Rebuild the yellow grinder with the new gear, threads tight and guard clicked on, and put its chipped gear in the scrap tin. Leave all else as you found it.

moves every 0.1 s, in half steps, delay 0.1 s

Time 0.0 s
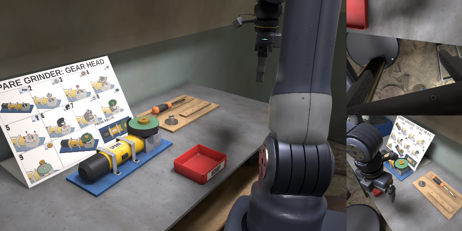C526 R563572472500600500528501596110e556493390

hold
B499497499
B495489498
B490479496
B485469495
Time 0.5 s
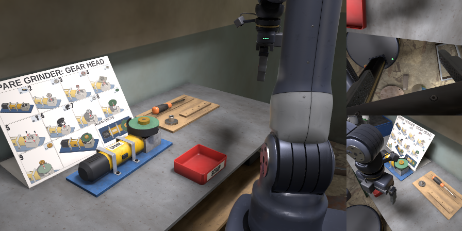C526 R565572474500600500528500596110e558493392

B481460493
B478451491
B475446490
B474444490
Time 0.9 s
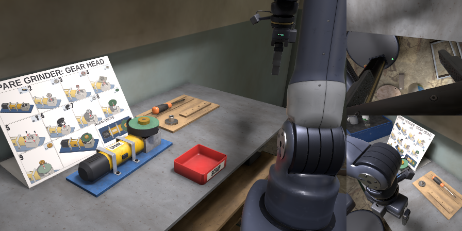C526 R582572490500600500531500595110e571493406

B472441489
B473441489
R500500500 B474445490
B476448490
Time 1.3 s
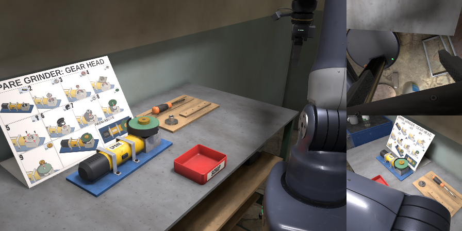C526 R604572511499600500534501594110e590493427

B478455491
B483464494
B487472495
B492483497
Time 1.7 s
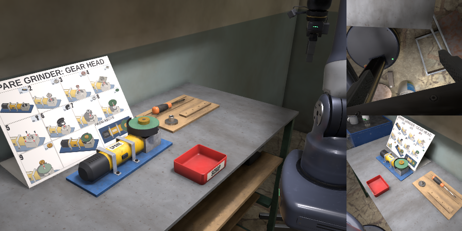C526 R622572525499600500536501593110e607493443

B497493499
hold
hold
hold
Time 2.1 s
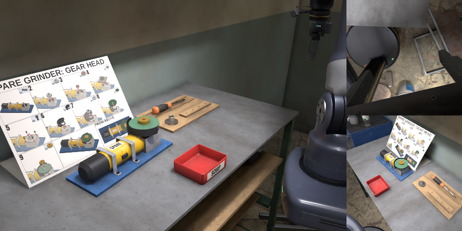C526 R624572527499600500536501593110e610493447

hold
R461506485500500500460
R421514471500500500460
R402516465500500500460
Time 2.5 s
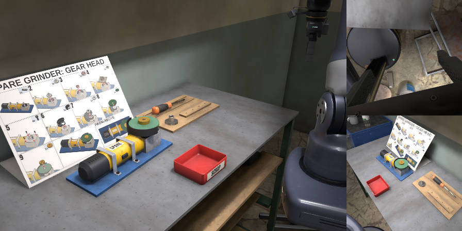C526 R619574525499600499536501593101e610492445

R402516465500500500460
R401516463500500500462
R399516464
R398516463
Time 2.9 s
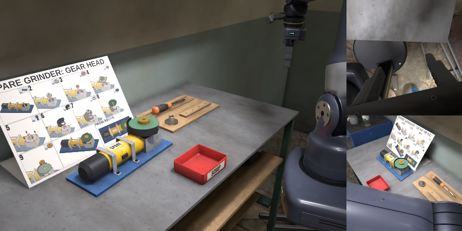C526 R597577518500600500536500593065e606491439

R399518464
R402516465
R401516463
R399516464
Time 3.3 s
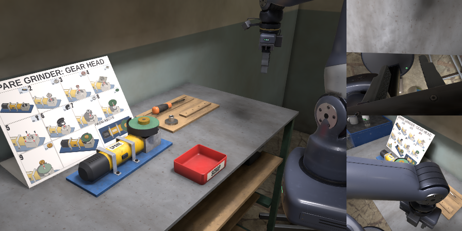C526 R575581510501600500536500593050e604491436

R400516466
R400518466
R400518466
R400516466
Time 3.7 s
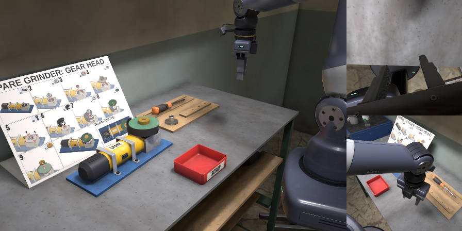C526 R553585502501600500536500593050e599492439

R402516465
R402516465
R399516464
R400516466
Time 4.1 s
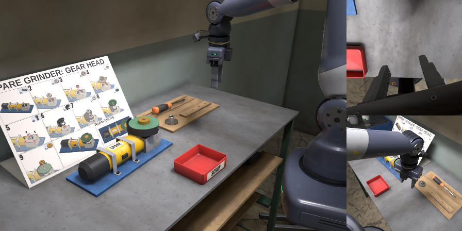C526 R532589494501600500536500593050e590494443

R400516466
R403516467
R402518465
R402516465
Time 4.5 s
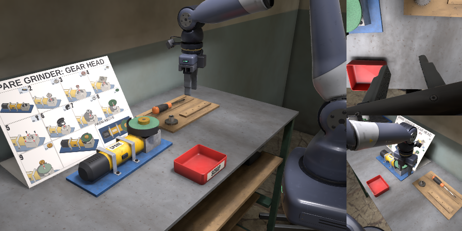C526 R510592486501600500536500593050e577498446

R399516464
R402516465
R402516465
R407516466
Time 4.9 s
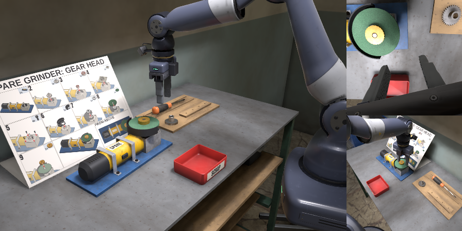C526 R488596479501600500536500593050e562505447

R417514469501500502500
R452508482
hold
hold
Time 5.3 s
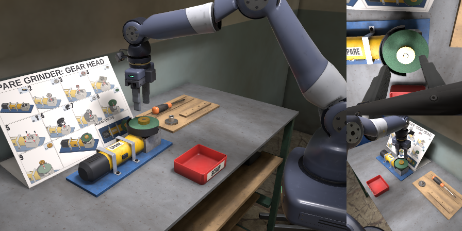C526 R473599473501600500536499593050e549514447

hold
R501498502
hold
R504514502
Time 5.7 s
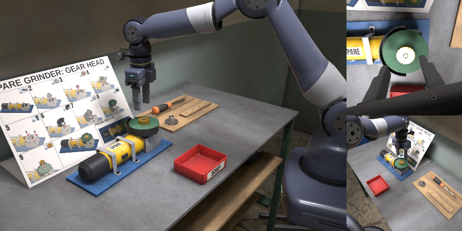C526 R473599473501600500536500593050e550514447

R509542503
R509560503
R506558501499500503500
R503544501
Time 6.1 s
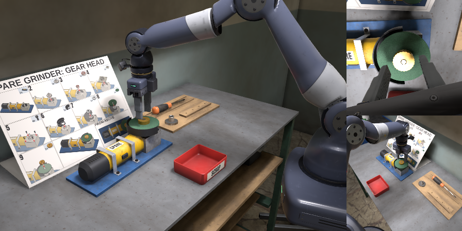C526 R474608474500600500536500593050e548515448

R502518499
R502502499
hold
hold
hold
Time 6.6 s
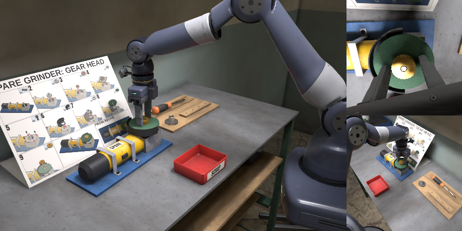C526 R474613474500600500537500593050e547517448

hold
R503496501
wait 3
R504502499
R504506499
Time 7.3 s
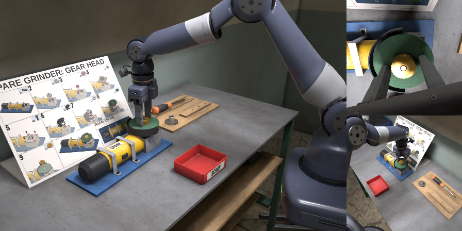C526 R474612474500600500537500593050e547516448

R503508501
R501510502
R503498501
hold
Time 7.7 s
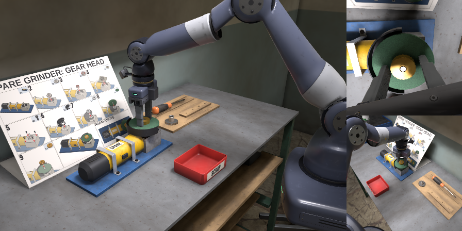C526 R475613474499600500536500593050e547517449

hold
hold
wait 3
R503496501500498500460
R503496501500498500460
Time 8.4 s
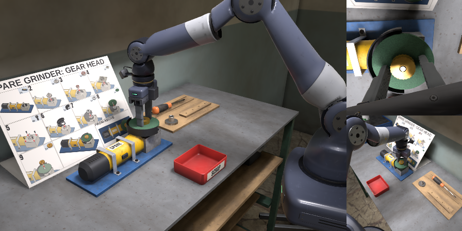C526 R475613474500600500536500593045e547517449

R503496501500500500460
R505498504502502499463
R505498504502494499500
R505498504500454500500
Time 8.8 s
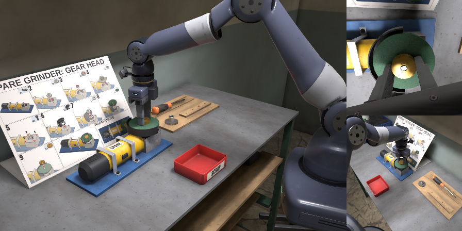C526 R475613473500600500535500594036e547517448

R505498504502410499500
R505498504502388499500
R504498502502386499500
R504498502502388499500
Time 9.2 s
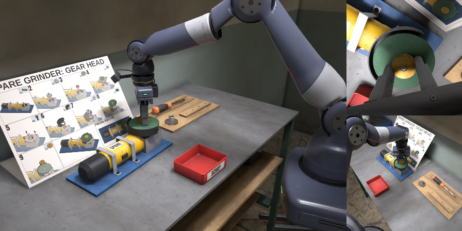C526 R475613474500600499471501596036e547517449

R504498502502388499500
R504498502502388499500
R506498501502386499500
R506498501503386501500
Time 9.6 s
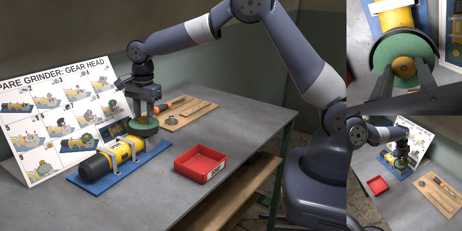C526 R474613474500600499409500542036e547517449

R506498501503388501500
R507498500502386499500
R507498500502388499500
R507498500502388499500
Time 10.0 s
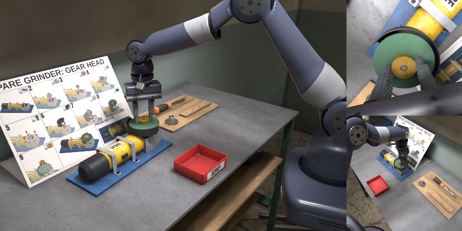C526 R474613474500600500408500460036e547517449

R508498502502396499500
R508498502501432497500
R508498502501476497500
hold
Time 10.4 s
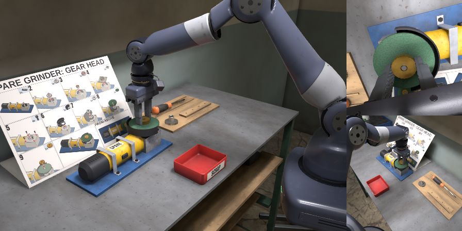C526 R474613474499600500447500415036e547517448

hold
R508498502499548498511
R507498500499598498500
R503498501500616500500
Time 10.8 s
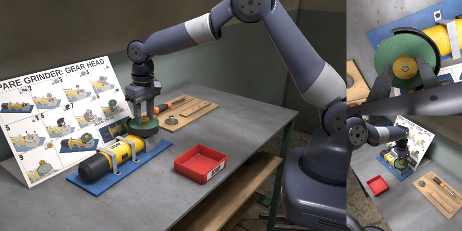C526 R475613474500600499428499430046e547517449

R500500500500618500500
R502498499500616500500
R502498499500616500500
R503498501500616500500
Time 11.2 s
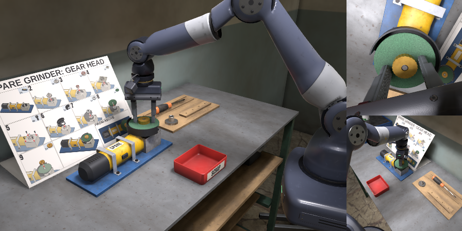C526 R475613474500600500403500524047e547517448

R503498501500616500500
R503498501500616500500
R502498499498616501500
R502498499498618501500
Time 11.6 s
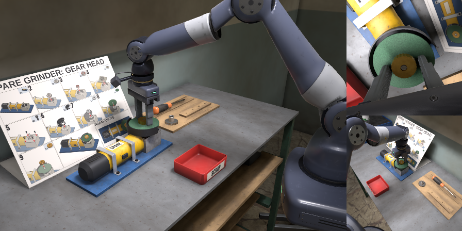C526 R475613474500600500448500585047e547517448

R503498501500616500500
R503500501500616500500
R503500501500616500500
R503498501501616502500
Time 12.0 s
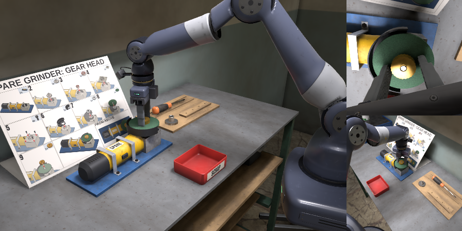C526 R475613474500600500544500590047e547517448

R500498500499616503500
R502498499498618501500
R503498501500616500500
R503498501500618500500
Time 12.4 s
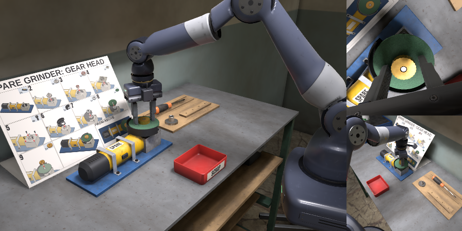C526 R475613474500600500594500533047e547517448

R503498501499616503500
R503498501499618503500
R502498499500616500500
R502498499500616500500
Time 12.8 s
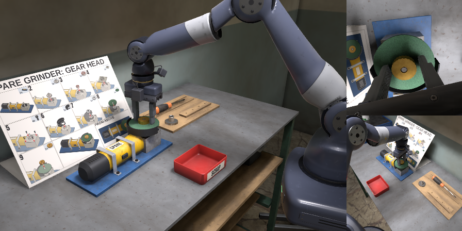C526 R475613474500600500585500448047e547516448

R503498501500618500500
R503498501500616500500
R501500502501602502484
R502498499501520502500
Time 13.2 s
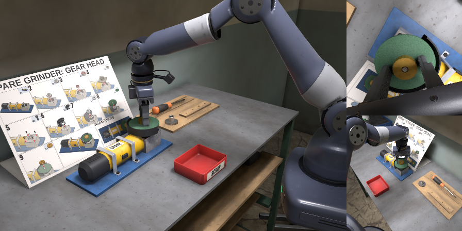C526 R475613474501600500514500401047e547517448

R502498499500430500500
R503498501500390500500
R503498501500382500500
R503498501500382500493
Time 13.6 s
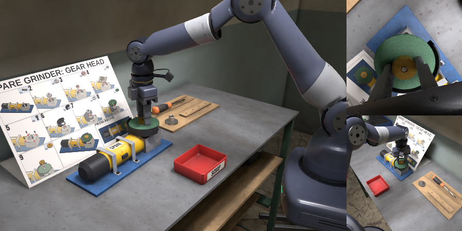C526 R474613474500600500568500427037e547517448

R503498501500382500504
R503498501502382499500
R503498501502384499500
R504498499501382497500
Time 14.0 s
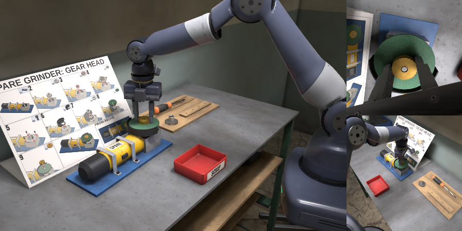C526 R474613474499600500600501506037e547517448

R504498499499382498500
R504498499501382497500
R506498501502382499500
R506498501502382499500
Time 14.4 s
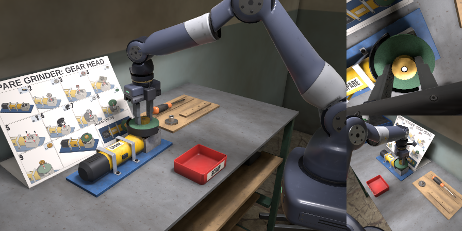C526 R474613474499600500557501582037e547516448

R506498501501384497500
R506498501501382497500
R506498501502382499500
R506498501502382499500
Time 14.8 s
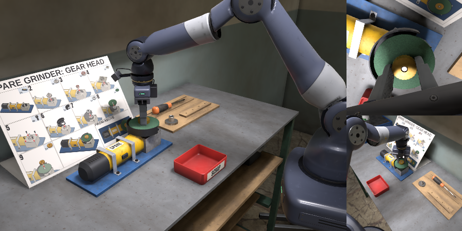C526 R474613474499600499472501596037e547517448

R507498503502384499500
R507498503502382499500
R505498504502380499500
R505498504502384499500
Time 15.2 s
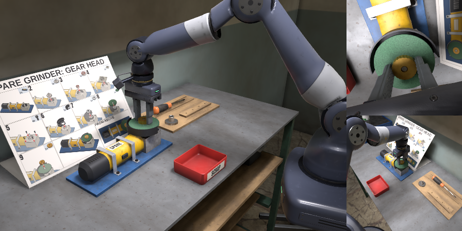C526 R474613473500600499413500549037e547517449

R505498504503382501500
R505498504503382501500
R505498504502382499500
R504498502502382499500
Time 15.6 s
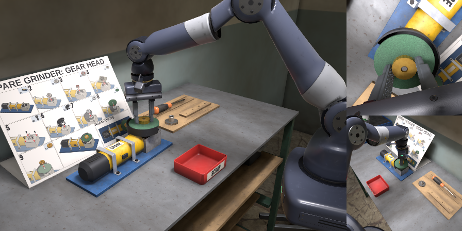C526 R474612473500600499407500463037e547517448

R504498502502390499500
R504498502502432499500
hold
hold
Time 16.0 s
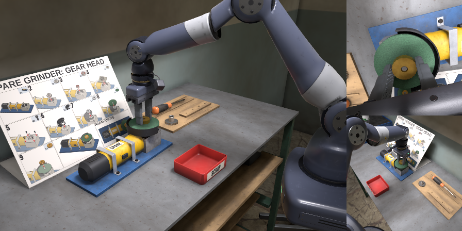C526 R474612474500600500448500415037e547517448

hold
R502498503500550500510
R504498502500600500500
R504498502502618499500
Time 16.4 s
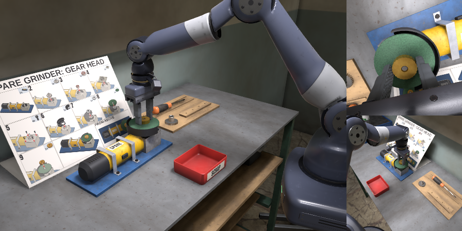C526 R475612474500600499421500439047e547517449

R502498499502618499500
R502498499500616500500
R503498501501620502500
R503498501501618502500
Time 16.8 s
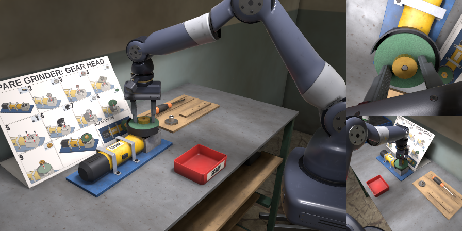C526 R475612474500600500403500524047e547517448

R502498499498616501500
R502498499498618501500
R501500502500616500500
R503498501500616500500
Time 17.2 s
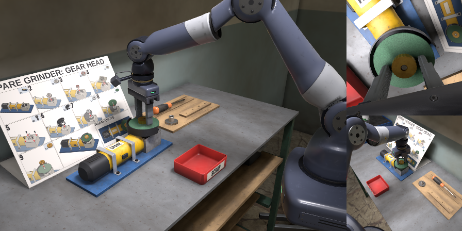C526 R475612474500600500447500585047e547517448

R503498501500620500500
R502498499500618500500
R502500499499618503500
R503498501499618503500
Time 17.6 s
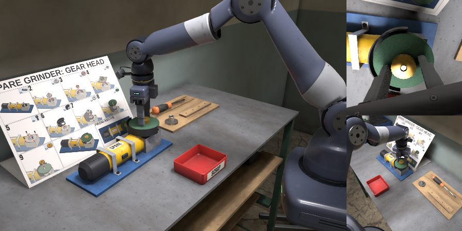C526 R474613474500600500544500590047e547517448

R503498501500616500500
R501498502500616500500
R502498499498616501500
R503498501499618503500
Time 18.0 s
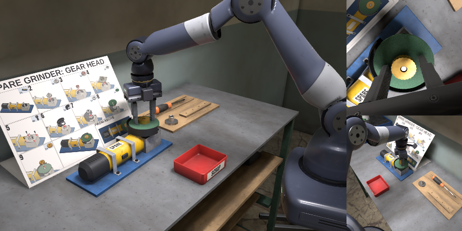C526 R474612474500600500594500534047e547517448

R503498501500616500500
R503498501500618500500
R502500499500616500500
R502498499501618502500
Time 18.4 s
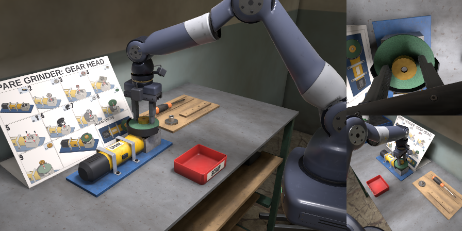C526 R475612474500600500585500447047e547517448

R503498501501616502500
R503498501499618503500
R503498501498600501484
R503498501500520500500
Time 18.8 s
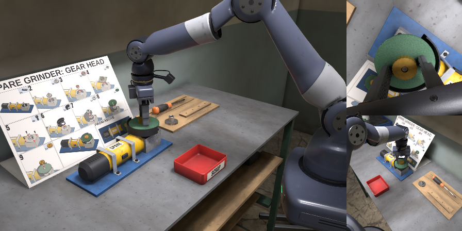C526 R475612474500600500514500401047e547516448

R502498499500430500500
R503498501500388500500
R503498501500382500500
R503498501502382499493
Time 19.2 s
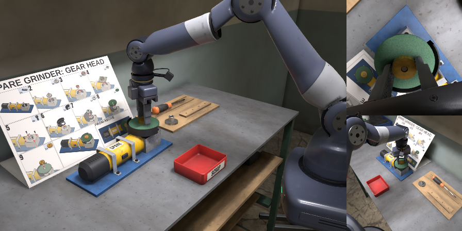C526 R474612474500600500560500420037e547517448

R503498501502384499504
R503498501500382500500
R503498501500380500500
R504498499500382500500
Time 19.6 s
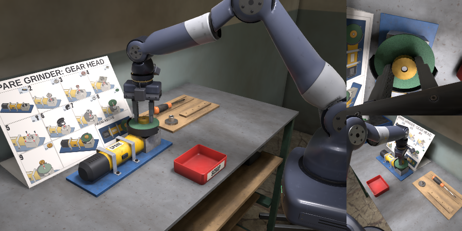C526 R474612474500600500600500496037e547517448

R504498499502382499500
R504498499502382499500
R504498499499384498500
R506498501501384497500
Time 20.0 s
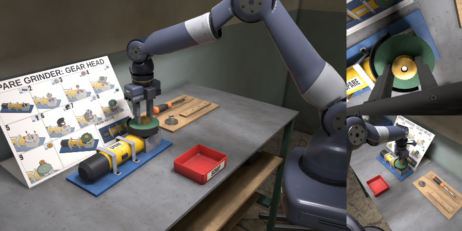C526 R474612474499600500566500575037e547516448

R506498501502382499500
R506498501502384499500
R506498501502382499500
R506498501502384499500
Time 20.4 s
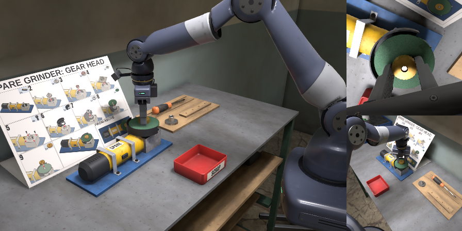C526 R474612474499600499482500598037e547516448

R506498501503384498500
R506498501503384498500
R504498502502384499500
R504498502502384499500
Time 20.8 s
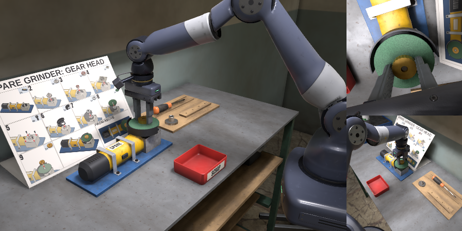C526 R474612473500600500412500548037e547516448

R504498502502384499500
R504498502502384499500
R504498502500382500500
R504498502500382500500
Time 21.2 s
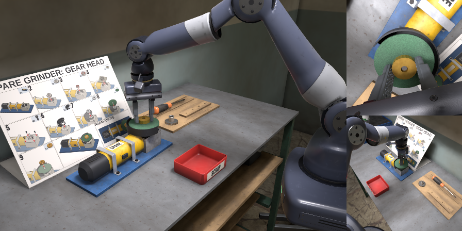C526 R474612473500600500412500453037e547516448

R504498502502390499500
R504498502502430499500
hold
hold
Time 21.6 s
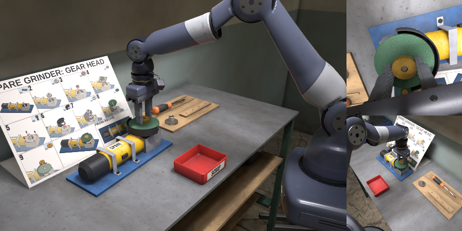C526 R474612474500600500448500415037e547516448

hold
R504498502500550500510
R504498502500598500500
R503498501500616500500
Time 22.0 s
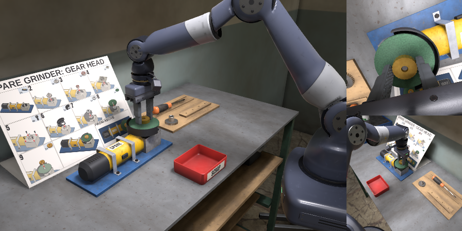C526 R475612474500600500421500439047e547516448

R502498499500618500500
R502498499500616500500
R501500502500618500500
R501500502500618500500
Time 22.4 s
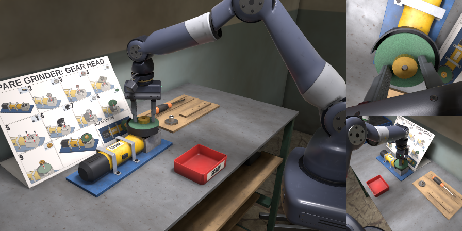C526 R475612474500600500403500522047e547516448

R503498501500620500500
R502498499500618500500
R502498499498618501500
R503498501499618503500
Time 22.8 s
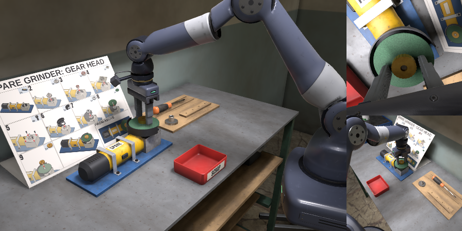C526 R474612474500600500447500585047e547517448

R503498501500618500500
R502498499500618500500
R503498501500616500500
R503498501498618501500
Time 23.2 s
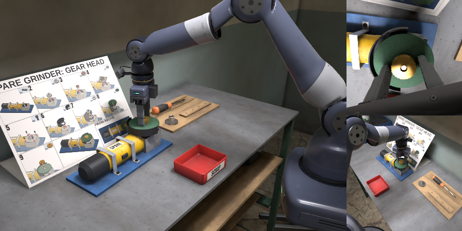C526 R474612474500600500533500594047e547517448

R503498501499618503500
R503498501501616502500
R502498499500616500500
R502500499498616501500
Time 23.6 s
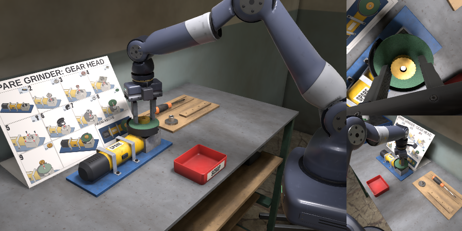C526 R475612474500600500597500523047e547516448

R503500501498618501500
R503498501500618500500
R503498501500618500500
R502498499501618502500
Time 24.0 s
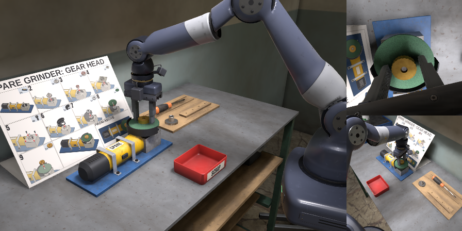C526 R475612474500600500585500448047e547517448

R503498501501618502500
R503498501498618501500
R503498501498600501484
R502498499500518500500
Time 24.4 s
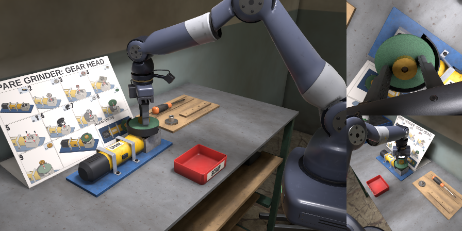C526 R475612474500600500514500401047e547516448

R502498499502430499500
R501498502500390500500
R501498502500384500500
R503498501500384500500
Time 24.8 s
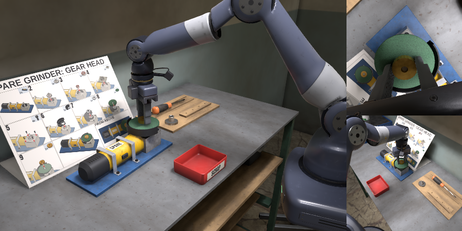C526 R475612474500600500560500420037e547517448

R503498501500382500500
R503498501500384500500
R503498501500384500500
R504498499500380500500
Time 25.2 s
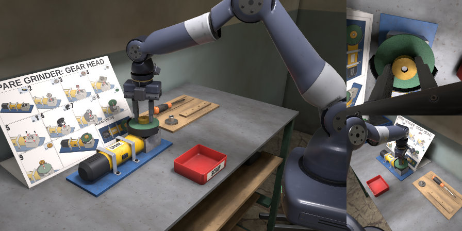C526 R474612474500600500600500495037e547517448

R504498499500380500500
R504498499502382499500
R504498499502384499500
R504498499501382497500
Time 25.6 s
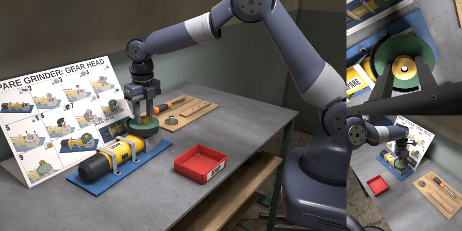C526 R474612474499600500566500575037e547516448

R506498501501382497500
R506498501500384500500
R506498501500382500500
R506498501502380499500
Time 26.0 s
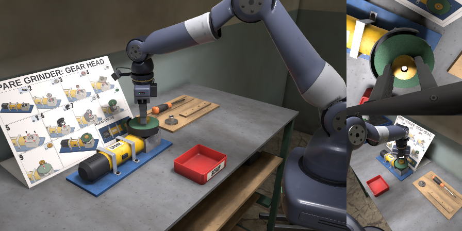C526 R474612474499600499483500598037e547516448

R506498501502384499500
R506498501502382499500
R504498502502382499500
R504496502502382499500
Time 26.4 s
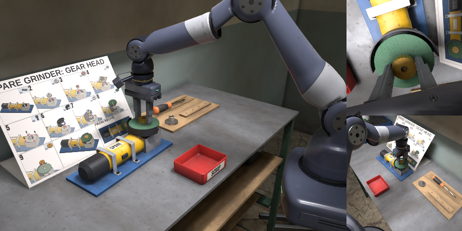C526 R474612473500600499408500538037e547516448

R504494502502384499500
R504492502502384499500
R504492502502380499500
R504494502502382499500
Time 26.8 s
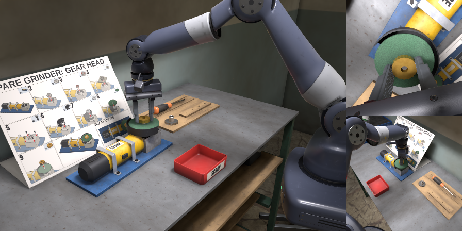C526 R474611474500600499407500462037e547516448

R504498502500392500500
R503498501500432500500
hold
hold
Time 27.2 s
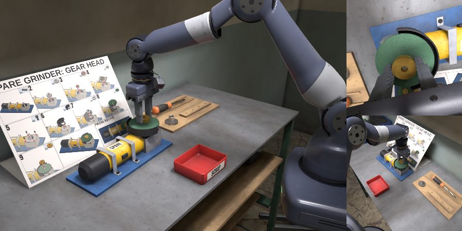C526 R475611474501600500448500415037e547516448

hold
R501474494501506502500
R499454481501516502500
R494464448500538500500
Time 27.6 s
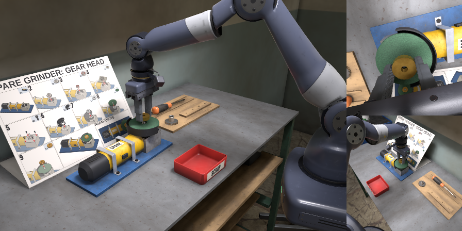C526 R474606472500600501443500418037e549514447

R488486421499560498500
R484498405498572501500
R485502399498578501500
R487502398498578501500
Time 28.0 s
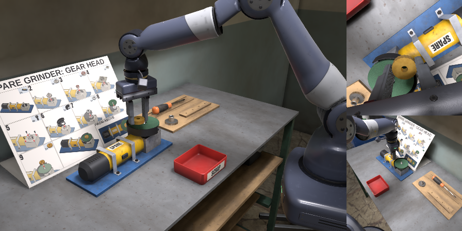C526 R471605455500600500413500450037e548513441

R486504401500576500500
R484502397500578500500
R485504399498578501500
R486506404498576501500
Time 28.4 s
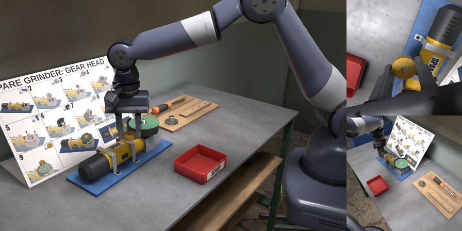C526 R467606430500600500401500514037e545514428

R486516408498572501500
R488542421498562501500
R493568442498546501500
R497588471500526500500
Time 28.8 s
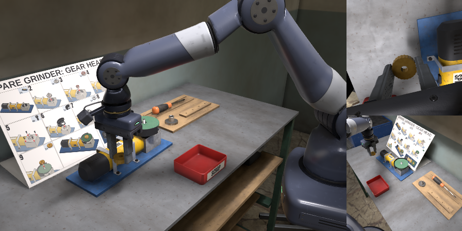C526 R464613414500600500415500553037e542518422

R500592493
R501584502
R501566502498500501500
R503536501
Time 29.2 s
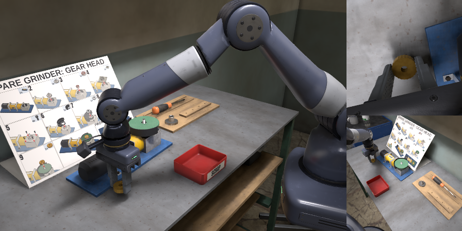C526 R464634411501600500420500559037e534528419

R504508502
hold
hold
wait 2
R503500501
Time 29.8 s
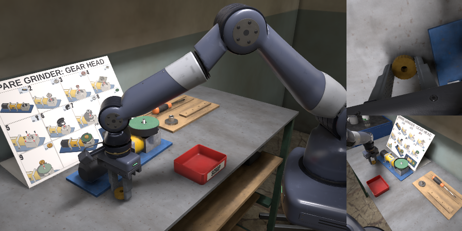C526 R464636412500600500420500559037e534528419

R503504501
R501508502
R501508502
R501508502
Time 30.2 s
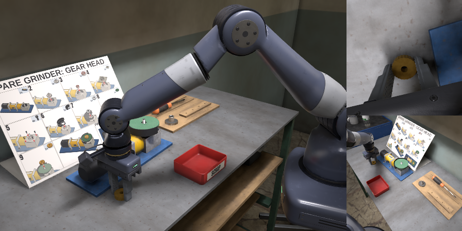C526 R464637412500600500420500559037e533529419

R503498501
hold
hold
R501498502
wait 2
R501498502500500500514
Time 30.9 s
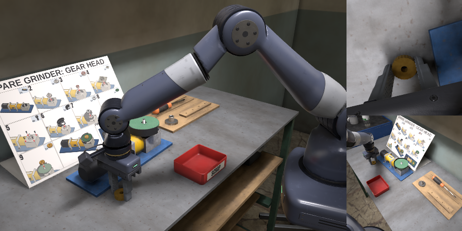C526 R464637411500600500420500559037e533529419

hold
R503498501
hold
R503480501
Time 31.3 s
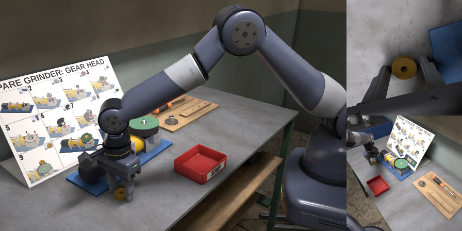C526 R464637411501600500420501559051e533529419

R503448501
R502416503
R504400507
R508402523500500500540
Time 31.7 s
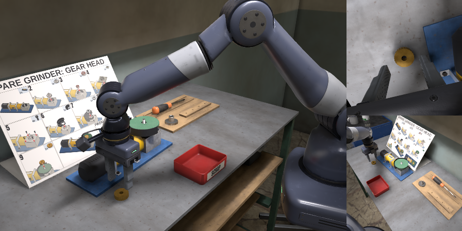C526 R464624412500600500420500559051e537524420

R513410552500500500540
R518436577500500500540
R521466596500500500540
R524488607500500500540
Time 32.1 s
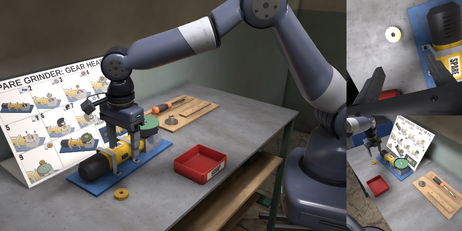C526 R466608424500600500420500559074e544516425

R523498610500500500532
R522498608
R522498608
R523498610
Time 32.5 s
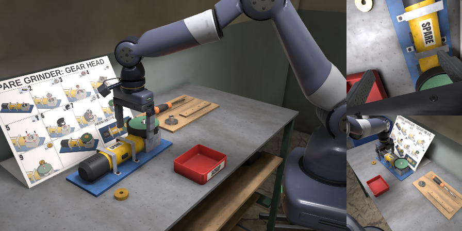C526 R472607451500600499419500559110e548513438

R523498610
R522498601
R522498594
R516498564
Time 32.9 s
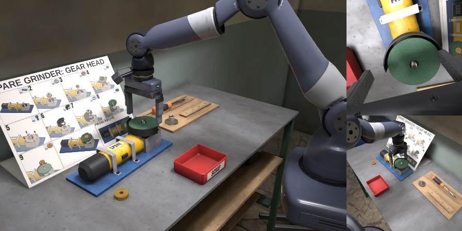C526 R475607471500600499420500559110e549514445

R507498529
hold
hold
hold
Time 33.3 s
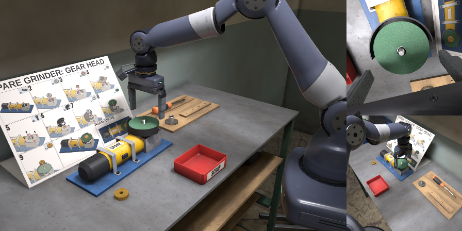C526 R477607477500600499420500559110e550514449

hold
R503516501
R503534501
R503536501
R502528499
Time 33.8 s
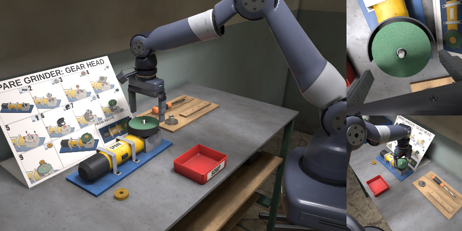C526 R477611477500600500420500559110e549515450

R502512499
hold
R503498501
R503498501502500499483
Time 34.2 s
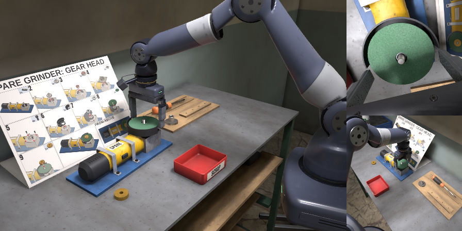C526 R477614477500600500420500559110e547517450

hold
hold
hold
hold
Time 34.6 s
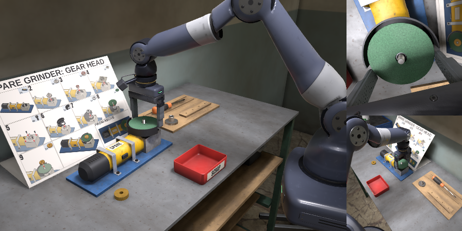C526 R477614477501600500420500559097e547517450

hold
R503472501
R508448502
R534446508
R567466513
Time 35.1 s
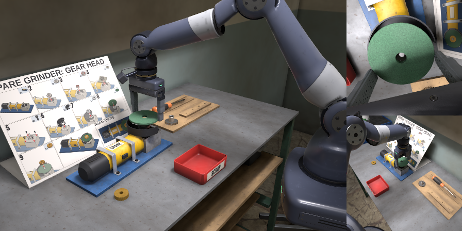C526 R478608477500600500419500559097e549515449

R590484519
R601500521
R607508522
R602516523
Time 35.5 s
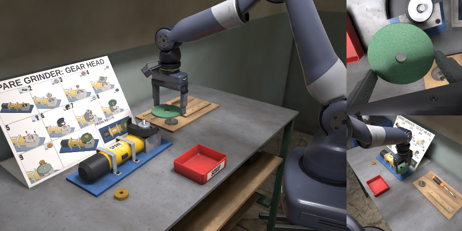C526 R498606481500600500420500559097e562505449

R588540520500498500500
R568568515
R539588508
R514598503
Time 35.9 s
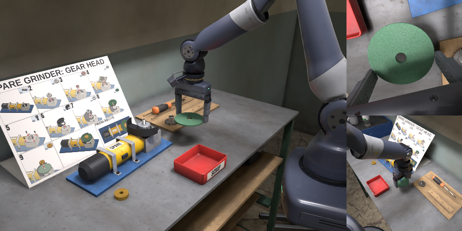C526 R515617485500600500419500559097e570502450

R502590499
R500574500
R502538499
R502510499
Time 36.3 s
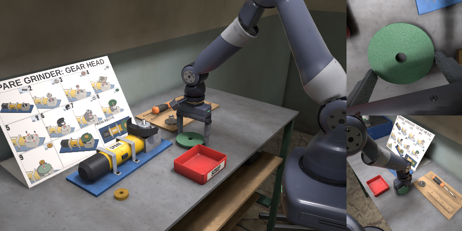C526 R516635485500600500419500559097e561509457

hold
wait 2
R503504501
R503508501
R502510499
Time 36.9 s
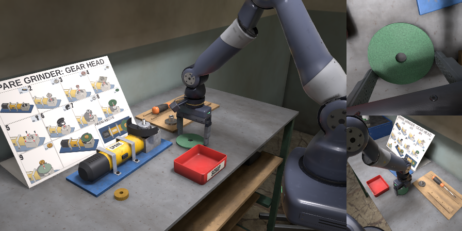C526 R516636485500600500419500559097e559510457

R502498499
hold
R500498500
hold
hold
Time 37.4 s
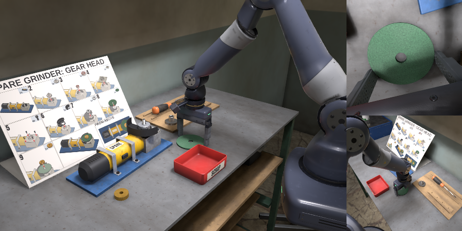C526 R516636485500600500419500559097e559510457

hold
R503498501500500500513
R500498500
hold
R502500499
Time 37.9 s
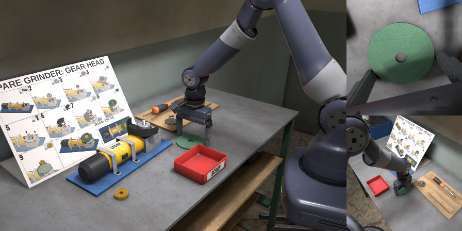C526 R516636485500600500419500559110e559510457

hold
R503474501
R503440501
R499412498
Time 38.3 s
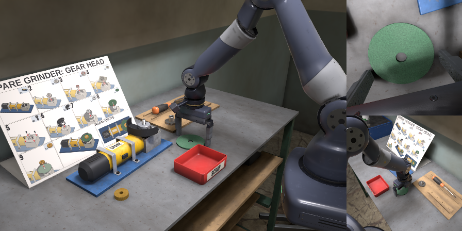C526 R516634485500600500419500559110e560509457

R493398497
R473404492
R446420484500500500460
R419446477500502500460
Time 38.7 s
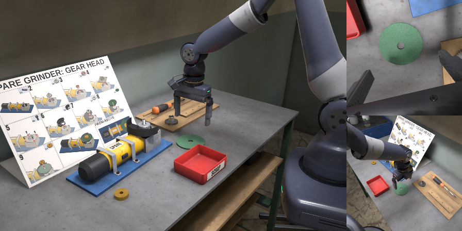C526 R511612484500600501419500559110e569502449

R404476473499500498460
R393494470498500501460
R393500470498500501466
R404498473
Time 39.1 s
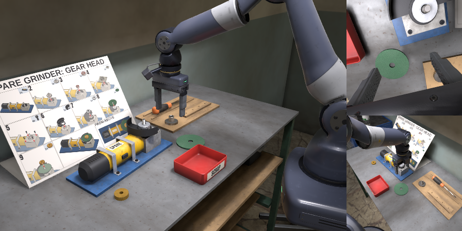C526 R490607478500600500419500559075e556509448

R417498476
R448498484
R481500493
R500498500
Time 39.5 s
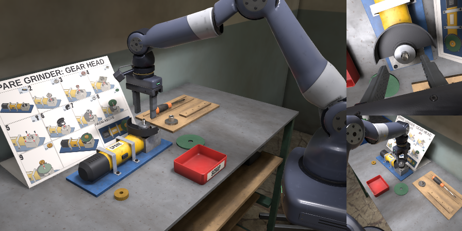C526 R475607474501600500419501559055e548515448

hold
hold
R503516501
R502540499
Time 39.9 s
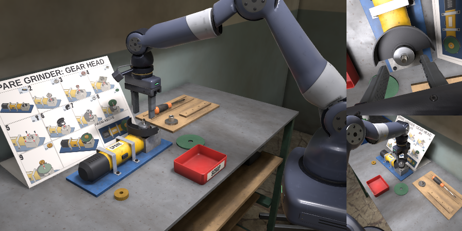C526 R474607474500600500419500559055e548515448

R500548500
R500540500
R503524501
hold
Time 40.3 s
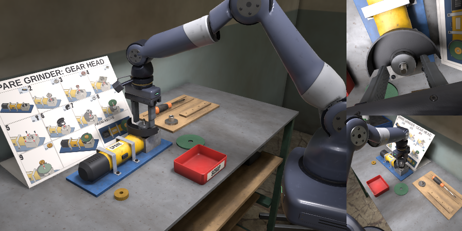C526 R474616474500600500419500559055e545518449

hold
R503498501501500502480
hold
R502498499500500500500
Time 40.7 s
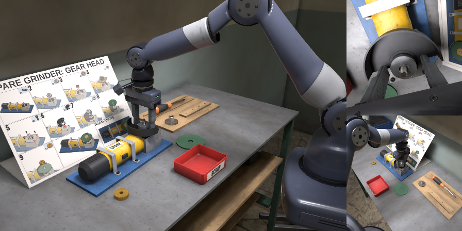C526 R474617474500600500419500559052e545518449

hold
hold
hold
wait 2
R503472501
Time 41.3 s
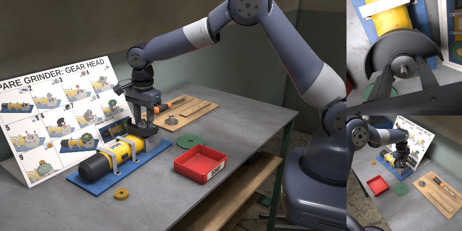C526 R474617474500600500419500559040e545518449

R503446501
R509434499
R521438498
R552456499
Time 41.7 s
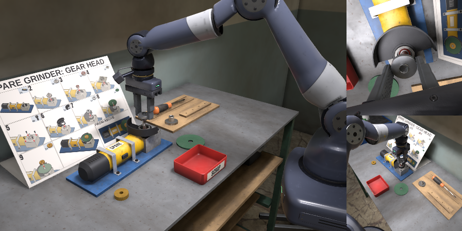C526 R475606474500600500419500559040e548515448

R583482497
R599496496
R603502496
R605504495
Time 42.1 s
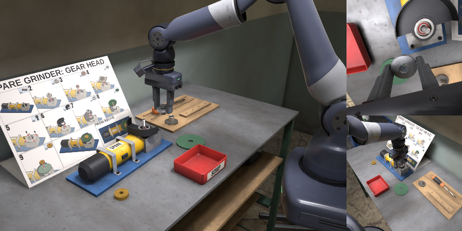C526 R493603473499600500419500559040e561505445

R605504495
R600502495
R601504497
R600510495
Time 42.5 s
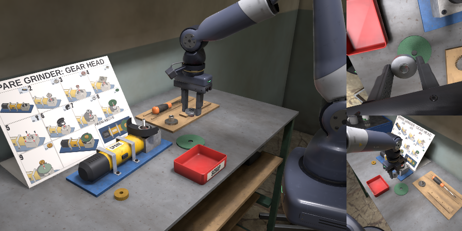C526 R518604472499600500419499559040e580496441

R598518495
R577544496
R557572498
R529588500
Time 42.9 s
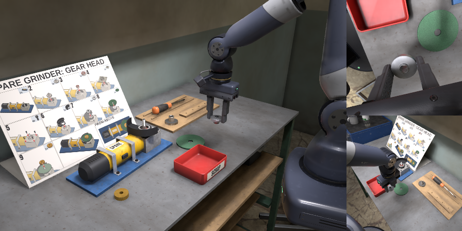C526 R534612471499600500419500559040e587494439

R510592501
R502586499
R500564500
R500536500
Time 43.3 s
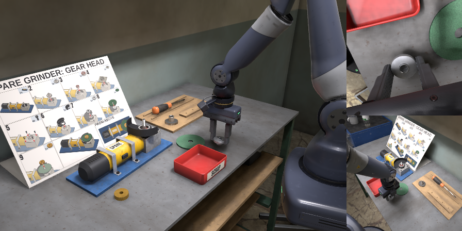C526 R537632471500600500419500559040e573500448

hold
hold
hold
R503500501
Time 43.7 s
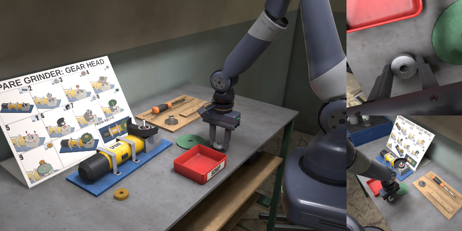C526 R537633471500600500419500559040e572501449

R503504501
R500508500
R500510500
R500498500
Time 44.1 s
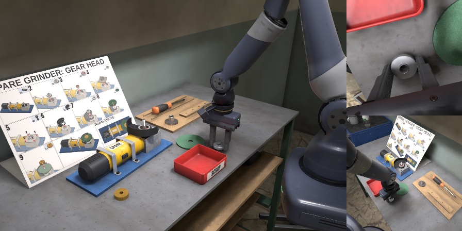C526 R537634471500600500419500559040e571501449

hold
hold
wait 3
R500500500500500500515
hold
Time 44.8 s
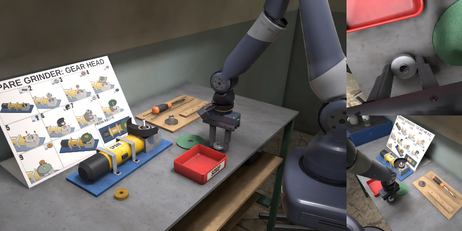C526 R537634471500600500419500559040e571501449

hold
hold
R503496501
R503470501
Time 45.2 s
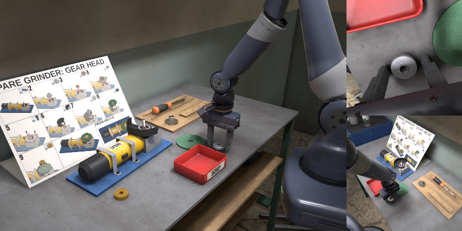C526 R537634471500600500419500559055e571501449

R500440500
R497414499500504500500
R490402499500510500540
R464414500500526500500
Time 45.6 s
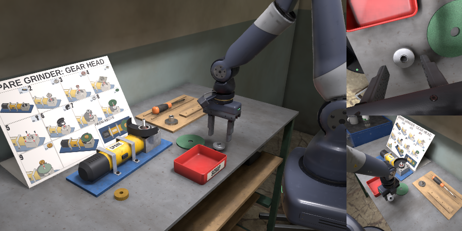C526 R536620471500600500421500561055e584495441

R435430500500544500500
R411458500500560500500
R399482500498570501500
R396496500498574501500
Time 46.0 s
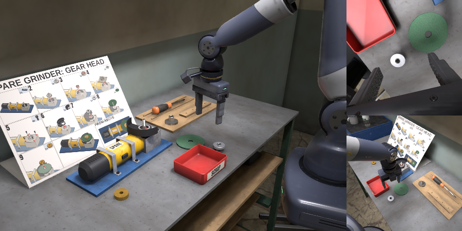C526 R523607471500600501442499582082e582495440

R393498499498574501500
R396498500500572500500
R396498500501574502500
R398500499499574503500
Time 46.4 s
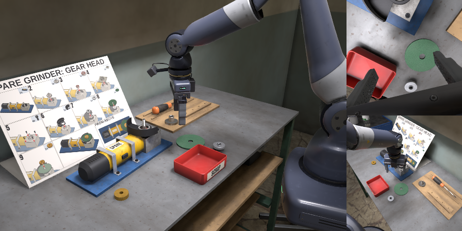C526 R500607471501600500494500600095e566502444

R398498499499574503500
R406498500498566501500
R423498501501556502500
R457500500501534502500
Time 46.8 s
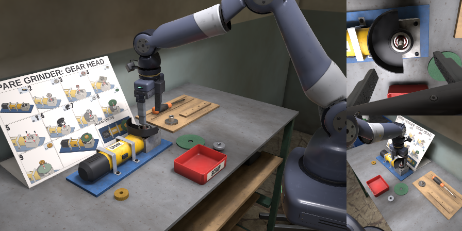C526 R478607470501600500546500589095e551512446

hold
hold
hold
R502516499
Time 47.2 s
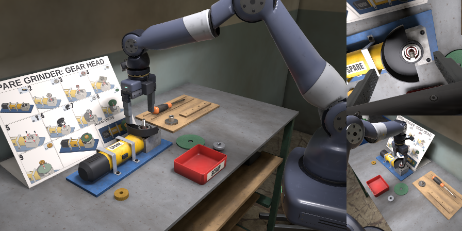C526 R472607470500600500559499581095e547516446

R502534496
R502544496
R503542498
R503534501
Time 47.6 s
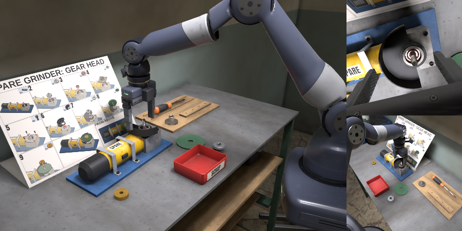C526 R472613470500600500559500581095e545518447

R501524502
R503514501
hold
hold
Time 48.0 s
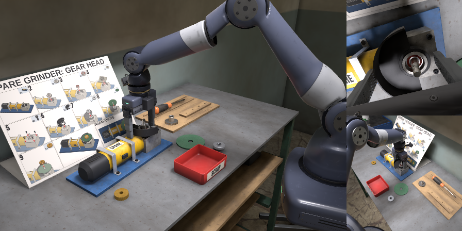C526 R472619470500600500559500581095e543520447

R503498501500500500475
hold
hold
hold
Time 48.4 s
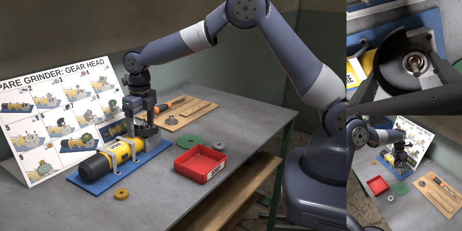C526 R472619470500600500559499581082e543520447

hold
hold
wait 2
R502470499
R502442499
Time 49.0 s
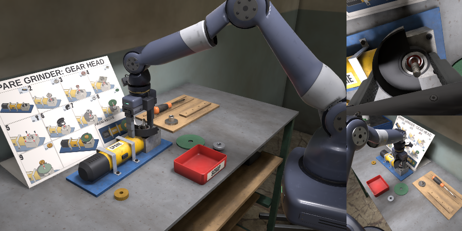C526 R472619470501600500559499581081e543520447

R504428495
R506430484
R513456451
R520482419
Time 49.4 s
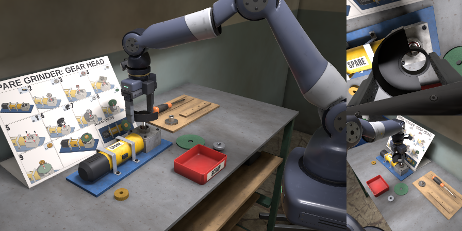C526 R473604465500600500559500581081e549513443

R526498398
R525502394
R525508394498500501500
R524514400
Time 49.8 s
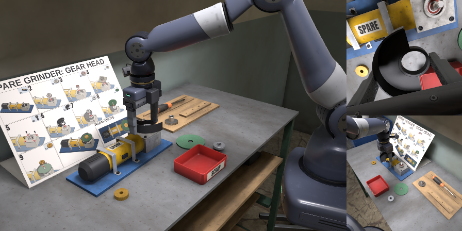C526 R478605445500600501559499581081e553509436

R523538412
R518566433
R509588463
R504598488
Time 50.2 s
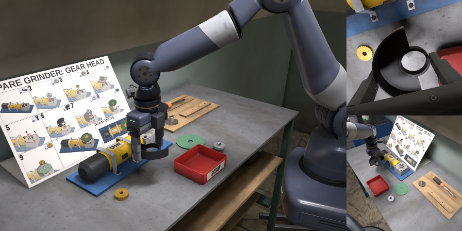C526 R482618427500600501559499581081e551510427

R502592499
R501570502
R501538502
R503510501
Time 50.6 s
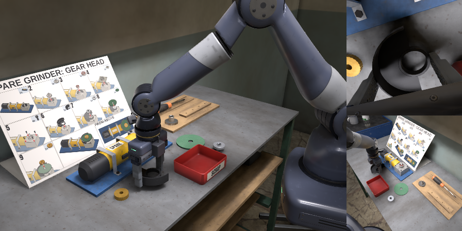C526 R482635427500600500559500581081e543517427

hold
hold
R501498502
R501502502
R503508501
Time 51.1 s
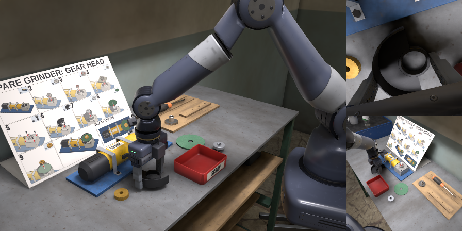C526 R482635427500600500559500581081e543517427

R503510501
R503498501
hold
hold
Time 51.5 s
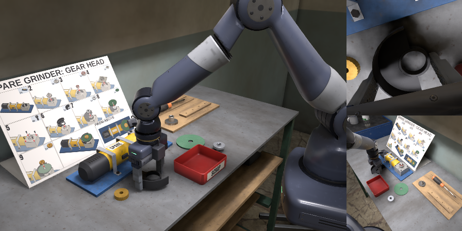C526 R482635427500600500559500581081e543517427

hold
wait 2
R501498502500500500513
hold
hold
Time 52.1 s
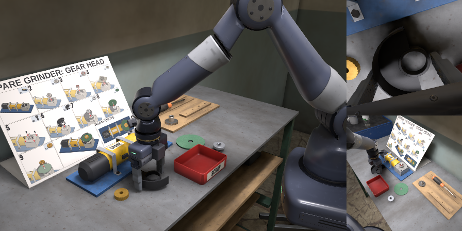C526 R482635427500600500559500581090e543517427

hold
R503498501
R503476501
R503446501
R502420503
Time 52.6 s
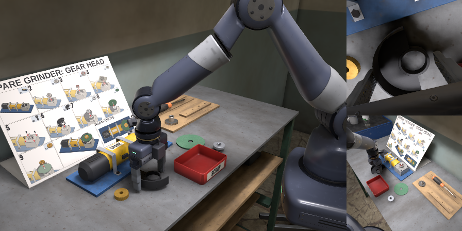C526 R482634427500600500559500581094e544516427

R503404508500498500500
R503406527500490500500
R506418552501480497460
R506446578501470497460
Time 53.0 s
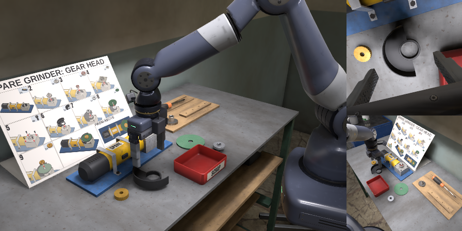C526 R482615429500600500556500583094e553508428

R505472598501464497460
R504492603503462498468
R505498605503460498500
R505498605503458498500
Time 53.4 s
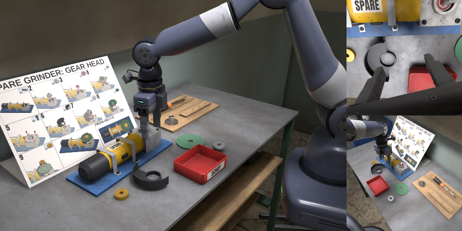C526 R482607449501600501533498594062e555507436

R505500608503460498500
R504500603503460498500
R506498602504460499500
R506498602504460499500
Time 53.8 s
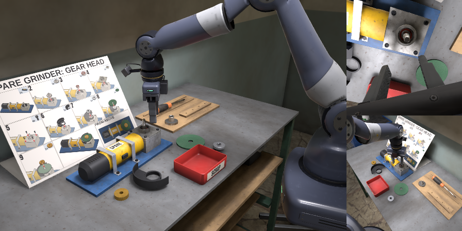C526 R483607472502600503502497600048e554510445

R505498605504460499500
R504500603504460499500
R504498603504460499500
R503498601504460499500
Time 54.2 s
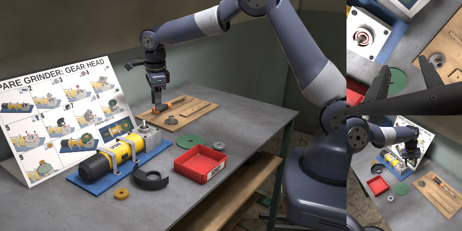C526 R484607495501600506472494596048e552514455

R504498606504460499500
R504498603504460499500
R504498603506460501500
R505508600504460502500
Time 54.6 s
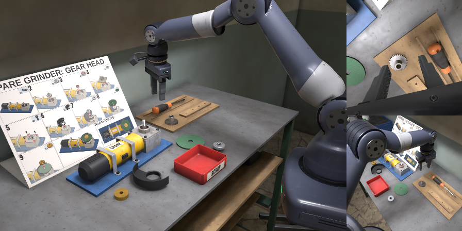C526 R484607520499600509441492580048e551524469

R503520594504462502500
R502538568503472501500
R502550535503486501500
R501540512
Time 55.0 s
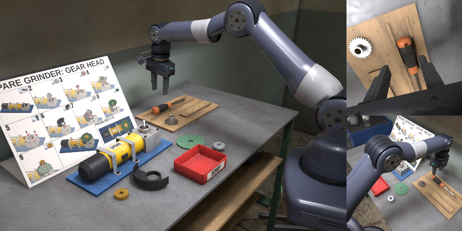C526 R485612537496599510424491565048e549532477

R501516502
hold
hold
hold
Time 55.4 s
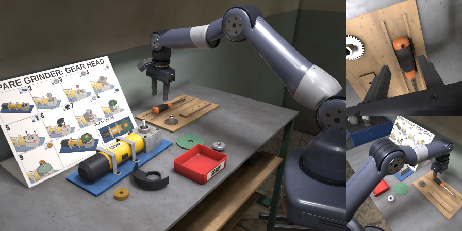C526 R485617539495599511423490563048e549534479

hold
hold
R501498497
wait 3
R500522500500502500497
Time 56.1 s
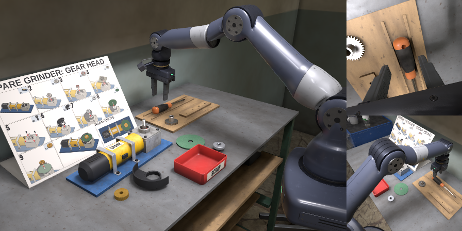C526 R485617539495599511423490563048e548534479

R498544504
R496556505500502500500
R499552506
R501540504
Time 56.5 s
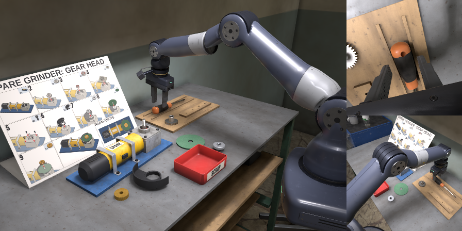C526 R484628540496599511424490564045e546540481

R501528502
R500512500
R502502499
hold
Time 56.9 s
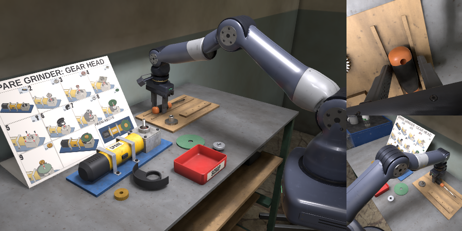C526 R484632540496599511424490564045e545542482

R502498499500500500460
R502498499500500500460
R502498499500500500460
R502498499500500500466
hold
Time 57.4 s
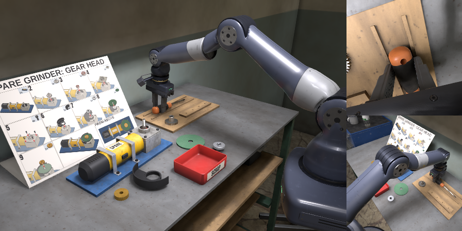C526 R484632540496599511424490564033e545542482

hold
R502468499
R502434496500504500500
R506408491498518504500
R508402483493536507500
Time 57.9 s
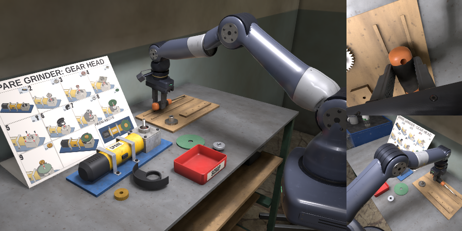C526 R484626540496599511425490565033e547539481

R512412475488560511500
R514422467487582516500
R515438466489588519500
R515448466493590522500
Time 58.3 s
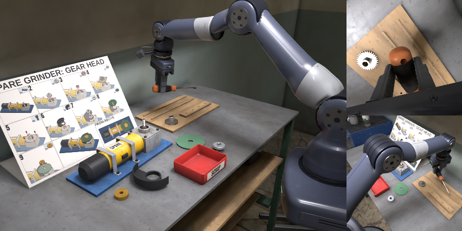C526 R486607535491599506461491591033e552527476

R515460468496592522500
R514464471498592523500
R515468473504592524500
R517470472507590522500
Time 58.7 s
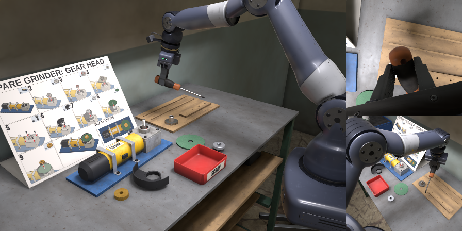C526 R488597528480597513530493595033e561514467

R520470472511590519500
R521468474514592517500
R522468476517592515500
R525470476519588511500
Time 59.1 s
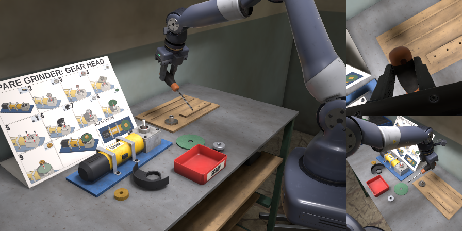C526 R492591522483592535585496553033e567505456

R525472473522590507500
R529472471524594503500
R530484470524594500500
R531500467522588497500
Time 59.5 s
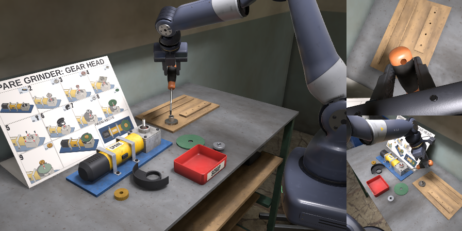C526 R498584516513583555598498479033e561506449

R524524474517566496500
R513544487508534497500
R507536496502514499500
hold
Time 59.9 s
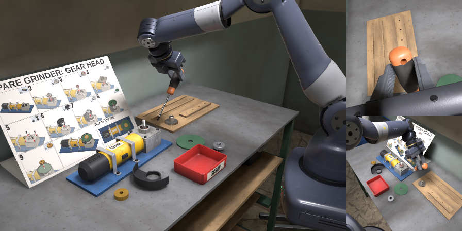C526 R502591511537576553582500442033e552513450

hold
hold
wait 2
R503500501
hold
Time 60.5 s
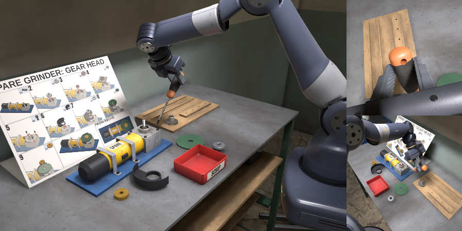C526 R502591511538576552581500442033e552513450

hold
hold
R494518487500500500505
R482534473497500502500
R468522456483500511500
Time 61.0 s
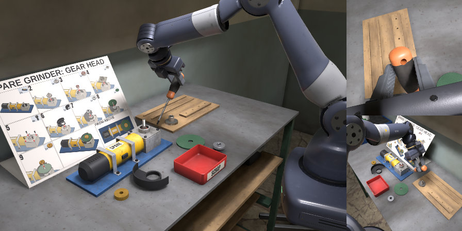C526 R502593510538576552581500442033e551513450

R459498443470500523500
R453486430458500531500
R451482427453500534500
R450486430453500534500
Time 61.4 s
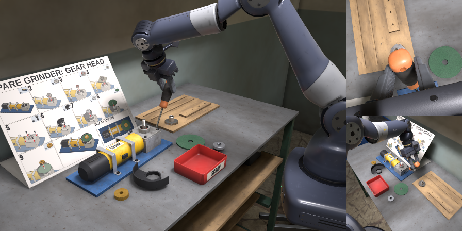C526 R492595497524592532581500441033e553511449

R453492433456500532500
R462498444465500526500
R472498458473500521500
R486500478485500513500
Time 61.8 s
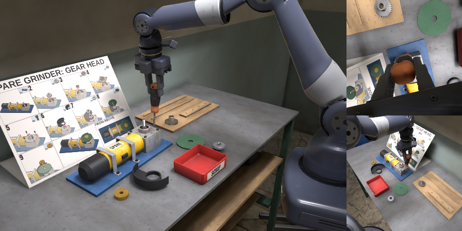C526 R483593484505600507581500441032e555510449

hold
hold
R503500501498500501490
R504500502
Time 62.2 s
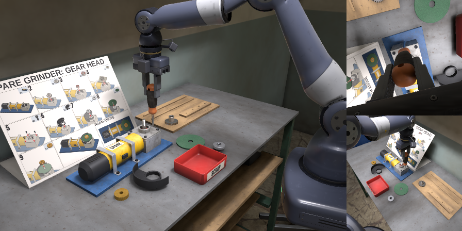C526 R481593482501600500581500441032e555510450

hold
hold
hold
hold
R503472501
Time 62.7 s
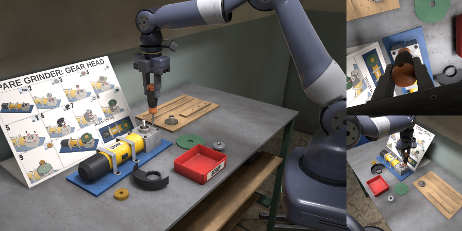C526 R481593482500600500581500441031e556510450

R503442501
R506420501
R507416500500506500500
R513442487500538500500
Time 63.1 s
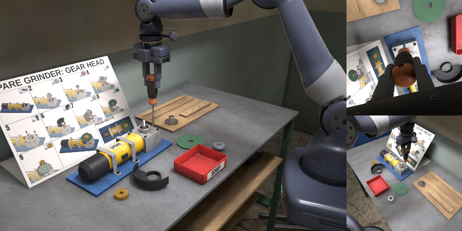C526 R481580482500600500581500441031e559507448

R519478471500572500500
R520496465501578502500
R519502471500564500500
R512502485500538500500
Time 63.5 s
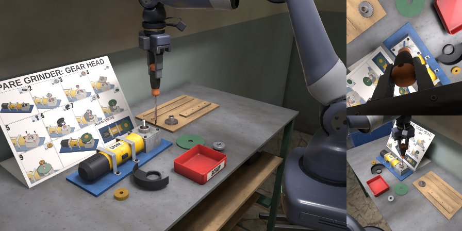C526 R484576477500600500550500413031e562504445

hold
hold
hold
R503508498
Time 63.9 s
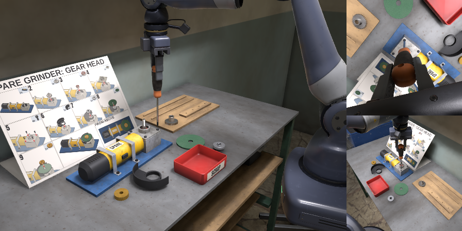C526 R485576475500600500534500406031e563503444

R505516497
R503518498
R502514499
R502508499
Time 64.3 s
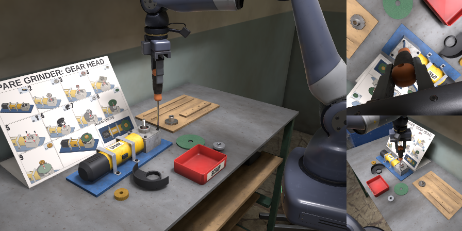C526 R485579475500600501534501406031e563503444

hold
hold
R501508502499450498500
R501508502499400498500
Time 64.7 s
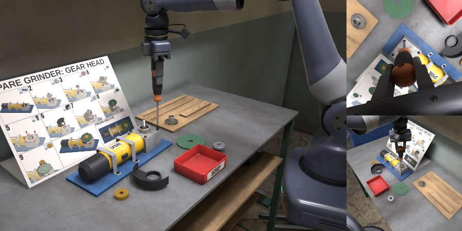C526 R486579475500600501539501408031e563503444

R500508500499384498500
R500508500499384498500
R502506499499380498500
R502506499499380498500
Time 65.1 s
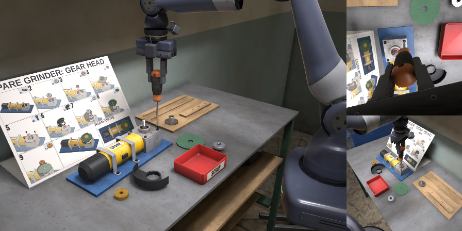C526 R485579475500600501595500470031e563504444

R502506499499382498500
R503506498499384498500
R503506498499380498500
R503506498498382497500
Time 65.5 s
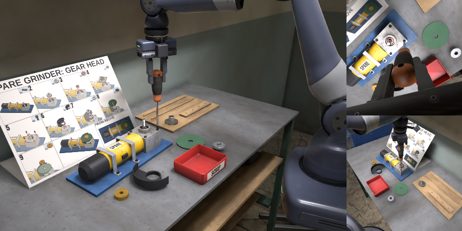C526 R485579475499600501583500556031e563504444

R503506498499380496500
R503506498499380496500
R504506499499382496500
R504506499498380497500
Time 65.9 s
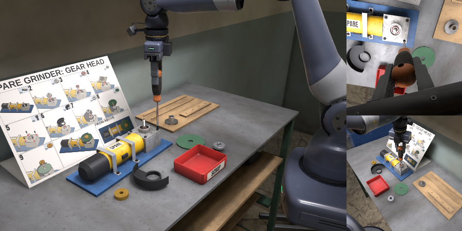C526 R485579475499600501509499600031e563504444

R506506501499382498500
R504506499501384497500
R504506499501384497500
R503506501501380497500
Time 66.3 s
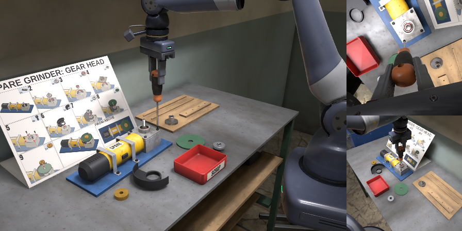C526 R485579475499600500428499569031e564503444

R503506501501382497500
R503506501501382497500
R503506501501382497500
R504506502501382497500
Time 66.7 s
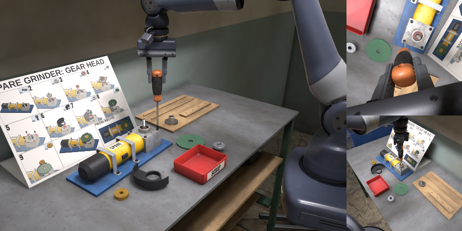C526 R485579475499600500401499487031e563504444

R504506502501380497500
R503506501501390497500
R503506501502432499500
R503506501500476500500
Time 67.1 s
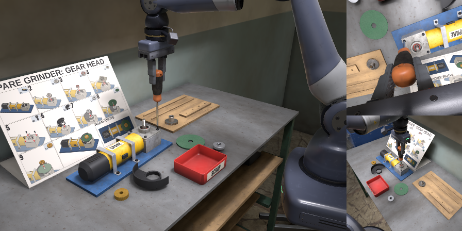C526 R485579475500600500442500419031e563504444

hold
hold
R500498500
R500490500499508498500
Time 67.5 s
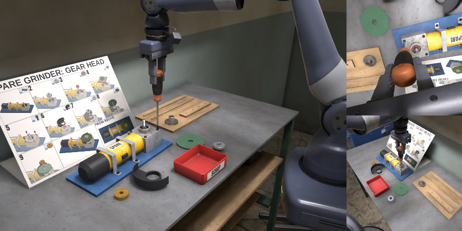C526 R486579475499600500445500416031e563504444

R500488500500548500500
R503492501500590500500
R503496501500608500500
R503498501500612500500
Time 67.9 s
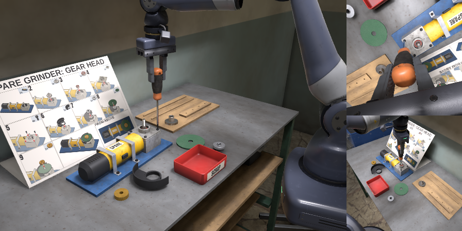C526 R485578475500600500409500459031e563504445

R503498501501612502500
R503498501501612502500
R502498499498614501500
R502498499498614501500
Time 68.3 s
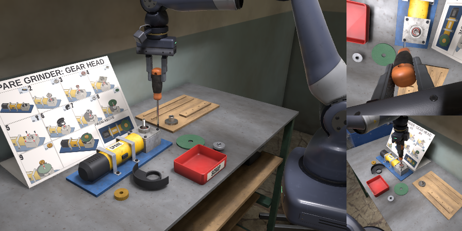C526 R485578475500600500405500532031e563504444

R503498501500614500500
R503498501500614500500
R500498500500612500500
R500498500498614501500
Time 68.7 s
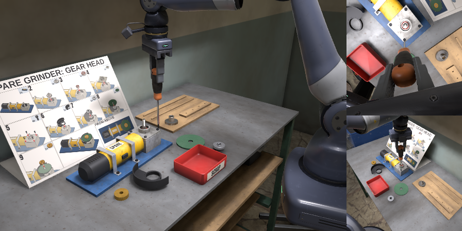C526 R485578475500600500463500593031e563504444

R502498499499612503500
R503498501501612502500
R503498501500616500500
R503500501498616501500
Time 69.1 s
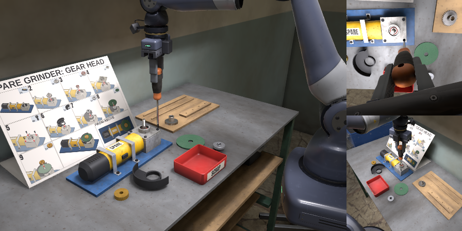C526 R485578475500600500547500588031e563504444

R503498501498612501500
R503498501500610500500
R502498499500614500500
R502498499501614502500
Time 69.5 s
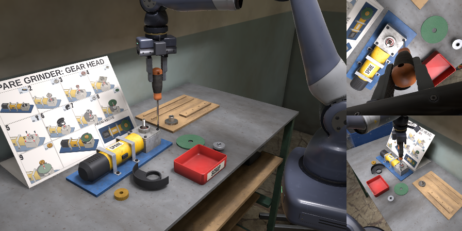C526 R485578475500600500599500512031e563504444

R501498502501614502500
R501498502498606501500
R503500501498564501500
R503502501
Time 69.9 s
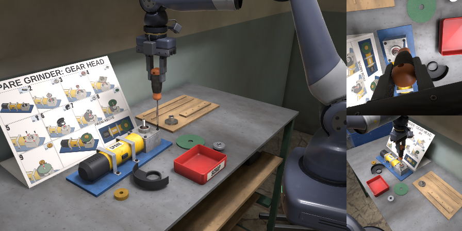C526 R485578475500600500584500446031e563504445

R502508499
R502512499500500500500
R503510498
hold
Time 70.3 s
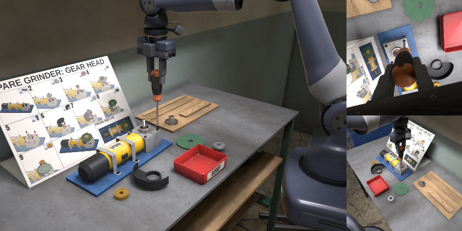C526 R485579475500600500582500443031e563504445

R502506499
hold
R502506499499492498500
R503506501499452498500
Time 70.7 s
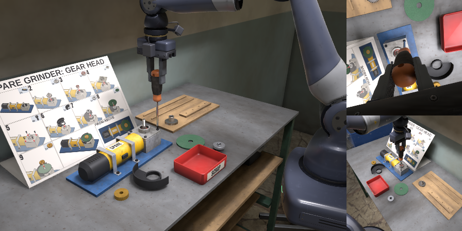C526 R485579475500600501582500443031e563504444

R501506502499410498500
R503506501499390498500
R503506501500386500500
R502506499500384500500
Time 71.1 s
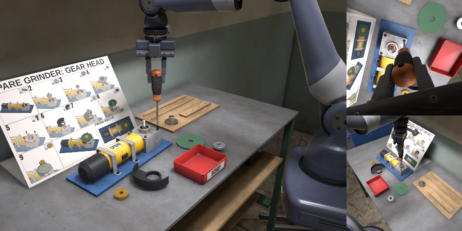C526 R485579475500600500600500506031e563504445

R502506499499384498500
R502506499499384498500
R502506499499384498500
R502506499499384498500
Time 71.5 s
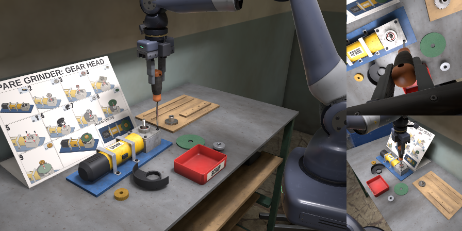C526 R485579475500600500560500580031e563504445

R502506499500384500500
R504506499500384500500
R503506501499386498500
R503506501499384498500
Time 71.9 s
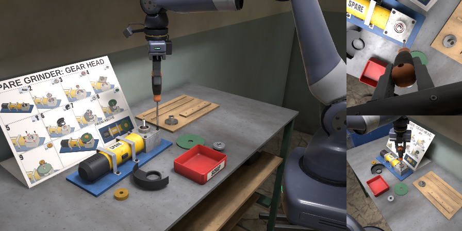C526 R485579475499600500469500595031e563504445

R502506499501384497500
R503506498502384499500
R503506501500386500500
R503506501499386498500
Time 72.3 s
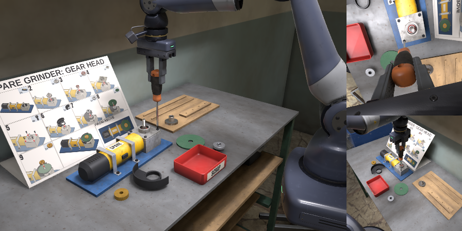C526 R485579475500600500412499547031e563504444

R503506501499384498500
R503506501500382500500
R503506501500384500500
R503506501502384499500
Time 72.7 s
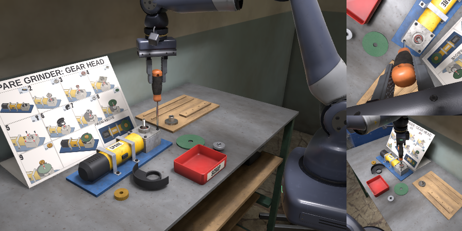C526 R485579475500600500412500453031e563504445

R503506501502394499500
R503498501500432500500
R503490501500484500500
R503488501500544500500
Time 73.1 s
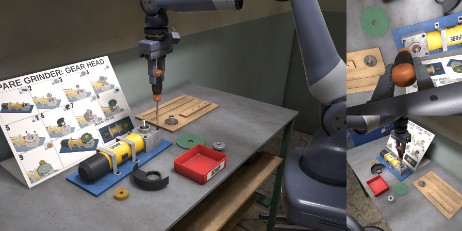C526 R485579475500600500445500417031e563504445

R502492499500590500500
R502496499498608501500
R502498499498612501500
R501498502500612500500
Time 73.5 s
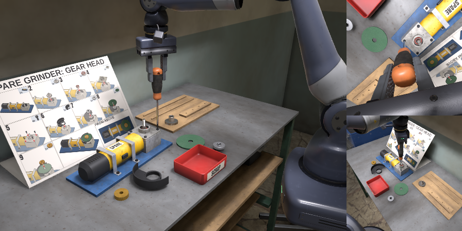C526 R485578475500600500405500469031e563504444

R501498502500612500500
R502498499500612500500
R502498499500612500500
R503500501500614500500
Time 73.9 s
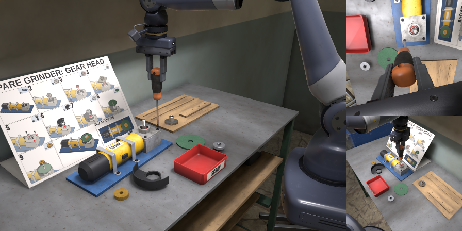C526 R485578475500600500414500552031e563504444

R503500501501614502500
R503498501501614502500
R500496500498614501500
R501498502498614501500
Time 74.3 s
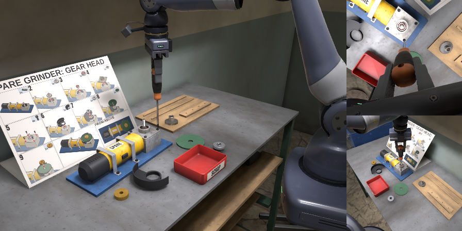C526 R485578475500600500495500600031e563504444

R503500501500612500500
R503498501500612500500
R503498501501616502500
R503498501499616503500
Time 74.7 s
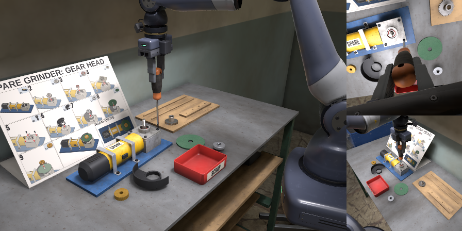C526 R485578475500600500573499569031e563504444

R502498499498612501500
R501498502500612500500
R503498501500612500500
R503498501501614502500
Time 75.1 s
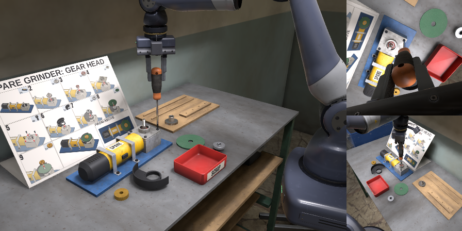C526 R485578475501600500600499501031e563504445

R503498501501604502500
R503500501498564501500
R503504501498524501500
R503510501500504500500
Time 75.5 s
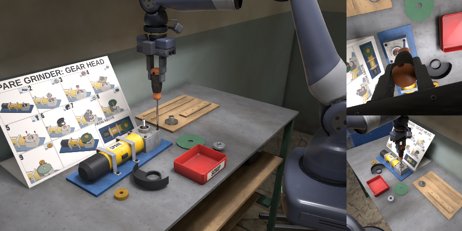C526 R485578475500600500582500443031e563504445

R502512499
hold
hold
R503506501500452500500
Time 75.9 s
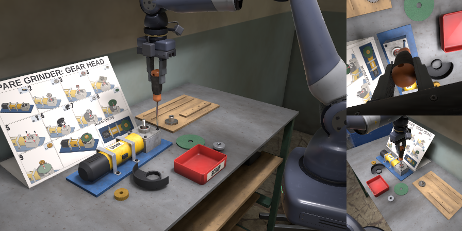C526 R485579475500600500582500443031e563504445

R503506501500404500500
R500506500500388500500
R500506500501386497500
R502506499501386497500
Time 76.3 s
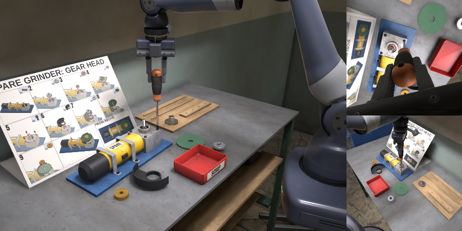C526 R485579475500600500600500506031e563504445

R503506501500386500500
R503506501500384500500
R502506499499386498500
R502506499501384497500
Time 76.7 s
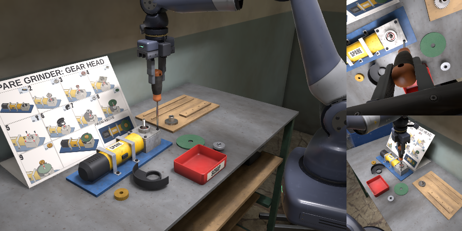C526 R485579475500600500560500580031e563504445

R502506499502384499500
R503506501500386500500
R503506501499384498500
R502506499501384497500
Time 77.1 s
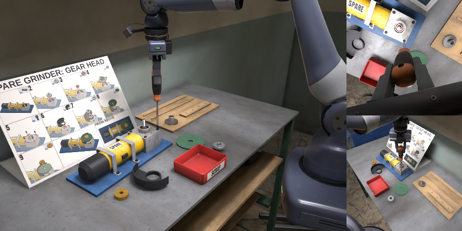C526 R485579475499600500479500598031e563504445

R503506498502384499500
R504506499500384500500
R503506501499384498500
R503506501501384497500
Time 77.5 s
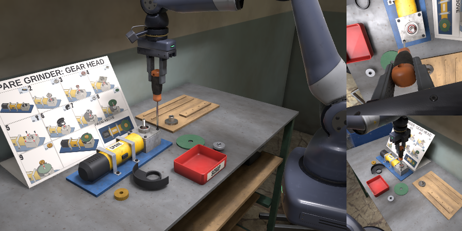C526 R485579475499600500407499537031e563504445

R503506501502386499500
R503506501500386500500
R503506501499384498500
R503506501501384497500
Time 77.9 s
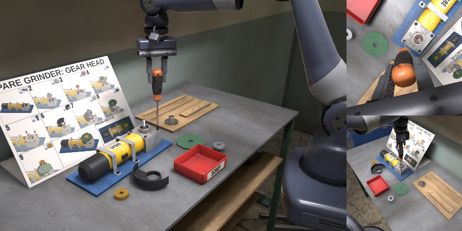C526 R485579475500600500411500454031e563504445

R503506501502394499500
R503498501500432500500
R503490501500482500500
R503488501500542500500
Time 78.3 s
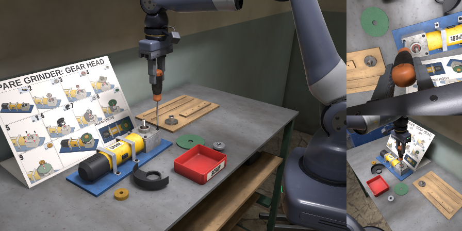C526 R485578475500600500444500417031e563504445

R502492499500590500500
R502498499500610500500
R502498499500614500500
R503498501498612501500
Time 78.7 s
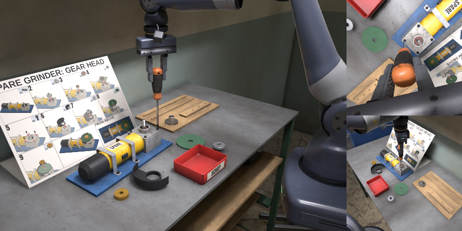C526 R485578475500600500405500469031e563504444

R501498502499612503500
R500498500500612500500
R502498499500614500500
R503498501500612500500
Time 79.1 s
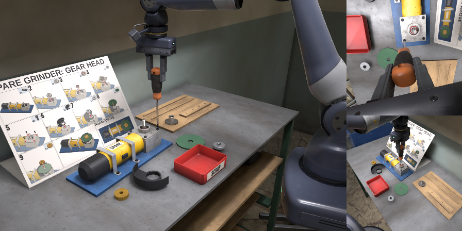C526 R485578475500600500421500561031e563504444

R503498501500612500500
R500498500500614500500
R500498500499614503500
R503498501499612503500
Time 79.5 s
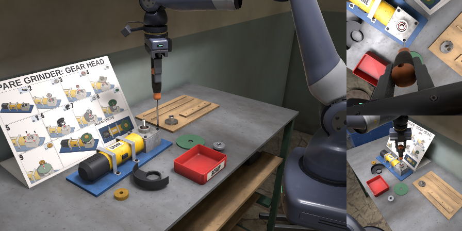C526 R485578475500600500494500600031e563504444

R503498501500614500500
R503500501500612500500
R503500501498614501500
R503498501498614501500
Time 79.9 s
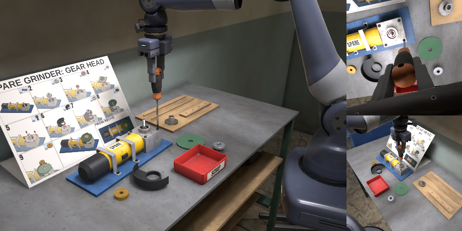C526 R485578475500600500572500569031e563504444

R501498502500614500500
R503498501501614502500
R503498501501616502500
R503498501498614501500
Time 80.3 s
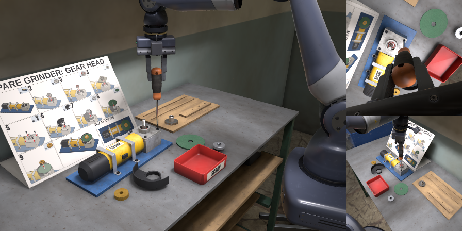C526 R485578475500600500600500501031e563504445

R503498501498606501500
R503500501500564500500
R502502499500522500500
R502508499
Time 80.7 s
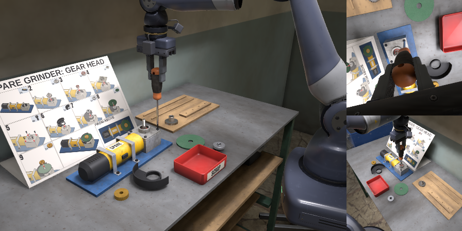C526 R485578475500600500582500443031e563504445

R503512501
R503508501
R503506501500500500500
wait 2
R502506499502452499500
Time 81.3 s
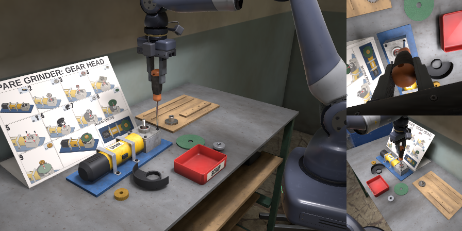C526 R485579475500600500582500443031e563504445

R502506499502404499500
R500506500500384500500
R501506502499384498500
R500506500500386500500
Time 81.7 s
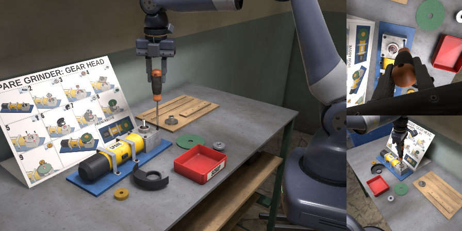C526 R485579475500600500600500506031e563504445

R502506499500384500500
R502506499500386500500
R502506499500384500500
R502506499500386500500
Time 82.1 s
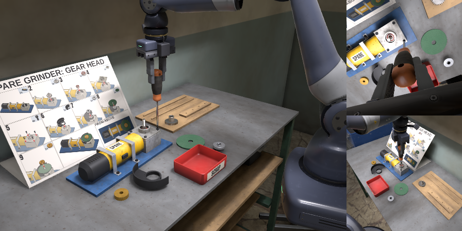C526 R485579475500600500568500573031e563504444

R502506499499384498500
R502506499499386498500
R502506499499386498500
R502506499500384500500
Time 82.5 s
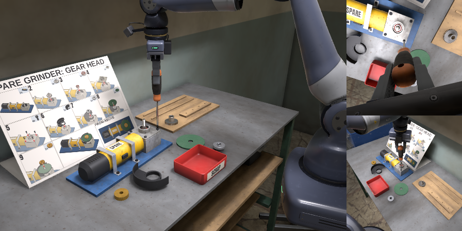C526 R485579475500600500490500599031e563504444

R502506499500386500500
R503506501499384498500
R503506501499382498500
R504506499500384500500
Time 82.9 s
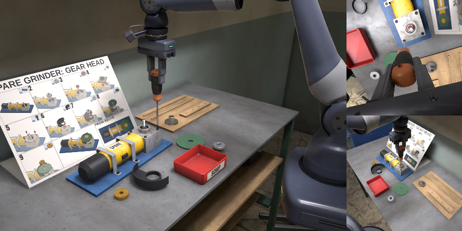C526 R485579475500600500417500556031e563504445

R503506498500386500500
R502506499501386497500
R503506501501386497500
R503506501499384498500
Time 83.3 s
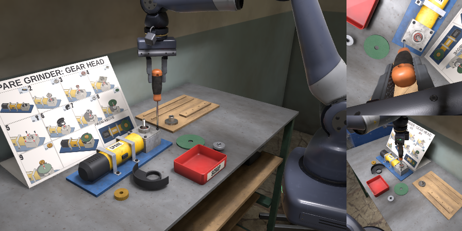C526 R485579475500600500407500464031e563504444

R503506501499394498500
R503498501499432498500
R503490501500482500500
R503488501500544500500
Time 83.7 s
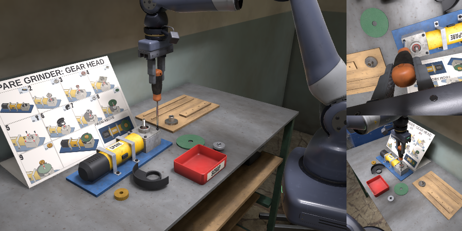C526 R485579475500600500445500417031e563504445

R502492499500590500500
R502498499500610500500
R502498499500614500500
R503498501498612501500
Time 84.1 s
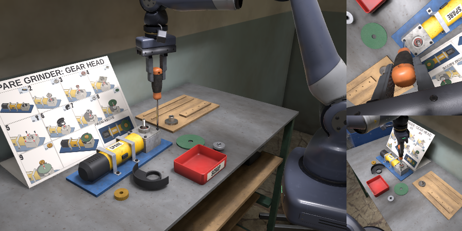C526 R485578475500600500405500469031e563504444

R503498501498612501500
R503498501500612500500
R502498499500612500500
R502498499500616500500
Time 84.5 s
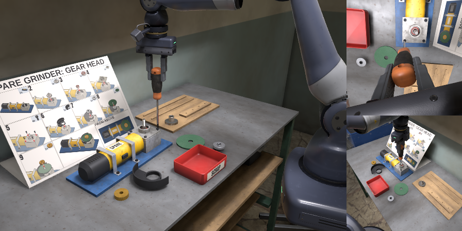C526 R485577475500600500409500541031e563504445

R500498500500614500500
R501498502501614502500
R503500501501612502500
R503498501498612501500
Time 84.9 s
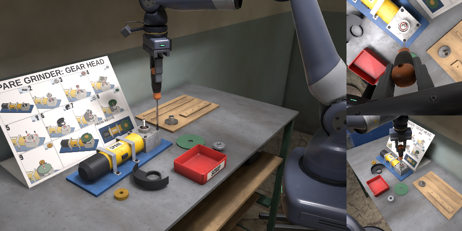C526 R485577475500600500483500599031e563504444

R503498501498614501500
R503498501500612500500
R502498499500614500500
R500498500501612502500
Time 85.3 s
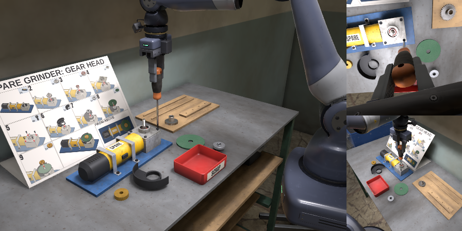C526 R485577475500600500564500577031e563504444

R503498501501614502500
R503498501498612501500
R503498501498614501500
R503500501500616500500
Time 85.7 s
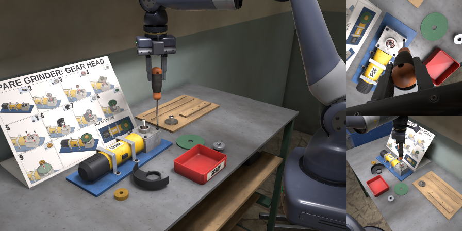C526 R485577475500600500600500501031e563504445

R503500501501604502500
R503500501501564502500
R503502501500524500500
R503508501
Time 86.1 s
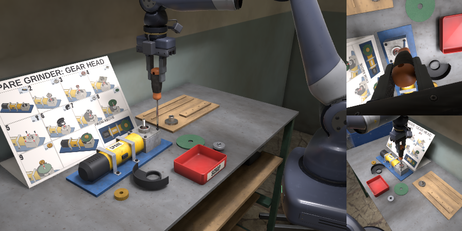C526 R485578475500600500583500444031e563504444

R503512501
R503508501
hold
hold
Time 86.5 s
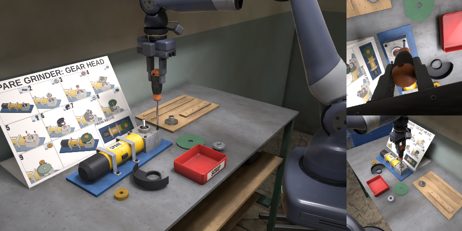C526 R485579475500600500582500443031e563504445

R502506499500452500500
R502506499500404500500
R500506500500386500500
R500506500499386498500
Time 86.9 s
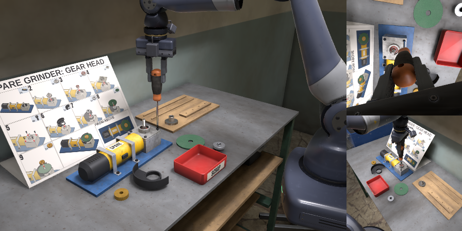C526 R485579475500600501600500495031e563504444

R500506500499384498500
R502506499500382500500
R502506499500384500500
R502506499500384500500
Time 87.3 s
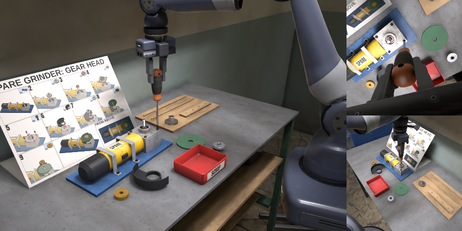C526 R485579475500600501576500565031e563504444

R502506499499386498500
R502506499499384498500
R502506499499386498500
R502506499500384500500
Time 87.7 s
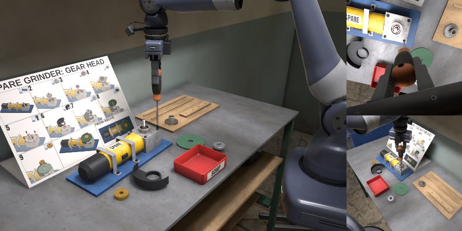C526 R485579475500600500500500600031e563504444

R504506499500384500500
R503506501499384498500
R502506499499386498500
R502506499501384497500
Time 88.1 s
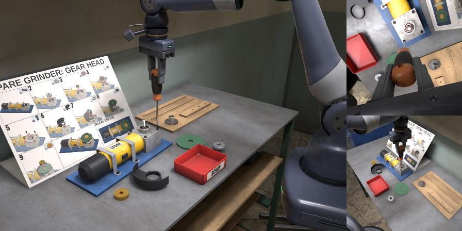C526 R485579475500600500417500556031e563504445

R503506498500384500500
R503506501500384500500
R503506501499384498500
R503506501501384497500
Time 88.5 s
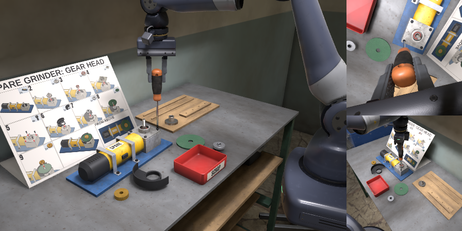C526 R485579475500600500404500473031e563504445

R503506501500386500500
R503506501500392500500
R503498501500432500500
R502490499500484500500
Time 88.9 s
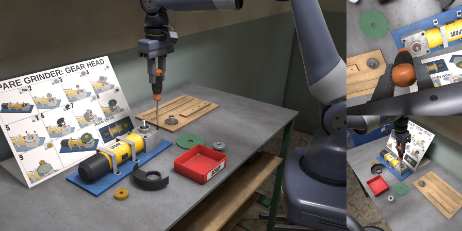C526 R485579475500600500444500417031e563504445

R502488499500542500500
R502492499500588500500
R502496499500610500500
R503498501500612500500
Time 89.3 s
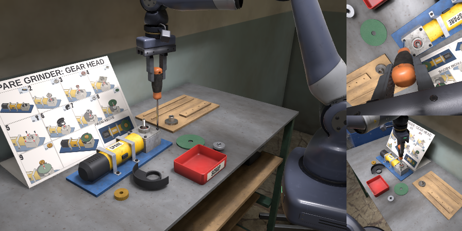C526 R485577475500600500409500458031e563504444

R503498501500614500500
R503500501498612501500
R502500499498612501500
R500498500500612500500
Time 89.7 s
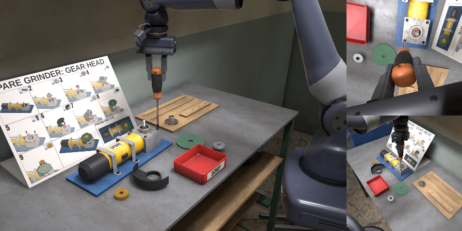C526 R485577475500600500405500532031e563504444

R500498500500612500500
R503498501500614500500
R503498501500614500500
R503498501501614502500
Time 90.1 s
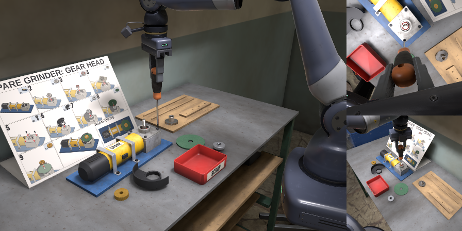C526 R485577475500600500463500593031e563504444

R502498499501612502500
R502498499498614501500
R501498502498614501500
R502498503500612500500
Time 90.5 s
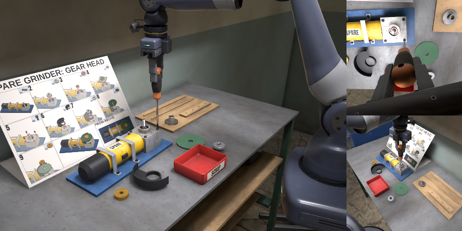C526 R485577475500600500547500588031e563504444

R503498501500612500500
R503498501501614502500
R503498501499616503500
R503498501498614501500
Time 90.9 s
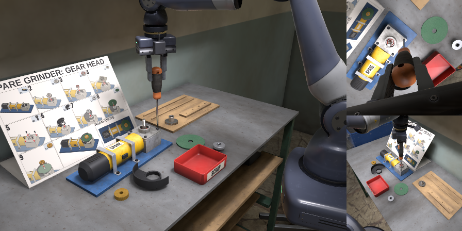C526 R485577475500600501597500523031e563504444

R503498501500614500500
R502500499500606500500
R502500499501566502500
R503502501501522502500
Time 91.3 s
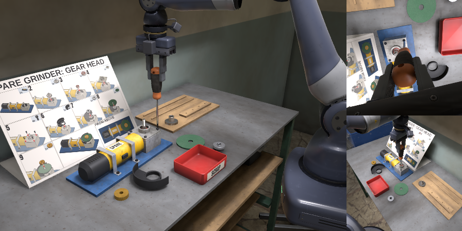C526 R485578475500600500583500444031e563504445

R503508501500504500500
R503512501
R503508501
hold
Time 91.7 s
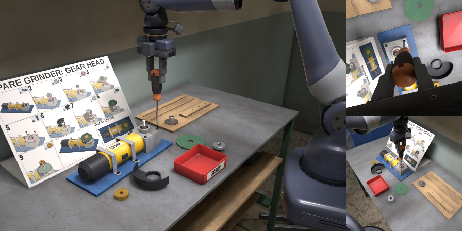C526 R485579475500600500582500443031e563504445

hold
R500506500500452500500
R500506500500404500500
R502506499500386500500
R502506499500384500500
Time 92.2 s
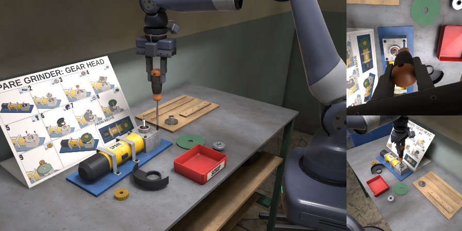C526 R485579475500600500597500474031e563504445

R500506500499382498500
R500506500499384498500
R502506499500386500500
R502506499500386500500
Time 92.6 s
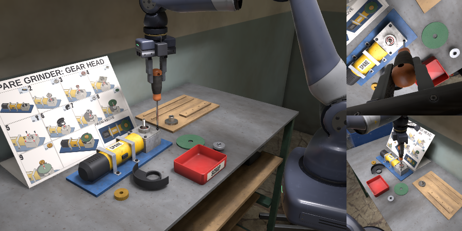C526 R485579475500600500575500566031e563504444

R502506499499388498500
R502506499499386498500
R502506499500382500500
R502506499500382500500
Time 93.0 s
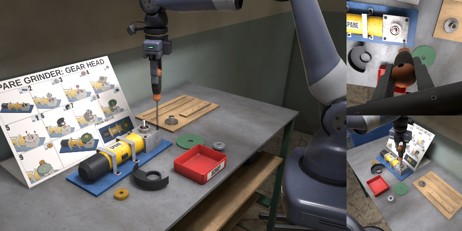C526 R485579475500600500511500599031e563504444

R502506499499386498500
R503506501501386497500
R504506499500384500500
R504506499500386500500
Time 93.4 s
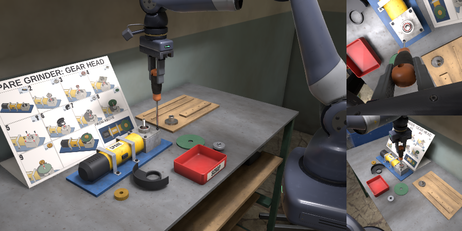C526 R485579475499600500423499564031e563504444

R503506501501386497500
R502506499501384497500
R503506501501386497500
R503506501502384499500
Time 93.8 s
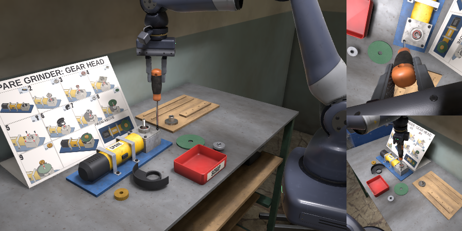C526 R485579475499600500400499496031e563504444

R503506501499384498500
R503506501499392498500
R503506501500432500500
R503506501500476500500
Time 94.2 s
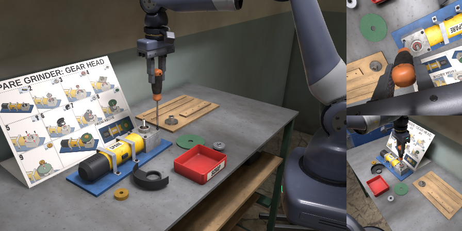C526 R485579475500600500442500419031e563504445

hold
hold
R503492501
R503480501
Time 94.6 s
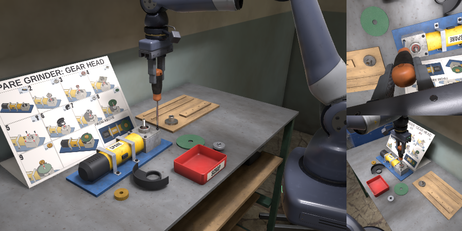C526 R485579475500600500445500416031e563504445

R502480499
R502490499500508500500
R499498496500546500500
R497498492500588500500
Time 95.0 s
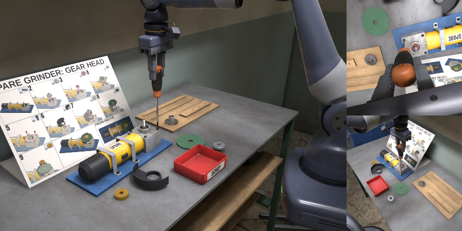C526 R485576475500600500439500420031e563504444

R496498491500608500500
R494498492500614500500
R494498492500616500500
R494498492501616502500
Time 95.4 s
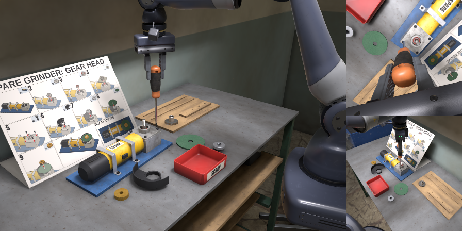C526 R484576473500600500402500478031e562504444

R496500491499616503500
R496500491498614501500
R496498491500614500500
R495498489500616500500
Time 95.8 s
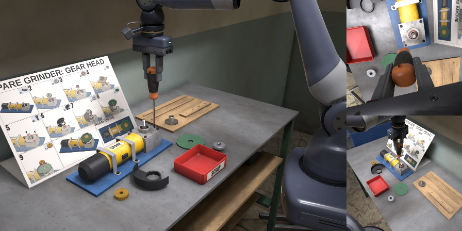C526 R482576471500600500429500570031e561504443

R495498489498614501500
R494500492498614501500
R494500492500616500500
R496498491500614500500
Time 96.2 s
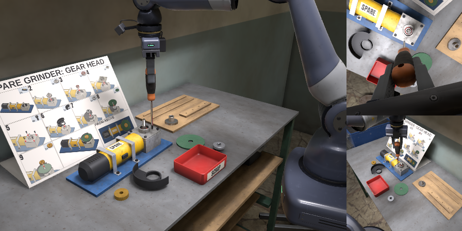C526 R481576469500600500498500600031e561505443

R496498491499614503500
R496498491499614503500
R496498491500616500500
R494498492500616500500
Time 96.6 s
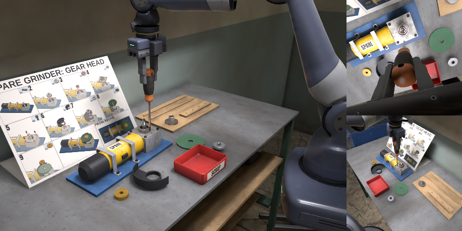C526 R479576466500600500582500557031e559505442

R494498492498616501500
R496498491498616501500
R496498491500616500500
R496498491501614502500
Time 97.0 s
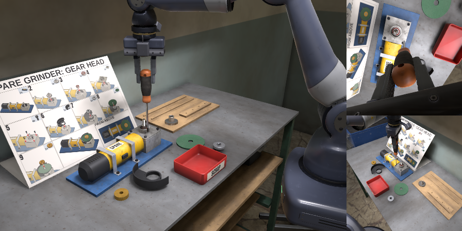C526 R478576465500600500599500483031e558506441

R496498491501612502500
R497498492498602501500
R498500497498564501500
R502498499500522500500
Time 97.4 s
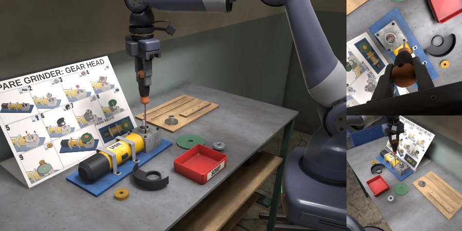C526 R476576463500600500553500415031e558506441

hold
R503498501
hold
R501508502
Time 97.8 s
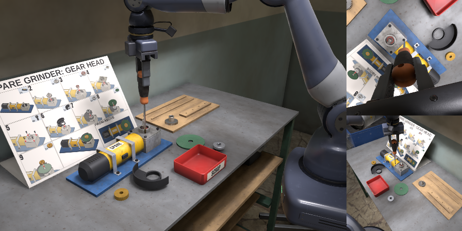C526 R476576462500600500545500411031e557506441

R501516502
R503518501
R503514501
hold
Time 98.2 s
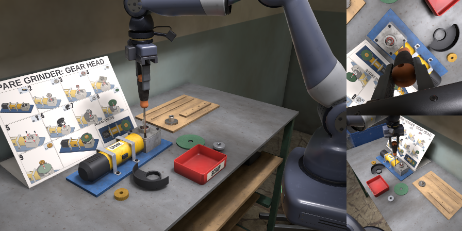C526 R476579463500600500545500411031e557507441

hold
hold
R503508501500452500500
R503506501500402500500
R502506499500384500500
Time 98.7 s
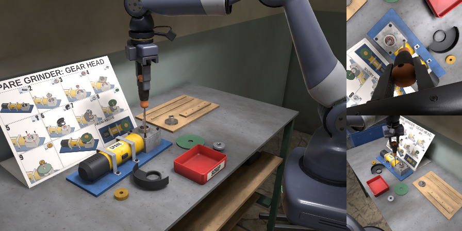C526 R476579463500600500557500418031e557507441

R500506500502382499500
R502506499500382500500
R501504502500380500500
R501506502500384500500
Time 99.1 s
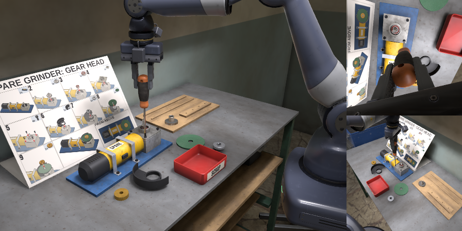C526 R476579463500600500600500493031e557507441

R501506502499382498500
R500506500500382500500
R502506499500382500500
R502506499500380500500
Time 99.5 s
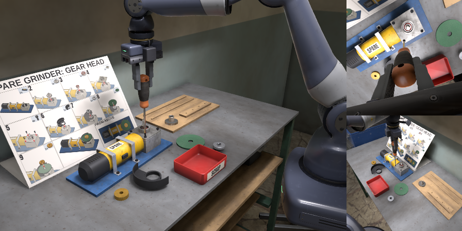C526 R476579463500600500560500580031e557507441

R502506499500382500500
R502506499500380500500
R502506499500382500500
R500506500499380498500
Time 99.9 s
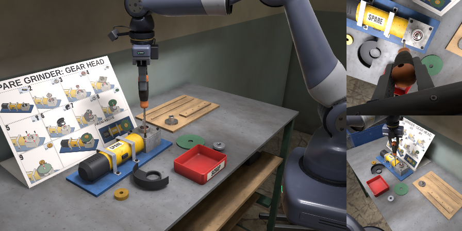C526 R476579463500600500476500597031e557507441

R500506500499382498500
R502506499500382500500
R504506499500380500500
R502506499500380500500
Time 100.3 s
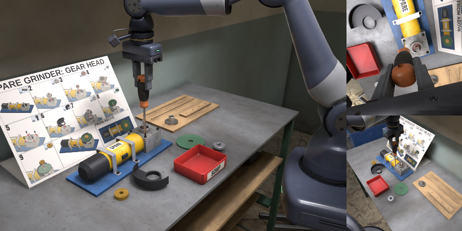C526 R476579463500600500415500552031e557507441

R503506501499384498500
R502506499499380498500
R503506501500380500500
R503506501500382500500
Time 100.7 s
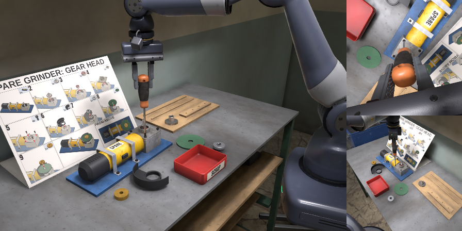C526 R476579463500600500411500455031e557507441

R503504501500392500500
R502496499500432500500
R502488499500486500500
R502488499500544500500
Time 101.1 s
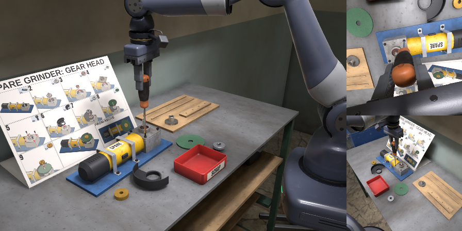C526 R476579463500600500453500412031e557507441

R503492501500590500500
R501496502500610500500
R501498502498612501500
R503498501498612501500
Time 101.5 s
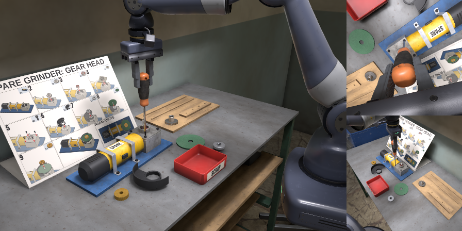C526 R476578462500600500414500449031e557507441

R503498501500614500500
R503498501500614500500
R503498501500612500500
R503498501500614500500
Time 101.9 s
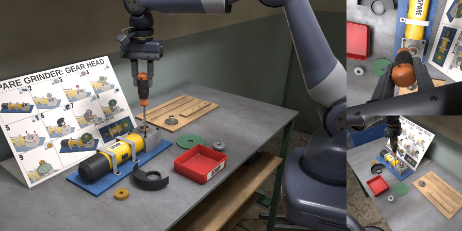C526 R476578462500600500405500532031e557507441

R503498501500614500500
R503498501501612502500
R501498502501612502500
R503498501498616501500
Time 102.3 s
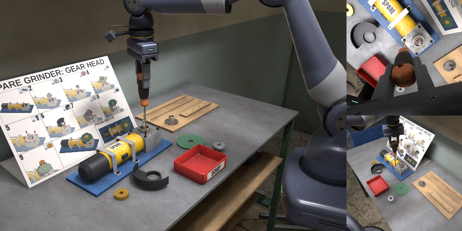C526 R476578463500600500473500596031e557507441

R503498501498614501500
R503498501500612500500
R502498499500614500500
R503498501499614503500
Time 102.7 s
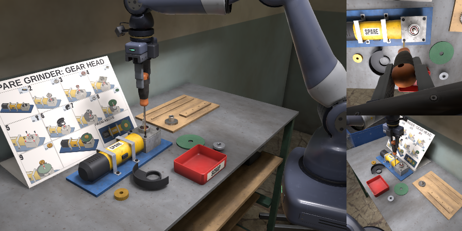C526 R476578463501600500555500584031e557507441

R503498501499614503500
R503498501500612500500
R503498501500614500500
R503498501498616501500
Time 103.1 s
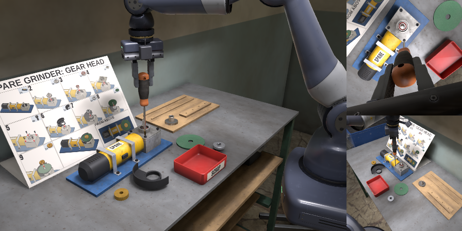C526 R476578463500600500599499512031e557507441

R503498501499606503500
R503500501500566500500
R502502499500524500500
R502508499
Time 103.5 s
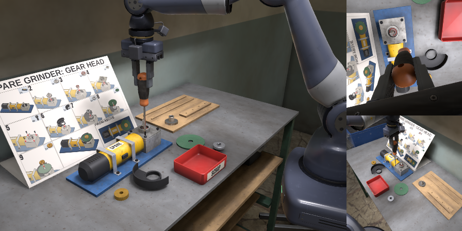C526 R476578463500600500589500454031e557507441

R503512501
R503508501
R503506501
hold
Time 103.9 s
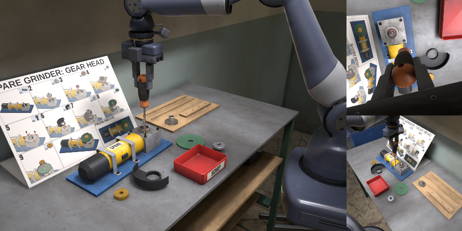C526 R476579463500600500588500452031e557507441

hold
R503506501500452500500
R503506501500404500500
R501504502500386500500
R500506500501386497500
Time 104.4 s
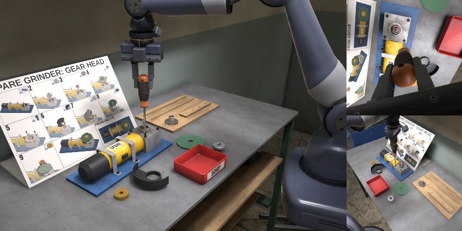C526 R476579463500600500600500506031e557507441

R500506500502384499500
R503506501500386500500
R501506502500384500500
R501506502500386500500
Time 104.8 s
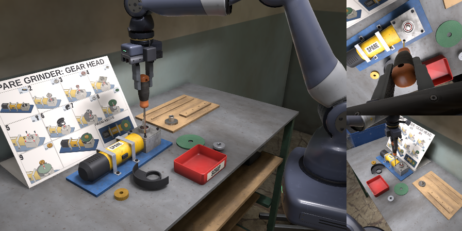C526 R476579463500600500560500580031e557507441

R500506500500386500500
R502506499500386500500
R502506499500384500500
R502506499500386500500
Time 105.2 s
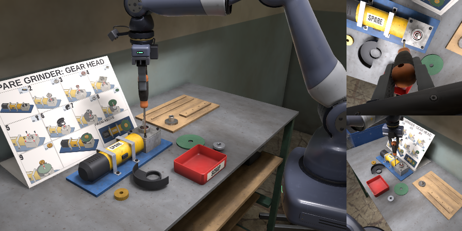C526 R476579463500600500489500599031e557507441

R502506499500384500500
R503506501500384500500
R501506502499384498500
R500506500499386498500
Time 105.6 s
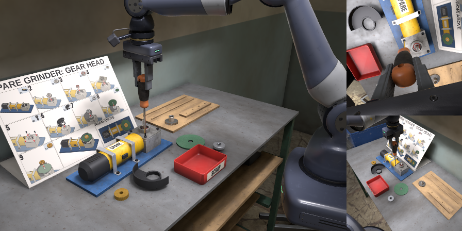C526 R476579463500600500418500557031e557507441

R502506499500384500500
R504506499500384500500
R503506501500382500500
R503506501500384500500
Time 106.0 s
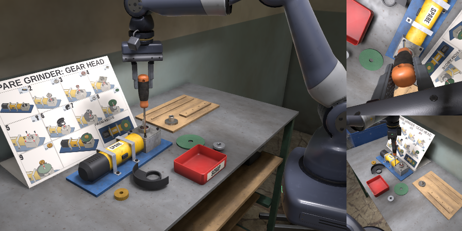C526 R476579462500600500404500474031e557507441

R503506501500384500500
R503504501499392498500
R502496499499432498500
R502488499500482500500
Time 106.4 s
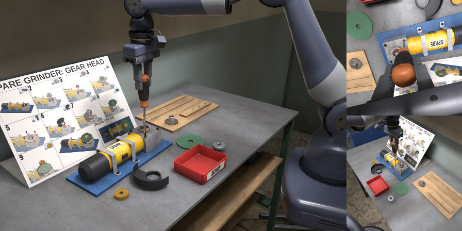C526 R476579463500600500451500413031e557507441

R503488501500542500500
R503492501498590501500
R503498501498608501500
R503498501500614500500
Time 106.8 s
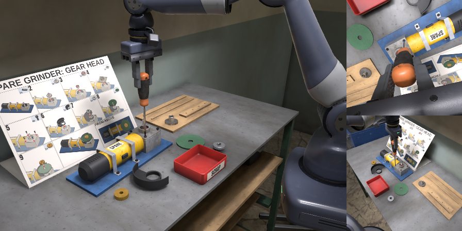C526 R476578462500600499420500440031e557507441

R501498502500612500500
R501498502500614500500
R503498501500614500500
R503498501500614500500
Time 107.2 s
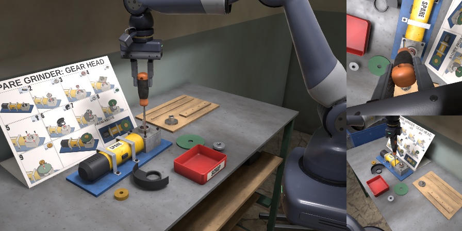C526 R476578463500600500402500521031e557507441

R503498501501612502500
R503498501501614502500
R502498499498614501500
R503498501498614501500
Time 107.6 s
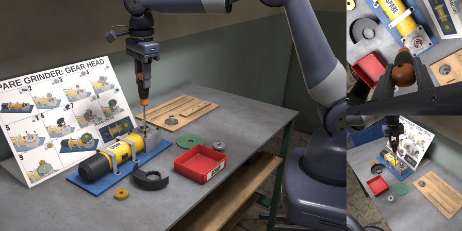C526 R476578462500600500462500593031e557507441

R503498501500614500500
R503498501500614500500
R503498501498614501500
R503498501499614503500
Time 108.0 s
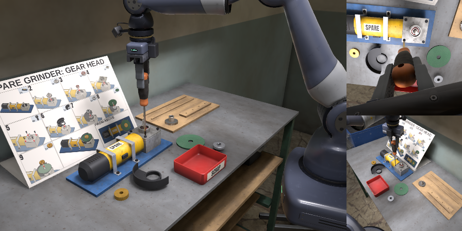C526 R476578463500600500537500593031e557507441

R503498501501612502500
R503498501500612500500
R503498501498616501500
R503498501498616501500
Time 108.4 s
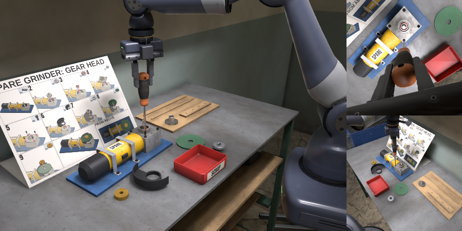C526 R476578463500600500598500522031e557507441

R503498501500612500500
R503498501500606500500
R502500499501564502500
R503502501
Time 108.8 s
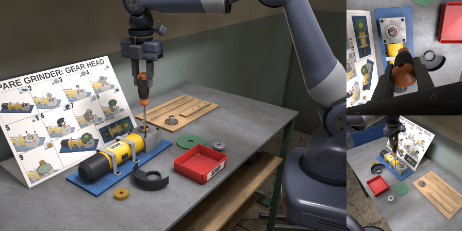C526 R476578463500600500590500456031e557507441

R503508501500502500500
R503512501
R503508501
R503506501
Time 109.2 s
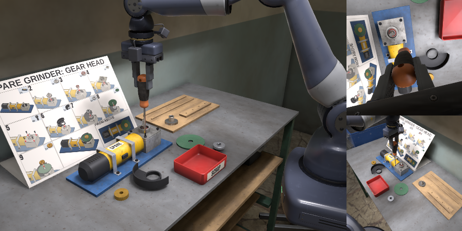C526 R476579463500600500588500452031e557507441

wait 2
R503506501500452500500
R503504501500404500500
R501504502500386500500
R501504502499386498500
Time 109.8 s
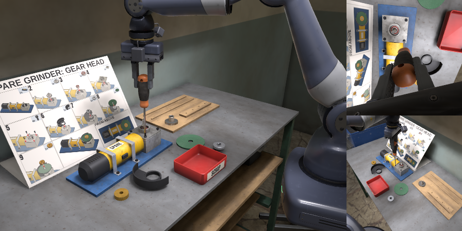C526 R476579463500600500599500486031e557507441

R500506500500386500500
R502506499500386500500
R502506499500384500500
R502506499500384500500
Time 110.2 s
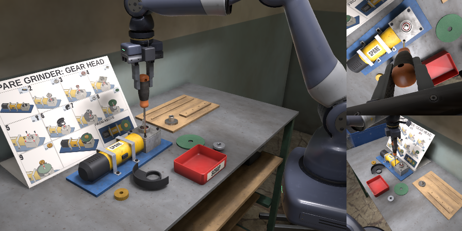C526 R476579463500600500576500565031e557507441

R502506499500384500500
R502506499500384500500
R500506500500386500500
R500506500500384500500
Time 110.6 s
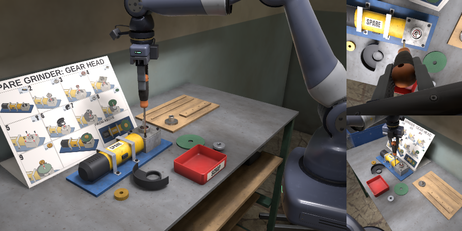C526 R476579463500600500500500600031e557507441

R502506499500384500500
R502506499500386500500
R502506499500386500500
R503506501500384500500
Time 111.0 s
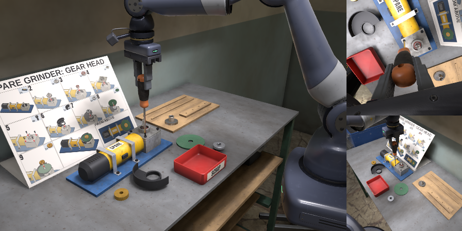C526 R476579463500600500424500565031e557507441

R503506501500386500500
R502506499500386500500
R502506499502382499500
R502506499500382500500
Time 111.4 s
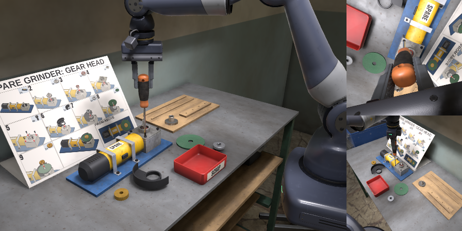C526 R476579463500600500401500485031e557507441

R501506502499386498500
R501504502499392498500
R503496501500434500500
R504488499500484500500
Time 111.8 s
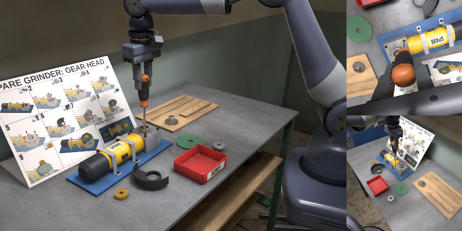C526 R476579463500600500446500416031e557507441

R502488499500542500500
R502494499501590502500
R503498501500610500500
R503496501498612501500
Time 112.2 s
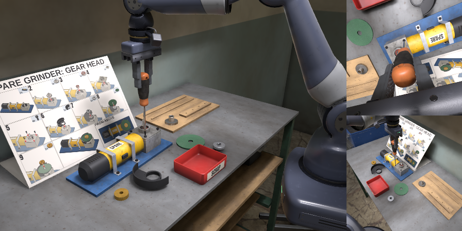C526 R476578462500600500420500440031e557507441

R501498502498614501500
R503498501500614500500
R503498501500612500500
R503498501500614500500
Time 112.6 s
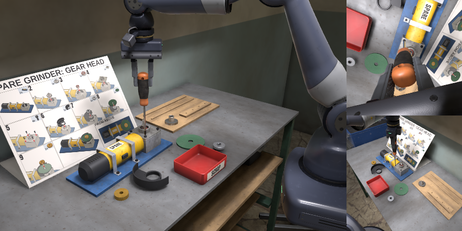C526 R476578462500600500402500522031e557507441

R503498501500614500500
R501498502500614500500
R501498502501614502500
R503498501501614502500
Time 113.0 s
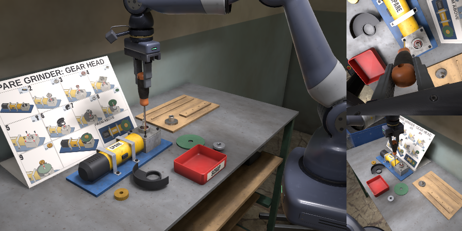C526 R476578463500600500443500582031e557507441

R504498499498612501500
R503498501498612501500
R503498501500612500500
R503498501500612500500
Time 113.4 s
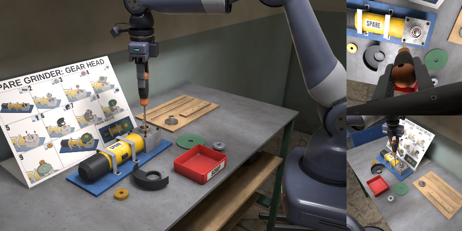C526 R476578463500600500536500593031e557507441

R503498501499614503500
R503498501499616503500
R503498501500614500500
R502498499500612500500
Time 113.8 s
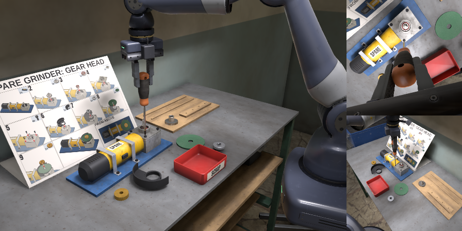C526 R476578463500600500591500542031e557506441

R502498499498612501500
R503498501499606503500
R503500501500566500500
R503502501500524500500
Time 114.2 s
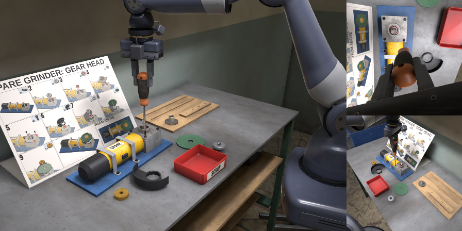C526 R476578463500600500592500462031e557507441

R503508501
R503512501
hold
R502506499
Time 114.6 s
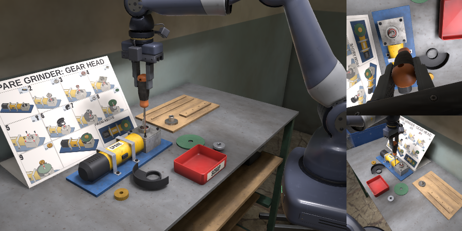C526 R476579463500600500588500452031e557507441

hold
hold
R503506501500452500500
R501504502500404500500
R501504502499386498500
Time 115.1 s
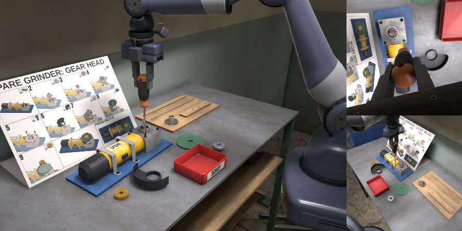C526 R476579463500600500597500474031e557507441

R501504502500384500500
R502506499500386500500
R502506499500386500500
R502506499500386500500
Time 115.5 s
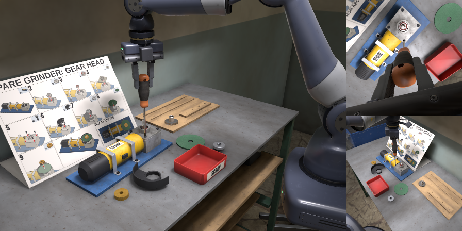C526 R476579463500600500588500548031e557507441

R500506500500384500500
R500506500500384500500
R500506500500386500500
R502506499500384500500
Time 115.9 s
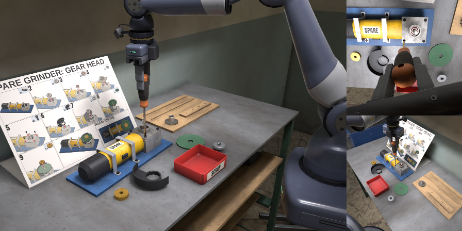C526 R476579463500600500522500598031e557507441

R502506499500384500500
R502506499500386500500
R501506502500384500500
R503506501500386500500
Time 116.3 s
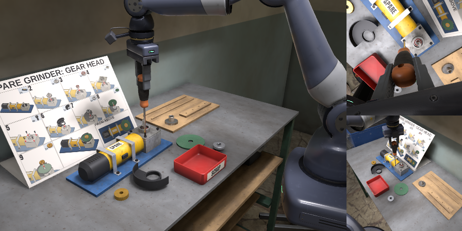C526 R476579462500600501439499579031e557507441

R502506499500384500500
R502506499500386500500
R500506500499386498500
R502506499499386498500
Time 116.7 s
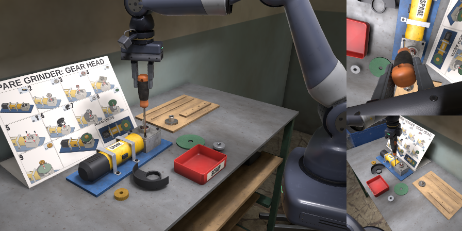C526 R476579462500600500400500505031e557507441

R503506501500384500500
R503506501500386500500
R503504501500394500500
R503496501500434500500
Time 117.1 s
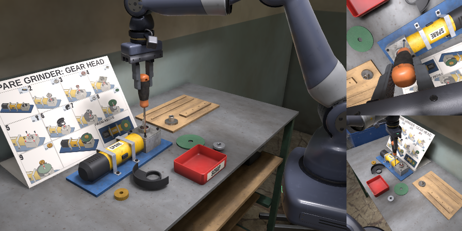C526 R476579463500600500438500421031e557507441

R503488501500482500500
R502488499500542500500
R502494499498590501500
R501498502498608501500
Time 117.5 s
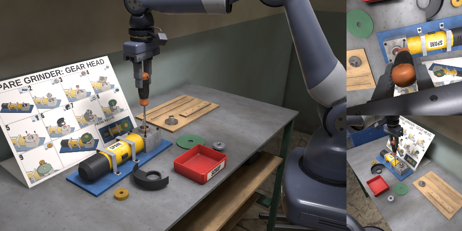C526 R476578462500600500441500419031e557506441

R501498502500614500500
R503498501500614500500
R503498501500614500500
R503496501500612500500
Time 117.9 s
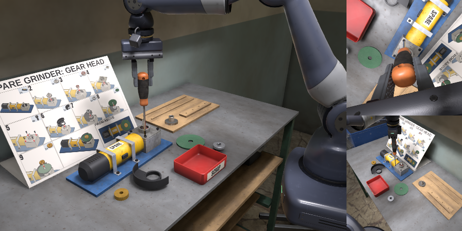C526 R476578462500600500400500500031e557507441

R503498501500614500500
R503498501500614500500
R503498501498614501500
R503498501499612503500
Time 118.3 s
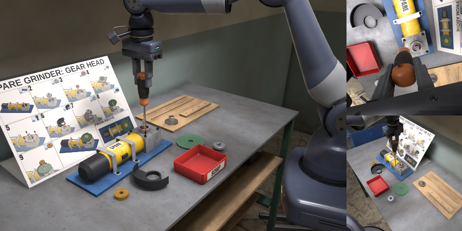C526 R476577463500600500435500576031e557507441

R503498501501614502500
R503498501500614500500
R503498501498612501500
R503498501498616501500
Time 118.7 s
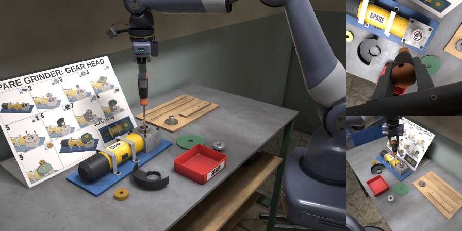C526 R476577463500600500504500600031e557507441

R503498501500616500500
R501500502500612500500
R503498501498614501500
R503498501499614503500
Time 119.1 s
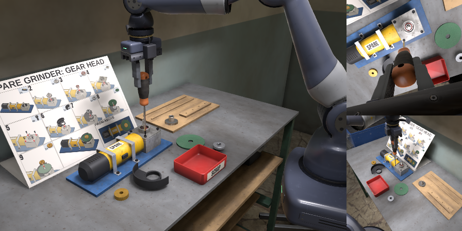C526 R476578463501600500579499561031e557507441

R503498501501614502500
R502498499500614500500
R502498499498604501500
R503500501500566500500
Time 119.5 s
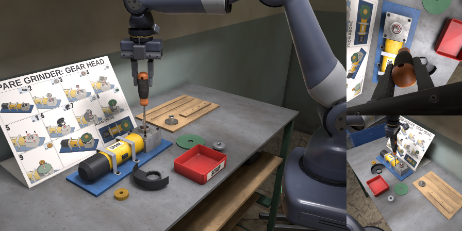C526 R476577463500600500598500480031e557507441

R503502501500524500500
R503508501
R503512501
R503508501500500500500
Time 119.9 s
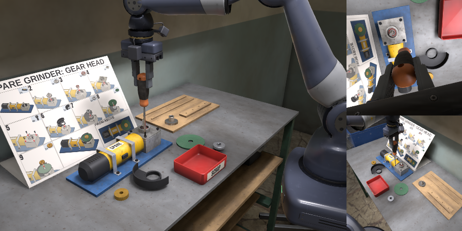C526 R476579463500600500588500452031e557507441

hold
hold
R502506499500452500500
R502506499500404500500
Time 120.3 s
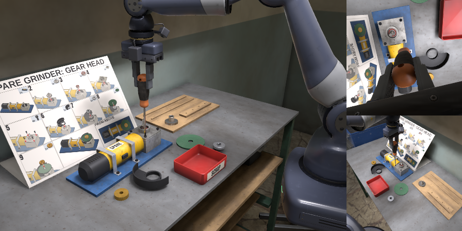C526 R476579463500600500588500452031e557507441

R503506501500386500500
R501506502499384498500
R500506500499384498500
R502506499500386500500
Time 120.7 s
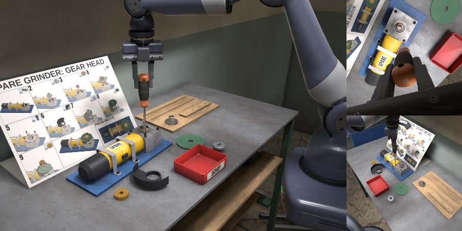C526 R476579463500600500596500528031e557507441

R502506499500386500500
R503506501500384500500
R501506502499384498500
R500506500499386498500
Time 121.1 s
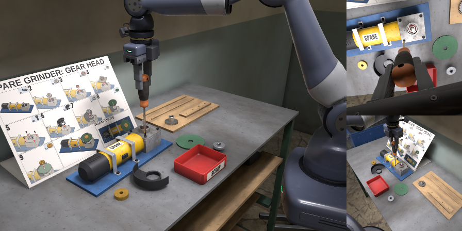C526 R476579463500600500541500591031e557507441

R502506499500384500500
R502506499500386500500
R502506499500386500500
R502506499500386500500
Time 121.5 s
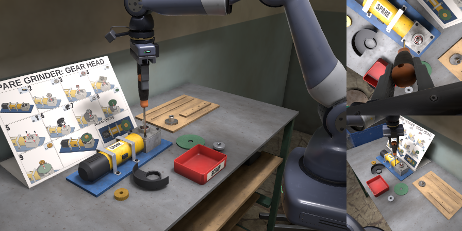C526 R476579463500600500458500591031e557507441

R502506499500384500500
R502506499499384498500
R502506499499382498500
R503506501500382500500
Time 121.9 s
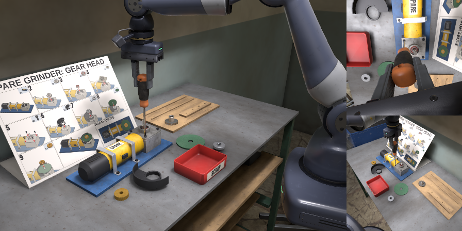C526 R476579462500600500404500528031e557507441

R503506501500386500500
R503506501499384498500
R502506499499384498500
R502504499500392500500
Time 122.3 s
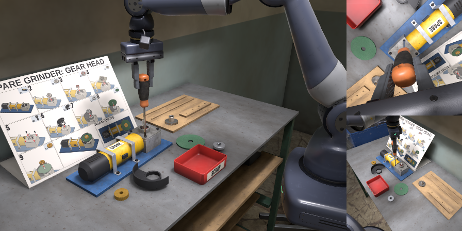C526 R476579463500600500417500445031e557507441

R503496501500432500500
R503488501500482500500
R503488501498542501500
R502494499498590501500
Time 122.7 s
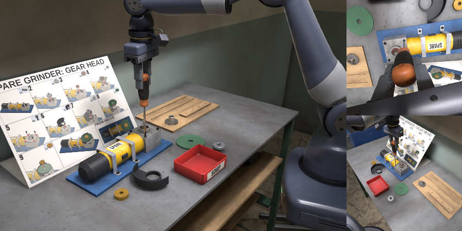C526 R476577462500600500449500414031e557506441

R503498501500610500500
R503498501500612500500
R503498501500612500500
R501498502500614500500
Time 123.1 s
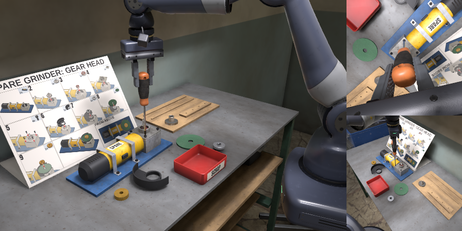C526 R476577462500600500405500468031e557506441

R500498500500614500500
R503498501500614500500
R503498501500614500500
R503498501499612503500
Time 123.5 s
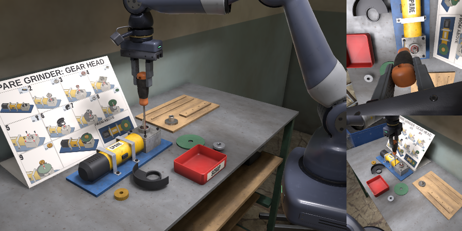C526 R476577462500600500414500552031e557507441

R503498501499614503500
R503498501500614500500
R503498501500614500500
R503498501498612501500
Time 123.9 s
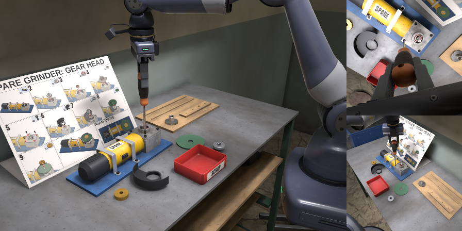C526 R476577463500600500484500599031e557507441

R503498501498614501500
R503498501500614500500
R503498501500614500500
R503498501499612503500
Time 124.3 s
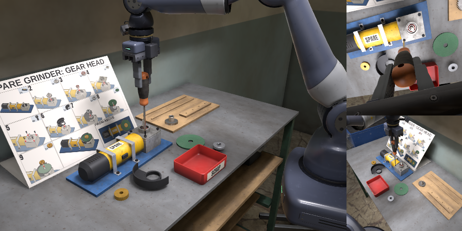C526 R476577463501600500564500577031e557507441

R503498501499612503500
R504498499500612500500
R503498501500612500500
R502498499500608500500
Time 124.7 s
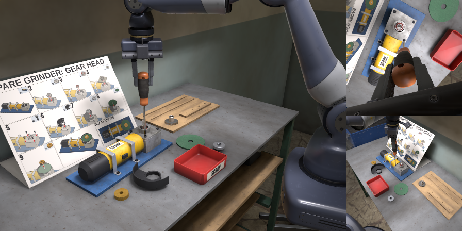C526 R476577463500600500600500502031e557507441

R502500499500564500500
R503504501500522500500
R503508501
R503510501
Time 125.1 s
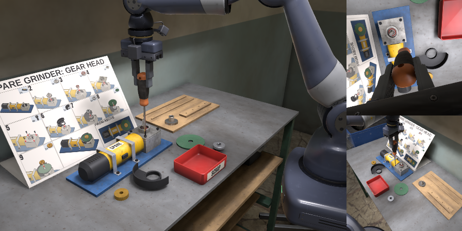C526 R476578462501600500588499452031e557507441

R503508501
R503506501
hold
R503506501500500500500
hold
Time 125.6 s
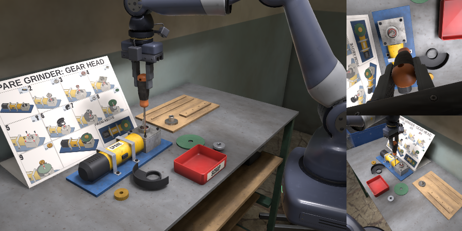C526 R476579463500600500588500452031e557507441

hold
R501506502499452498500
R501506502499404498500
R503506501500388500500
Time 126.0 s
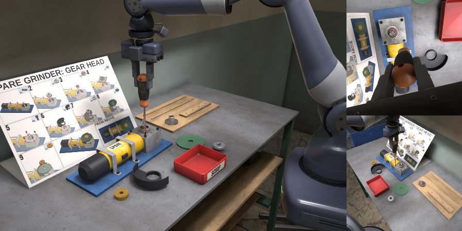C526 R476579463500600500594500465031e557507441

R502506499500388500500
R502506499500384500500
R500506500499384498500
R500506500499386498500
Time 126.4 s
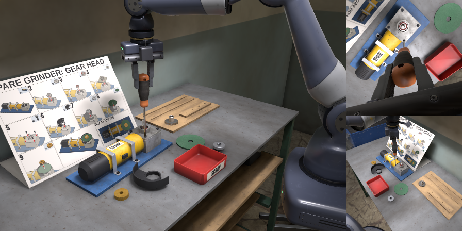C526 R476579463500600500588500548031e557507441

R503506501500386500500
R503506501500386500500
R502506499499386498500
R500506500499386498500
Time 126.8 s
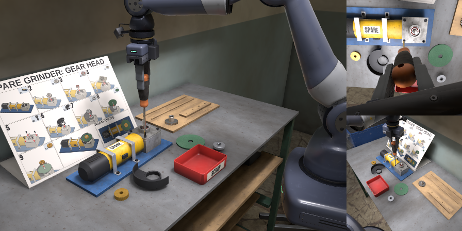C526 R476579463500600500510500600031e557507441

R502506499500386500500
R503506501500386500500
R502506499500386500500
R502506499499386498500
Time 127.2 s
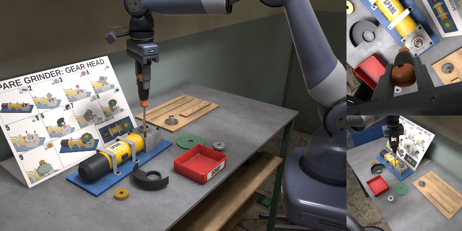C526 R476579463500600500439499579031e557507441

R502506499499384498500
R503506501500386500500
R503506501500384500500
R503506501500384500500
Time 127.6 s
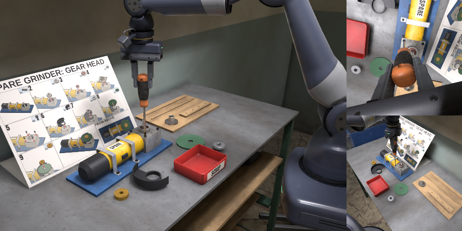C526 R476579462500600500400500506031e557507441

R502506499501386497500
R502506499502384499500
R503506501500394500500
R503506501499432498500
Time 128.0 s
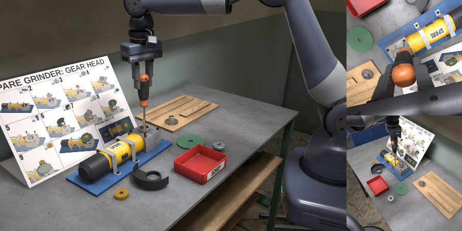C526 R476579462500600500431500428031e557507440

hold
hold
R503506501
R503504501
R503492501
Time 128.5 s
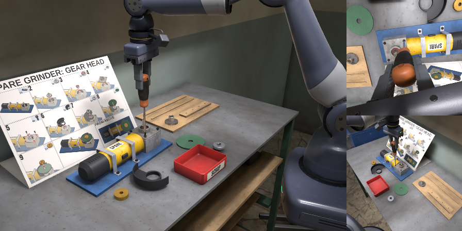C526 R476579462500600500455500411031e557507441

R503478501
R503478501
R503490501500506500500
R498498504499544503500
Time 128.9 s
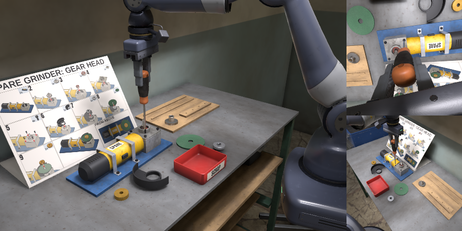C526 R476576462500600500455500411031e557507441

R494500506499586503500
R494498506500604500500
R494498506500610500500
R493498507500610500500
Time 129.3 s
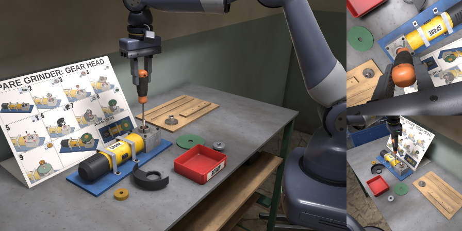C526 R475576463500600500416500446031e556507441

R493500507500608500500
R494500506500610500500
R494498506499612503500
R493496507499610503500
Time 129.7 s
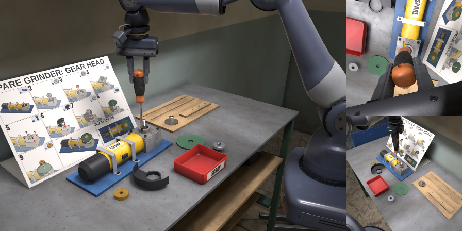C526 R473576465500600500403500526031e554509442

R494498506500608500500
R494500506500610500500
R493498507498610501500
R494498506498610501500
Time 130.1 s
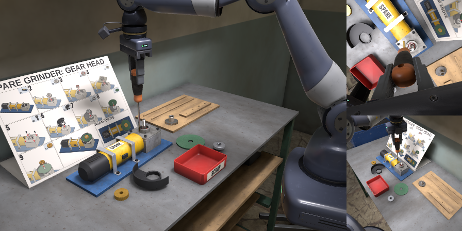C526 R470576466500600500464500593031e552511443

R494498506500610500500
R494498506500608500500
R494498506499608503500
R494498506499608503500
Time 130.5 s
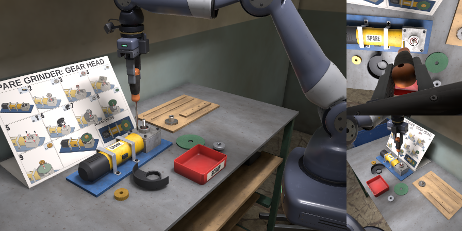C526 R469576468501600500536500593031e550513444

R493498507500610500500
R493498507500610500500
R494498506498608501500
R494498506499610503500
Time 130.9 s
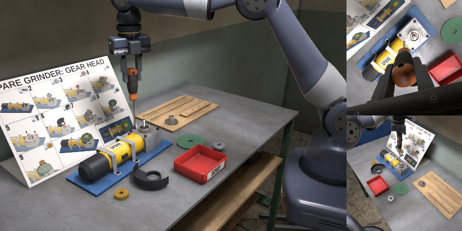C526 R467576469500600500596500527031e548515445

R494500506500610500500
R494498506500608500500
R493498507501608502500
R494498506501608502500
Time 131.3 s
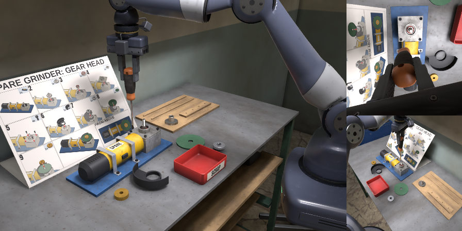C526 R465576470500600500585500447031e546517446

R494498506498600501500
R498498504498562501500
hold
hold
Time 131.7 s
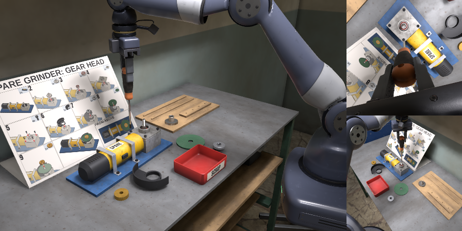C526 R463576472500600499541499409031e545518447

R503498501500500500500
hold
R504506502
R504514502
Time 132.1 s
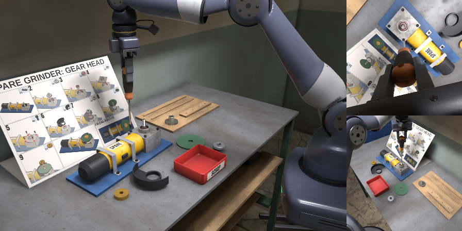C526 R463576472500600500541500409031e545518447

R501516502
R503514501
R503508501
hold
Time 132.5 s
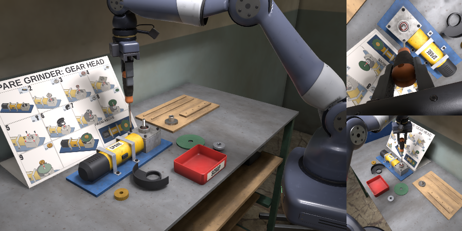C526 R463579472500600500541500409031e545518447

hold
R502506499502452499500
R502506499502402499500
R502506499502382499500
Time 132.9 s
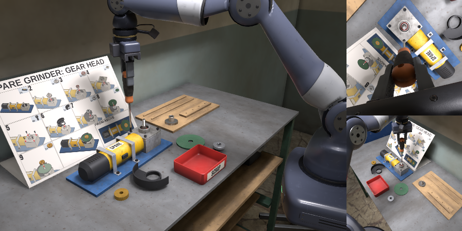C526 R463579472500600500562500421031e544518446

R503506501500380500500
R503504501499380498500
R501504502499382498500
R503504501500382500500
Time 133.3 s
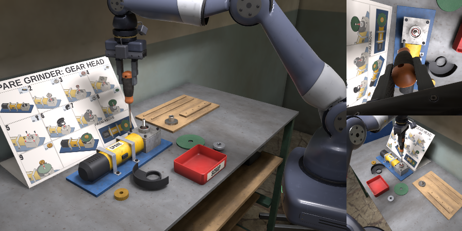C526 R463580472500600500600500499031e544518447

R503504501500382500500
R502504499500380500500
R500504500499380498500
R500504500500380500500
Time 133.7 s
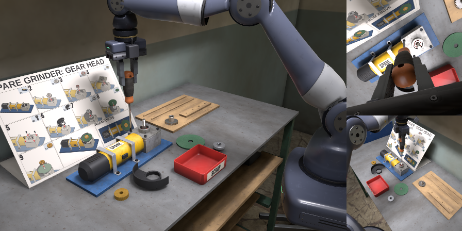C526 R463580472500600500563500577031e544518447

R502504499500382500500
R502504499500382500500
R500504500500380500500
R500504500499382498500
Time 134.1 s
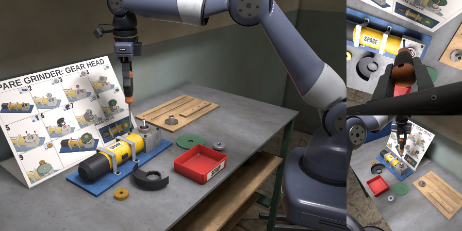C526 R463579472500600500490500599031e545518446

R500504500500384500500
R502504499500384500500
R502504499500382500500
R502504499500382500500
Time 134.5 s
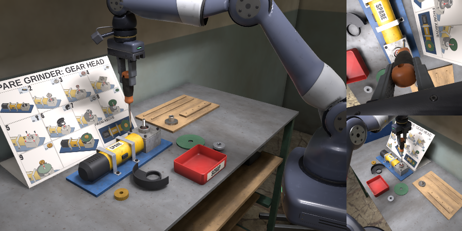C526 R463579472500600500416500555031e544518447

R502504499500380500500
R502504499499382498500
R502504499499380498500
R503504501499382498500
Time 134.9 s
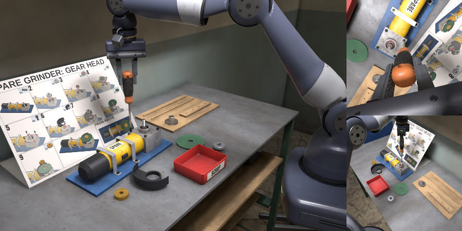C526 R463579472500600501405500469031e544518446

R503504501500388500500
R503496501498432501500
R503488501498484501500
R502486499500542500500
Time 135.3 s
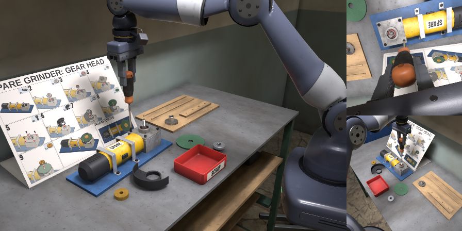C526 R463579472500600500450500413031e544518446

R503492501500590500500
R503498501498612501500
R503498501498612501500
R503496501500612500500
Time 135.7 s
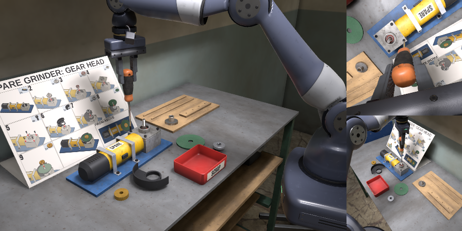C526 R463578472500600500407500463031e544518447

R503496501500612500500
R503498501500612500500
R503498501500614500500
R503498501500614500500
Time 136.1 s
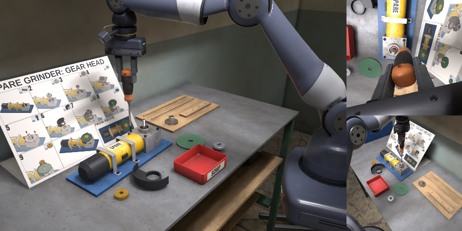C526 R463578472500600500407500535031e544518447

R503498501500614500500
R503498501499614503500
R503498501499614503500
R504498499500614500500
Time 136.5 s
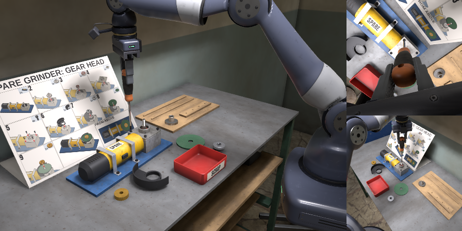C526 R463578472500600500466500594031e544518447

R503498501500616500500
R503498501498612501500
R503498501498614501500
R503498501500614500500
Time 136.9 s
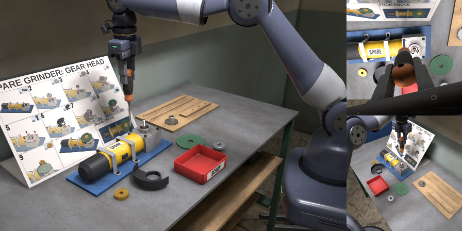C526 R463578472500600500549500587031e544518447

R502498499500612500500
R503498498501614502500
R504498499501614502500
R503498501499614503500
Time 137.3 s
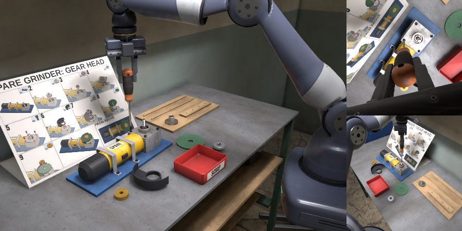C526 R463578472500600500598500519031e544518446

R503498501498604501500
R503498501500568500500
R503502501500522500500
R502508499
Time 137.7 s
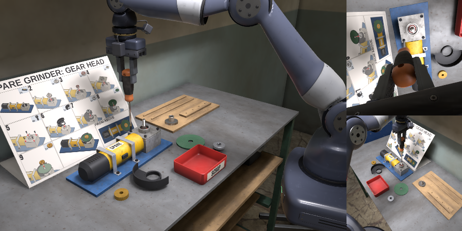C526 R463578472500600500586500449031e544518447

R503512501
R503508501500500500500
hold
hold
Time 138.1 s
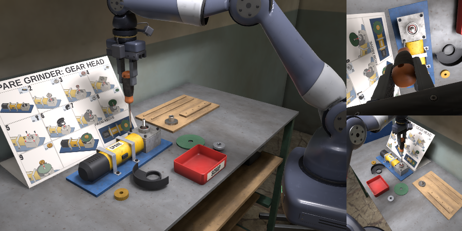C526 R463579472500600500586500449031e545518446

R503504501500452500500
R503504501500404500500
R501504502500388500500
R500504500501388497500
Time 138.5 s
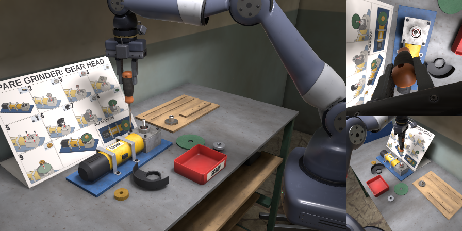C526 R464579472500600500600500491031e545518446

R500504500502384499500
R503504501500382500500
R501504502500384500500
R501504502500384500500
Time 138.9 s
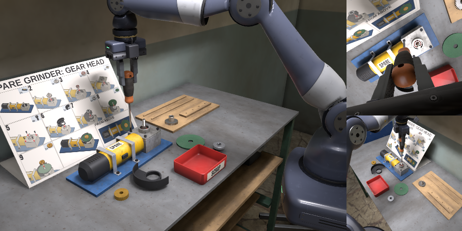C526 R463579472500600500571500571031e545518446

R500504500500386500500
R500504500500388500500
R500504500500384500500
R500504500500384500500
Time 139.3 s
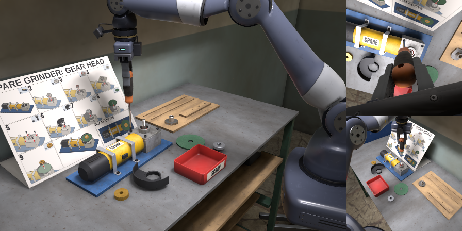C526 R463579472500600500493500600031e544518447

R500504500500384500500
R502504499500386500500
R502506499500384500500
R502506499500384500500
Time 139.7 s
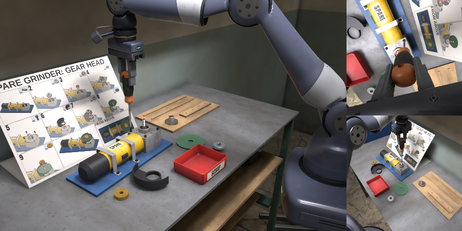C526 R463579472500600501413500550031e544518446

R500506500499386498500
R500506500499386498500
R502506499500384500500
R503506501498382501500
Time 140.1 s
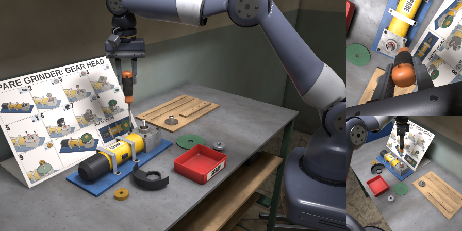C526 R463579472500600501403500478031e544519447

R503506501499386498500
R502504499499392498500
R502496499500432500500
R503488501498484501500
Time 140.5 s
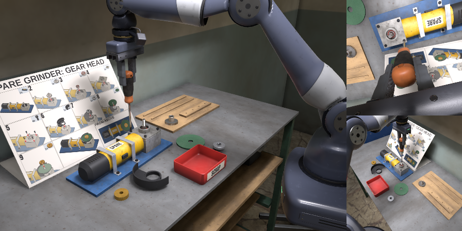C526 R463579472500600500450501413031e544518446

R503486501498544501500
R503492501498590501500
R502498499500610500500
R503498501500614500500
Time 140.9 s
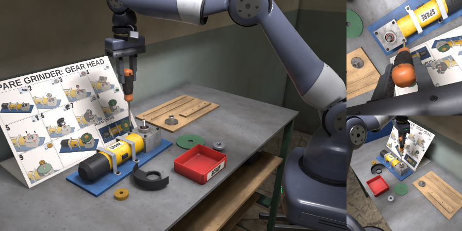C526 R463578472500600500418500443031e544518447

R503498501500612500500
R503498501500612500500
R503498501500612500500
R503498501500614500500
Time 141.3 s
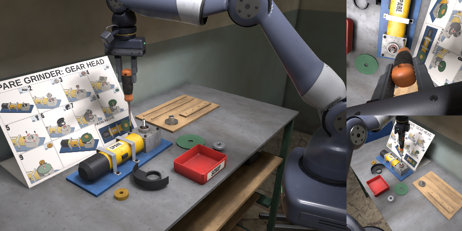C526 R463578472500600500403500525031e544519447

R503498501501616502500
R503498501501612502500
R503498501498612501500
R503498501498614501500
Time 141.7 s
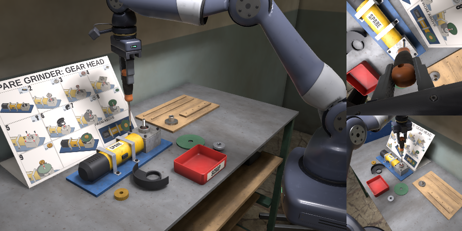C526 R463578472500600500456500590031e544518446

R503498501500612500500
R504496499500614500500
R503498501499614503500
R503498501499616503500
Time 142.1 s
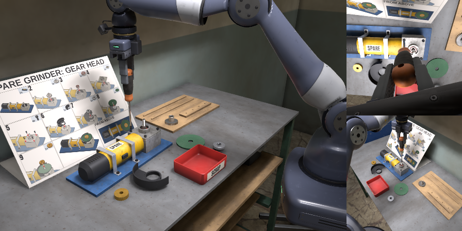C526 R463578472500600500539500592031e544519447

R503498501498614501500
R503498501500612500500
R503498501500614500500
R503498498500614500500
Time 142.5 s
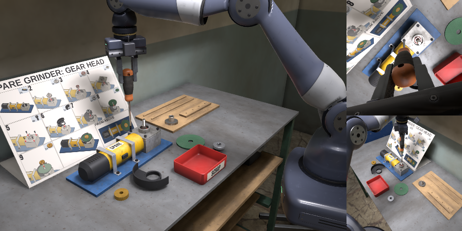C526 R463578472500600500595500530031e544518447

R503498498498616501500
R502498499499606503500
R503498501501564502500
R503502501500522500500
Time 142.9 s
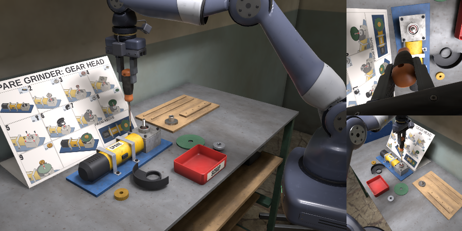C526 R463578472500600500587500450031e545518446

R503508501
R503512501500500500500
R503508501
hold
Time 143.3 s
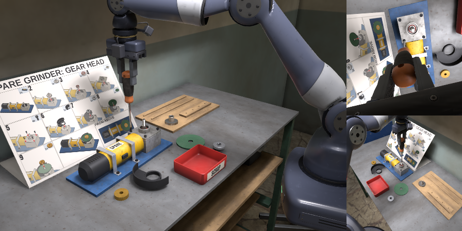C526 R463579472500600500586500449031e545518446

hold
R503504501500452500500
R503504501500404500500
R503504501502388499500
R500504500502384499500
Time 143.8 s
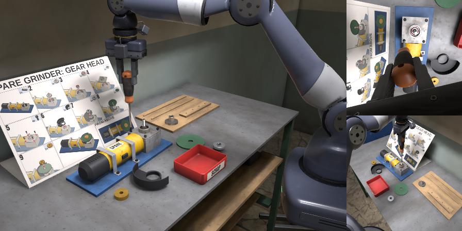C526 R463579472500600500600500491031e545518446

R501504502502384499500
R501504502500386500500
R501504502500386500500
R500504500500384500500
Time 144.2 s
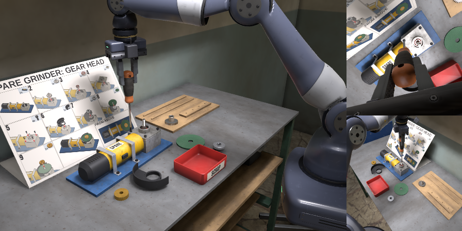C526 R463579472500600500579500562031e545518446

R500504500500384500500
R500504500500386500500
R500504500500386500500
R500506500500384500500
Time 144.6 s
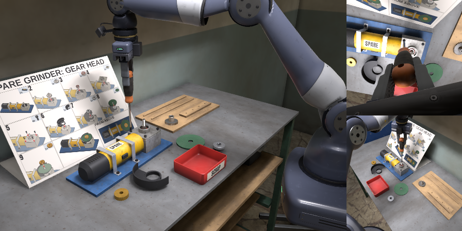C526 R463579472500600500504500600031e544518447

R500506500500382500500
R500506500500384500500
R502506499500386500500
R502506499500386500500
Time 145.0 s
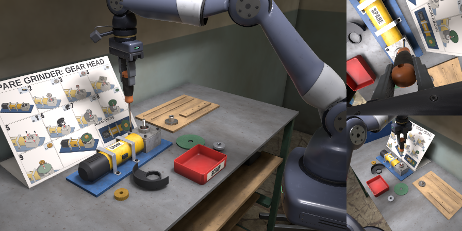C526 R463579472500600500426500568031e544518447

R502506499500382500500
R500506500499382498500
R500506500499384498500
R502506499499386498500
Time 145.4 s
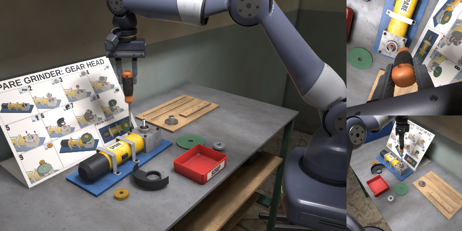C526 R463579472500600501403500477031e544519446

R502506499498386501500
R503504501498394501500
R502496499499432498500
R502488499500484500500
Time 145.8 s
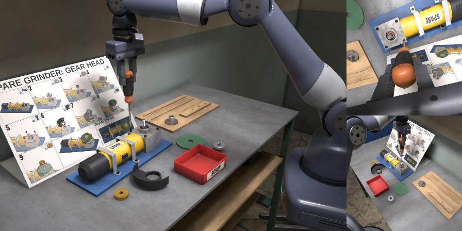C526 R463579472500600500448500415031e544519447

R503488498498542501500
R506492501498590501500
R504496502500608500500
R501498502500614500500
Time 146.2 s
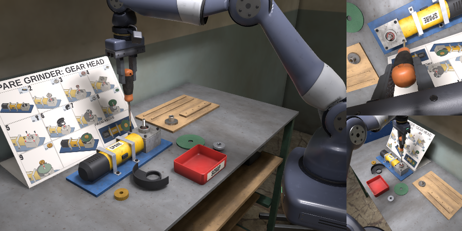C526 R463578471500600500425500434031e544518447

R502498499500614500500
R503498501500614500500
R503498501501612502500
R503498501501616502500
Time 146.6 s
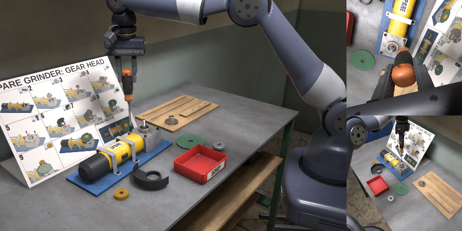C526 R463578472500600500401500514031e544519447

R503498501498612501500
R503498501498614501500
R503498501500614500500
R503496501500612500500
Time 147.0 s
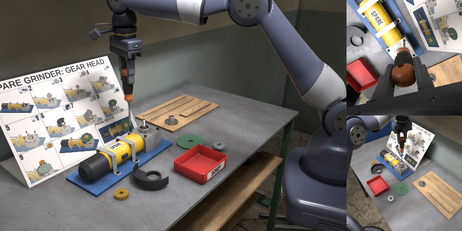C526 R463578472500600500448500585031e544518447

R503498501498612501500
R503498501499612503500
R503498501501614502500
R504498499500614500500
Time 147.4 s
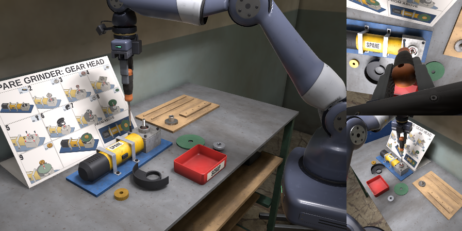C526 R463578472500600500530500596031e545518447

R504498499498614501500
R503498501498616501500
R503498501500614500500
R502498499500612500500
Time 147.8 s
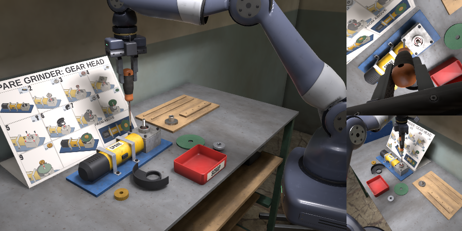C526 R463578472500600500592500539031e545518447

R502496499501614502500
R503498501499604503500
R503500501498564501500
R503502501500524500500
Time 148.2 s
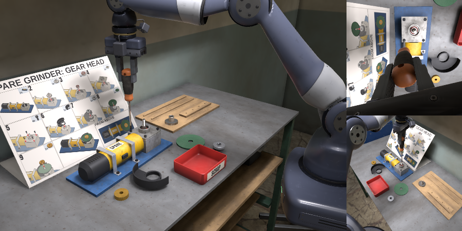C526 R463578472500600500588500453031e545518447

R502508499
R503512498
R503508501500500500500
hold
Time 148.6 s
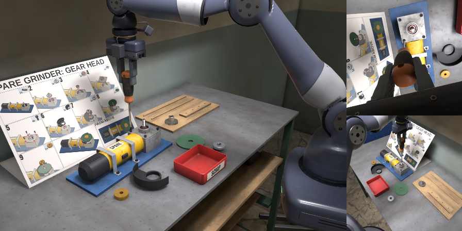C526 R463579471500600500586500449031e545518446

hold
hold
R503506501500452500500
R503504501500404500500
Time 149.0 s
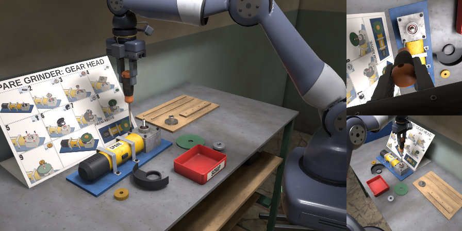C526 R463579471500600500588500453031e545518446

R503504501499388498500
R501504502499384498500
R501504502500386500500
R503504501500384500500
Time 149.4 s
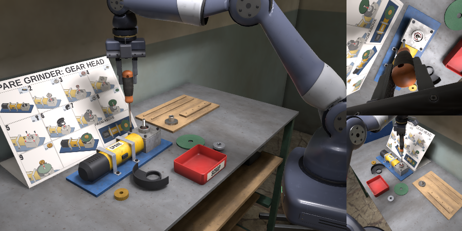C526 R463579472500600500594500534031e544518447

R502504499500386500500
R500504500500384500500
R500506500500384500500
R500506500500382500500
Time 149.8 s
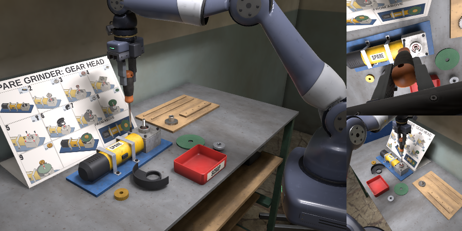C526 R463579472500600500535500594031e544518447

R500506500500386500500
R500506500500384500500
R500506500500384500500
R500506500500386500500
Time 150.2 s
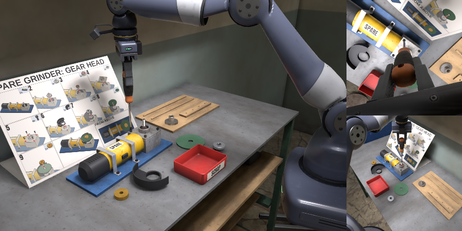C526 R463579472500600501461500592031e544518446

R500506500500386500500
R500506500500384500500
R500506500498382501500
R502506499497384499500
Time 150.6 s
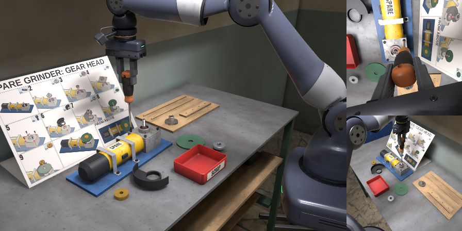C526 R463579472500600501405500531031e544518446

R502506499500384500500
R502506499500386500500
R502506499499384498500
R502504499499392498500
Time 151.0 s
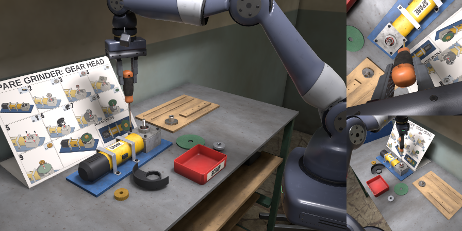C526 R463579472500600501415500448031e545518446

R503496501497432499500
R503488501497484499500
R502488499498542501500
R503492501500590500500
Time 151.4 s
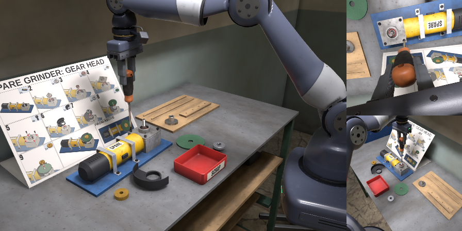C526 R463578472500600500449500414031e544519447

R503496501500610500500
R503498501501612502500
R503498501501612502500
R503498501498612501500
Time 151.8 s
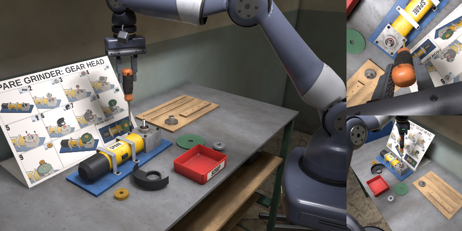C526 R463578472500600500404500472031e544518447

R503498501498614501500
R503498501500612500500
R504498499500612500500
R503498501500614500500
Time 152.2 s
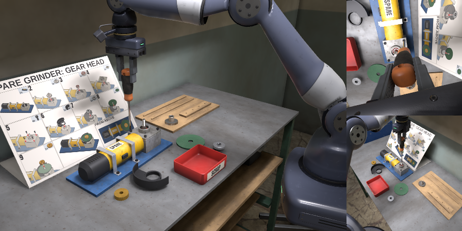C526 R463578472500600500416500555031e544518447

R503498501500614500500
R503498501498612501500
R503498501499612503500
R503496501501614502500
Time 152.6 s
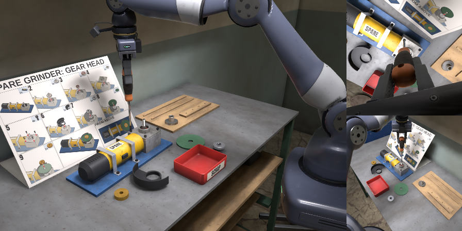C526 R463578472500600500487500599031e544518447

R503498498500616500500
R503498501498614501500
R503498501498612501500
R503498501498612501500
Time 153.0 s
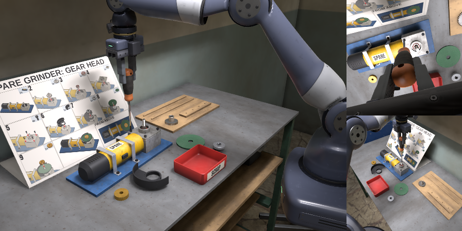C526 R463578472500600500568500574031e544518447

R502498499500612500500
R503498501500614500500
R503498501501614502500
R503498501501604502500
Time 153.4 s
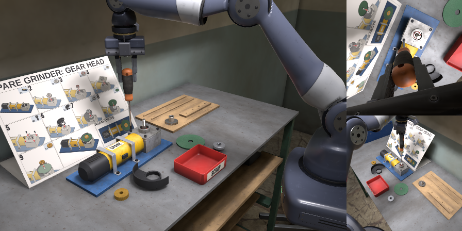C526 R463578472501600500599499486031e544518447

R502500499500566500500
R502502499
R503508501
R504512499
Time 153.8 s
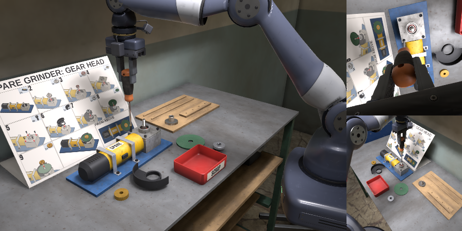C526 R463578472501600500586499449031e544519447

R504508499
hold
hold
R503506501500452500500
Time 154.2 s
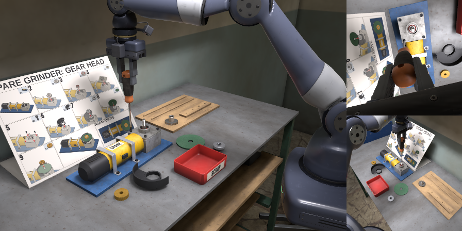C526 R463579471500600500586500449031e545518446

R503504501499404498500
R501504502499386498500
R501504502499384498500
R503504501500386500500
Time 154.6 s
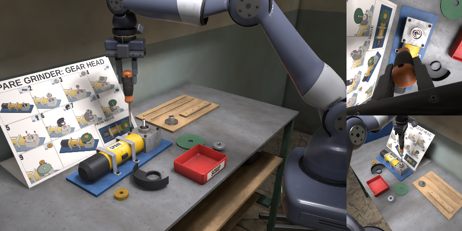C526 R463579472500600500600500503031e544518447

R503506501500386500500
R503506501500386500500
R501506502500384500500
R500506500500384500500
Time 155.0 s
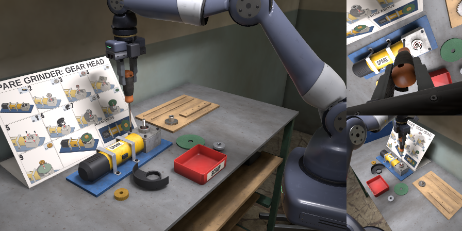C526 R463579472500600500564500577031e545518447

R500506500500384500500
R500506500500386500500
R500506500500384500500
R500506500500386500500
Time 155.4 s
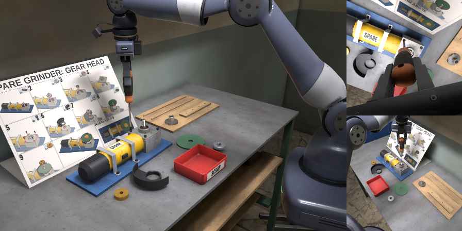C526 R463579472500600500472500596031e544518447

R502506499500384500500
R502506499500386500500
R500506500500386500500
R500506500500386500500
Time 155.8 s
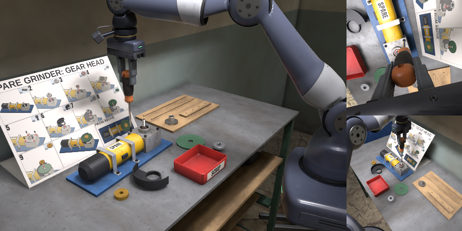C526 R463579472500600501414500550031e544518446

R502506499500386500500
R502506499500384500500
R502506499499384498500
R500506500499386498500
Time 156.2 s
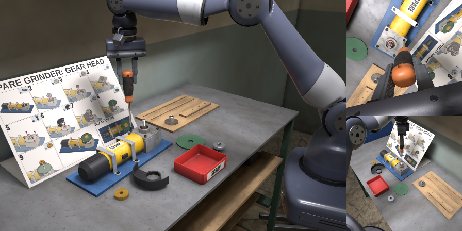C526 R463579472500600501406500467031e544518446

R503504501497392499500
R503496501498434501500
R502488499498484501500
R502488499500542500500
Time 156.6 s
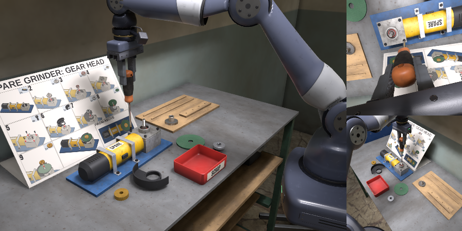C526 R463579472500600500450500414031e544518447

R503494501500590500500
R503496501500610500500
R503496501498612501500
R503498501501614502500
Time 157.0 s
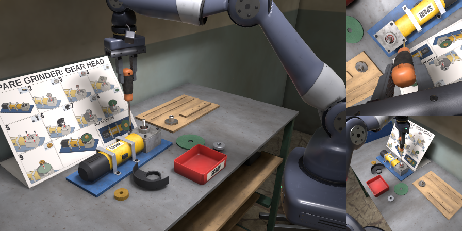C526 R463577472500600500408500462031e544519447

R503498501500612500500
R503498501500614500500
R504498502500612500500
R504498499498614501500
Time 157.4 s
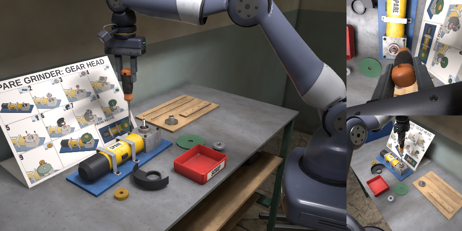C526 R463577472500600500406500535031e544519447

R503498501499614503500
R503498501500614500500
R502498499500612500500
R502498499500612500500
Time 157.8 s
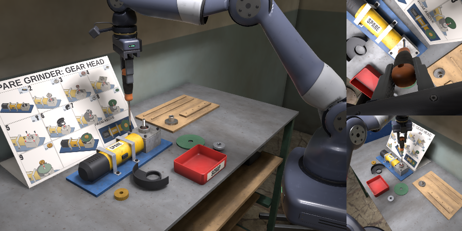C526 R463577472500600500476500597031e544519447

R504498499498614501500
R503498501499614503500
R503498501501616502500
R503498501500614500500
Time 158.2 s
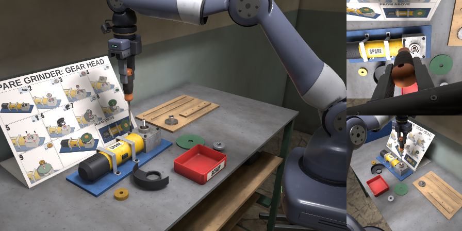C526 R463577472500600500550500587031e545518447

R503498501498614501500
R503498501498614501500
R504496499500612500500
R502498499500612500500
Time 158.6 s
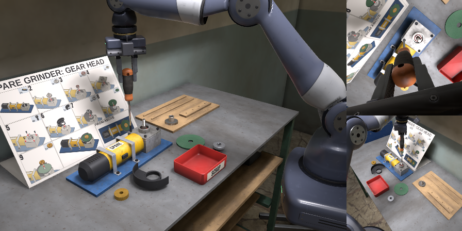C526 R463578472500600500598500519031e544518447

R502498499501606502500
R503500501501564502500
R503502501500522500500
R503508501
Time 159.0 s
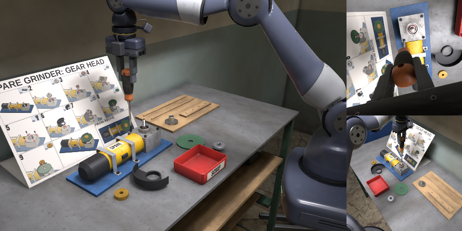C526 R463578472500600500586500449031e544518446

R503512501
hold
R503506501
hold
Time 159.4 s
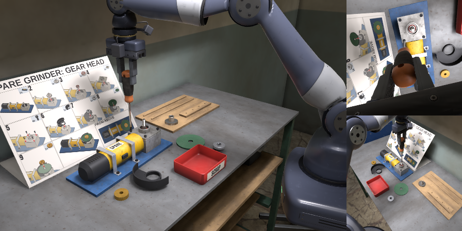C526 R463579472500600500586500449031e544518446

R503506501500500500500
hold
hold
R503506501500452500500
R503506501499404498500
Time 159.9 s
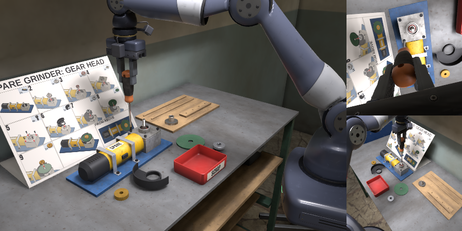C526 R463579472500600500586500449031e544518446

R501506502499388498500
R501506502500386500500
R503506501500386500500
R502506499500386500500
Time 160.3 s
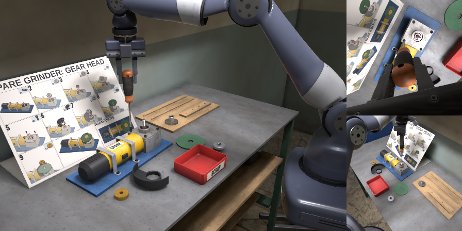C526 R463579472500600500597500525031e544518447

R500506500502384499500
R500506500502384499500
R501506502500384500500
R503506501500384500500
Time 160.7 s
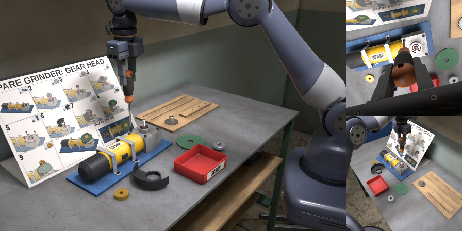C526 R463579472500600500546499589031e544518447

R503506501500386500500
R500506500500384500500
R500506500500384500500
R500506500500384500500
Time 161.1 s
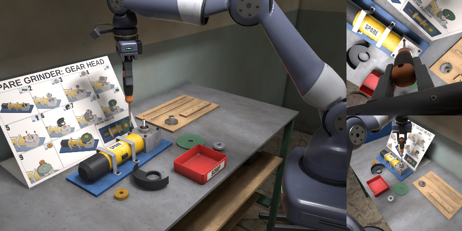C526 R463579472500600500461500592031e544518447

R502506499500384500500
R502506499500386500500
R502506499500384500500
R502506499500386500500
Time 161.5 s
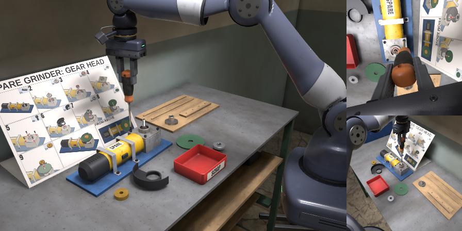C526 R463579472500600500402500520031e544518447

R502506499500384500500
R502506499500386500500
R502506499499384498500
R502506499499392498500
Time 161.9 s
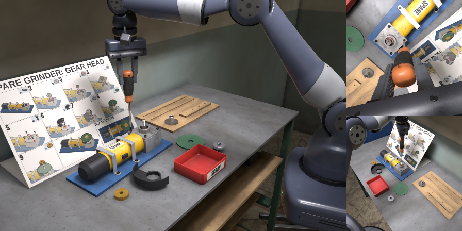C526 R463579472500600500421500439031e544518446

R502506499500432500500
R503506501500476500500
hold
hold
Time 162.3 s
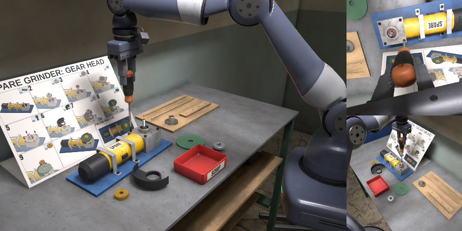C526 R463579472500600500451500413031e545518446

R502490499
R502478499
R503480501
R504492502498506501500
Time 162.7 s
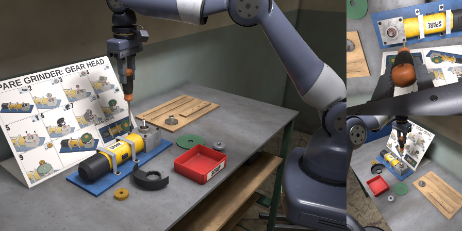C526 R463577471500600500452500413031e544518446

R505496504498544501500
R507496507500586500500
R508498509500606500500
R508498509500608500500
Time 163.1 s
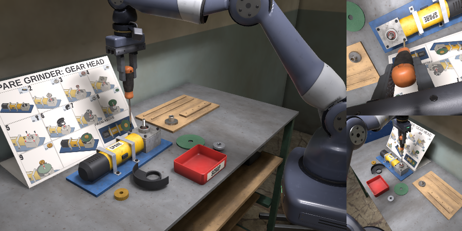C526 R464576472500600500425500434031e545518447

R510498508500612500500
R510498508500610500500
R509498511501610502500
R509500511500612500500
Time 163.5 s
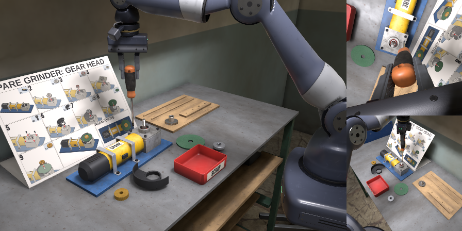C526 R465576474500600500401500510031e546517447

R508500509498610501500
R508498509500612500500
R510496508500610500500
R508498509500610500500
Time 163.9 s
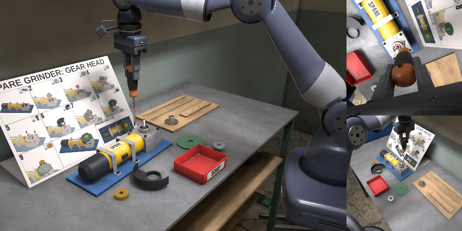C526 R467576477500600500452500588031e547517448

R508498509501610502500
R508498509501610502500
R510498508498608501500
R508498509498610501500
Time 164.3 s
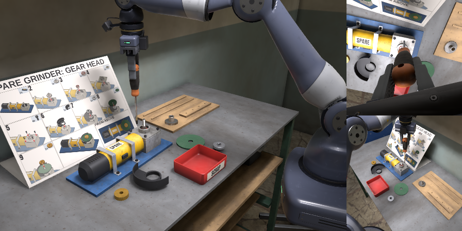C526 R468576478500600501523499597031e548516449

R509498511500610500500
R511498509501610502500
R510498508501614502500
R507498507498610501500
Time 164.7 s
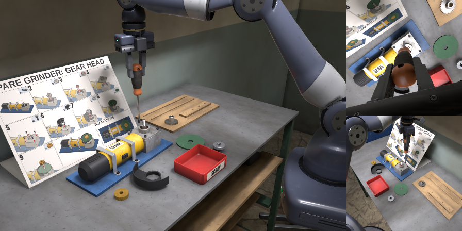C526 R470576480500600500593500538031e549515450

R507500510498608501500
R508498509500610500500
R510496508501610502500
R508498509501610502500
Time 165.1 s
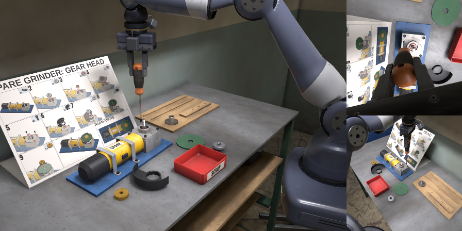C526 R471576482501600500590499457031e550515451

R508498509500610500500
R508498509500598500500
R506498506501562502500
hold
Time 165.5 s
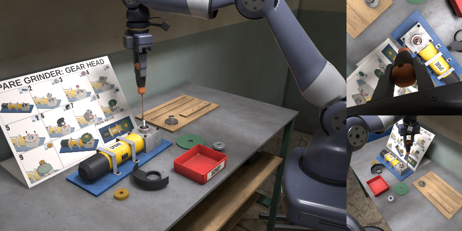C526 R472576484500600500535500406031e550514451

R503498498500504500500
hold
hold
R503506501
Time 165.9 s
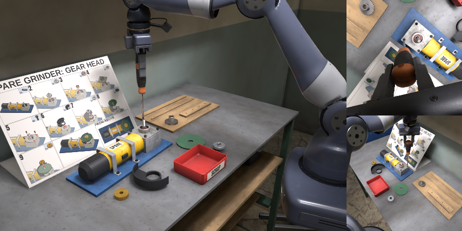C526 R472576484500600500531500405031e550514451

R503514501
R503516501
R503514501
R503508501
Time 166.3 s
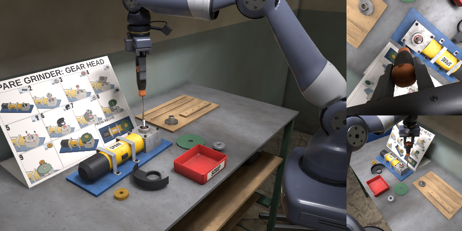C526 R472579484500600500531500405031e550514451

hold
hold
R502506499500450500500
R502506499499400498500
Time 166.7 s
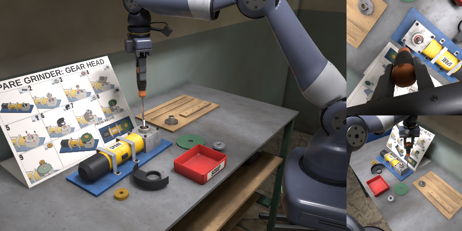C526 R472579484500600500536500407031e550514451

R502506499499384498500
R503506501499382498500
R503504501499380498500
R503504501499382498500
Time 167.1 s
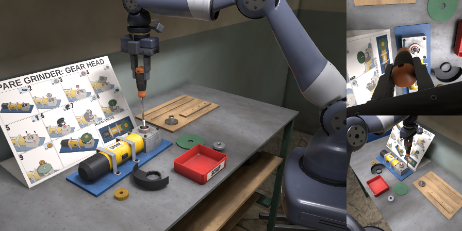C526 R472580484500600500598500479031e550515451

R503504501500382500500
R503504501500380500500
R503504501500380500500
R503504501502382499500
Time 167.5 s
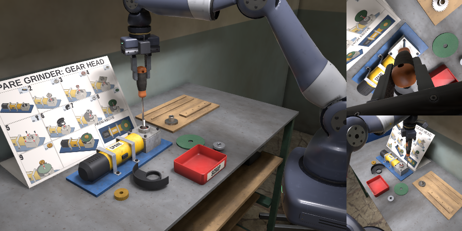C526 R472580484500600500584500554031e550514451

R500504500502384499500
R501504502502382499500
R501504502500380500500
R501504502500382500500
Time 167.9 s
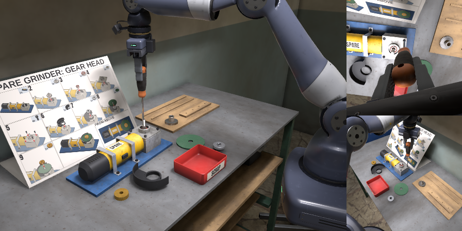C526 R472579484500600500511500599031e550514451

R500504500502384499500
R500504500502384499500
R500504500500380500500
R503506501500380500500
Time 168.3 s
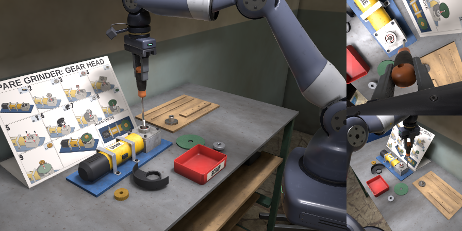C526 R472579484501600500430500572031e550515451

R502506499500380500500
R500506500500382500500
R500506500500380500500
R502506499500382500500
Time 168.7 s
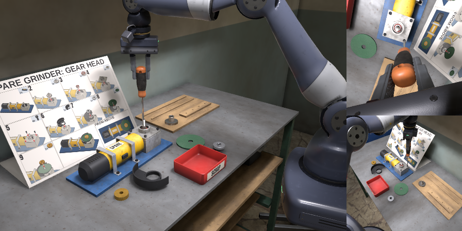C526 R472579484500600500400500490031e550515451

R502506499500382500500
R500504500500390500500
R500496500498432501500
R503488501498482501500
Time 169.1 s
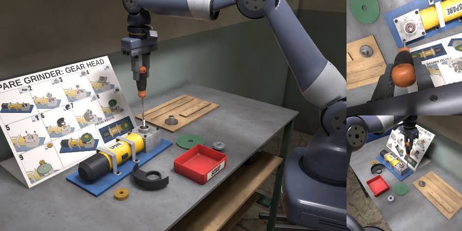C526 R472579484500600500439501421031e550515451

R502486499498542501500
R502492499499590503500
R503498501501608502500
R503498501500614500500
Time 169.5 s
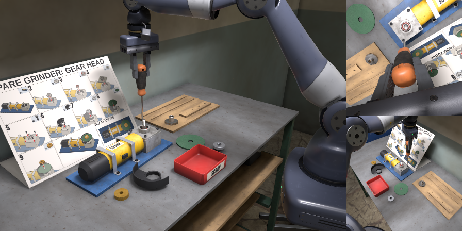C526 R472578484499600500412499452031e551514451

R503496501500612500500
R503498501500612500500
R503498501498614501500
R503498501498614501500
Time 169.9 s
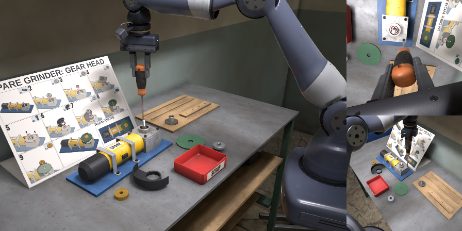C526 R472578484500600500411500545031e550514451

R503498501500612500500
R503498498500612500500
R503498498500612500500
R503498501500614500500
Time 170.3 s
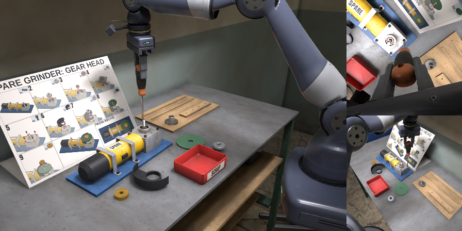C526 R472578484500600500476500597031e550514451

R503498501501612502500
R503498501501614502500
R503498498498614501500
R503498501498614501500
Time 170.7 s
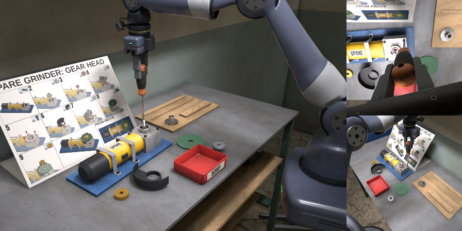C526 R472578484500600500549499587031e550514451

R503498501500614500500
R502498499500612500500
R502498499501614502500
R504498499501612502500
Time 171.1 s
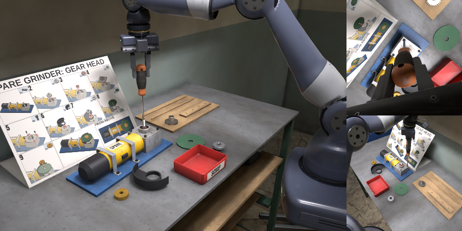C526 R472578484501600500598499519031e550515451

R504498499499612503500
R502498499499604503500
R502498499500566500500
R502502499500522500500
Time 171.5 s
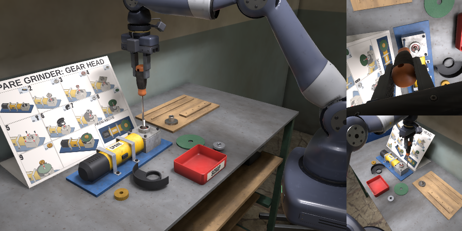C526 R472578484500600500583500444031e551514451

R503508501
R503510501
R503508501
hold
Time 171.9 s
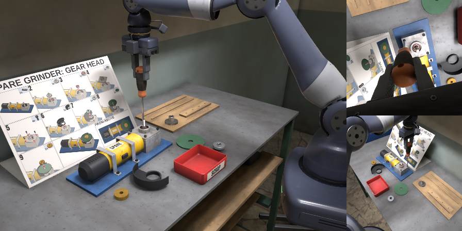C526 R472579484500600500580500440031e550514451

hold
R502504499499452498500
R502504499499404498500
R502504499500388500500
R503504501500384500500
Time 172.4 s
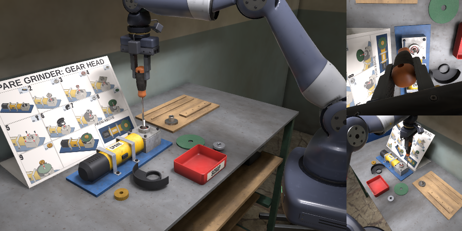C526 R472579484500600500598500481031e550514451

R503504501500382500500
R503504501500384500500
R502504499500384500500
R500504500502386499500
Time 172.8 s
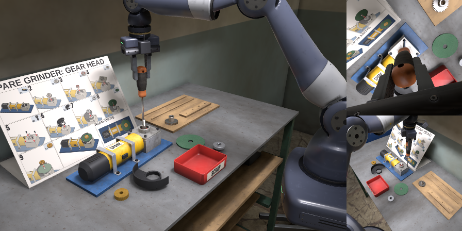C526 R472579484500600500584500555031e551514451

R500504500502386499500
R501504502500386500500
R501504502500386500500
R501504502500386500500
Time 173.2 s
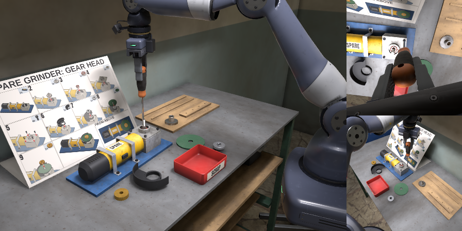C526 R472579484500600500503500600031e550515451

R501504502500386500500
R500504500500386500500
R502506499500386500500
R502506499501384502500
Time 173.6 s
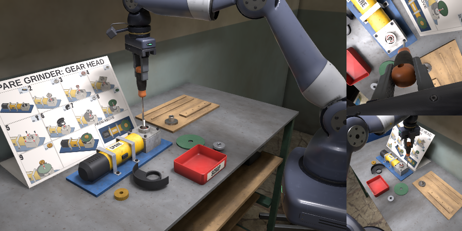C526 R472579484501600500426500567031e550515451

R500506500500386500500
R500506500500384500500
R500506500500384500500
R502506499498384501500
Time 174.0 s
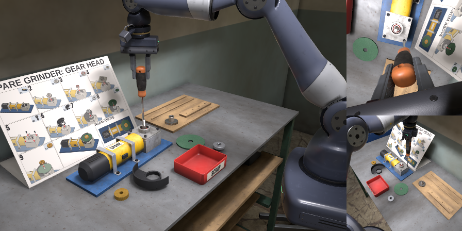C526 R472579484500600500400500499031e550515451

R500506500498384501500
R502504499498392501500
R502496499500432500500
R502488499498482501500
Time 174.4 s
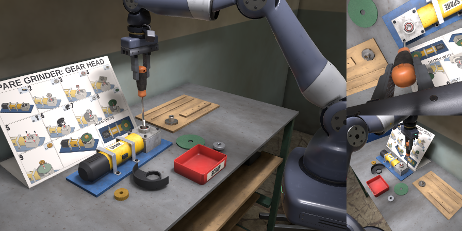C526 R472579484500600500434500425031e550515451

R502486499498544501500
R503492501500590500500
R503498501500610500500
R503500501501612502500
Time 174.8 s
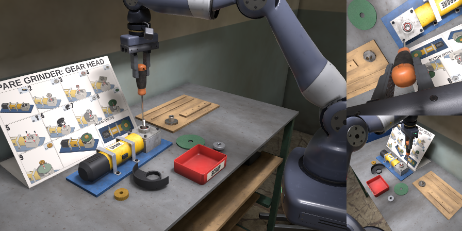C526 R472578484500600500412500452031e550514451

R503498501501610502500
R502496499500612500500
R502496499500614500500
R503498501500616500500
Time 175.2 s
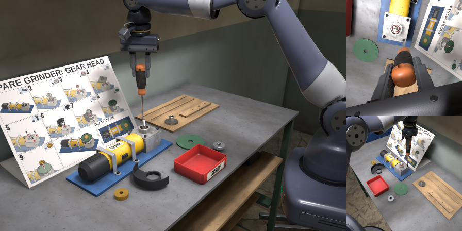C526 R472578484500600500406500534031e550514451

R504498499498616501500
R503500501498612501500
R503498501500614500500
R503498501500612500500
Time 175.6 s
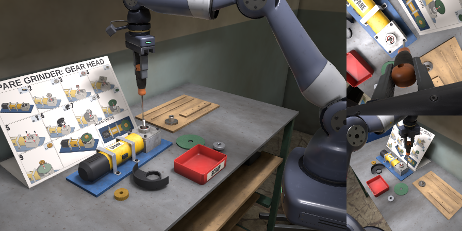C526 R472578484500600500456500590031e550514451

R503498498501612502500
R504498499501614502500
R503498501498614501500
R503498501498616501500
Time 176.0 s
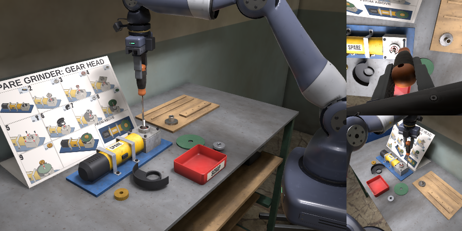C526 R472578484500600501538499592031e550514451

R502498499500614500500
R503498498501614502500
R502498499501612502500
R503496501498614501500
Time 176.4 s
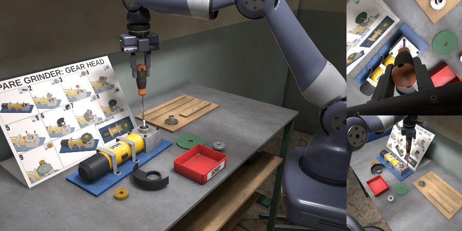C526 R472578484501600500595499530031e550514451

R503498501498614501500
R503498501500606500500
R502500499501566502500
R502504499501522502500
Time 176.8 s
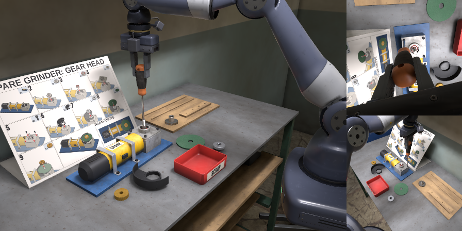C526 R472578484501600500586499449031e550515451

R503508501500504500500
R503510501
R502508499
hold
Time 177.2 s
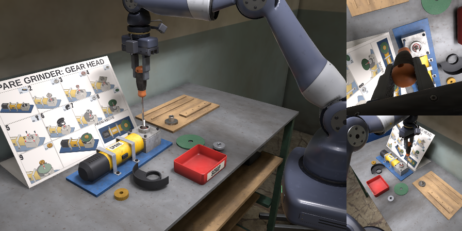C526 R472579484500600500580500440031e550515451

hold
hold
R503504501500452500500
R503504501500404500500
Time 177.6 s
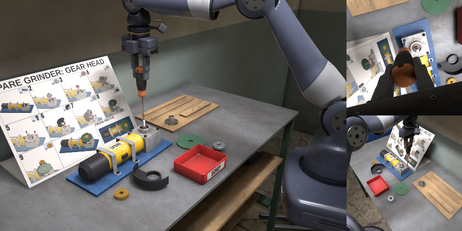C526 R472579484500600500580500440031e550515451

R503504501499386498500
R503504501499384498500
R503504501500384500500
R503504501500384500500
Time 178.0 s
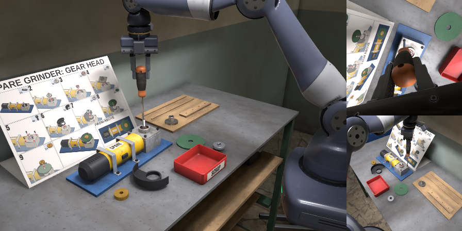C526 R472579484500600500599500514031e550515451

R503504501500384500500
R501504502502386499500
R500504500502386499500
R501504502502384499500
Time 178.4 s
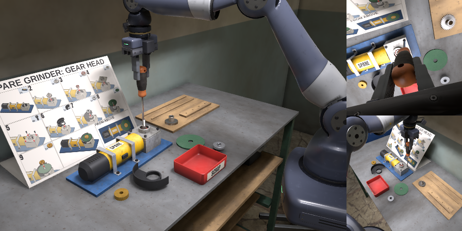C526 R472579484500600500544500590031e550515451

R501504502500386500500
R501504502500384500500
R500504500500386500500
R500504500500386500500
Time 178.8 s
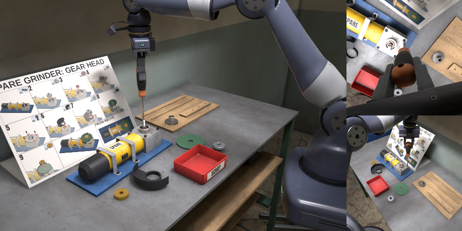C526 R472579484500600500470500595031e550515451

R500504500501386502500
R502506499501386502500
R500506500500386500500
R500506500500382500500
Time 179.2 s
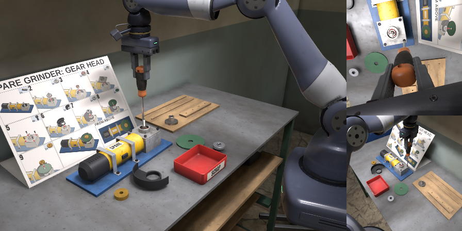C526 R472579484500600500409500541031e550514451

R500506500500384500500
R500506500498384501500
R500506500498382501500
R502504499498392501500
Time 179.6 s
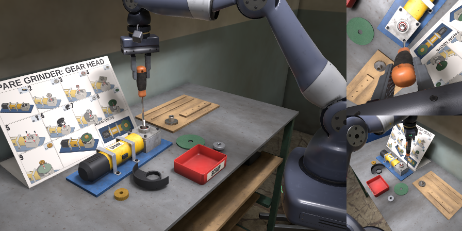C526 R472579484500600500410500457031e550515451

R502496499500434500500
R502488499498482501500
R502486499498542501500
R503492501499590503500
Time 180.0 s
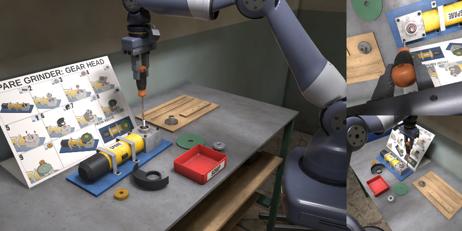C526 R472578484500600500438500422031e550514451

R503498501500610500500
R503498501500612500500
R503498501500614500500
R503498501500612500500
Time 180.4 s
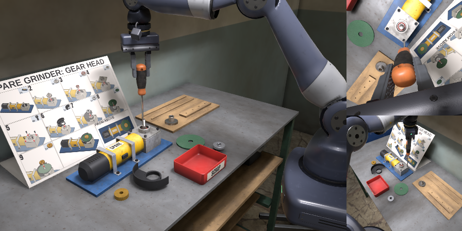C526 R472578484500600500402500482031e551514451

R503498501500614500500
R502498499500614500500
R503498498500614500500
R504498499501614502500
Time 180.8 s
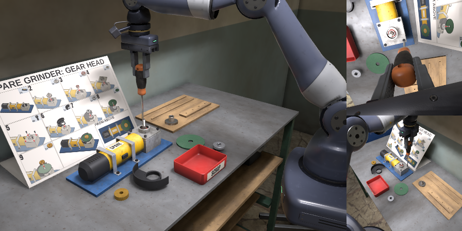C526 R472578484500600500429500571031e550515451

R503498501501614502500
R503498501498612501500
R503498501498612501500
R503498501500614500500
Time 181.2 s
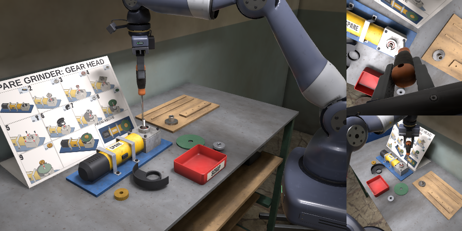C526 R472578484500600500508500600031e550515451

R503498498500612500500
R503498498501614502500
R503498501499612503500
R503498501499612503500
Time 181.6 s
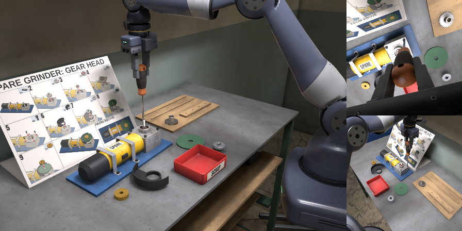C526 R472578484501600500581499559031e550514451

R503498501500614500500
R502496499500614500500
R502498499498614501500
R503498501499608503500
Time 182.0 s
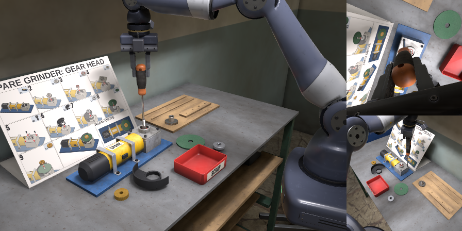C526 R472578484501600500599499488031e550515451

R503500501501564502500
R502502499500522500500
R502508499
R503512501
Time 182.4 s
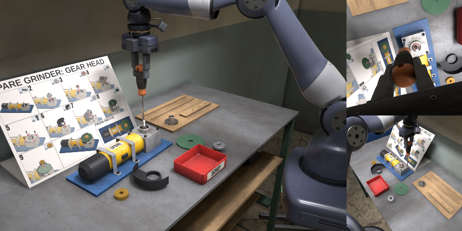C526 R472578484500600500580500440031e550515451

hold
hold
R502506499500452500500
R502504499502404499500
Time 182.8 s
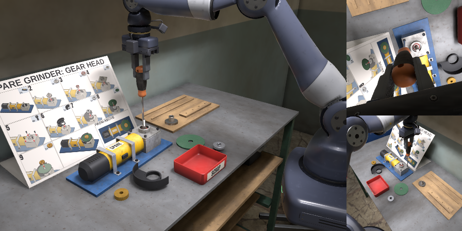C526 R472579484500600500583500444031e550514451

R502504499501386497500
R503504501499386498500
R504504502500384500500
R503506501500384500500
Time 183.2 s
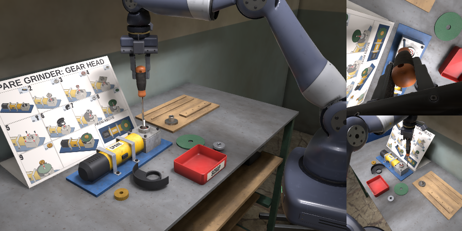C526 R472579484500600500597500525031e550514451

R501506502502386499500
R501506502502386499500
R501506502500386500500
R501506502500384500500
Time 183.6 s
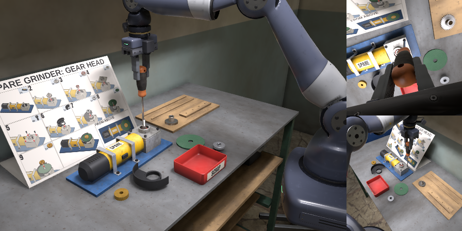C526 R472579484500600500554500584031e550514451

R500506500500382500500
R500506500500384500500
R500506500500384500500
R500506500500386500500
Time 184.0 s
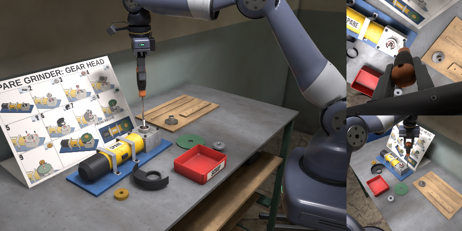C526 R472579484501600500471500596031e550515451

R500506500500384500500
R500506500500382500500
R500506500498384501500
R500506500498386501500
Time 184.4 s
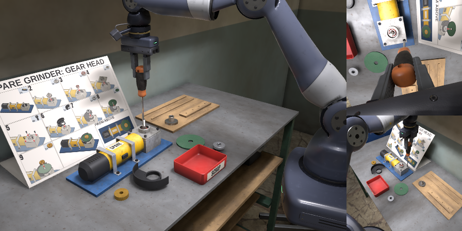C526 R472579484501600501404500529031e550515451

R502506499498386501500
R502506499498386501500
R502506499498384501500
R501504497500390500500
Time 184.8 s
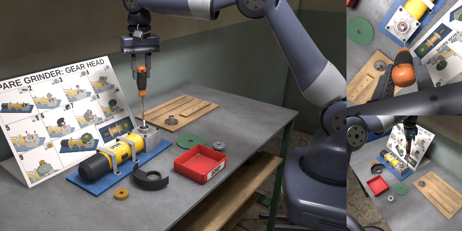C526 R472579484500600500410500457031e550514451

R501496497500432500500
R502488499498482501500
R503488501497542502500
R503492501498590501500
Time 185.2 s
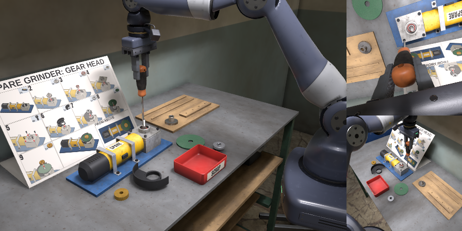C526 R472578484500600500438500422031e551514451

R503496501500612500500
R502498499500612500500
R502498499500612500500
R503498501500614500500
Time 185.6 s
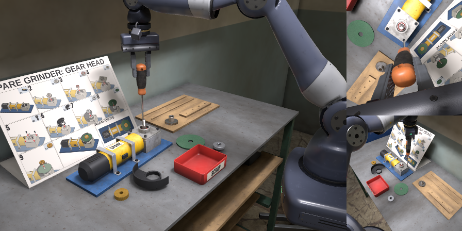C526 R472578484500600500400500492031e550514451

R503498501500614500500
R503498501500612500500
R503498501501614502500
R504498499501614502500
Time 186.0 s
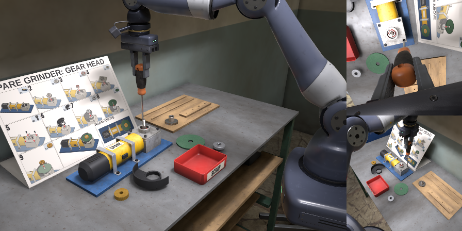C526 R472577484500600500422500563031e550515451

R504498499498614501500
R503498501498612501500
R503498501500612500500
R502498499500612500500
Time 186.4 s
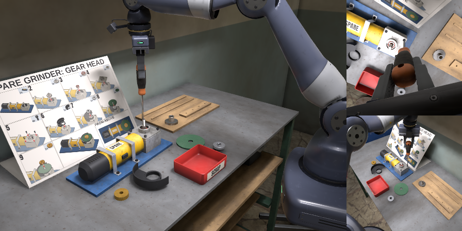C526 R472578484500600500508500600031e550514451

R502498499501612502500
R503498501499614503500
R504498499498612501500
R503498501500614500500
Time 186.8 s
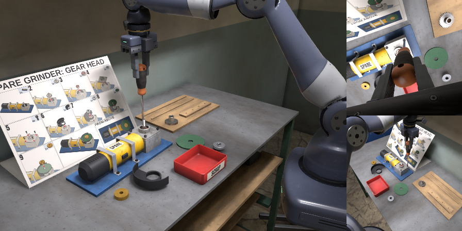C526 R472578484500600500574500567031e550514451

R502498499500614500500
R502498499499612503500
R503498501501612502500
R503498501500606500500
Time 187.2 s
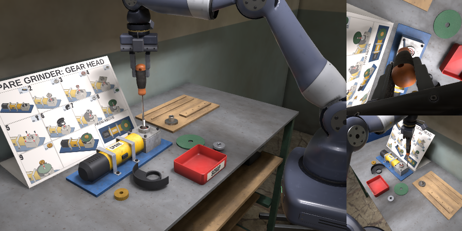C526 R472578484500600500599500488031e550514451

R502500499500566500500
R502502499500524500500
R502508499
R503512501
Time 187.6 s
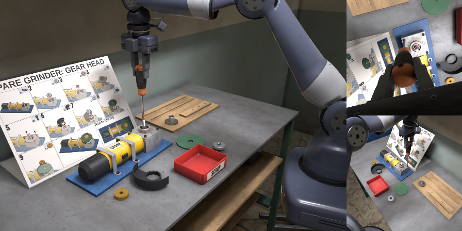C526 R472578484501600500580499440031e550515451

R504508499
hold
hold
R503506501499452498500
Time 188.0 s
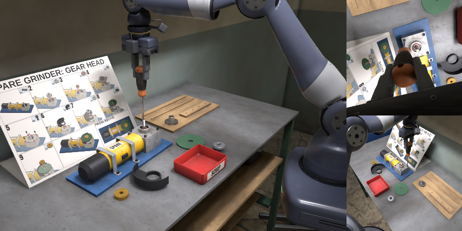C526 R472579484500600500580500440031e550514451

R503506501499404498500
R503506501500390500500
R503506501500386500500
R503506501502384499500
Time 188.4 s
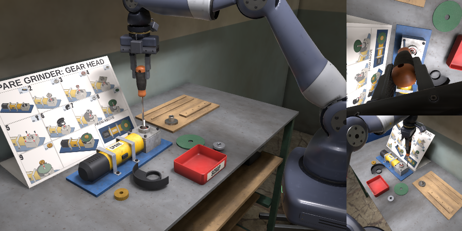C526 R472579484500600500600500503031e551514451

R501506502502384499500
R501506502502386499500
R501506502500384500500
R501506502500384500500
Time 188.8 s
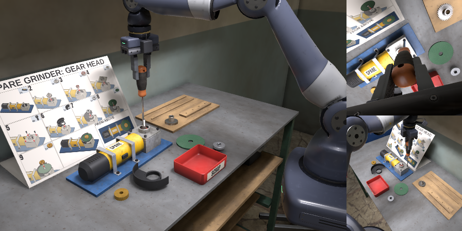C526 R472579484500600500571500570031e550514451

R500506500502384499500
R500506500502386499500
R501506502500386500500
R501506502500384500500
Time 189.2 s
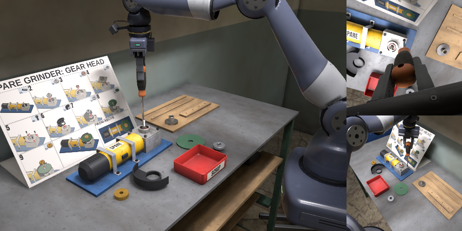C526 R472579484501600500482500598031e550514451

R500506500500384500500
R500506500500386500500
R500506500500384500500
R500506500500384500500
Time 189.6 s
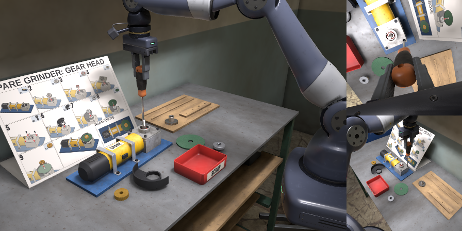C526 R472579484500600500420500559031e550514451

R500506500498386501500
R500506500498382501500
R500506500498382501500
R499506498500384500500
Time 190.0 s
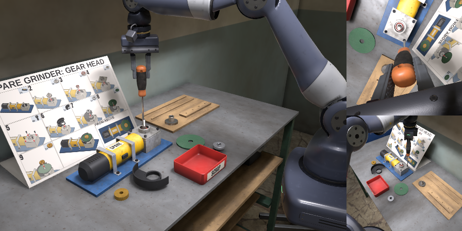C526 R472579484500600500406500467031e550514451

R502504499500392500500
R502496499498430501500
R502488499498482501500
R502488499498542501500
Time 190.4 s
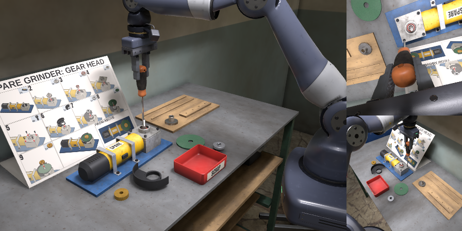C526 R472579484500600501442500419031e550514451

R503492501498590501500
R503496501500610500500
R503498501500612500500
R502498499500614500500
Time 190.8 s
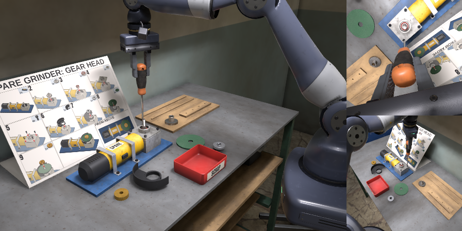C526 R472577484500600500408500461031e550514451

R503498501500614500500
R503498501501610502500
R503498501501614502500
R504498499498614501500
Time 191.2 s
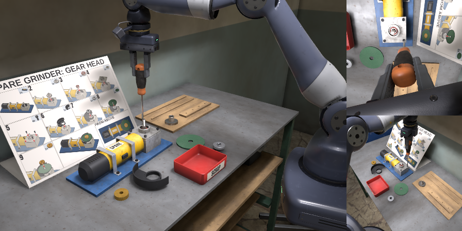C526 R472577484500600500411500545031e550514451

R504498499498612501500
R503498501500612500500
R502498499500614500500
R502498499500614500500
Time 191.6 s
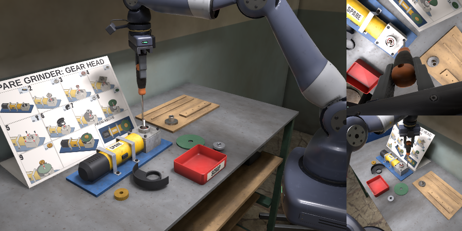C526 R472577484500600500476500597031e550514451

R503498498500614500500
R503498501499612503500
R503498501499614503500
R503498501500614500500
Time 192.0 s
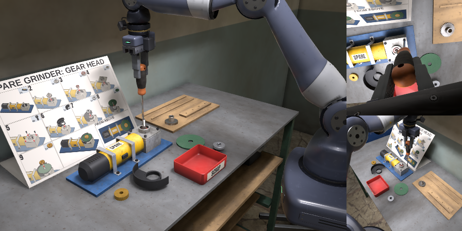C526 R472577484500600500558500582031e550514451

R502498499500614500500
R502498499501612502500
R504498499499612503500
R503498501498612501500
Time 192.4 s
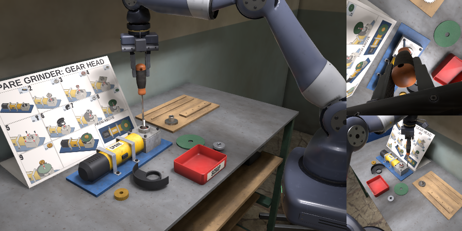C526 R472577484500600500600500498031e550514451

R503498501500606500500
R502500499500568500500
R502502499
R503508501500504500500
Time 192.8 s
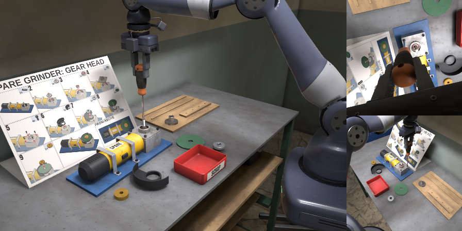C526 R472578484500600500581499441031e550515451

R503512501
hold
hold
R502506499500452500500
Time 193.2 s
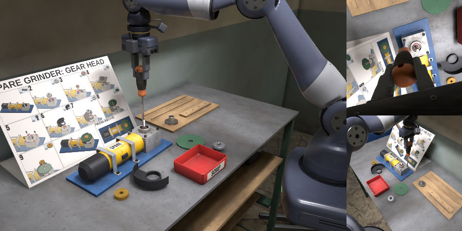C526 R472579484500600500580500440031e550515451

R502506499500404500500
R503506501500388500500
R503506501500384500500
R503506501500382500500
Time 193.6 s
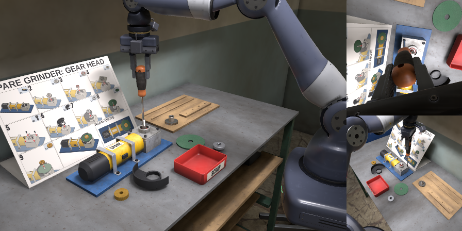C526 R472579484500600500600500503031e551514451

R501506502502384499500
R500506500502386499500
R501506502502386499500
R501506502500386500500
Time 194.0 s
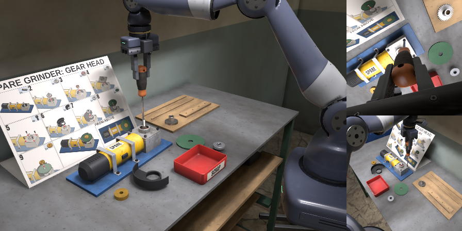C526 R472579484500600500562500578031e550514451

R501506502500386500500
R501506502500384500500
R500506500500384500500
R500506500500386500500
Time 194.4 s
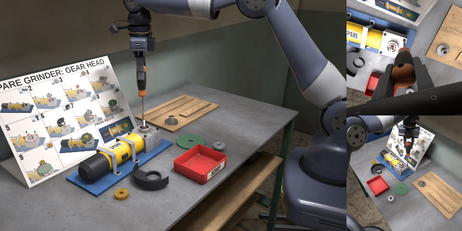C526 R473579484500600500481500598031e550514451

R500506500500384500500
R500506500500384500500
R500506500500382500500
R500506500500384500500
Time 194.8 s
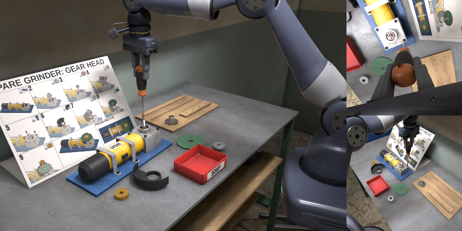C526 R472579484500600500419500559031e550515451

R500506500500384500500
R502506499500386500500
R502506499500386500500
R502506499500386500500
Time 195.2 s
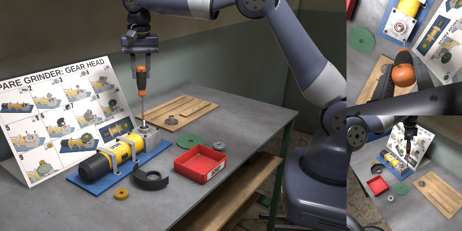C526 R472579484500600501406500466031e550514451

R500506500500392500500
R500506500499432498500
R502506499498474501500
hold
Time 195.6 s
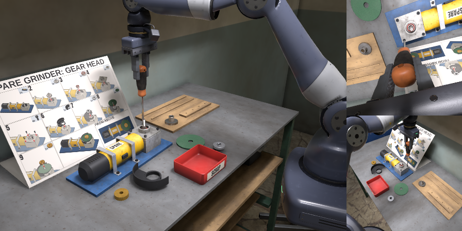C526 R472579484500600500441500419031e550515451

hold
R500492500499500498508
R502478503499502498500
R515476526498514501500
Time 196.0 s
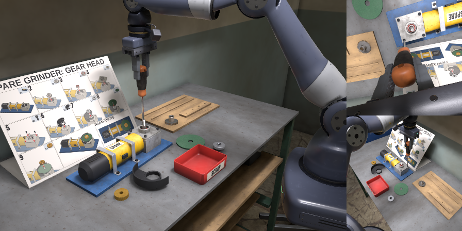C526 R472578484500600500443500418031e550514451

R530484555498528504500
R541496579498540504500
R547506591498548501500
R549512595498552501500
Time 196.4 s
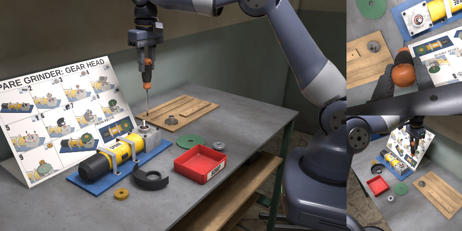C526 R477575495498600499428498430032e553514456

R549516595499552503500
R549516595499552503500
R550516596499554503500
R550514596499554503500
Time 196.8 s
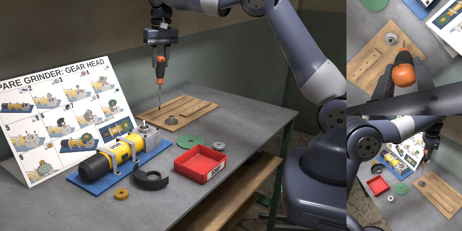C526 R488579516496600498407496464032e557516465

R552514595501554504500
R552512595501556504500
R550508596502556503500
R550508596502556503500
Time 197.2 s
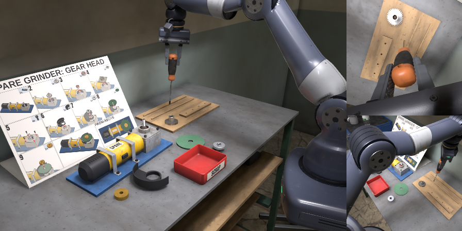C526 R498582537493600500400493505032e561520476

R552508595502556503500
R552506595502556503500
R549510590502554503500
R537524569502540503500
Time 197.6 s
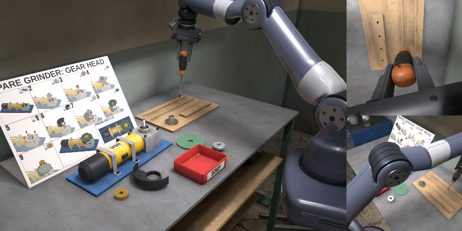C526 R509584559492600504412491547032e564529488

R523534542501524502500
R509522518500512500500
hold
R501496497503500501500
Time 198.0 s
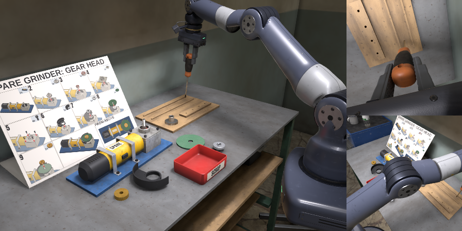C526 R515590570492600506425490565032e565537495

hold
hold
hold
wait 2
R502496496
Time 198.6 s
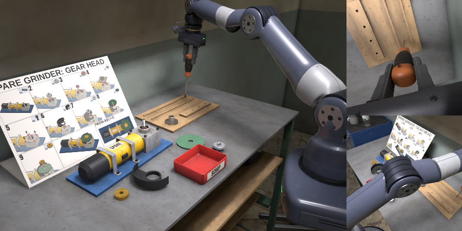C526 R515590570492599507425489565032e565536494

hold
hold
hold
R499510498
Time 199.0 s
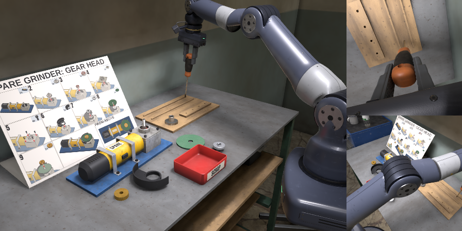C526 R515590570492599507425489565032e565536494

R496522498
R488522486
R475512471
R460514452
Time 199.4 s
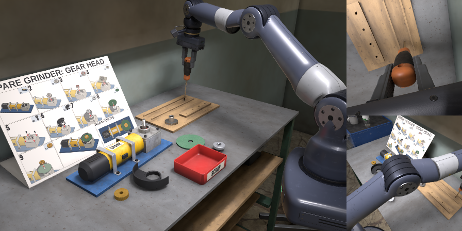C526 R512594567492599508425489565032e564534492

R448522441
R444534439
R447542442
R449550445
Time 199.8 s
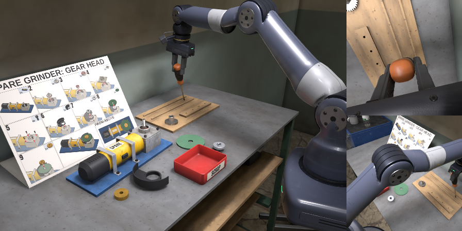C526 R501599556492599508425489565032e560531486

R452554450
R457560457498500501500
R459566460
R466570467
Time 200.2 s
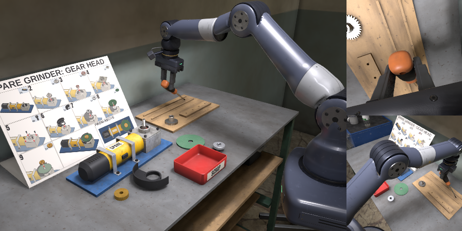C526 R490613545493599508425489565032e552533482

R471576474
R479568483
R485556488
R491540494
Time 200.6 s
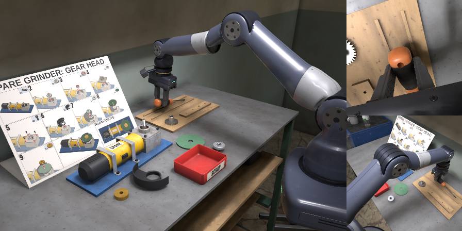C526 R485627541493599507425490565032e548538482

R495526496
R499512498
hold
hold
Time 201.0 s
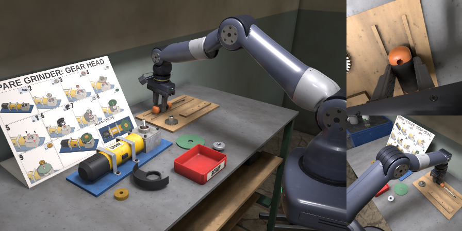C526 R484632540492599507425489565032e547542483

R500500500498500501513
hold
hold
hold
R503480498
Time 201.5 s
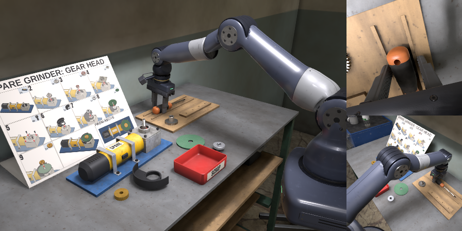C526 R484632540492599507425490565045e547542483

R503450498
R501422494
R500406486
R497410463499498498540
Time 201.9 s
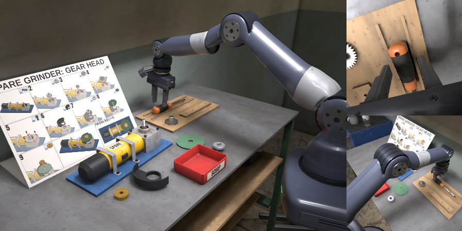C526 R484623540492599507425490565045e548538481

R493432435498496497540
R489456411498496497540
R487480398498498497534
R487494395497498495500
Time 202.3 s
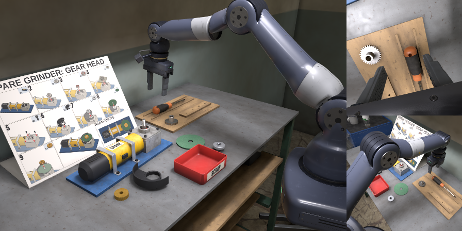C526 R482607524494600505423492563072e550524470

R487498395495496496500
R488498392496496498500
R488498392498496497500
R486498394497496495500
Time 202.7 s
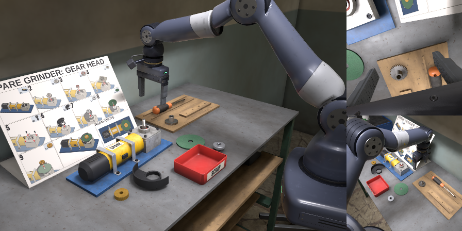C526 R478607501496600503421495562092e550518458

R489498397495496496500
R489498401496496498500
R490496410496496498500
R494498437
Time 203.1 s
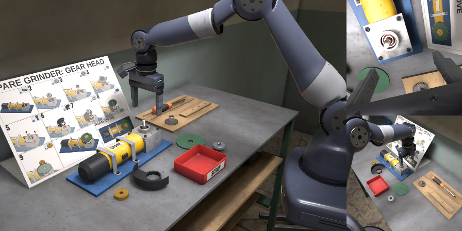C526 R476607481499600501420498560092e549515451

R498500472499500498500
R501498494
hold
hold
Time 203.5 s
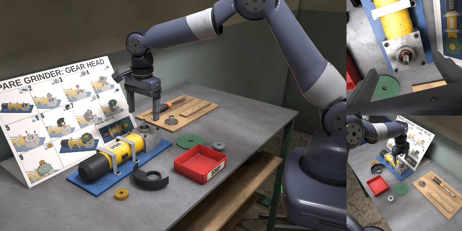C526 R474607473500600500419500559092e548515447

hold
hold
R504500502
hold
hold
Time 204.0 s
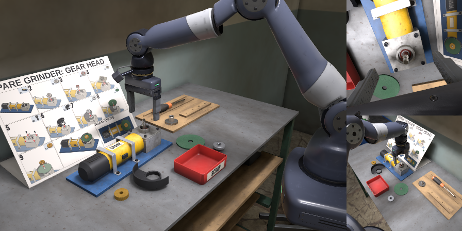C526 R475607473500600500419500559092e549515447

hold
R499520503500498500500
R499542506
R501554504
R501552502
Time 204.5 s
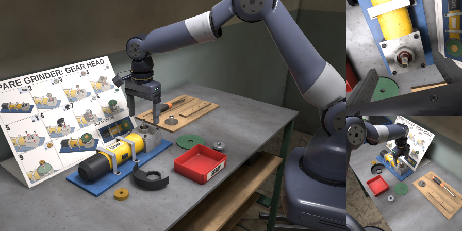C526 R474613474500600500419500558092e546518449

R503546501
R503530501
R503514501
R502502499
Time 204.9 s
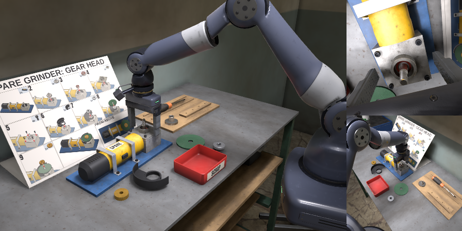C526 R474622474500600500419500558092e544520450

hold
R502498499500498500476
hold
R503498501
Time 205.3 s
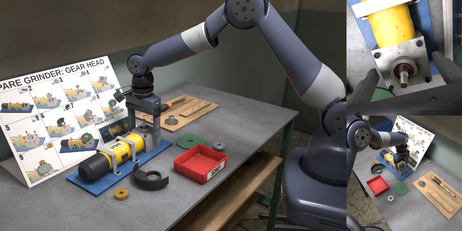C526 R474622474500600500418500558086e543520449

hold
hold
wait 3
R503492501
R503488501
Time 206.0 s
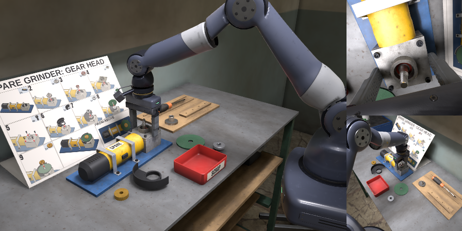C526 R474622474500600500418500558078e543520450

R500490500
R500494500
hold
hold
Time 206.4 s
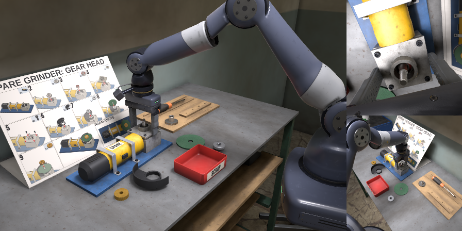C526 R474621474500600500418500558078e544520449

R503496501
hold
R503496501
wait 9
R502470499
R504442499
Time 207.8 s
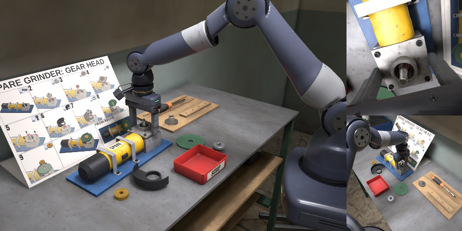C526 R474620474501600500418500558078e544520449

R504428499
R509432503
R531446518
R558466533
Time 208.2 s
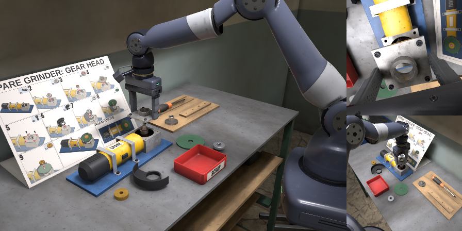C526 R477605475500600500418500558078e551513448

R578484544
R588498549
R594504550
R594502550
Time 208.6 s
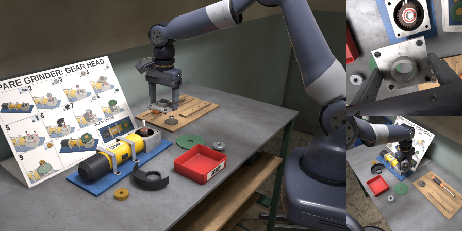C526 R493603484500600500418500558078e559507450

R592502551
R593504553
R592508551
R588516549
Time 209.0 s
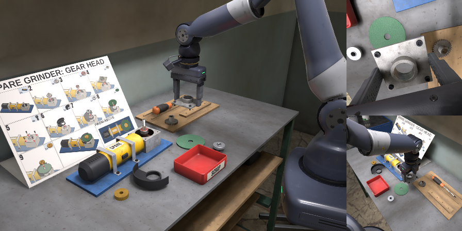C526 R513605496500600500418500558078e571502453

R573542540
R554570531
R528590517
R511598505
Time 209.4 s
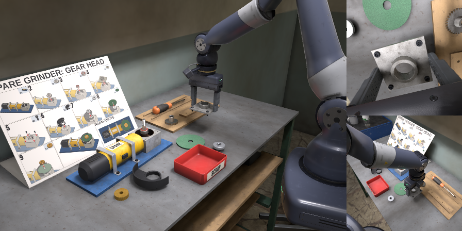C526 R527616504500600500418500558078e575502458

R500586500
R500568500
R502538499
hold
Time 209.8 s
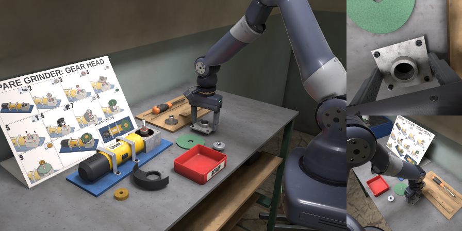C526 R527634504500600500418500558078e567509466

hold
hold
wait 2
R502500499
R500506500
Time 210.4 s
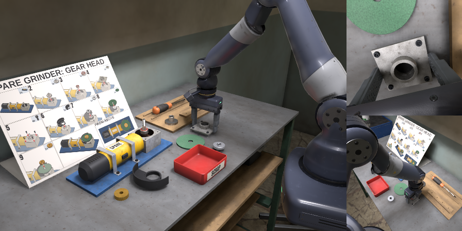C526 R527634504500600500418500558078e567510466

R500510500
R502510499
R502510499
R502510499
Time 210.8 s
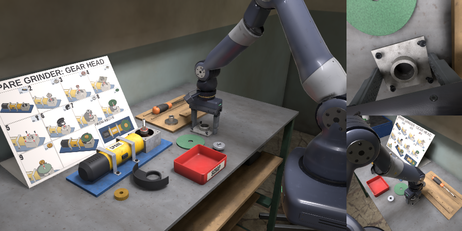C526 R527637504500600500418500558078e566511467

R502498499
hold
hold
hold
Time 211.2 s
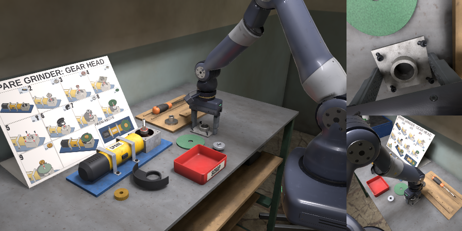C526 R527637504500600500418500558078e565511467

hold
hold
R500500500500500500515
hold
hold
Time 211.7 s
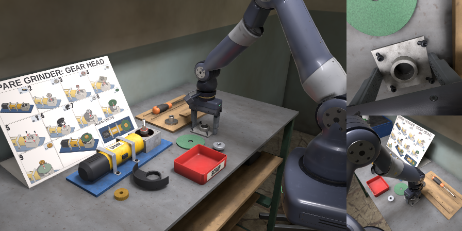C526 R527637504500600500418500558083e565511467

R503498501
R503496501
R502474499
R502444499
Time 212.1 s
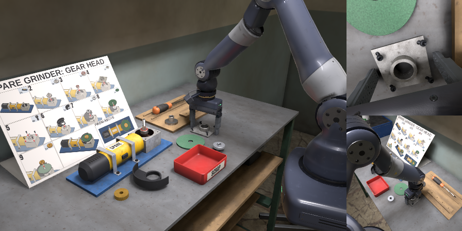C526 R527635504500600500418500558093e566510466

R501418497
R498402497
R479404487
R460418476500500500460
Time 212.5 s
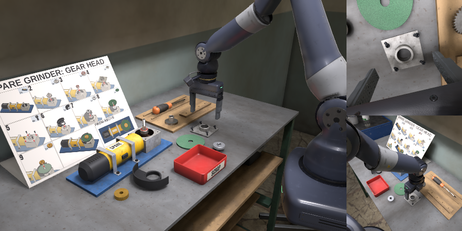C526 R527618503500600500418500558093e572504460

R437442463500500500460
R421470454500502500460
R413490450498500501460
R413496450498500501466
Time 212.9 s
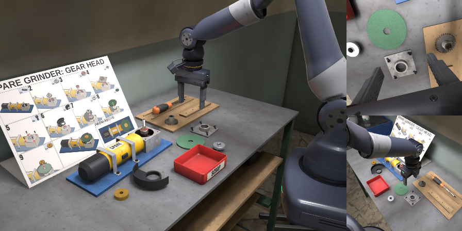C526 R509607493500600500418500558065e569503453

R413498450
R409498448
R411498449
R412498448
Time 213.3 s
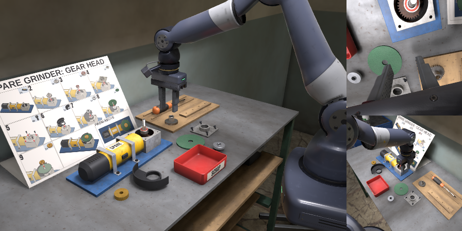C526 R492607484500600500419500558040e560507451

R421498454
R432498459
R459500475
hold
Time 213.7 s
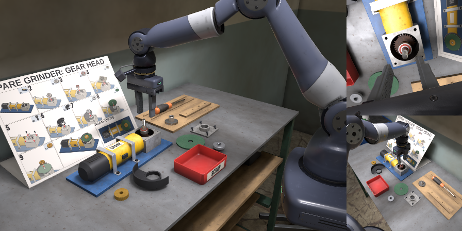C526 R475607474501600500419500558040e549514448

R500498500
hold
R503500501
R503516501
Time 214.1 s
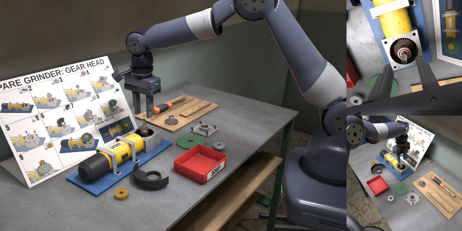C526 R474607474500600500419500558040e548515448

R501536502
R501552502
R503556501
R503548501
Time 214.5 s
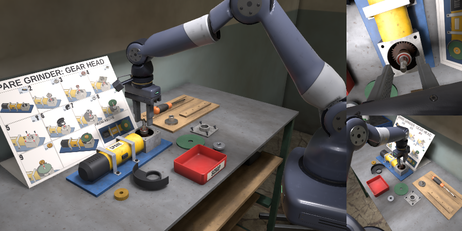C526 R474616474500600500419500558040e546517449

R503534501
R502518499
hold
hold
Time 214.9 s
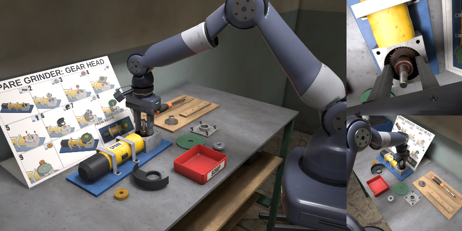C526 R474622474500600500419500558040e543520450

R503496501500500500481
hold
hold
hold
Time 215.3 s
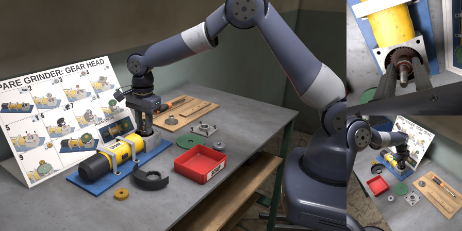C526 R474622474500600500419500558028e543520450

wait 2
R503470501
R503442501
R506426501
R513428501
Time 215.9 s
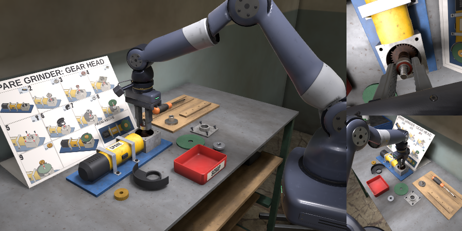C526 R474616474500600500419500558027e546518449

R543448507
R578470515
R600488520
R605500521
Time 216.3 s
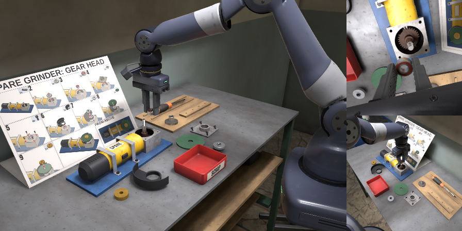C526 R486605476500600500419500558027e559507447

R608504521
R613504521
R610504520
R610504520
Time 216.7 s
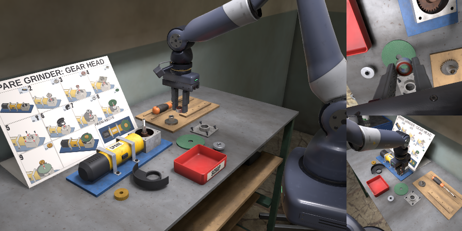C526 R510606480500600500419500558027e574499446

R611506522
R605512521
R592536518
R571564515
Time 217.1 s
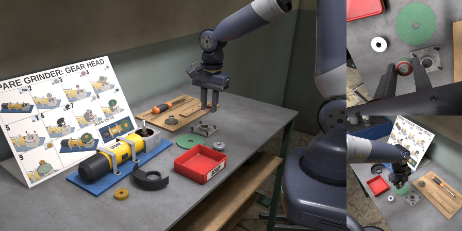C526 R531607484499600500419500558027e584495445

R540588509
R517600503
R503594501
R500576500
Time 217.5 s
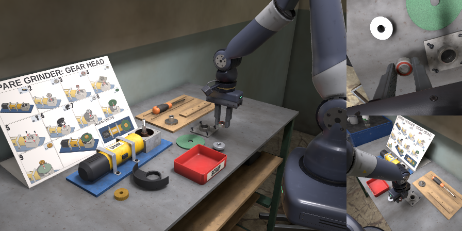C526 R541625486500600500419500558027e579499452

R500540500
R502512499
hold
hold
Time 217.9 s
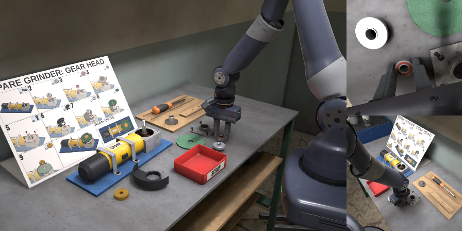C526 R541636486500600500419500558027e572503458

hold
R501500502
R501502502
R500506500
R500510500
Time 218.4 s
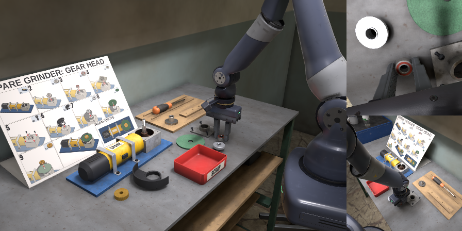C526 R541636487500600500419500558027e572503458

R500510500
R500500500
hold
hold
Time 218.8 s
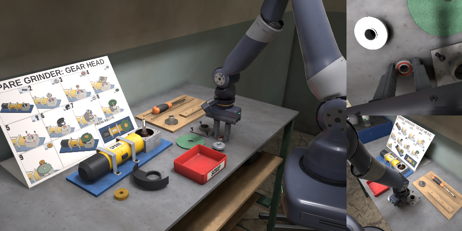C526 R541636487500600500419500558027e572504459

hold
hold
hold
R502498499500500500513
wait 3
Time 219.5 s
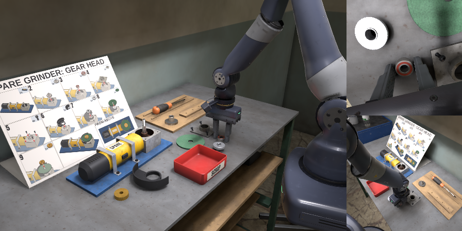C526 R541636486500600500419500558038e572504459

R501484502
R501452502
R499422498
R496402498
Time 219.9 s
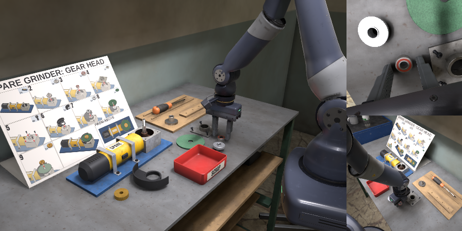C526 R541632487500600500419500558040e575501456

R482402495
R453412491
R424438484500500500492
R405468480
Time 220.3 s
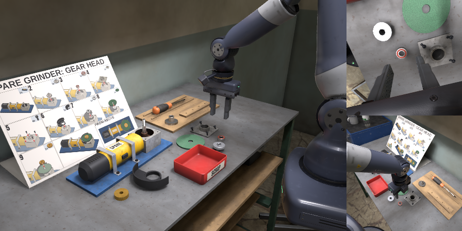C526 R535611486500600500419500558040e584495446

R392490479
R390498480
R393498480
R392500479
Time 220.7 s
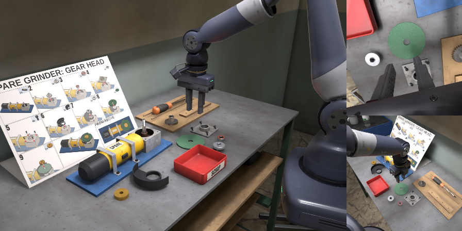C526 R510607481500600500419500558032e570501447

R392500479
R395498479
R400498480
R408498482
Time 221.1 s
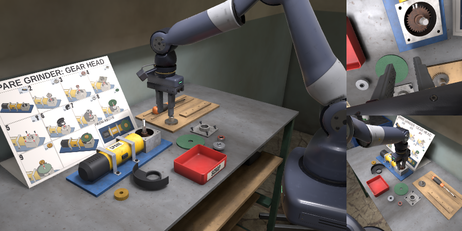C526 R486607476501600500419500558032e554510448

R433498487
R469500494
hold
hold
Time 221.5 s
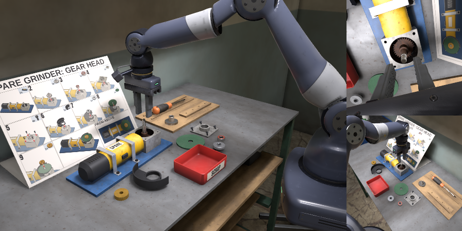C526 R474607474500600500419500558032e548515448

R503524501
R503552501
R503566501
R503566501
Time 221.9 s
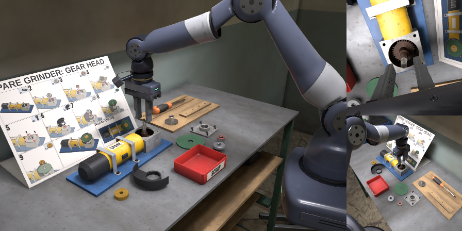C526 R474613474500600500419500558032e547517448

R503554501
R502538499
R502516499
hold
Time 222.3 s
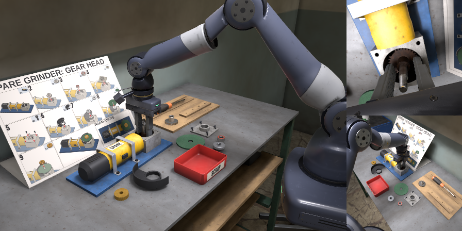C526 R474625474500600500419500558032e543521450

R503498501
R503498501500500500483
hold
hold
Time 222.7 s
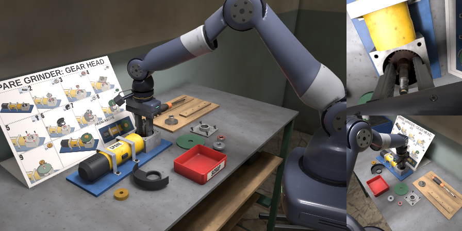C526 R474626474500600500419500558027e542522450

hold
hold
hold
R502472499498500501493
R503444501498500501504
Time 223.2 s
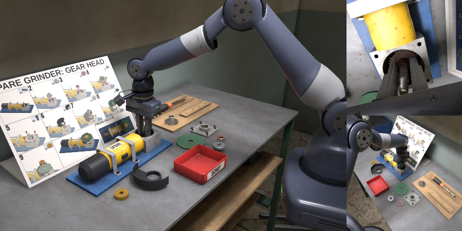C526 R474625474500600500419500558021e542522450

R503426501
R502426499
R503426498
R511430495
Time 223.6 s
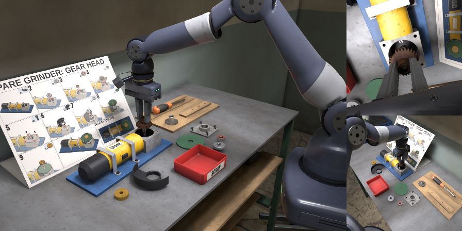C526 R474610474500600499419500558021e547516448

R536448478
R561472459
R580490446
R586500445
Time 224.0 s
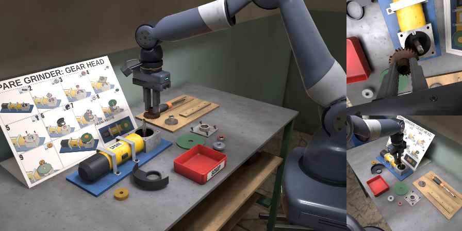C526 R483601467499600500419500558021e556508444

R588504441
R586504442
R588506441
R586508445
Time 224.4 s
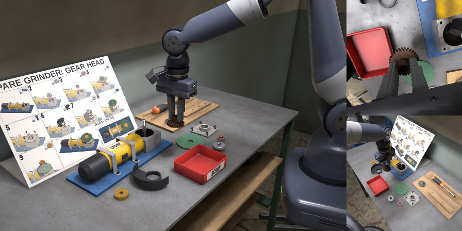C526 R502602454499600500419500558021e571499437

R579526449
R568548454
R540560473
R518558491
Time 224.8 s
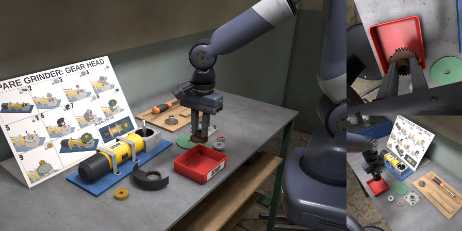C526 R519612444500600500419500558021e580495432

R506536498
R502510499
hold
hold
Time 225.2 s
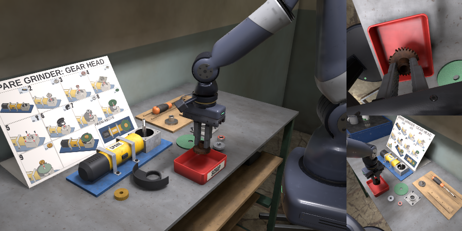C526 R519616443500600500419500558021e577496433

R501526502
R501554502
R500564500
R500554500
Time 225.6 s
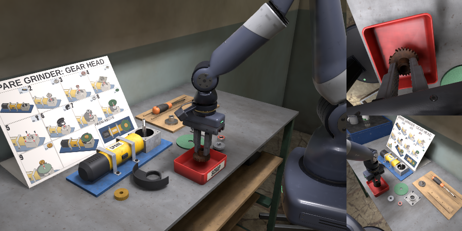C526 R519624443500600500419500558021e572498434

R501532502
hold
hold
hold
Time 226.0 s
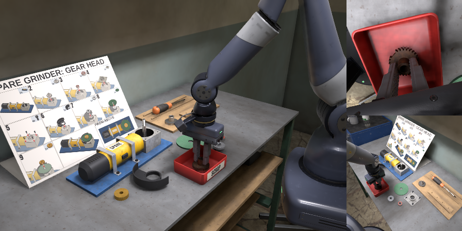C526 R519630443500600500419500558021e566501435

hold
R502504499
R502508499
R500510500
R501510502
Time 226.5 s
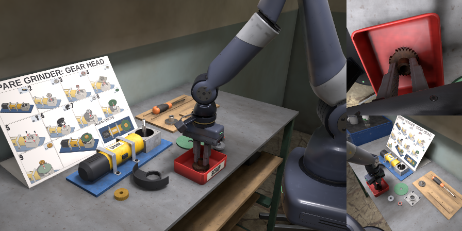C526 R519632443500600500419500559021e564501435

R501498502
hold
hold
hold
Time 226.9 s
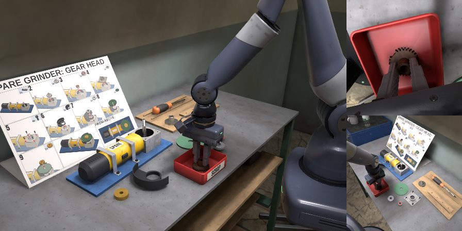C526 R519632443500600500419500558021e565501435

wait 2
R503500501500498500513
hold
R500498500
R500498500
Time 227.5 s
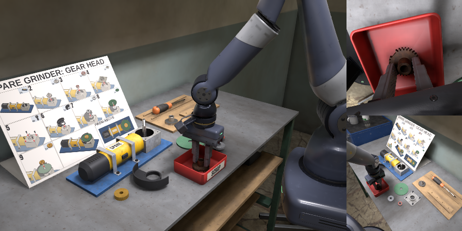C526 R519632443500600500418500558034e564501435

R501492502
R503466501
R501434502
R499412510
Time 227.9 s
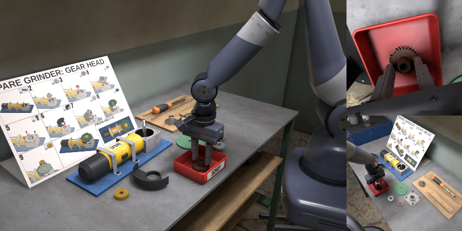C526 R519629443500600500418500558034e567500435

R496406527500500500503
R486426555
R477450581
R473476593
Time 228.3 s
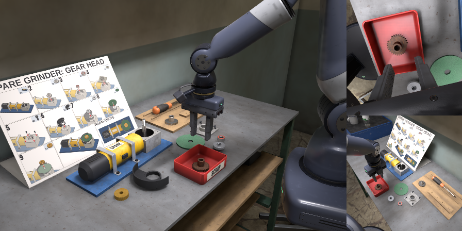C526 R517609452499600500418500558037e579495436

R470492599
R472500601502502499500
R472500601
R472500601
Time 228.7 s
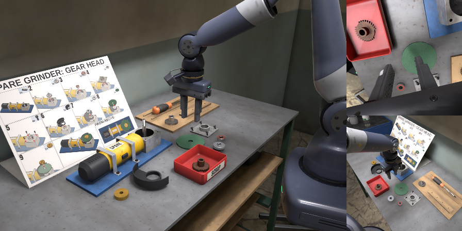C526 R511607471500600499419500558037e573498443

R470500602
R470500602
R472498598
R470498599
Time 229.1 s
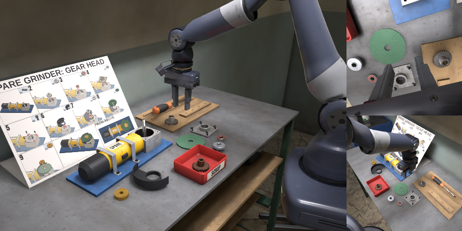C526 R503607496500600499419501558037e564507457

R473502596
R479510577
R486514551
R493508526
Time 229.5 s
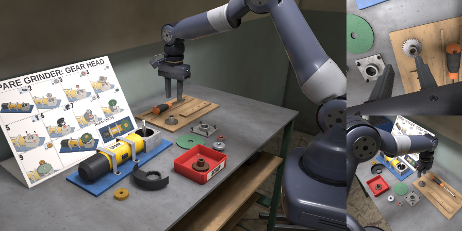C526 R498609514500600499419501558037e558516467

R500502507
hold
hold
hold
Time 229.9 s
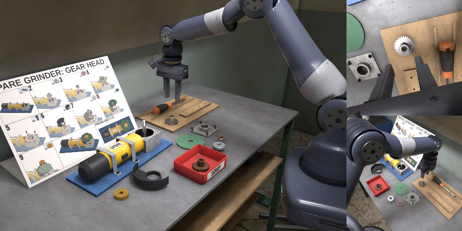C526 R497610516500600500419500558037e558517468

hold
R501498497
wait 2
R502502499
R499526498
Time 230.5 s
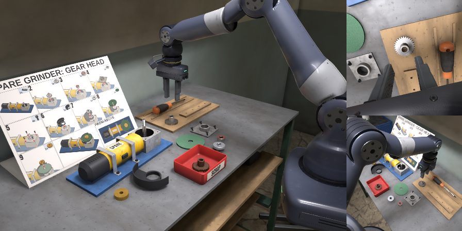C526 R497610516500600500419500558037e558517467

R499556498
R499574498
R500576500
R500562500
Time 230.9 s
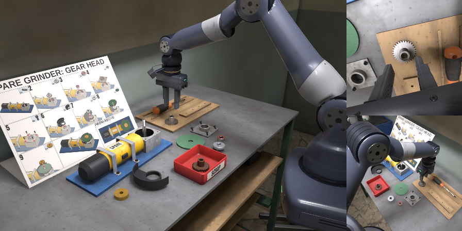C526 R497620516500600500419500558037e555520469

R502542499
R502520499
hold
hold
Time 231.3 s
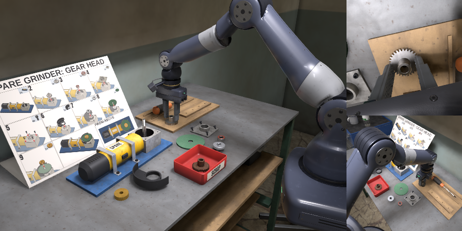C526 R496631516500600500419500558037e552525472

R503498501500500500478
hold
hold
R502498499
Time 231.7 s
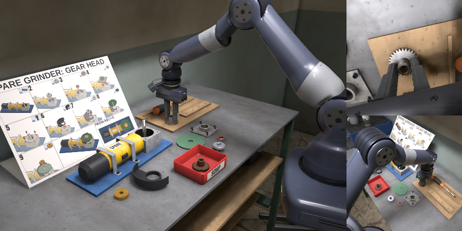C526 R497631516500600500419500558021e552525472

hold
hold
R502498499501500502494
hold
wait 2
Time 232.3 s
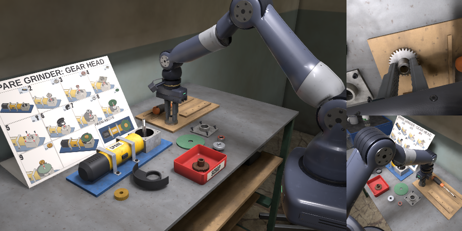C526 R497631516500600500419500558021e552524472

hold
R502470499
R502438499
R501414497
R498408489
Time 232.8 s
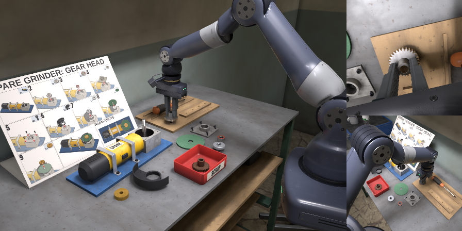C526 R496624516500600500419500558021e554521470

R487412470
R477428451
R466454431
R460478419
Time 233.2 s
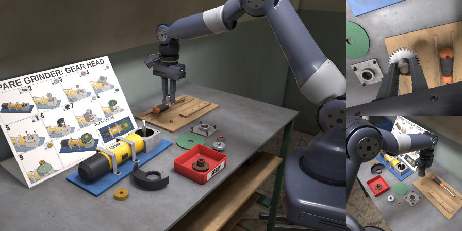C526 R493606510500600500419499558021e557515463

R457492411
R458498413
R456498414
R458496415
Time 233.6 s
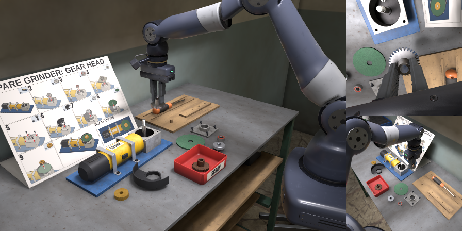C526 R482603489500600500419500558021e553513453

R462498422
R470498438
R484498465
hold
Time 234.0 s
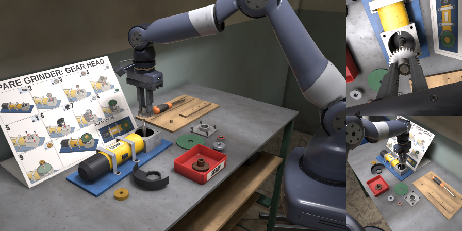C526 R475603474500600500419500558021e549514447

hold
R503498501
hold
hold
R502498499
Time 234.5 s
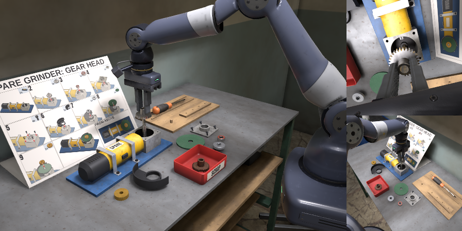C526 R474603473500600500419500558021e549514447

R500502500
R500506500
R500508500
R503510501
R504510499
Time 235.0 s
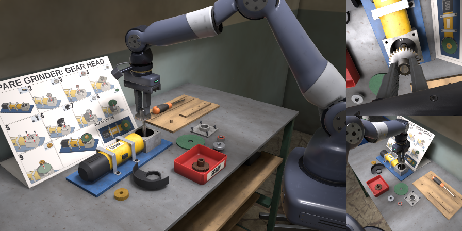C526 R474605473500600500419500558021e549515447

R503508501
R502508499
R502510499
R502510499
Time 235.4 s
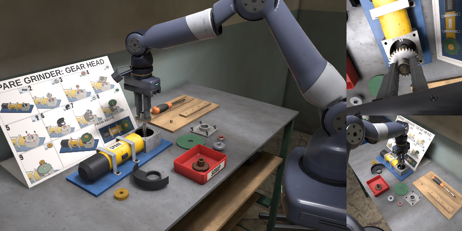C526 R474608473500600500419500558021e548515448

R503510501
R503508501
R503508501
R502508499
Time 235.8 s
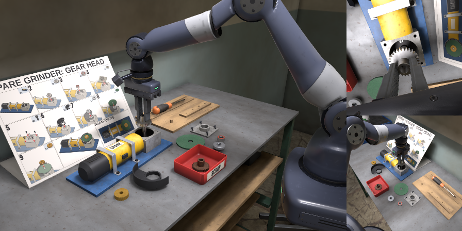C526 R474610473500600500419500558021e547516448

R502508499
R502508499
R502510499
R502498499
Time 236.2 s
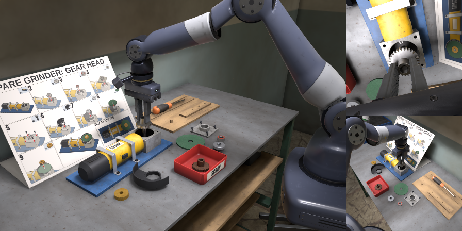C526 R474612473500600500419500558021e547516448

hold
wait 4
R503500501
R504500502
R501502502
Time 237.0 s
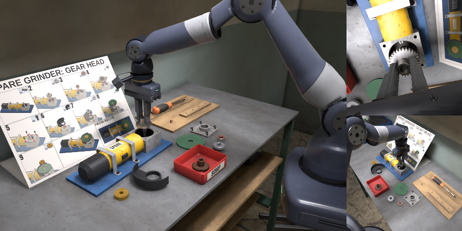C526 R474612473500600500419500558021e547516448

hold
R497500499
R498498497
R499496496
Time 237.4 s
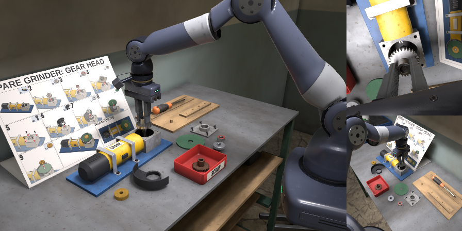C526 R474612474500600500419500558021e546517448

R502496496
R503496498
R504498499
R504498502
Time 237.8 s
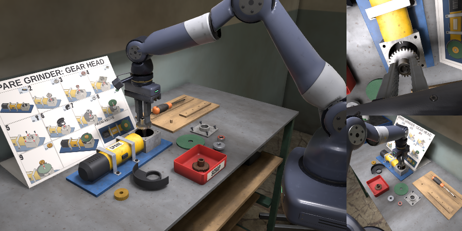C526 R474612473500600501419500558021e547517448

hold
R501496502
R500496500
hold
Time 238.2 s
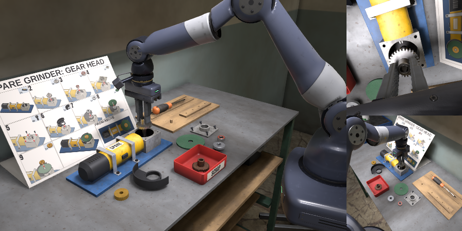C526 R474612474500600500419500558021e547517448

R502498499
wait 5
R503498501
hold
hold
hold
R503502501
R503506501
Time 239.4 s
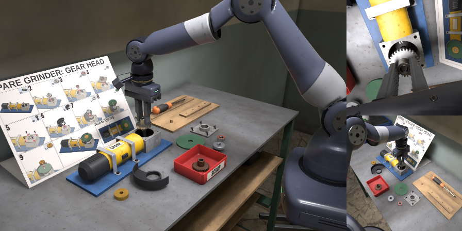C526 R474612473500600500419500558021e547517448

R503510501
R503510501
R503510501
R502508499
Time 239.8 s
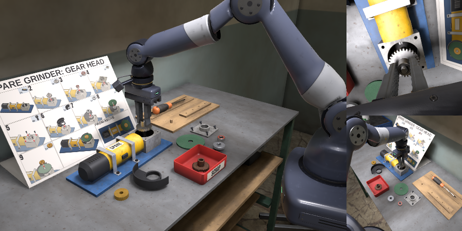C526 R474615474500600500419500558021e546517448

R502508499
R502508499
R502510499
R502510499
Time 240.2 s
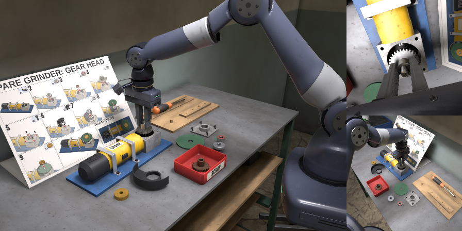C526 R474617474500600500419500558021e545518449

R502510499
R502510499
R502510499
R502510499
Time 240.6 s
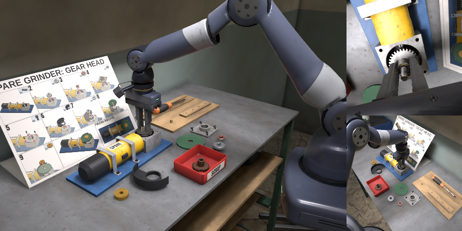C526 R474619474500600500419500558021e545519449

R502510499
R502510499
R500510500
R500510500
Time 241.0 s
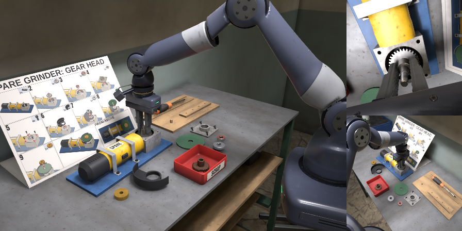C526 R474622474500600500419500558021e543520449

R500508500
R500508500
R502510499
R502510499
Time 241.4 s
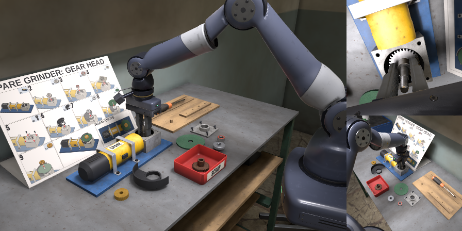C526 R474624474500600500419500558021e543521450

R500506500
hold
hold
R502498499
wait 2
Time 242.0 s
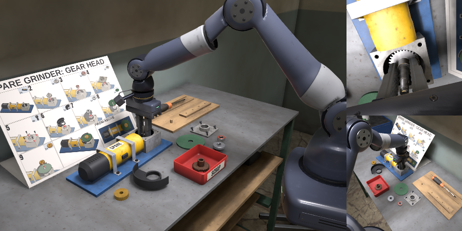C526 R474626474500600500419500558021e542521450

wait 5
R502498499500500500511
hold
hold
hold
R504494502
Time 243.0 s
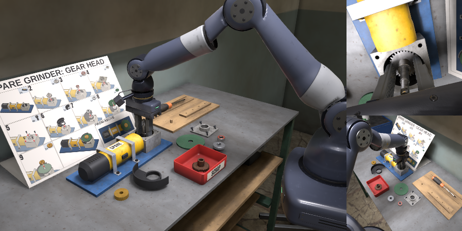C526 R474626473500600500419500558032e542521450

R503470501
R503440501
R504416499
R514406503500500500509
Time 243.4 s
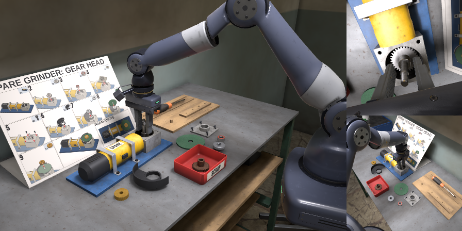C526 R474619473500600500419500558032e545519449

R547430509
R582468517
R598492521
R603500520
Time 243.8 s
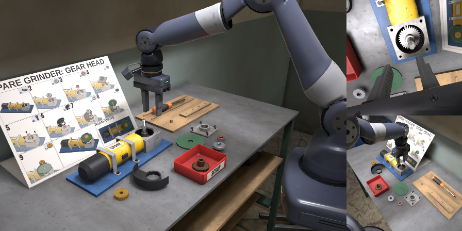C526 R484605475500600500419500558041e556509447

R605502521
R605504521
R604504519
R603504520
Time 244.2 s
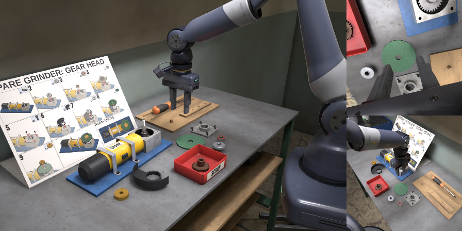C526 R509606480499600500419499558041e573499446

R605504521
R603508520
R594524519
R582544517
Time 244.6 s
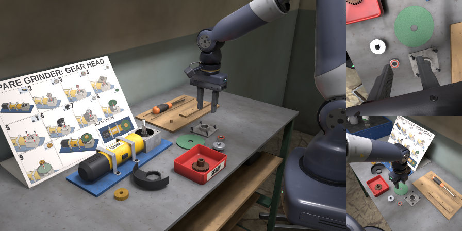C526 R532608485499600500419499558041e585495445

R551558511
R522558504
R507538500
hold
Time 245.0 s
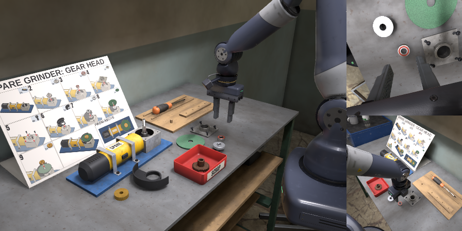C526 R541618487500600500419500558041e583496449

hold
hold
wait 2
R498500501
hold
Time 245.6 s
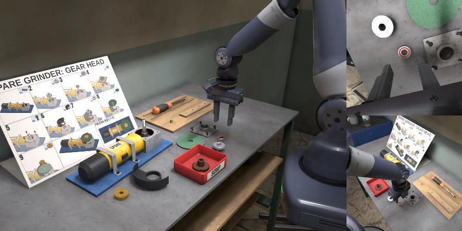C526 R541620487500600500419500558041e582497449

hold
hold
R500524500
R500548500
R500558500
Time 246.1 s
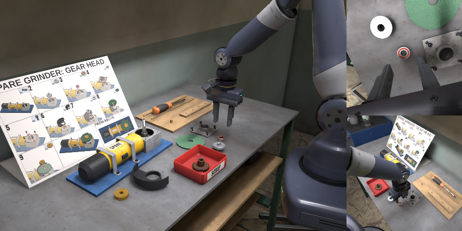C526 R541622487500600500419500558041e581498451

R502558499
R502548499
R501534502
R501516502
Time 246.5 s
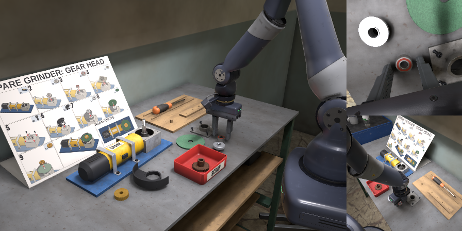C526 R541634487500600500419500558041e573503458

hold
hold
R502500499500498500481
hold
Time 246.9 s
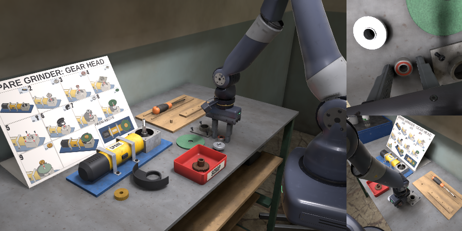C526 R541637487500600500419500558041e572504459

hold
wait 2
R500498500500500500493
R500498500500500500504
hold
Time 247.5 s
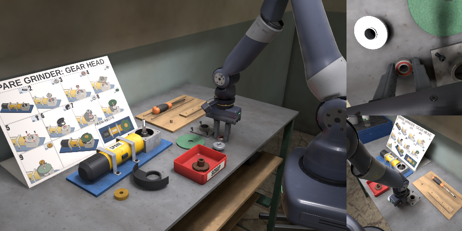C526 R541636487500600500418500558027e572504459

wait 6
R500466500
R500428500
R499404498
R492398496
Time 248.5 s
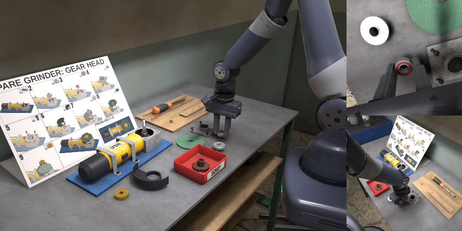C526 R540629487500600500418500558027e577500454

R466406492
R436424487
R411456483
R397482480
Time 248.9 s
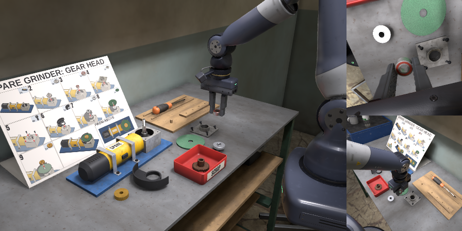C526 R533609485500600500418500558027e584495445

R392496479
R392500479
R392500479
R395500479
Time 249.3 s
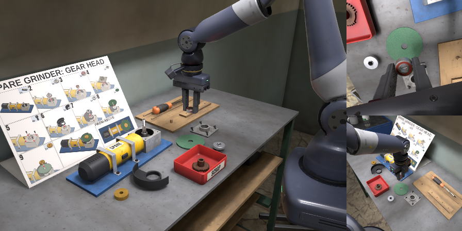C526 R506607480501600500418501558027e567502447

R395500479
R395500479499502503500
R405498480
R420498484
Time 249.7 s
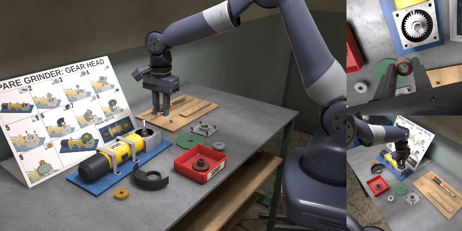C526 R483607475500600500419500558027e552512448

R453498491
hold
hold
R503498501
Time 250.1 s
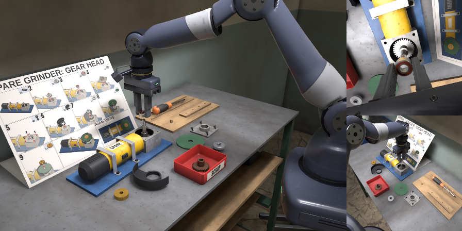C526 R474607474500600500419500558027e548515448

hold
R503504501
R504506502
R504508502
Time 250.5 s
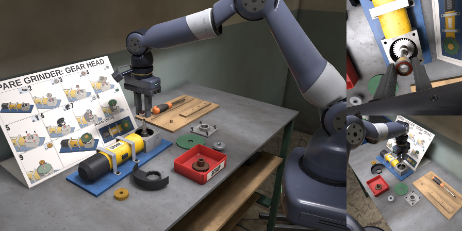C526 R474607474500600500419500558027e548515448

R504510499
R503510498
R502508499
R501508502
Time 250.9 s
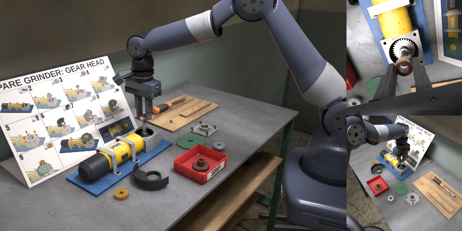C526 R474610474500600500419500558027e548516448

R501510502
R503510501
R502510499
R502508499
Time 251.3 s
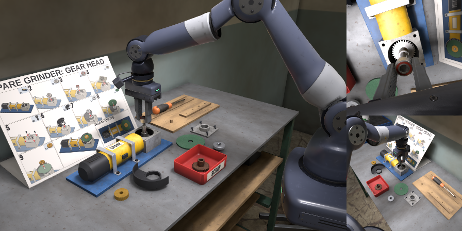C526 R474612474500600500419500558027e547517448

R503510501
R503510501
R503510501
R502508499
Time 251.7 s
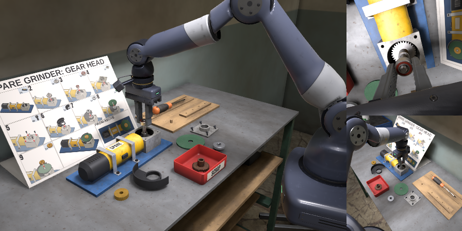C526 R474615474500600500419500558027e546517449

R503510501
R503510501
R503508501
R502508499
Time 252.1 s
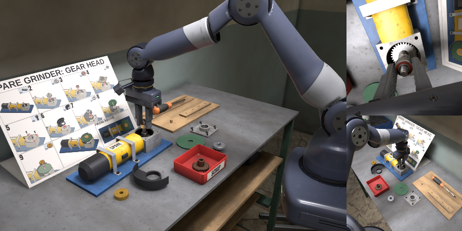C526 R474617474500600500419500558027e545518449

R502510499
R502510499
R503510501
R501508502
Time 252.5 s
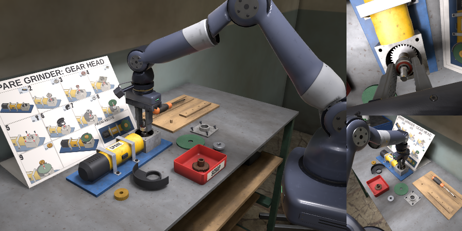C526 R474620474500600500419500558027e545519449

R501510502
R503510501
R502508499
hold
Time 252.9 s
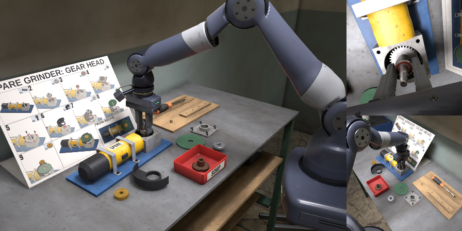C526 R474622474500600500419500558027e544520450

R502502499
hold
hold
R503498501
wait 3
R502498499500500500513
hold
hold
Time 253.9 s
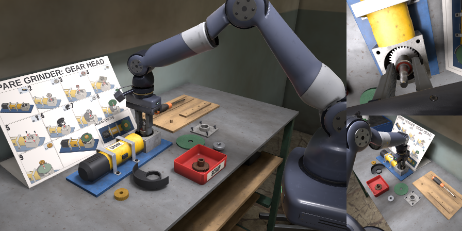C526 R474622474500600500419500558032e544520450

hold
R503488501
R503460501
R507432503
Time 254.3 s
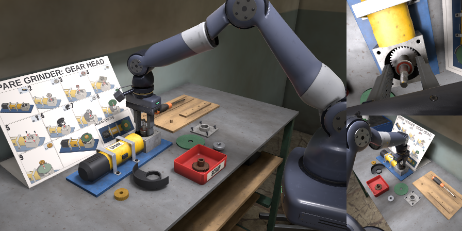C526 R474622474500600500419500558040e544520449

R518418509
R538426520500500500540
R566460537500500500540
R586492549500500500540
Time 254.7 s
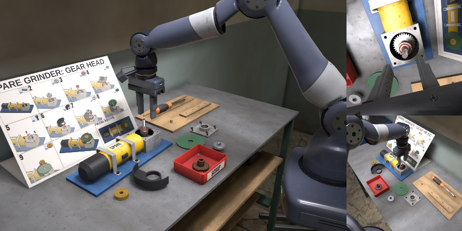C526 R480605477499600500419499558046e554511449

R595504552499500498540
R594504550499498498532
R595504552
R595504552502500499500
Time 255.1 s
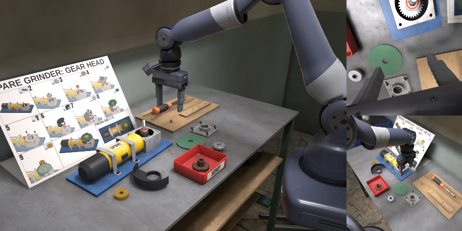C526 R498606487500600499418500558078e563506451

R593504553
R591512552
R584530547
R568550536
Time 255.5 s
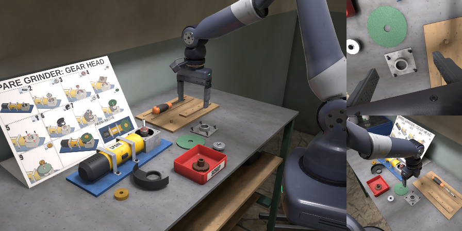C526 R518607498500600500418500558092e573502454

R538560520
R514554507
R504528502
hold
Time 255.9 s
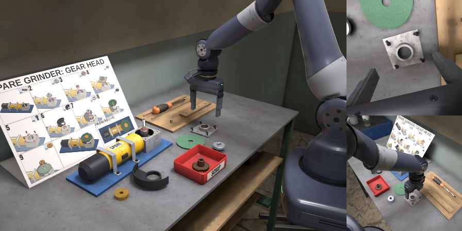C526 R528620504500600500418500558092e573504460

hold
hold
R500524500
R500548500
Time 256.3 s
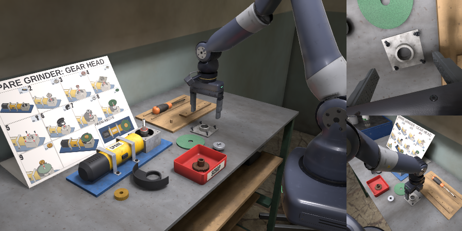C526 R527620504500600500418500558092e573504460

R502560499
R502558499
R500548500
R500532500
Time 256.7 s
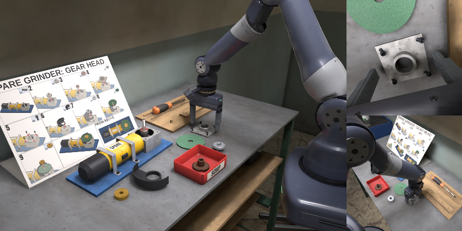C526 R528633504500600500418500558092e567509465

R502516499
hold
hold
R503500501500500500477
hold
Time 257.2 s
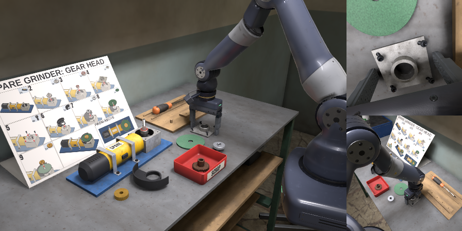C526 R527637504500600500418500558092e565511467

R500498500
hold
hold
hold
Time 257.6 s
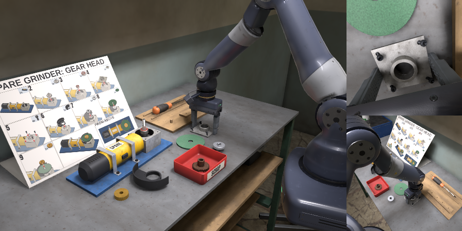C526 R527637504500600500418500558078e565511467

hold
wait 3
R503498498
hold
hold
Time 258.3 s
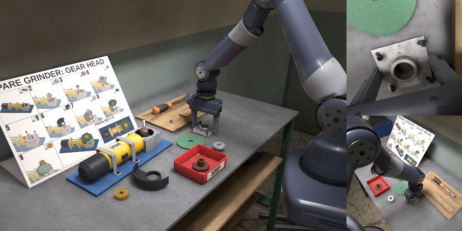C526 R528637504500600500418500558078e565511467

hold
R500468500
R502434499
R502410499
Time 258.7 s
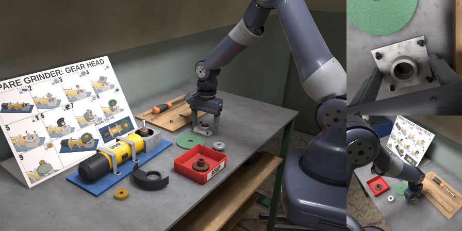C526 R527632504500600500418500558078e569508464

R495402496
R476406485
R455420472
R433448461
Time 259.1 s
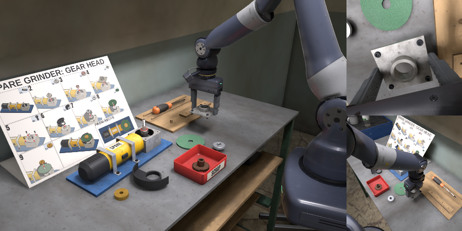C526 R525614502500600500418500558078e574502457

R420478453
R412492448
R413498450
R411500449499502503500
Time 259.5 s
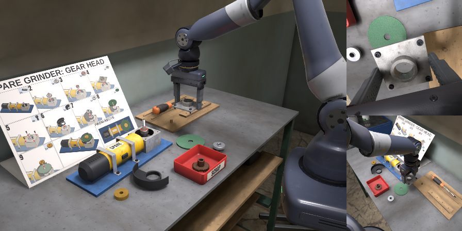C526 R508607493501600500418501558078e568503453

R411500449
R411500449
R412500448
R421500454
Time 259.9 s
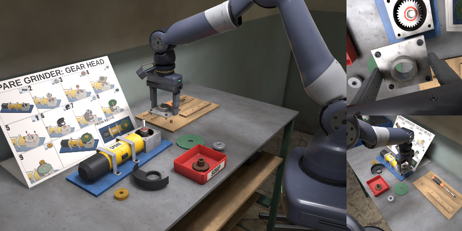C526 R488608482500600500419500559078e557509450

R438500465
R464498478
hold
hold
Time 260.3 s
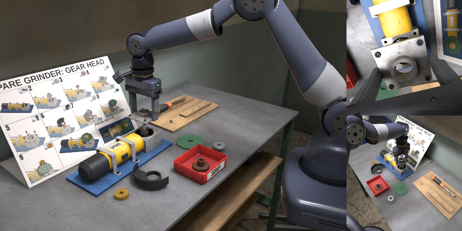C526 R474608473500600500419500559078e548515448

hold
hold
hold
R503518501
R504538502
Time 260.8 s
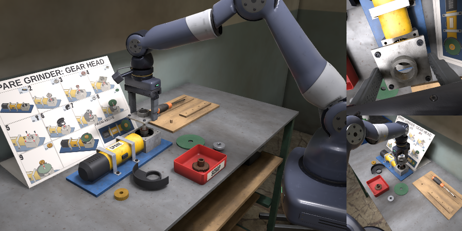C526 R474608474500600500419500558078e548516448

R504546502
R501538502
R503524501
hold
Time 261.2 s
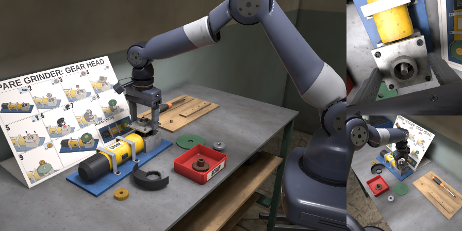C526 R474617474500600500419500558078e545518449

hold
hold
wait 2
R502500499
R502506499
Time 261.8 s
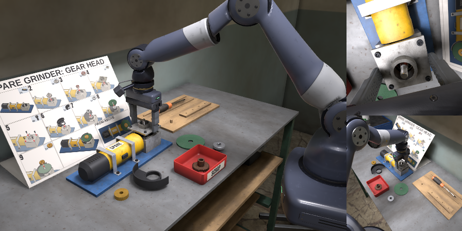C526 R475618474500600500419500558078e545518449

R502508499
R503510501
R503510501
R503514501
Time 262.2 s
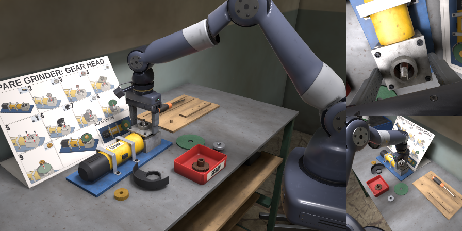C526 R474620474500600500419500558078e545519449

R503496501
hold
hold
hold
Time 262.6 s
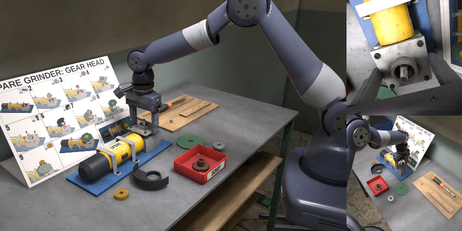C526 R475620474500600500419500558078e544519449

hold
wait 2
R503502501
R503504501
R503506501
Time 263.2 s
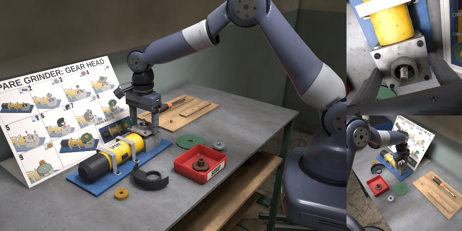C526 R475620474500600500419500558077e544519449

R502504499
R502504499
R503504501
R503504501
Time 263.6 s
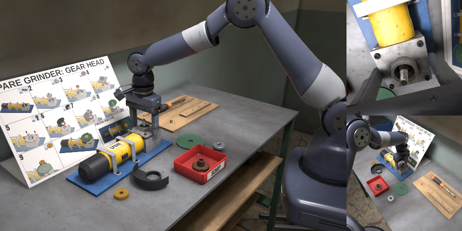C526 R475621474500600500419500558078e544520449

hold
R502504499
hold
R503504501
R501504502
hold
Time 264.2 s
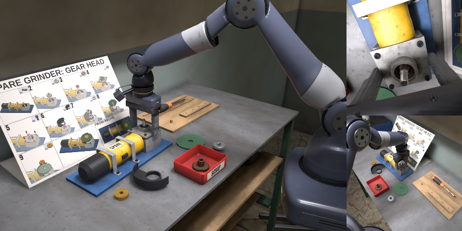C526 R475622474500600500419500558078e544520449

R503504501
hold
hold
R503504501498502501500
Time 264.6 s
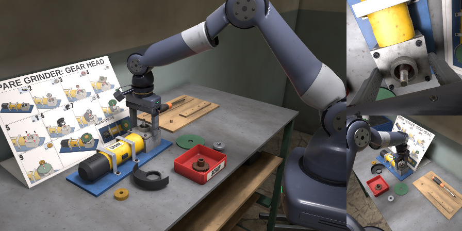C526 R475622474501600500419500559078e544520449

hold
R503506501500500500500
hold
R503504501502500499500
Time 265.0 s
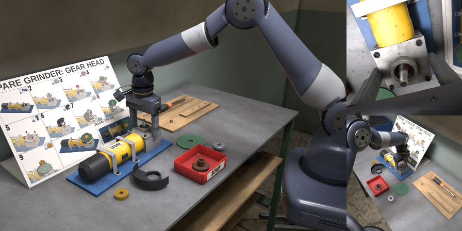C526 R475622474501600500419501559078e543520450

hold
R504504499499500498500
R504506499499500498500
R504506499501500497500
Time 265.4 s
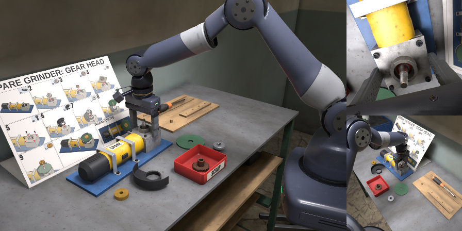C526 R475622474502600501419501559077e543521449

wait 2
R504506502
R506506501
R507506500
hold
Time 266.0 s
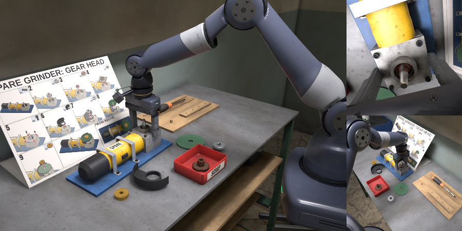C526 R475622474502600502419501559077e543521449

R504506499
R506506498
R505506497
R503506498
R502506499
R503506501
R501506502499500498500
R502506503
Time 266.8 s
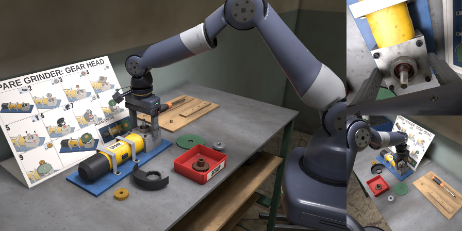C526 R475622474502600502419501559077e543521449

hold
R503504505
R506504506
R508506504
hold
R509504503
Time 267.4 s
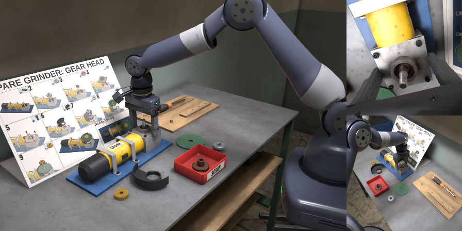C526 R475623474503600502419501559077e543521449

R511506502
R513506501
hold
R513506498
hold
R511506498501500497500
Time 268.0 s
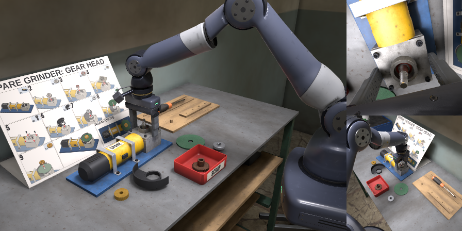C526 R475623474502600502419501559078e543521449

R506506498501498497500
R502506499501496497500
R500506500
R498506501500500500500
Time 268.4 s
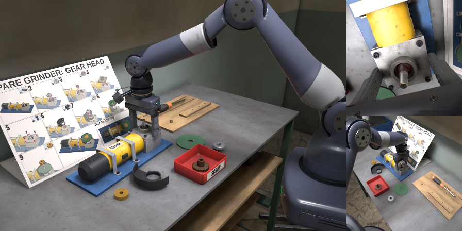C526 R475622474503600502418501558078e543521449

R498506501500502500500
hold
R501506502
hold
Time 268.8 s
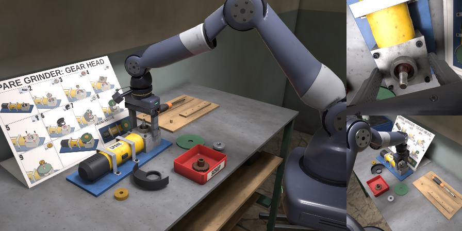C526 R474623474503600502419501558077e542521449

R500506500
R497506499
hold
R494504499
R493504500
R491506501500500500500
R500500500
hold
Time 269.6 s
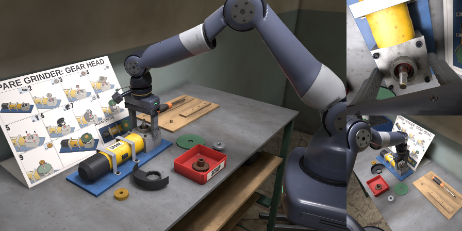C526 R474623474503600502419501558078e542522449

hold
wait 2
R499498498498500504500
R498498497496500508500
R499498496
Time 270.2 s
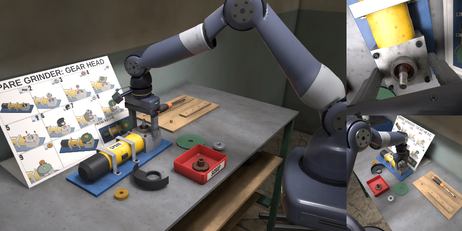C526 R474622474503600502419501558077e542521449

R501498497
hold
R502500499
R500500500
hold
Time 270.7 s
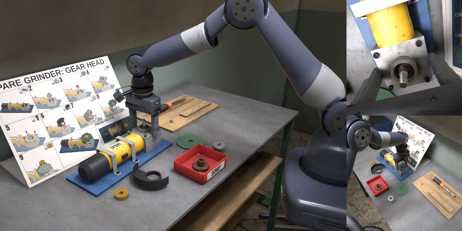C526 R474622474501600501419500558077e543520449

R497500499
hold
R498500497
hold
hold
R499500498
hold
hold
R502498499500500500500
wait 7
R503498501500500500515
hold
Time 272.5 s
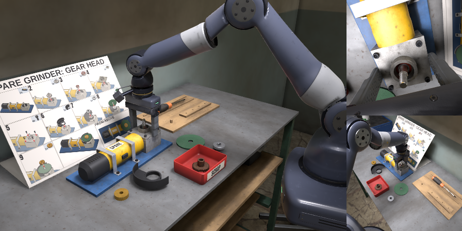C526 R474622474501600501419501558077e543521449

hold
hold
R502492499
R502462499498500504500
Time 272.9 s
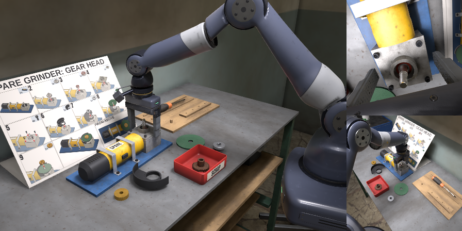C526 R474622474501600501419501558092e543520449

R502432503
R506416520501500502500
R506422542503502501460
R511454574504504499460
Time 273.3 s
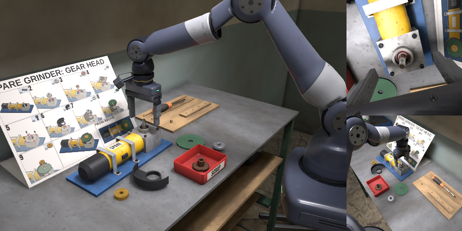C526 R475610476499600500419499558092e548516449

R518486601506504498460
R519502610506504498468
R519500610506504501500
R519500610507504500500
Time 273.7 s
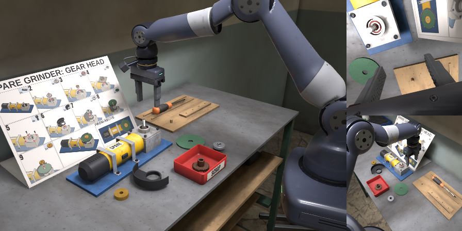C526 R477604495500600504420498560062e549518457

R518500609507504500500
R519500610507506500500
R519504610507506500500
R518520601506504498500
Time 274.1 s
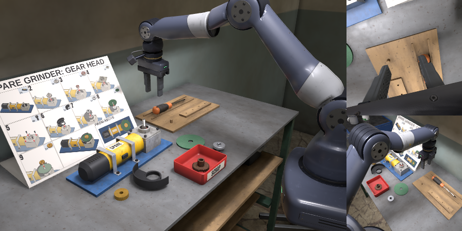C526 R481605520500600508423495563048e548525468

R515540586506504498500
R507556550
R503556519
R502532503
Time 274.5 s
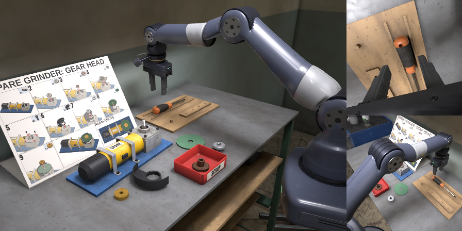C526 R484613538502599512424494565048e546536478

R503508501
hold
hold
R502522499501500502497
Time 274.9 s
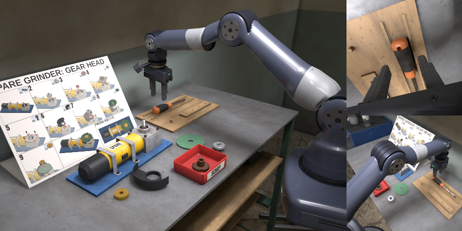C526 R484618539502599512424493565048e546538479

R503544501
R503554505
R504552507
R503542505
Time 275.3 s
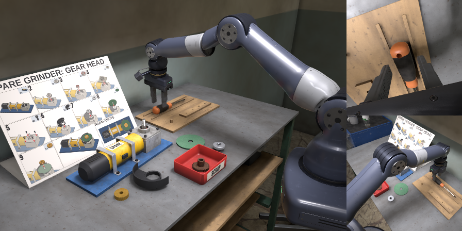C526 R484627539501599512424493565045e545540480

R501526502
R501514502
hold
hold
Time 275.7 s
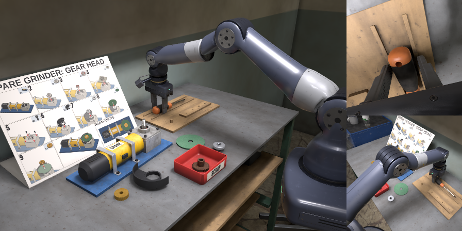C526 R484633540501599513424493565045e544544481

R502498499500500500460
R502498499500500500460
R502498499500498500460
R502498499500498500467
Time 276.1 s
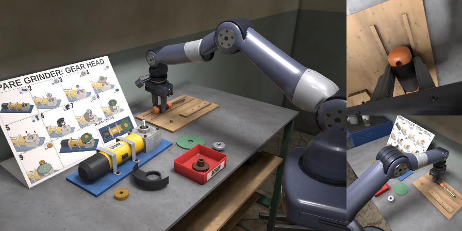C526 R484633540501599512424493565032e544544481

hold
hold
R501466497
R502432496500504500500
R505410489497518502500
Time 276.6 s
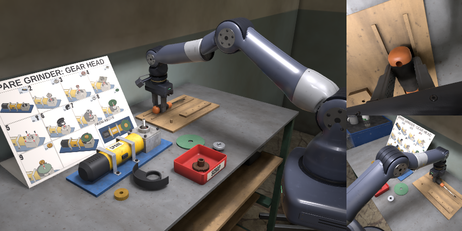C526 R484630540501599512424493564032e544543481

R508404483493536507500
R511408473489560512500
R514422467488582518500
R514438464490592521500
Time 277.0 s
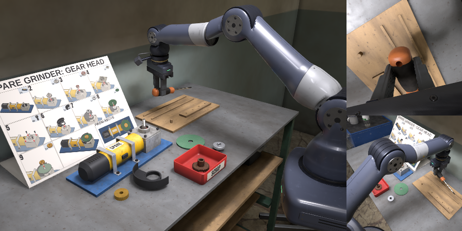C526 R485608536497600507452493587032e551530476

R513448465491592523500
R512458468496590522500
R513464469501592523500
R514468471506592523500
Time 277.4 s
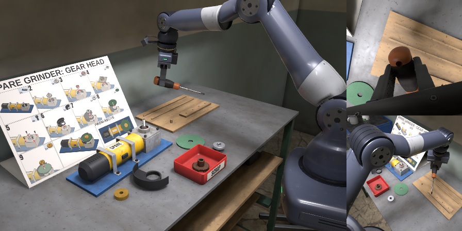C526 R488599529486599507512494599032e557519471

R517468472508592523500
R518468473513590520500
R519468475517592518500
R520470477519590514500
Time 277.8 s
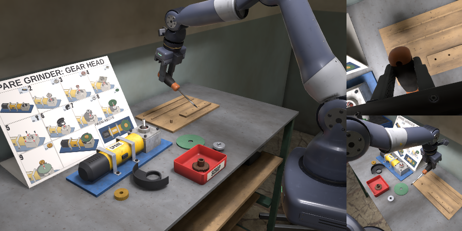C526 R491592523481595526574496567032e565507459

R522470476519588511500
R525468473522590507500
R530472473524592503500
R530482470523594499500
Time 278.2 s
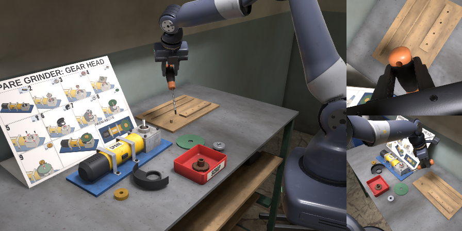C526 R496586518499588548600498506032e565504451

R529498468521590495500
R520524477516566494500
R512546489509534496500
R508536494
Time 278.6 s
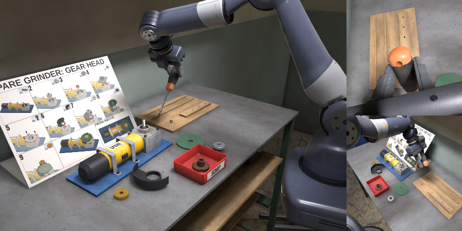C526 R501586512534579552584499446032e555511450

R505512497500504500500
hold
R501500502498500501500
hold
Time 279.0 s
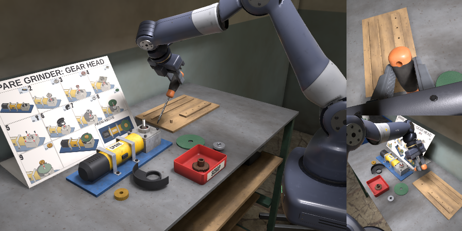C526 R502591511537578551581500441032e552513450

R501500497500500500505
R495514489
R484532477497500502500
R472526458486500512500
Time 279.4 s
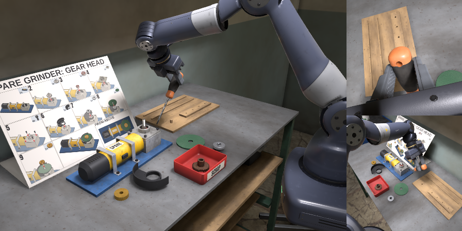C526 R500593510537578550581500441032e550514450

R462504444473500521500
R455490434461498528500
R451486431455498533500
R451488431455500533500
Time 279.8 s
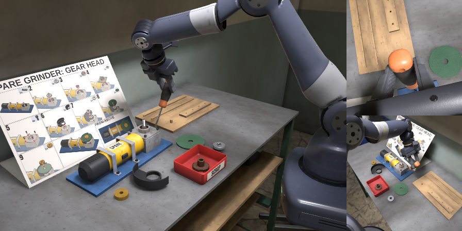C526 R493595499526590536581500441032e552512449

R454492432456500532500
R462498444465500526500
R472500458472500519500
R484500477483500511500
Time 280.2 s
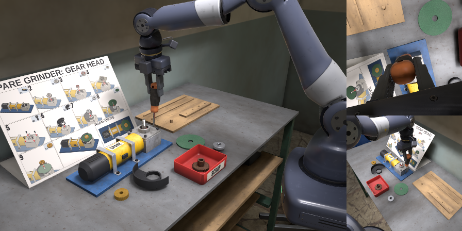C526 R483593485505600507581500441032e555510449

hold
hold
R504502502498500501490
hold
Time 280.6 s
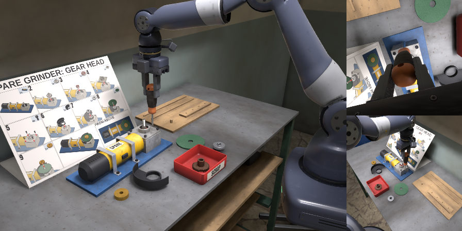C526 R480593482501600500581500441032e555510450

hold
hold
R504470502
R504436502500498500500
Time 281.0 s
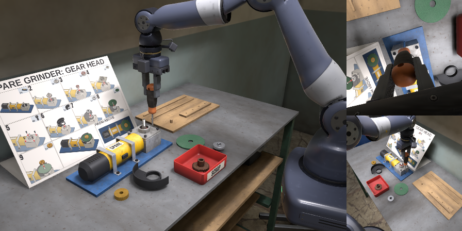C526 R481593482501600500581499441031e556510450

R507414503501492502500
R507416500500480500500
R506442498500444500500
R506478494500408500500
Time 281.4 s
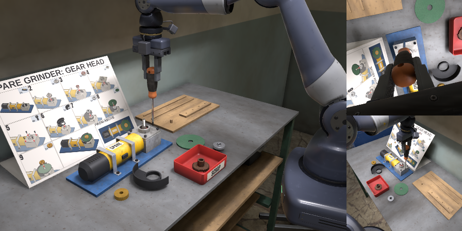C526 R481577483500600500585500447031e558508449

R506496491502394499500
R508500490502390499500
R508500490499392498500
R506500491499392498500
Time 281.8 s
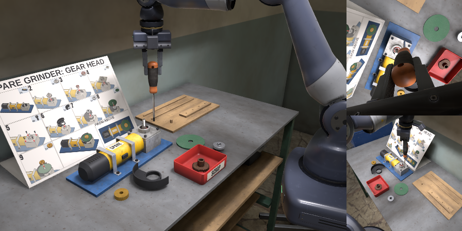C526 R482575481500600500595500530031e560506447

R506500491500390500500
R506500491500390500500
R507500493500390500500
R507500493500390500500
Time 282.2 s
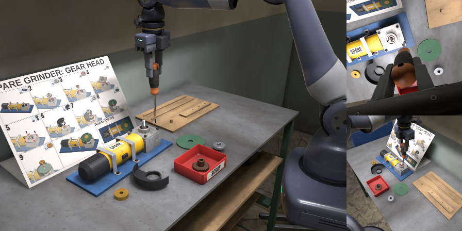C526 R483575479500600500552500585031e561506447

R508500490500390500500
R508500490502390499500
R506500491502392499500
R506500491500392500500
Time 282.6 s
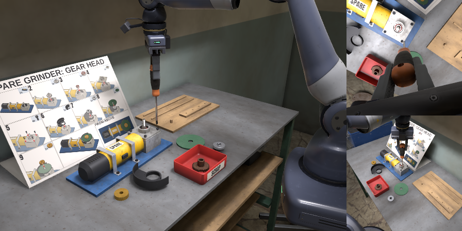C526 R484576477500600500471500596031e562505445

R506500491500396500500
R507500493500408500500
R505500497500446500500
R502498499500480500500
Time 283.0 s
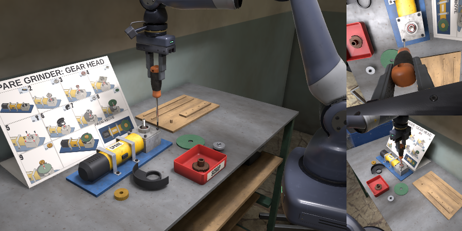C526 R485576475500600500413500549031e563504444

R502498499
hold
hold
R503504501
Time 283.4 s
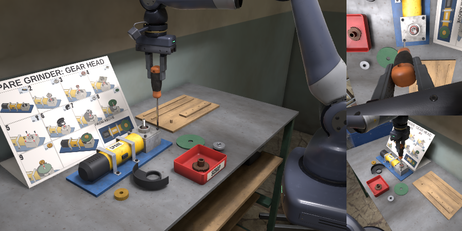C526 R485576475500600500409500541031e563504444

R503510501
R503514501
R503512501
R503508501
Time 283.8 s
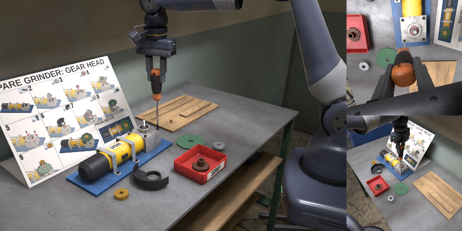C526 R485579475500600500409500541031e563504444

hold
hold
R501506502500550500500
R501506502500600500500
R501506502500614500500
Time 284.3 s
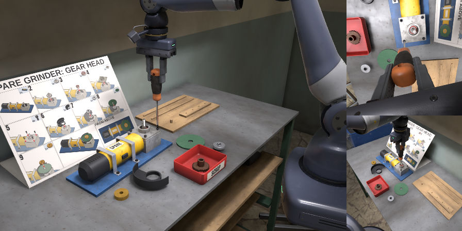C526 R485579475499600500416499554031e563504444

R501506502500618500500
R501506502500620500500
R503506501498618501500
R503506501498616501500
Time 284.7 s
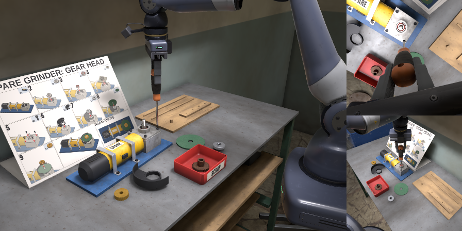C526 R485579475500600500499500600031e563504445

R503506501498620501500
R503506501497620499500
R503506501498618501500
R503506501500620500500
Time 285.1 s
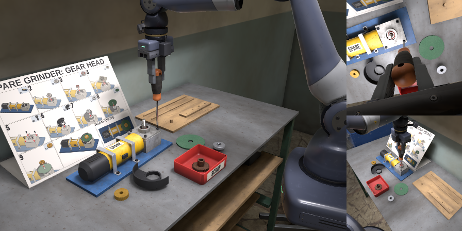C526 R485579475500600500570500572031e563504445

R502506499500620500500
R503506501498618501500
R503506501498616501500
R502506499498618501500
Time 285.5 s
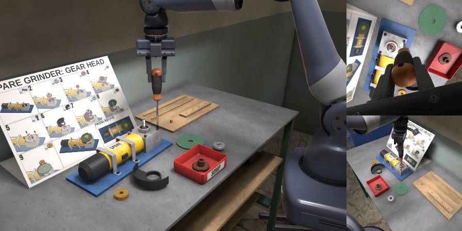C526 R485579475500600500598500479031e563504445

R502506499500620500500
R502506499500618500500
R502506499498620501500
R502506499498616501500
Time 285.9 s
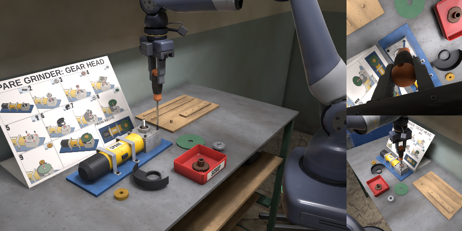C526 R485579475500600500545500411031e563504445

R502506499500610500500
R502506499500570500500
R502506499500526500500
R500506500500506500500
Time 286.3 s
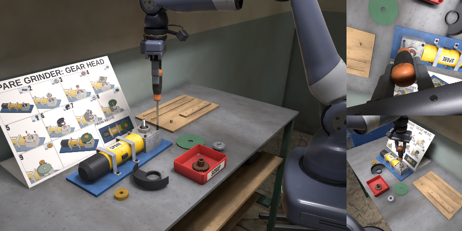C526 R485579475500600500485500401031e563504444

hold
hold
R503496501
R503488501500492500500
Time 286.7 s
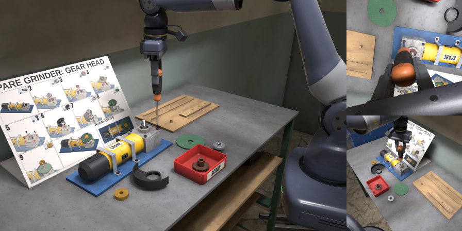C526 R485579475500600500482500402031e563504445

R503488501500452500500
R503492501500408500500
R503496501500390500500
R501498502500388500500
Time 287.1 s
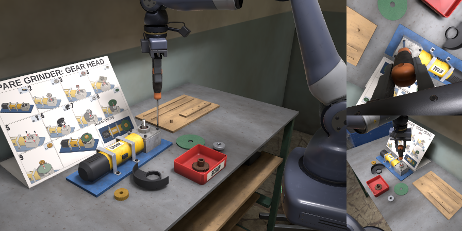C526 R485577475500600500539500408031e563504444

R501498502500388500500
R501498502500388500500
R503498501500388500500
R503498501500388500500
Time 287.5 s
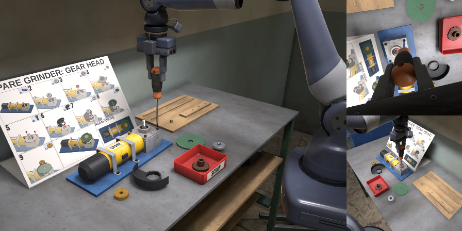C526 R485577475500600500591500458031e563504444

R500498500500386500500
R500498500502386499500
R502500499502384499500
R503500501499384498500
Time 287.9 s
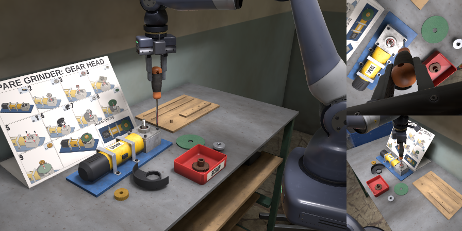C526 R485577475500600500591500542031e563504444

R501498502499386498500
R500498500500388500500
R502498499500386500500
R503498498502388499500
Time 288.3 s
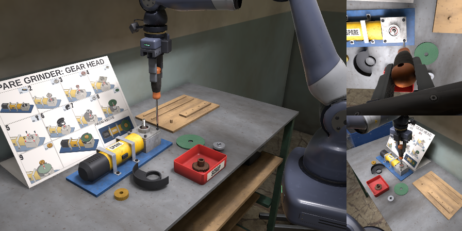C526 R485577475500600500527500596031e563504445

R502498499502386499500
R502498499500386500500
R503498501500386500500
R503498501500386500500
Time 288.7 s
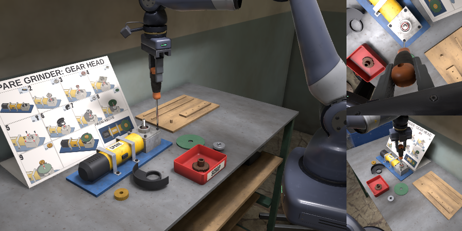C526 R485577475500600500444500583031e563504445

R502498499500386500500
R502500499500396500500
R504500499500434500500
R503502501
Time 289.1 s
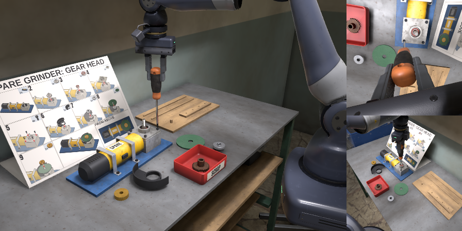C526 R485578475500600500402500519031e563504445

R503508501
R502512499500500500500
R502508499
hold
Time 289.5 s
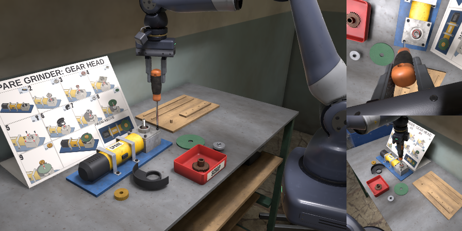C526 R485579475500600500401500514031e563504445

R503506501500500500500
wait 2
R501504502500548500500
R501504502500596500500
R501504502500612500500
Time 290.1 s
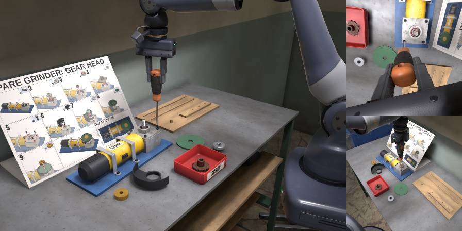C526 R485579475500600500407500538031e563504444

R501504502500616500500
R501504502500616500500
R501504502500616500500
R503504501498614501500
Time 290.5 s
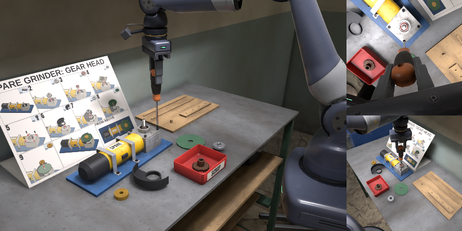C526 R485579475500600500468500595031e562504445

R504504502498616501500
R503504501500614500500
R503504501500614500500
R503504501500616500500
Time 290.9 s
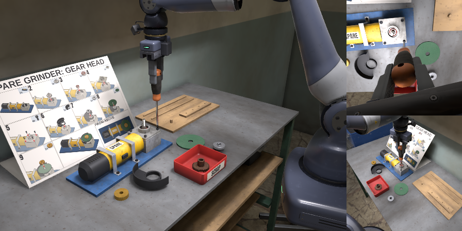C526 R485579475500600500551500586031e563504445

R503504501498614501500
R503506501498616501500
R504506499498616501500
R502506499500614500500
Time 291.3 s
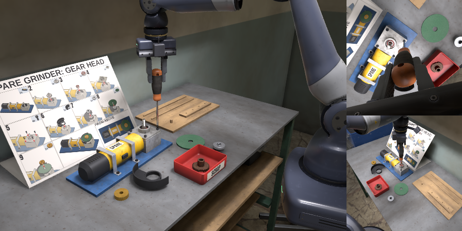C526 R485579475500600500600500506031e563504445

R502506499500614500500
R502506499498616501500
R503506501498614501500
R502506499498616501500
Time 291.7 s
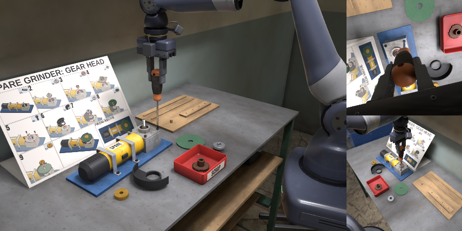C526 R485579475500600500577500436031e563504445

R502506499500616500500
R502506499500616500500
R502504499500606500500
R502496499500568500500
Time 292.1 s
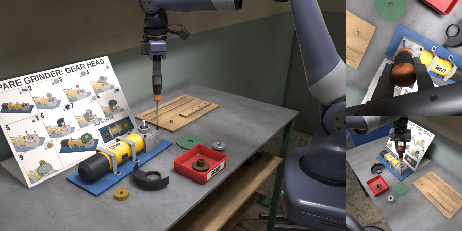C526 R485579475500600500493500400031e563504445

R502488499500518500500
R503486501500458500500
R503492501500410500500
R503498501500388500500
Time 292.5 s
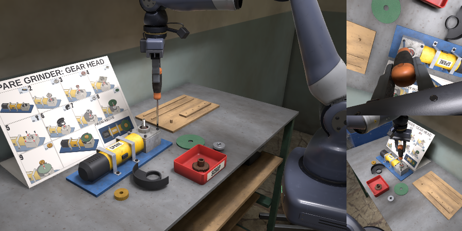C526 R485577475500600500508500400031e563504444

R503500501500390500500
R501498502500386500500
R501498502500386500500
R501498502500386500500
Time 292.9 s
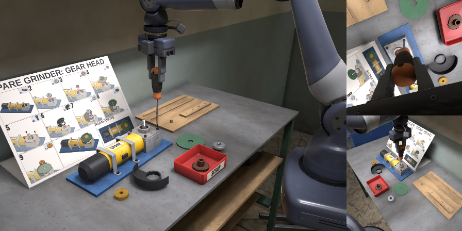C526 R485578475500600500586500449031e563504444

R503498501500386500500
R503498501500386500500
R501498502500386500500
R501498502502388499500
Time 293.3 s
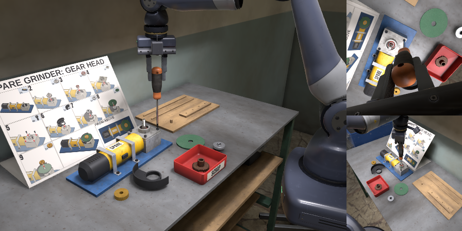C526 R485577475500600500595500532031e563504445

R500498500502386499500
R502498499499384498500
R502498499499386498500
R503500501500388500500
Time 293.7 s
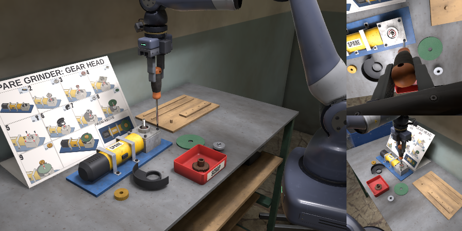C526 R485577475500600500547500588031e563504445

R502500499500386500500
R502498499502388499500
R502498499502388499500
R502498499500386500500
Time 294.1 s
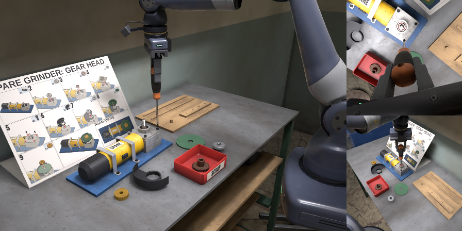C526 R485578475500600500453500588031e563504445

R502498499500388500500
R503498501500386500500
R504498499500392500500
R504500499500436500500
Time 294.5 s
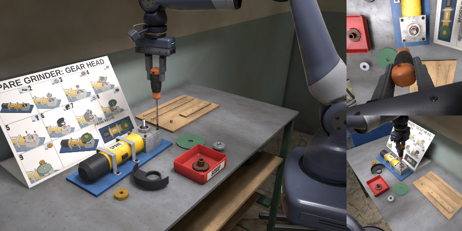C526 R485578475500600500403500524031e563504445

R502502499500478500500
R500508500
R501512502
R503508501
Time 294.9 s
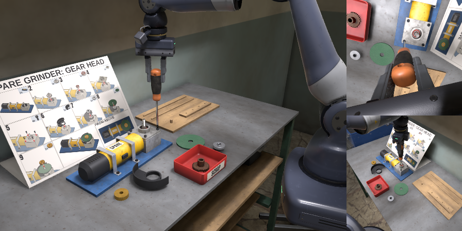C526 R485579475500600500401500514031e562504445

hold
R503506501500500500500
hold
R503506501500508500500
R500504500500548500500
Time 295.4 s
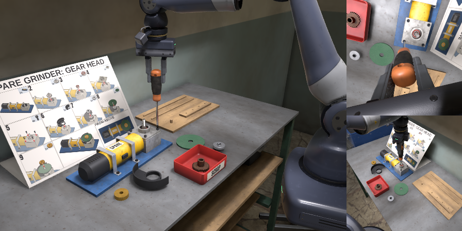C526 R485579475500600500401500514031e563504445

R500504500500590500500
R501504502500612500500
R501504502498616501500
R501504502498616501500
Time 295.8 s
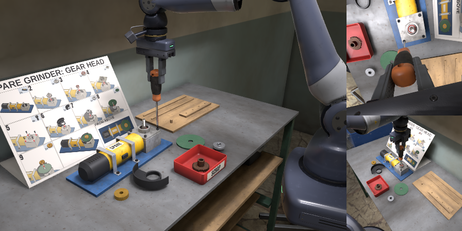C526 R485579475500600500424500565031e562504445

R503504501500614500500
R503504501500614500500
R503504501498614501500
R503504501498616501500
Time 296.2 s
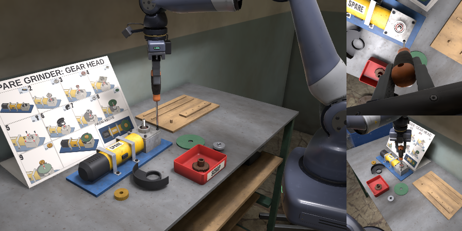C526 R485579475500600500499500600031e562504445

R503504501500616500500
R503504501500616500500
R503504501498618501500
R503504501498614501500
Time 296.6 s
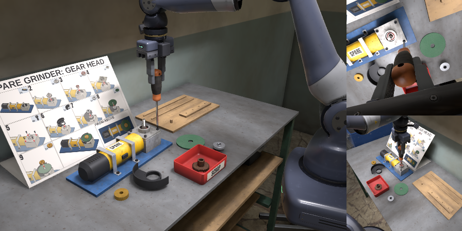C526 R485579475500600500576500565031e562504445

R503504501498614501500
R502504499500614500500
R502504499500614500500
R503506498499616503500
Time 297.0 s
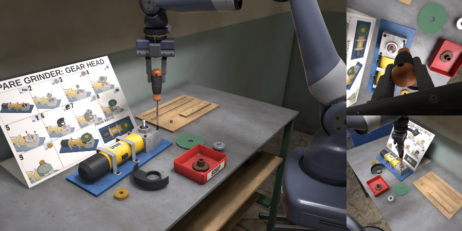C526 R485579475500600500599500485031e562504445

R504506499499616503500
R502506499498616501500
R500506500498614501500
R500506500500616500500
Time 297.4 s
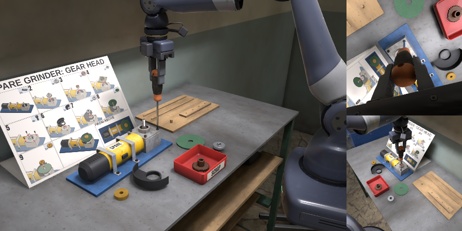C526 R485579475500600500543500410031e563504445

R502504499500608500500
R502496499500568500500
R502488499500518500500
R503486501500458500500
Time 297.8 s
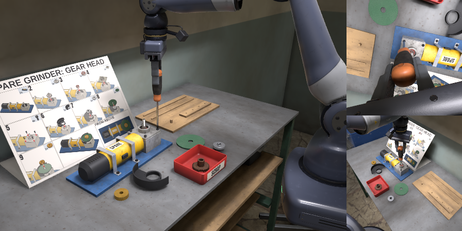C526 R485579475500600500484500401031e563504445

R503492501500410500500
R503498501500390500500
R501498502500388500500
R501498502500386500500
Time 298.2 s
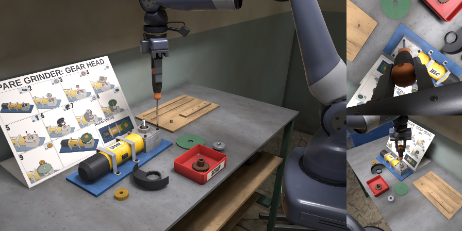C526 R485578475500600500548500412031e563504444

R501498502500386500500
R503500501500388500500
R503498501500386500500
R503498501500386500500
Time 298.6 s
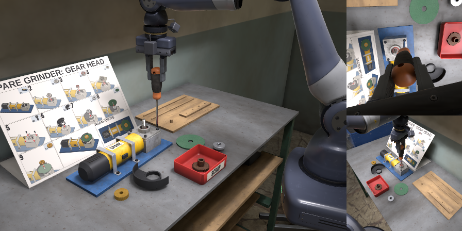C526 R485578475500600500595500468031e563504444

R501498502500388500500
R501498502502386499500
R500498500502386499500
R502498499499386498500
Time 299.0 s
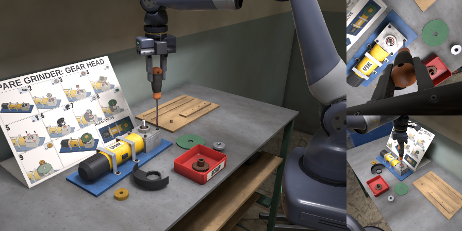C526 R485578475500600500586500551031e563504445

R502498499499388498500
R503498501500384500500
R502498499500386500500
R502498499500386500500
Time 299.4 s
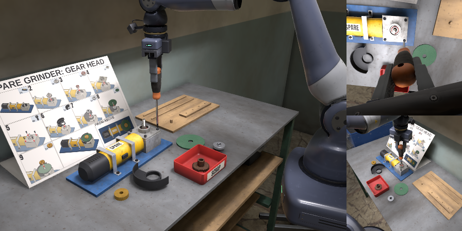C526 R485578475500600500516500599031e563504445

R502500499502388499500
R502500499502388499500
R502498499500386500500
R503498501500386500500
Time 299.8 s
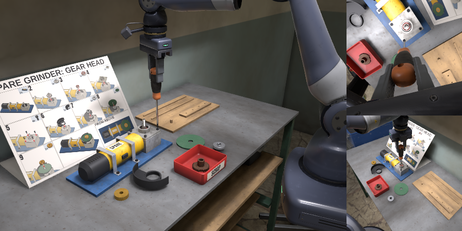C526 R485578475500600500428500570031e562504445

R504498499500394500500
R503500498500434500500
R502502499500476500500
R501508502
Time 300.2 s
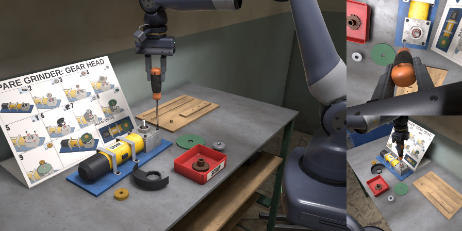C526 R485578475500600500401500515031e563504444

R501512502
R503508501
hold
R503504501500500500500
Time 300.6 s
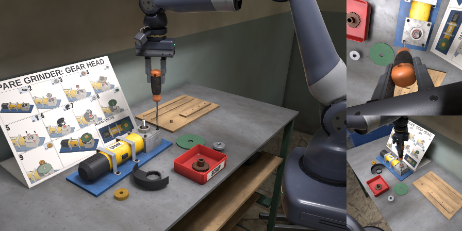C526 R485579475500600500401500514031e562504445

hold
R503504501500508500500
R501504502500548500500
R501506502500590500500
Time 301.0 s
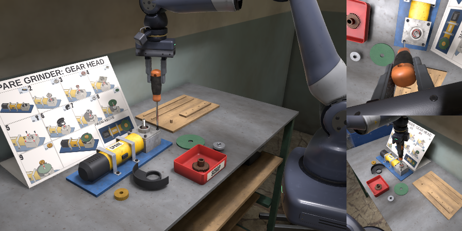C526 R485579475500600500402500521031e563504445

R501506502500610500500
R503506501500616500500
R503506501500616500500
R503506501500614500500
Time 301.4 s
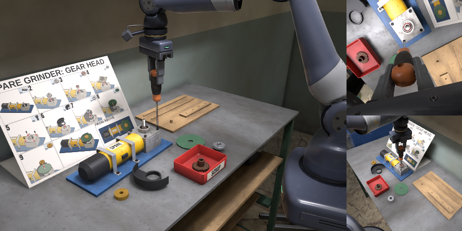C526 R485579475500600500448500586031e562504445

R503506501498616501500
R503506501498616501500
R503506501500614500500
R503506501500614500500
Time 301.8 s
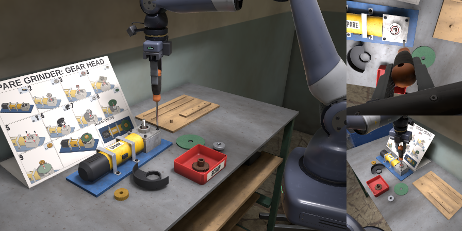C526 R485579475500600500532500595031e563504445

R503506501498614501500
R503506501498616501500
R503506501498616501500
R502506499500616500500
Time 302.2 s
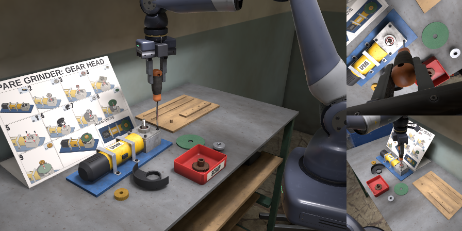C526 R485579475500600500593500538031e563504445

R502506499500616500500
R502506499498616501500
R503506501498616501500
R502506499498614501500
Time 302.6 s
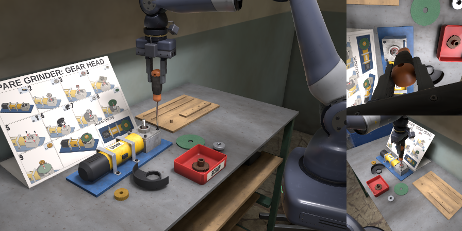C526 R485579475500600500588500453031e563504445

R502506499500614500500
R502506499501616502500
R502506499501614502500
R502504499498606501500
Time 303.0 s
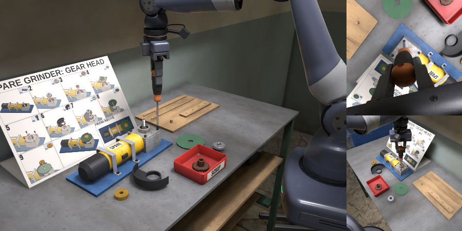C526 R485579475500600500523500403031e563504445

R500496500498568501500
R502488499500516500500
R503488501500458500500
R503494501500410500500
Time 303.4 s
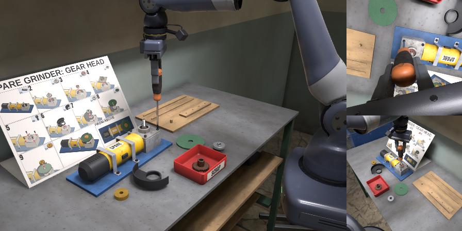C526 R485578475500600500490500400031e563504444

R503498501500392500500
R503498501500388500500
R501498502500386500500
R501498502500388500500
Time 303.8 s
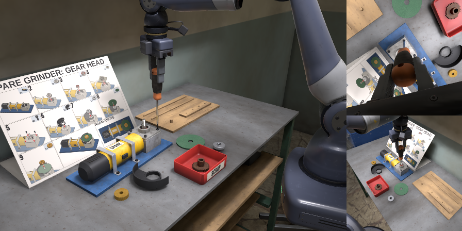C526 R485578475500600500566500425031e563504444

R501498502500388500500
R503498501500386500500
R503498501500388500500
R501498502500386500500
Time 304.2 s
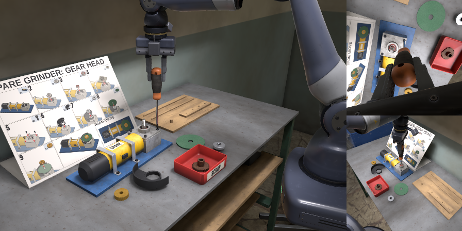C526 R485578475500600500599500511031e563504445

R501498502500386500500
R502498499502388499500
R502498499502386499500
R502498499500388500500
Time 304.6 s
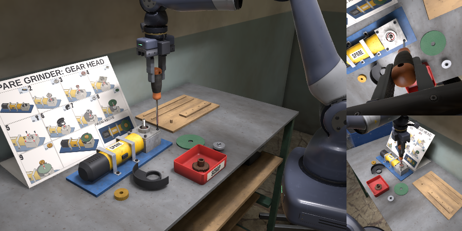C526 R485578475500600500564500577031e563504445

R501498502500388500500
R501498502502388499500
R502498499502388499500
R502498499500384500500
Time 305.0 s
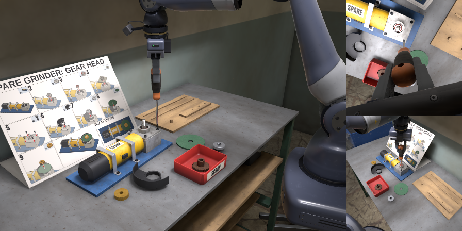C526 R485578475500600500474500597031e563504445

R502498499500386500500
R502500499502386499500
R503500498502388499500
R504498499500394500500
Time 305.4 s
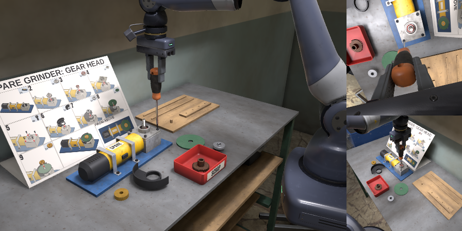C526 R485578475500600500414500551031e563504445

R503498501500436500500
R503502501500478500500
R502508499
R502512499500500500500
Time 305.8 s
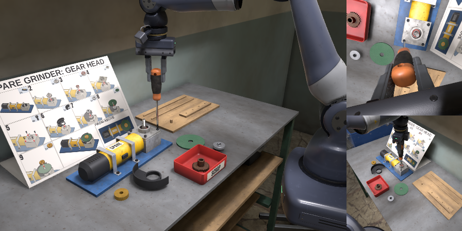C526 R485579475500600500401500514031e563504444

R502508499
R503506501
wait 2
R501506502500548500500
R501504502500596500500
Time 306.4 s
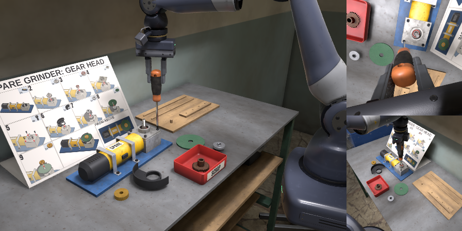C526 R485579475500600500402500519031e563504445

R501504502498612501500
R501504502498616501500
R501506502500616500500
R503506501500614500500
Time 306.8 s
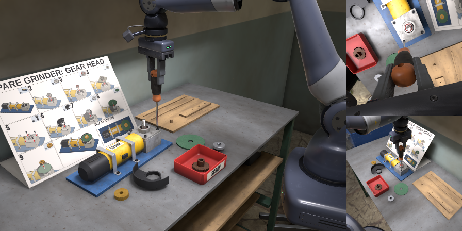C526 R485579475500600500448500585031e562504445

R503506501498616501500
R503506501498616501500
R503506501498616501500
R503506501498616501500
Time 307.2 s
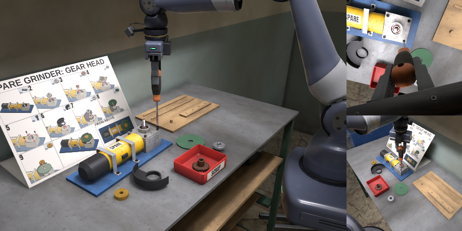C526 R485579475500600500532500595031e563504445

R503506501498614501500
R502506499500616500500
R502506499500614500500
R503506501498614501500
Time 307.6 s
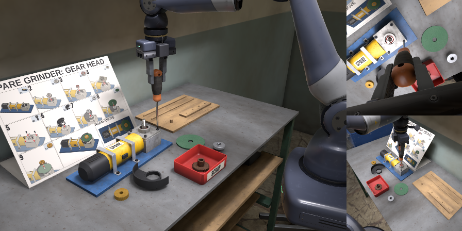C526 R485579475500600500588500547031e562504445

R503506501499616503500
R502506499499614503500
R502506499500616500500
R502506499498616501500
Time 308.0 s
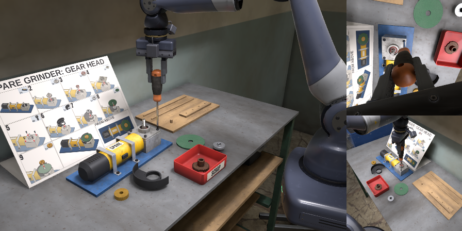C526 R485579475500600500594500465031e563504445

R502506499499614503500
R502506499500614500500
R500506500500616500500
R500504500500608500500
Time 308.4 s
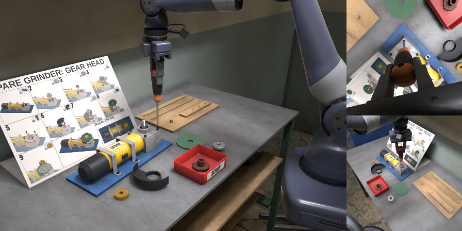C526 R485579475500600500523500403031e562504445

R502496499500566500500
R503488501501518502500
R503488501500458500500
R503494501500410500500
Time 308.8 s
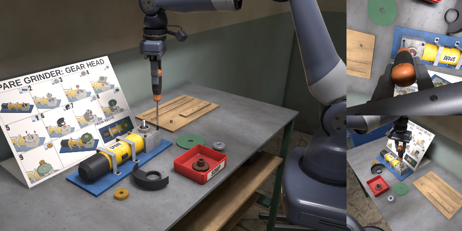C526 R485579475500600500485500401031e563504444

R501498502500390500500
R503496501500388500500
R503498501500386500500
R503498501500386500500
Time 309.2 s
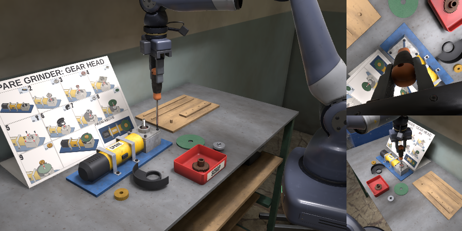C526 R485578475500600500566500425031e563504444

R501498502500388500500
R501498502500388500500
R503498501502390499500
R503498501502386499500
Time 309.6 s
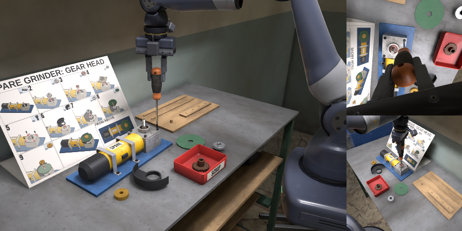C526 R485578475500600500599500490031e563504445

R501498502499384498500
R501500502499386498500
R500500500500388500500
R502498499500388500500
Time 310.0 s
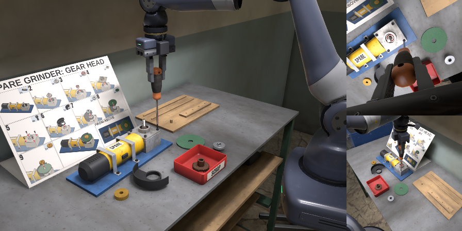C526 R485578476500600500572500569031e563504445

R502498499500386500500
R502498499500388500500
R502498499502386499500
R502498499502386499500
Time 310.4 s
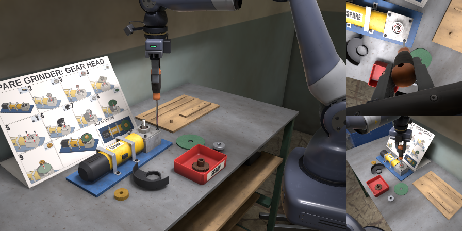C526 R485578475500600500495500600031e563504445

R502498499500388500500
R503498501500386500500
R503498501500384500500
R502498499500394500500
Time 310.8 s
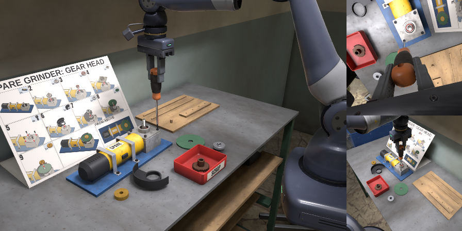C526 R485578475500600500421500561031e563504445

R502500499500432500500
R503504501
R503508501
R503512501500500500500
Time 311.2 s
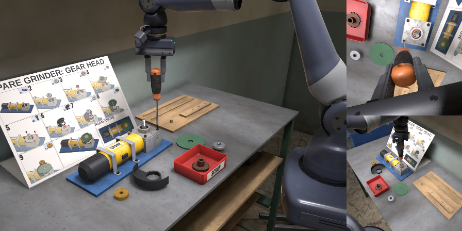C526 R485579475500600500401500514031e562504445

hold
hold
R503506501500548500500
R501506502500596500500
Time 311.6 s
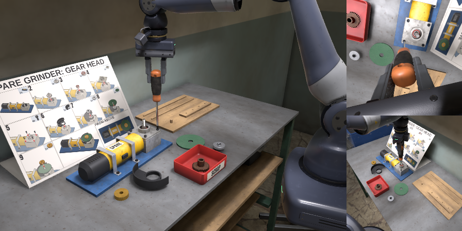C526 R485580475500600500401500514031e562504445

R501506502500612500500
R501506502500614500500
R503506501500616500500
R503506501500614500500
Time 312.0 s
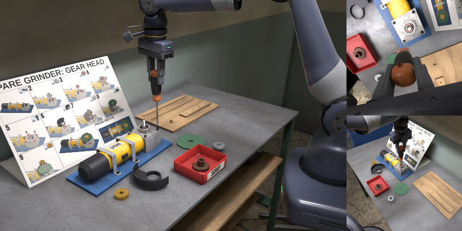C526 R485580475500600500440500580031e562504445

R503506501500614500500
R503506501498616501500
R503506501498614501500
R503506501500616500500
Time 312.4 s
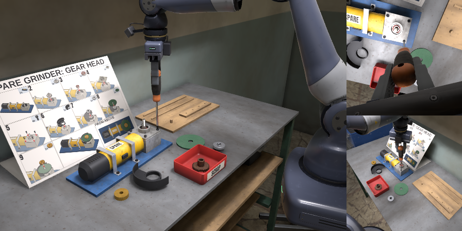C526 R485580475500600500521500598031e562504445

R503506501500616500500
R503506501498614501500
R503506501498616501500
R502504499500616500500
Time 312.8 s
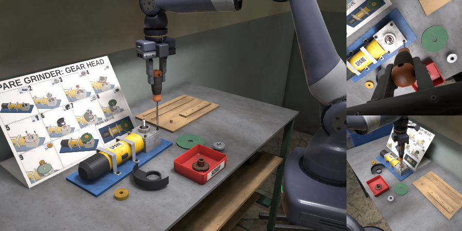C526 R485580475500600500592500539031e562504445

R502504499500618500500
R503504498499612503500
R503504501499586503500
R502504499500558500500
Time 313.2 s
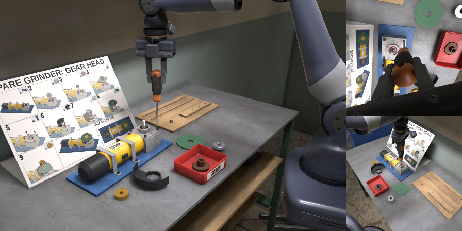C526 R485580475500600500594500467031e563504445

R501498502500500500500
hold
R503498501
hold
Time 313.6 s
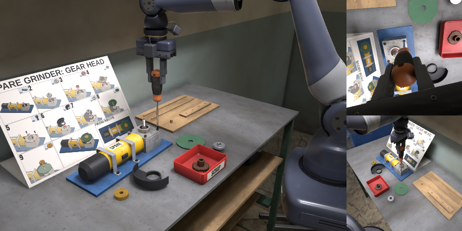C526 R485580475500600500589500455031e563504445

hold
hold
R503484501
R503472501
R503478501
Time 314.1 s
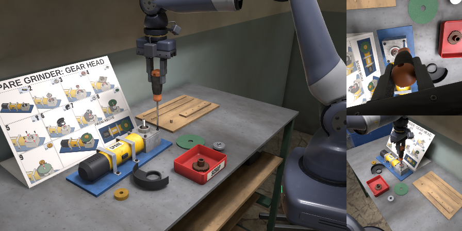C526 R485579475500600500589500455031e563504445

R502492499500492500500
R497498495500456500500
R493498490500418500500
R494500487500398500500
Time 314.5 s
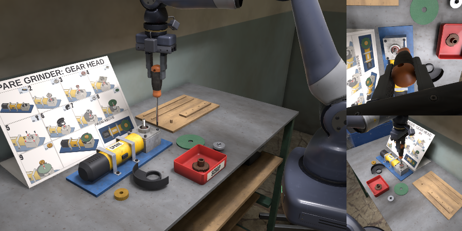C526 R485576475500600500595500469031e563504444

R493498486500392500500
R491498487500392500500
R492498488500390500500
R494500487500388500500
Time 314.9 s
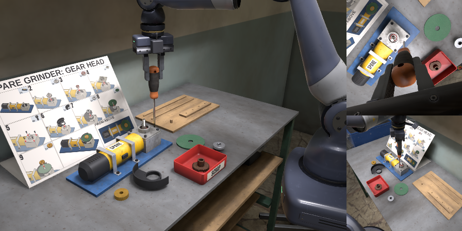C526 R482576472500600500583500555031e562504443

R493500486502390499500
R491498487502390499500
R492498488499390498500
R494498487499390498500
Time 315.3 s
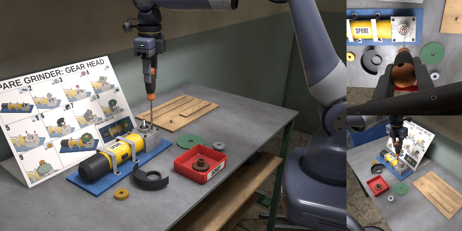C526 R480576469500600500524500597031e561505442

R494498487500390500500
R493498486500390500500
R493498486500390500500
R492498488500390500500
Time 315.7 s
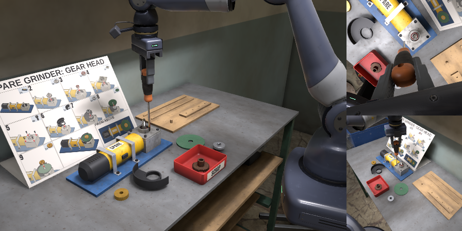C526 R478576466500600500443501582031e559506442

R492498488501390502500
R494500487501394502500
R495498489500402500500
R497498495500442500500
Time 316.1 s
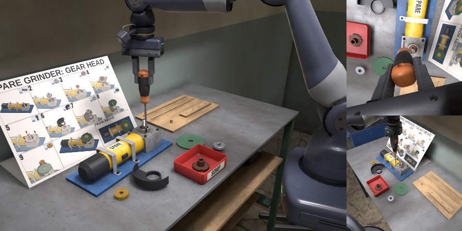C526 R476576463500600500401500514031e558506441

R502498499500480500500
R503498501
hold
R503500501
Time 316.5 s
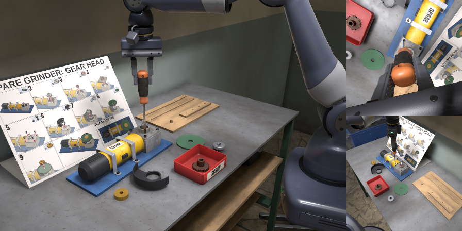C526 R476576462500600500401500488031e557507441

R503504501
R503508501
R503514501
R503514501
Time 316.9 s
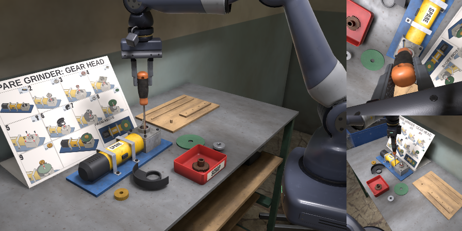C526 R476578462500600500401500488031e557507441

hold
hold
R501506502
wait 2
R501506502500548500500
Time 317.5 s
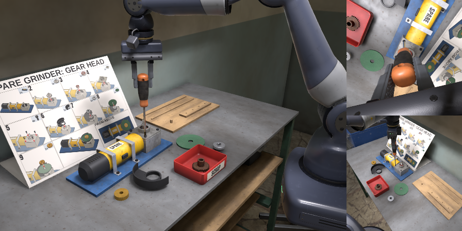C526 R476579462500600500401500488031e557507441

R501506502500598500500
R503504501500618500500
R503504501500618500500
R503504501500618500500
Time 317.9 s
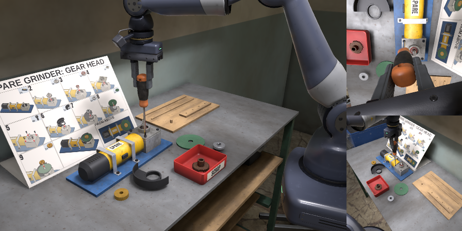C526 R476579462500600500416500554031e557507441

R503504501500618500500
R503504501498620501500
R503504501498618501500
R503504501497618499500
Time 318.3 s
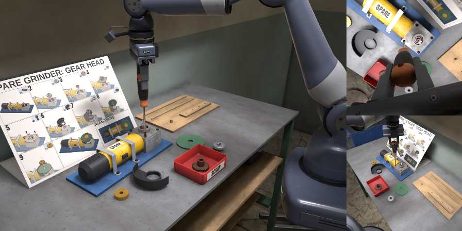C526 R476579463500600501478499598031e557507441

R503504501497620499500
R503504501498618501500
R503504501498616501500
R503504501498618501500
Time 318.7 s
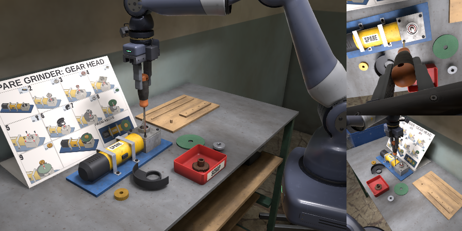C526 R476579463500600500562500578031e557507441

R502504499498620501500
R503504498498618501500
R502504499498620501500
R502504499498620501500
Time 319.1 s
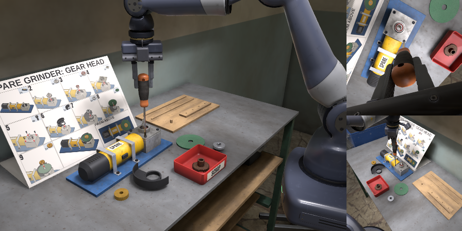C526 R476579463500600500600500490031e557507441

R502504499498618501500
R502504499499618503500
R502504499499618503500
R500504500499618503500
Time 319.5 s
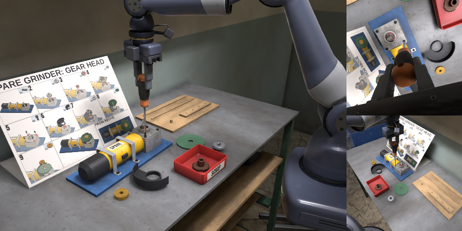C526 R476579463500600500564500423031e557507441

R500504500498612501500
R500496500500570500500
R502488499501516502500
R502486499501458502500
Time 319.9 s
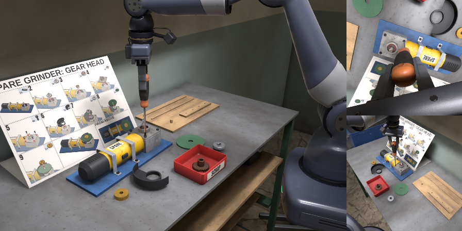C526 R476579462501600500495500400031e557507441

R503492501500410500500
R501498502499390498500
R502498503500388500500
R504498502500386500500
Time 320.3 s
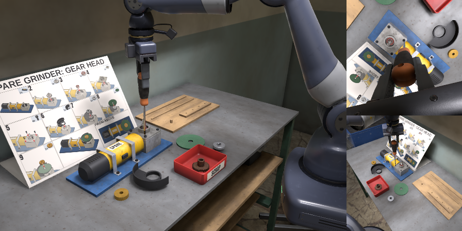C526 R476577462500600500557500418031e557507441

R503496501500388500500
R501498502500388500500
R501498502500386500500
R503498501500388500500
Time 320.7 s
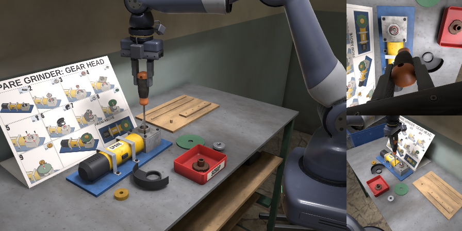C526 R476577463500600500600500490031e557507441

R503498501500388500500
R503498501502388499500
R500498500502384499500
R502498499500384500500
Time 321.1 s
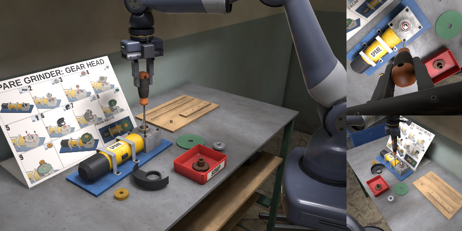C526 R476577463500600500580500560031e557507441

R503498501500386500500
R503498501502388499500
R502498499502386499500
R502498499500388500500
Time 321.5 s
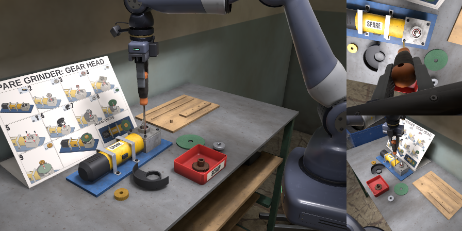C526 R476577463500600500505500600031e557507441

R503498501500388500500
R503498501502386499500
R502498499502386499500
R502498499500384500500
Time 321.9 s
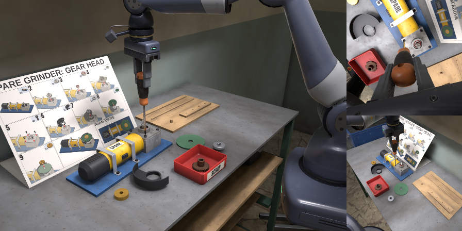C526 R476577462500600500421500561031e557507441

R503498501500394500500
R503500501500434500500
R503504501500476500500
R503508501
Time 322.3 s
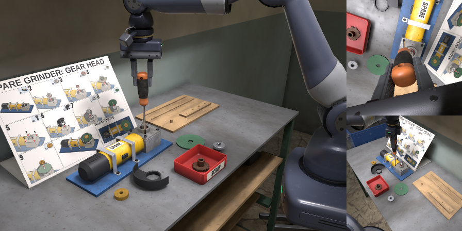C526 R476577462500600500400500505031e557507441

R503510501
R503508501
hold
hold
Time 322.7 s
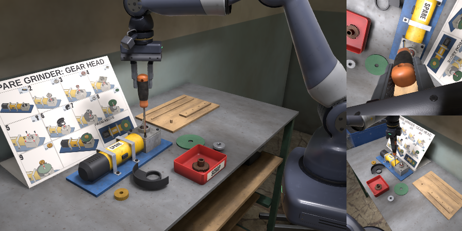C526 R476579462500600500400500503031e557507441

R501504502500548500500
R501504502500596500500
R501504502500612500500
R503504501500614500500
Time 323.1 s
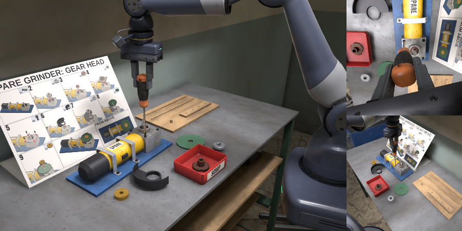C526 R476579462500600500418500557031e557507441

R503504501498614501500
R503504501498616501500
R503504501498616501500
R503504501498614501500
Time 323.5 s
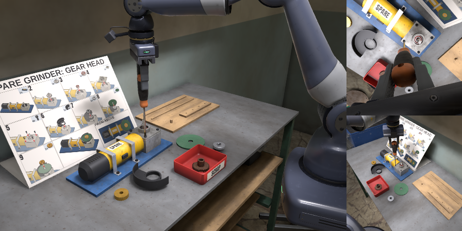C526 R476579463500600500489500599031e557507441

R503504501498614501500
R502504499498614501500
R502504499498616501500
R502504499498616501500
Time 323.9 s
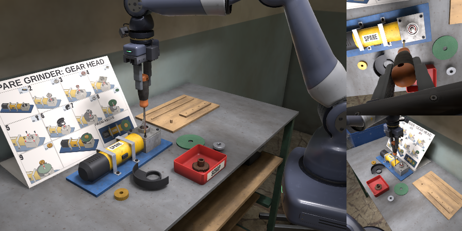C526 R476579463500600501559499581031e557507441

R502504499498618501500
R502504499498616501500
R502504499498616501500
R503504501499616503500
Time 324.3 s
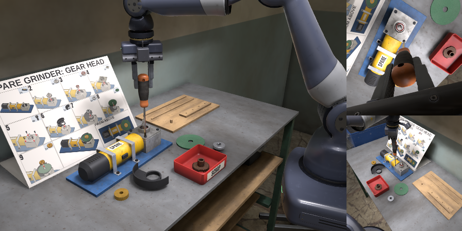C526 R476579463501600501600499507031e557507441

R503504501499616503500
R500504500499616503500
R500504500499614503500
R500504500499616503500
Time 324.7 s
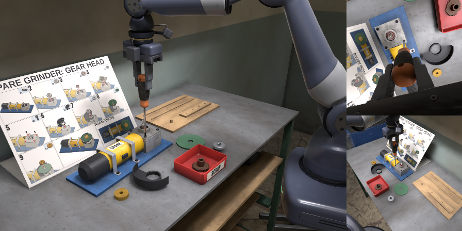C526 R476579462501600500562500422031e557507441

R500504500499616503500
R500504500499608503500
R500496500501566502500
R501488502501516502500
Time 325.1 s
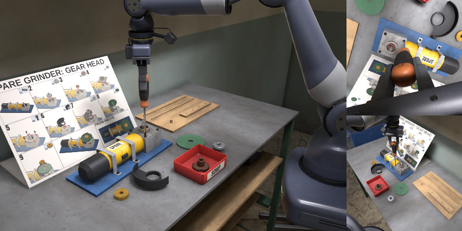C526 R476579462501600500495500400031e557507441

R501486502501456502500
R503492501500410500500
R503498501500390500500
R503498501500386500500
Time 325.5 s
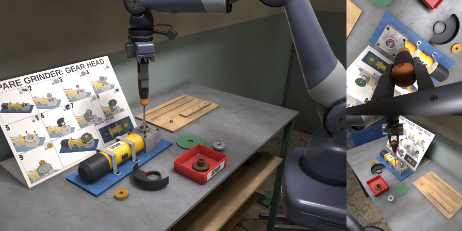C526 R476578462500600500548500412031e557506441

R503496501500386500500
R503498501499388498500
R501500502499386498500
R501500502500388500500
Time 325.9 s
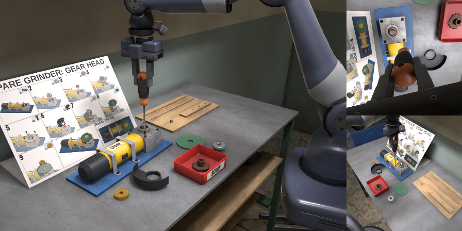C526 R476578463500600500598500479031e557507441

R503498501500386500500
R503496501500386500500
R503498501500384500500
R503498501502384499500
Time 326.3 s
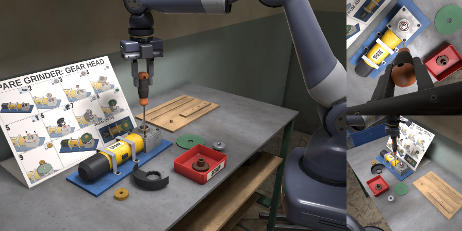C526 R476577463500600499585500552031e557507441

R502498499502388499500
R502498499500386500500
R503498501500386500500
R503498501500386500500
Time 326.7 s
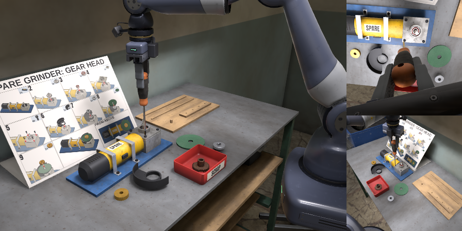C526 R476578463500600500516500599031e557507441

R502498499500386500500
R502498499500386500500
R503498501502386499500
R503498501502386499500
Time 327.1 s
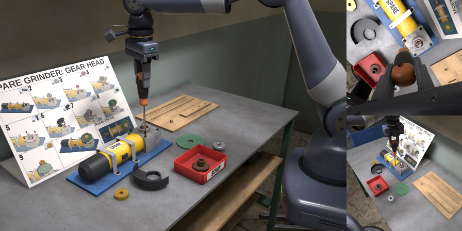C526 R476578462500600500435500576031e557507441

R503498501500388500500
R503498501500394500500
R503500501500434500500
R502502499500476500500
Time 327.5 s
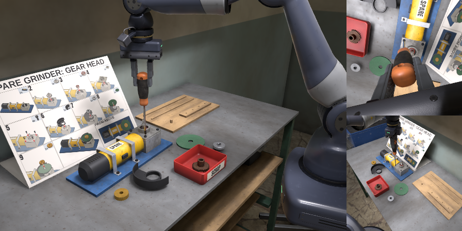C526 R476578462500600500400500505031e557507441

R503508501
R503512501
hold
R503504501
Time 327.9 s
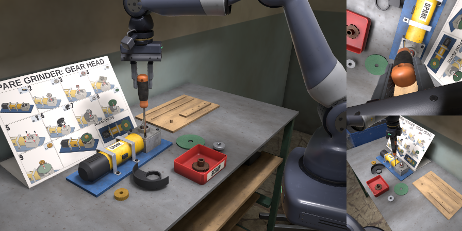C526 R476579462500600500400500503031e557507441

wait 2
R501504502500548500500
R501504502500596500500
R501504502500612500500
R503504501500616500500
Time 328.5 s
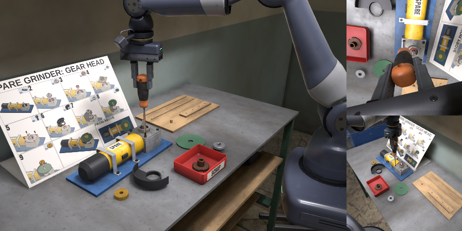C526 R476579462500600500407500536031e557507441

R503504501498616501500
R503504501498618501500
R503504501498616501500
R503504501498614501500
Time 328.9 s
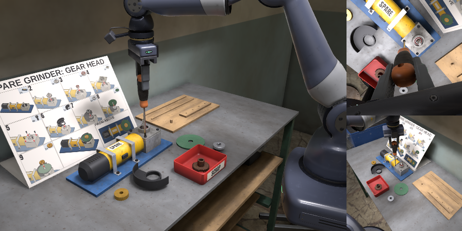C526 R476579463500600500468500595031e557507441

R502504499498614501500
R502504499498614501500
R502504499498616501500
R503506501498616501500
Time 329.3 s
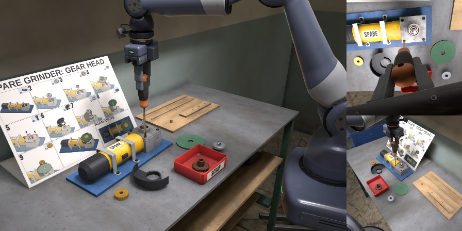C526 R476579463500600501551499586031e557507441

R503506501498614501500
R502506499498614501500
R502506499498616501500
R502506499498616501500
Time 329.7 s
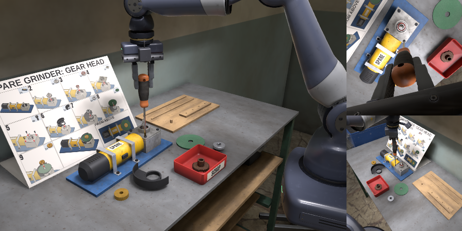C526 R476579463500600501600500506031e557507441

R502506499499614503500
R502506499499614503500
R500506500498616501500
R500506500498616501500
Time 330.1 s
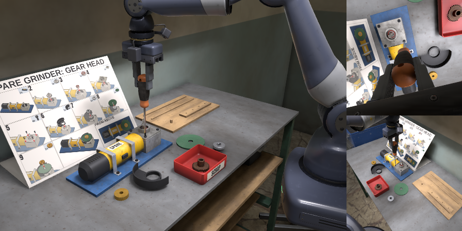C526 R476579462500600501577500436031e557507441

R500506500499616503500
R502504499499606503500
R501496502499566503500
R501488502500516500500
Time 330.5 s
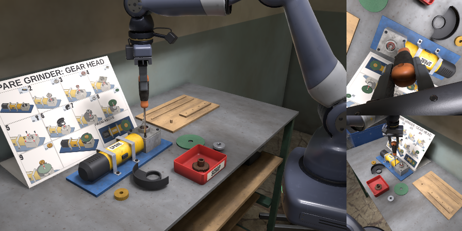C526 R476579462500600500504500400031e557507441

R501486502500458500500
R502494499500410500500
R503498501500390500500
R503498501500386500500
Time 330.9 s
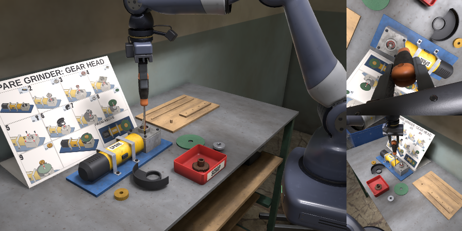C526 R476578462500600500528500404031e557507441

R501498502500388500500
R501498502500386500500
R503498501500388500500
R503498501500388500500
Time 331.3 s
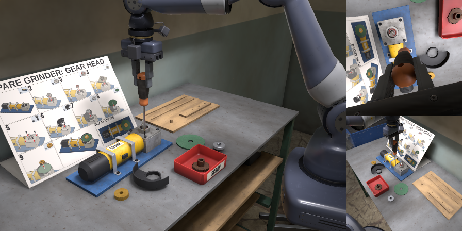C526 R476578463500600500591500460031e557507441

R503498501500386500500
R501498502500388500500
R503498501500386500500
R502498499502388499500
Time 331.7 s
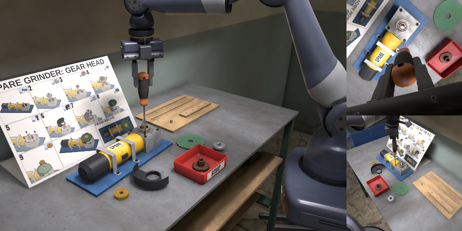C526 R476578463500600500585500553031e557507441

R502498499502388499500
R502498499500384500500
R503498501500388500500
R503498501500386500500
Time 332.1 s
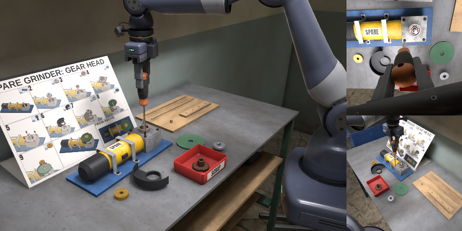C526 R476578462500600500527500596031e557507441

R503498501502386499500
R501498502502388499500
R502498499500388500500
R503498501500386500500
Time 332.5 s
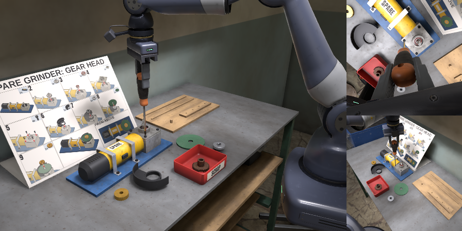C526 R475578463500600500435500576031e557507441

R503498501500388500500
R503498501500396500500
R503500501500436500500
R503502501500476500500
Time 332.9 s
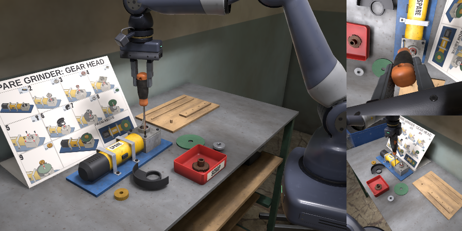C526 R476578463500600500400500508031e557507441

R503508501
R503512501
R503508501
hold
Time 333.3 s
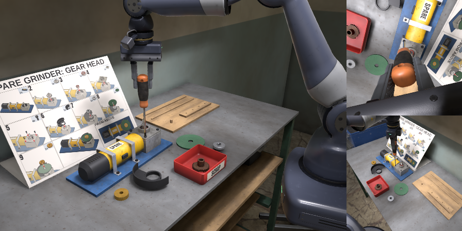C526 R476579463500600500400500503031e557507441

hold
R502504499500548500500
R502504499500596500500
R503504501500612500500
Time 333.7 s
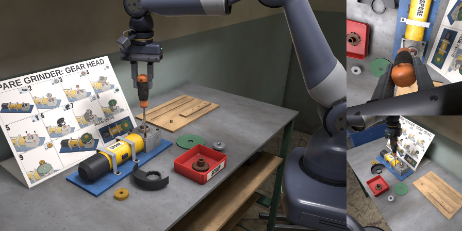C526 R476579462500600500404500527031e557507441

R501504502500616500500
R501504502498614501500
R503504501498618501500
R503504501498618501500
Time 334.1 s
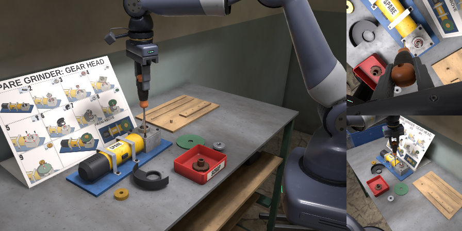C526 R476579463500600500457500590031e557507441

R503504501498616501500
R502504499498614501500
R502504499498614501500
R502504499498616501500
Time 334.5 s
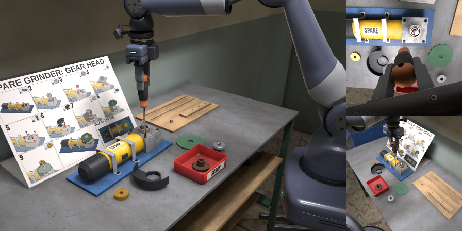C526 R476579463500600500541500591031e557507441

R503506501498616501500
R502506499498616501500
R502506499498616501500
R502506499498618501500
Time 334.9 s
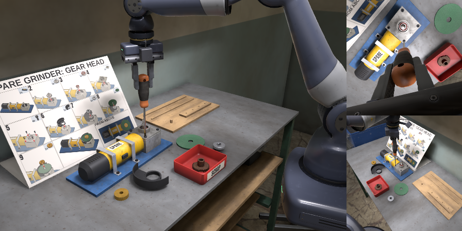C526 R476579463500600500598499517031e557507441

R502506499499616503500
R502506499499616503500
R500506500499614503500
R500506500499616503500
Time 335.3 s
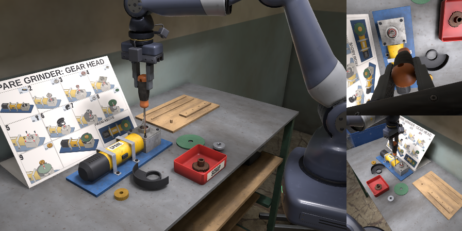C526 R476579462500600501583500445031e557507441

R501506502499614503500
R501506502499614503500
R500504500499606503500
R500496500501568502500
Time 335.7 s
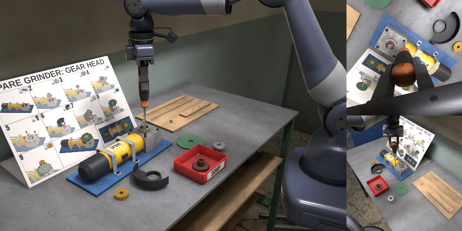C526 R476579462500600500504500400031e557507441

R500488500501518502500
R501486502501458502500
R503492501500410500500
R503498501500390500500
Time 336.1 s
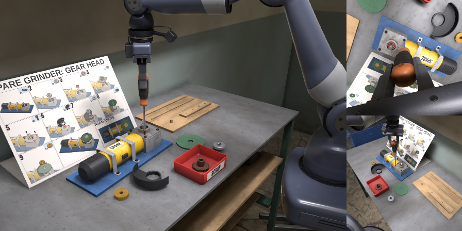C526 R476578462500600500528500404031e557507441

R503498501500386500500
R503498501500388500500
R501498502500386500500
R501498502502384499500
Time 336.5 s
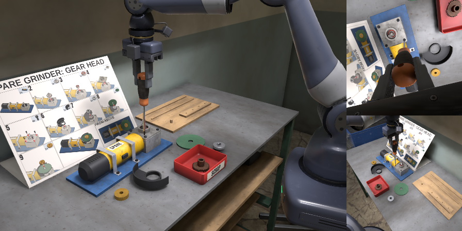C526 R476578462499600500586501450031e557506441

R503498501502388499500
R503498501499388498500
R503498501499388498500
R503500501500388500500
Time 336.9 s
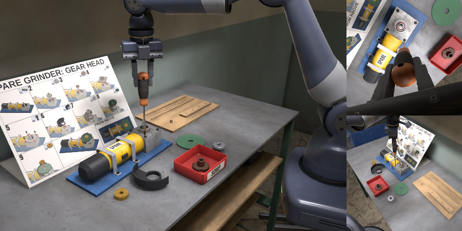C526 R476578463500600500595500532031e557507441

R503498501500386500500
R503498501500386500500
R502498499500386500500
R502498499502386499500
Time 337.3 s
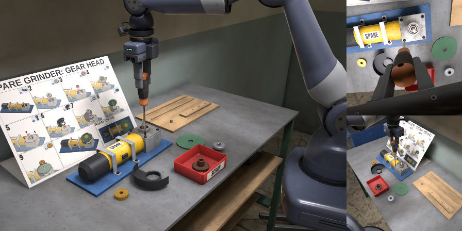C526 R476578463500600499537501593031e557507441

R502498499502386499500
R503498501500384500500
R503498501500386500500
R503498501500386500500
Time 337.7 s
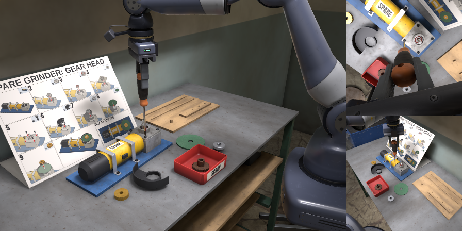C526 R476578463500600500454500589031e557507441

R503498501500386500500
R503498501500388500500
R503498501500396500500
R502500499500434500500
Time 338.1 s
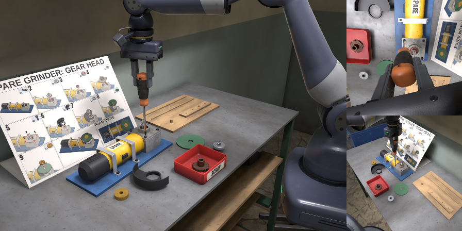C526 R476578463500600500401500514031e557507441

R503502501500476500500
R503508501
R503512501
hold
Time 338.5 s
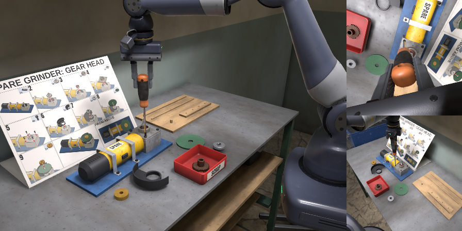C526 R476579462500600500400500503031e557507441

R503506501500500500500
hold
hold
R503504501500548500500
R501504502500596500500
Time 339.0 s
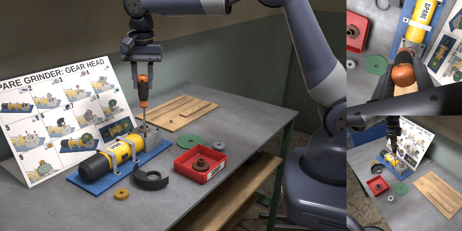C526 R476579462500600500400500508031e557507441

R501504502500614500500
R503504501500616500500
R503504501500614500500
R503504501498616501500
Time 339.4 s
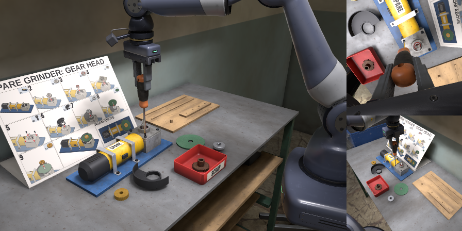C526 R476579463500600500440500580031e557507441

R503504501498614501500
R503504501498616501500
R502504499498616501500
R502504499498616501500
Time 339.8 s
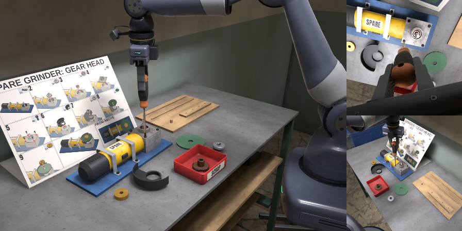C526 R476579463500600500532500595031e557507441

R502504499498614501500
R503504501498616501500
R503504501498614501500
R502504499498616501500
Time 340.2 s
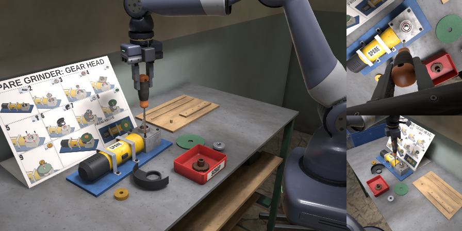C526 R476579463500600500588500547031e557507441

R502504499498614501500
R502504499499616503500
R502504499499616503500
R500504500499614503500
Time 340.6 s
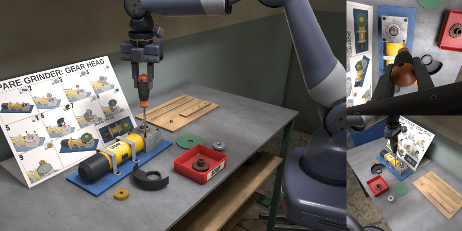C526 R476580463500600501593500464031e557507441

R500504500499616503500
R500504500499616503500
R500504500499616503500
R501504502499608503500
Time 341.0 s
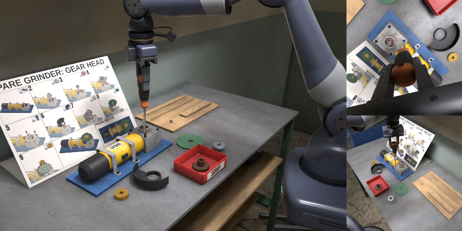C526 R476580462501600500534500406031e557507441

R501496502501568502500
R501488502501518502500
R501486502501458502500
R503492501500410500500
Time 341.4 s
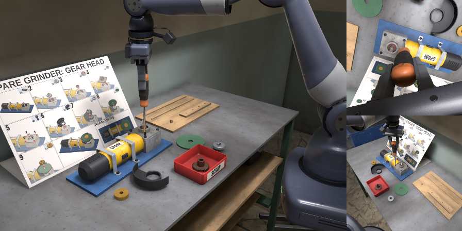C526 R476578463500600500500500400031e557507441

R503498501500390500500
R503498501500388500500
R503498501500388500500
R503498501500386500500
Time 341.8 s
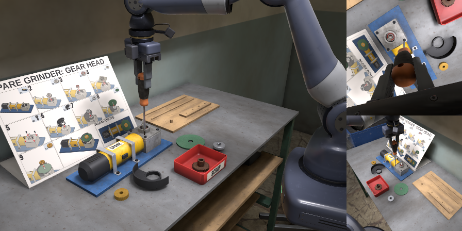C526 R476578463499600500573500432031e557506441

R501498502502386499500
R501498502502386499500
R502498499499386498500
R503498501499388498500
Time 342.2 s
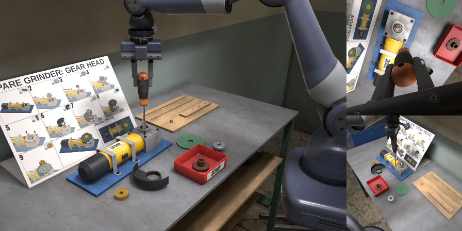C526 R476578463500600500597500522031e557507441

R503498501500388500500
R503498501500388500500
R502498499500388500500
R502498499500388500500
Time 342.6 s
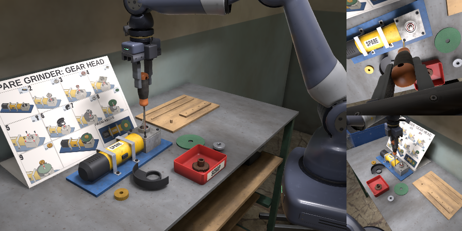C526 R476578463500600499556500583031e557507441

R502498499500386500500
R503498501500386500500
R503498501500388500500
R503498501502388499500
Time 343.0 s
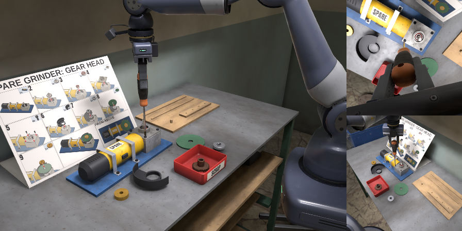C526 R476578463500600499474501597031e557507441

R503498501502384499500
R502498499500388500500
R503498501500386500500
R503498501500396500500
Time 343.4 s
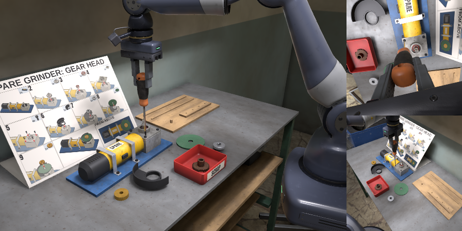C526 R476578462501600500405501532031e557507441

R503500501500434500500
R503502501
R503508501
R503512501
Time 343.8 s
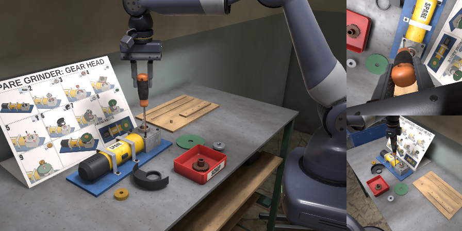C526 R476579462501600500400501504031e556507441

hold
R503504501500500500500
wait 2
R503504501500548500500
R503504501500596500500
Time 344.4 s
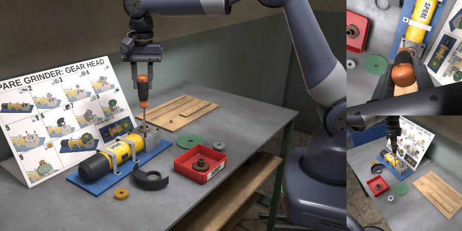C526 R476580462500600500400500508031e557507441

R503504501498612501500
R503504501498614501500
R501504502498616501500
R501504502498614501500
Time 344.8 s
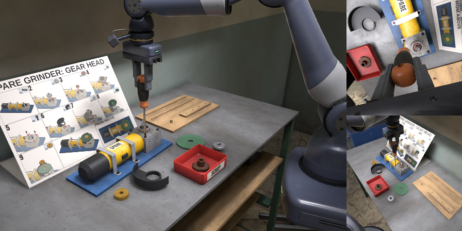C526 R476580463500600500432500573031e557507441

R503504501498616501500
R502504499498614501500
R502504499498616501500
R502504499498616501500
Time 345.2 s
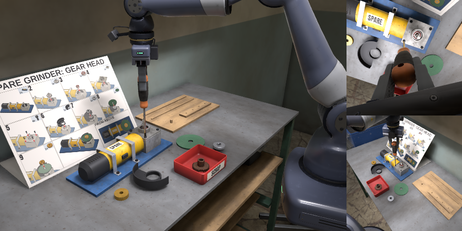C526 R476580463500600500521500598031e557507441

R502504499498614501500
R502504499498618501500
R502504499498616501500
R503504501499616503500
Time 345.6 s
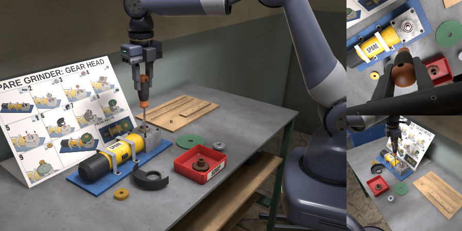C526 R476580463500600500588499548031e557507441

R501504502499618503500
R501504502499614503500
R500504500499588503500
R501498502500474500500
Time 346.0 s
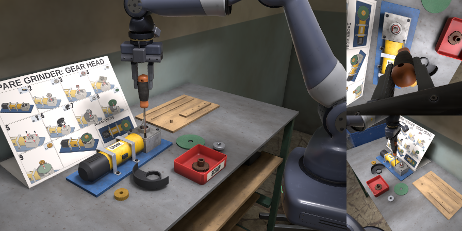C526 R476580463500600500596500471031e557507441

hold
hold
hold
hold
R503484501
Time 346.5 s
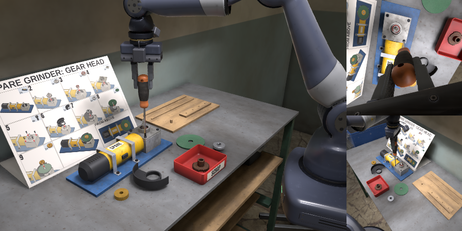C526 R476580463501600500599499489031e557507441

R503472501
R503468501501498502500
R503470501501490502500
R498498504499456498500
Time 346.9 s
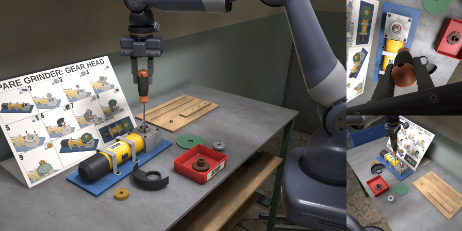C526 R476575463500600501600500490031e558506441

R489504509501418497500
R488500511500398500500
R489500509500390500500
R488500511500388500500
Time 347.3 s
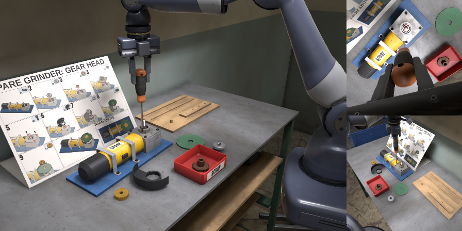C526 R473576465500600500580500559031e555509442

R488500511500388500500
R488498511500386500500
R488498511500388500500
R487498509500388500500
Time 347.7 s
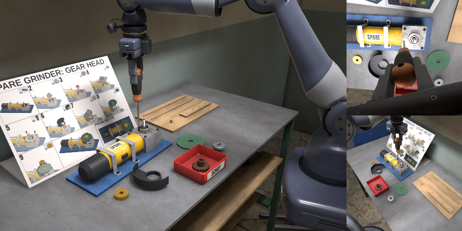C526 R470576467500600500518500598031e552511443

R488498511502388499500
R488498511502386499500
R488498511500388500500
R488498511500388500500
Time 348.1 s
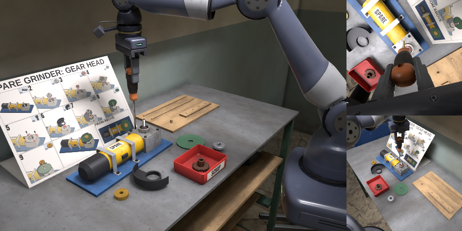C526 R466576469500600500430500572031e548515445

R488498511500386500500
R489500509500392500500
R491498508500404500500
R496498505500442500500
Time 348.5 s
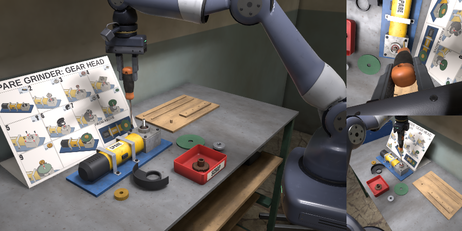C526 R464576471501600500400501508031e545517446

R499498503500478500500
R503498501
hold
hold
hold
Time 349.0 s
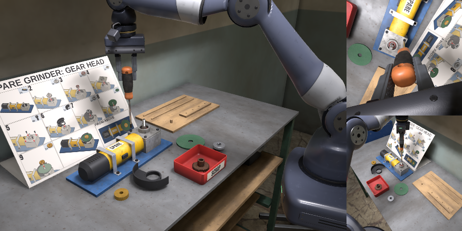C526 R463576472501600500400501490031e544519447

R501504502
R501510502
R503514501501502502500
R503512501
R503506501
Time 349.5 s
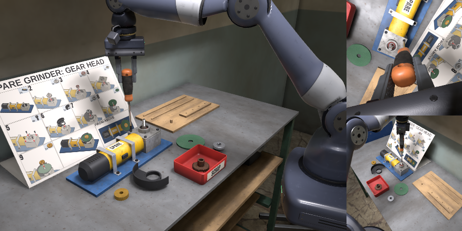C526 R463579472500600500400500491031e544518447

hold
hold
R503504501500548500500
R503504501500598500500
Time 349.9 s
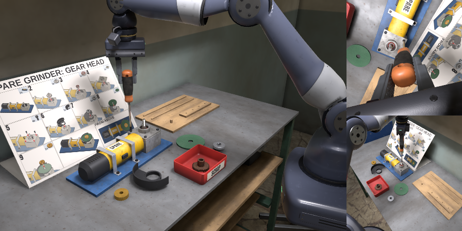C526 R463579472500600500400500496031e544518447

R503504501498616501500
R501504502498620501500
R501504502498620501500
R502504499500618500500
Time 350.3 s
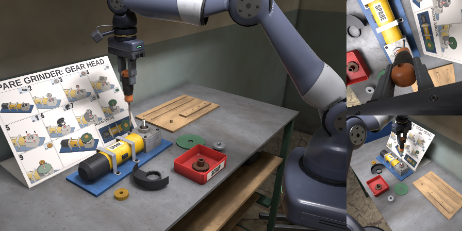C526 R463579472500600500440500580031e544518447

R502502499500618500500
R503502501498616501500
R503502501498618501500
R503502501498618501500
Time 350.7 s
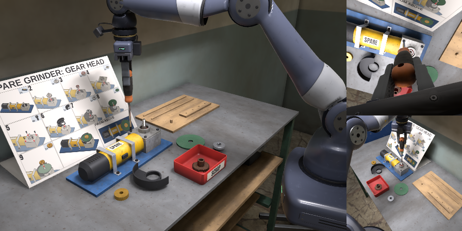C526 R463579472500600500525500597031e544518447

R502502499498620501500
R503502501499618503500
R502504499499616503500
R502504499499620503500
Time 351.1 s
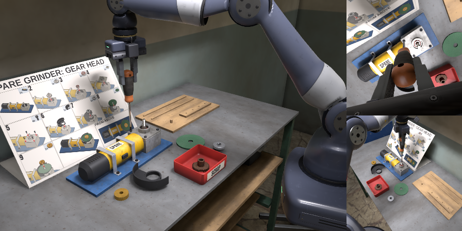C526 R463579472500600500591500542031e545518447

R500504500498620501500
R500504500498616501500
R500504500499618503500
R502504499501620502500
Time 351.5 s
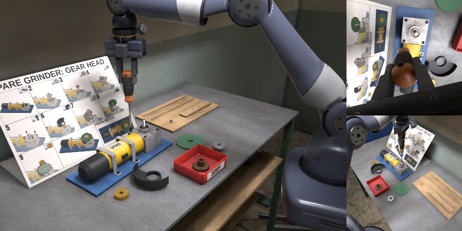C526 R463579472500600500594500465031e544519447

R500504500501616502500
R501504502499618503500
R501504502499616503500
R501502502500608500500
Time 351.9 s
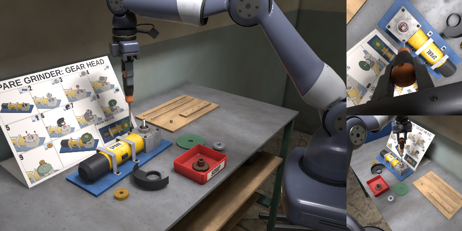C526 R463579472500600500531500405031e544518447

R500494500500570500500
R503486501500518500500
R504484499501456502500
R503492501501410502500
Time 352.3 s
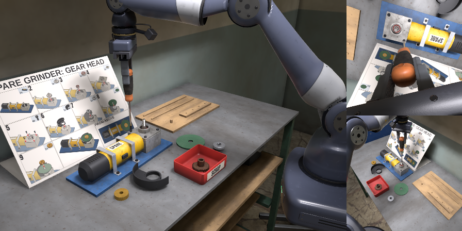C526 R463578472500600500497500400031e544519447

R503496501500390500500
R503498501502388499500
R503498501500386500500
R503498501500388500500
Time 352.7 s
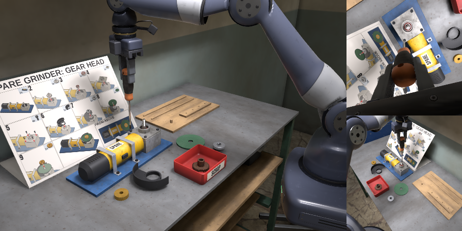C526 R463577472500600501571500430031e545518446

R504498502500388500500
R503498501502386499500
R503498501502388499500
R502498499499384498500
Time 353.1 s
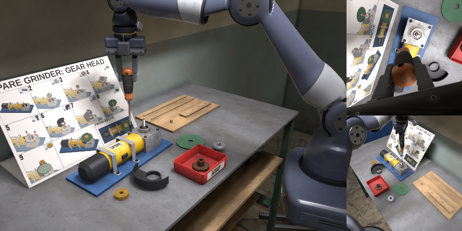C526 R463577472500600501598500519031e545518446

R503498501499386498500
R503498501500388500500
R503498501500386500500
R501496502500384500500
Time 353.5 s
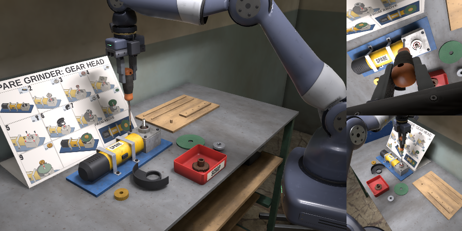C526 R463577472500600500559500581031e545518447

R500498500500386500500
R502498499500388500500
R503498498502388499500
R503498501502386499500
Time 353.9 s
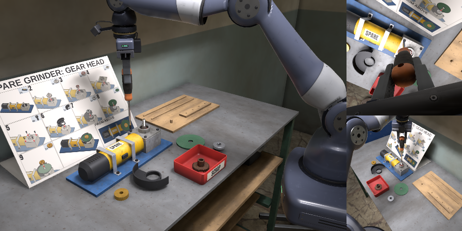C526 R463577472500600500476500597031e544519447

R503498501500386500500
R503498501500386500500
R503498501500386500500
R502498499500394500500
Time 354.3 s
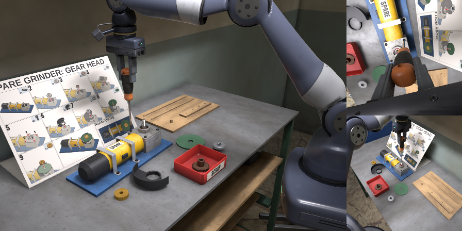C526 R463577472500600500406500535031e544519447

R503500501500436500500
R503502501500476500500
R503508501
R503512501
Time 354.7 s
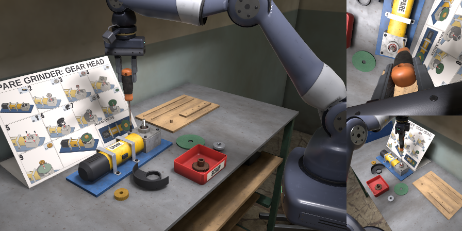C526 R463578472500600500400500507031e544519447

R503508501
hold
R503504501500500500500
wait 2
R503504501500548500500
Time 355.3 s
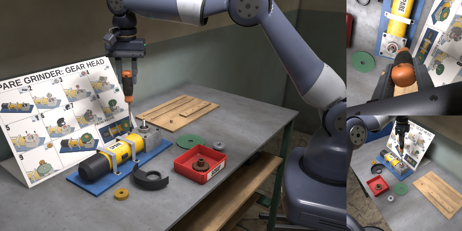C526 R463579472500600500400500506031e544518447

R503504501500596500500
R503504501500612500500
R503504501498614501500
R503504501498614501500
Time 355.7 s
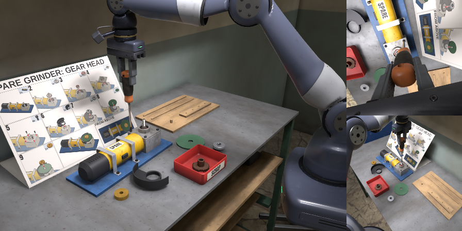C526 R463579472500600500426500567031e544518447

R502504499498616501500
R500504500500614500500
R500504500498614501500
R503504501498614501500
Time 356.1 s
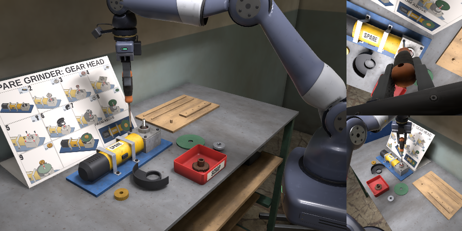C526 R463579472500600500503500600031e544518447

R503504501499614503500
R502504499499618503500
R500504500498616501500
R500504500498614501500
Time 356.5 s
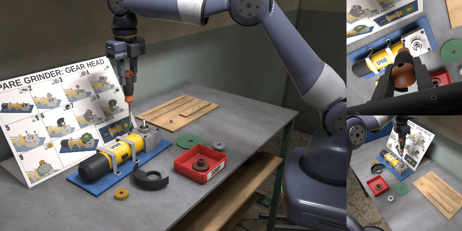C526 R463579472500600500584500554031e544518447

R503504501499614503500
R502504499501616502500
R500504500500616500500
R501504502498614501500
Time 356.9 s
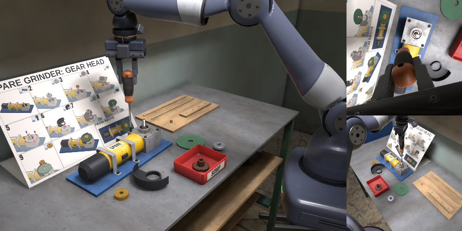C526 R463579472500600500598500481031e544518446

R503504501499612503500
R502504499501616502500
R500504500500616500500
R501504502500614500500
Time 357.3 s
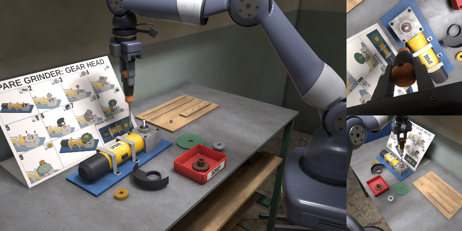C526 R463579472500600500550500413031e544518447

R503502501501608502500
R503494501501566502500
R503486501500516500500
R503486501500458500500
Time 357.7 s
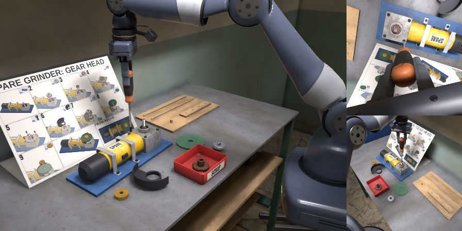C526 R463579472500600500491500400031e544518447

R503494501500410500500
R503496501500390500500
R503498501500386500500
R503498501500386500500
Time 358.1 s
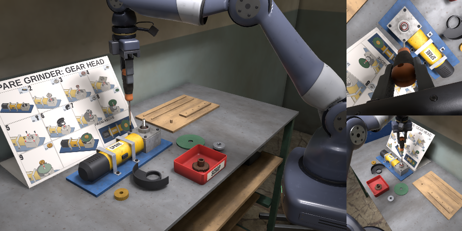C526 R463578472500600500554500416031e544518447

R503498501500386500500
R503498501500388500500
R503498501500386500500
R503498501500386500500
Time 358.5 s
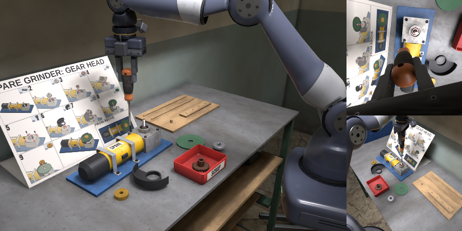C526 R463578472500600500599500487031e545518447

R503498501502386499500
R503498501502386499500
R503498501500386500500
R503498501500386500500
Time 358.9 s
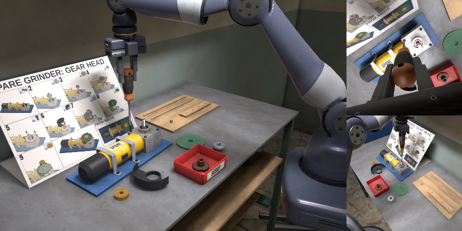C526 R463578472500600500567500574031e545518447

R503496501500386500500
R502498499502384499500
R501498502502388499500
R502498499500386500500
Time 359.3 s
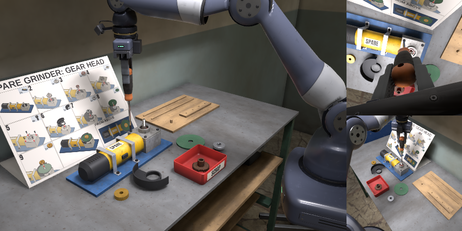C526 R463578472500600500497500600031e545518447

R503498501500388500500
R503498501502386499500
R503498501502388499500
R502498499500388500500
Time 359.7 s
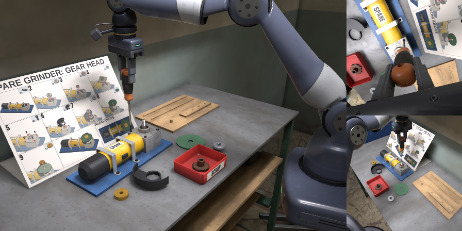C526 R463578472500600500422500563031e544518447

R502498499500394500500
R503500501500436500500
R503502501500476500500
R503508501
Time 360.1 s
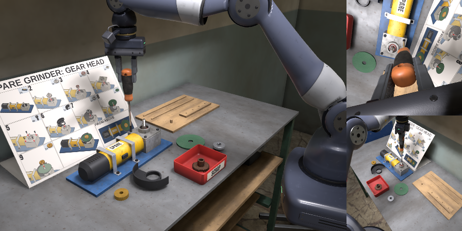C526 R463578472500600500400500507031e544519447

R503512501
hold
R503504501
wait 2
R502504499500548500500
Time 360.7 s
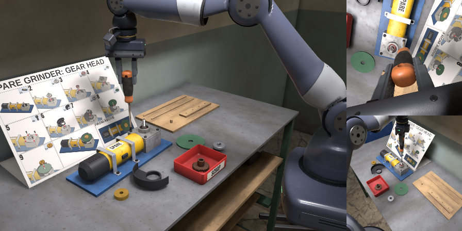C526 R463579472500600500400500506031e544518447

R503504501500596500500
R501504502500614500500
R501504502498614501500
R503504501498614501500
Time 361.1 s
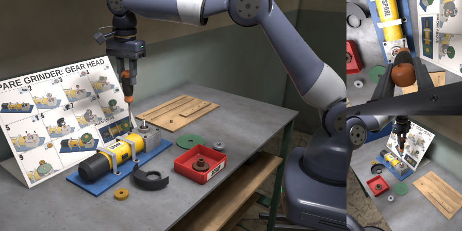C526 R463579472500600500419500559031e544519447

R503504501498616501500
R502504499498616501500
R502504499498614501500
R502504499498616501500
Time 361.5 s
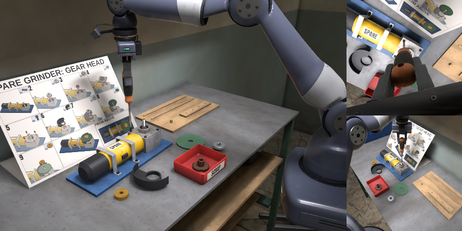C526 R463579472500600500492500600031e544518447

R502504499498616501500
R502504499498616501500
R502504499498616501500
R502504499498616501500
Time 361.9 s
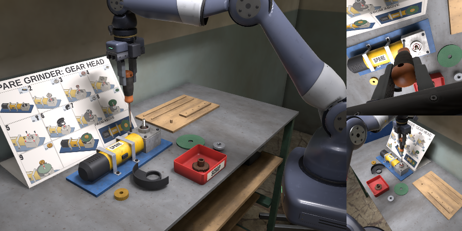C526 R463579472500600500578500563031e544518447

R502504499499614503500
R502504499499612503500
R500504500498618501500
R500504500498616501500
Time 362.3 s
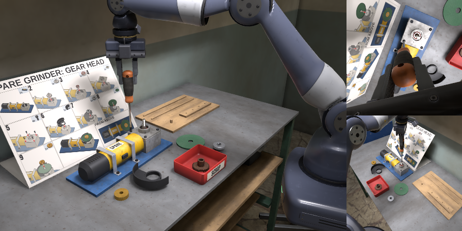C526 R464579472500600501600500493031e545518446

R500504500499614503500
R502504499501616502500
R500504500501616502500
R501504502499614503500
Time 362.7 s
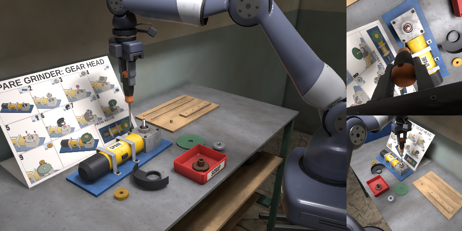C526 R463579471501600500550500414031e544518446

R501504502499608503500
R501496502500568500500
R501488502500518500500
R503486501500458500500
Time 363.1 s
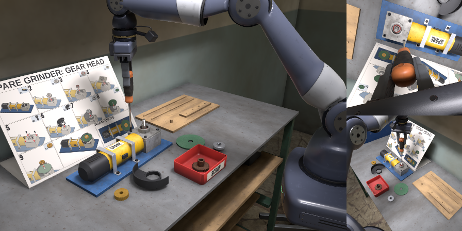C526 R463579472501600500492500400031e544519447

R504492499500410500500
R503498501500392500500
R503498501500388500500
R503496501500386500500
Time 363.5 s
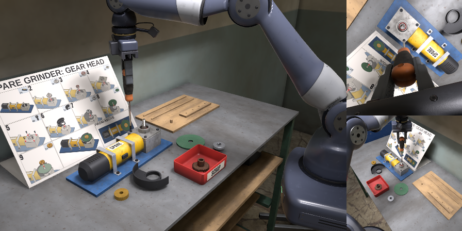C526 R463578472500600500554500416031e544518447

R503496501500386500500
R503498501500386500500
R503498501500386500500
R503498501500386500500
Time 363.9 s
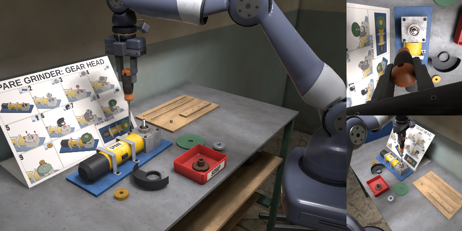C526 R463578472500600500597500476031e544518447

R503498501500386500500
R503498501500386500500
R503498501502386499500
R503498501502386499500
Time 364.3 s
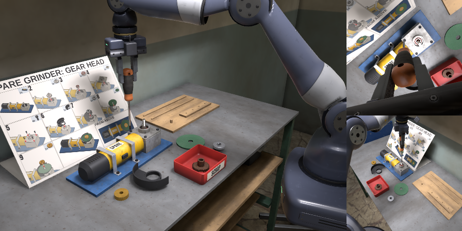C526 R463578472500600500581500558031e545518447

R502498499500386500500
R501498502500388500500
R501498502502384499500
R503498501502386499500
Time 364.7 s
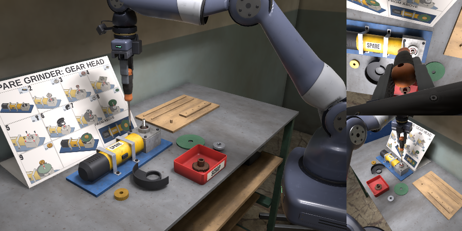C526 R463578472500600500509500600031e545518447

R503498498500388500500
R503498501500386500500
R503498501500384500500
R502498499502388499500
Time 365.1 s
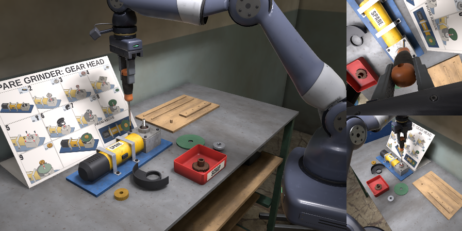C526 R463578472500600500423500564031e544518447

R502498499502394499500
R503500501500436500500
R503502501500476500500
R503508501
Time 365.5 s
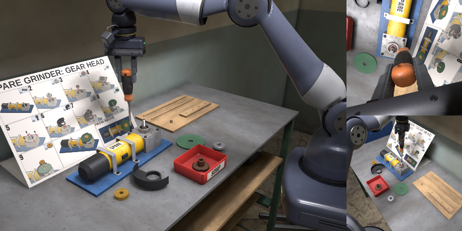C526 R463578472500600500400500509031e544519447

R503512501
R503508501
R503504501500500500500
hold
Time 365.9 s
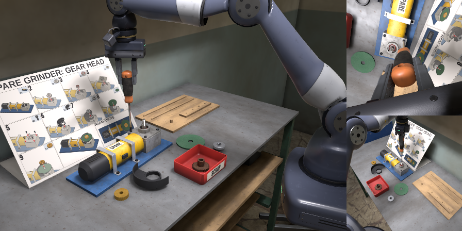C526 R463579472500600500400500507031e544518447

hold
R503504501500548500500
R501504502498596501500
R501504502498612501500
R503504501498614501500
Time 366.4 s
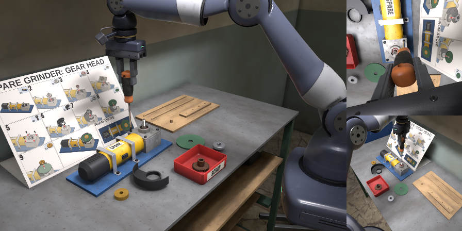C526 R463579472500600500413500550031e544518447

R502504499500616500500
R502504499500614500500
R502504499498616501500
R503506501498616501500
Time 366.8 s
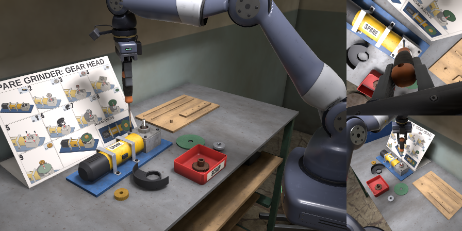C526 R463579472500600500481500598031e544519447

R503506501498616501500
R503506501498616501500
R502506499499616503500
R500506500498614501500
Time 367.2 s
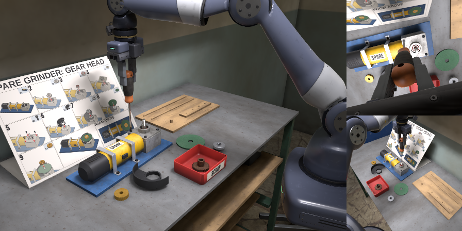C526 R463579472500600500562500578031e544518447

R500506500498616501500
R500506500499614503500
R502506499501614502500
R500506500501616502500
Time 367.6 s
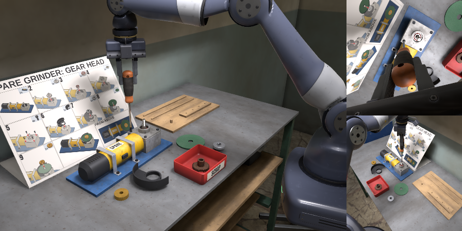C526 R463579472500600500600500504031e544518447

R500506500499616503500
R501506502499614503500
R501506502499616503500
R500506500500616500500
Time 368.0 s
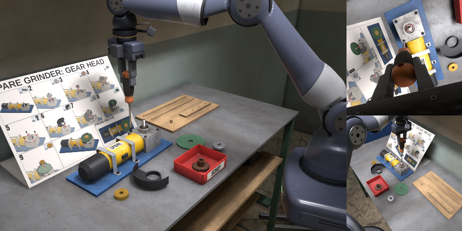C526 R463579472500600500560500420031e544518447

R500506500500616500500
R500504500501606502500
R503496501501568502500
R503488501500518500500
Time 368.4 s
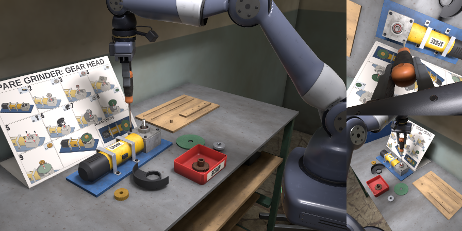C526 R463579472500600500493500400031e544519447

R503486501500458500500
R503492501500410500500
R503498501500392500500
R503498501500388500500
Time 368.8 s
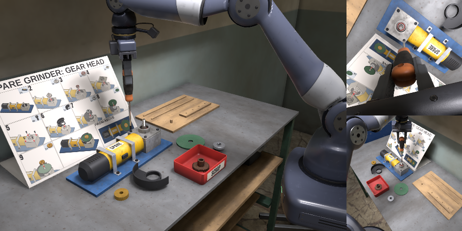C526 R463578472500600500546500411031e544519447

R503498501500388500500
R503498501500386500500
R503498501500388500500
R503498501500386500500
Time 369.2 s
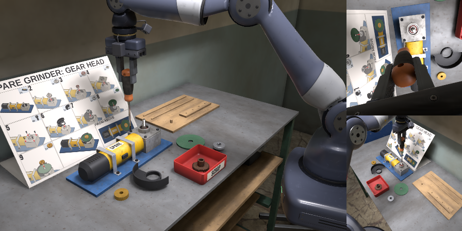C526 R463578472500600500597500476031e545518446

R503498501500386500500
R503498501500388500500
R503498501502386499500
R501498502502386499500
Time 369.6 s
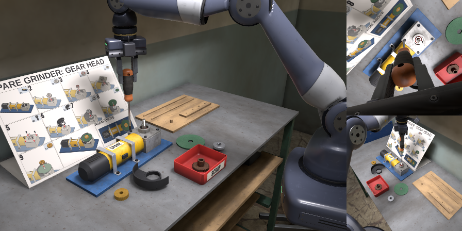C526 R463578472500600500587500550031e545518447

R501498502500388500500
R503498501500388500500
R504496499500386500500
R502498499502386499500
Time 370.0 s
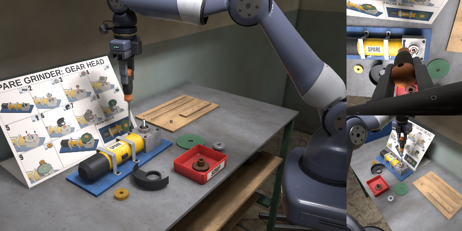C526 R463578472499600500519500598031e545518447

R501498502502388499500
R502498499500388500500
R503498501500386500500
R503498501502388499500
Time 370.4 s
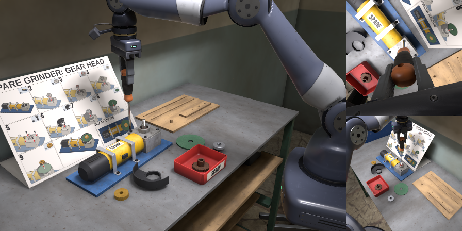C526 R463578472500600500430500571031e544518447

R503498501502386499500
R502498499500394500500
R503500501500432500500
R503502501
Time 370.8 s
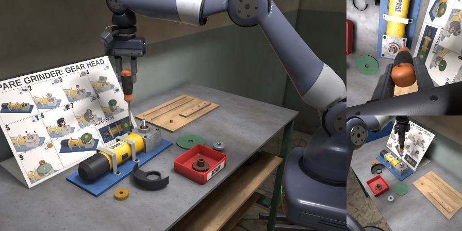C526 R463578472500600500401500511031e544519447

R503508501
R502512499500500500500
hold
R503506501
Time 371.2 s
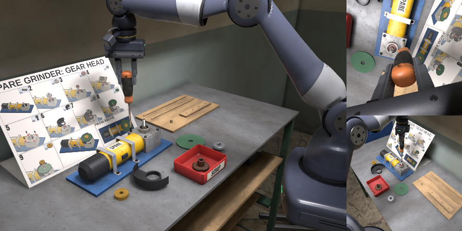C526 R463579472500600500400500506031e544519447

hold
hold
R503504501500548500500
R503504501498596501500
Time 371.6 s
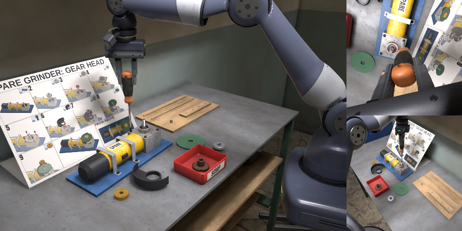C526 R463579472500600500401500511031e544519447

R503504501498612501500
R503504501498616501500
R502504499498614501500
R500504500498614501500
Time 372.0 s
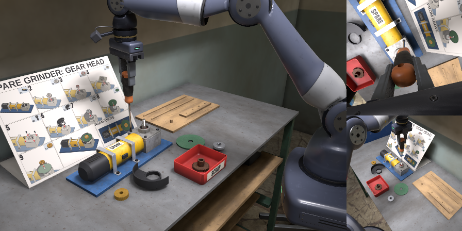C526 R463580472500600500442500582031e544518447

R500504500498616501500
R502504499498616501500
R502506499499616503500
R502506499499616503500
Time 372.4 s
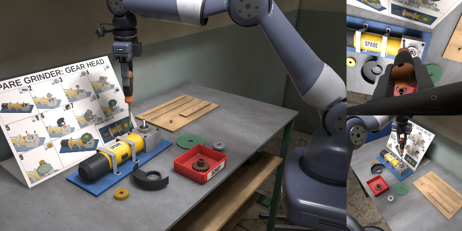C526 R463580472500600500525500597031e544518447

R500506500498614501500
R500506500498614501500
R501506502499616503500
R503506501499614503500
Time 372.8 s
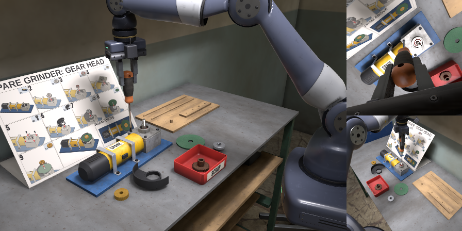C526 R463580472500600500594500535031e544518447

R500506500499614503500
R500506500501614502500
R500506500501616502500
R501506502499614503500
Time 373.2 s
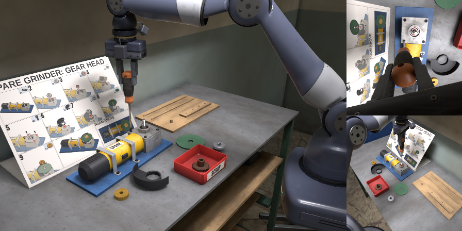C526 R463580472500600501592500461031e544518446

R501506502499616503500
R501506502500616500500
R500506500500614500500
R501504502500610500500
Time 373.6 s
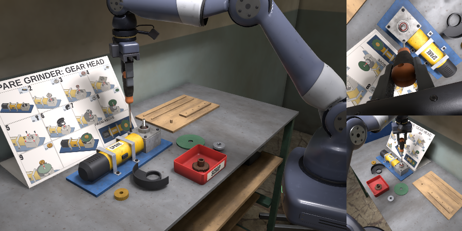C526 R463580472500600500531500405031e544519447

R501496502501568502500
R503488501500516500500
R503486501500456500500
R503492501500410500500
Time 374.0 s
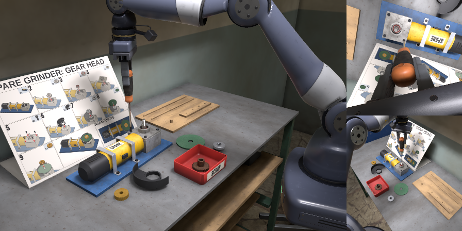C526 R463578472501600500497500400031e544519447

R503498501501390502500
R503498501500388500500
R503496501500386500500
R503498501500386500500
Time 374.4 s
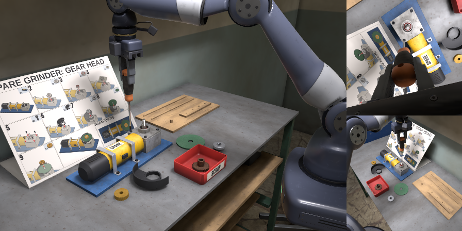C526 R463578472500600500571500429031e544518447

R503498501500386500500
R503498501500388500500
R503498501502388499500
R503498501502386499500
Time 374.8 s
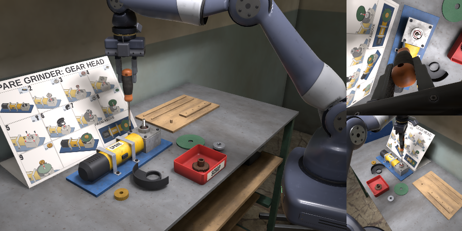C526 R463578472500600500598500519031e544518447

R503498501500386500500
R503498501500386500500
R503498501500386500500
R502498499500386500500
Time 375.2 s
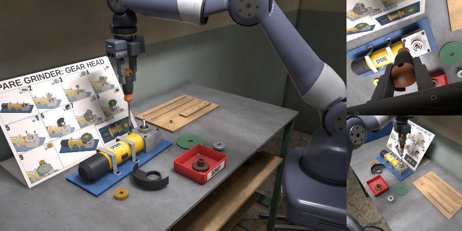C526 R463578472499600500549500587031e545518447

R503498501502386499500
R503498501502388499500
R502498499500388500500
R503498501500386500500
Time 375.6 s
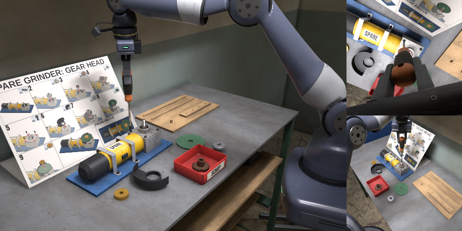C526 R463578472500600500466500594031e544518447

R503498501502388499500
R503498501502386499500
R502498499500388500500
R503498501500394500500
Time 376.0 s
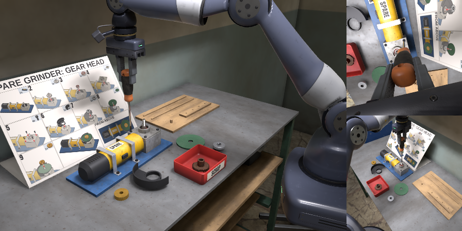C526 R463578472500600500411500545031e544519447

R503500501500436500500
R503502501500476500500
R503508501
R503512501
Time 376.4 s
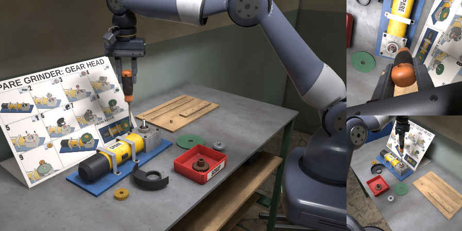C526 R463579472500600500400500506031e544519447

hold
hold
R500506500500548500500
R500506500500596500500
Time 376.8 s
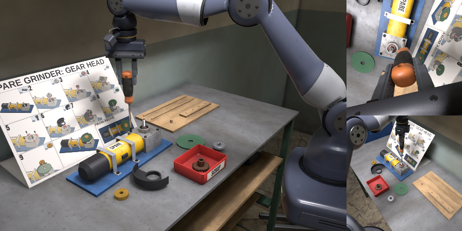C526 R463580472500600500401500510031e544518447

R502506499498614501500
R503506501498614501500
R503506501498616501500
R500506500498616501500
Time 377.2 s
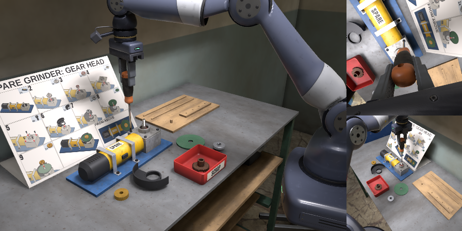C526 R463580472500600500442500581031e544518447

R500506500498616501500
R502504499498614501500
R502504499499612503500
R502504499499616503500
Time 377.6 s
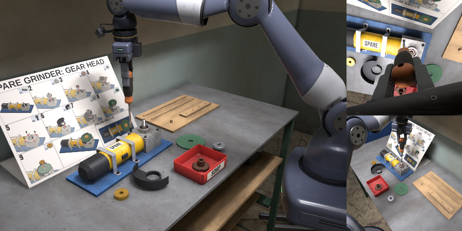C526 R463580472500600500524500597031e544519447

R500504500498616501500
R501504502498618501500
R501504502499616503500
R502504499499614503500
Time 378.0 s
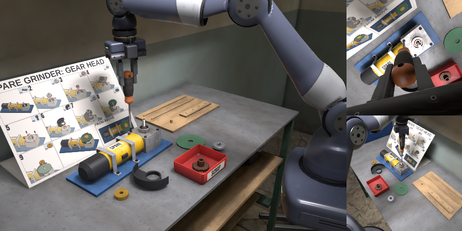C526 R463580472500600500593500536031e544518447

R500504500499618503500
R500504500499616503500
R500504500499616503500
R500504500501612502500
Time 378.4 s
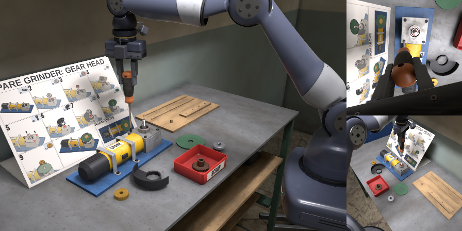C526 R463580472500600500593500463031e544518447

R500504500501588502500
R503498501500492500500
hold
hold
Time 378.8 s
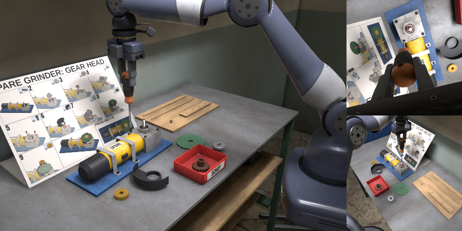C526 R463580472501600500580500440031e544518446

hold
hold
R503484501
R503472501
R503476501
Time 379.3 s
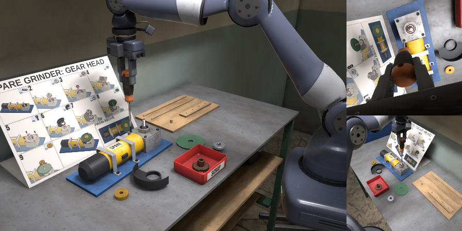C526 R463577472501600500580500440031e544518446

R503490501500492500500
R506498506500456500500
R509498511500416500500
R512498514500394500500
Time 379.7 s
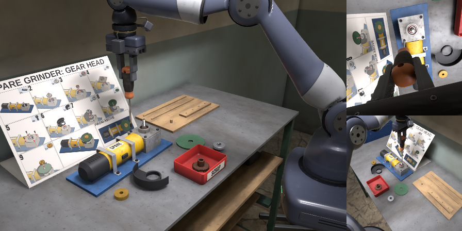C526 R464576472500600501591500459031e544518447

R511498512500390500500
R511498512500388500500
R512498514500388500500
R512500514499388498500
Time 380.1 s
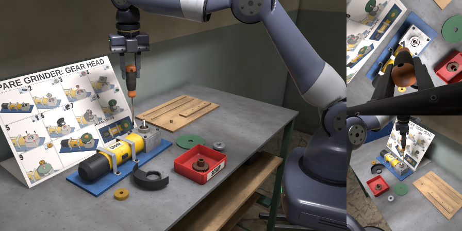C526 R466576475500600500591500541031e546517448

R512498514501390497500
R512498514502388499500
R513498513500386500500
R513498513500386500500
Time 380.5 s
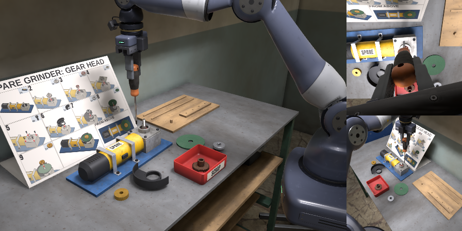C526 R468576478500600500529500596031e547516449

R511498512500388500500
R511498512500388500500
R512498514502386499500
R512498514502388499500
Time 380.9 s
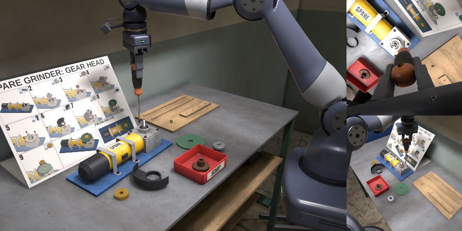C526 R470576481500600500439500579031e549515450

R512498514500388500500
R511498512500394500500
R511498512502404499500
R507498507502440499500
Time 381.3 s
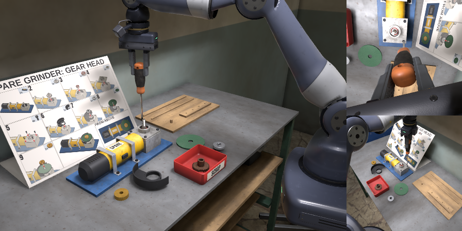C526 R472576484500600500402500519031e550515451

R506498501500478500500
hold
hold
R502502499
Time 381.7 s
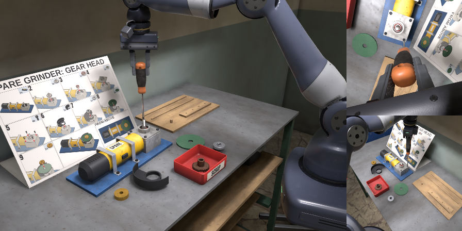C526 R472576484500600500400500501031e550514451

R502508499
R502512499
R502514499
hold
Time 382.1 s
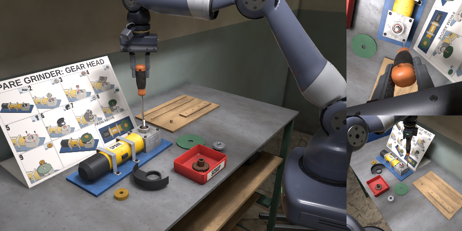C526 R472579484500600500400500501031e550515451

R503504501
hold
hold
R501504502498548501500
R501506502498598501500
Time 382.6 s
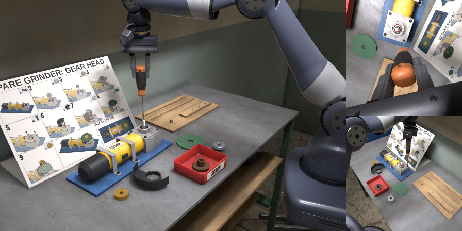C526 R472579484500600500400500506031e550515451

R503506501500616500500
R503506501501620502500
R503504501500618500500
R501504502498616501500
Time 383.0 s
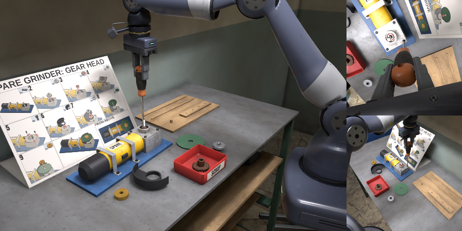C526 R472579484500600500450500587031e550515451

R503504501500616500500
R503504501500618500500
R503504501501618502500
R503504501499618503500
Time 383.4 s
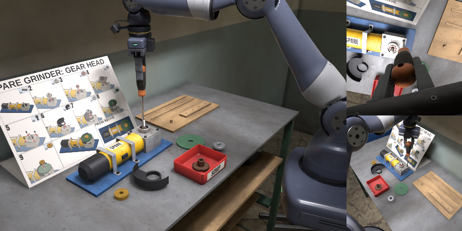C526 R472579485500600500524500597031e550515451

R502504499500620500500
R500504500500620500500
R502504499500620500500
R503504501499620503500
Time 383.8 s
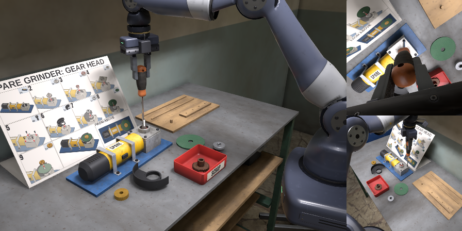C526 R472579484501600500595499531031e550515451

R503504501499618503500
R500504500499618503500
R500504500500618500500
R500504500500620500500
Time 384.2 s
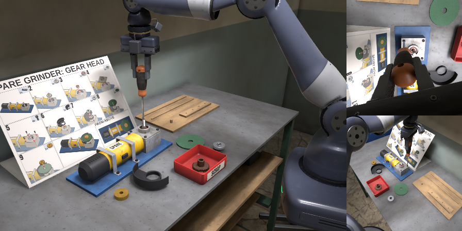C526 R472579484501600500584499446031e550515451

R500504500501618502500
R503504501501618502500
R501504502501618502500
R501504502501612502500
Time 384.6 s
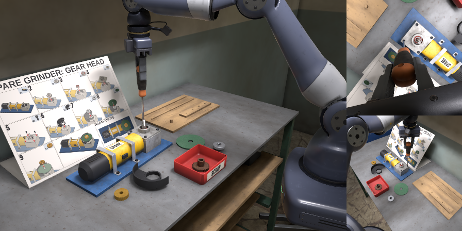C526 R472579484500600500522500403031e550515451

R500496500501570502500
R501488502501518502500
R503486501500458500500
R503492501500410500500
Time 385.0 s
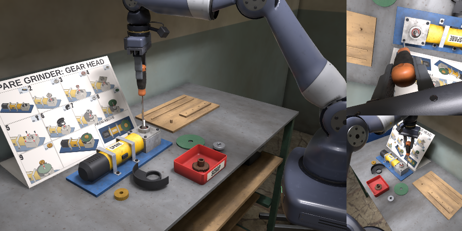C526 R472578484500600500495500400031e550515451

R503496501500390500500
R503498501500388500500
R504498499500386500500
R504498499500390500500
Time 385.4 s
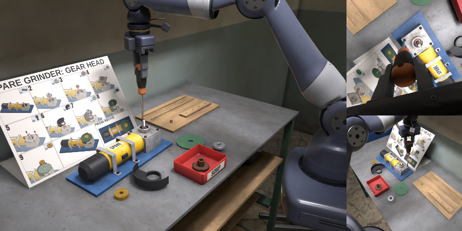C526 R472578484500600500564500423031e550515451

R503498501500388500500
R503498501500386500500
R502498499500388500500
R502496499502388499500
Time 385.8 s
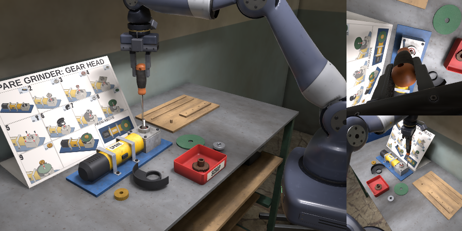C526 R472578484500600500600500498031e551514451

R503498501502386499500
R503498501500384500500
R503498501500388500500
R503498501500386500500
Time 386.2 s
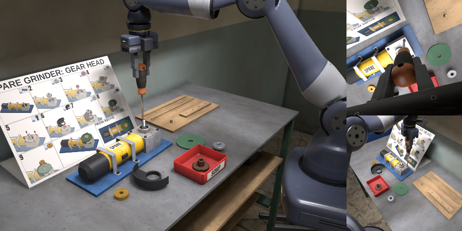C526 R472577485500600500566500575031e551514451

R502498499502386499500
R502498499502386499500
R502498499500388500500
R503498501500386500500
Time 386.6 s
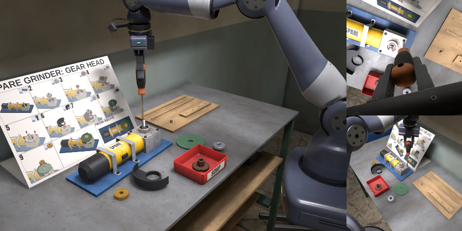C526 R472578484500600500487500599031e551514451

R503498501502386499500
R503498501502388499500
R502498499500386500500
R503498501500394500500
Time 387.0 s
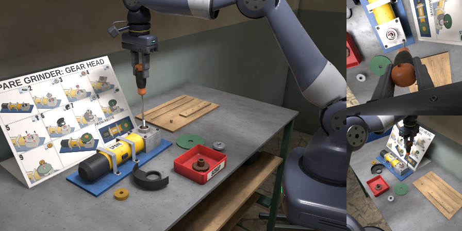C526 R472578484500600500416500554031e550514451

R503498501500436500500
R503502501500476500500
R502508499
R502512499
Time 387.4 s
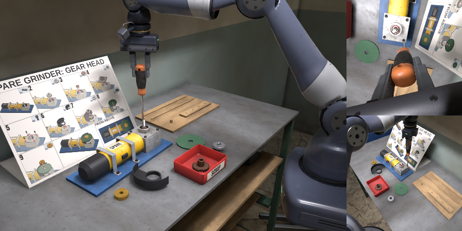C526 R472578485500600500401500516031e550514451

hold
R503504501
hold
hold
R501504502500548500500
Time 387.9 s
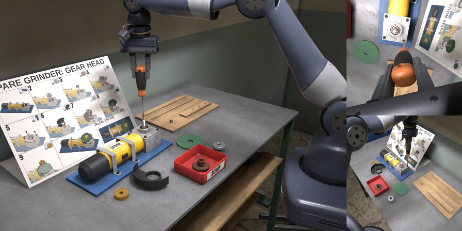C526 R472579484500600500401500517031e550514451

R501504502500596500500
R503504501500612500500
R503504501500614500500
R503504501500616500500
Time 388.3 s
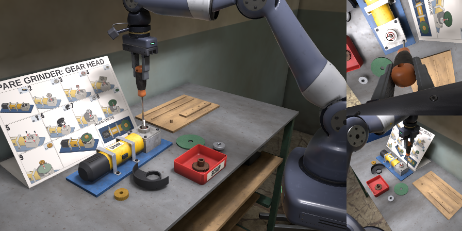C526 R472579485500600500433500574031e550515451

R502504499500614500500
R502504499500616500500
R503504501499614503500
R503504501499616503500
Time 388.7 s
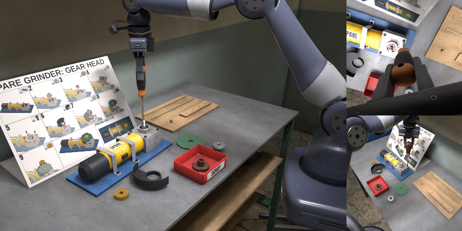C526 R472579484500600500523500597031e550514451

R503504501498616501500
R500504500498616501500
R502504499501616502500
R502504499501616502500
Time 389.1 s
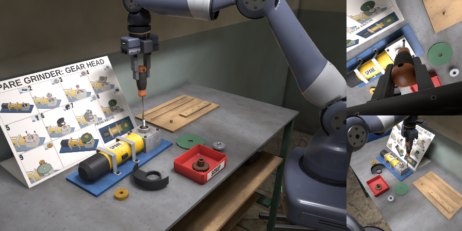C526 R472579484501600500590499544031e550515451

R500504500499612503500
R501504502499614503500
R500504500499618503500
R500504500501616502500
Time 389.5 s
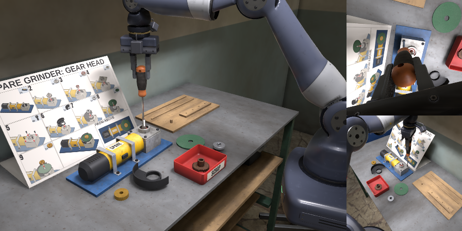C526 R473579484501600500596499472031e550515451

R500504500501616502500
R501504502501614502500
R501504502499614503500
R501504502501616502500
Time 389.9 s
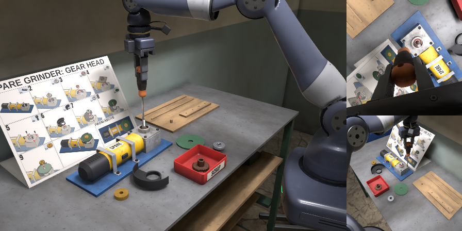C526 R472579484501600500541500409031e550515451

R500504500501606502500
R501496502501568502500
R501488502500516500500
R503486501500458500500
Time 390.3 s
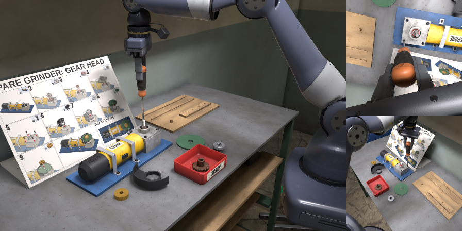C526 R472578484500600500483500402031e550515451

R503492501500410500500
R504498499500390500500
R503498501500388500500
R502498499500386500500
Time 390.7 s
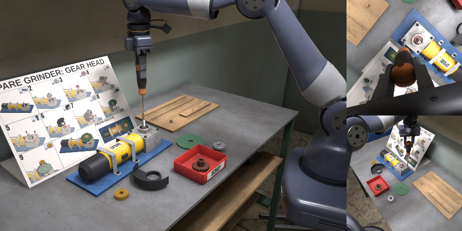C526 R472578484500600500555500416031e550515451

R503498501500386500500
R504498499500388500500
R503498501500386500500
R503498501500386500500
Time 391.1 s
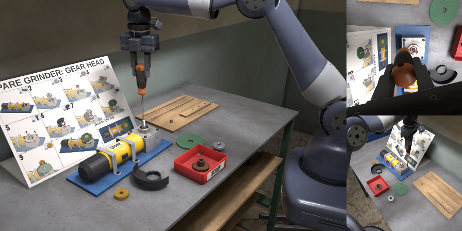C526 R472578484500600500597500477031e550514451

R503498501500386500500
R503498501500386500500
R503498501502388499500
R502498499502386499500
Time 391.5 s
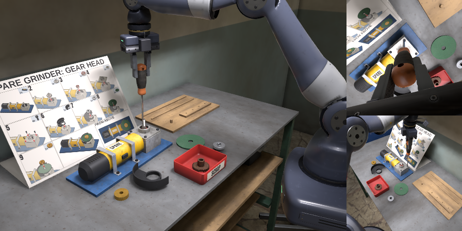C526 R472578485500600500581500559031e550514451

R502496499500388500500
R503498501500386500500
R503498501500386500500
R502498499500388500500
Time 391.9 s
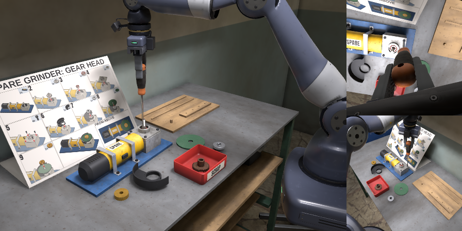C526 R472578484500600500496500600031e551514451

R502498499502388499500
R503498501502384499500
R503498501500386500500
R503498501500388500500
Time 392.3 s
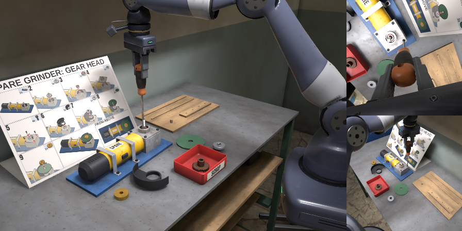C526 R472578484500600500429500570031e550514451

R502498499500396500500
R502498499500434500500
R503502501500476500500
R503508501
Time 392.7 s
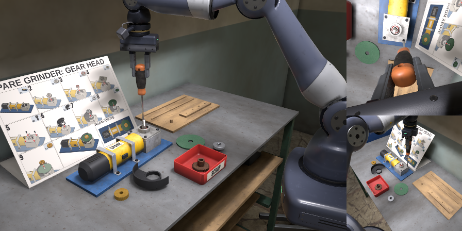C526 R472578484500600500402500517031e550515451

R502512499
R502508499
hold
hold
R503504501500548500500
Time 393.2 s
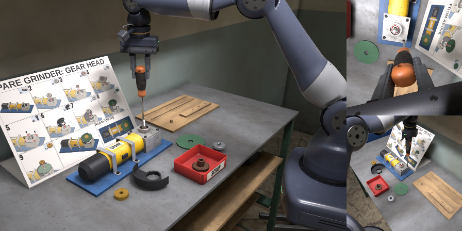C526 R472579484500600500401500517031e550515451

R503504501500596500500
R503504501500612500500
R503504501498614501500
R503504501498616501500
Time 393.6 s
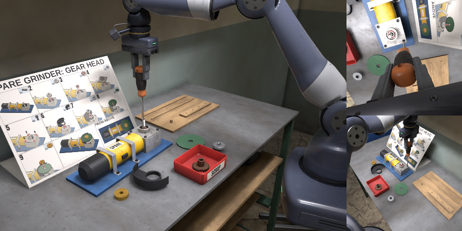C526 R472579484500600500433500575031e550515451

R503504501498614501500
R502504499500614500500
R502504499500614500500
R502504499498616501500
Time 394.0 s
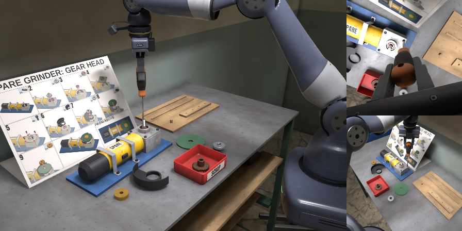C526 R472579484500600500513499599031e550515451

R503504501499614503500
R502504499499614503500
R500504500499614503500
R500504500499614503500
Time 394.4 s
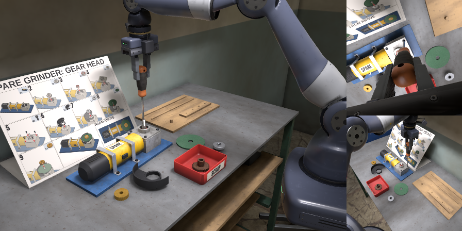C526 R473579484500600500578500563031e550514451

R500504500499616503500
R500504500499614503500
R500504500501616502500
R500504500501614502500
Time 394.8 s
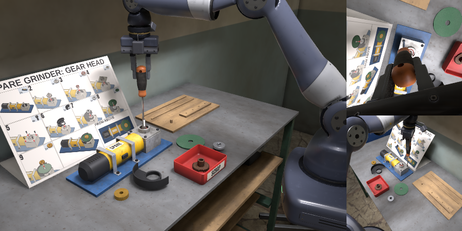C526 R473579484501600500596499471031e550515451

R501504502501614502500
R501504502501614502500
R501504502501614502500
R501504502501614502500
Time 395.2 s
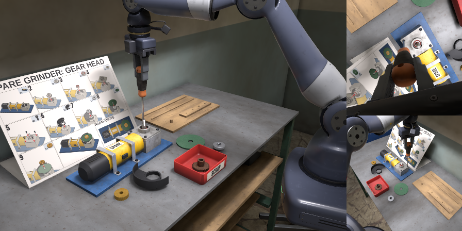C526 R472579484500600500541500409031e550515451

R501504502501608502500
R501496502500568500500
R501488502500518500500
R503486501501458502500
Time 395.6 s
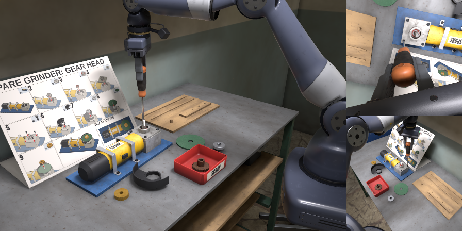C526 R472579484500600499482500402031e550515451

R503492501501410502500
R503496501502390499500
R503498501502386499500
R503498498500386500500
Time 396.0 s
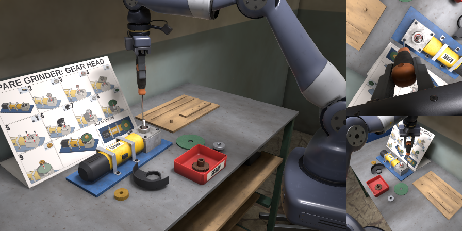C526 R472578485500600500546500411031e550514451

R504498499499388498500
R503498501499388498500
R501498502500388500500
R503498501500386500500
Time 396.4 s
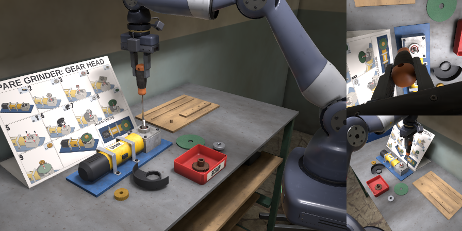C526 R472578484500600500594500466031e550515451

R503498501500386500500
R503498501500386500500
R503498501500384500500
R503498501502386499500
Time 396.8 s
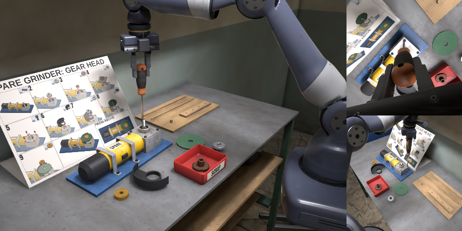C526 R472578485500600500587500549031e550514451

R503498501502388499500
R502498499500388500500
R502498499500386500500
R503498501500388500500
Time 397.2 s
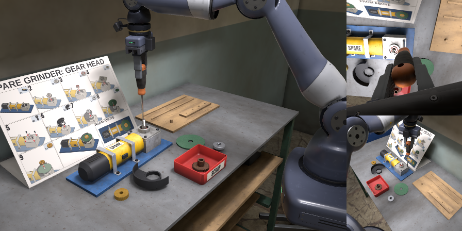C526 R472578485500600500508500600031e550514451

R503498501500386500500
R502498499502386499500
R502498499502388499500
R502498499500386500500
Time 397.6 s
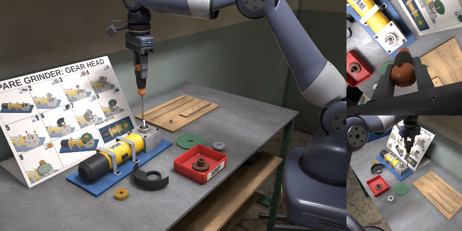C526 R472578484500600500429500570031e550515451

R503498501500396500500
R503498501500434500500
R502502499500476500500
R502508499
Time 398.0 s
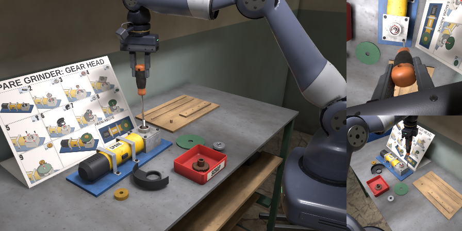C526 R472578485500600500402500519031e550515451

R503512501
R503508501
hold
hold
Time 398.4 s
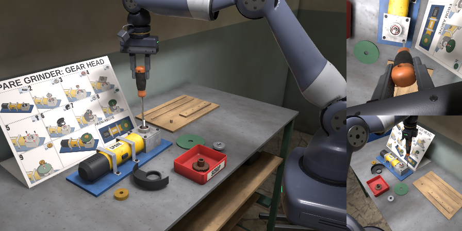C526 R472579484500600500401500517031e550515451

R503504501500548500500
R503504501500596500500
R503504501500614500500
R503504501500616500500
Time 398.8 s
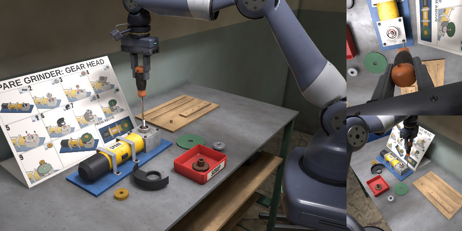C526 R472579485500600500425500567031e550515451

R503504501500616500500
R503504501498612501500
R502504499498614501500
R502504499500616500500
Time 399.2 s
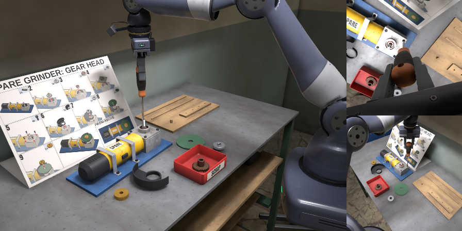C526 R472579485500600500502500600031e550515451

R502504499501614502500
R502504499499616503500
R503504501499616503500
R500504500499614503500
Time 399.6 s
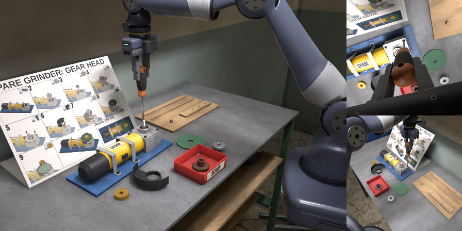C526 R473579484501600500578499563031e550515451

R500504500499614503500
R500504500499614503500
R500504500499616503500
R500504500499614503500
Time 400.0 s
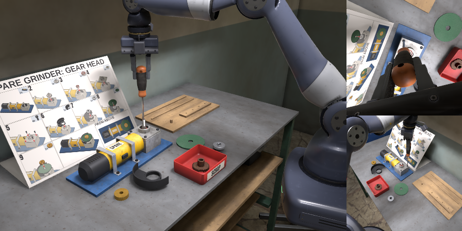C526 R473579484501600500598499482031e550515451

R500504500501614502500
R500504500501616502500
R501506502501614502500
R501506502501614502500
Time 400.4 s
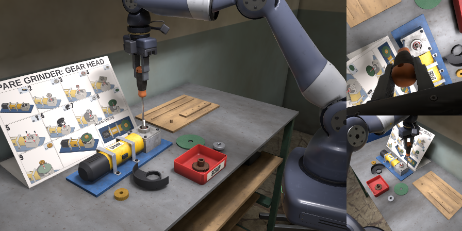C526 R472579484501600500559499420031e550515451

R501506502501614502500
R501504502501608502500
R501496502501570502500
R501488502500518500500
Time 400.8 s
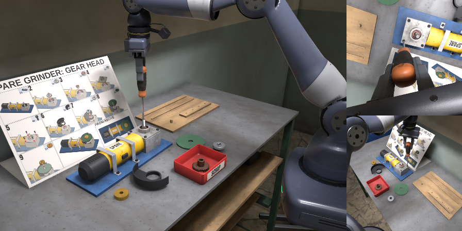C526 R472579484500600500482500402031e550515451

R501486502500458500500
R503492501501410502500
R504498499500390500500
R504498499502388499500
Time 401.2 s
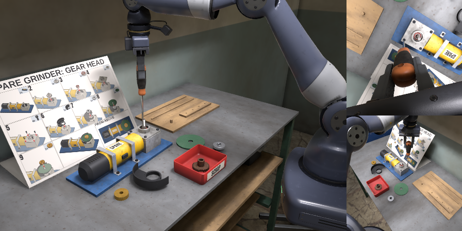C526 R472578484500600500527500404031e550514451

R502498499500388500500
R502496499500386500500
R503498501500388500500
R503498501500388500500
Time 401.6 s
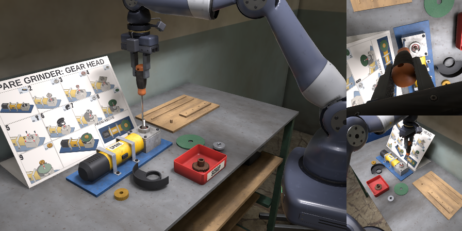C526 R472578484500600500590500457031e550514451

R503498501500388500500
R503498501500388500500
R503498501502388499500
R503498501502388499500
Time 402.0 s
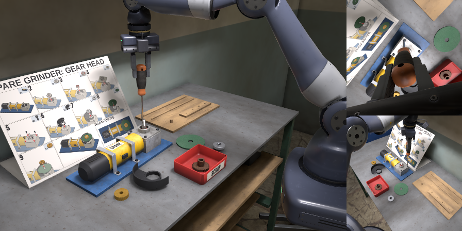C526 R472578484500600500592500540031e551514451

R503498501500386500500
R503498501500388500500
R503496501500388500500
R502496499502386499500
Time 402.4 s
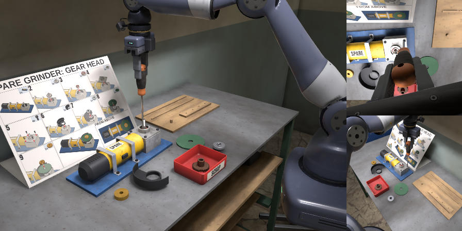C526 R472578485500600500519500598031e551514451

R501498502502386499500
R502500499500386500500
R503498501500386500500
R503498501502388499500
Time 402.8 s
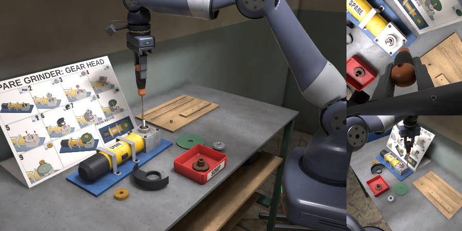C526 R472578484500600500446500584031e550515451

R502498499502386499500
R502498499500396500500
R503500501500434500500
R503502501
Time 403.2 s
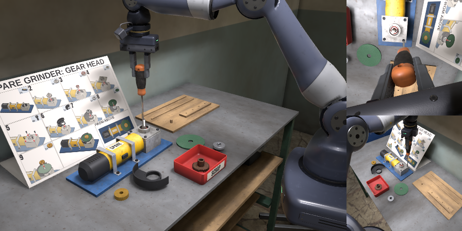C526 R472578485500600500402500521031e550515451

R502508499
R502512499500500500500
R503508501
hold
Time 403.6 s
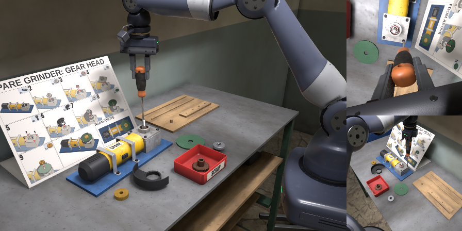C526 R472580484500600500401500517031e550515451

hold
R503504501500548500500
R503504501500596500500
R503504501498614501500
R503504501498616501500
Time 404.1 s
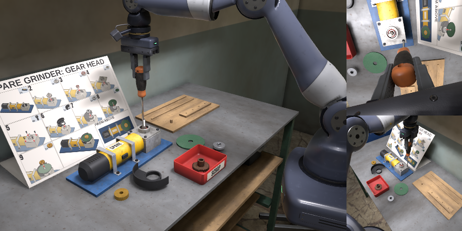C526 R472580485500600500418500558031e550515451

R503504501498616501500
R502504499498614501500
R502504499498614501500
R502504499498616501500
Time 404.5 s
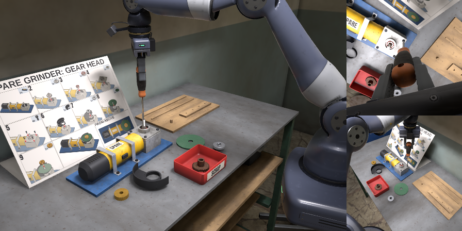C526 R472580485500600500492500600031e550515451

R502504499499614503500
R502504499499616503500
R500504500499616503500
R500504500499616503500
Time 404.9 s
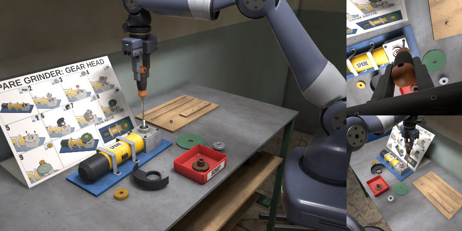C526 R473580484501600500578499563031e550515451

R500504500499614503500
R500504500501616502500
R500506500501616502500
R500506500501614502500
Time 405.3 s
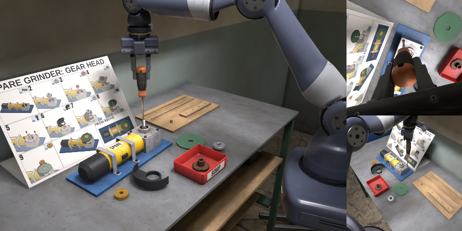C526 R473580484501600500598499483031e550515451

R500506500501616502500
R501506502501616502500
R501506502501614502500
R499506503501616502500
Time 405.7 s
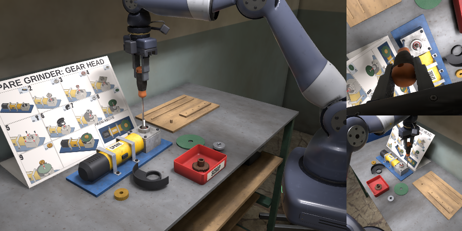C526 R472580484500600500560499420031e550515451

R499506503501616502500
R501504502501608502500
R501496502503568501500
R501488502502516499500
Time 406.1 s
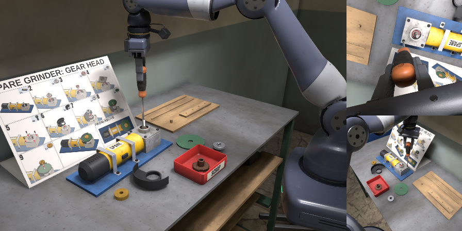C526 R472580484500600499485499401031e550515451

R501486502502458499500
R503492501500410500500
R504498499500390500500
R504498499500388500500
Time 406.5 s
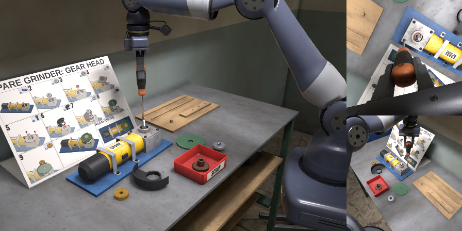C526 R472578484501600500526500403031e550515451

R504498499500388500500
R503498501500386500500
R503498501500384500500
R503496501500384500500
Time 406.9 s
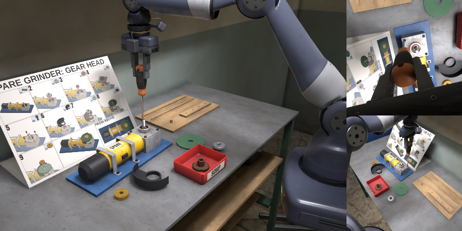C526 R472578484500600500594500466031e550514451

R503496501500386500500
R503498501500386500500
R503498501499388498500
R503498501501388497500
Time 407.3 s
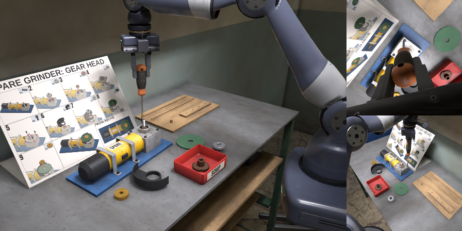C526 R472578484500600500587500550031e550514451

R503498501500388500500
R503498501500386500500
R503498501500388500500
R502498499500388500500
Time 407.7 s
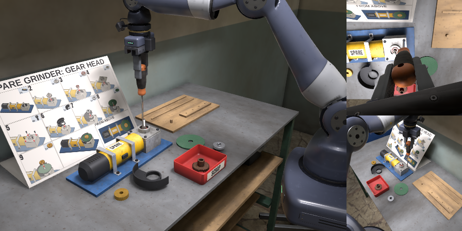C526 R472578485500600500529500596031e550514451

R502498499500386500500
R500498500500386500500
R500498500502388499500
R503498501502386499500
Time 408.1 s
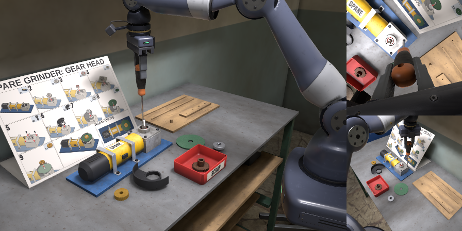C526 R472578485500600500437500578031e550515451

R504498499500386500500
R503498501500394500500
R502500499500434500500
R502502499
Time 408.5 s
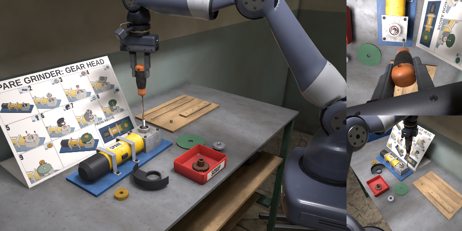C526 R472578485500600500402500521031e550515451

R503508501
R503512501
R503508501
R503504501500500500500
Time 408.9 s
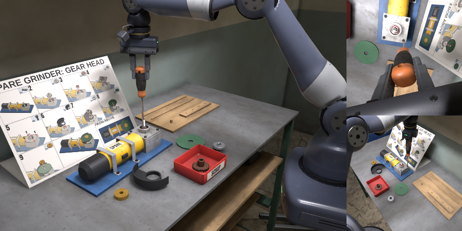C526 R472580485500600500401500517031e550515452

hold
hold
R502504499500548500500
R503504501500596500500
R503504501500614500500
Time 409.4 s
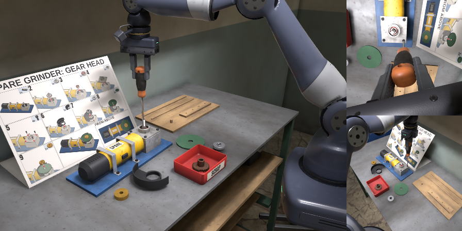C526 R472580485500600500408500540031e550515451

R503504501498614501500
R502504499498614501500
R502504499500614500500
R502504499498614501500
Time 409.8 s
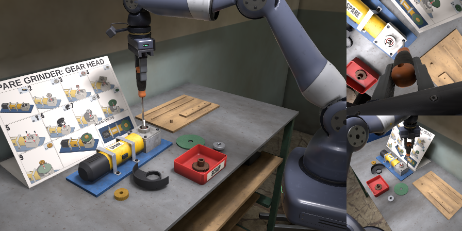C526 R472580485500600500481500598031e550515451

R502504499499616503500
R502504499499614503500
R502504499499616503500
R500504500499614503500
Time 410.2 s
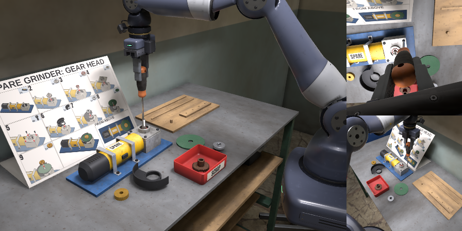C526 R473580484500600500562499578031e550514451

R500504500499614503500
R500504500499616503500
R500504500499614503500
R500504500501618502500
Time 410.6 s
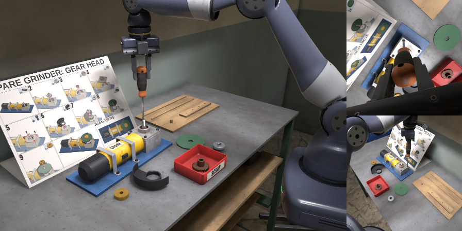C526 R473580484501600500599499516031e550515451

R500504500501614502500
R500504500501586502500
R501504502501560502500
R503498501500490500500
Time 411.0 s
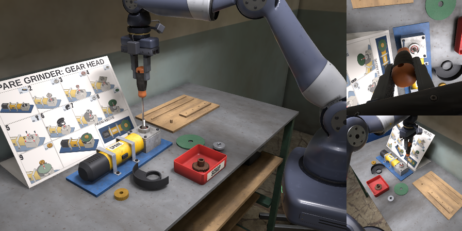C526 R472580484501600500584499446031e550515451

hold
hold
hold
hold
R503484501500500500508
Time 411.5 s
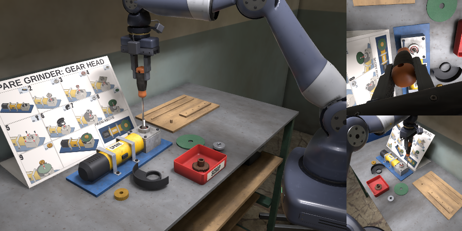C526 R472580484501600500590499457031e550515451

R503470505500496500500
R511474524500478500500
R521486549499456498500
R530498576497434499500
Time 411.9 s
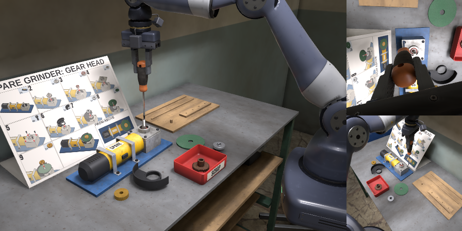C526 R474575488501600500595499468032e551515452

R536506594496416498500
R541512600498406497500
R541516597498406497500
R544518598498404497500
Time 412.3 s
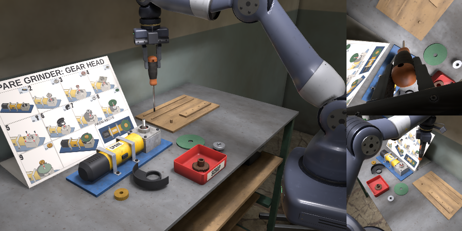C526 R482578511503600498592498539032e551520465

R545518595499404496500
R545514595501404494500
R547512596501402494500
R549512595501402494500
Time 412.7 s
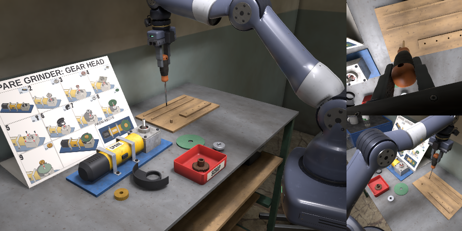C526 R491581530507600501550496587032e551526473

R550510592502404496500
R551508591502402496500
R552506588502404496500
R551506591505402497500
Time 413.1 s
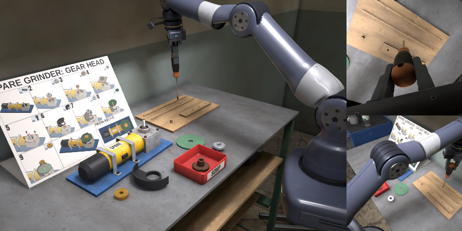C526 R502584550507600507479495598032e554532483

R548510586505408497500
R538522564503430498500
R523534538502456499500
R509522513503480501500
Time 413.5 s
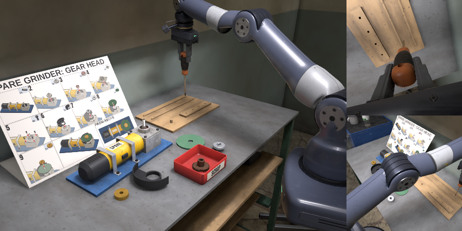C526 R511589567502599512426494567032e560538492

R502506503
hold
hold
R501510497
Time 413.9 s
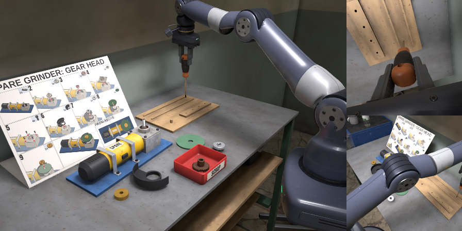C526 R511590568502599513424493565032e560538492

R498522494
R484524480
R468518464
R454524446
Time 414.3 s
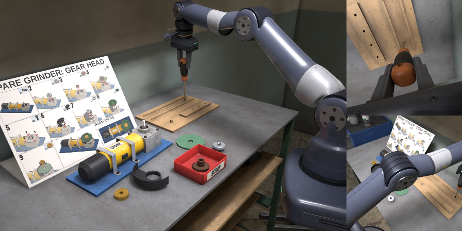C526 R508595563502599513424494565032e558536489

R445534440498500501508
R444546439
R447556442
R454560449
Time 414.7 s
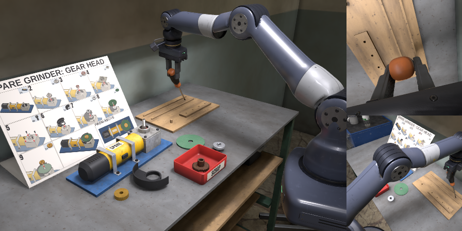C526 R495604551502599512425494565032e553534483

R457568454
R463574460
R469576468
R477572480
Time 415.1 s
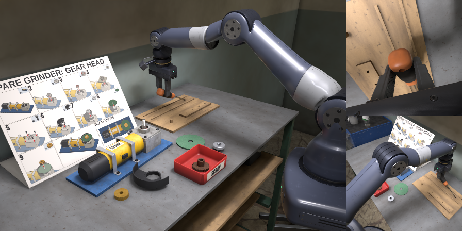C526 R488618543503599512425494565032e548538481

R484564487
R492548491
R495530496
R499514498
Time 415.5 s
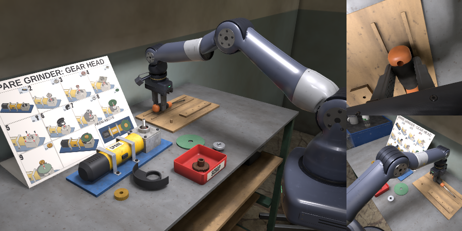C526 R484632540502599512425494565032e544545481

hold
R502498499501498502500
hold
hold
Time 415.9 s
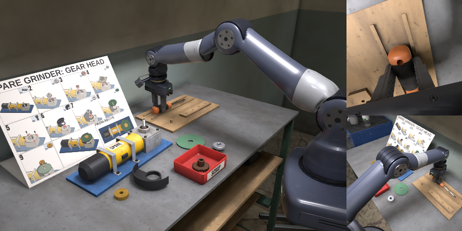C526 R484632540502599513424493565032e544544481

R502498499500500500513
hold
hold
hold
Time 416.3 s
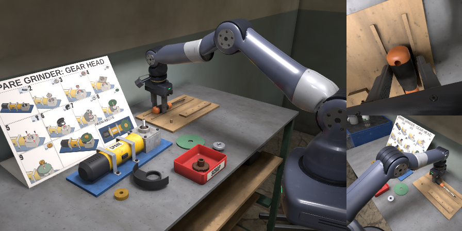C526 R484632540502599512424493565045e544544481

R502492499
R502466499
R501434497
R502410489498504501500
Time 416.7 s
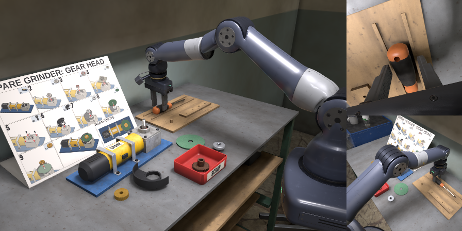C526 R484627540502599512424493565045e544543481

R502402474498510501540
R503420443498522501540
R500446413497532499540
R500472396497538499538
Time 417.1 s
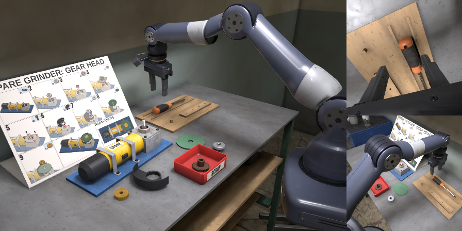C526 R484609531502599511433493574061e547532475

R501492391496540501500
R501498391496540501500
R500498389497542502500
R499500387495542503500
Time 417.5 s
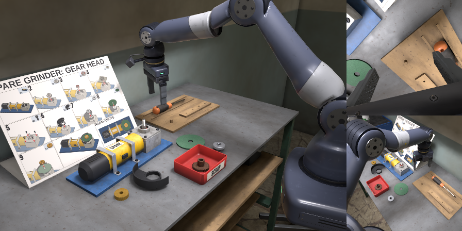C526 R484607508505600508458495590094e549521463

R499500387495542503500
R500498392497540502500
R499498387497542502500
R499498387498542504500
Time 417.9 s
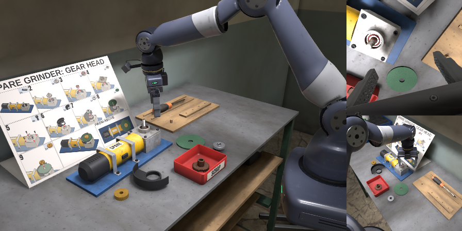C526 R483607480505600504492496600094e552513449

R500498389498542504500
R500498389496542505500
R498500393495540503500
R499500390497542502500
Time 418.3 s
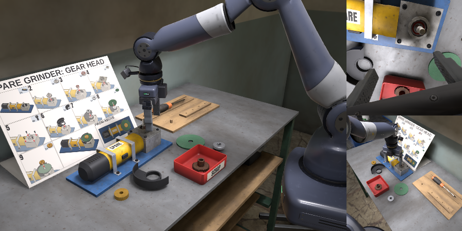C526 R482607456503600501524498597094e554508439

R499498390498542504500
R500500392499540506500
R500506399498538504500
R500526425498528501500
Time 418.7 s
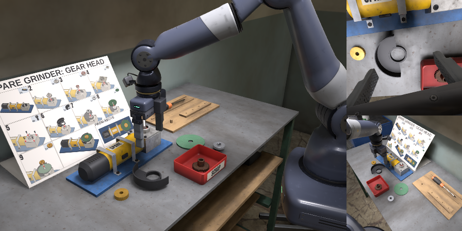C526 R482608432500600500552499585094e555507429

R500542457498518501500
R502532484
hold
hold
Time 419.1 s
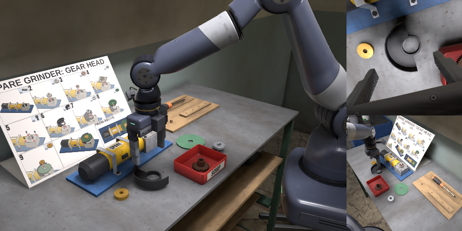C526 R482614426500600500559500581094e553508427

hold
hold
R499528503501502502500
R498558504501506502500
R499576503
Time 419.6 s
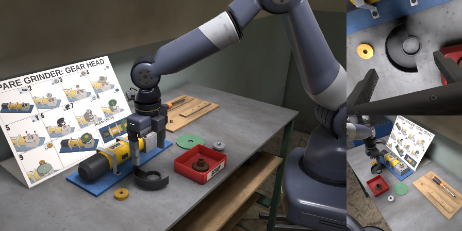C526 R482617427500600500559500581094e552509427

R501576502
R503562501
R501542502
R501522502
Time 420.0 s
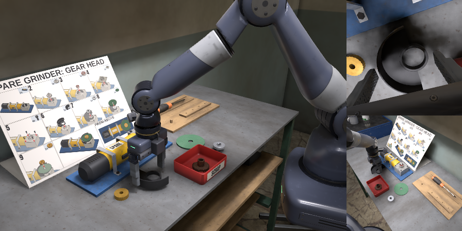C526 R481633427500600500561500579094e543517427

hold
hold
R503498501498500501476
hold
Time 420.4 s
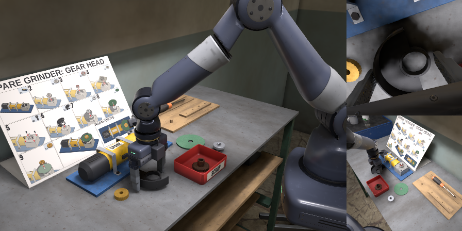C526 R481635427500600500561500579094e543517427

R503498501500500500500
hold
hold
hold
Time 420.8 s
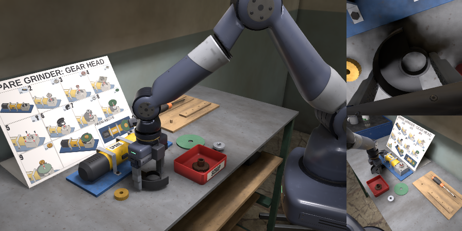C526 R481635427500600500561500579082e543517427

R501470502
R501438502
R503414501
R503408505
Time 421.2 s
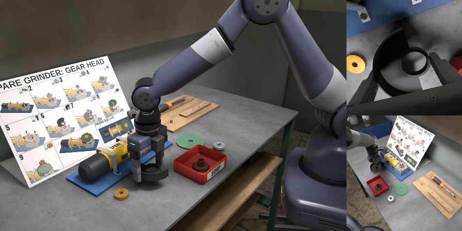C526 R481627427499600500561500579082e546514427

R497408521
R492418542
R489444565
R485470585500498500500
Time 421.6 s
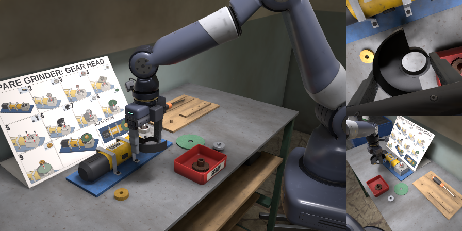C526 R479607435499600500561501579082e554508431

R480488593
R481496594
R481500594502498499500
R481502594
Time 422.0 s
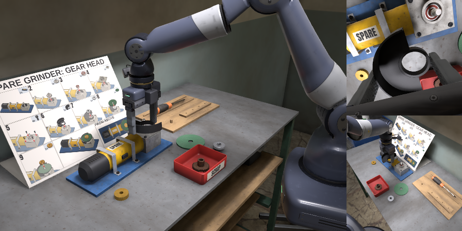C526 R475606453500600500560500580082e552510437

R484500583
R488498568
R496498537501498502500
hold
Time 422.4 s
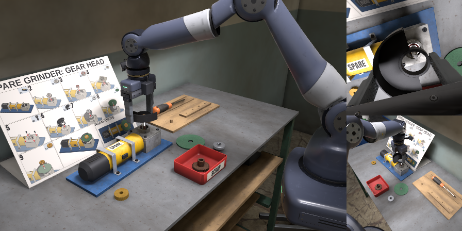C526 R472607470500600500559500581082e547515446

R502498499
hold
R502500499
R501514497500502500500
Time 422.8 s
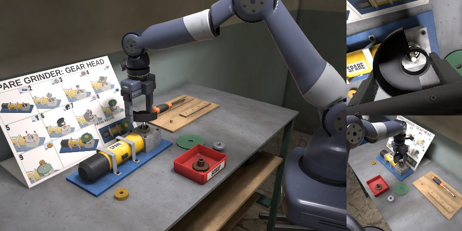C526 R472607470500600500559500581082e547516446

R501528497
R501536497498502501500
R502532499
R503518501
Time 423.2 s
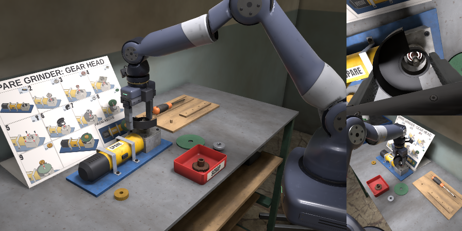C526 R471614470500600500560501580082e545518447

hold
R503498501
hold
hold
R502502499
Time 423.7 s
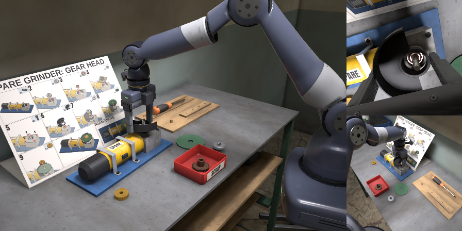C526 R471615470500600500560501580082e544518447

R502506499
R503510501
R503510501
R503498501
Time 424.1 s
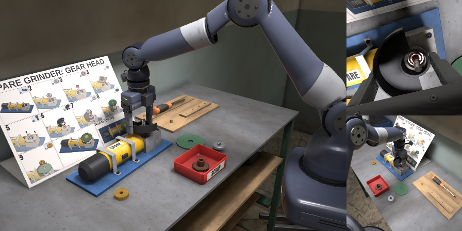C526 R471616470500600500560500580082e544519447

hold
hold
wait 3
R504500502
hold
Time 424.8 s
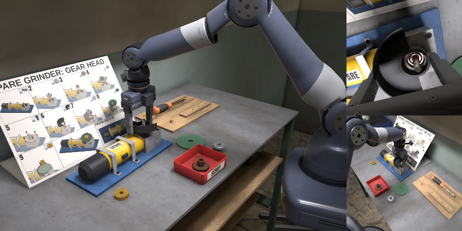C526 R471616470500600500560501580082e544519447

R502502503
R501502502
R500502500500500500500
R501502497
hold
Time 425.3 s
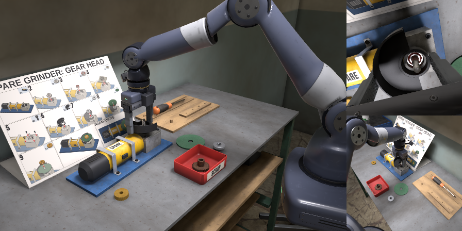C526 R471616470500600500560500580082e544519447

R502500496
R505500497
hold
R504502502
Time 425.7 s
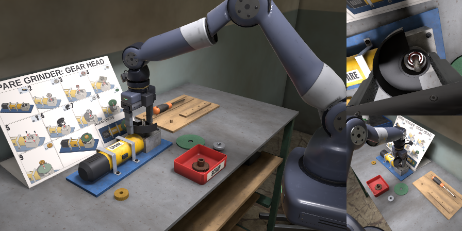C526 R472616470500600500560500580082e544519447

hold
hold
R501502502
hold
R500502500
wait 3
R501504502
R500504500
hold
hold
R501504502
R499506503
R501504502
R504504502
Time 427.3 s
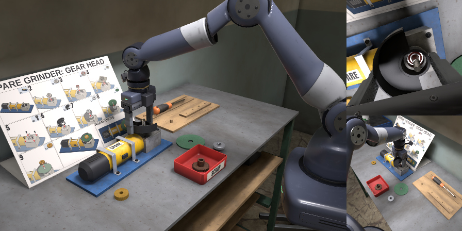C526 R472616470500600500560500580082e544519447

R504504499
hold
R503506498
R505506497
R502504496
hold
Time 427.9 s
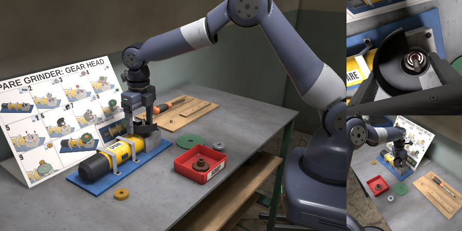C526 R472616470500600501560500580082e544519447

hold
R501506497
hold
R499504498
R500504500
R501504502
R502506503
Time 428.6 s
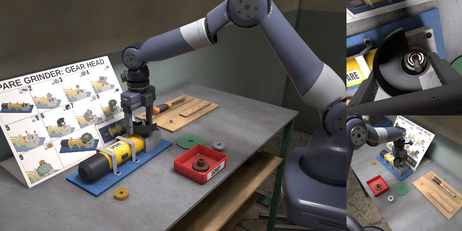C526 R471616470500600500560500580082e544519447

R503506505
R506504506
hold
R507506503
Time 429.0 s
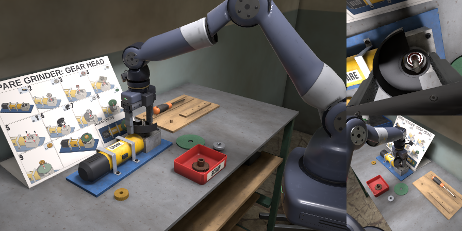C526 R472616470500600500560500580082e544519447

R507506500
R509504499
R502498499
R500500500
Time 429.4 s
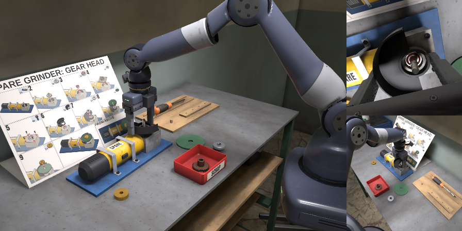C526 R472617470499600500560501580082e544519447

R500502500500498500500
R500504500499498503500
R500504500
R500504500498500501500
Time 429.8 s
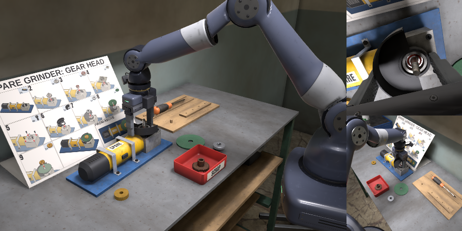C526 R472618470499600500559501581082e544519447

R502506499
R500506500498498501500
R502506499
R502508499
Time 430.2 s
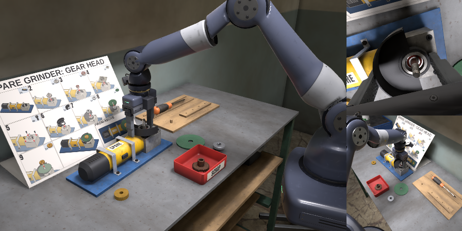C526 R472619470499600499559501581082e543520448

hold
R502506499497500499500
hold
R503506501499500498500
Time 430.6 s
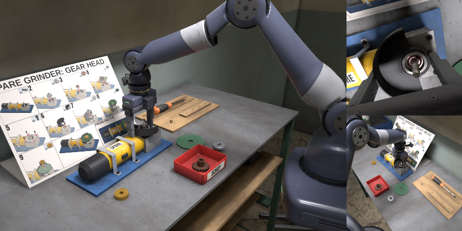C526 R472619470499600499559501581082e543520448

R503504501
R500498500498500501500
hold
hold
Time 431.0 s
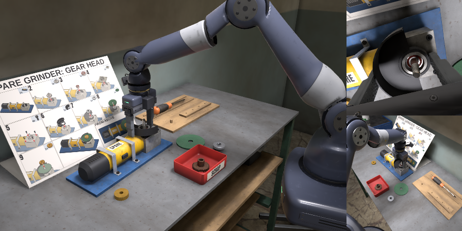C526 R472619470500600499559501581082e543520448

hold
hold
R501500502501500502510
R501500502501500502509
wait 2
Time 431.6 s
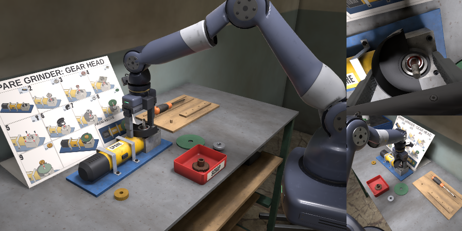C526 R472619470499600499559501581091e543520448

R503490498
R503464498
R505448504
R513458515
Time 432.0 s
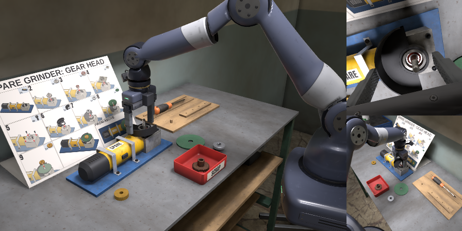C526 R472614470499600499559501581091e545518447

R517476522
R514488514
hold
hold
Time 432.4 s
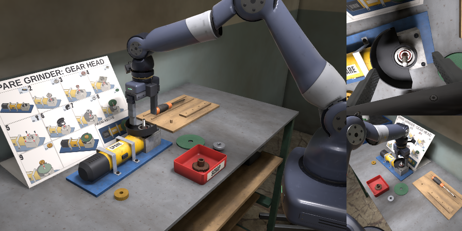C526 R474610473499600499559501581091e548516448

R502500499500500500460
R502498499500500500460
R502498499500500500460
hold
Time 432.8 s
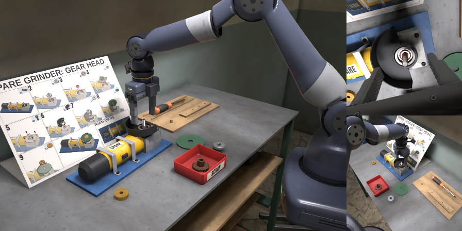C526 R474610473499600499559501581071e548516448

hold
hold
hold
hold
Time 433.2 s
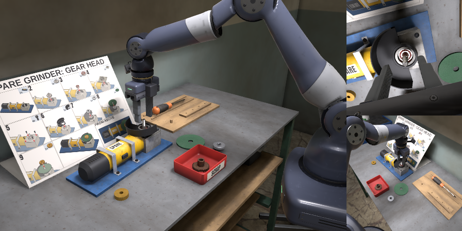C526 R474610473499600499559501581045e548516448

R501504502
R501522502
R503534501
R503530501
R503522501
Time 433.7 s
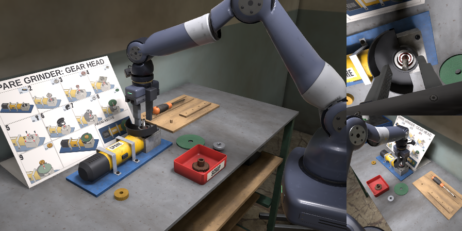C526 R474614473499600499559501581045e546517449

R503518501
R502514499
R502514499
R502520499
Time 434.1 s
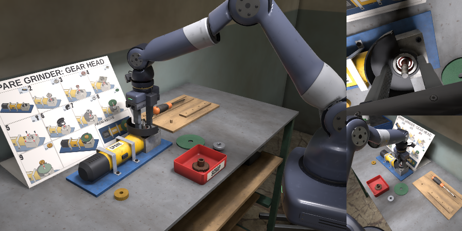C526 R474618473499600499559501581045e545518449

hold
hold
hold
R502488499
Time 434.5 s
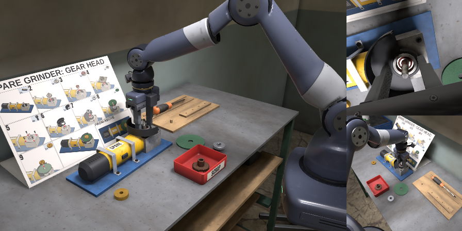C526 R474618473499600499559501581045e545519449

R506456498499500498510
R523428499
R549428498
R578456498
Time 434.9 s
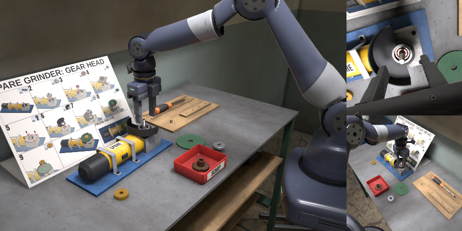C526 R479606473500600499559501581055e552512447

R597486497
R606500496500500500500
R606500496
R607500498
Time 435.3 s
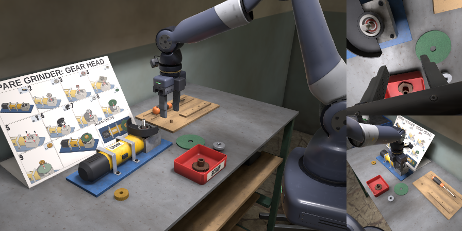C526 R498605472499600499559501581055e564503445

R609502497502500499500
R606502496
R603504496
R594522497
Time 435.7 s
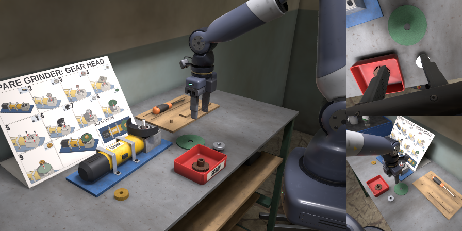C526 R522605471499600500559500581055e580496441

R585542498
R555556499
R522556500
R506538501
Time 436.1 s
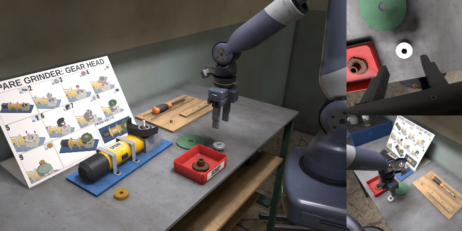C526 R537615471499600500559501581055e587494440

hold
R502500499
hold
hold
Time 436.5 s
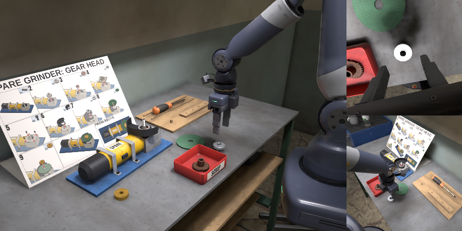C526 R537618471500600500559500581055e584495442

hold
hold
R498500501
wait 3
R502522499
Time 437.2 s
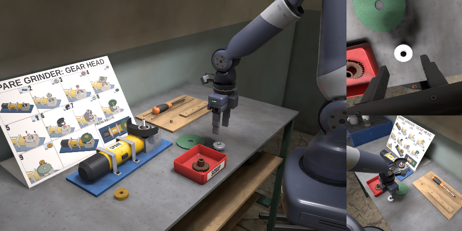C526 R537618471500600500559500581055e584495442

R501548497
R501560497
R499560498
R500548500
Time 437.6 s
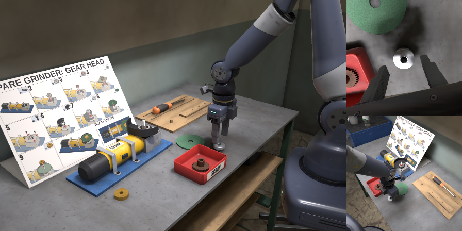C526 R537628470500600500559500581055e577498446

R500532500
R503516501
R503504501
hold
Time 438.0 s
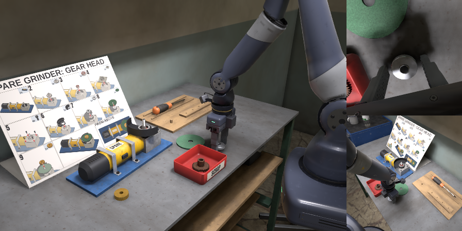C526 R537634470500600500559500581055e571501449

R500500500500500500480
hold
hold
hold
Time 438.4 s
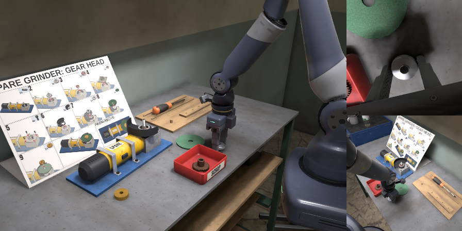C526 R537635470500600500559500581040e571501449

hold
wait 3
R502466499
R502432499
R500412500
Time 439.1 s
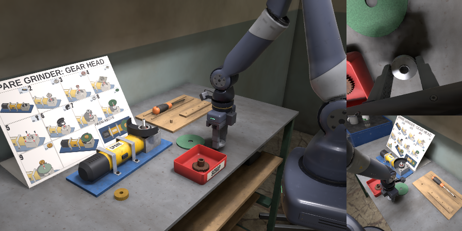C526 R536627470500600500559500581040e577498446

R494404502
R471406503
R446422502
R420450503
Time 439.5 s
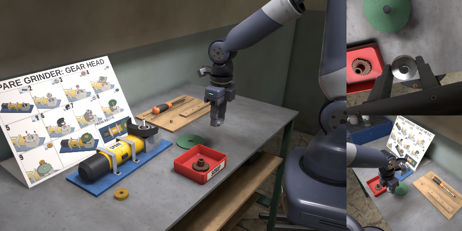C526 R532610471500600500559500581040e586494440

R402476505
R398494506
R396498507501500502500
R396500507
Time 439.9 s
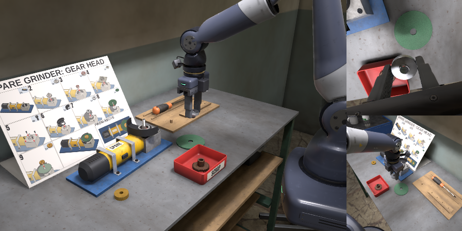C526 R508605472501600500559500581040e572499443

R398498506
R398498506
R401498506
R410500505
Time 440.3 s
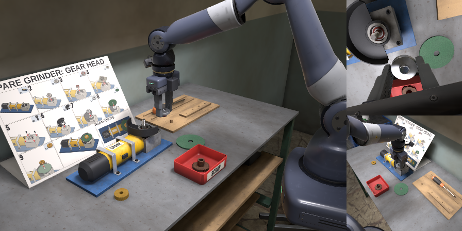C526 R488605473500600500559499581040e560506446

R426500504
R456498503
hold
hold
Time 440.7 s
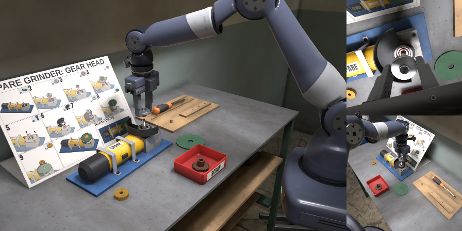C526 R474605474500600500559500581040e549515448

R503498501
hold
R502502499
R502506499
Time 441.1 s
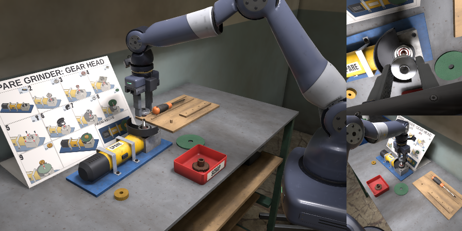C526 R474606474500600500559500581040e549515448

R503508501
R501508502
R503508501
R503510501
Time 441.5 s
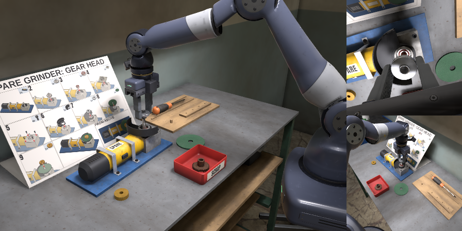C526 R474607474500600500559500581040e548515448

R503510501
R503510501
R502508499
R502508499
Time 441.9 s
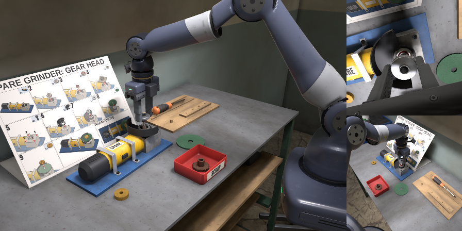C526 R474610474500600500559500581040e547516448

R502508499
R503508501
R503510501
R503510501
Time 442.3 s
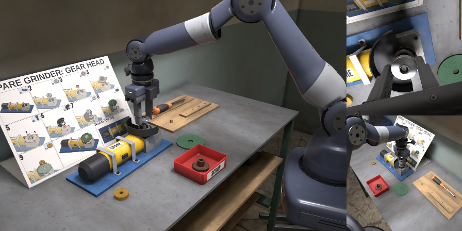C526 R474613474500600500559500581040e547517448

R503510501
R503508501
R501512502
R501510502
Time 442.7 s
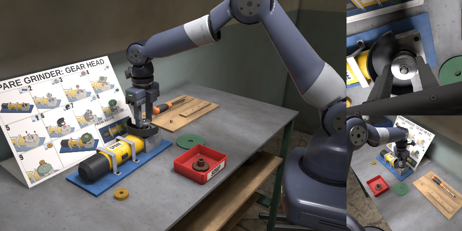C526 R474615474500600500559500581040e546517449

R501510502
R501510502
R501508502
R501504502
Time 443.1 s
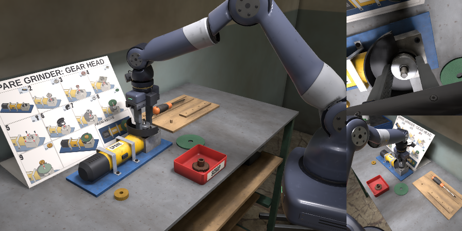C526 R474617474500600500559500581040e545518449

hold
hold
R501498502500500500500
hold
hold
hold
R503498501
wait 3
R503498501500500500515
hold
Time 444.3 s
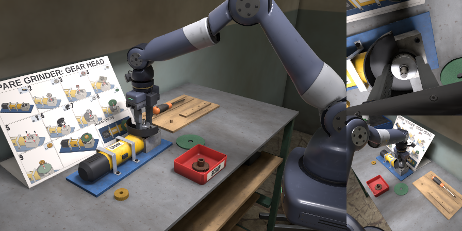C526 R474618474500600500559500581040e545518449

hold
hold
R500494500
R500472500
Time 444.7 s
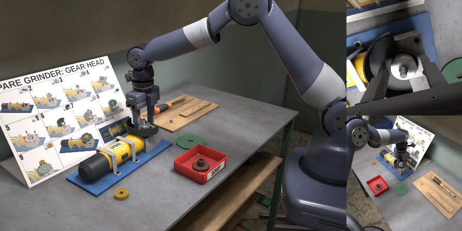C526 R474617474500600500559500581055e545518449

R506450501500496500540
R526440507500474500540
R549448513500450500540
R570470518500430500540
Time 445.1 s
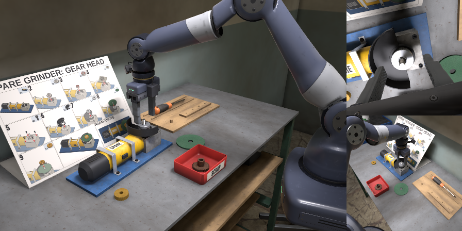C526 R476609474500600500552500586068e549514448

R581494523500416500533
R583504524502410499500
R586506524502410499500
R583506524501410497500
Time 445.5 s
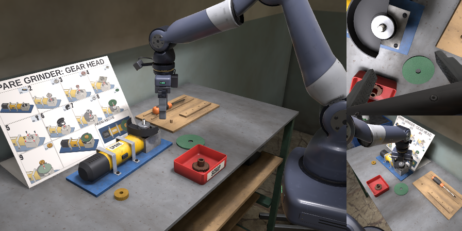C526 R492606479499600500494500600104e561506448

R582510522501412497500
R578530520500416500500
R566550519500428500500
R542560513502454499500
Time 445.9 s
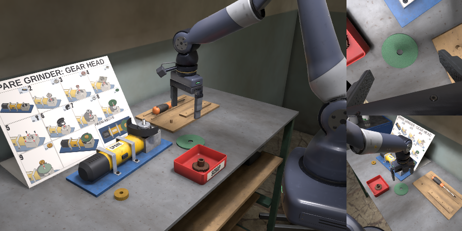C526 R512611484499600500429500571110e571501450

R518558505502480499500
R506534501500494500500
R503510501
R502500499500500500500
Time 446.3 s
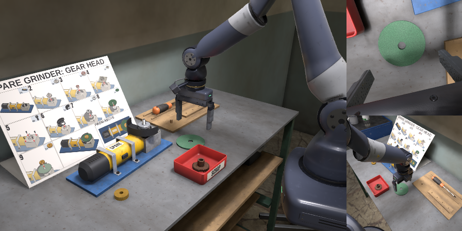C526 R516621485500600500419500559110e568503452

hold
R500502500
R500522500
R500544500
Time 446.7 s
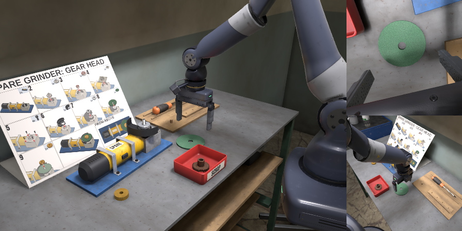C526 R516621485500600500419500559110e567504453

R500556500
R502560499
R502548499
R502534499
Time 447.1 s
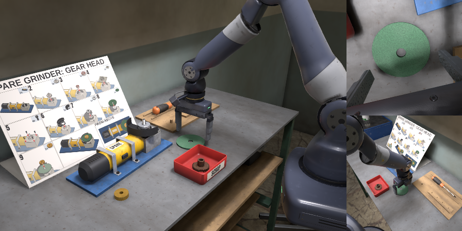C526 R516632485500600500419500559110e562508456

R501516502
R503504501
hold
R503502501500500500484
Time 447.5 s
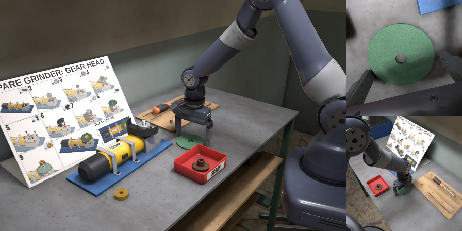C526 R516637485500600500419500559110e559510458

hold
hold
R500502500
hold
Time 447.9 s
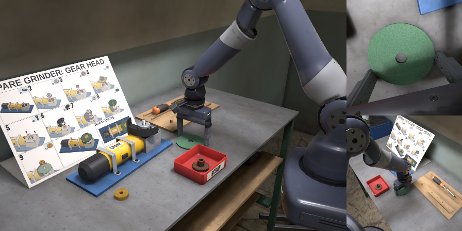C526 R516637485500600500419501559097e559510458

R500502500500500500496
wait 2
R500468500
R500432500
R500408500
R496398498
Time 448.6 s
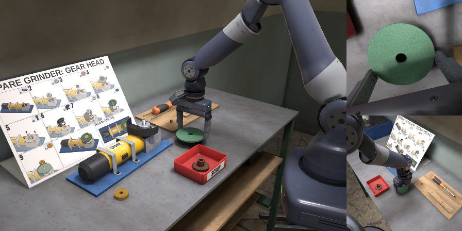C526 R516627485500600500419500559097e563507455

R471404493
R445420486500500500500
R418448483
R405478480
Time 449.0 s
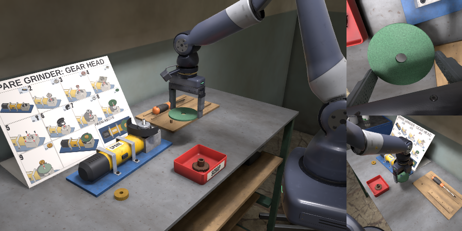C526 R507608483500600500419500559097e569502449

R396494478
R398498477
R409498479501502502500
R428498483
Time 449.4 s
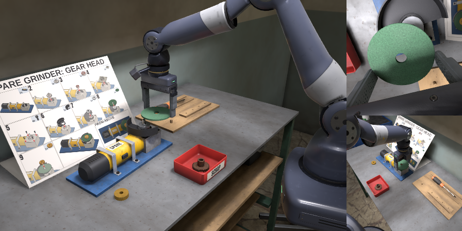C526 R482607478501600500420501560097e553512449

R463498491
R491498497
hold
hold
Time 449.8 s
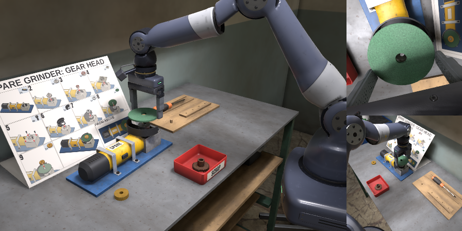C526 R477607477500600500420500560097e550514449

hold
hold
R504498502
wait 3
R503516501
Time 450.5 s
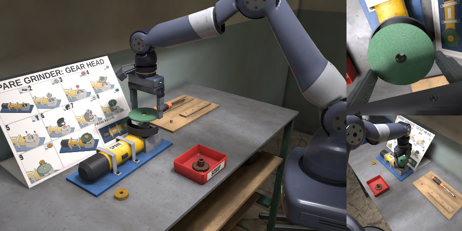C526 R477607477500600500420500560097e550514449

R504532502
R504524502
R503506501
hold
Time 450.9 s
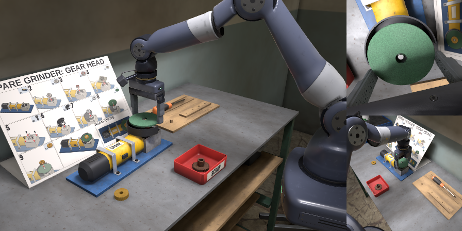C526 R477612477500600500420500560097e548516450

hold
R502498499498500501500
R503500498
R504504499
R503508501
R500510500
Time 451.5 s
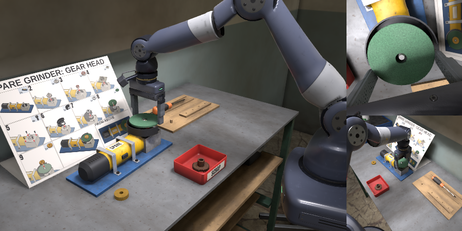C526 R477612477500600500420500560097e549516450

R502508499
R502504499
hold
hold
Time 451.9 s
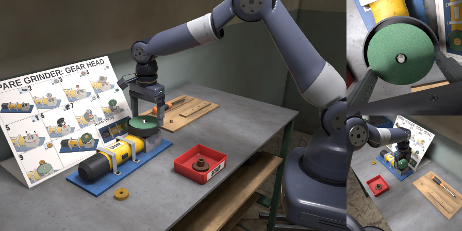C526 R477614477500600500420500560097e548516450

R503502501500500500513
hold
hold
hold
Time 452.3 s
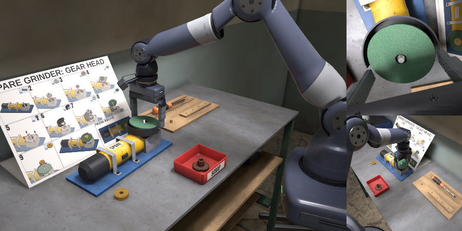C526 R477615477500600500420500560110e548516450

R502490499
R502462496
R499444484
R493454450
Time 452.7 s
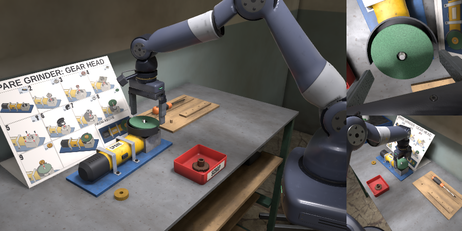C526 R477608475500600500420500560110e550514449

R486476418500500500460
R484492400500500500460
R484500400500500500460
R482502399500500500460
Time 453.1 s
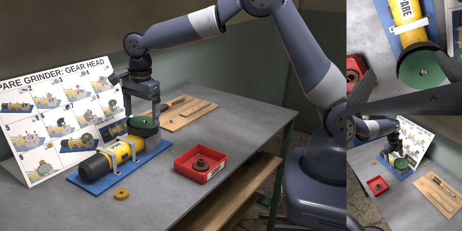C526 R473605458500600500420500560096e550512442

R481504397500500500460
R481504400498500501468
R482504399
R482504399
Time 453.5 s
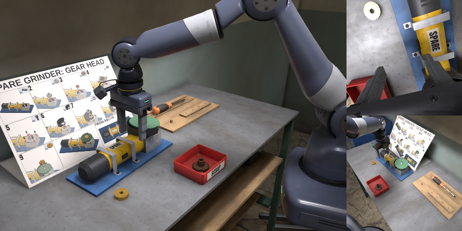C526 R469606436500600500420500560060e547513432

R484510400
R485530409
R488548431
R492558460
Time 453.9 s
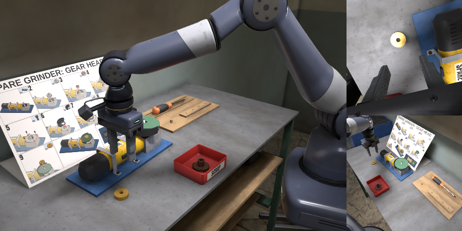C526 R465611415500600500420500560051e543517423

R499554484
R502530496
hold
hold
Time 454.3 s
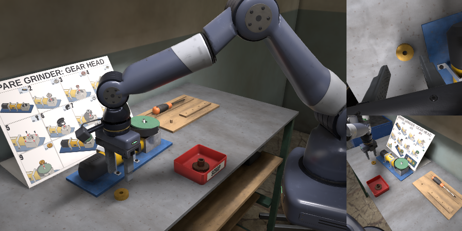C526 R464620411500600500420500560051e539521420

R502520503
R502544503
R502560503
R501560502
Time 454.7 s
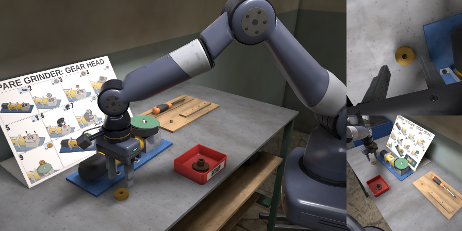C526 R464629412500600500420500560051e536525420

R501548502
R501532502
R503514501
hold
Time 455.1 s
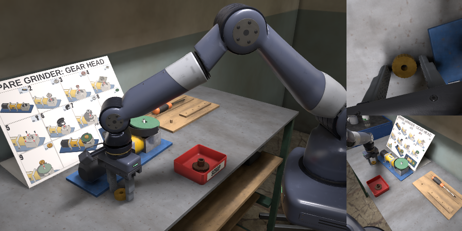C526 R464637412500600500420500560051e533529419

hold
R501498502500500500481
hold
hold
hold
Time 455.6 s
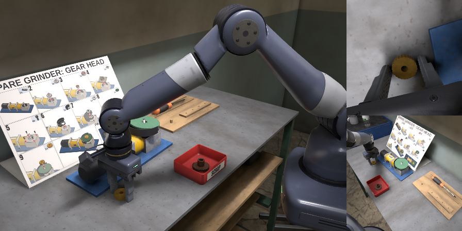C526 R464637412500600500420500560042e533529419

hold
hold
R503496501500500500494
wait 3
R504466502
R504432502
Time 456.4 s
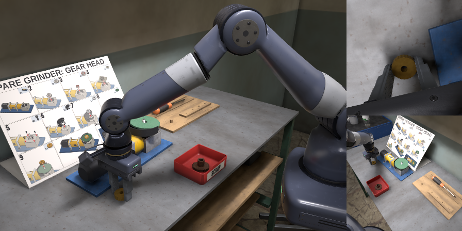C526 R464636412500600500420500560037e534527419

R503408505500498500500
R504398509500492500500
R510402532500476500500
R513420559500456500500
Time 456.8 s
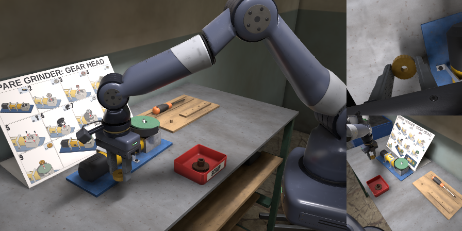C526 R464619413500600500418500558037e540521420

R515448584500438500500
R518476599502426499500
R520492605502420499500
R519496608502418499500
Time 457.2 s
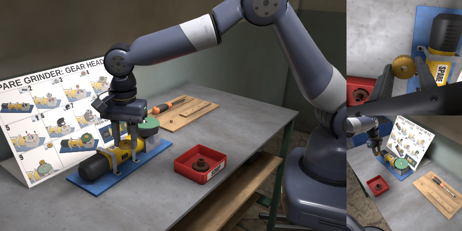C526 R467607429500600500402500518037e545515428

R521498606500418500500
R521498606500418500500
R520498605502418499500
R520498602502420499500
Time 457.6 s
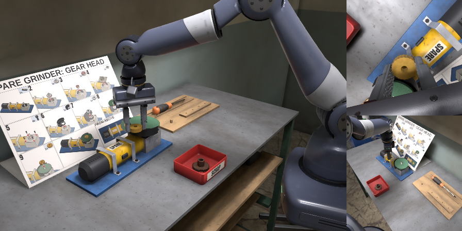C526 R471607452500600499410500457037e547514438

R518498591500428500500
R514498575501442502500
R509498542501468502500
R505498511500490500500
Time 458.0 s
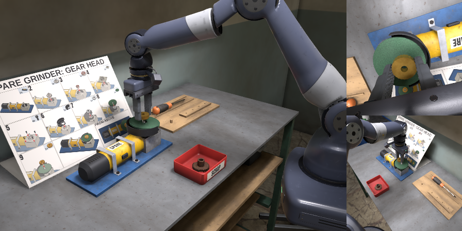C526 R475607473500600500446500416037e549515448

hold
R502498499
hold
hold
R502500499
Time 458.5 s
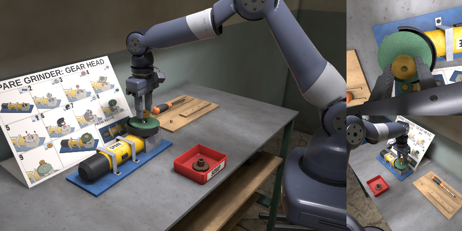C526 R475607474500600499448500415037e548515448

R502504499
R502508499
R503508501
R503508501
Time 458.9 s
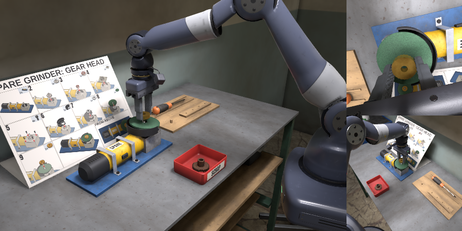C526 R475609474501600499448500415037e548515448

R503510501501500502500
R503510501
R502508499
R502498499
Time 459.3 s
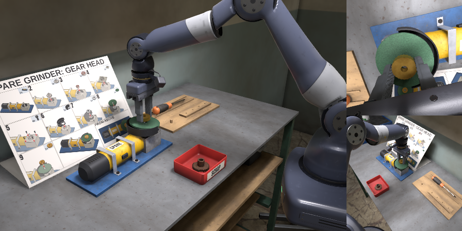C526 R475610474500600500448500415037e548516448

hold
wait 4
R504500502
hold
R502502503
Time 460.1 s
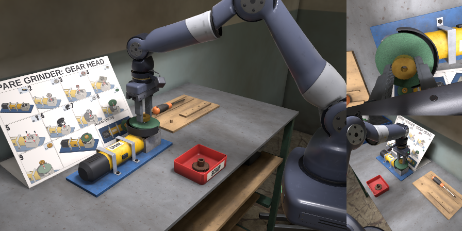C526 R475610474500600500448500415037e548516448

R501502502
R500502500
R499502498
R501502497
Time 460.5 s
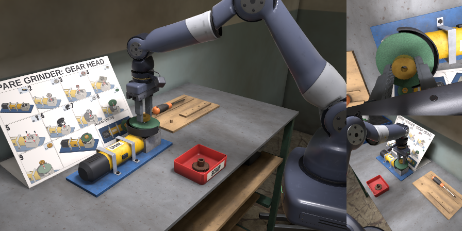C526 R475610474500600500448500415037e547516448

R502502496
R506500498
R507496500
R507496503
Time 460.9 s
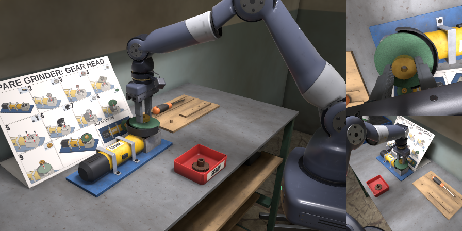C526 R474611474499600500448500415037e548516448

hold
hold
R504498499
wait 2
R504500499
R503506501
R503510501
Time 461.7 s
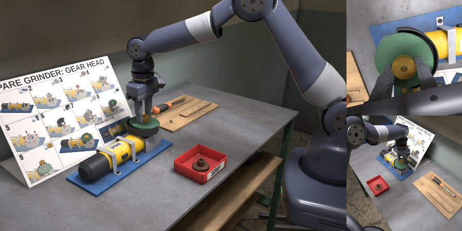C526 R474611474499600500448500415037e547516448

R503508501
hold
R503498501
hold
hold
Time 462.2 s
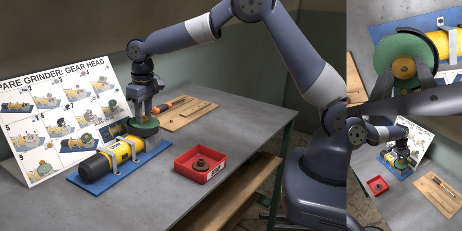C526 R474612474500600500448500415037e547516448

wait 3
R506500501500546500500
R506500501500592500500
R506500501500608500500
R504500499500612500500
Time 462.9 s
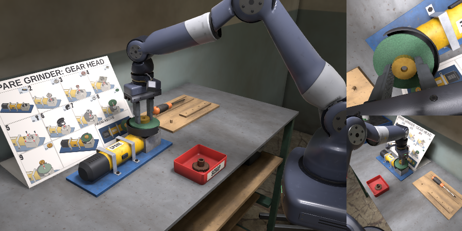C526 R474612474500600500411500455037e547516448

R504500499500610500500
R504500499498610501500
R504500499498610501500
R506500501498610501500
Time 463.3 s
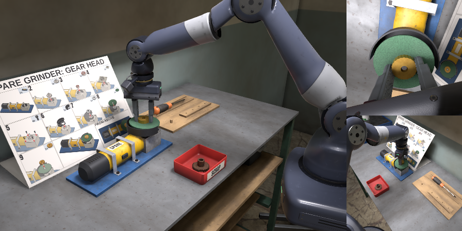C526 R474612474500600500406500535037e547516448

R506500501498612501500
R506500501498612501500
R504500499500612500500
R504500499500610500500
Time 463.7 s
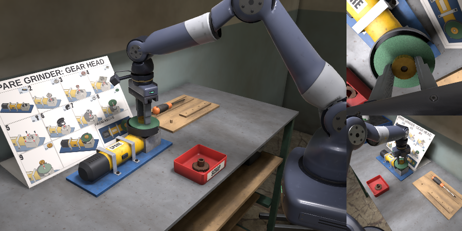C526 R474612474500600500455500589037e547516448

R504500499500610500500
R506500501500612500500
R506500501500610500500
R506500501500612500500
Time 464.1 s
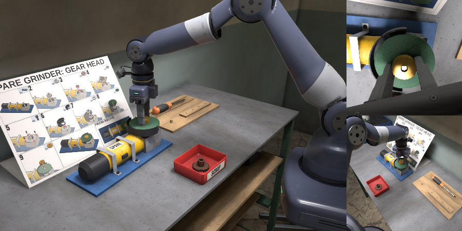C526 R474612474500600500536500593037e547516448

R506500501500610500500
R504500499498610501500
R504500499498610501500
R506500501500610500500
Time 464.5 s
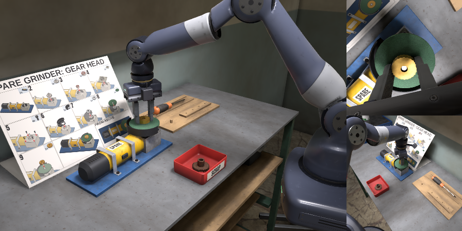C526 R474612474500600500596500527037e547517448

R506500501500612500500
R506500501501610502500
R506500501501612502500
R506500501498612501500
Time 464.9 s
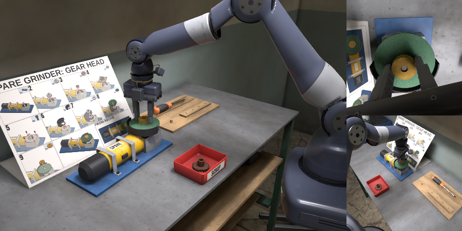C526 R474612474500600500589500454037e547517448

R506500501498610501500
R506500501500610500500
R506500501500612500500
R506500501500606500500
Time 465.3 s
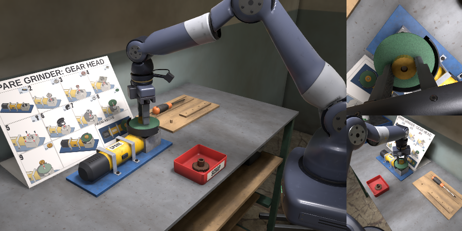C526 R474612474500600500526500404037e547517448

R506500501500564500500
R506500501500524500500
hold
hold
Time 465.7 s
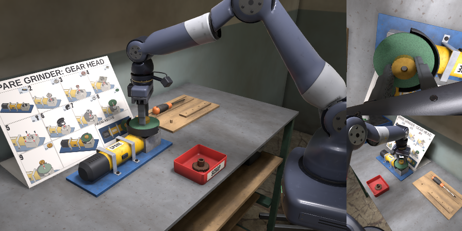C526 R474612474500600500487500401037e547517448

R503498501
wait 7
R503498501500492500511
R503498501502450499500
R504500502502406499500
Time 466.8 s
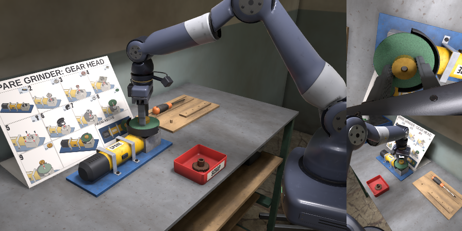C526 R474612474500600500495500400045e547517448

R504500499500388500500
R503498501500382500500
R503498501500380500500
R503498501500382500500
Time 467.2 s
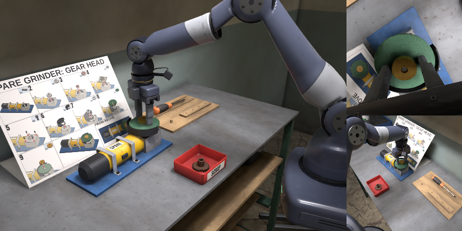C526 R475612474500600500580500439048e547516448

R502498499500384500500
R502498499500380500500
R502498499502384499500
R503498501502382499500
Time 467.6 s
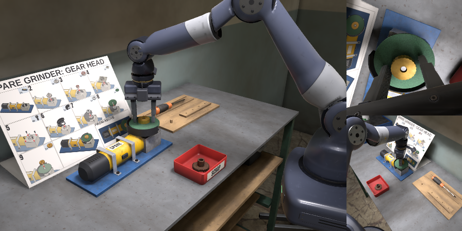C526 R475612474500600500599500513048e547516448

R503498501500382500500
R503498501499384498500
R503498501500382500500
R502500499500380500500
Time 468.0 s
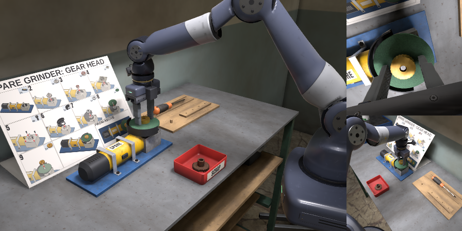C526 R475612474500600500543500591048e547516448

R503498501502382499500
R503498501502384499500
R502498499500382500500
R502498499500380500500
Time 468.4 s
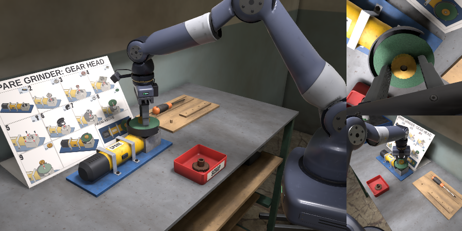C526 R475612474500600500466500594048e547516448

R501498502500382500500
R503498501500384500500
R503500501502382499500
R503500501502384499500
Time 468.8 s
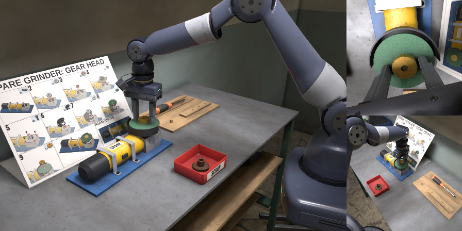C526 R475612474500600500403500523048e547517448

R502498499500380500500
R503498501500396500484
R503498501500482500500
R502498499500570500500
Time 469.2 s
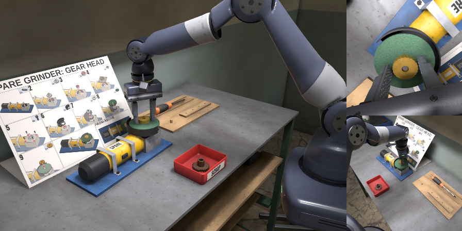C526 R475612474500600500409500459041e547517448

R504498502500612500500
R504498502500618500500
R504498502500620500494
R504498502500620500500
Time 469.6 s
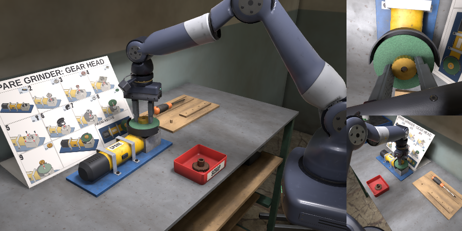C526 R474613473500600500407500538037e547517448

R506498501500620500500
R506498501501618502500
R506498501501620502500
R506498501500618500500
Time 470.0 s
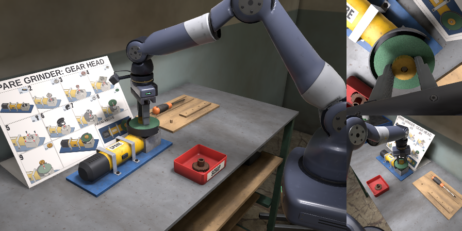C526 R474613474500600500471500596037e547517448

R506498501500620500500
R506498501500620500500
R506498501500620500500
R506498501500618500500
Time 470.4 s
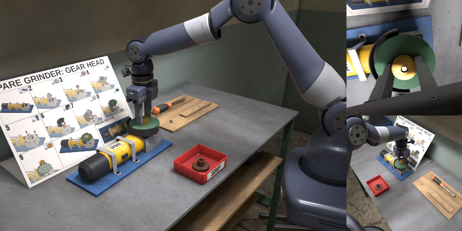C526 R474613474500600500557500582037e547517448

R506498501498620501500
R506498501499620503500
R506498501501618502500
R504498499500620500500
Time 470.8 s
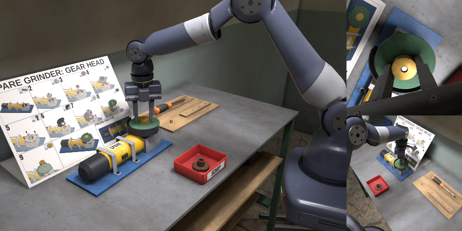C526 R474613474500600500600500506037e547517448

R504498499498618501500
R504498499499618503500
R504498499501618502500
R504498499500620500500
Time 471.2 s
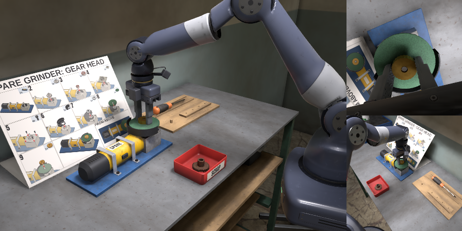C526 R474613474500600500567500426037e547517448

R503498501500620500500
R504498502500612500500
R504498502500570500500
hold
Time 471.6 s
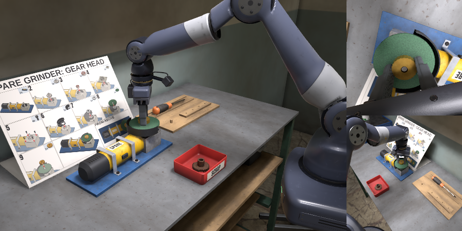C526 R474613474500600500492500400037e547517448

R503498501500504500500
hold
hold
R504498502500450500511
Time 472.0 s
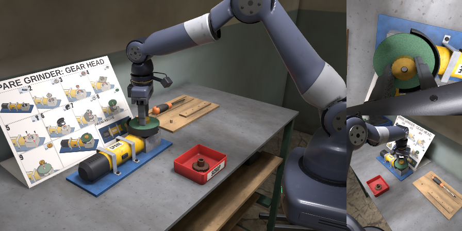C526 R474613474501600500487500401037e547517448

R504498502500400500500
R503500501500380500500
R502500499500380500500
R502498499500384500500
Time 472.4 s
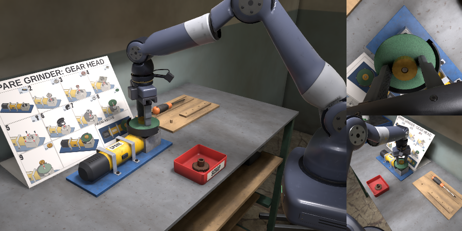C526 R475613474500600500555500417048e547517448

R503498501500384500500
R503498501500384500500
R503498501500382500500
R502498499500382500500
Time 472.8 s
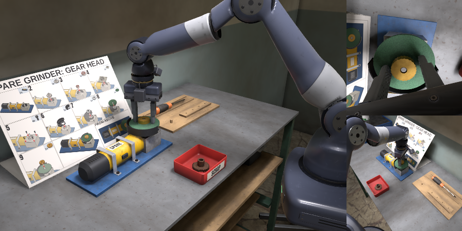C526 R475613474500600500600500501048e547517448

R502498499500382500500
R502498499500380500500
R503498501500382500500
R503498501500382500500
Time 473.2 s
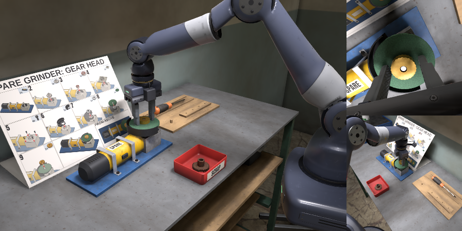C526 R475613474500600500570500571048e547517448

R503498501502382499500
R503498501502382499500
R502498499500382500500
R501500502500382500500
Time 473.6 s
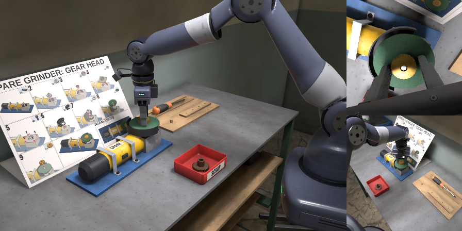C526 R475613474500600500488500599048e547517448

R503500501500380500500
R503498501500382500500
R502498499502384499500
R502498499502384499500
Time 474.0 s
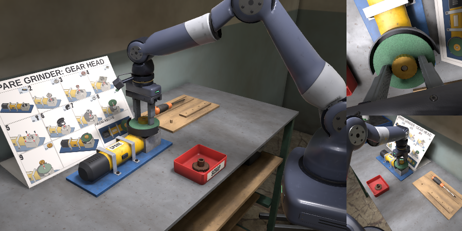C526 R475613474500600500415500552048e547517449

R502498499500384500500
R503498501500384500500
R503498501500396500484
R503498501500482500500
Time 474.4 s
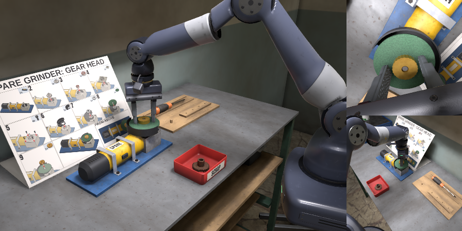C526 R475613474500600500405500468048e547517448

R503498501500572500500
R503498501500612500500
R504498502500620500500
R504498502500620500500
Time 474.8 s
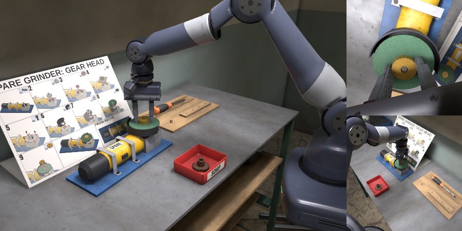C526 R474613474500600500404500527037e547517448

R504498502500620500494
R506498501500620500500
R506498501501620502500
R506498501500620500500
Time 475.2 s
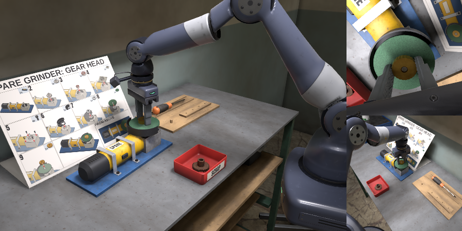C526 R474613474500600500451500587037e547517448

R506498501500620500500
R506498501500620500500
R506498501500618500500
R506498501500620500500
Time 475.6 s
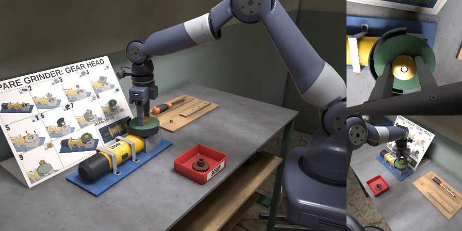C526 R474613474500600500538500593037e547517448

R506498501498618501500
R506498501498620501500
R506498501498618501500
R506498501500618500500
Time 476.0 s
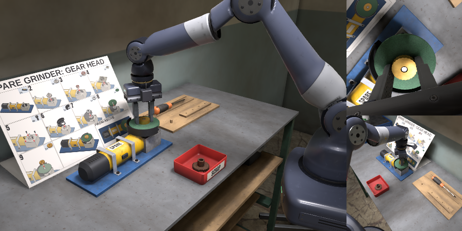C526 R474613474500600500596500528037e547517448

R506498501500618500500
R506498501500620500500
R506498501500618500500
R506496501501618502500
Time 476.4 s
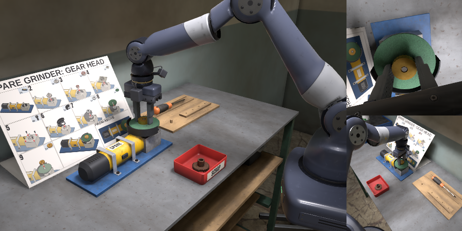C526 R474613474500600500576500435037e547517448

R506496501501620502500
R504496502500620500500
R504496502500614500500
R504496502500568500500
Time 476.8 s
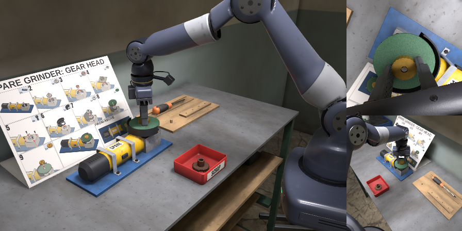C526 R474613474500600500508500400037e547517448

R504496502500526500500
hold
hold
R503498501
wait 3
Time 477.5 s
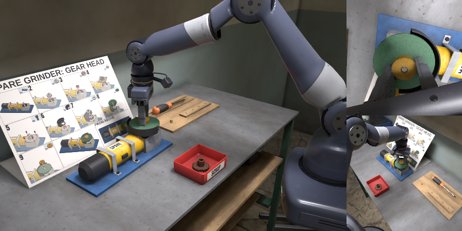C526 R474613474500600500487500401037e547517448

R504498502500454500510
R504496502500410500500
R504496502500394500500
R502498499500390500500
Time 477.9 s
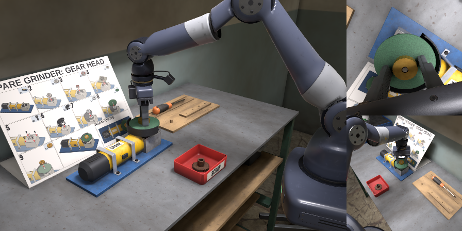C526 R475613474500600500530500405047e547517449

R502498499500392500500
R502498499500394500500
R503498501500392500500
R503498501502392499500
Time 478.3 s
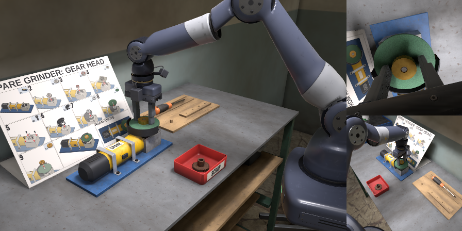C526 R475613474500600500594500467047e547517448

R503498501502392499500
R502500499500392500500
R503500501500392500500
R503498501500392500500
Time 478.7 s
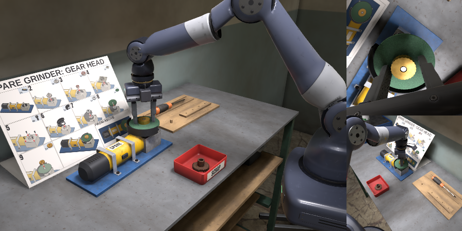C526 R475613474500600500593500537047e547517448

R503498501500390500500
R503498501500392500500
R502498499500392500500
R502498499502392499500
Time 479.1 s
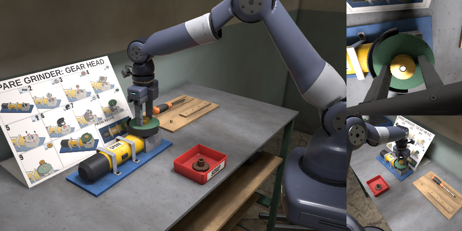C526 R475613474500600500536500593047e547516448

R502498499502392499500
R503498501500394500500
R503498501500392500500
R503498501500402500460
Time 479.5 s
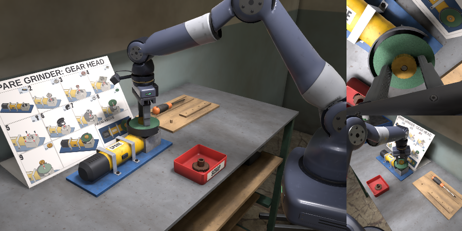C526 R475613474500600500448500585047e547516448

R502498499500438500460
R501498502500478500460
R502498499500496500462
R502498499500508500500
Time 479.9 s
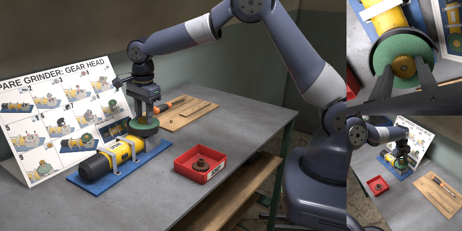C526 R475613474500600500426500567037e547517449

R502498499500546500500
R502498499500588500500
R502498499500604500500
R503498501500608500500
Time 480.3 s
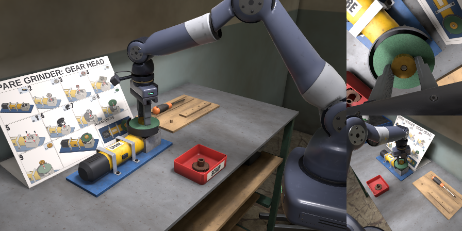C526 R475613474500600500472500596037e547517448

R503498501500608500500
R501498502500610500500
R501498502498610501500
R501498502499608503500
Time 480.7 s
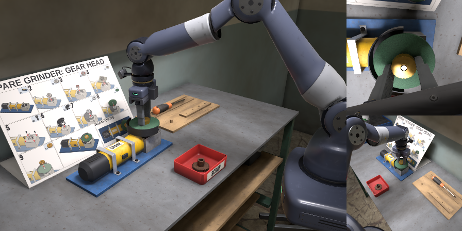C526 R475613473500600500551500586037e547517448

R502498503501610502500
R502498503501604502500
R502498503499590503500
R502498503501576502500
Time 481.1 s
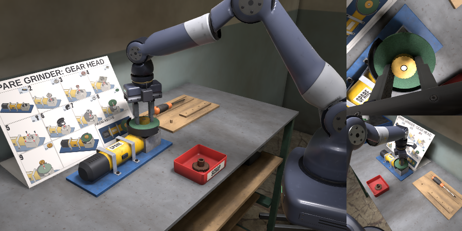C526 R474613473500600500596500527037e547517448

R503498505500566500500
R503498505498564501500
R505498504501564502500
R505498504501562502500
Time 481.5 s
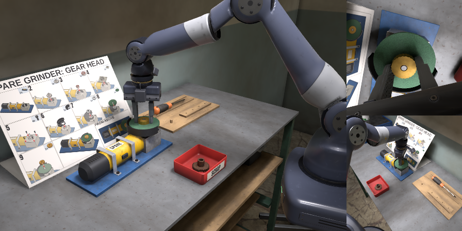C526 R474613474500600500598500478037e547517448

R506498501500538500500
hold
hold
R504498502500518500500
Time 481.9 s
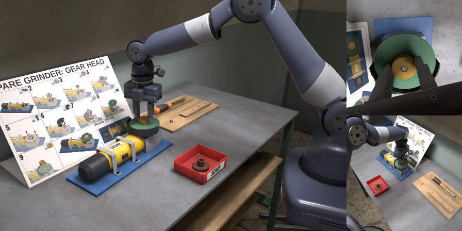C526 R474613474500600500593500463036e547517448

R504498502500534500500
R504498502500540500500
R506498501500538500500
R506498501500524500500
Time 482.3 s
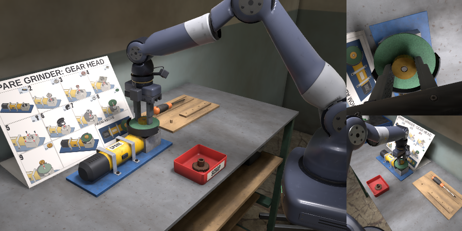C526 R474613474500600500582500443037e547517448

hold
hold
R503498501500504500516
hold
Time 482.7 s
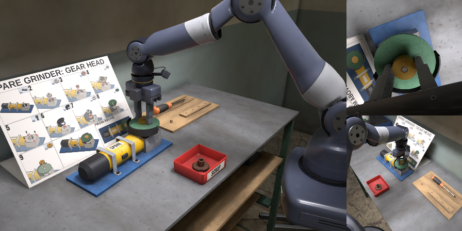C526 R475613474500600500578500438040e547517448

hold
hold
R503494501500500500528
R504472499
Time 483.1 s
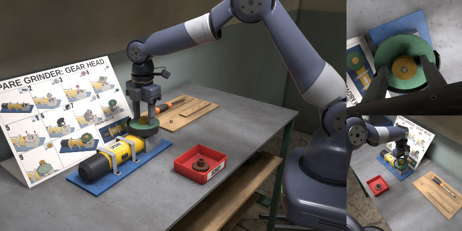C526 R475613474500600500578500437057e547517448

R503446501
R502422499
R502416499
R504420499
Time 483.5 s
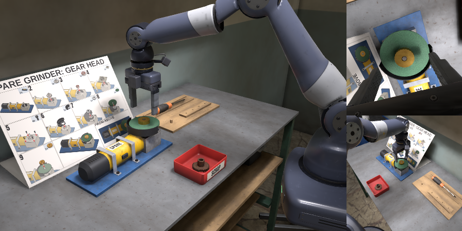C526 R474600474500600501578501437081e550514447

R504440499
R503464501
hold
hold
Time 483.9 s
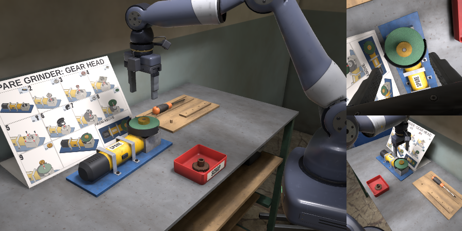C526 R475589474500600500578500437081e553511446

hold
hold
hold
hold
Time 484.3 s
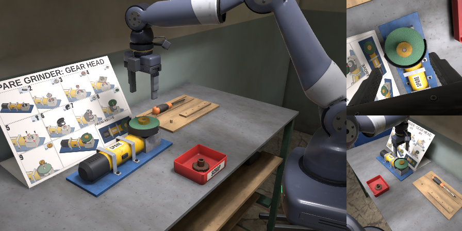C526 R475590474500600500578500437081e553511446

hold
hold
hold
hold
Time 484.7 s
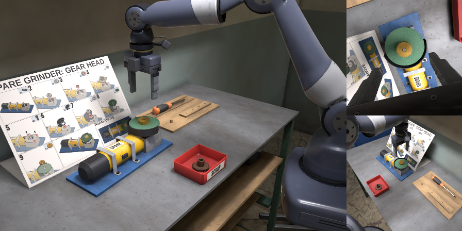C526 R475590474500600500578500437081e553511446

done
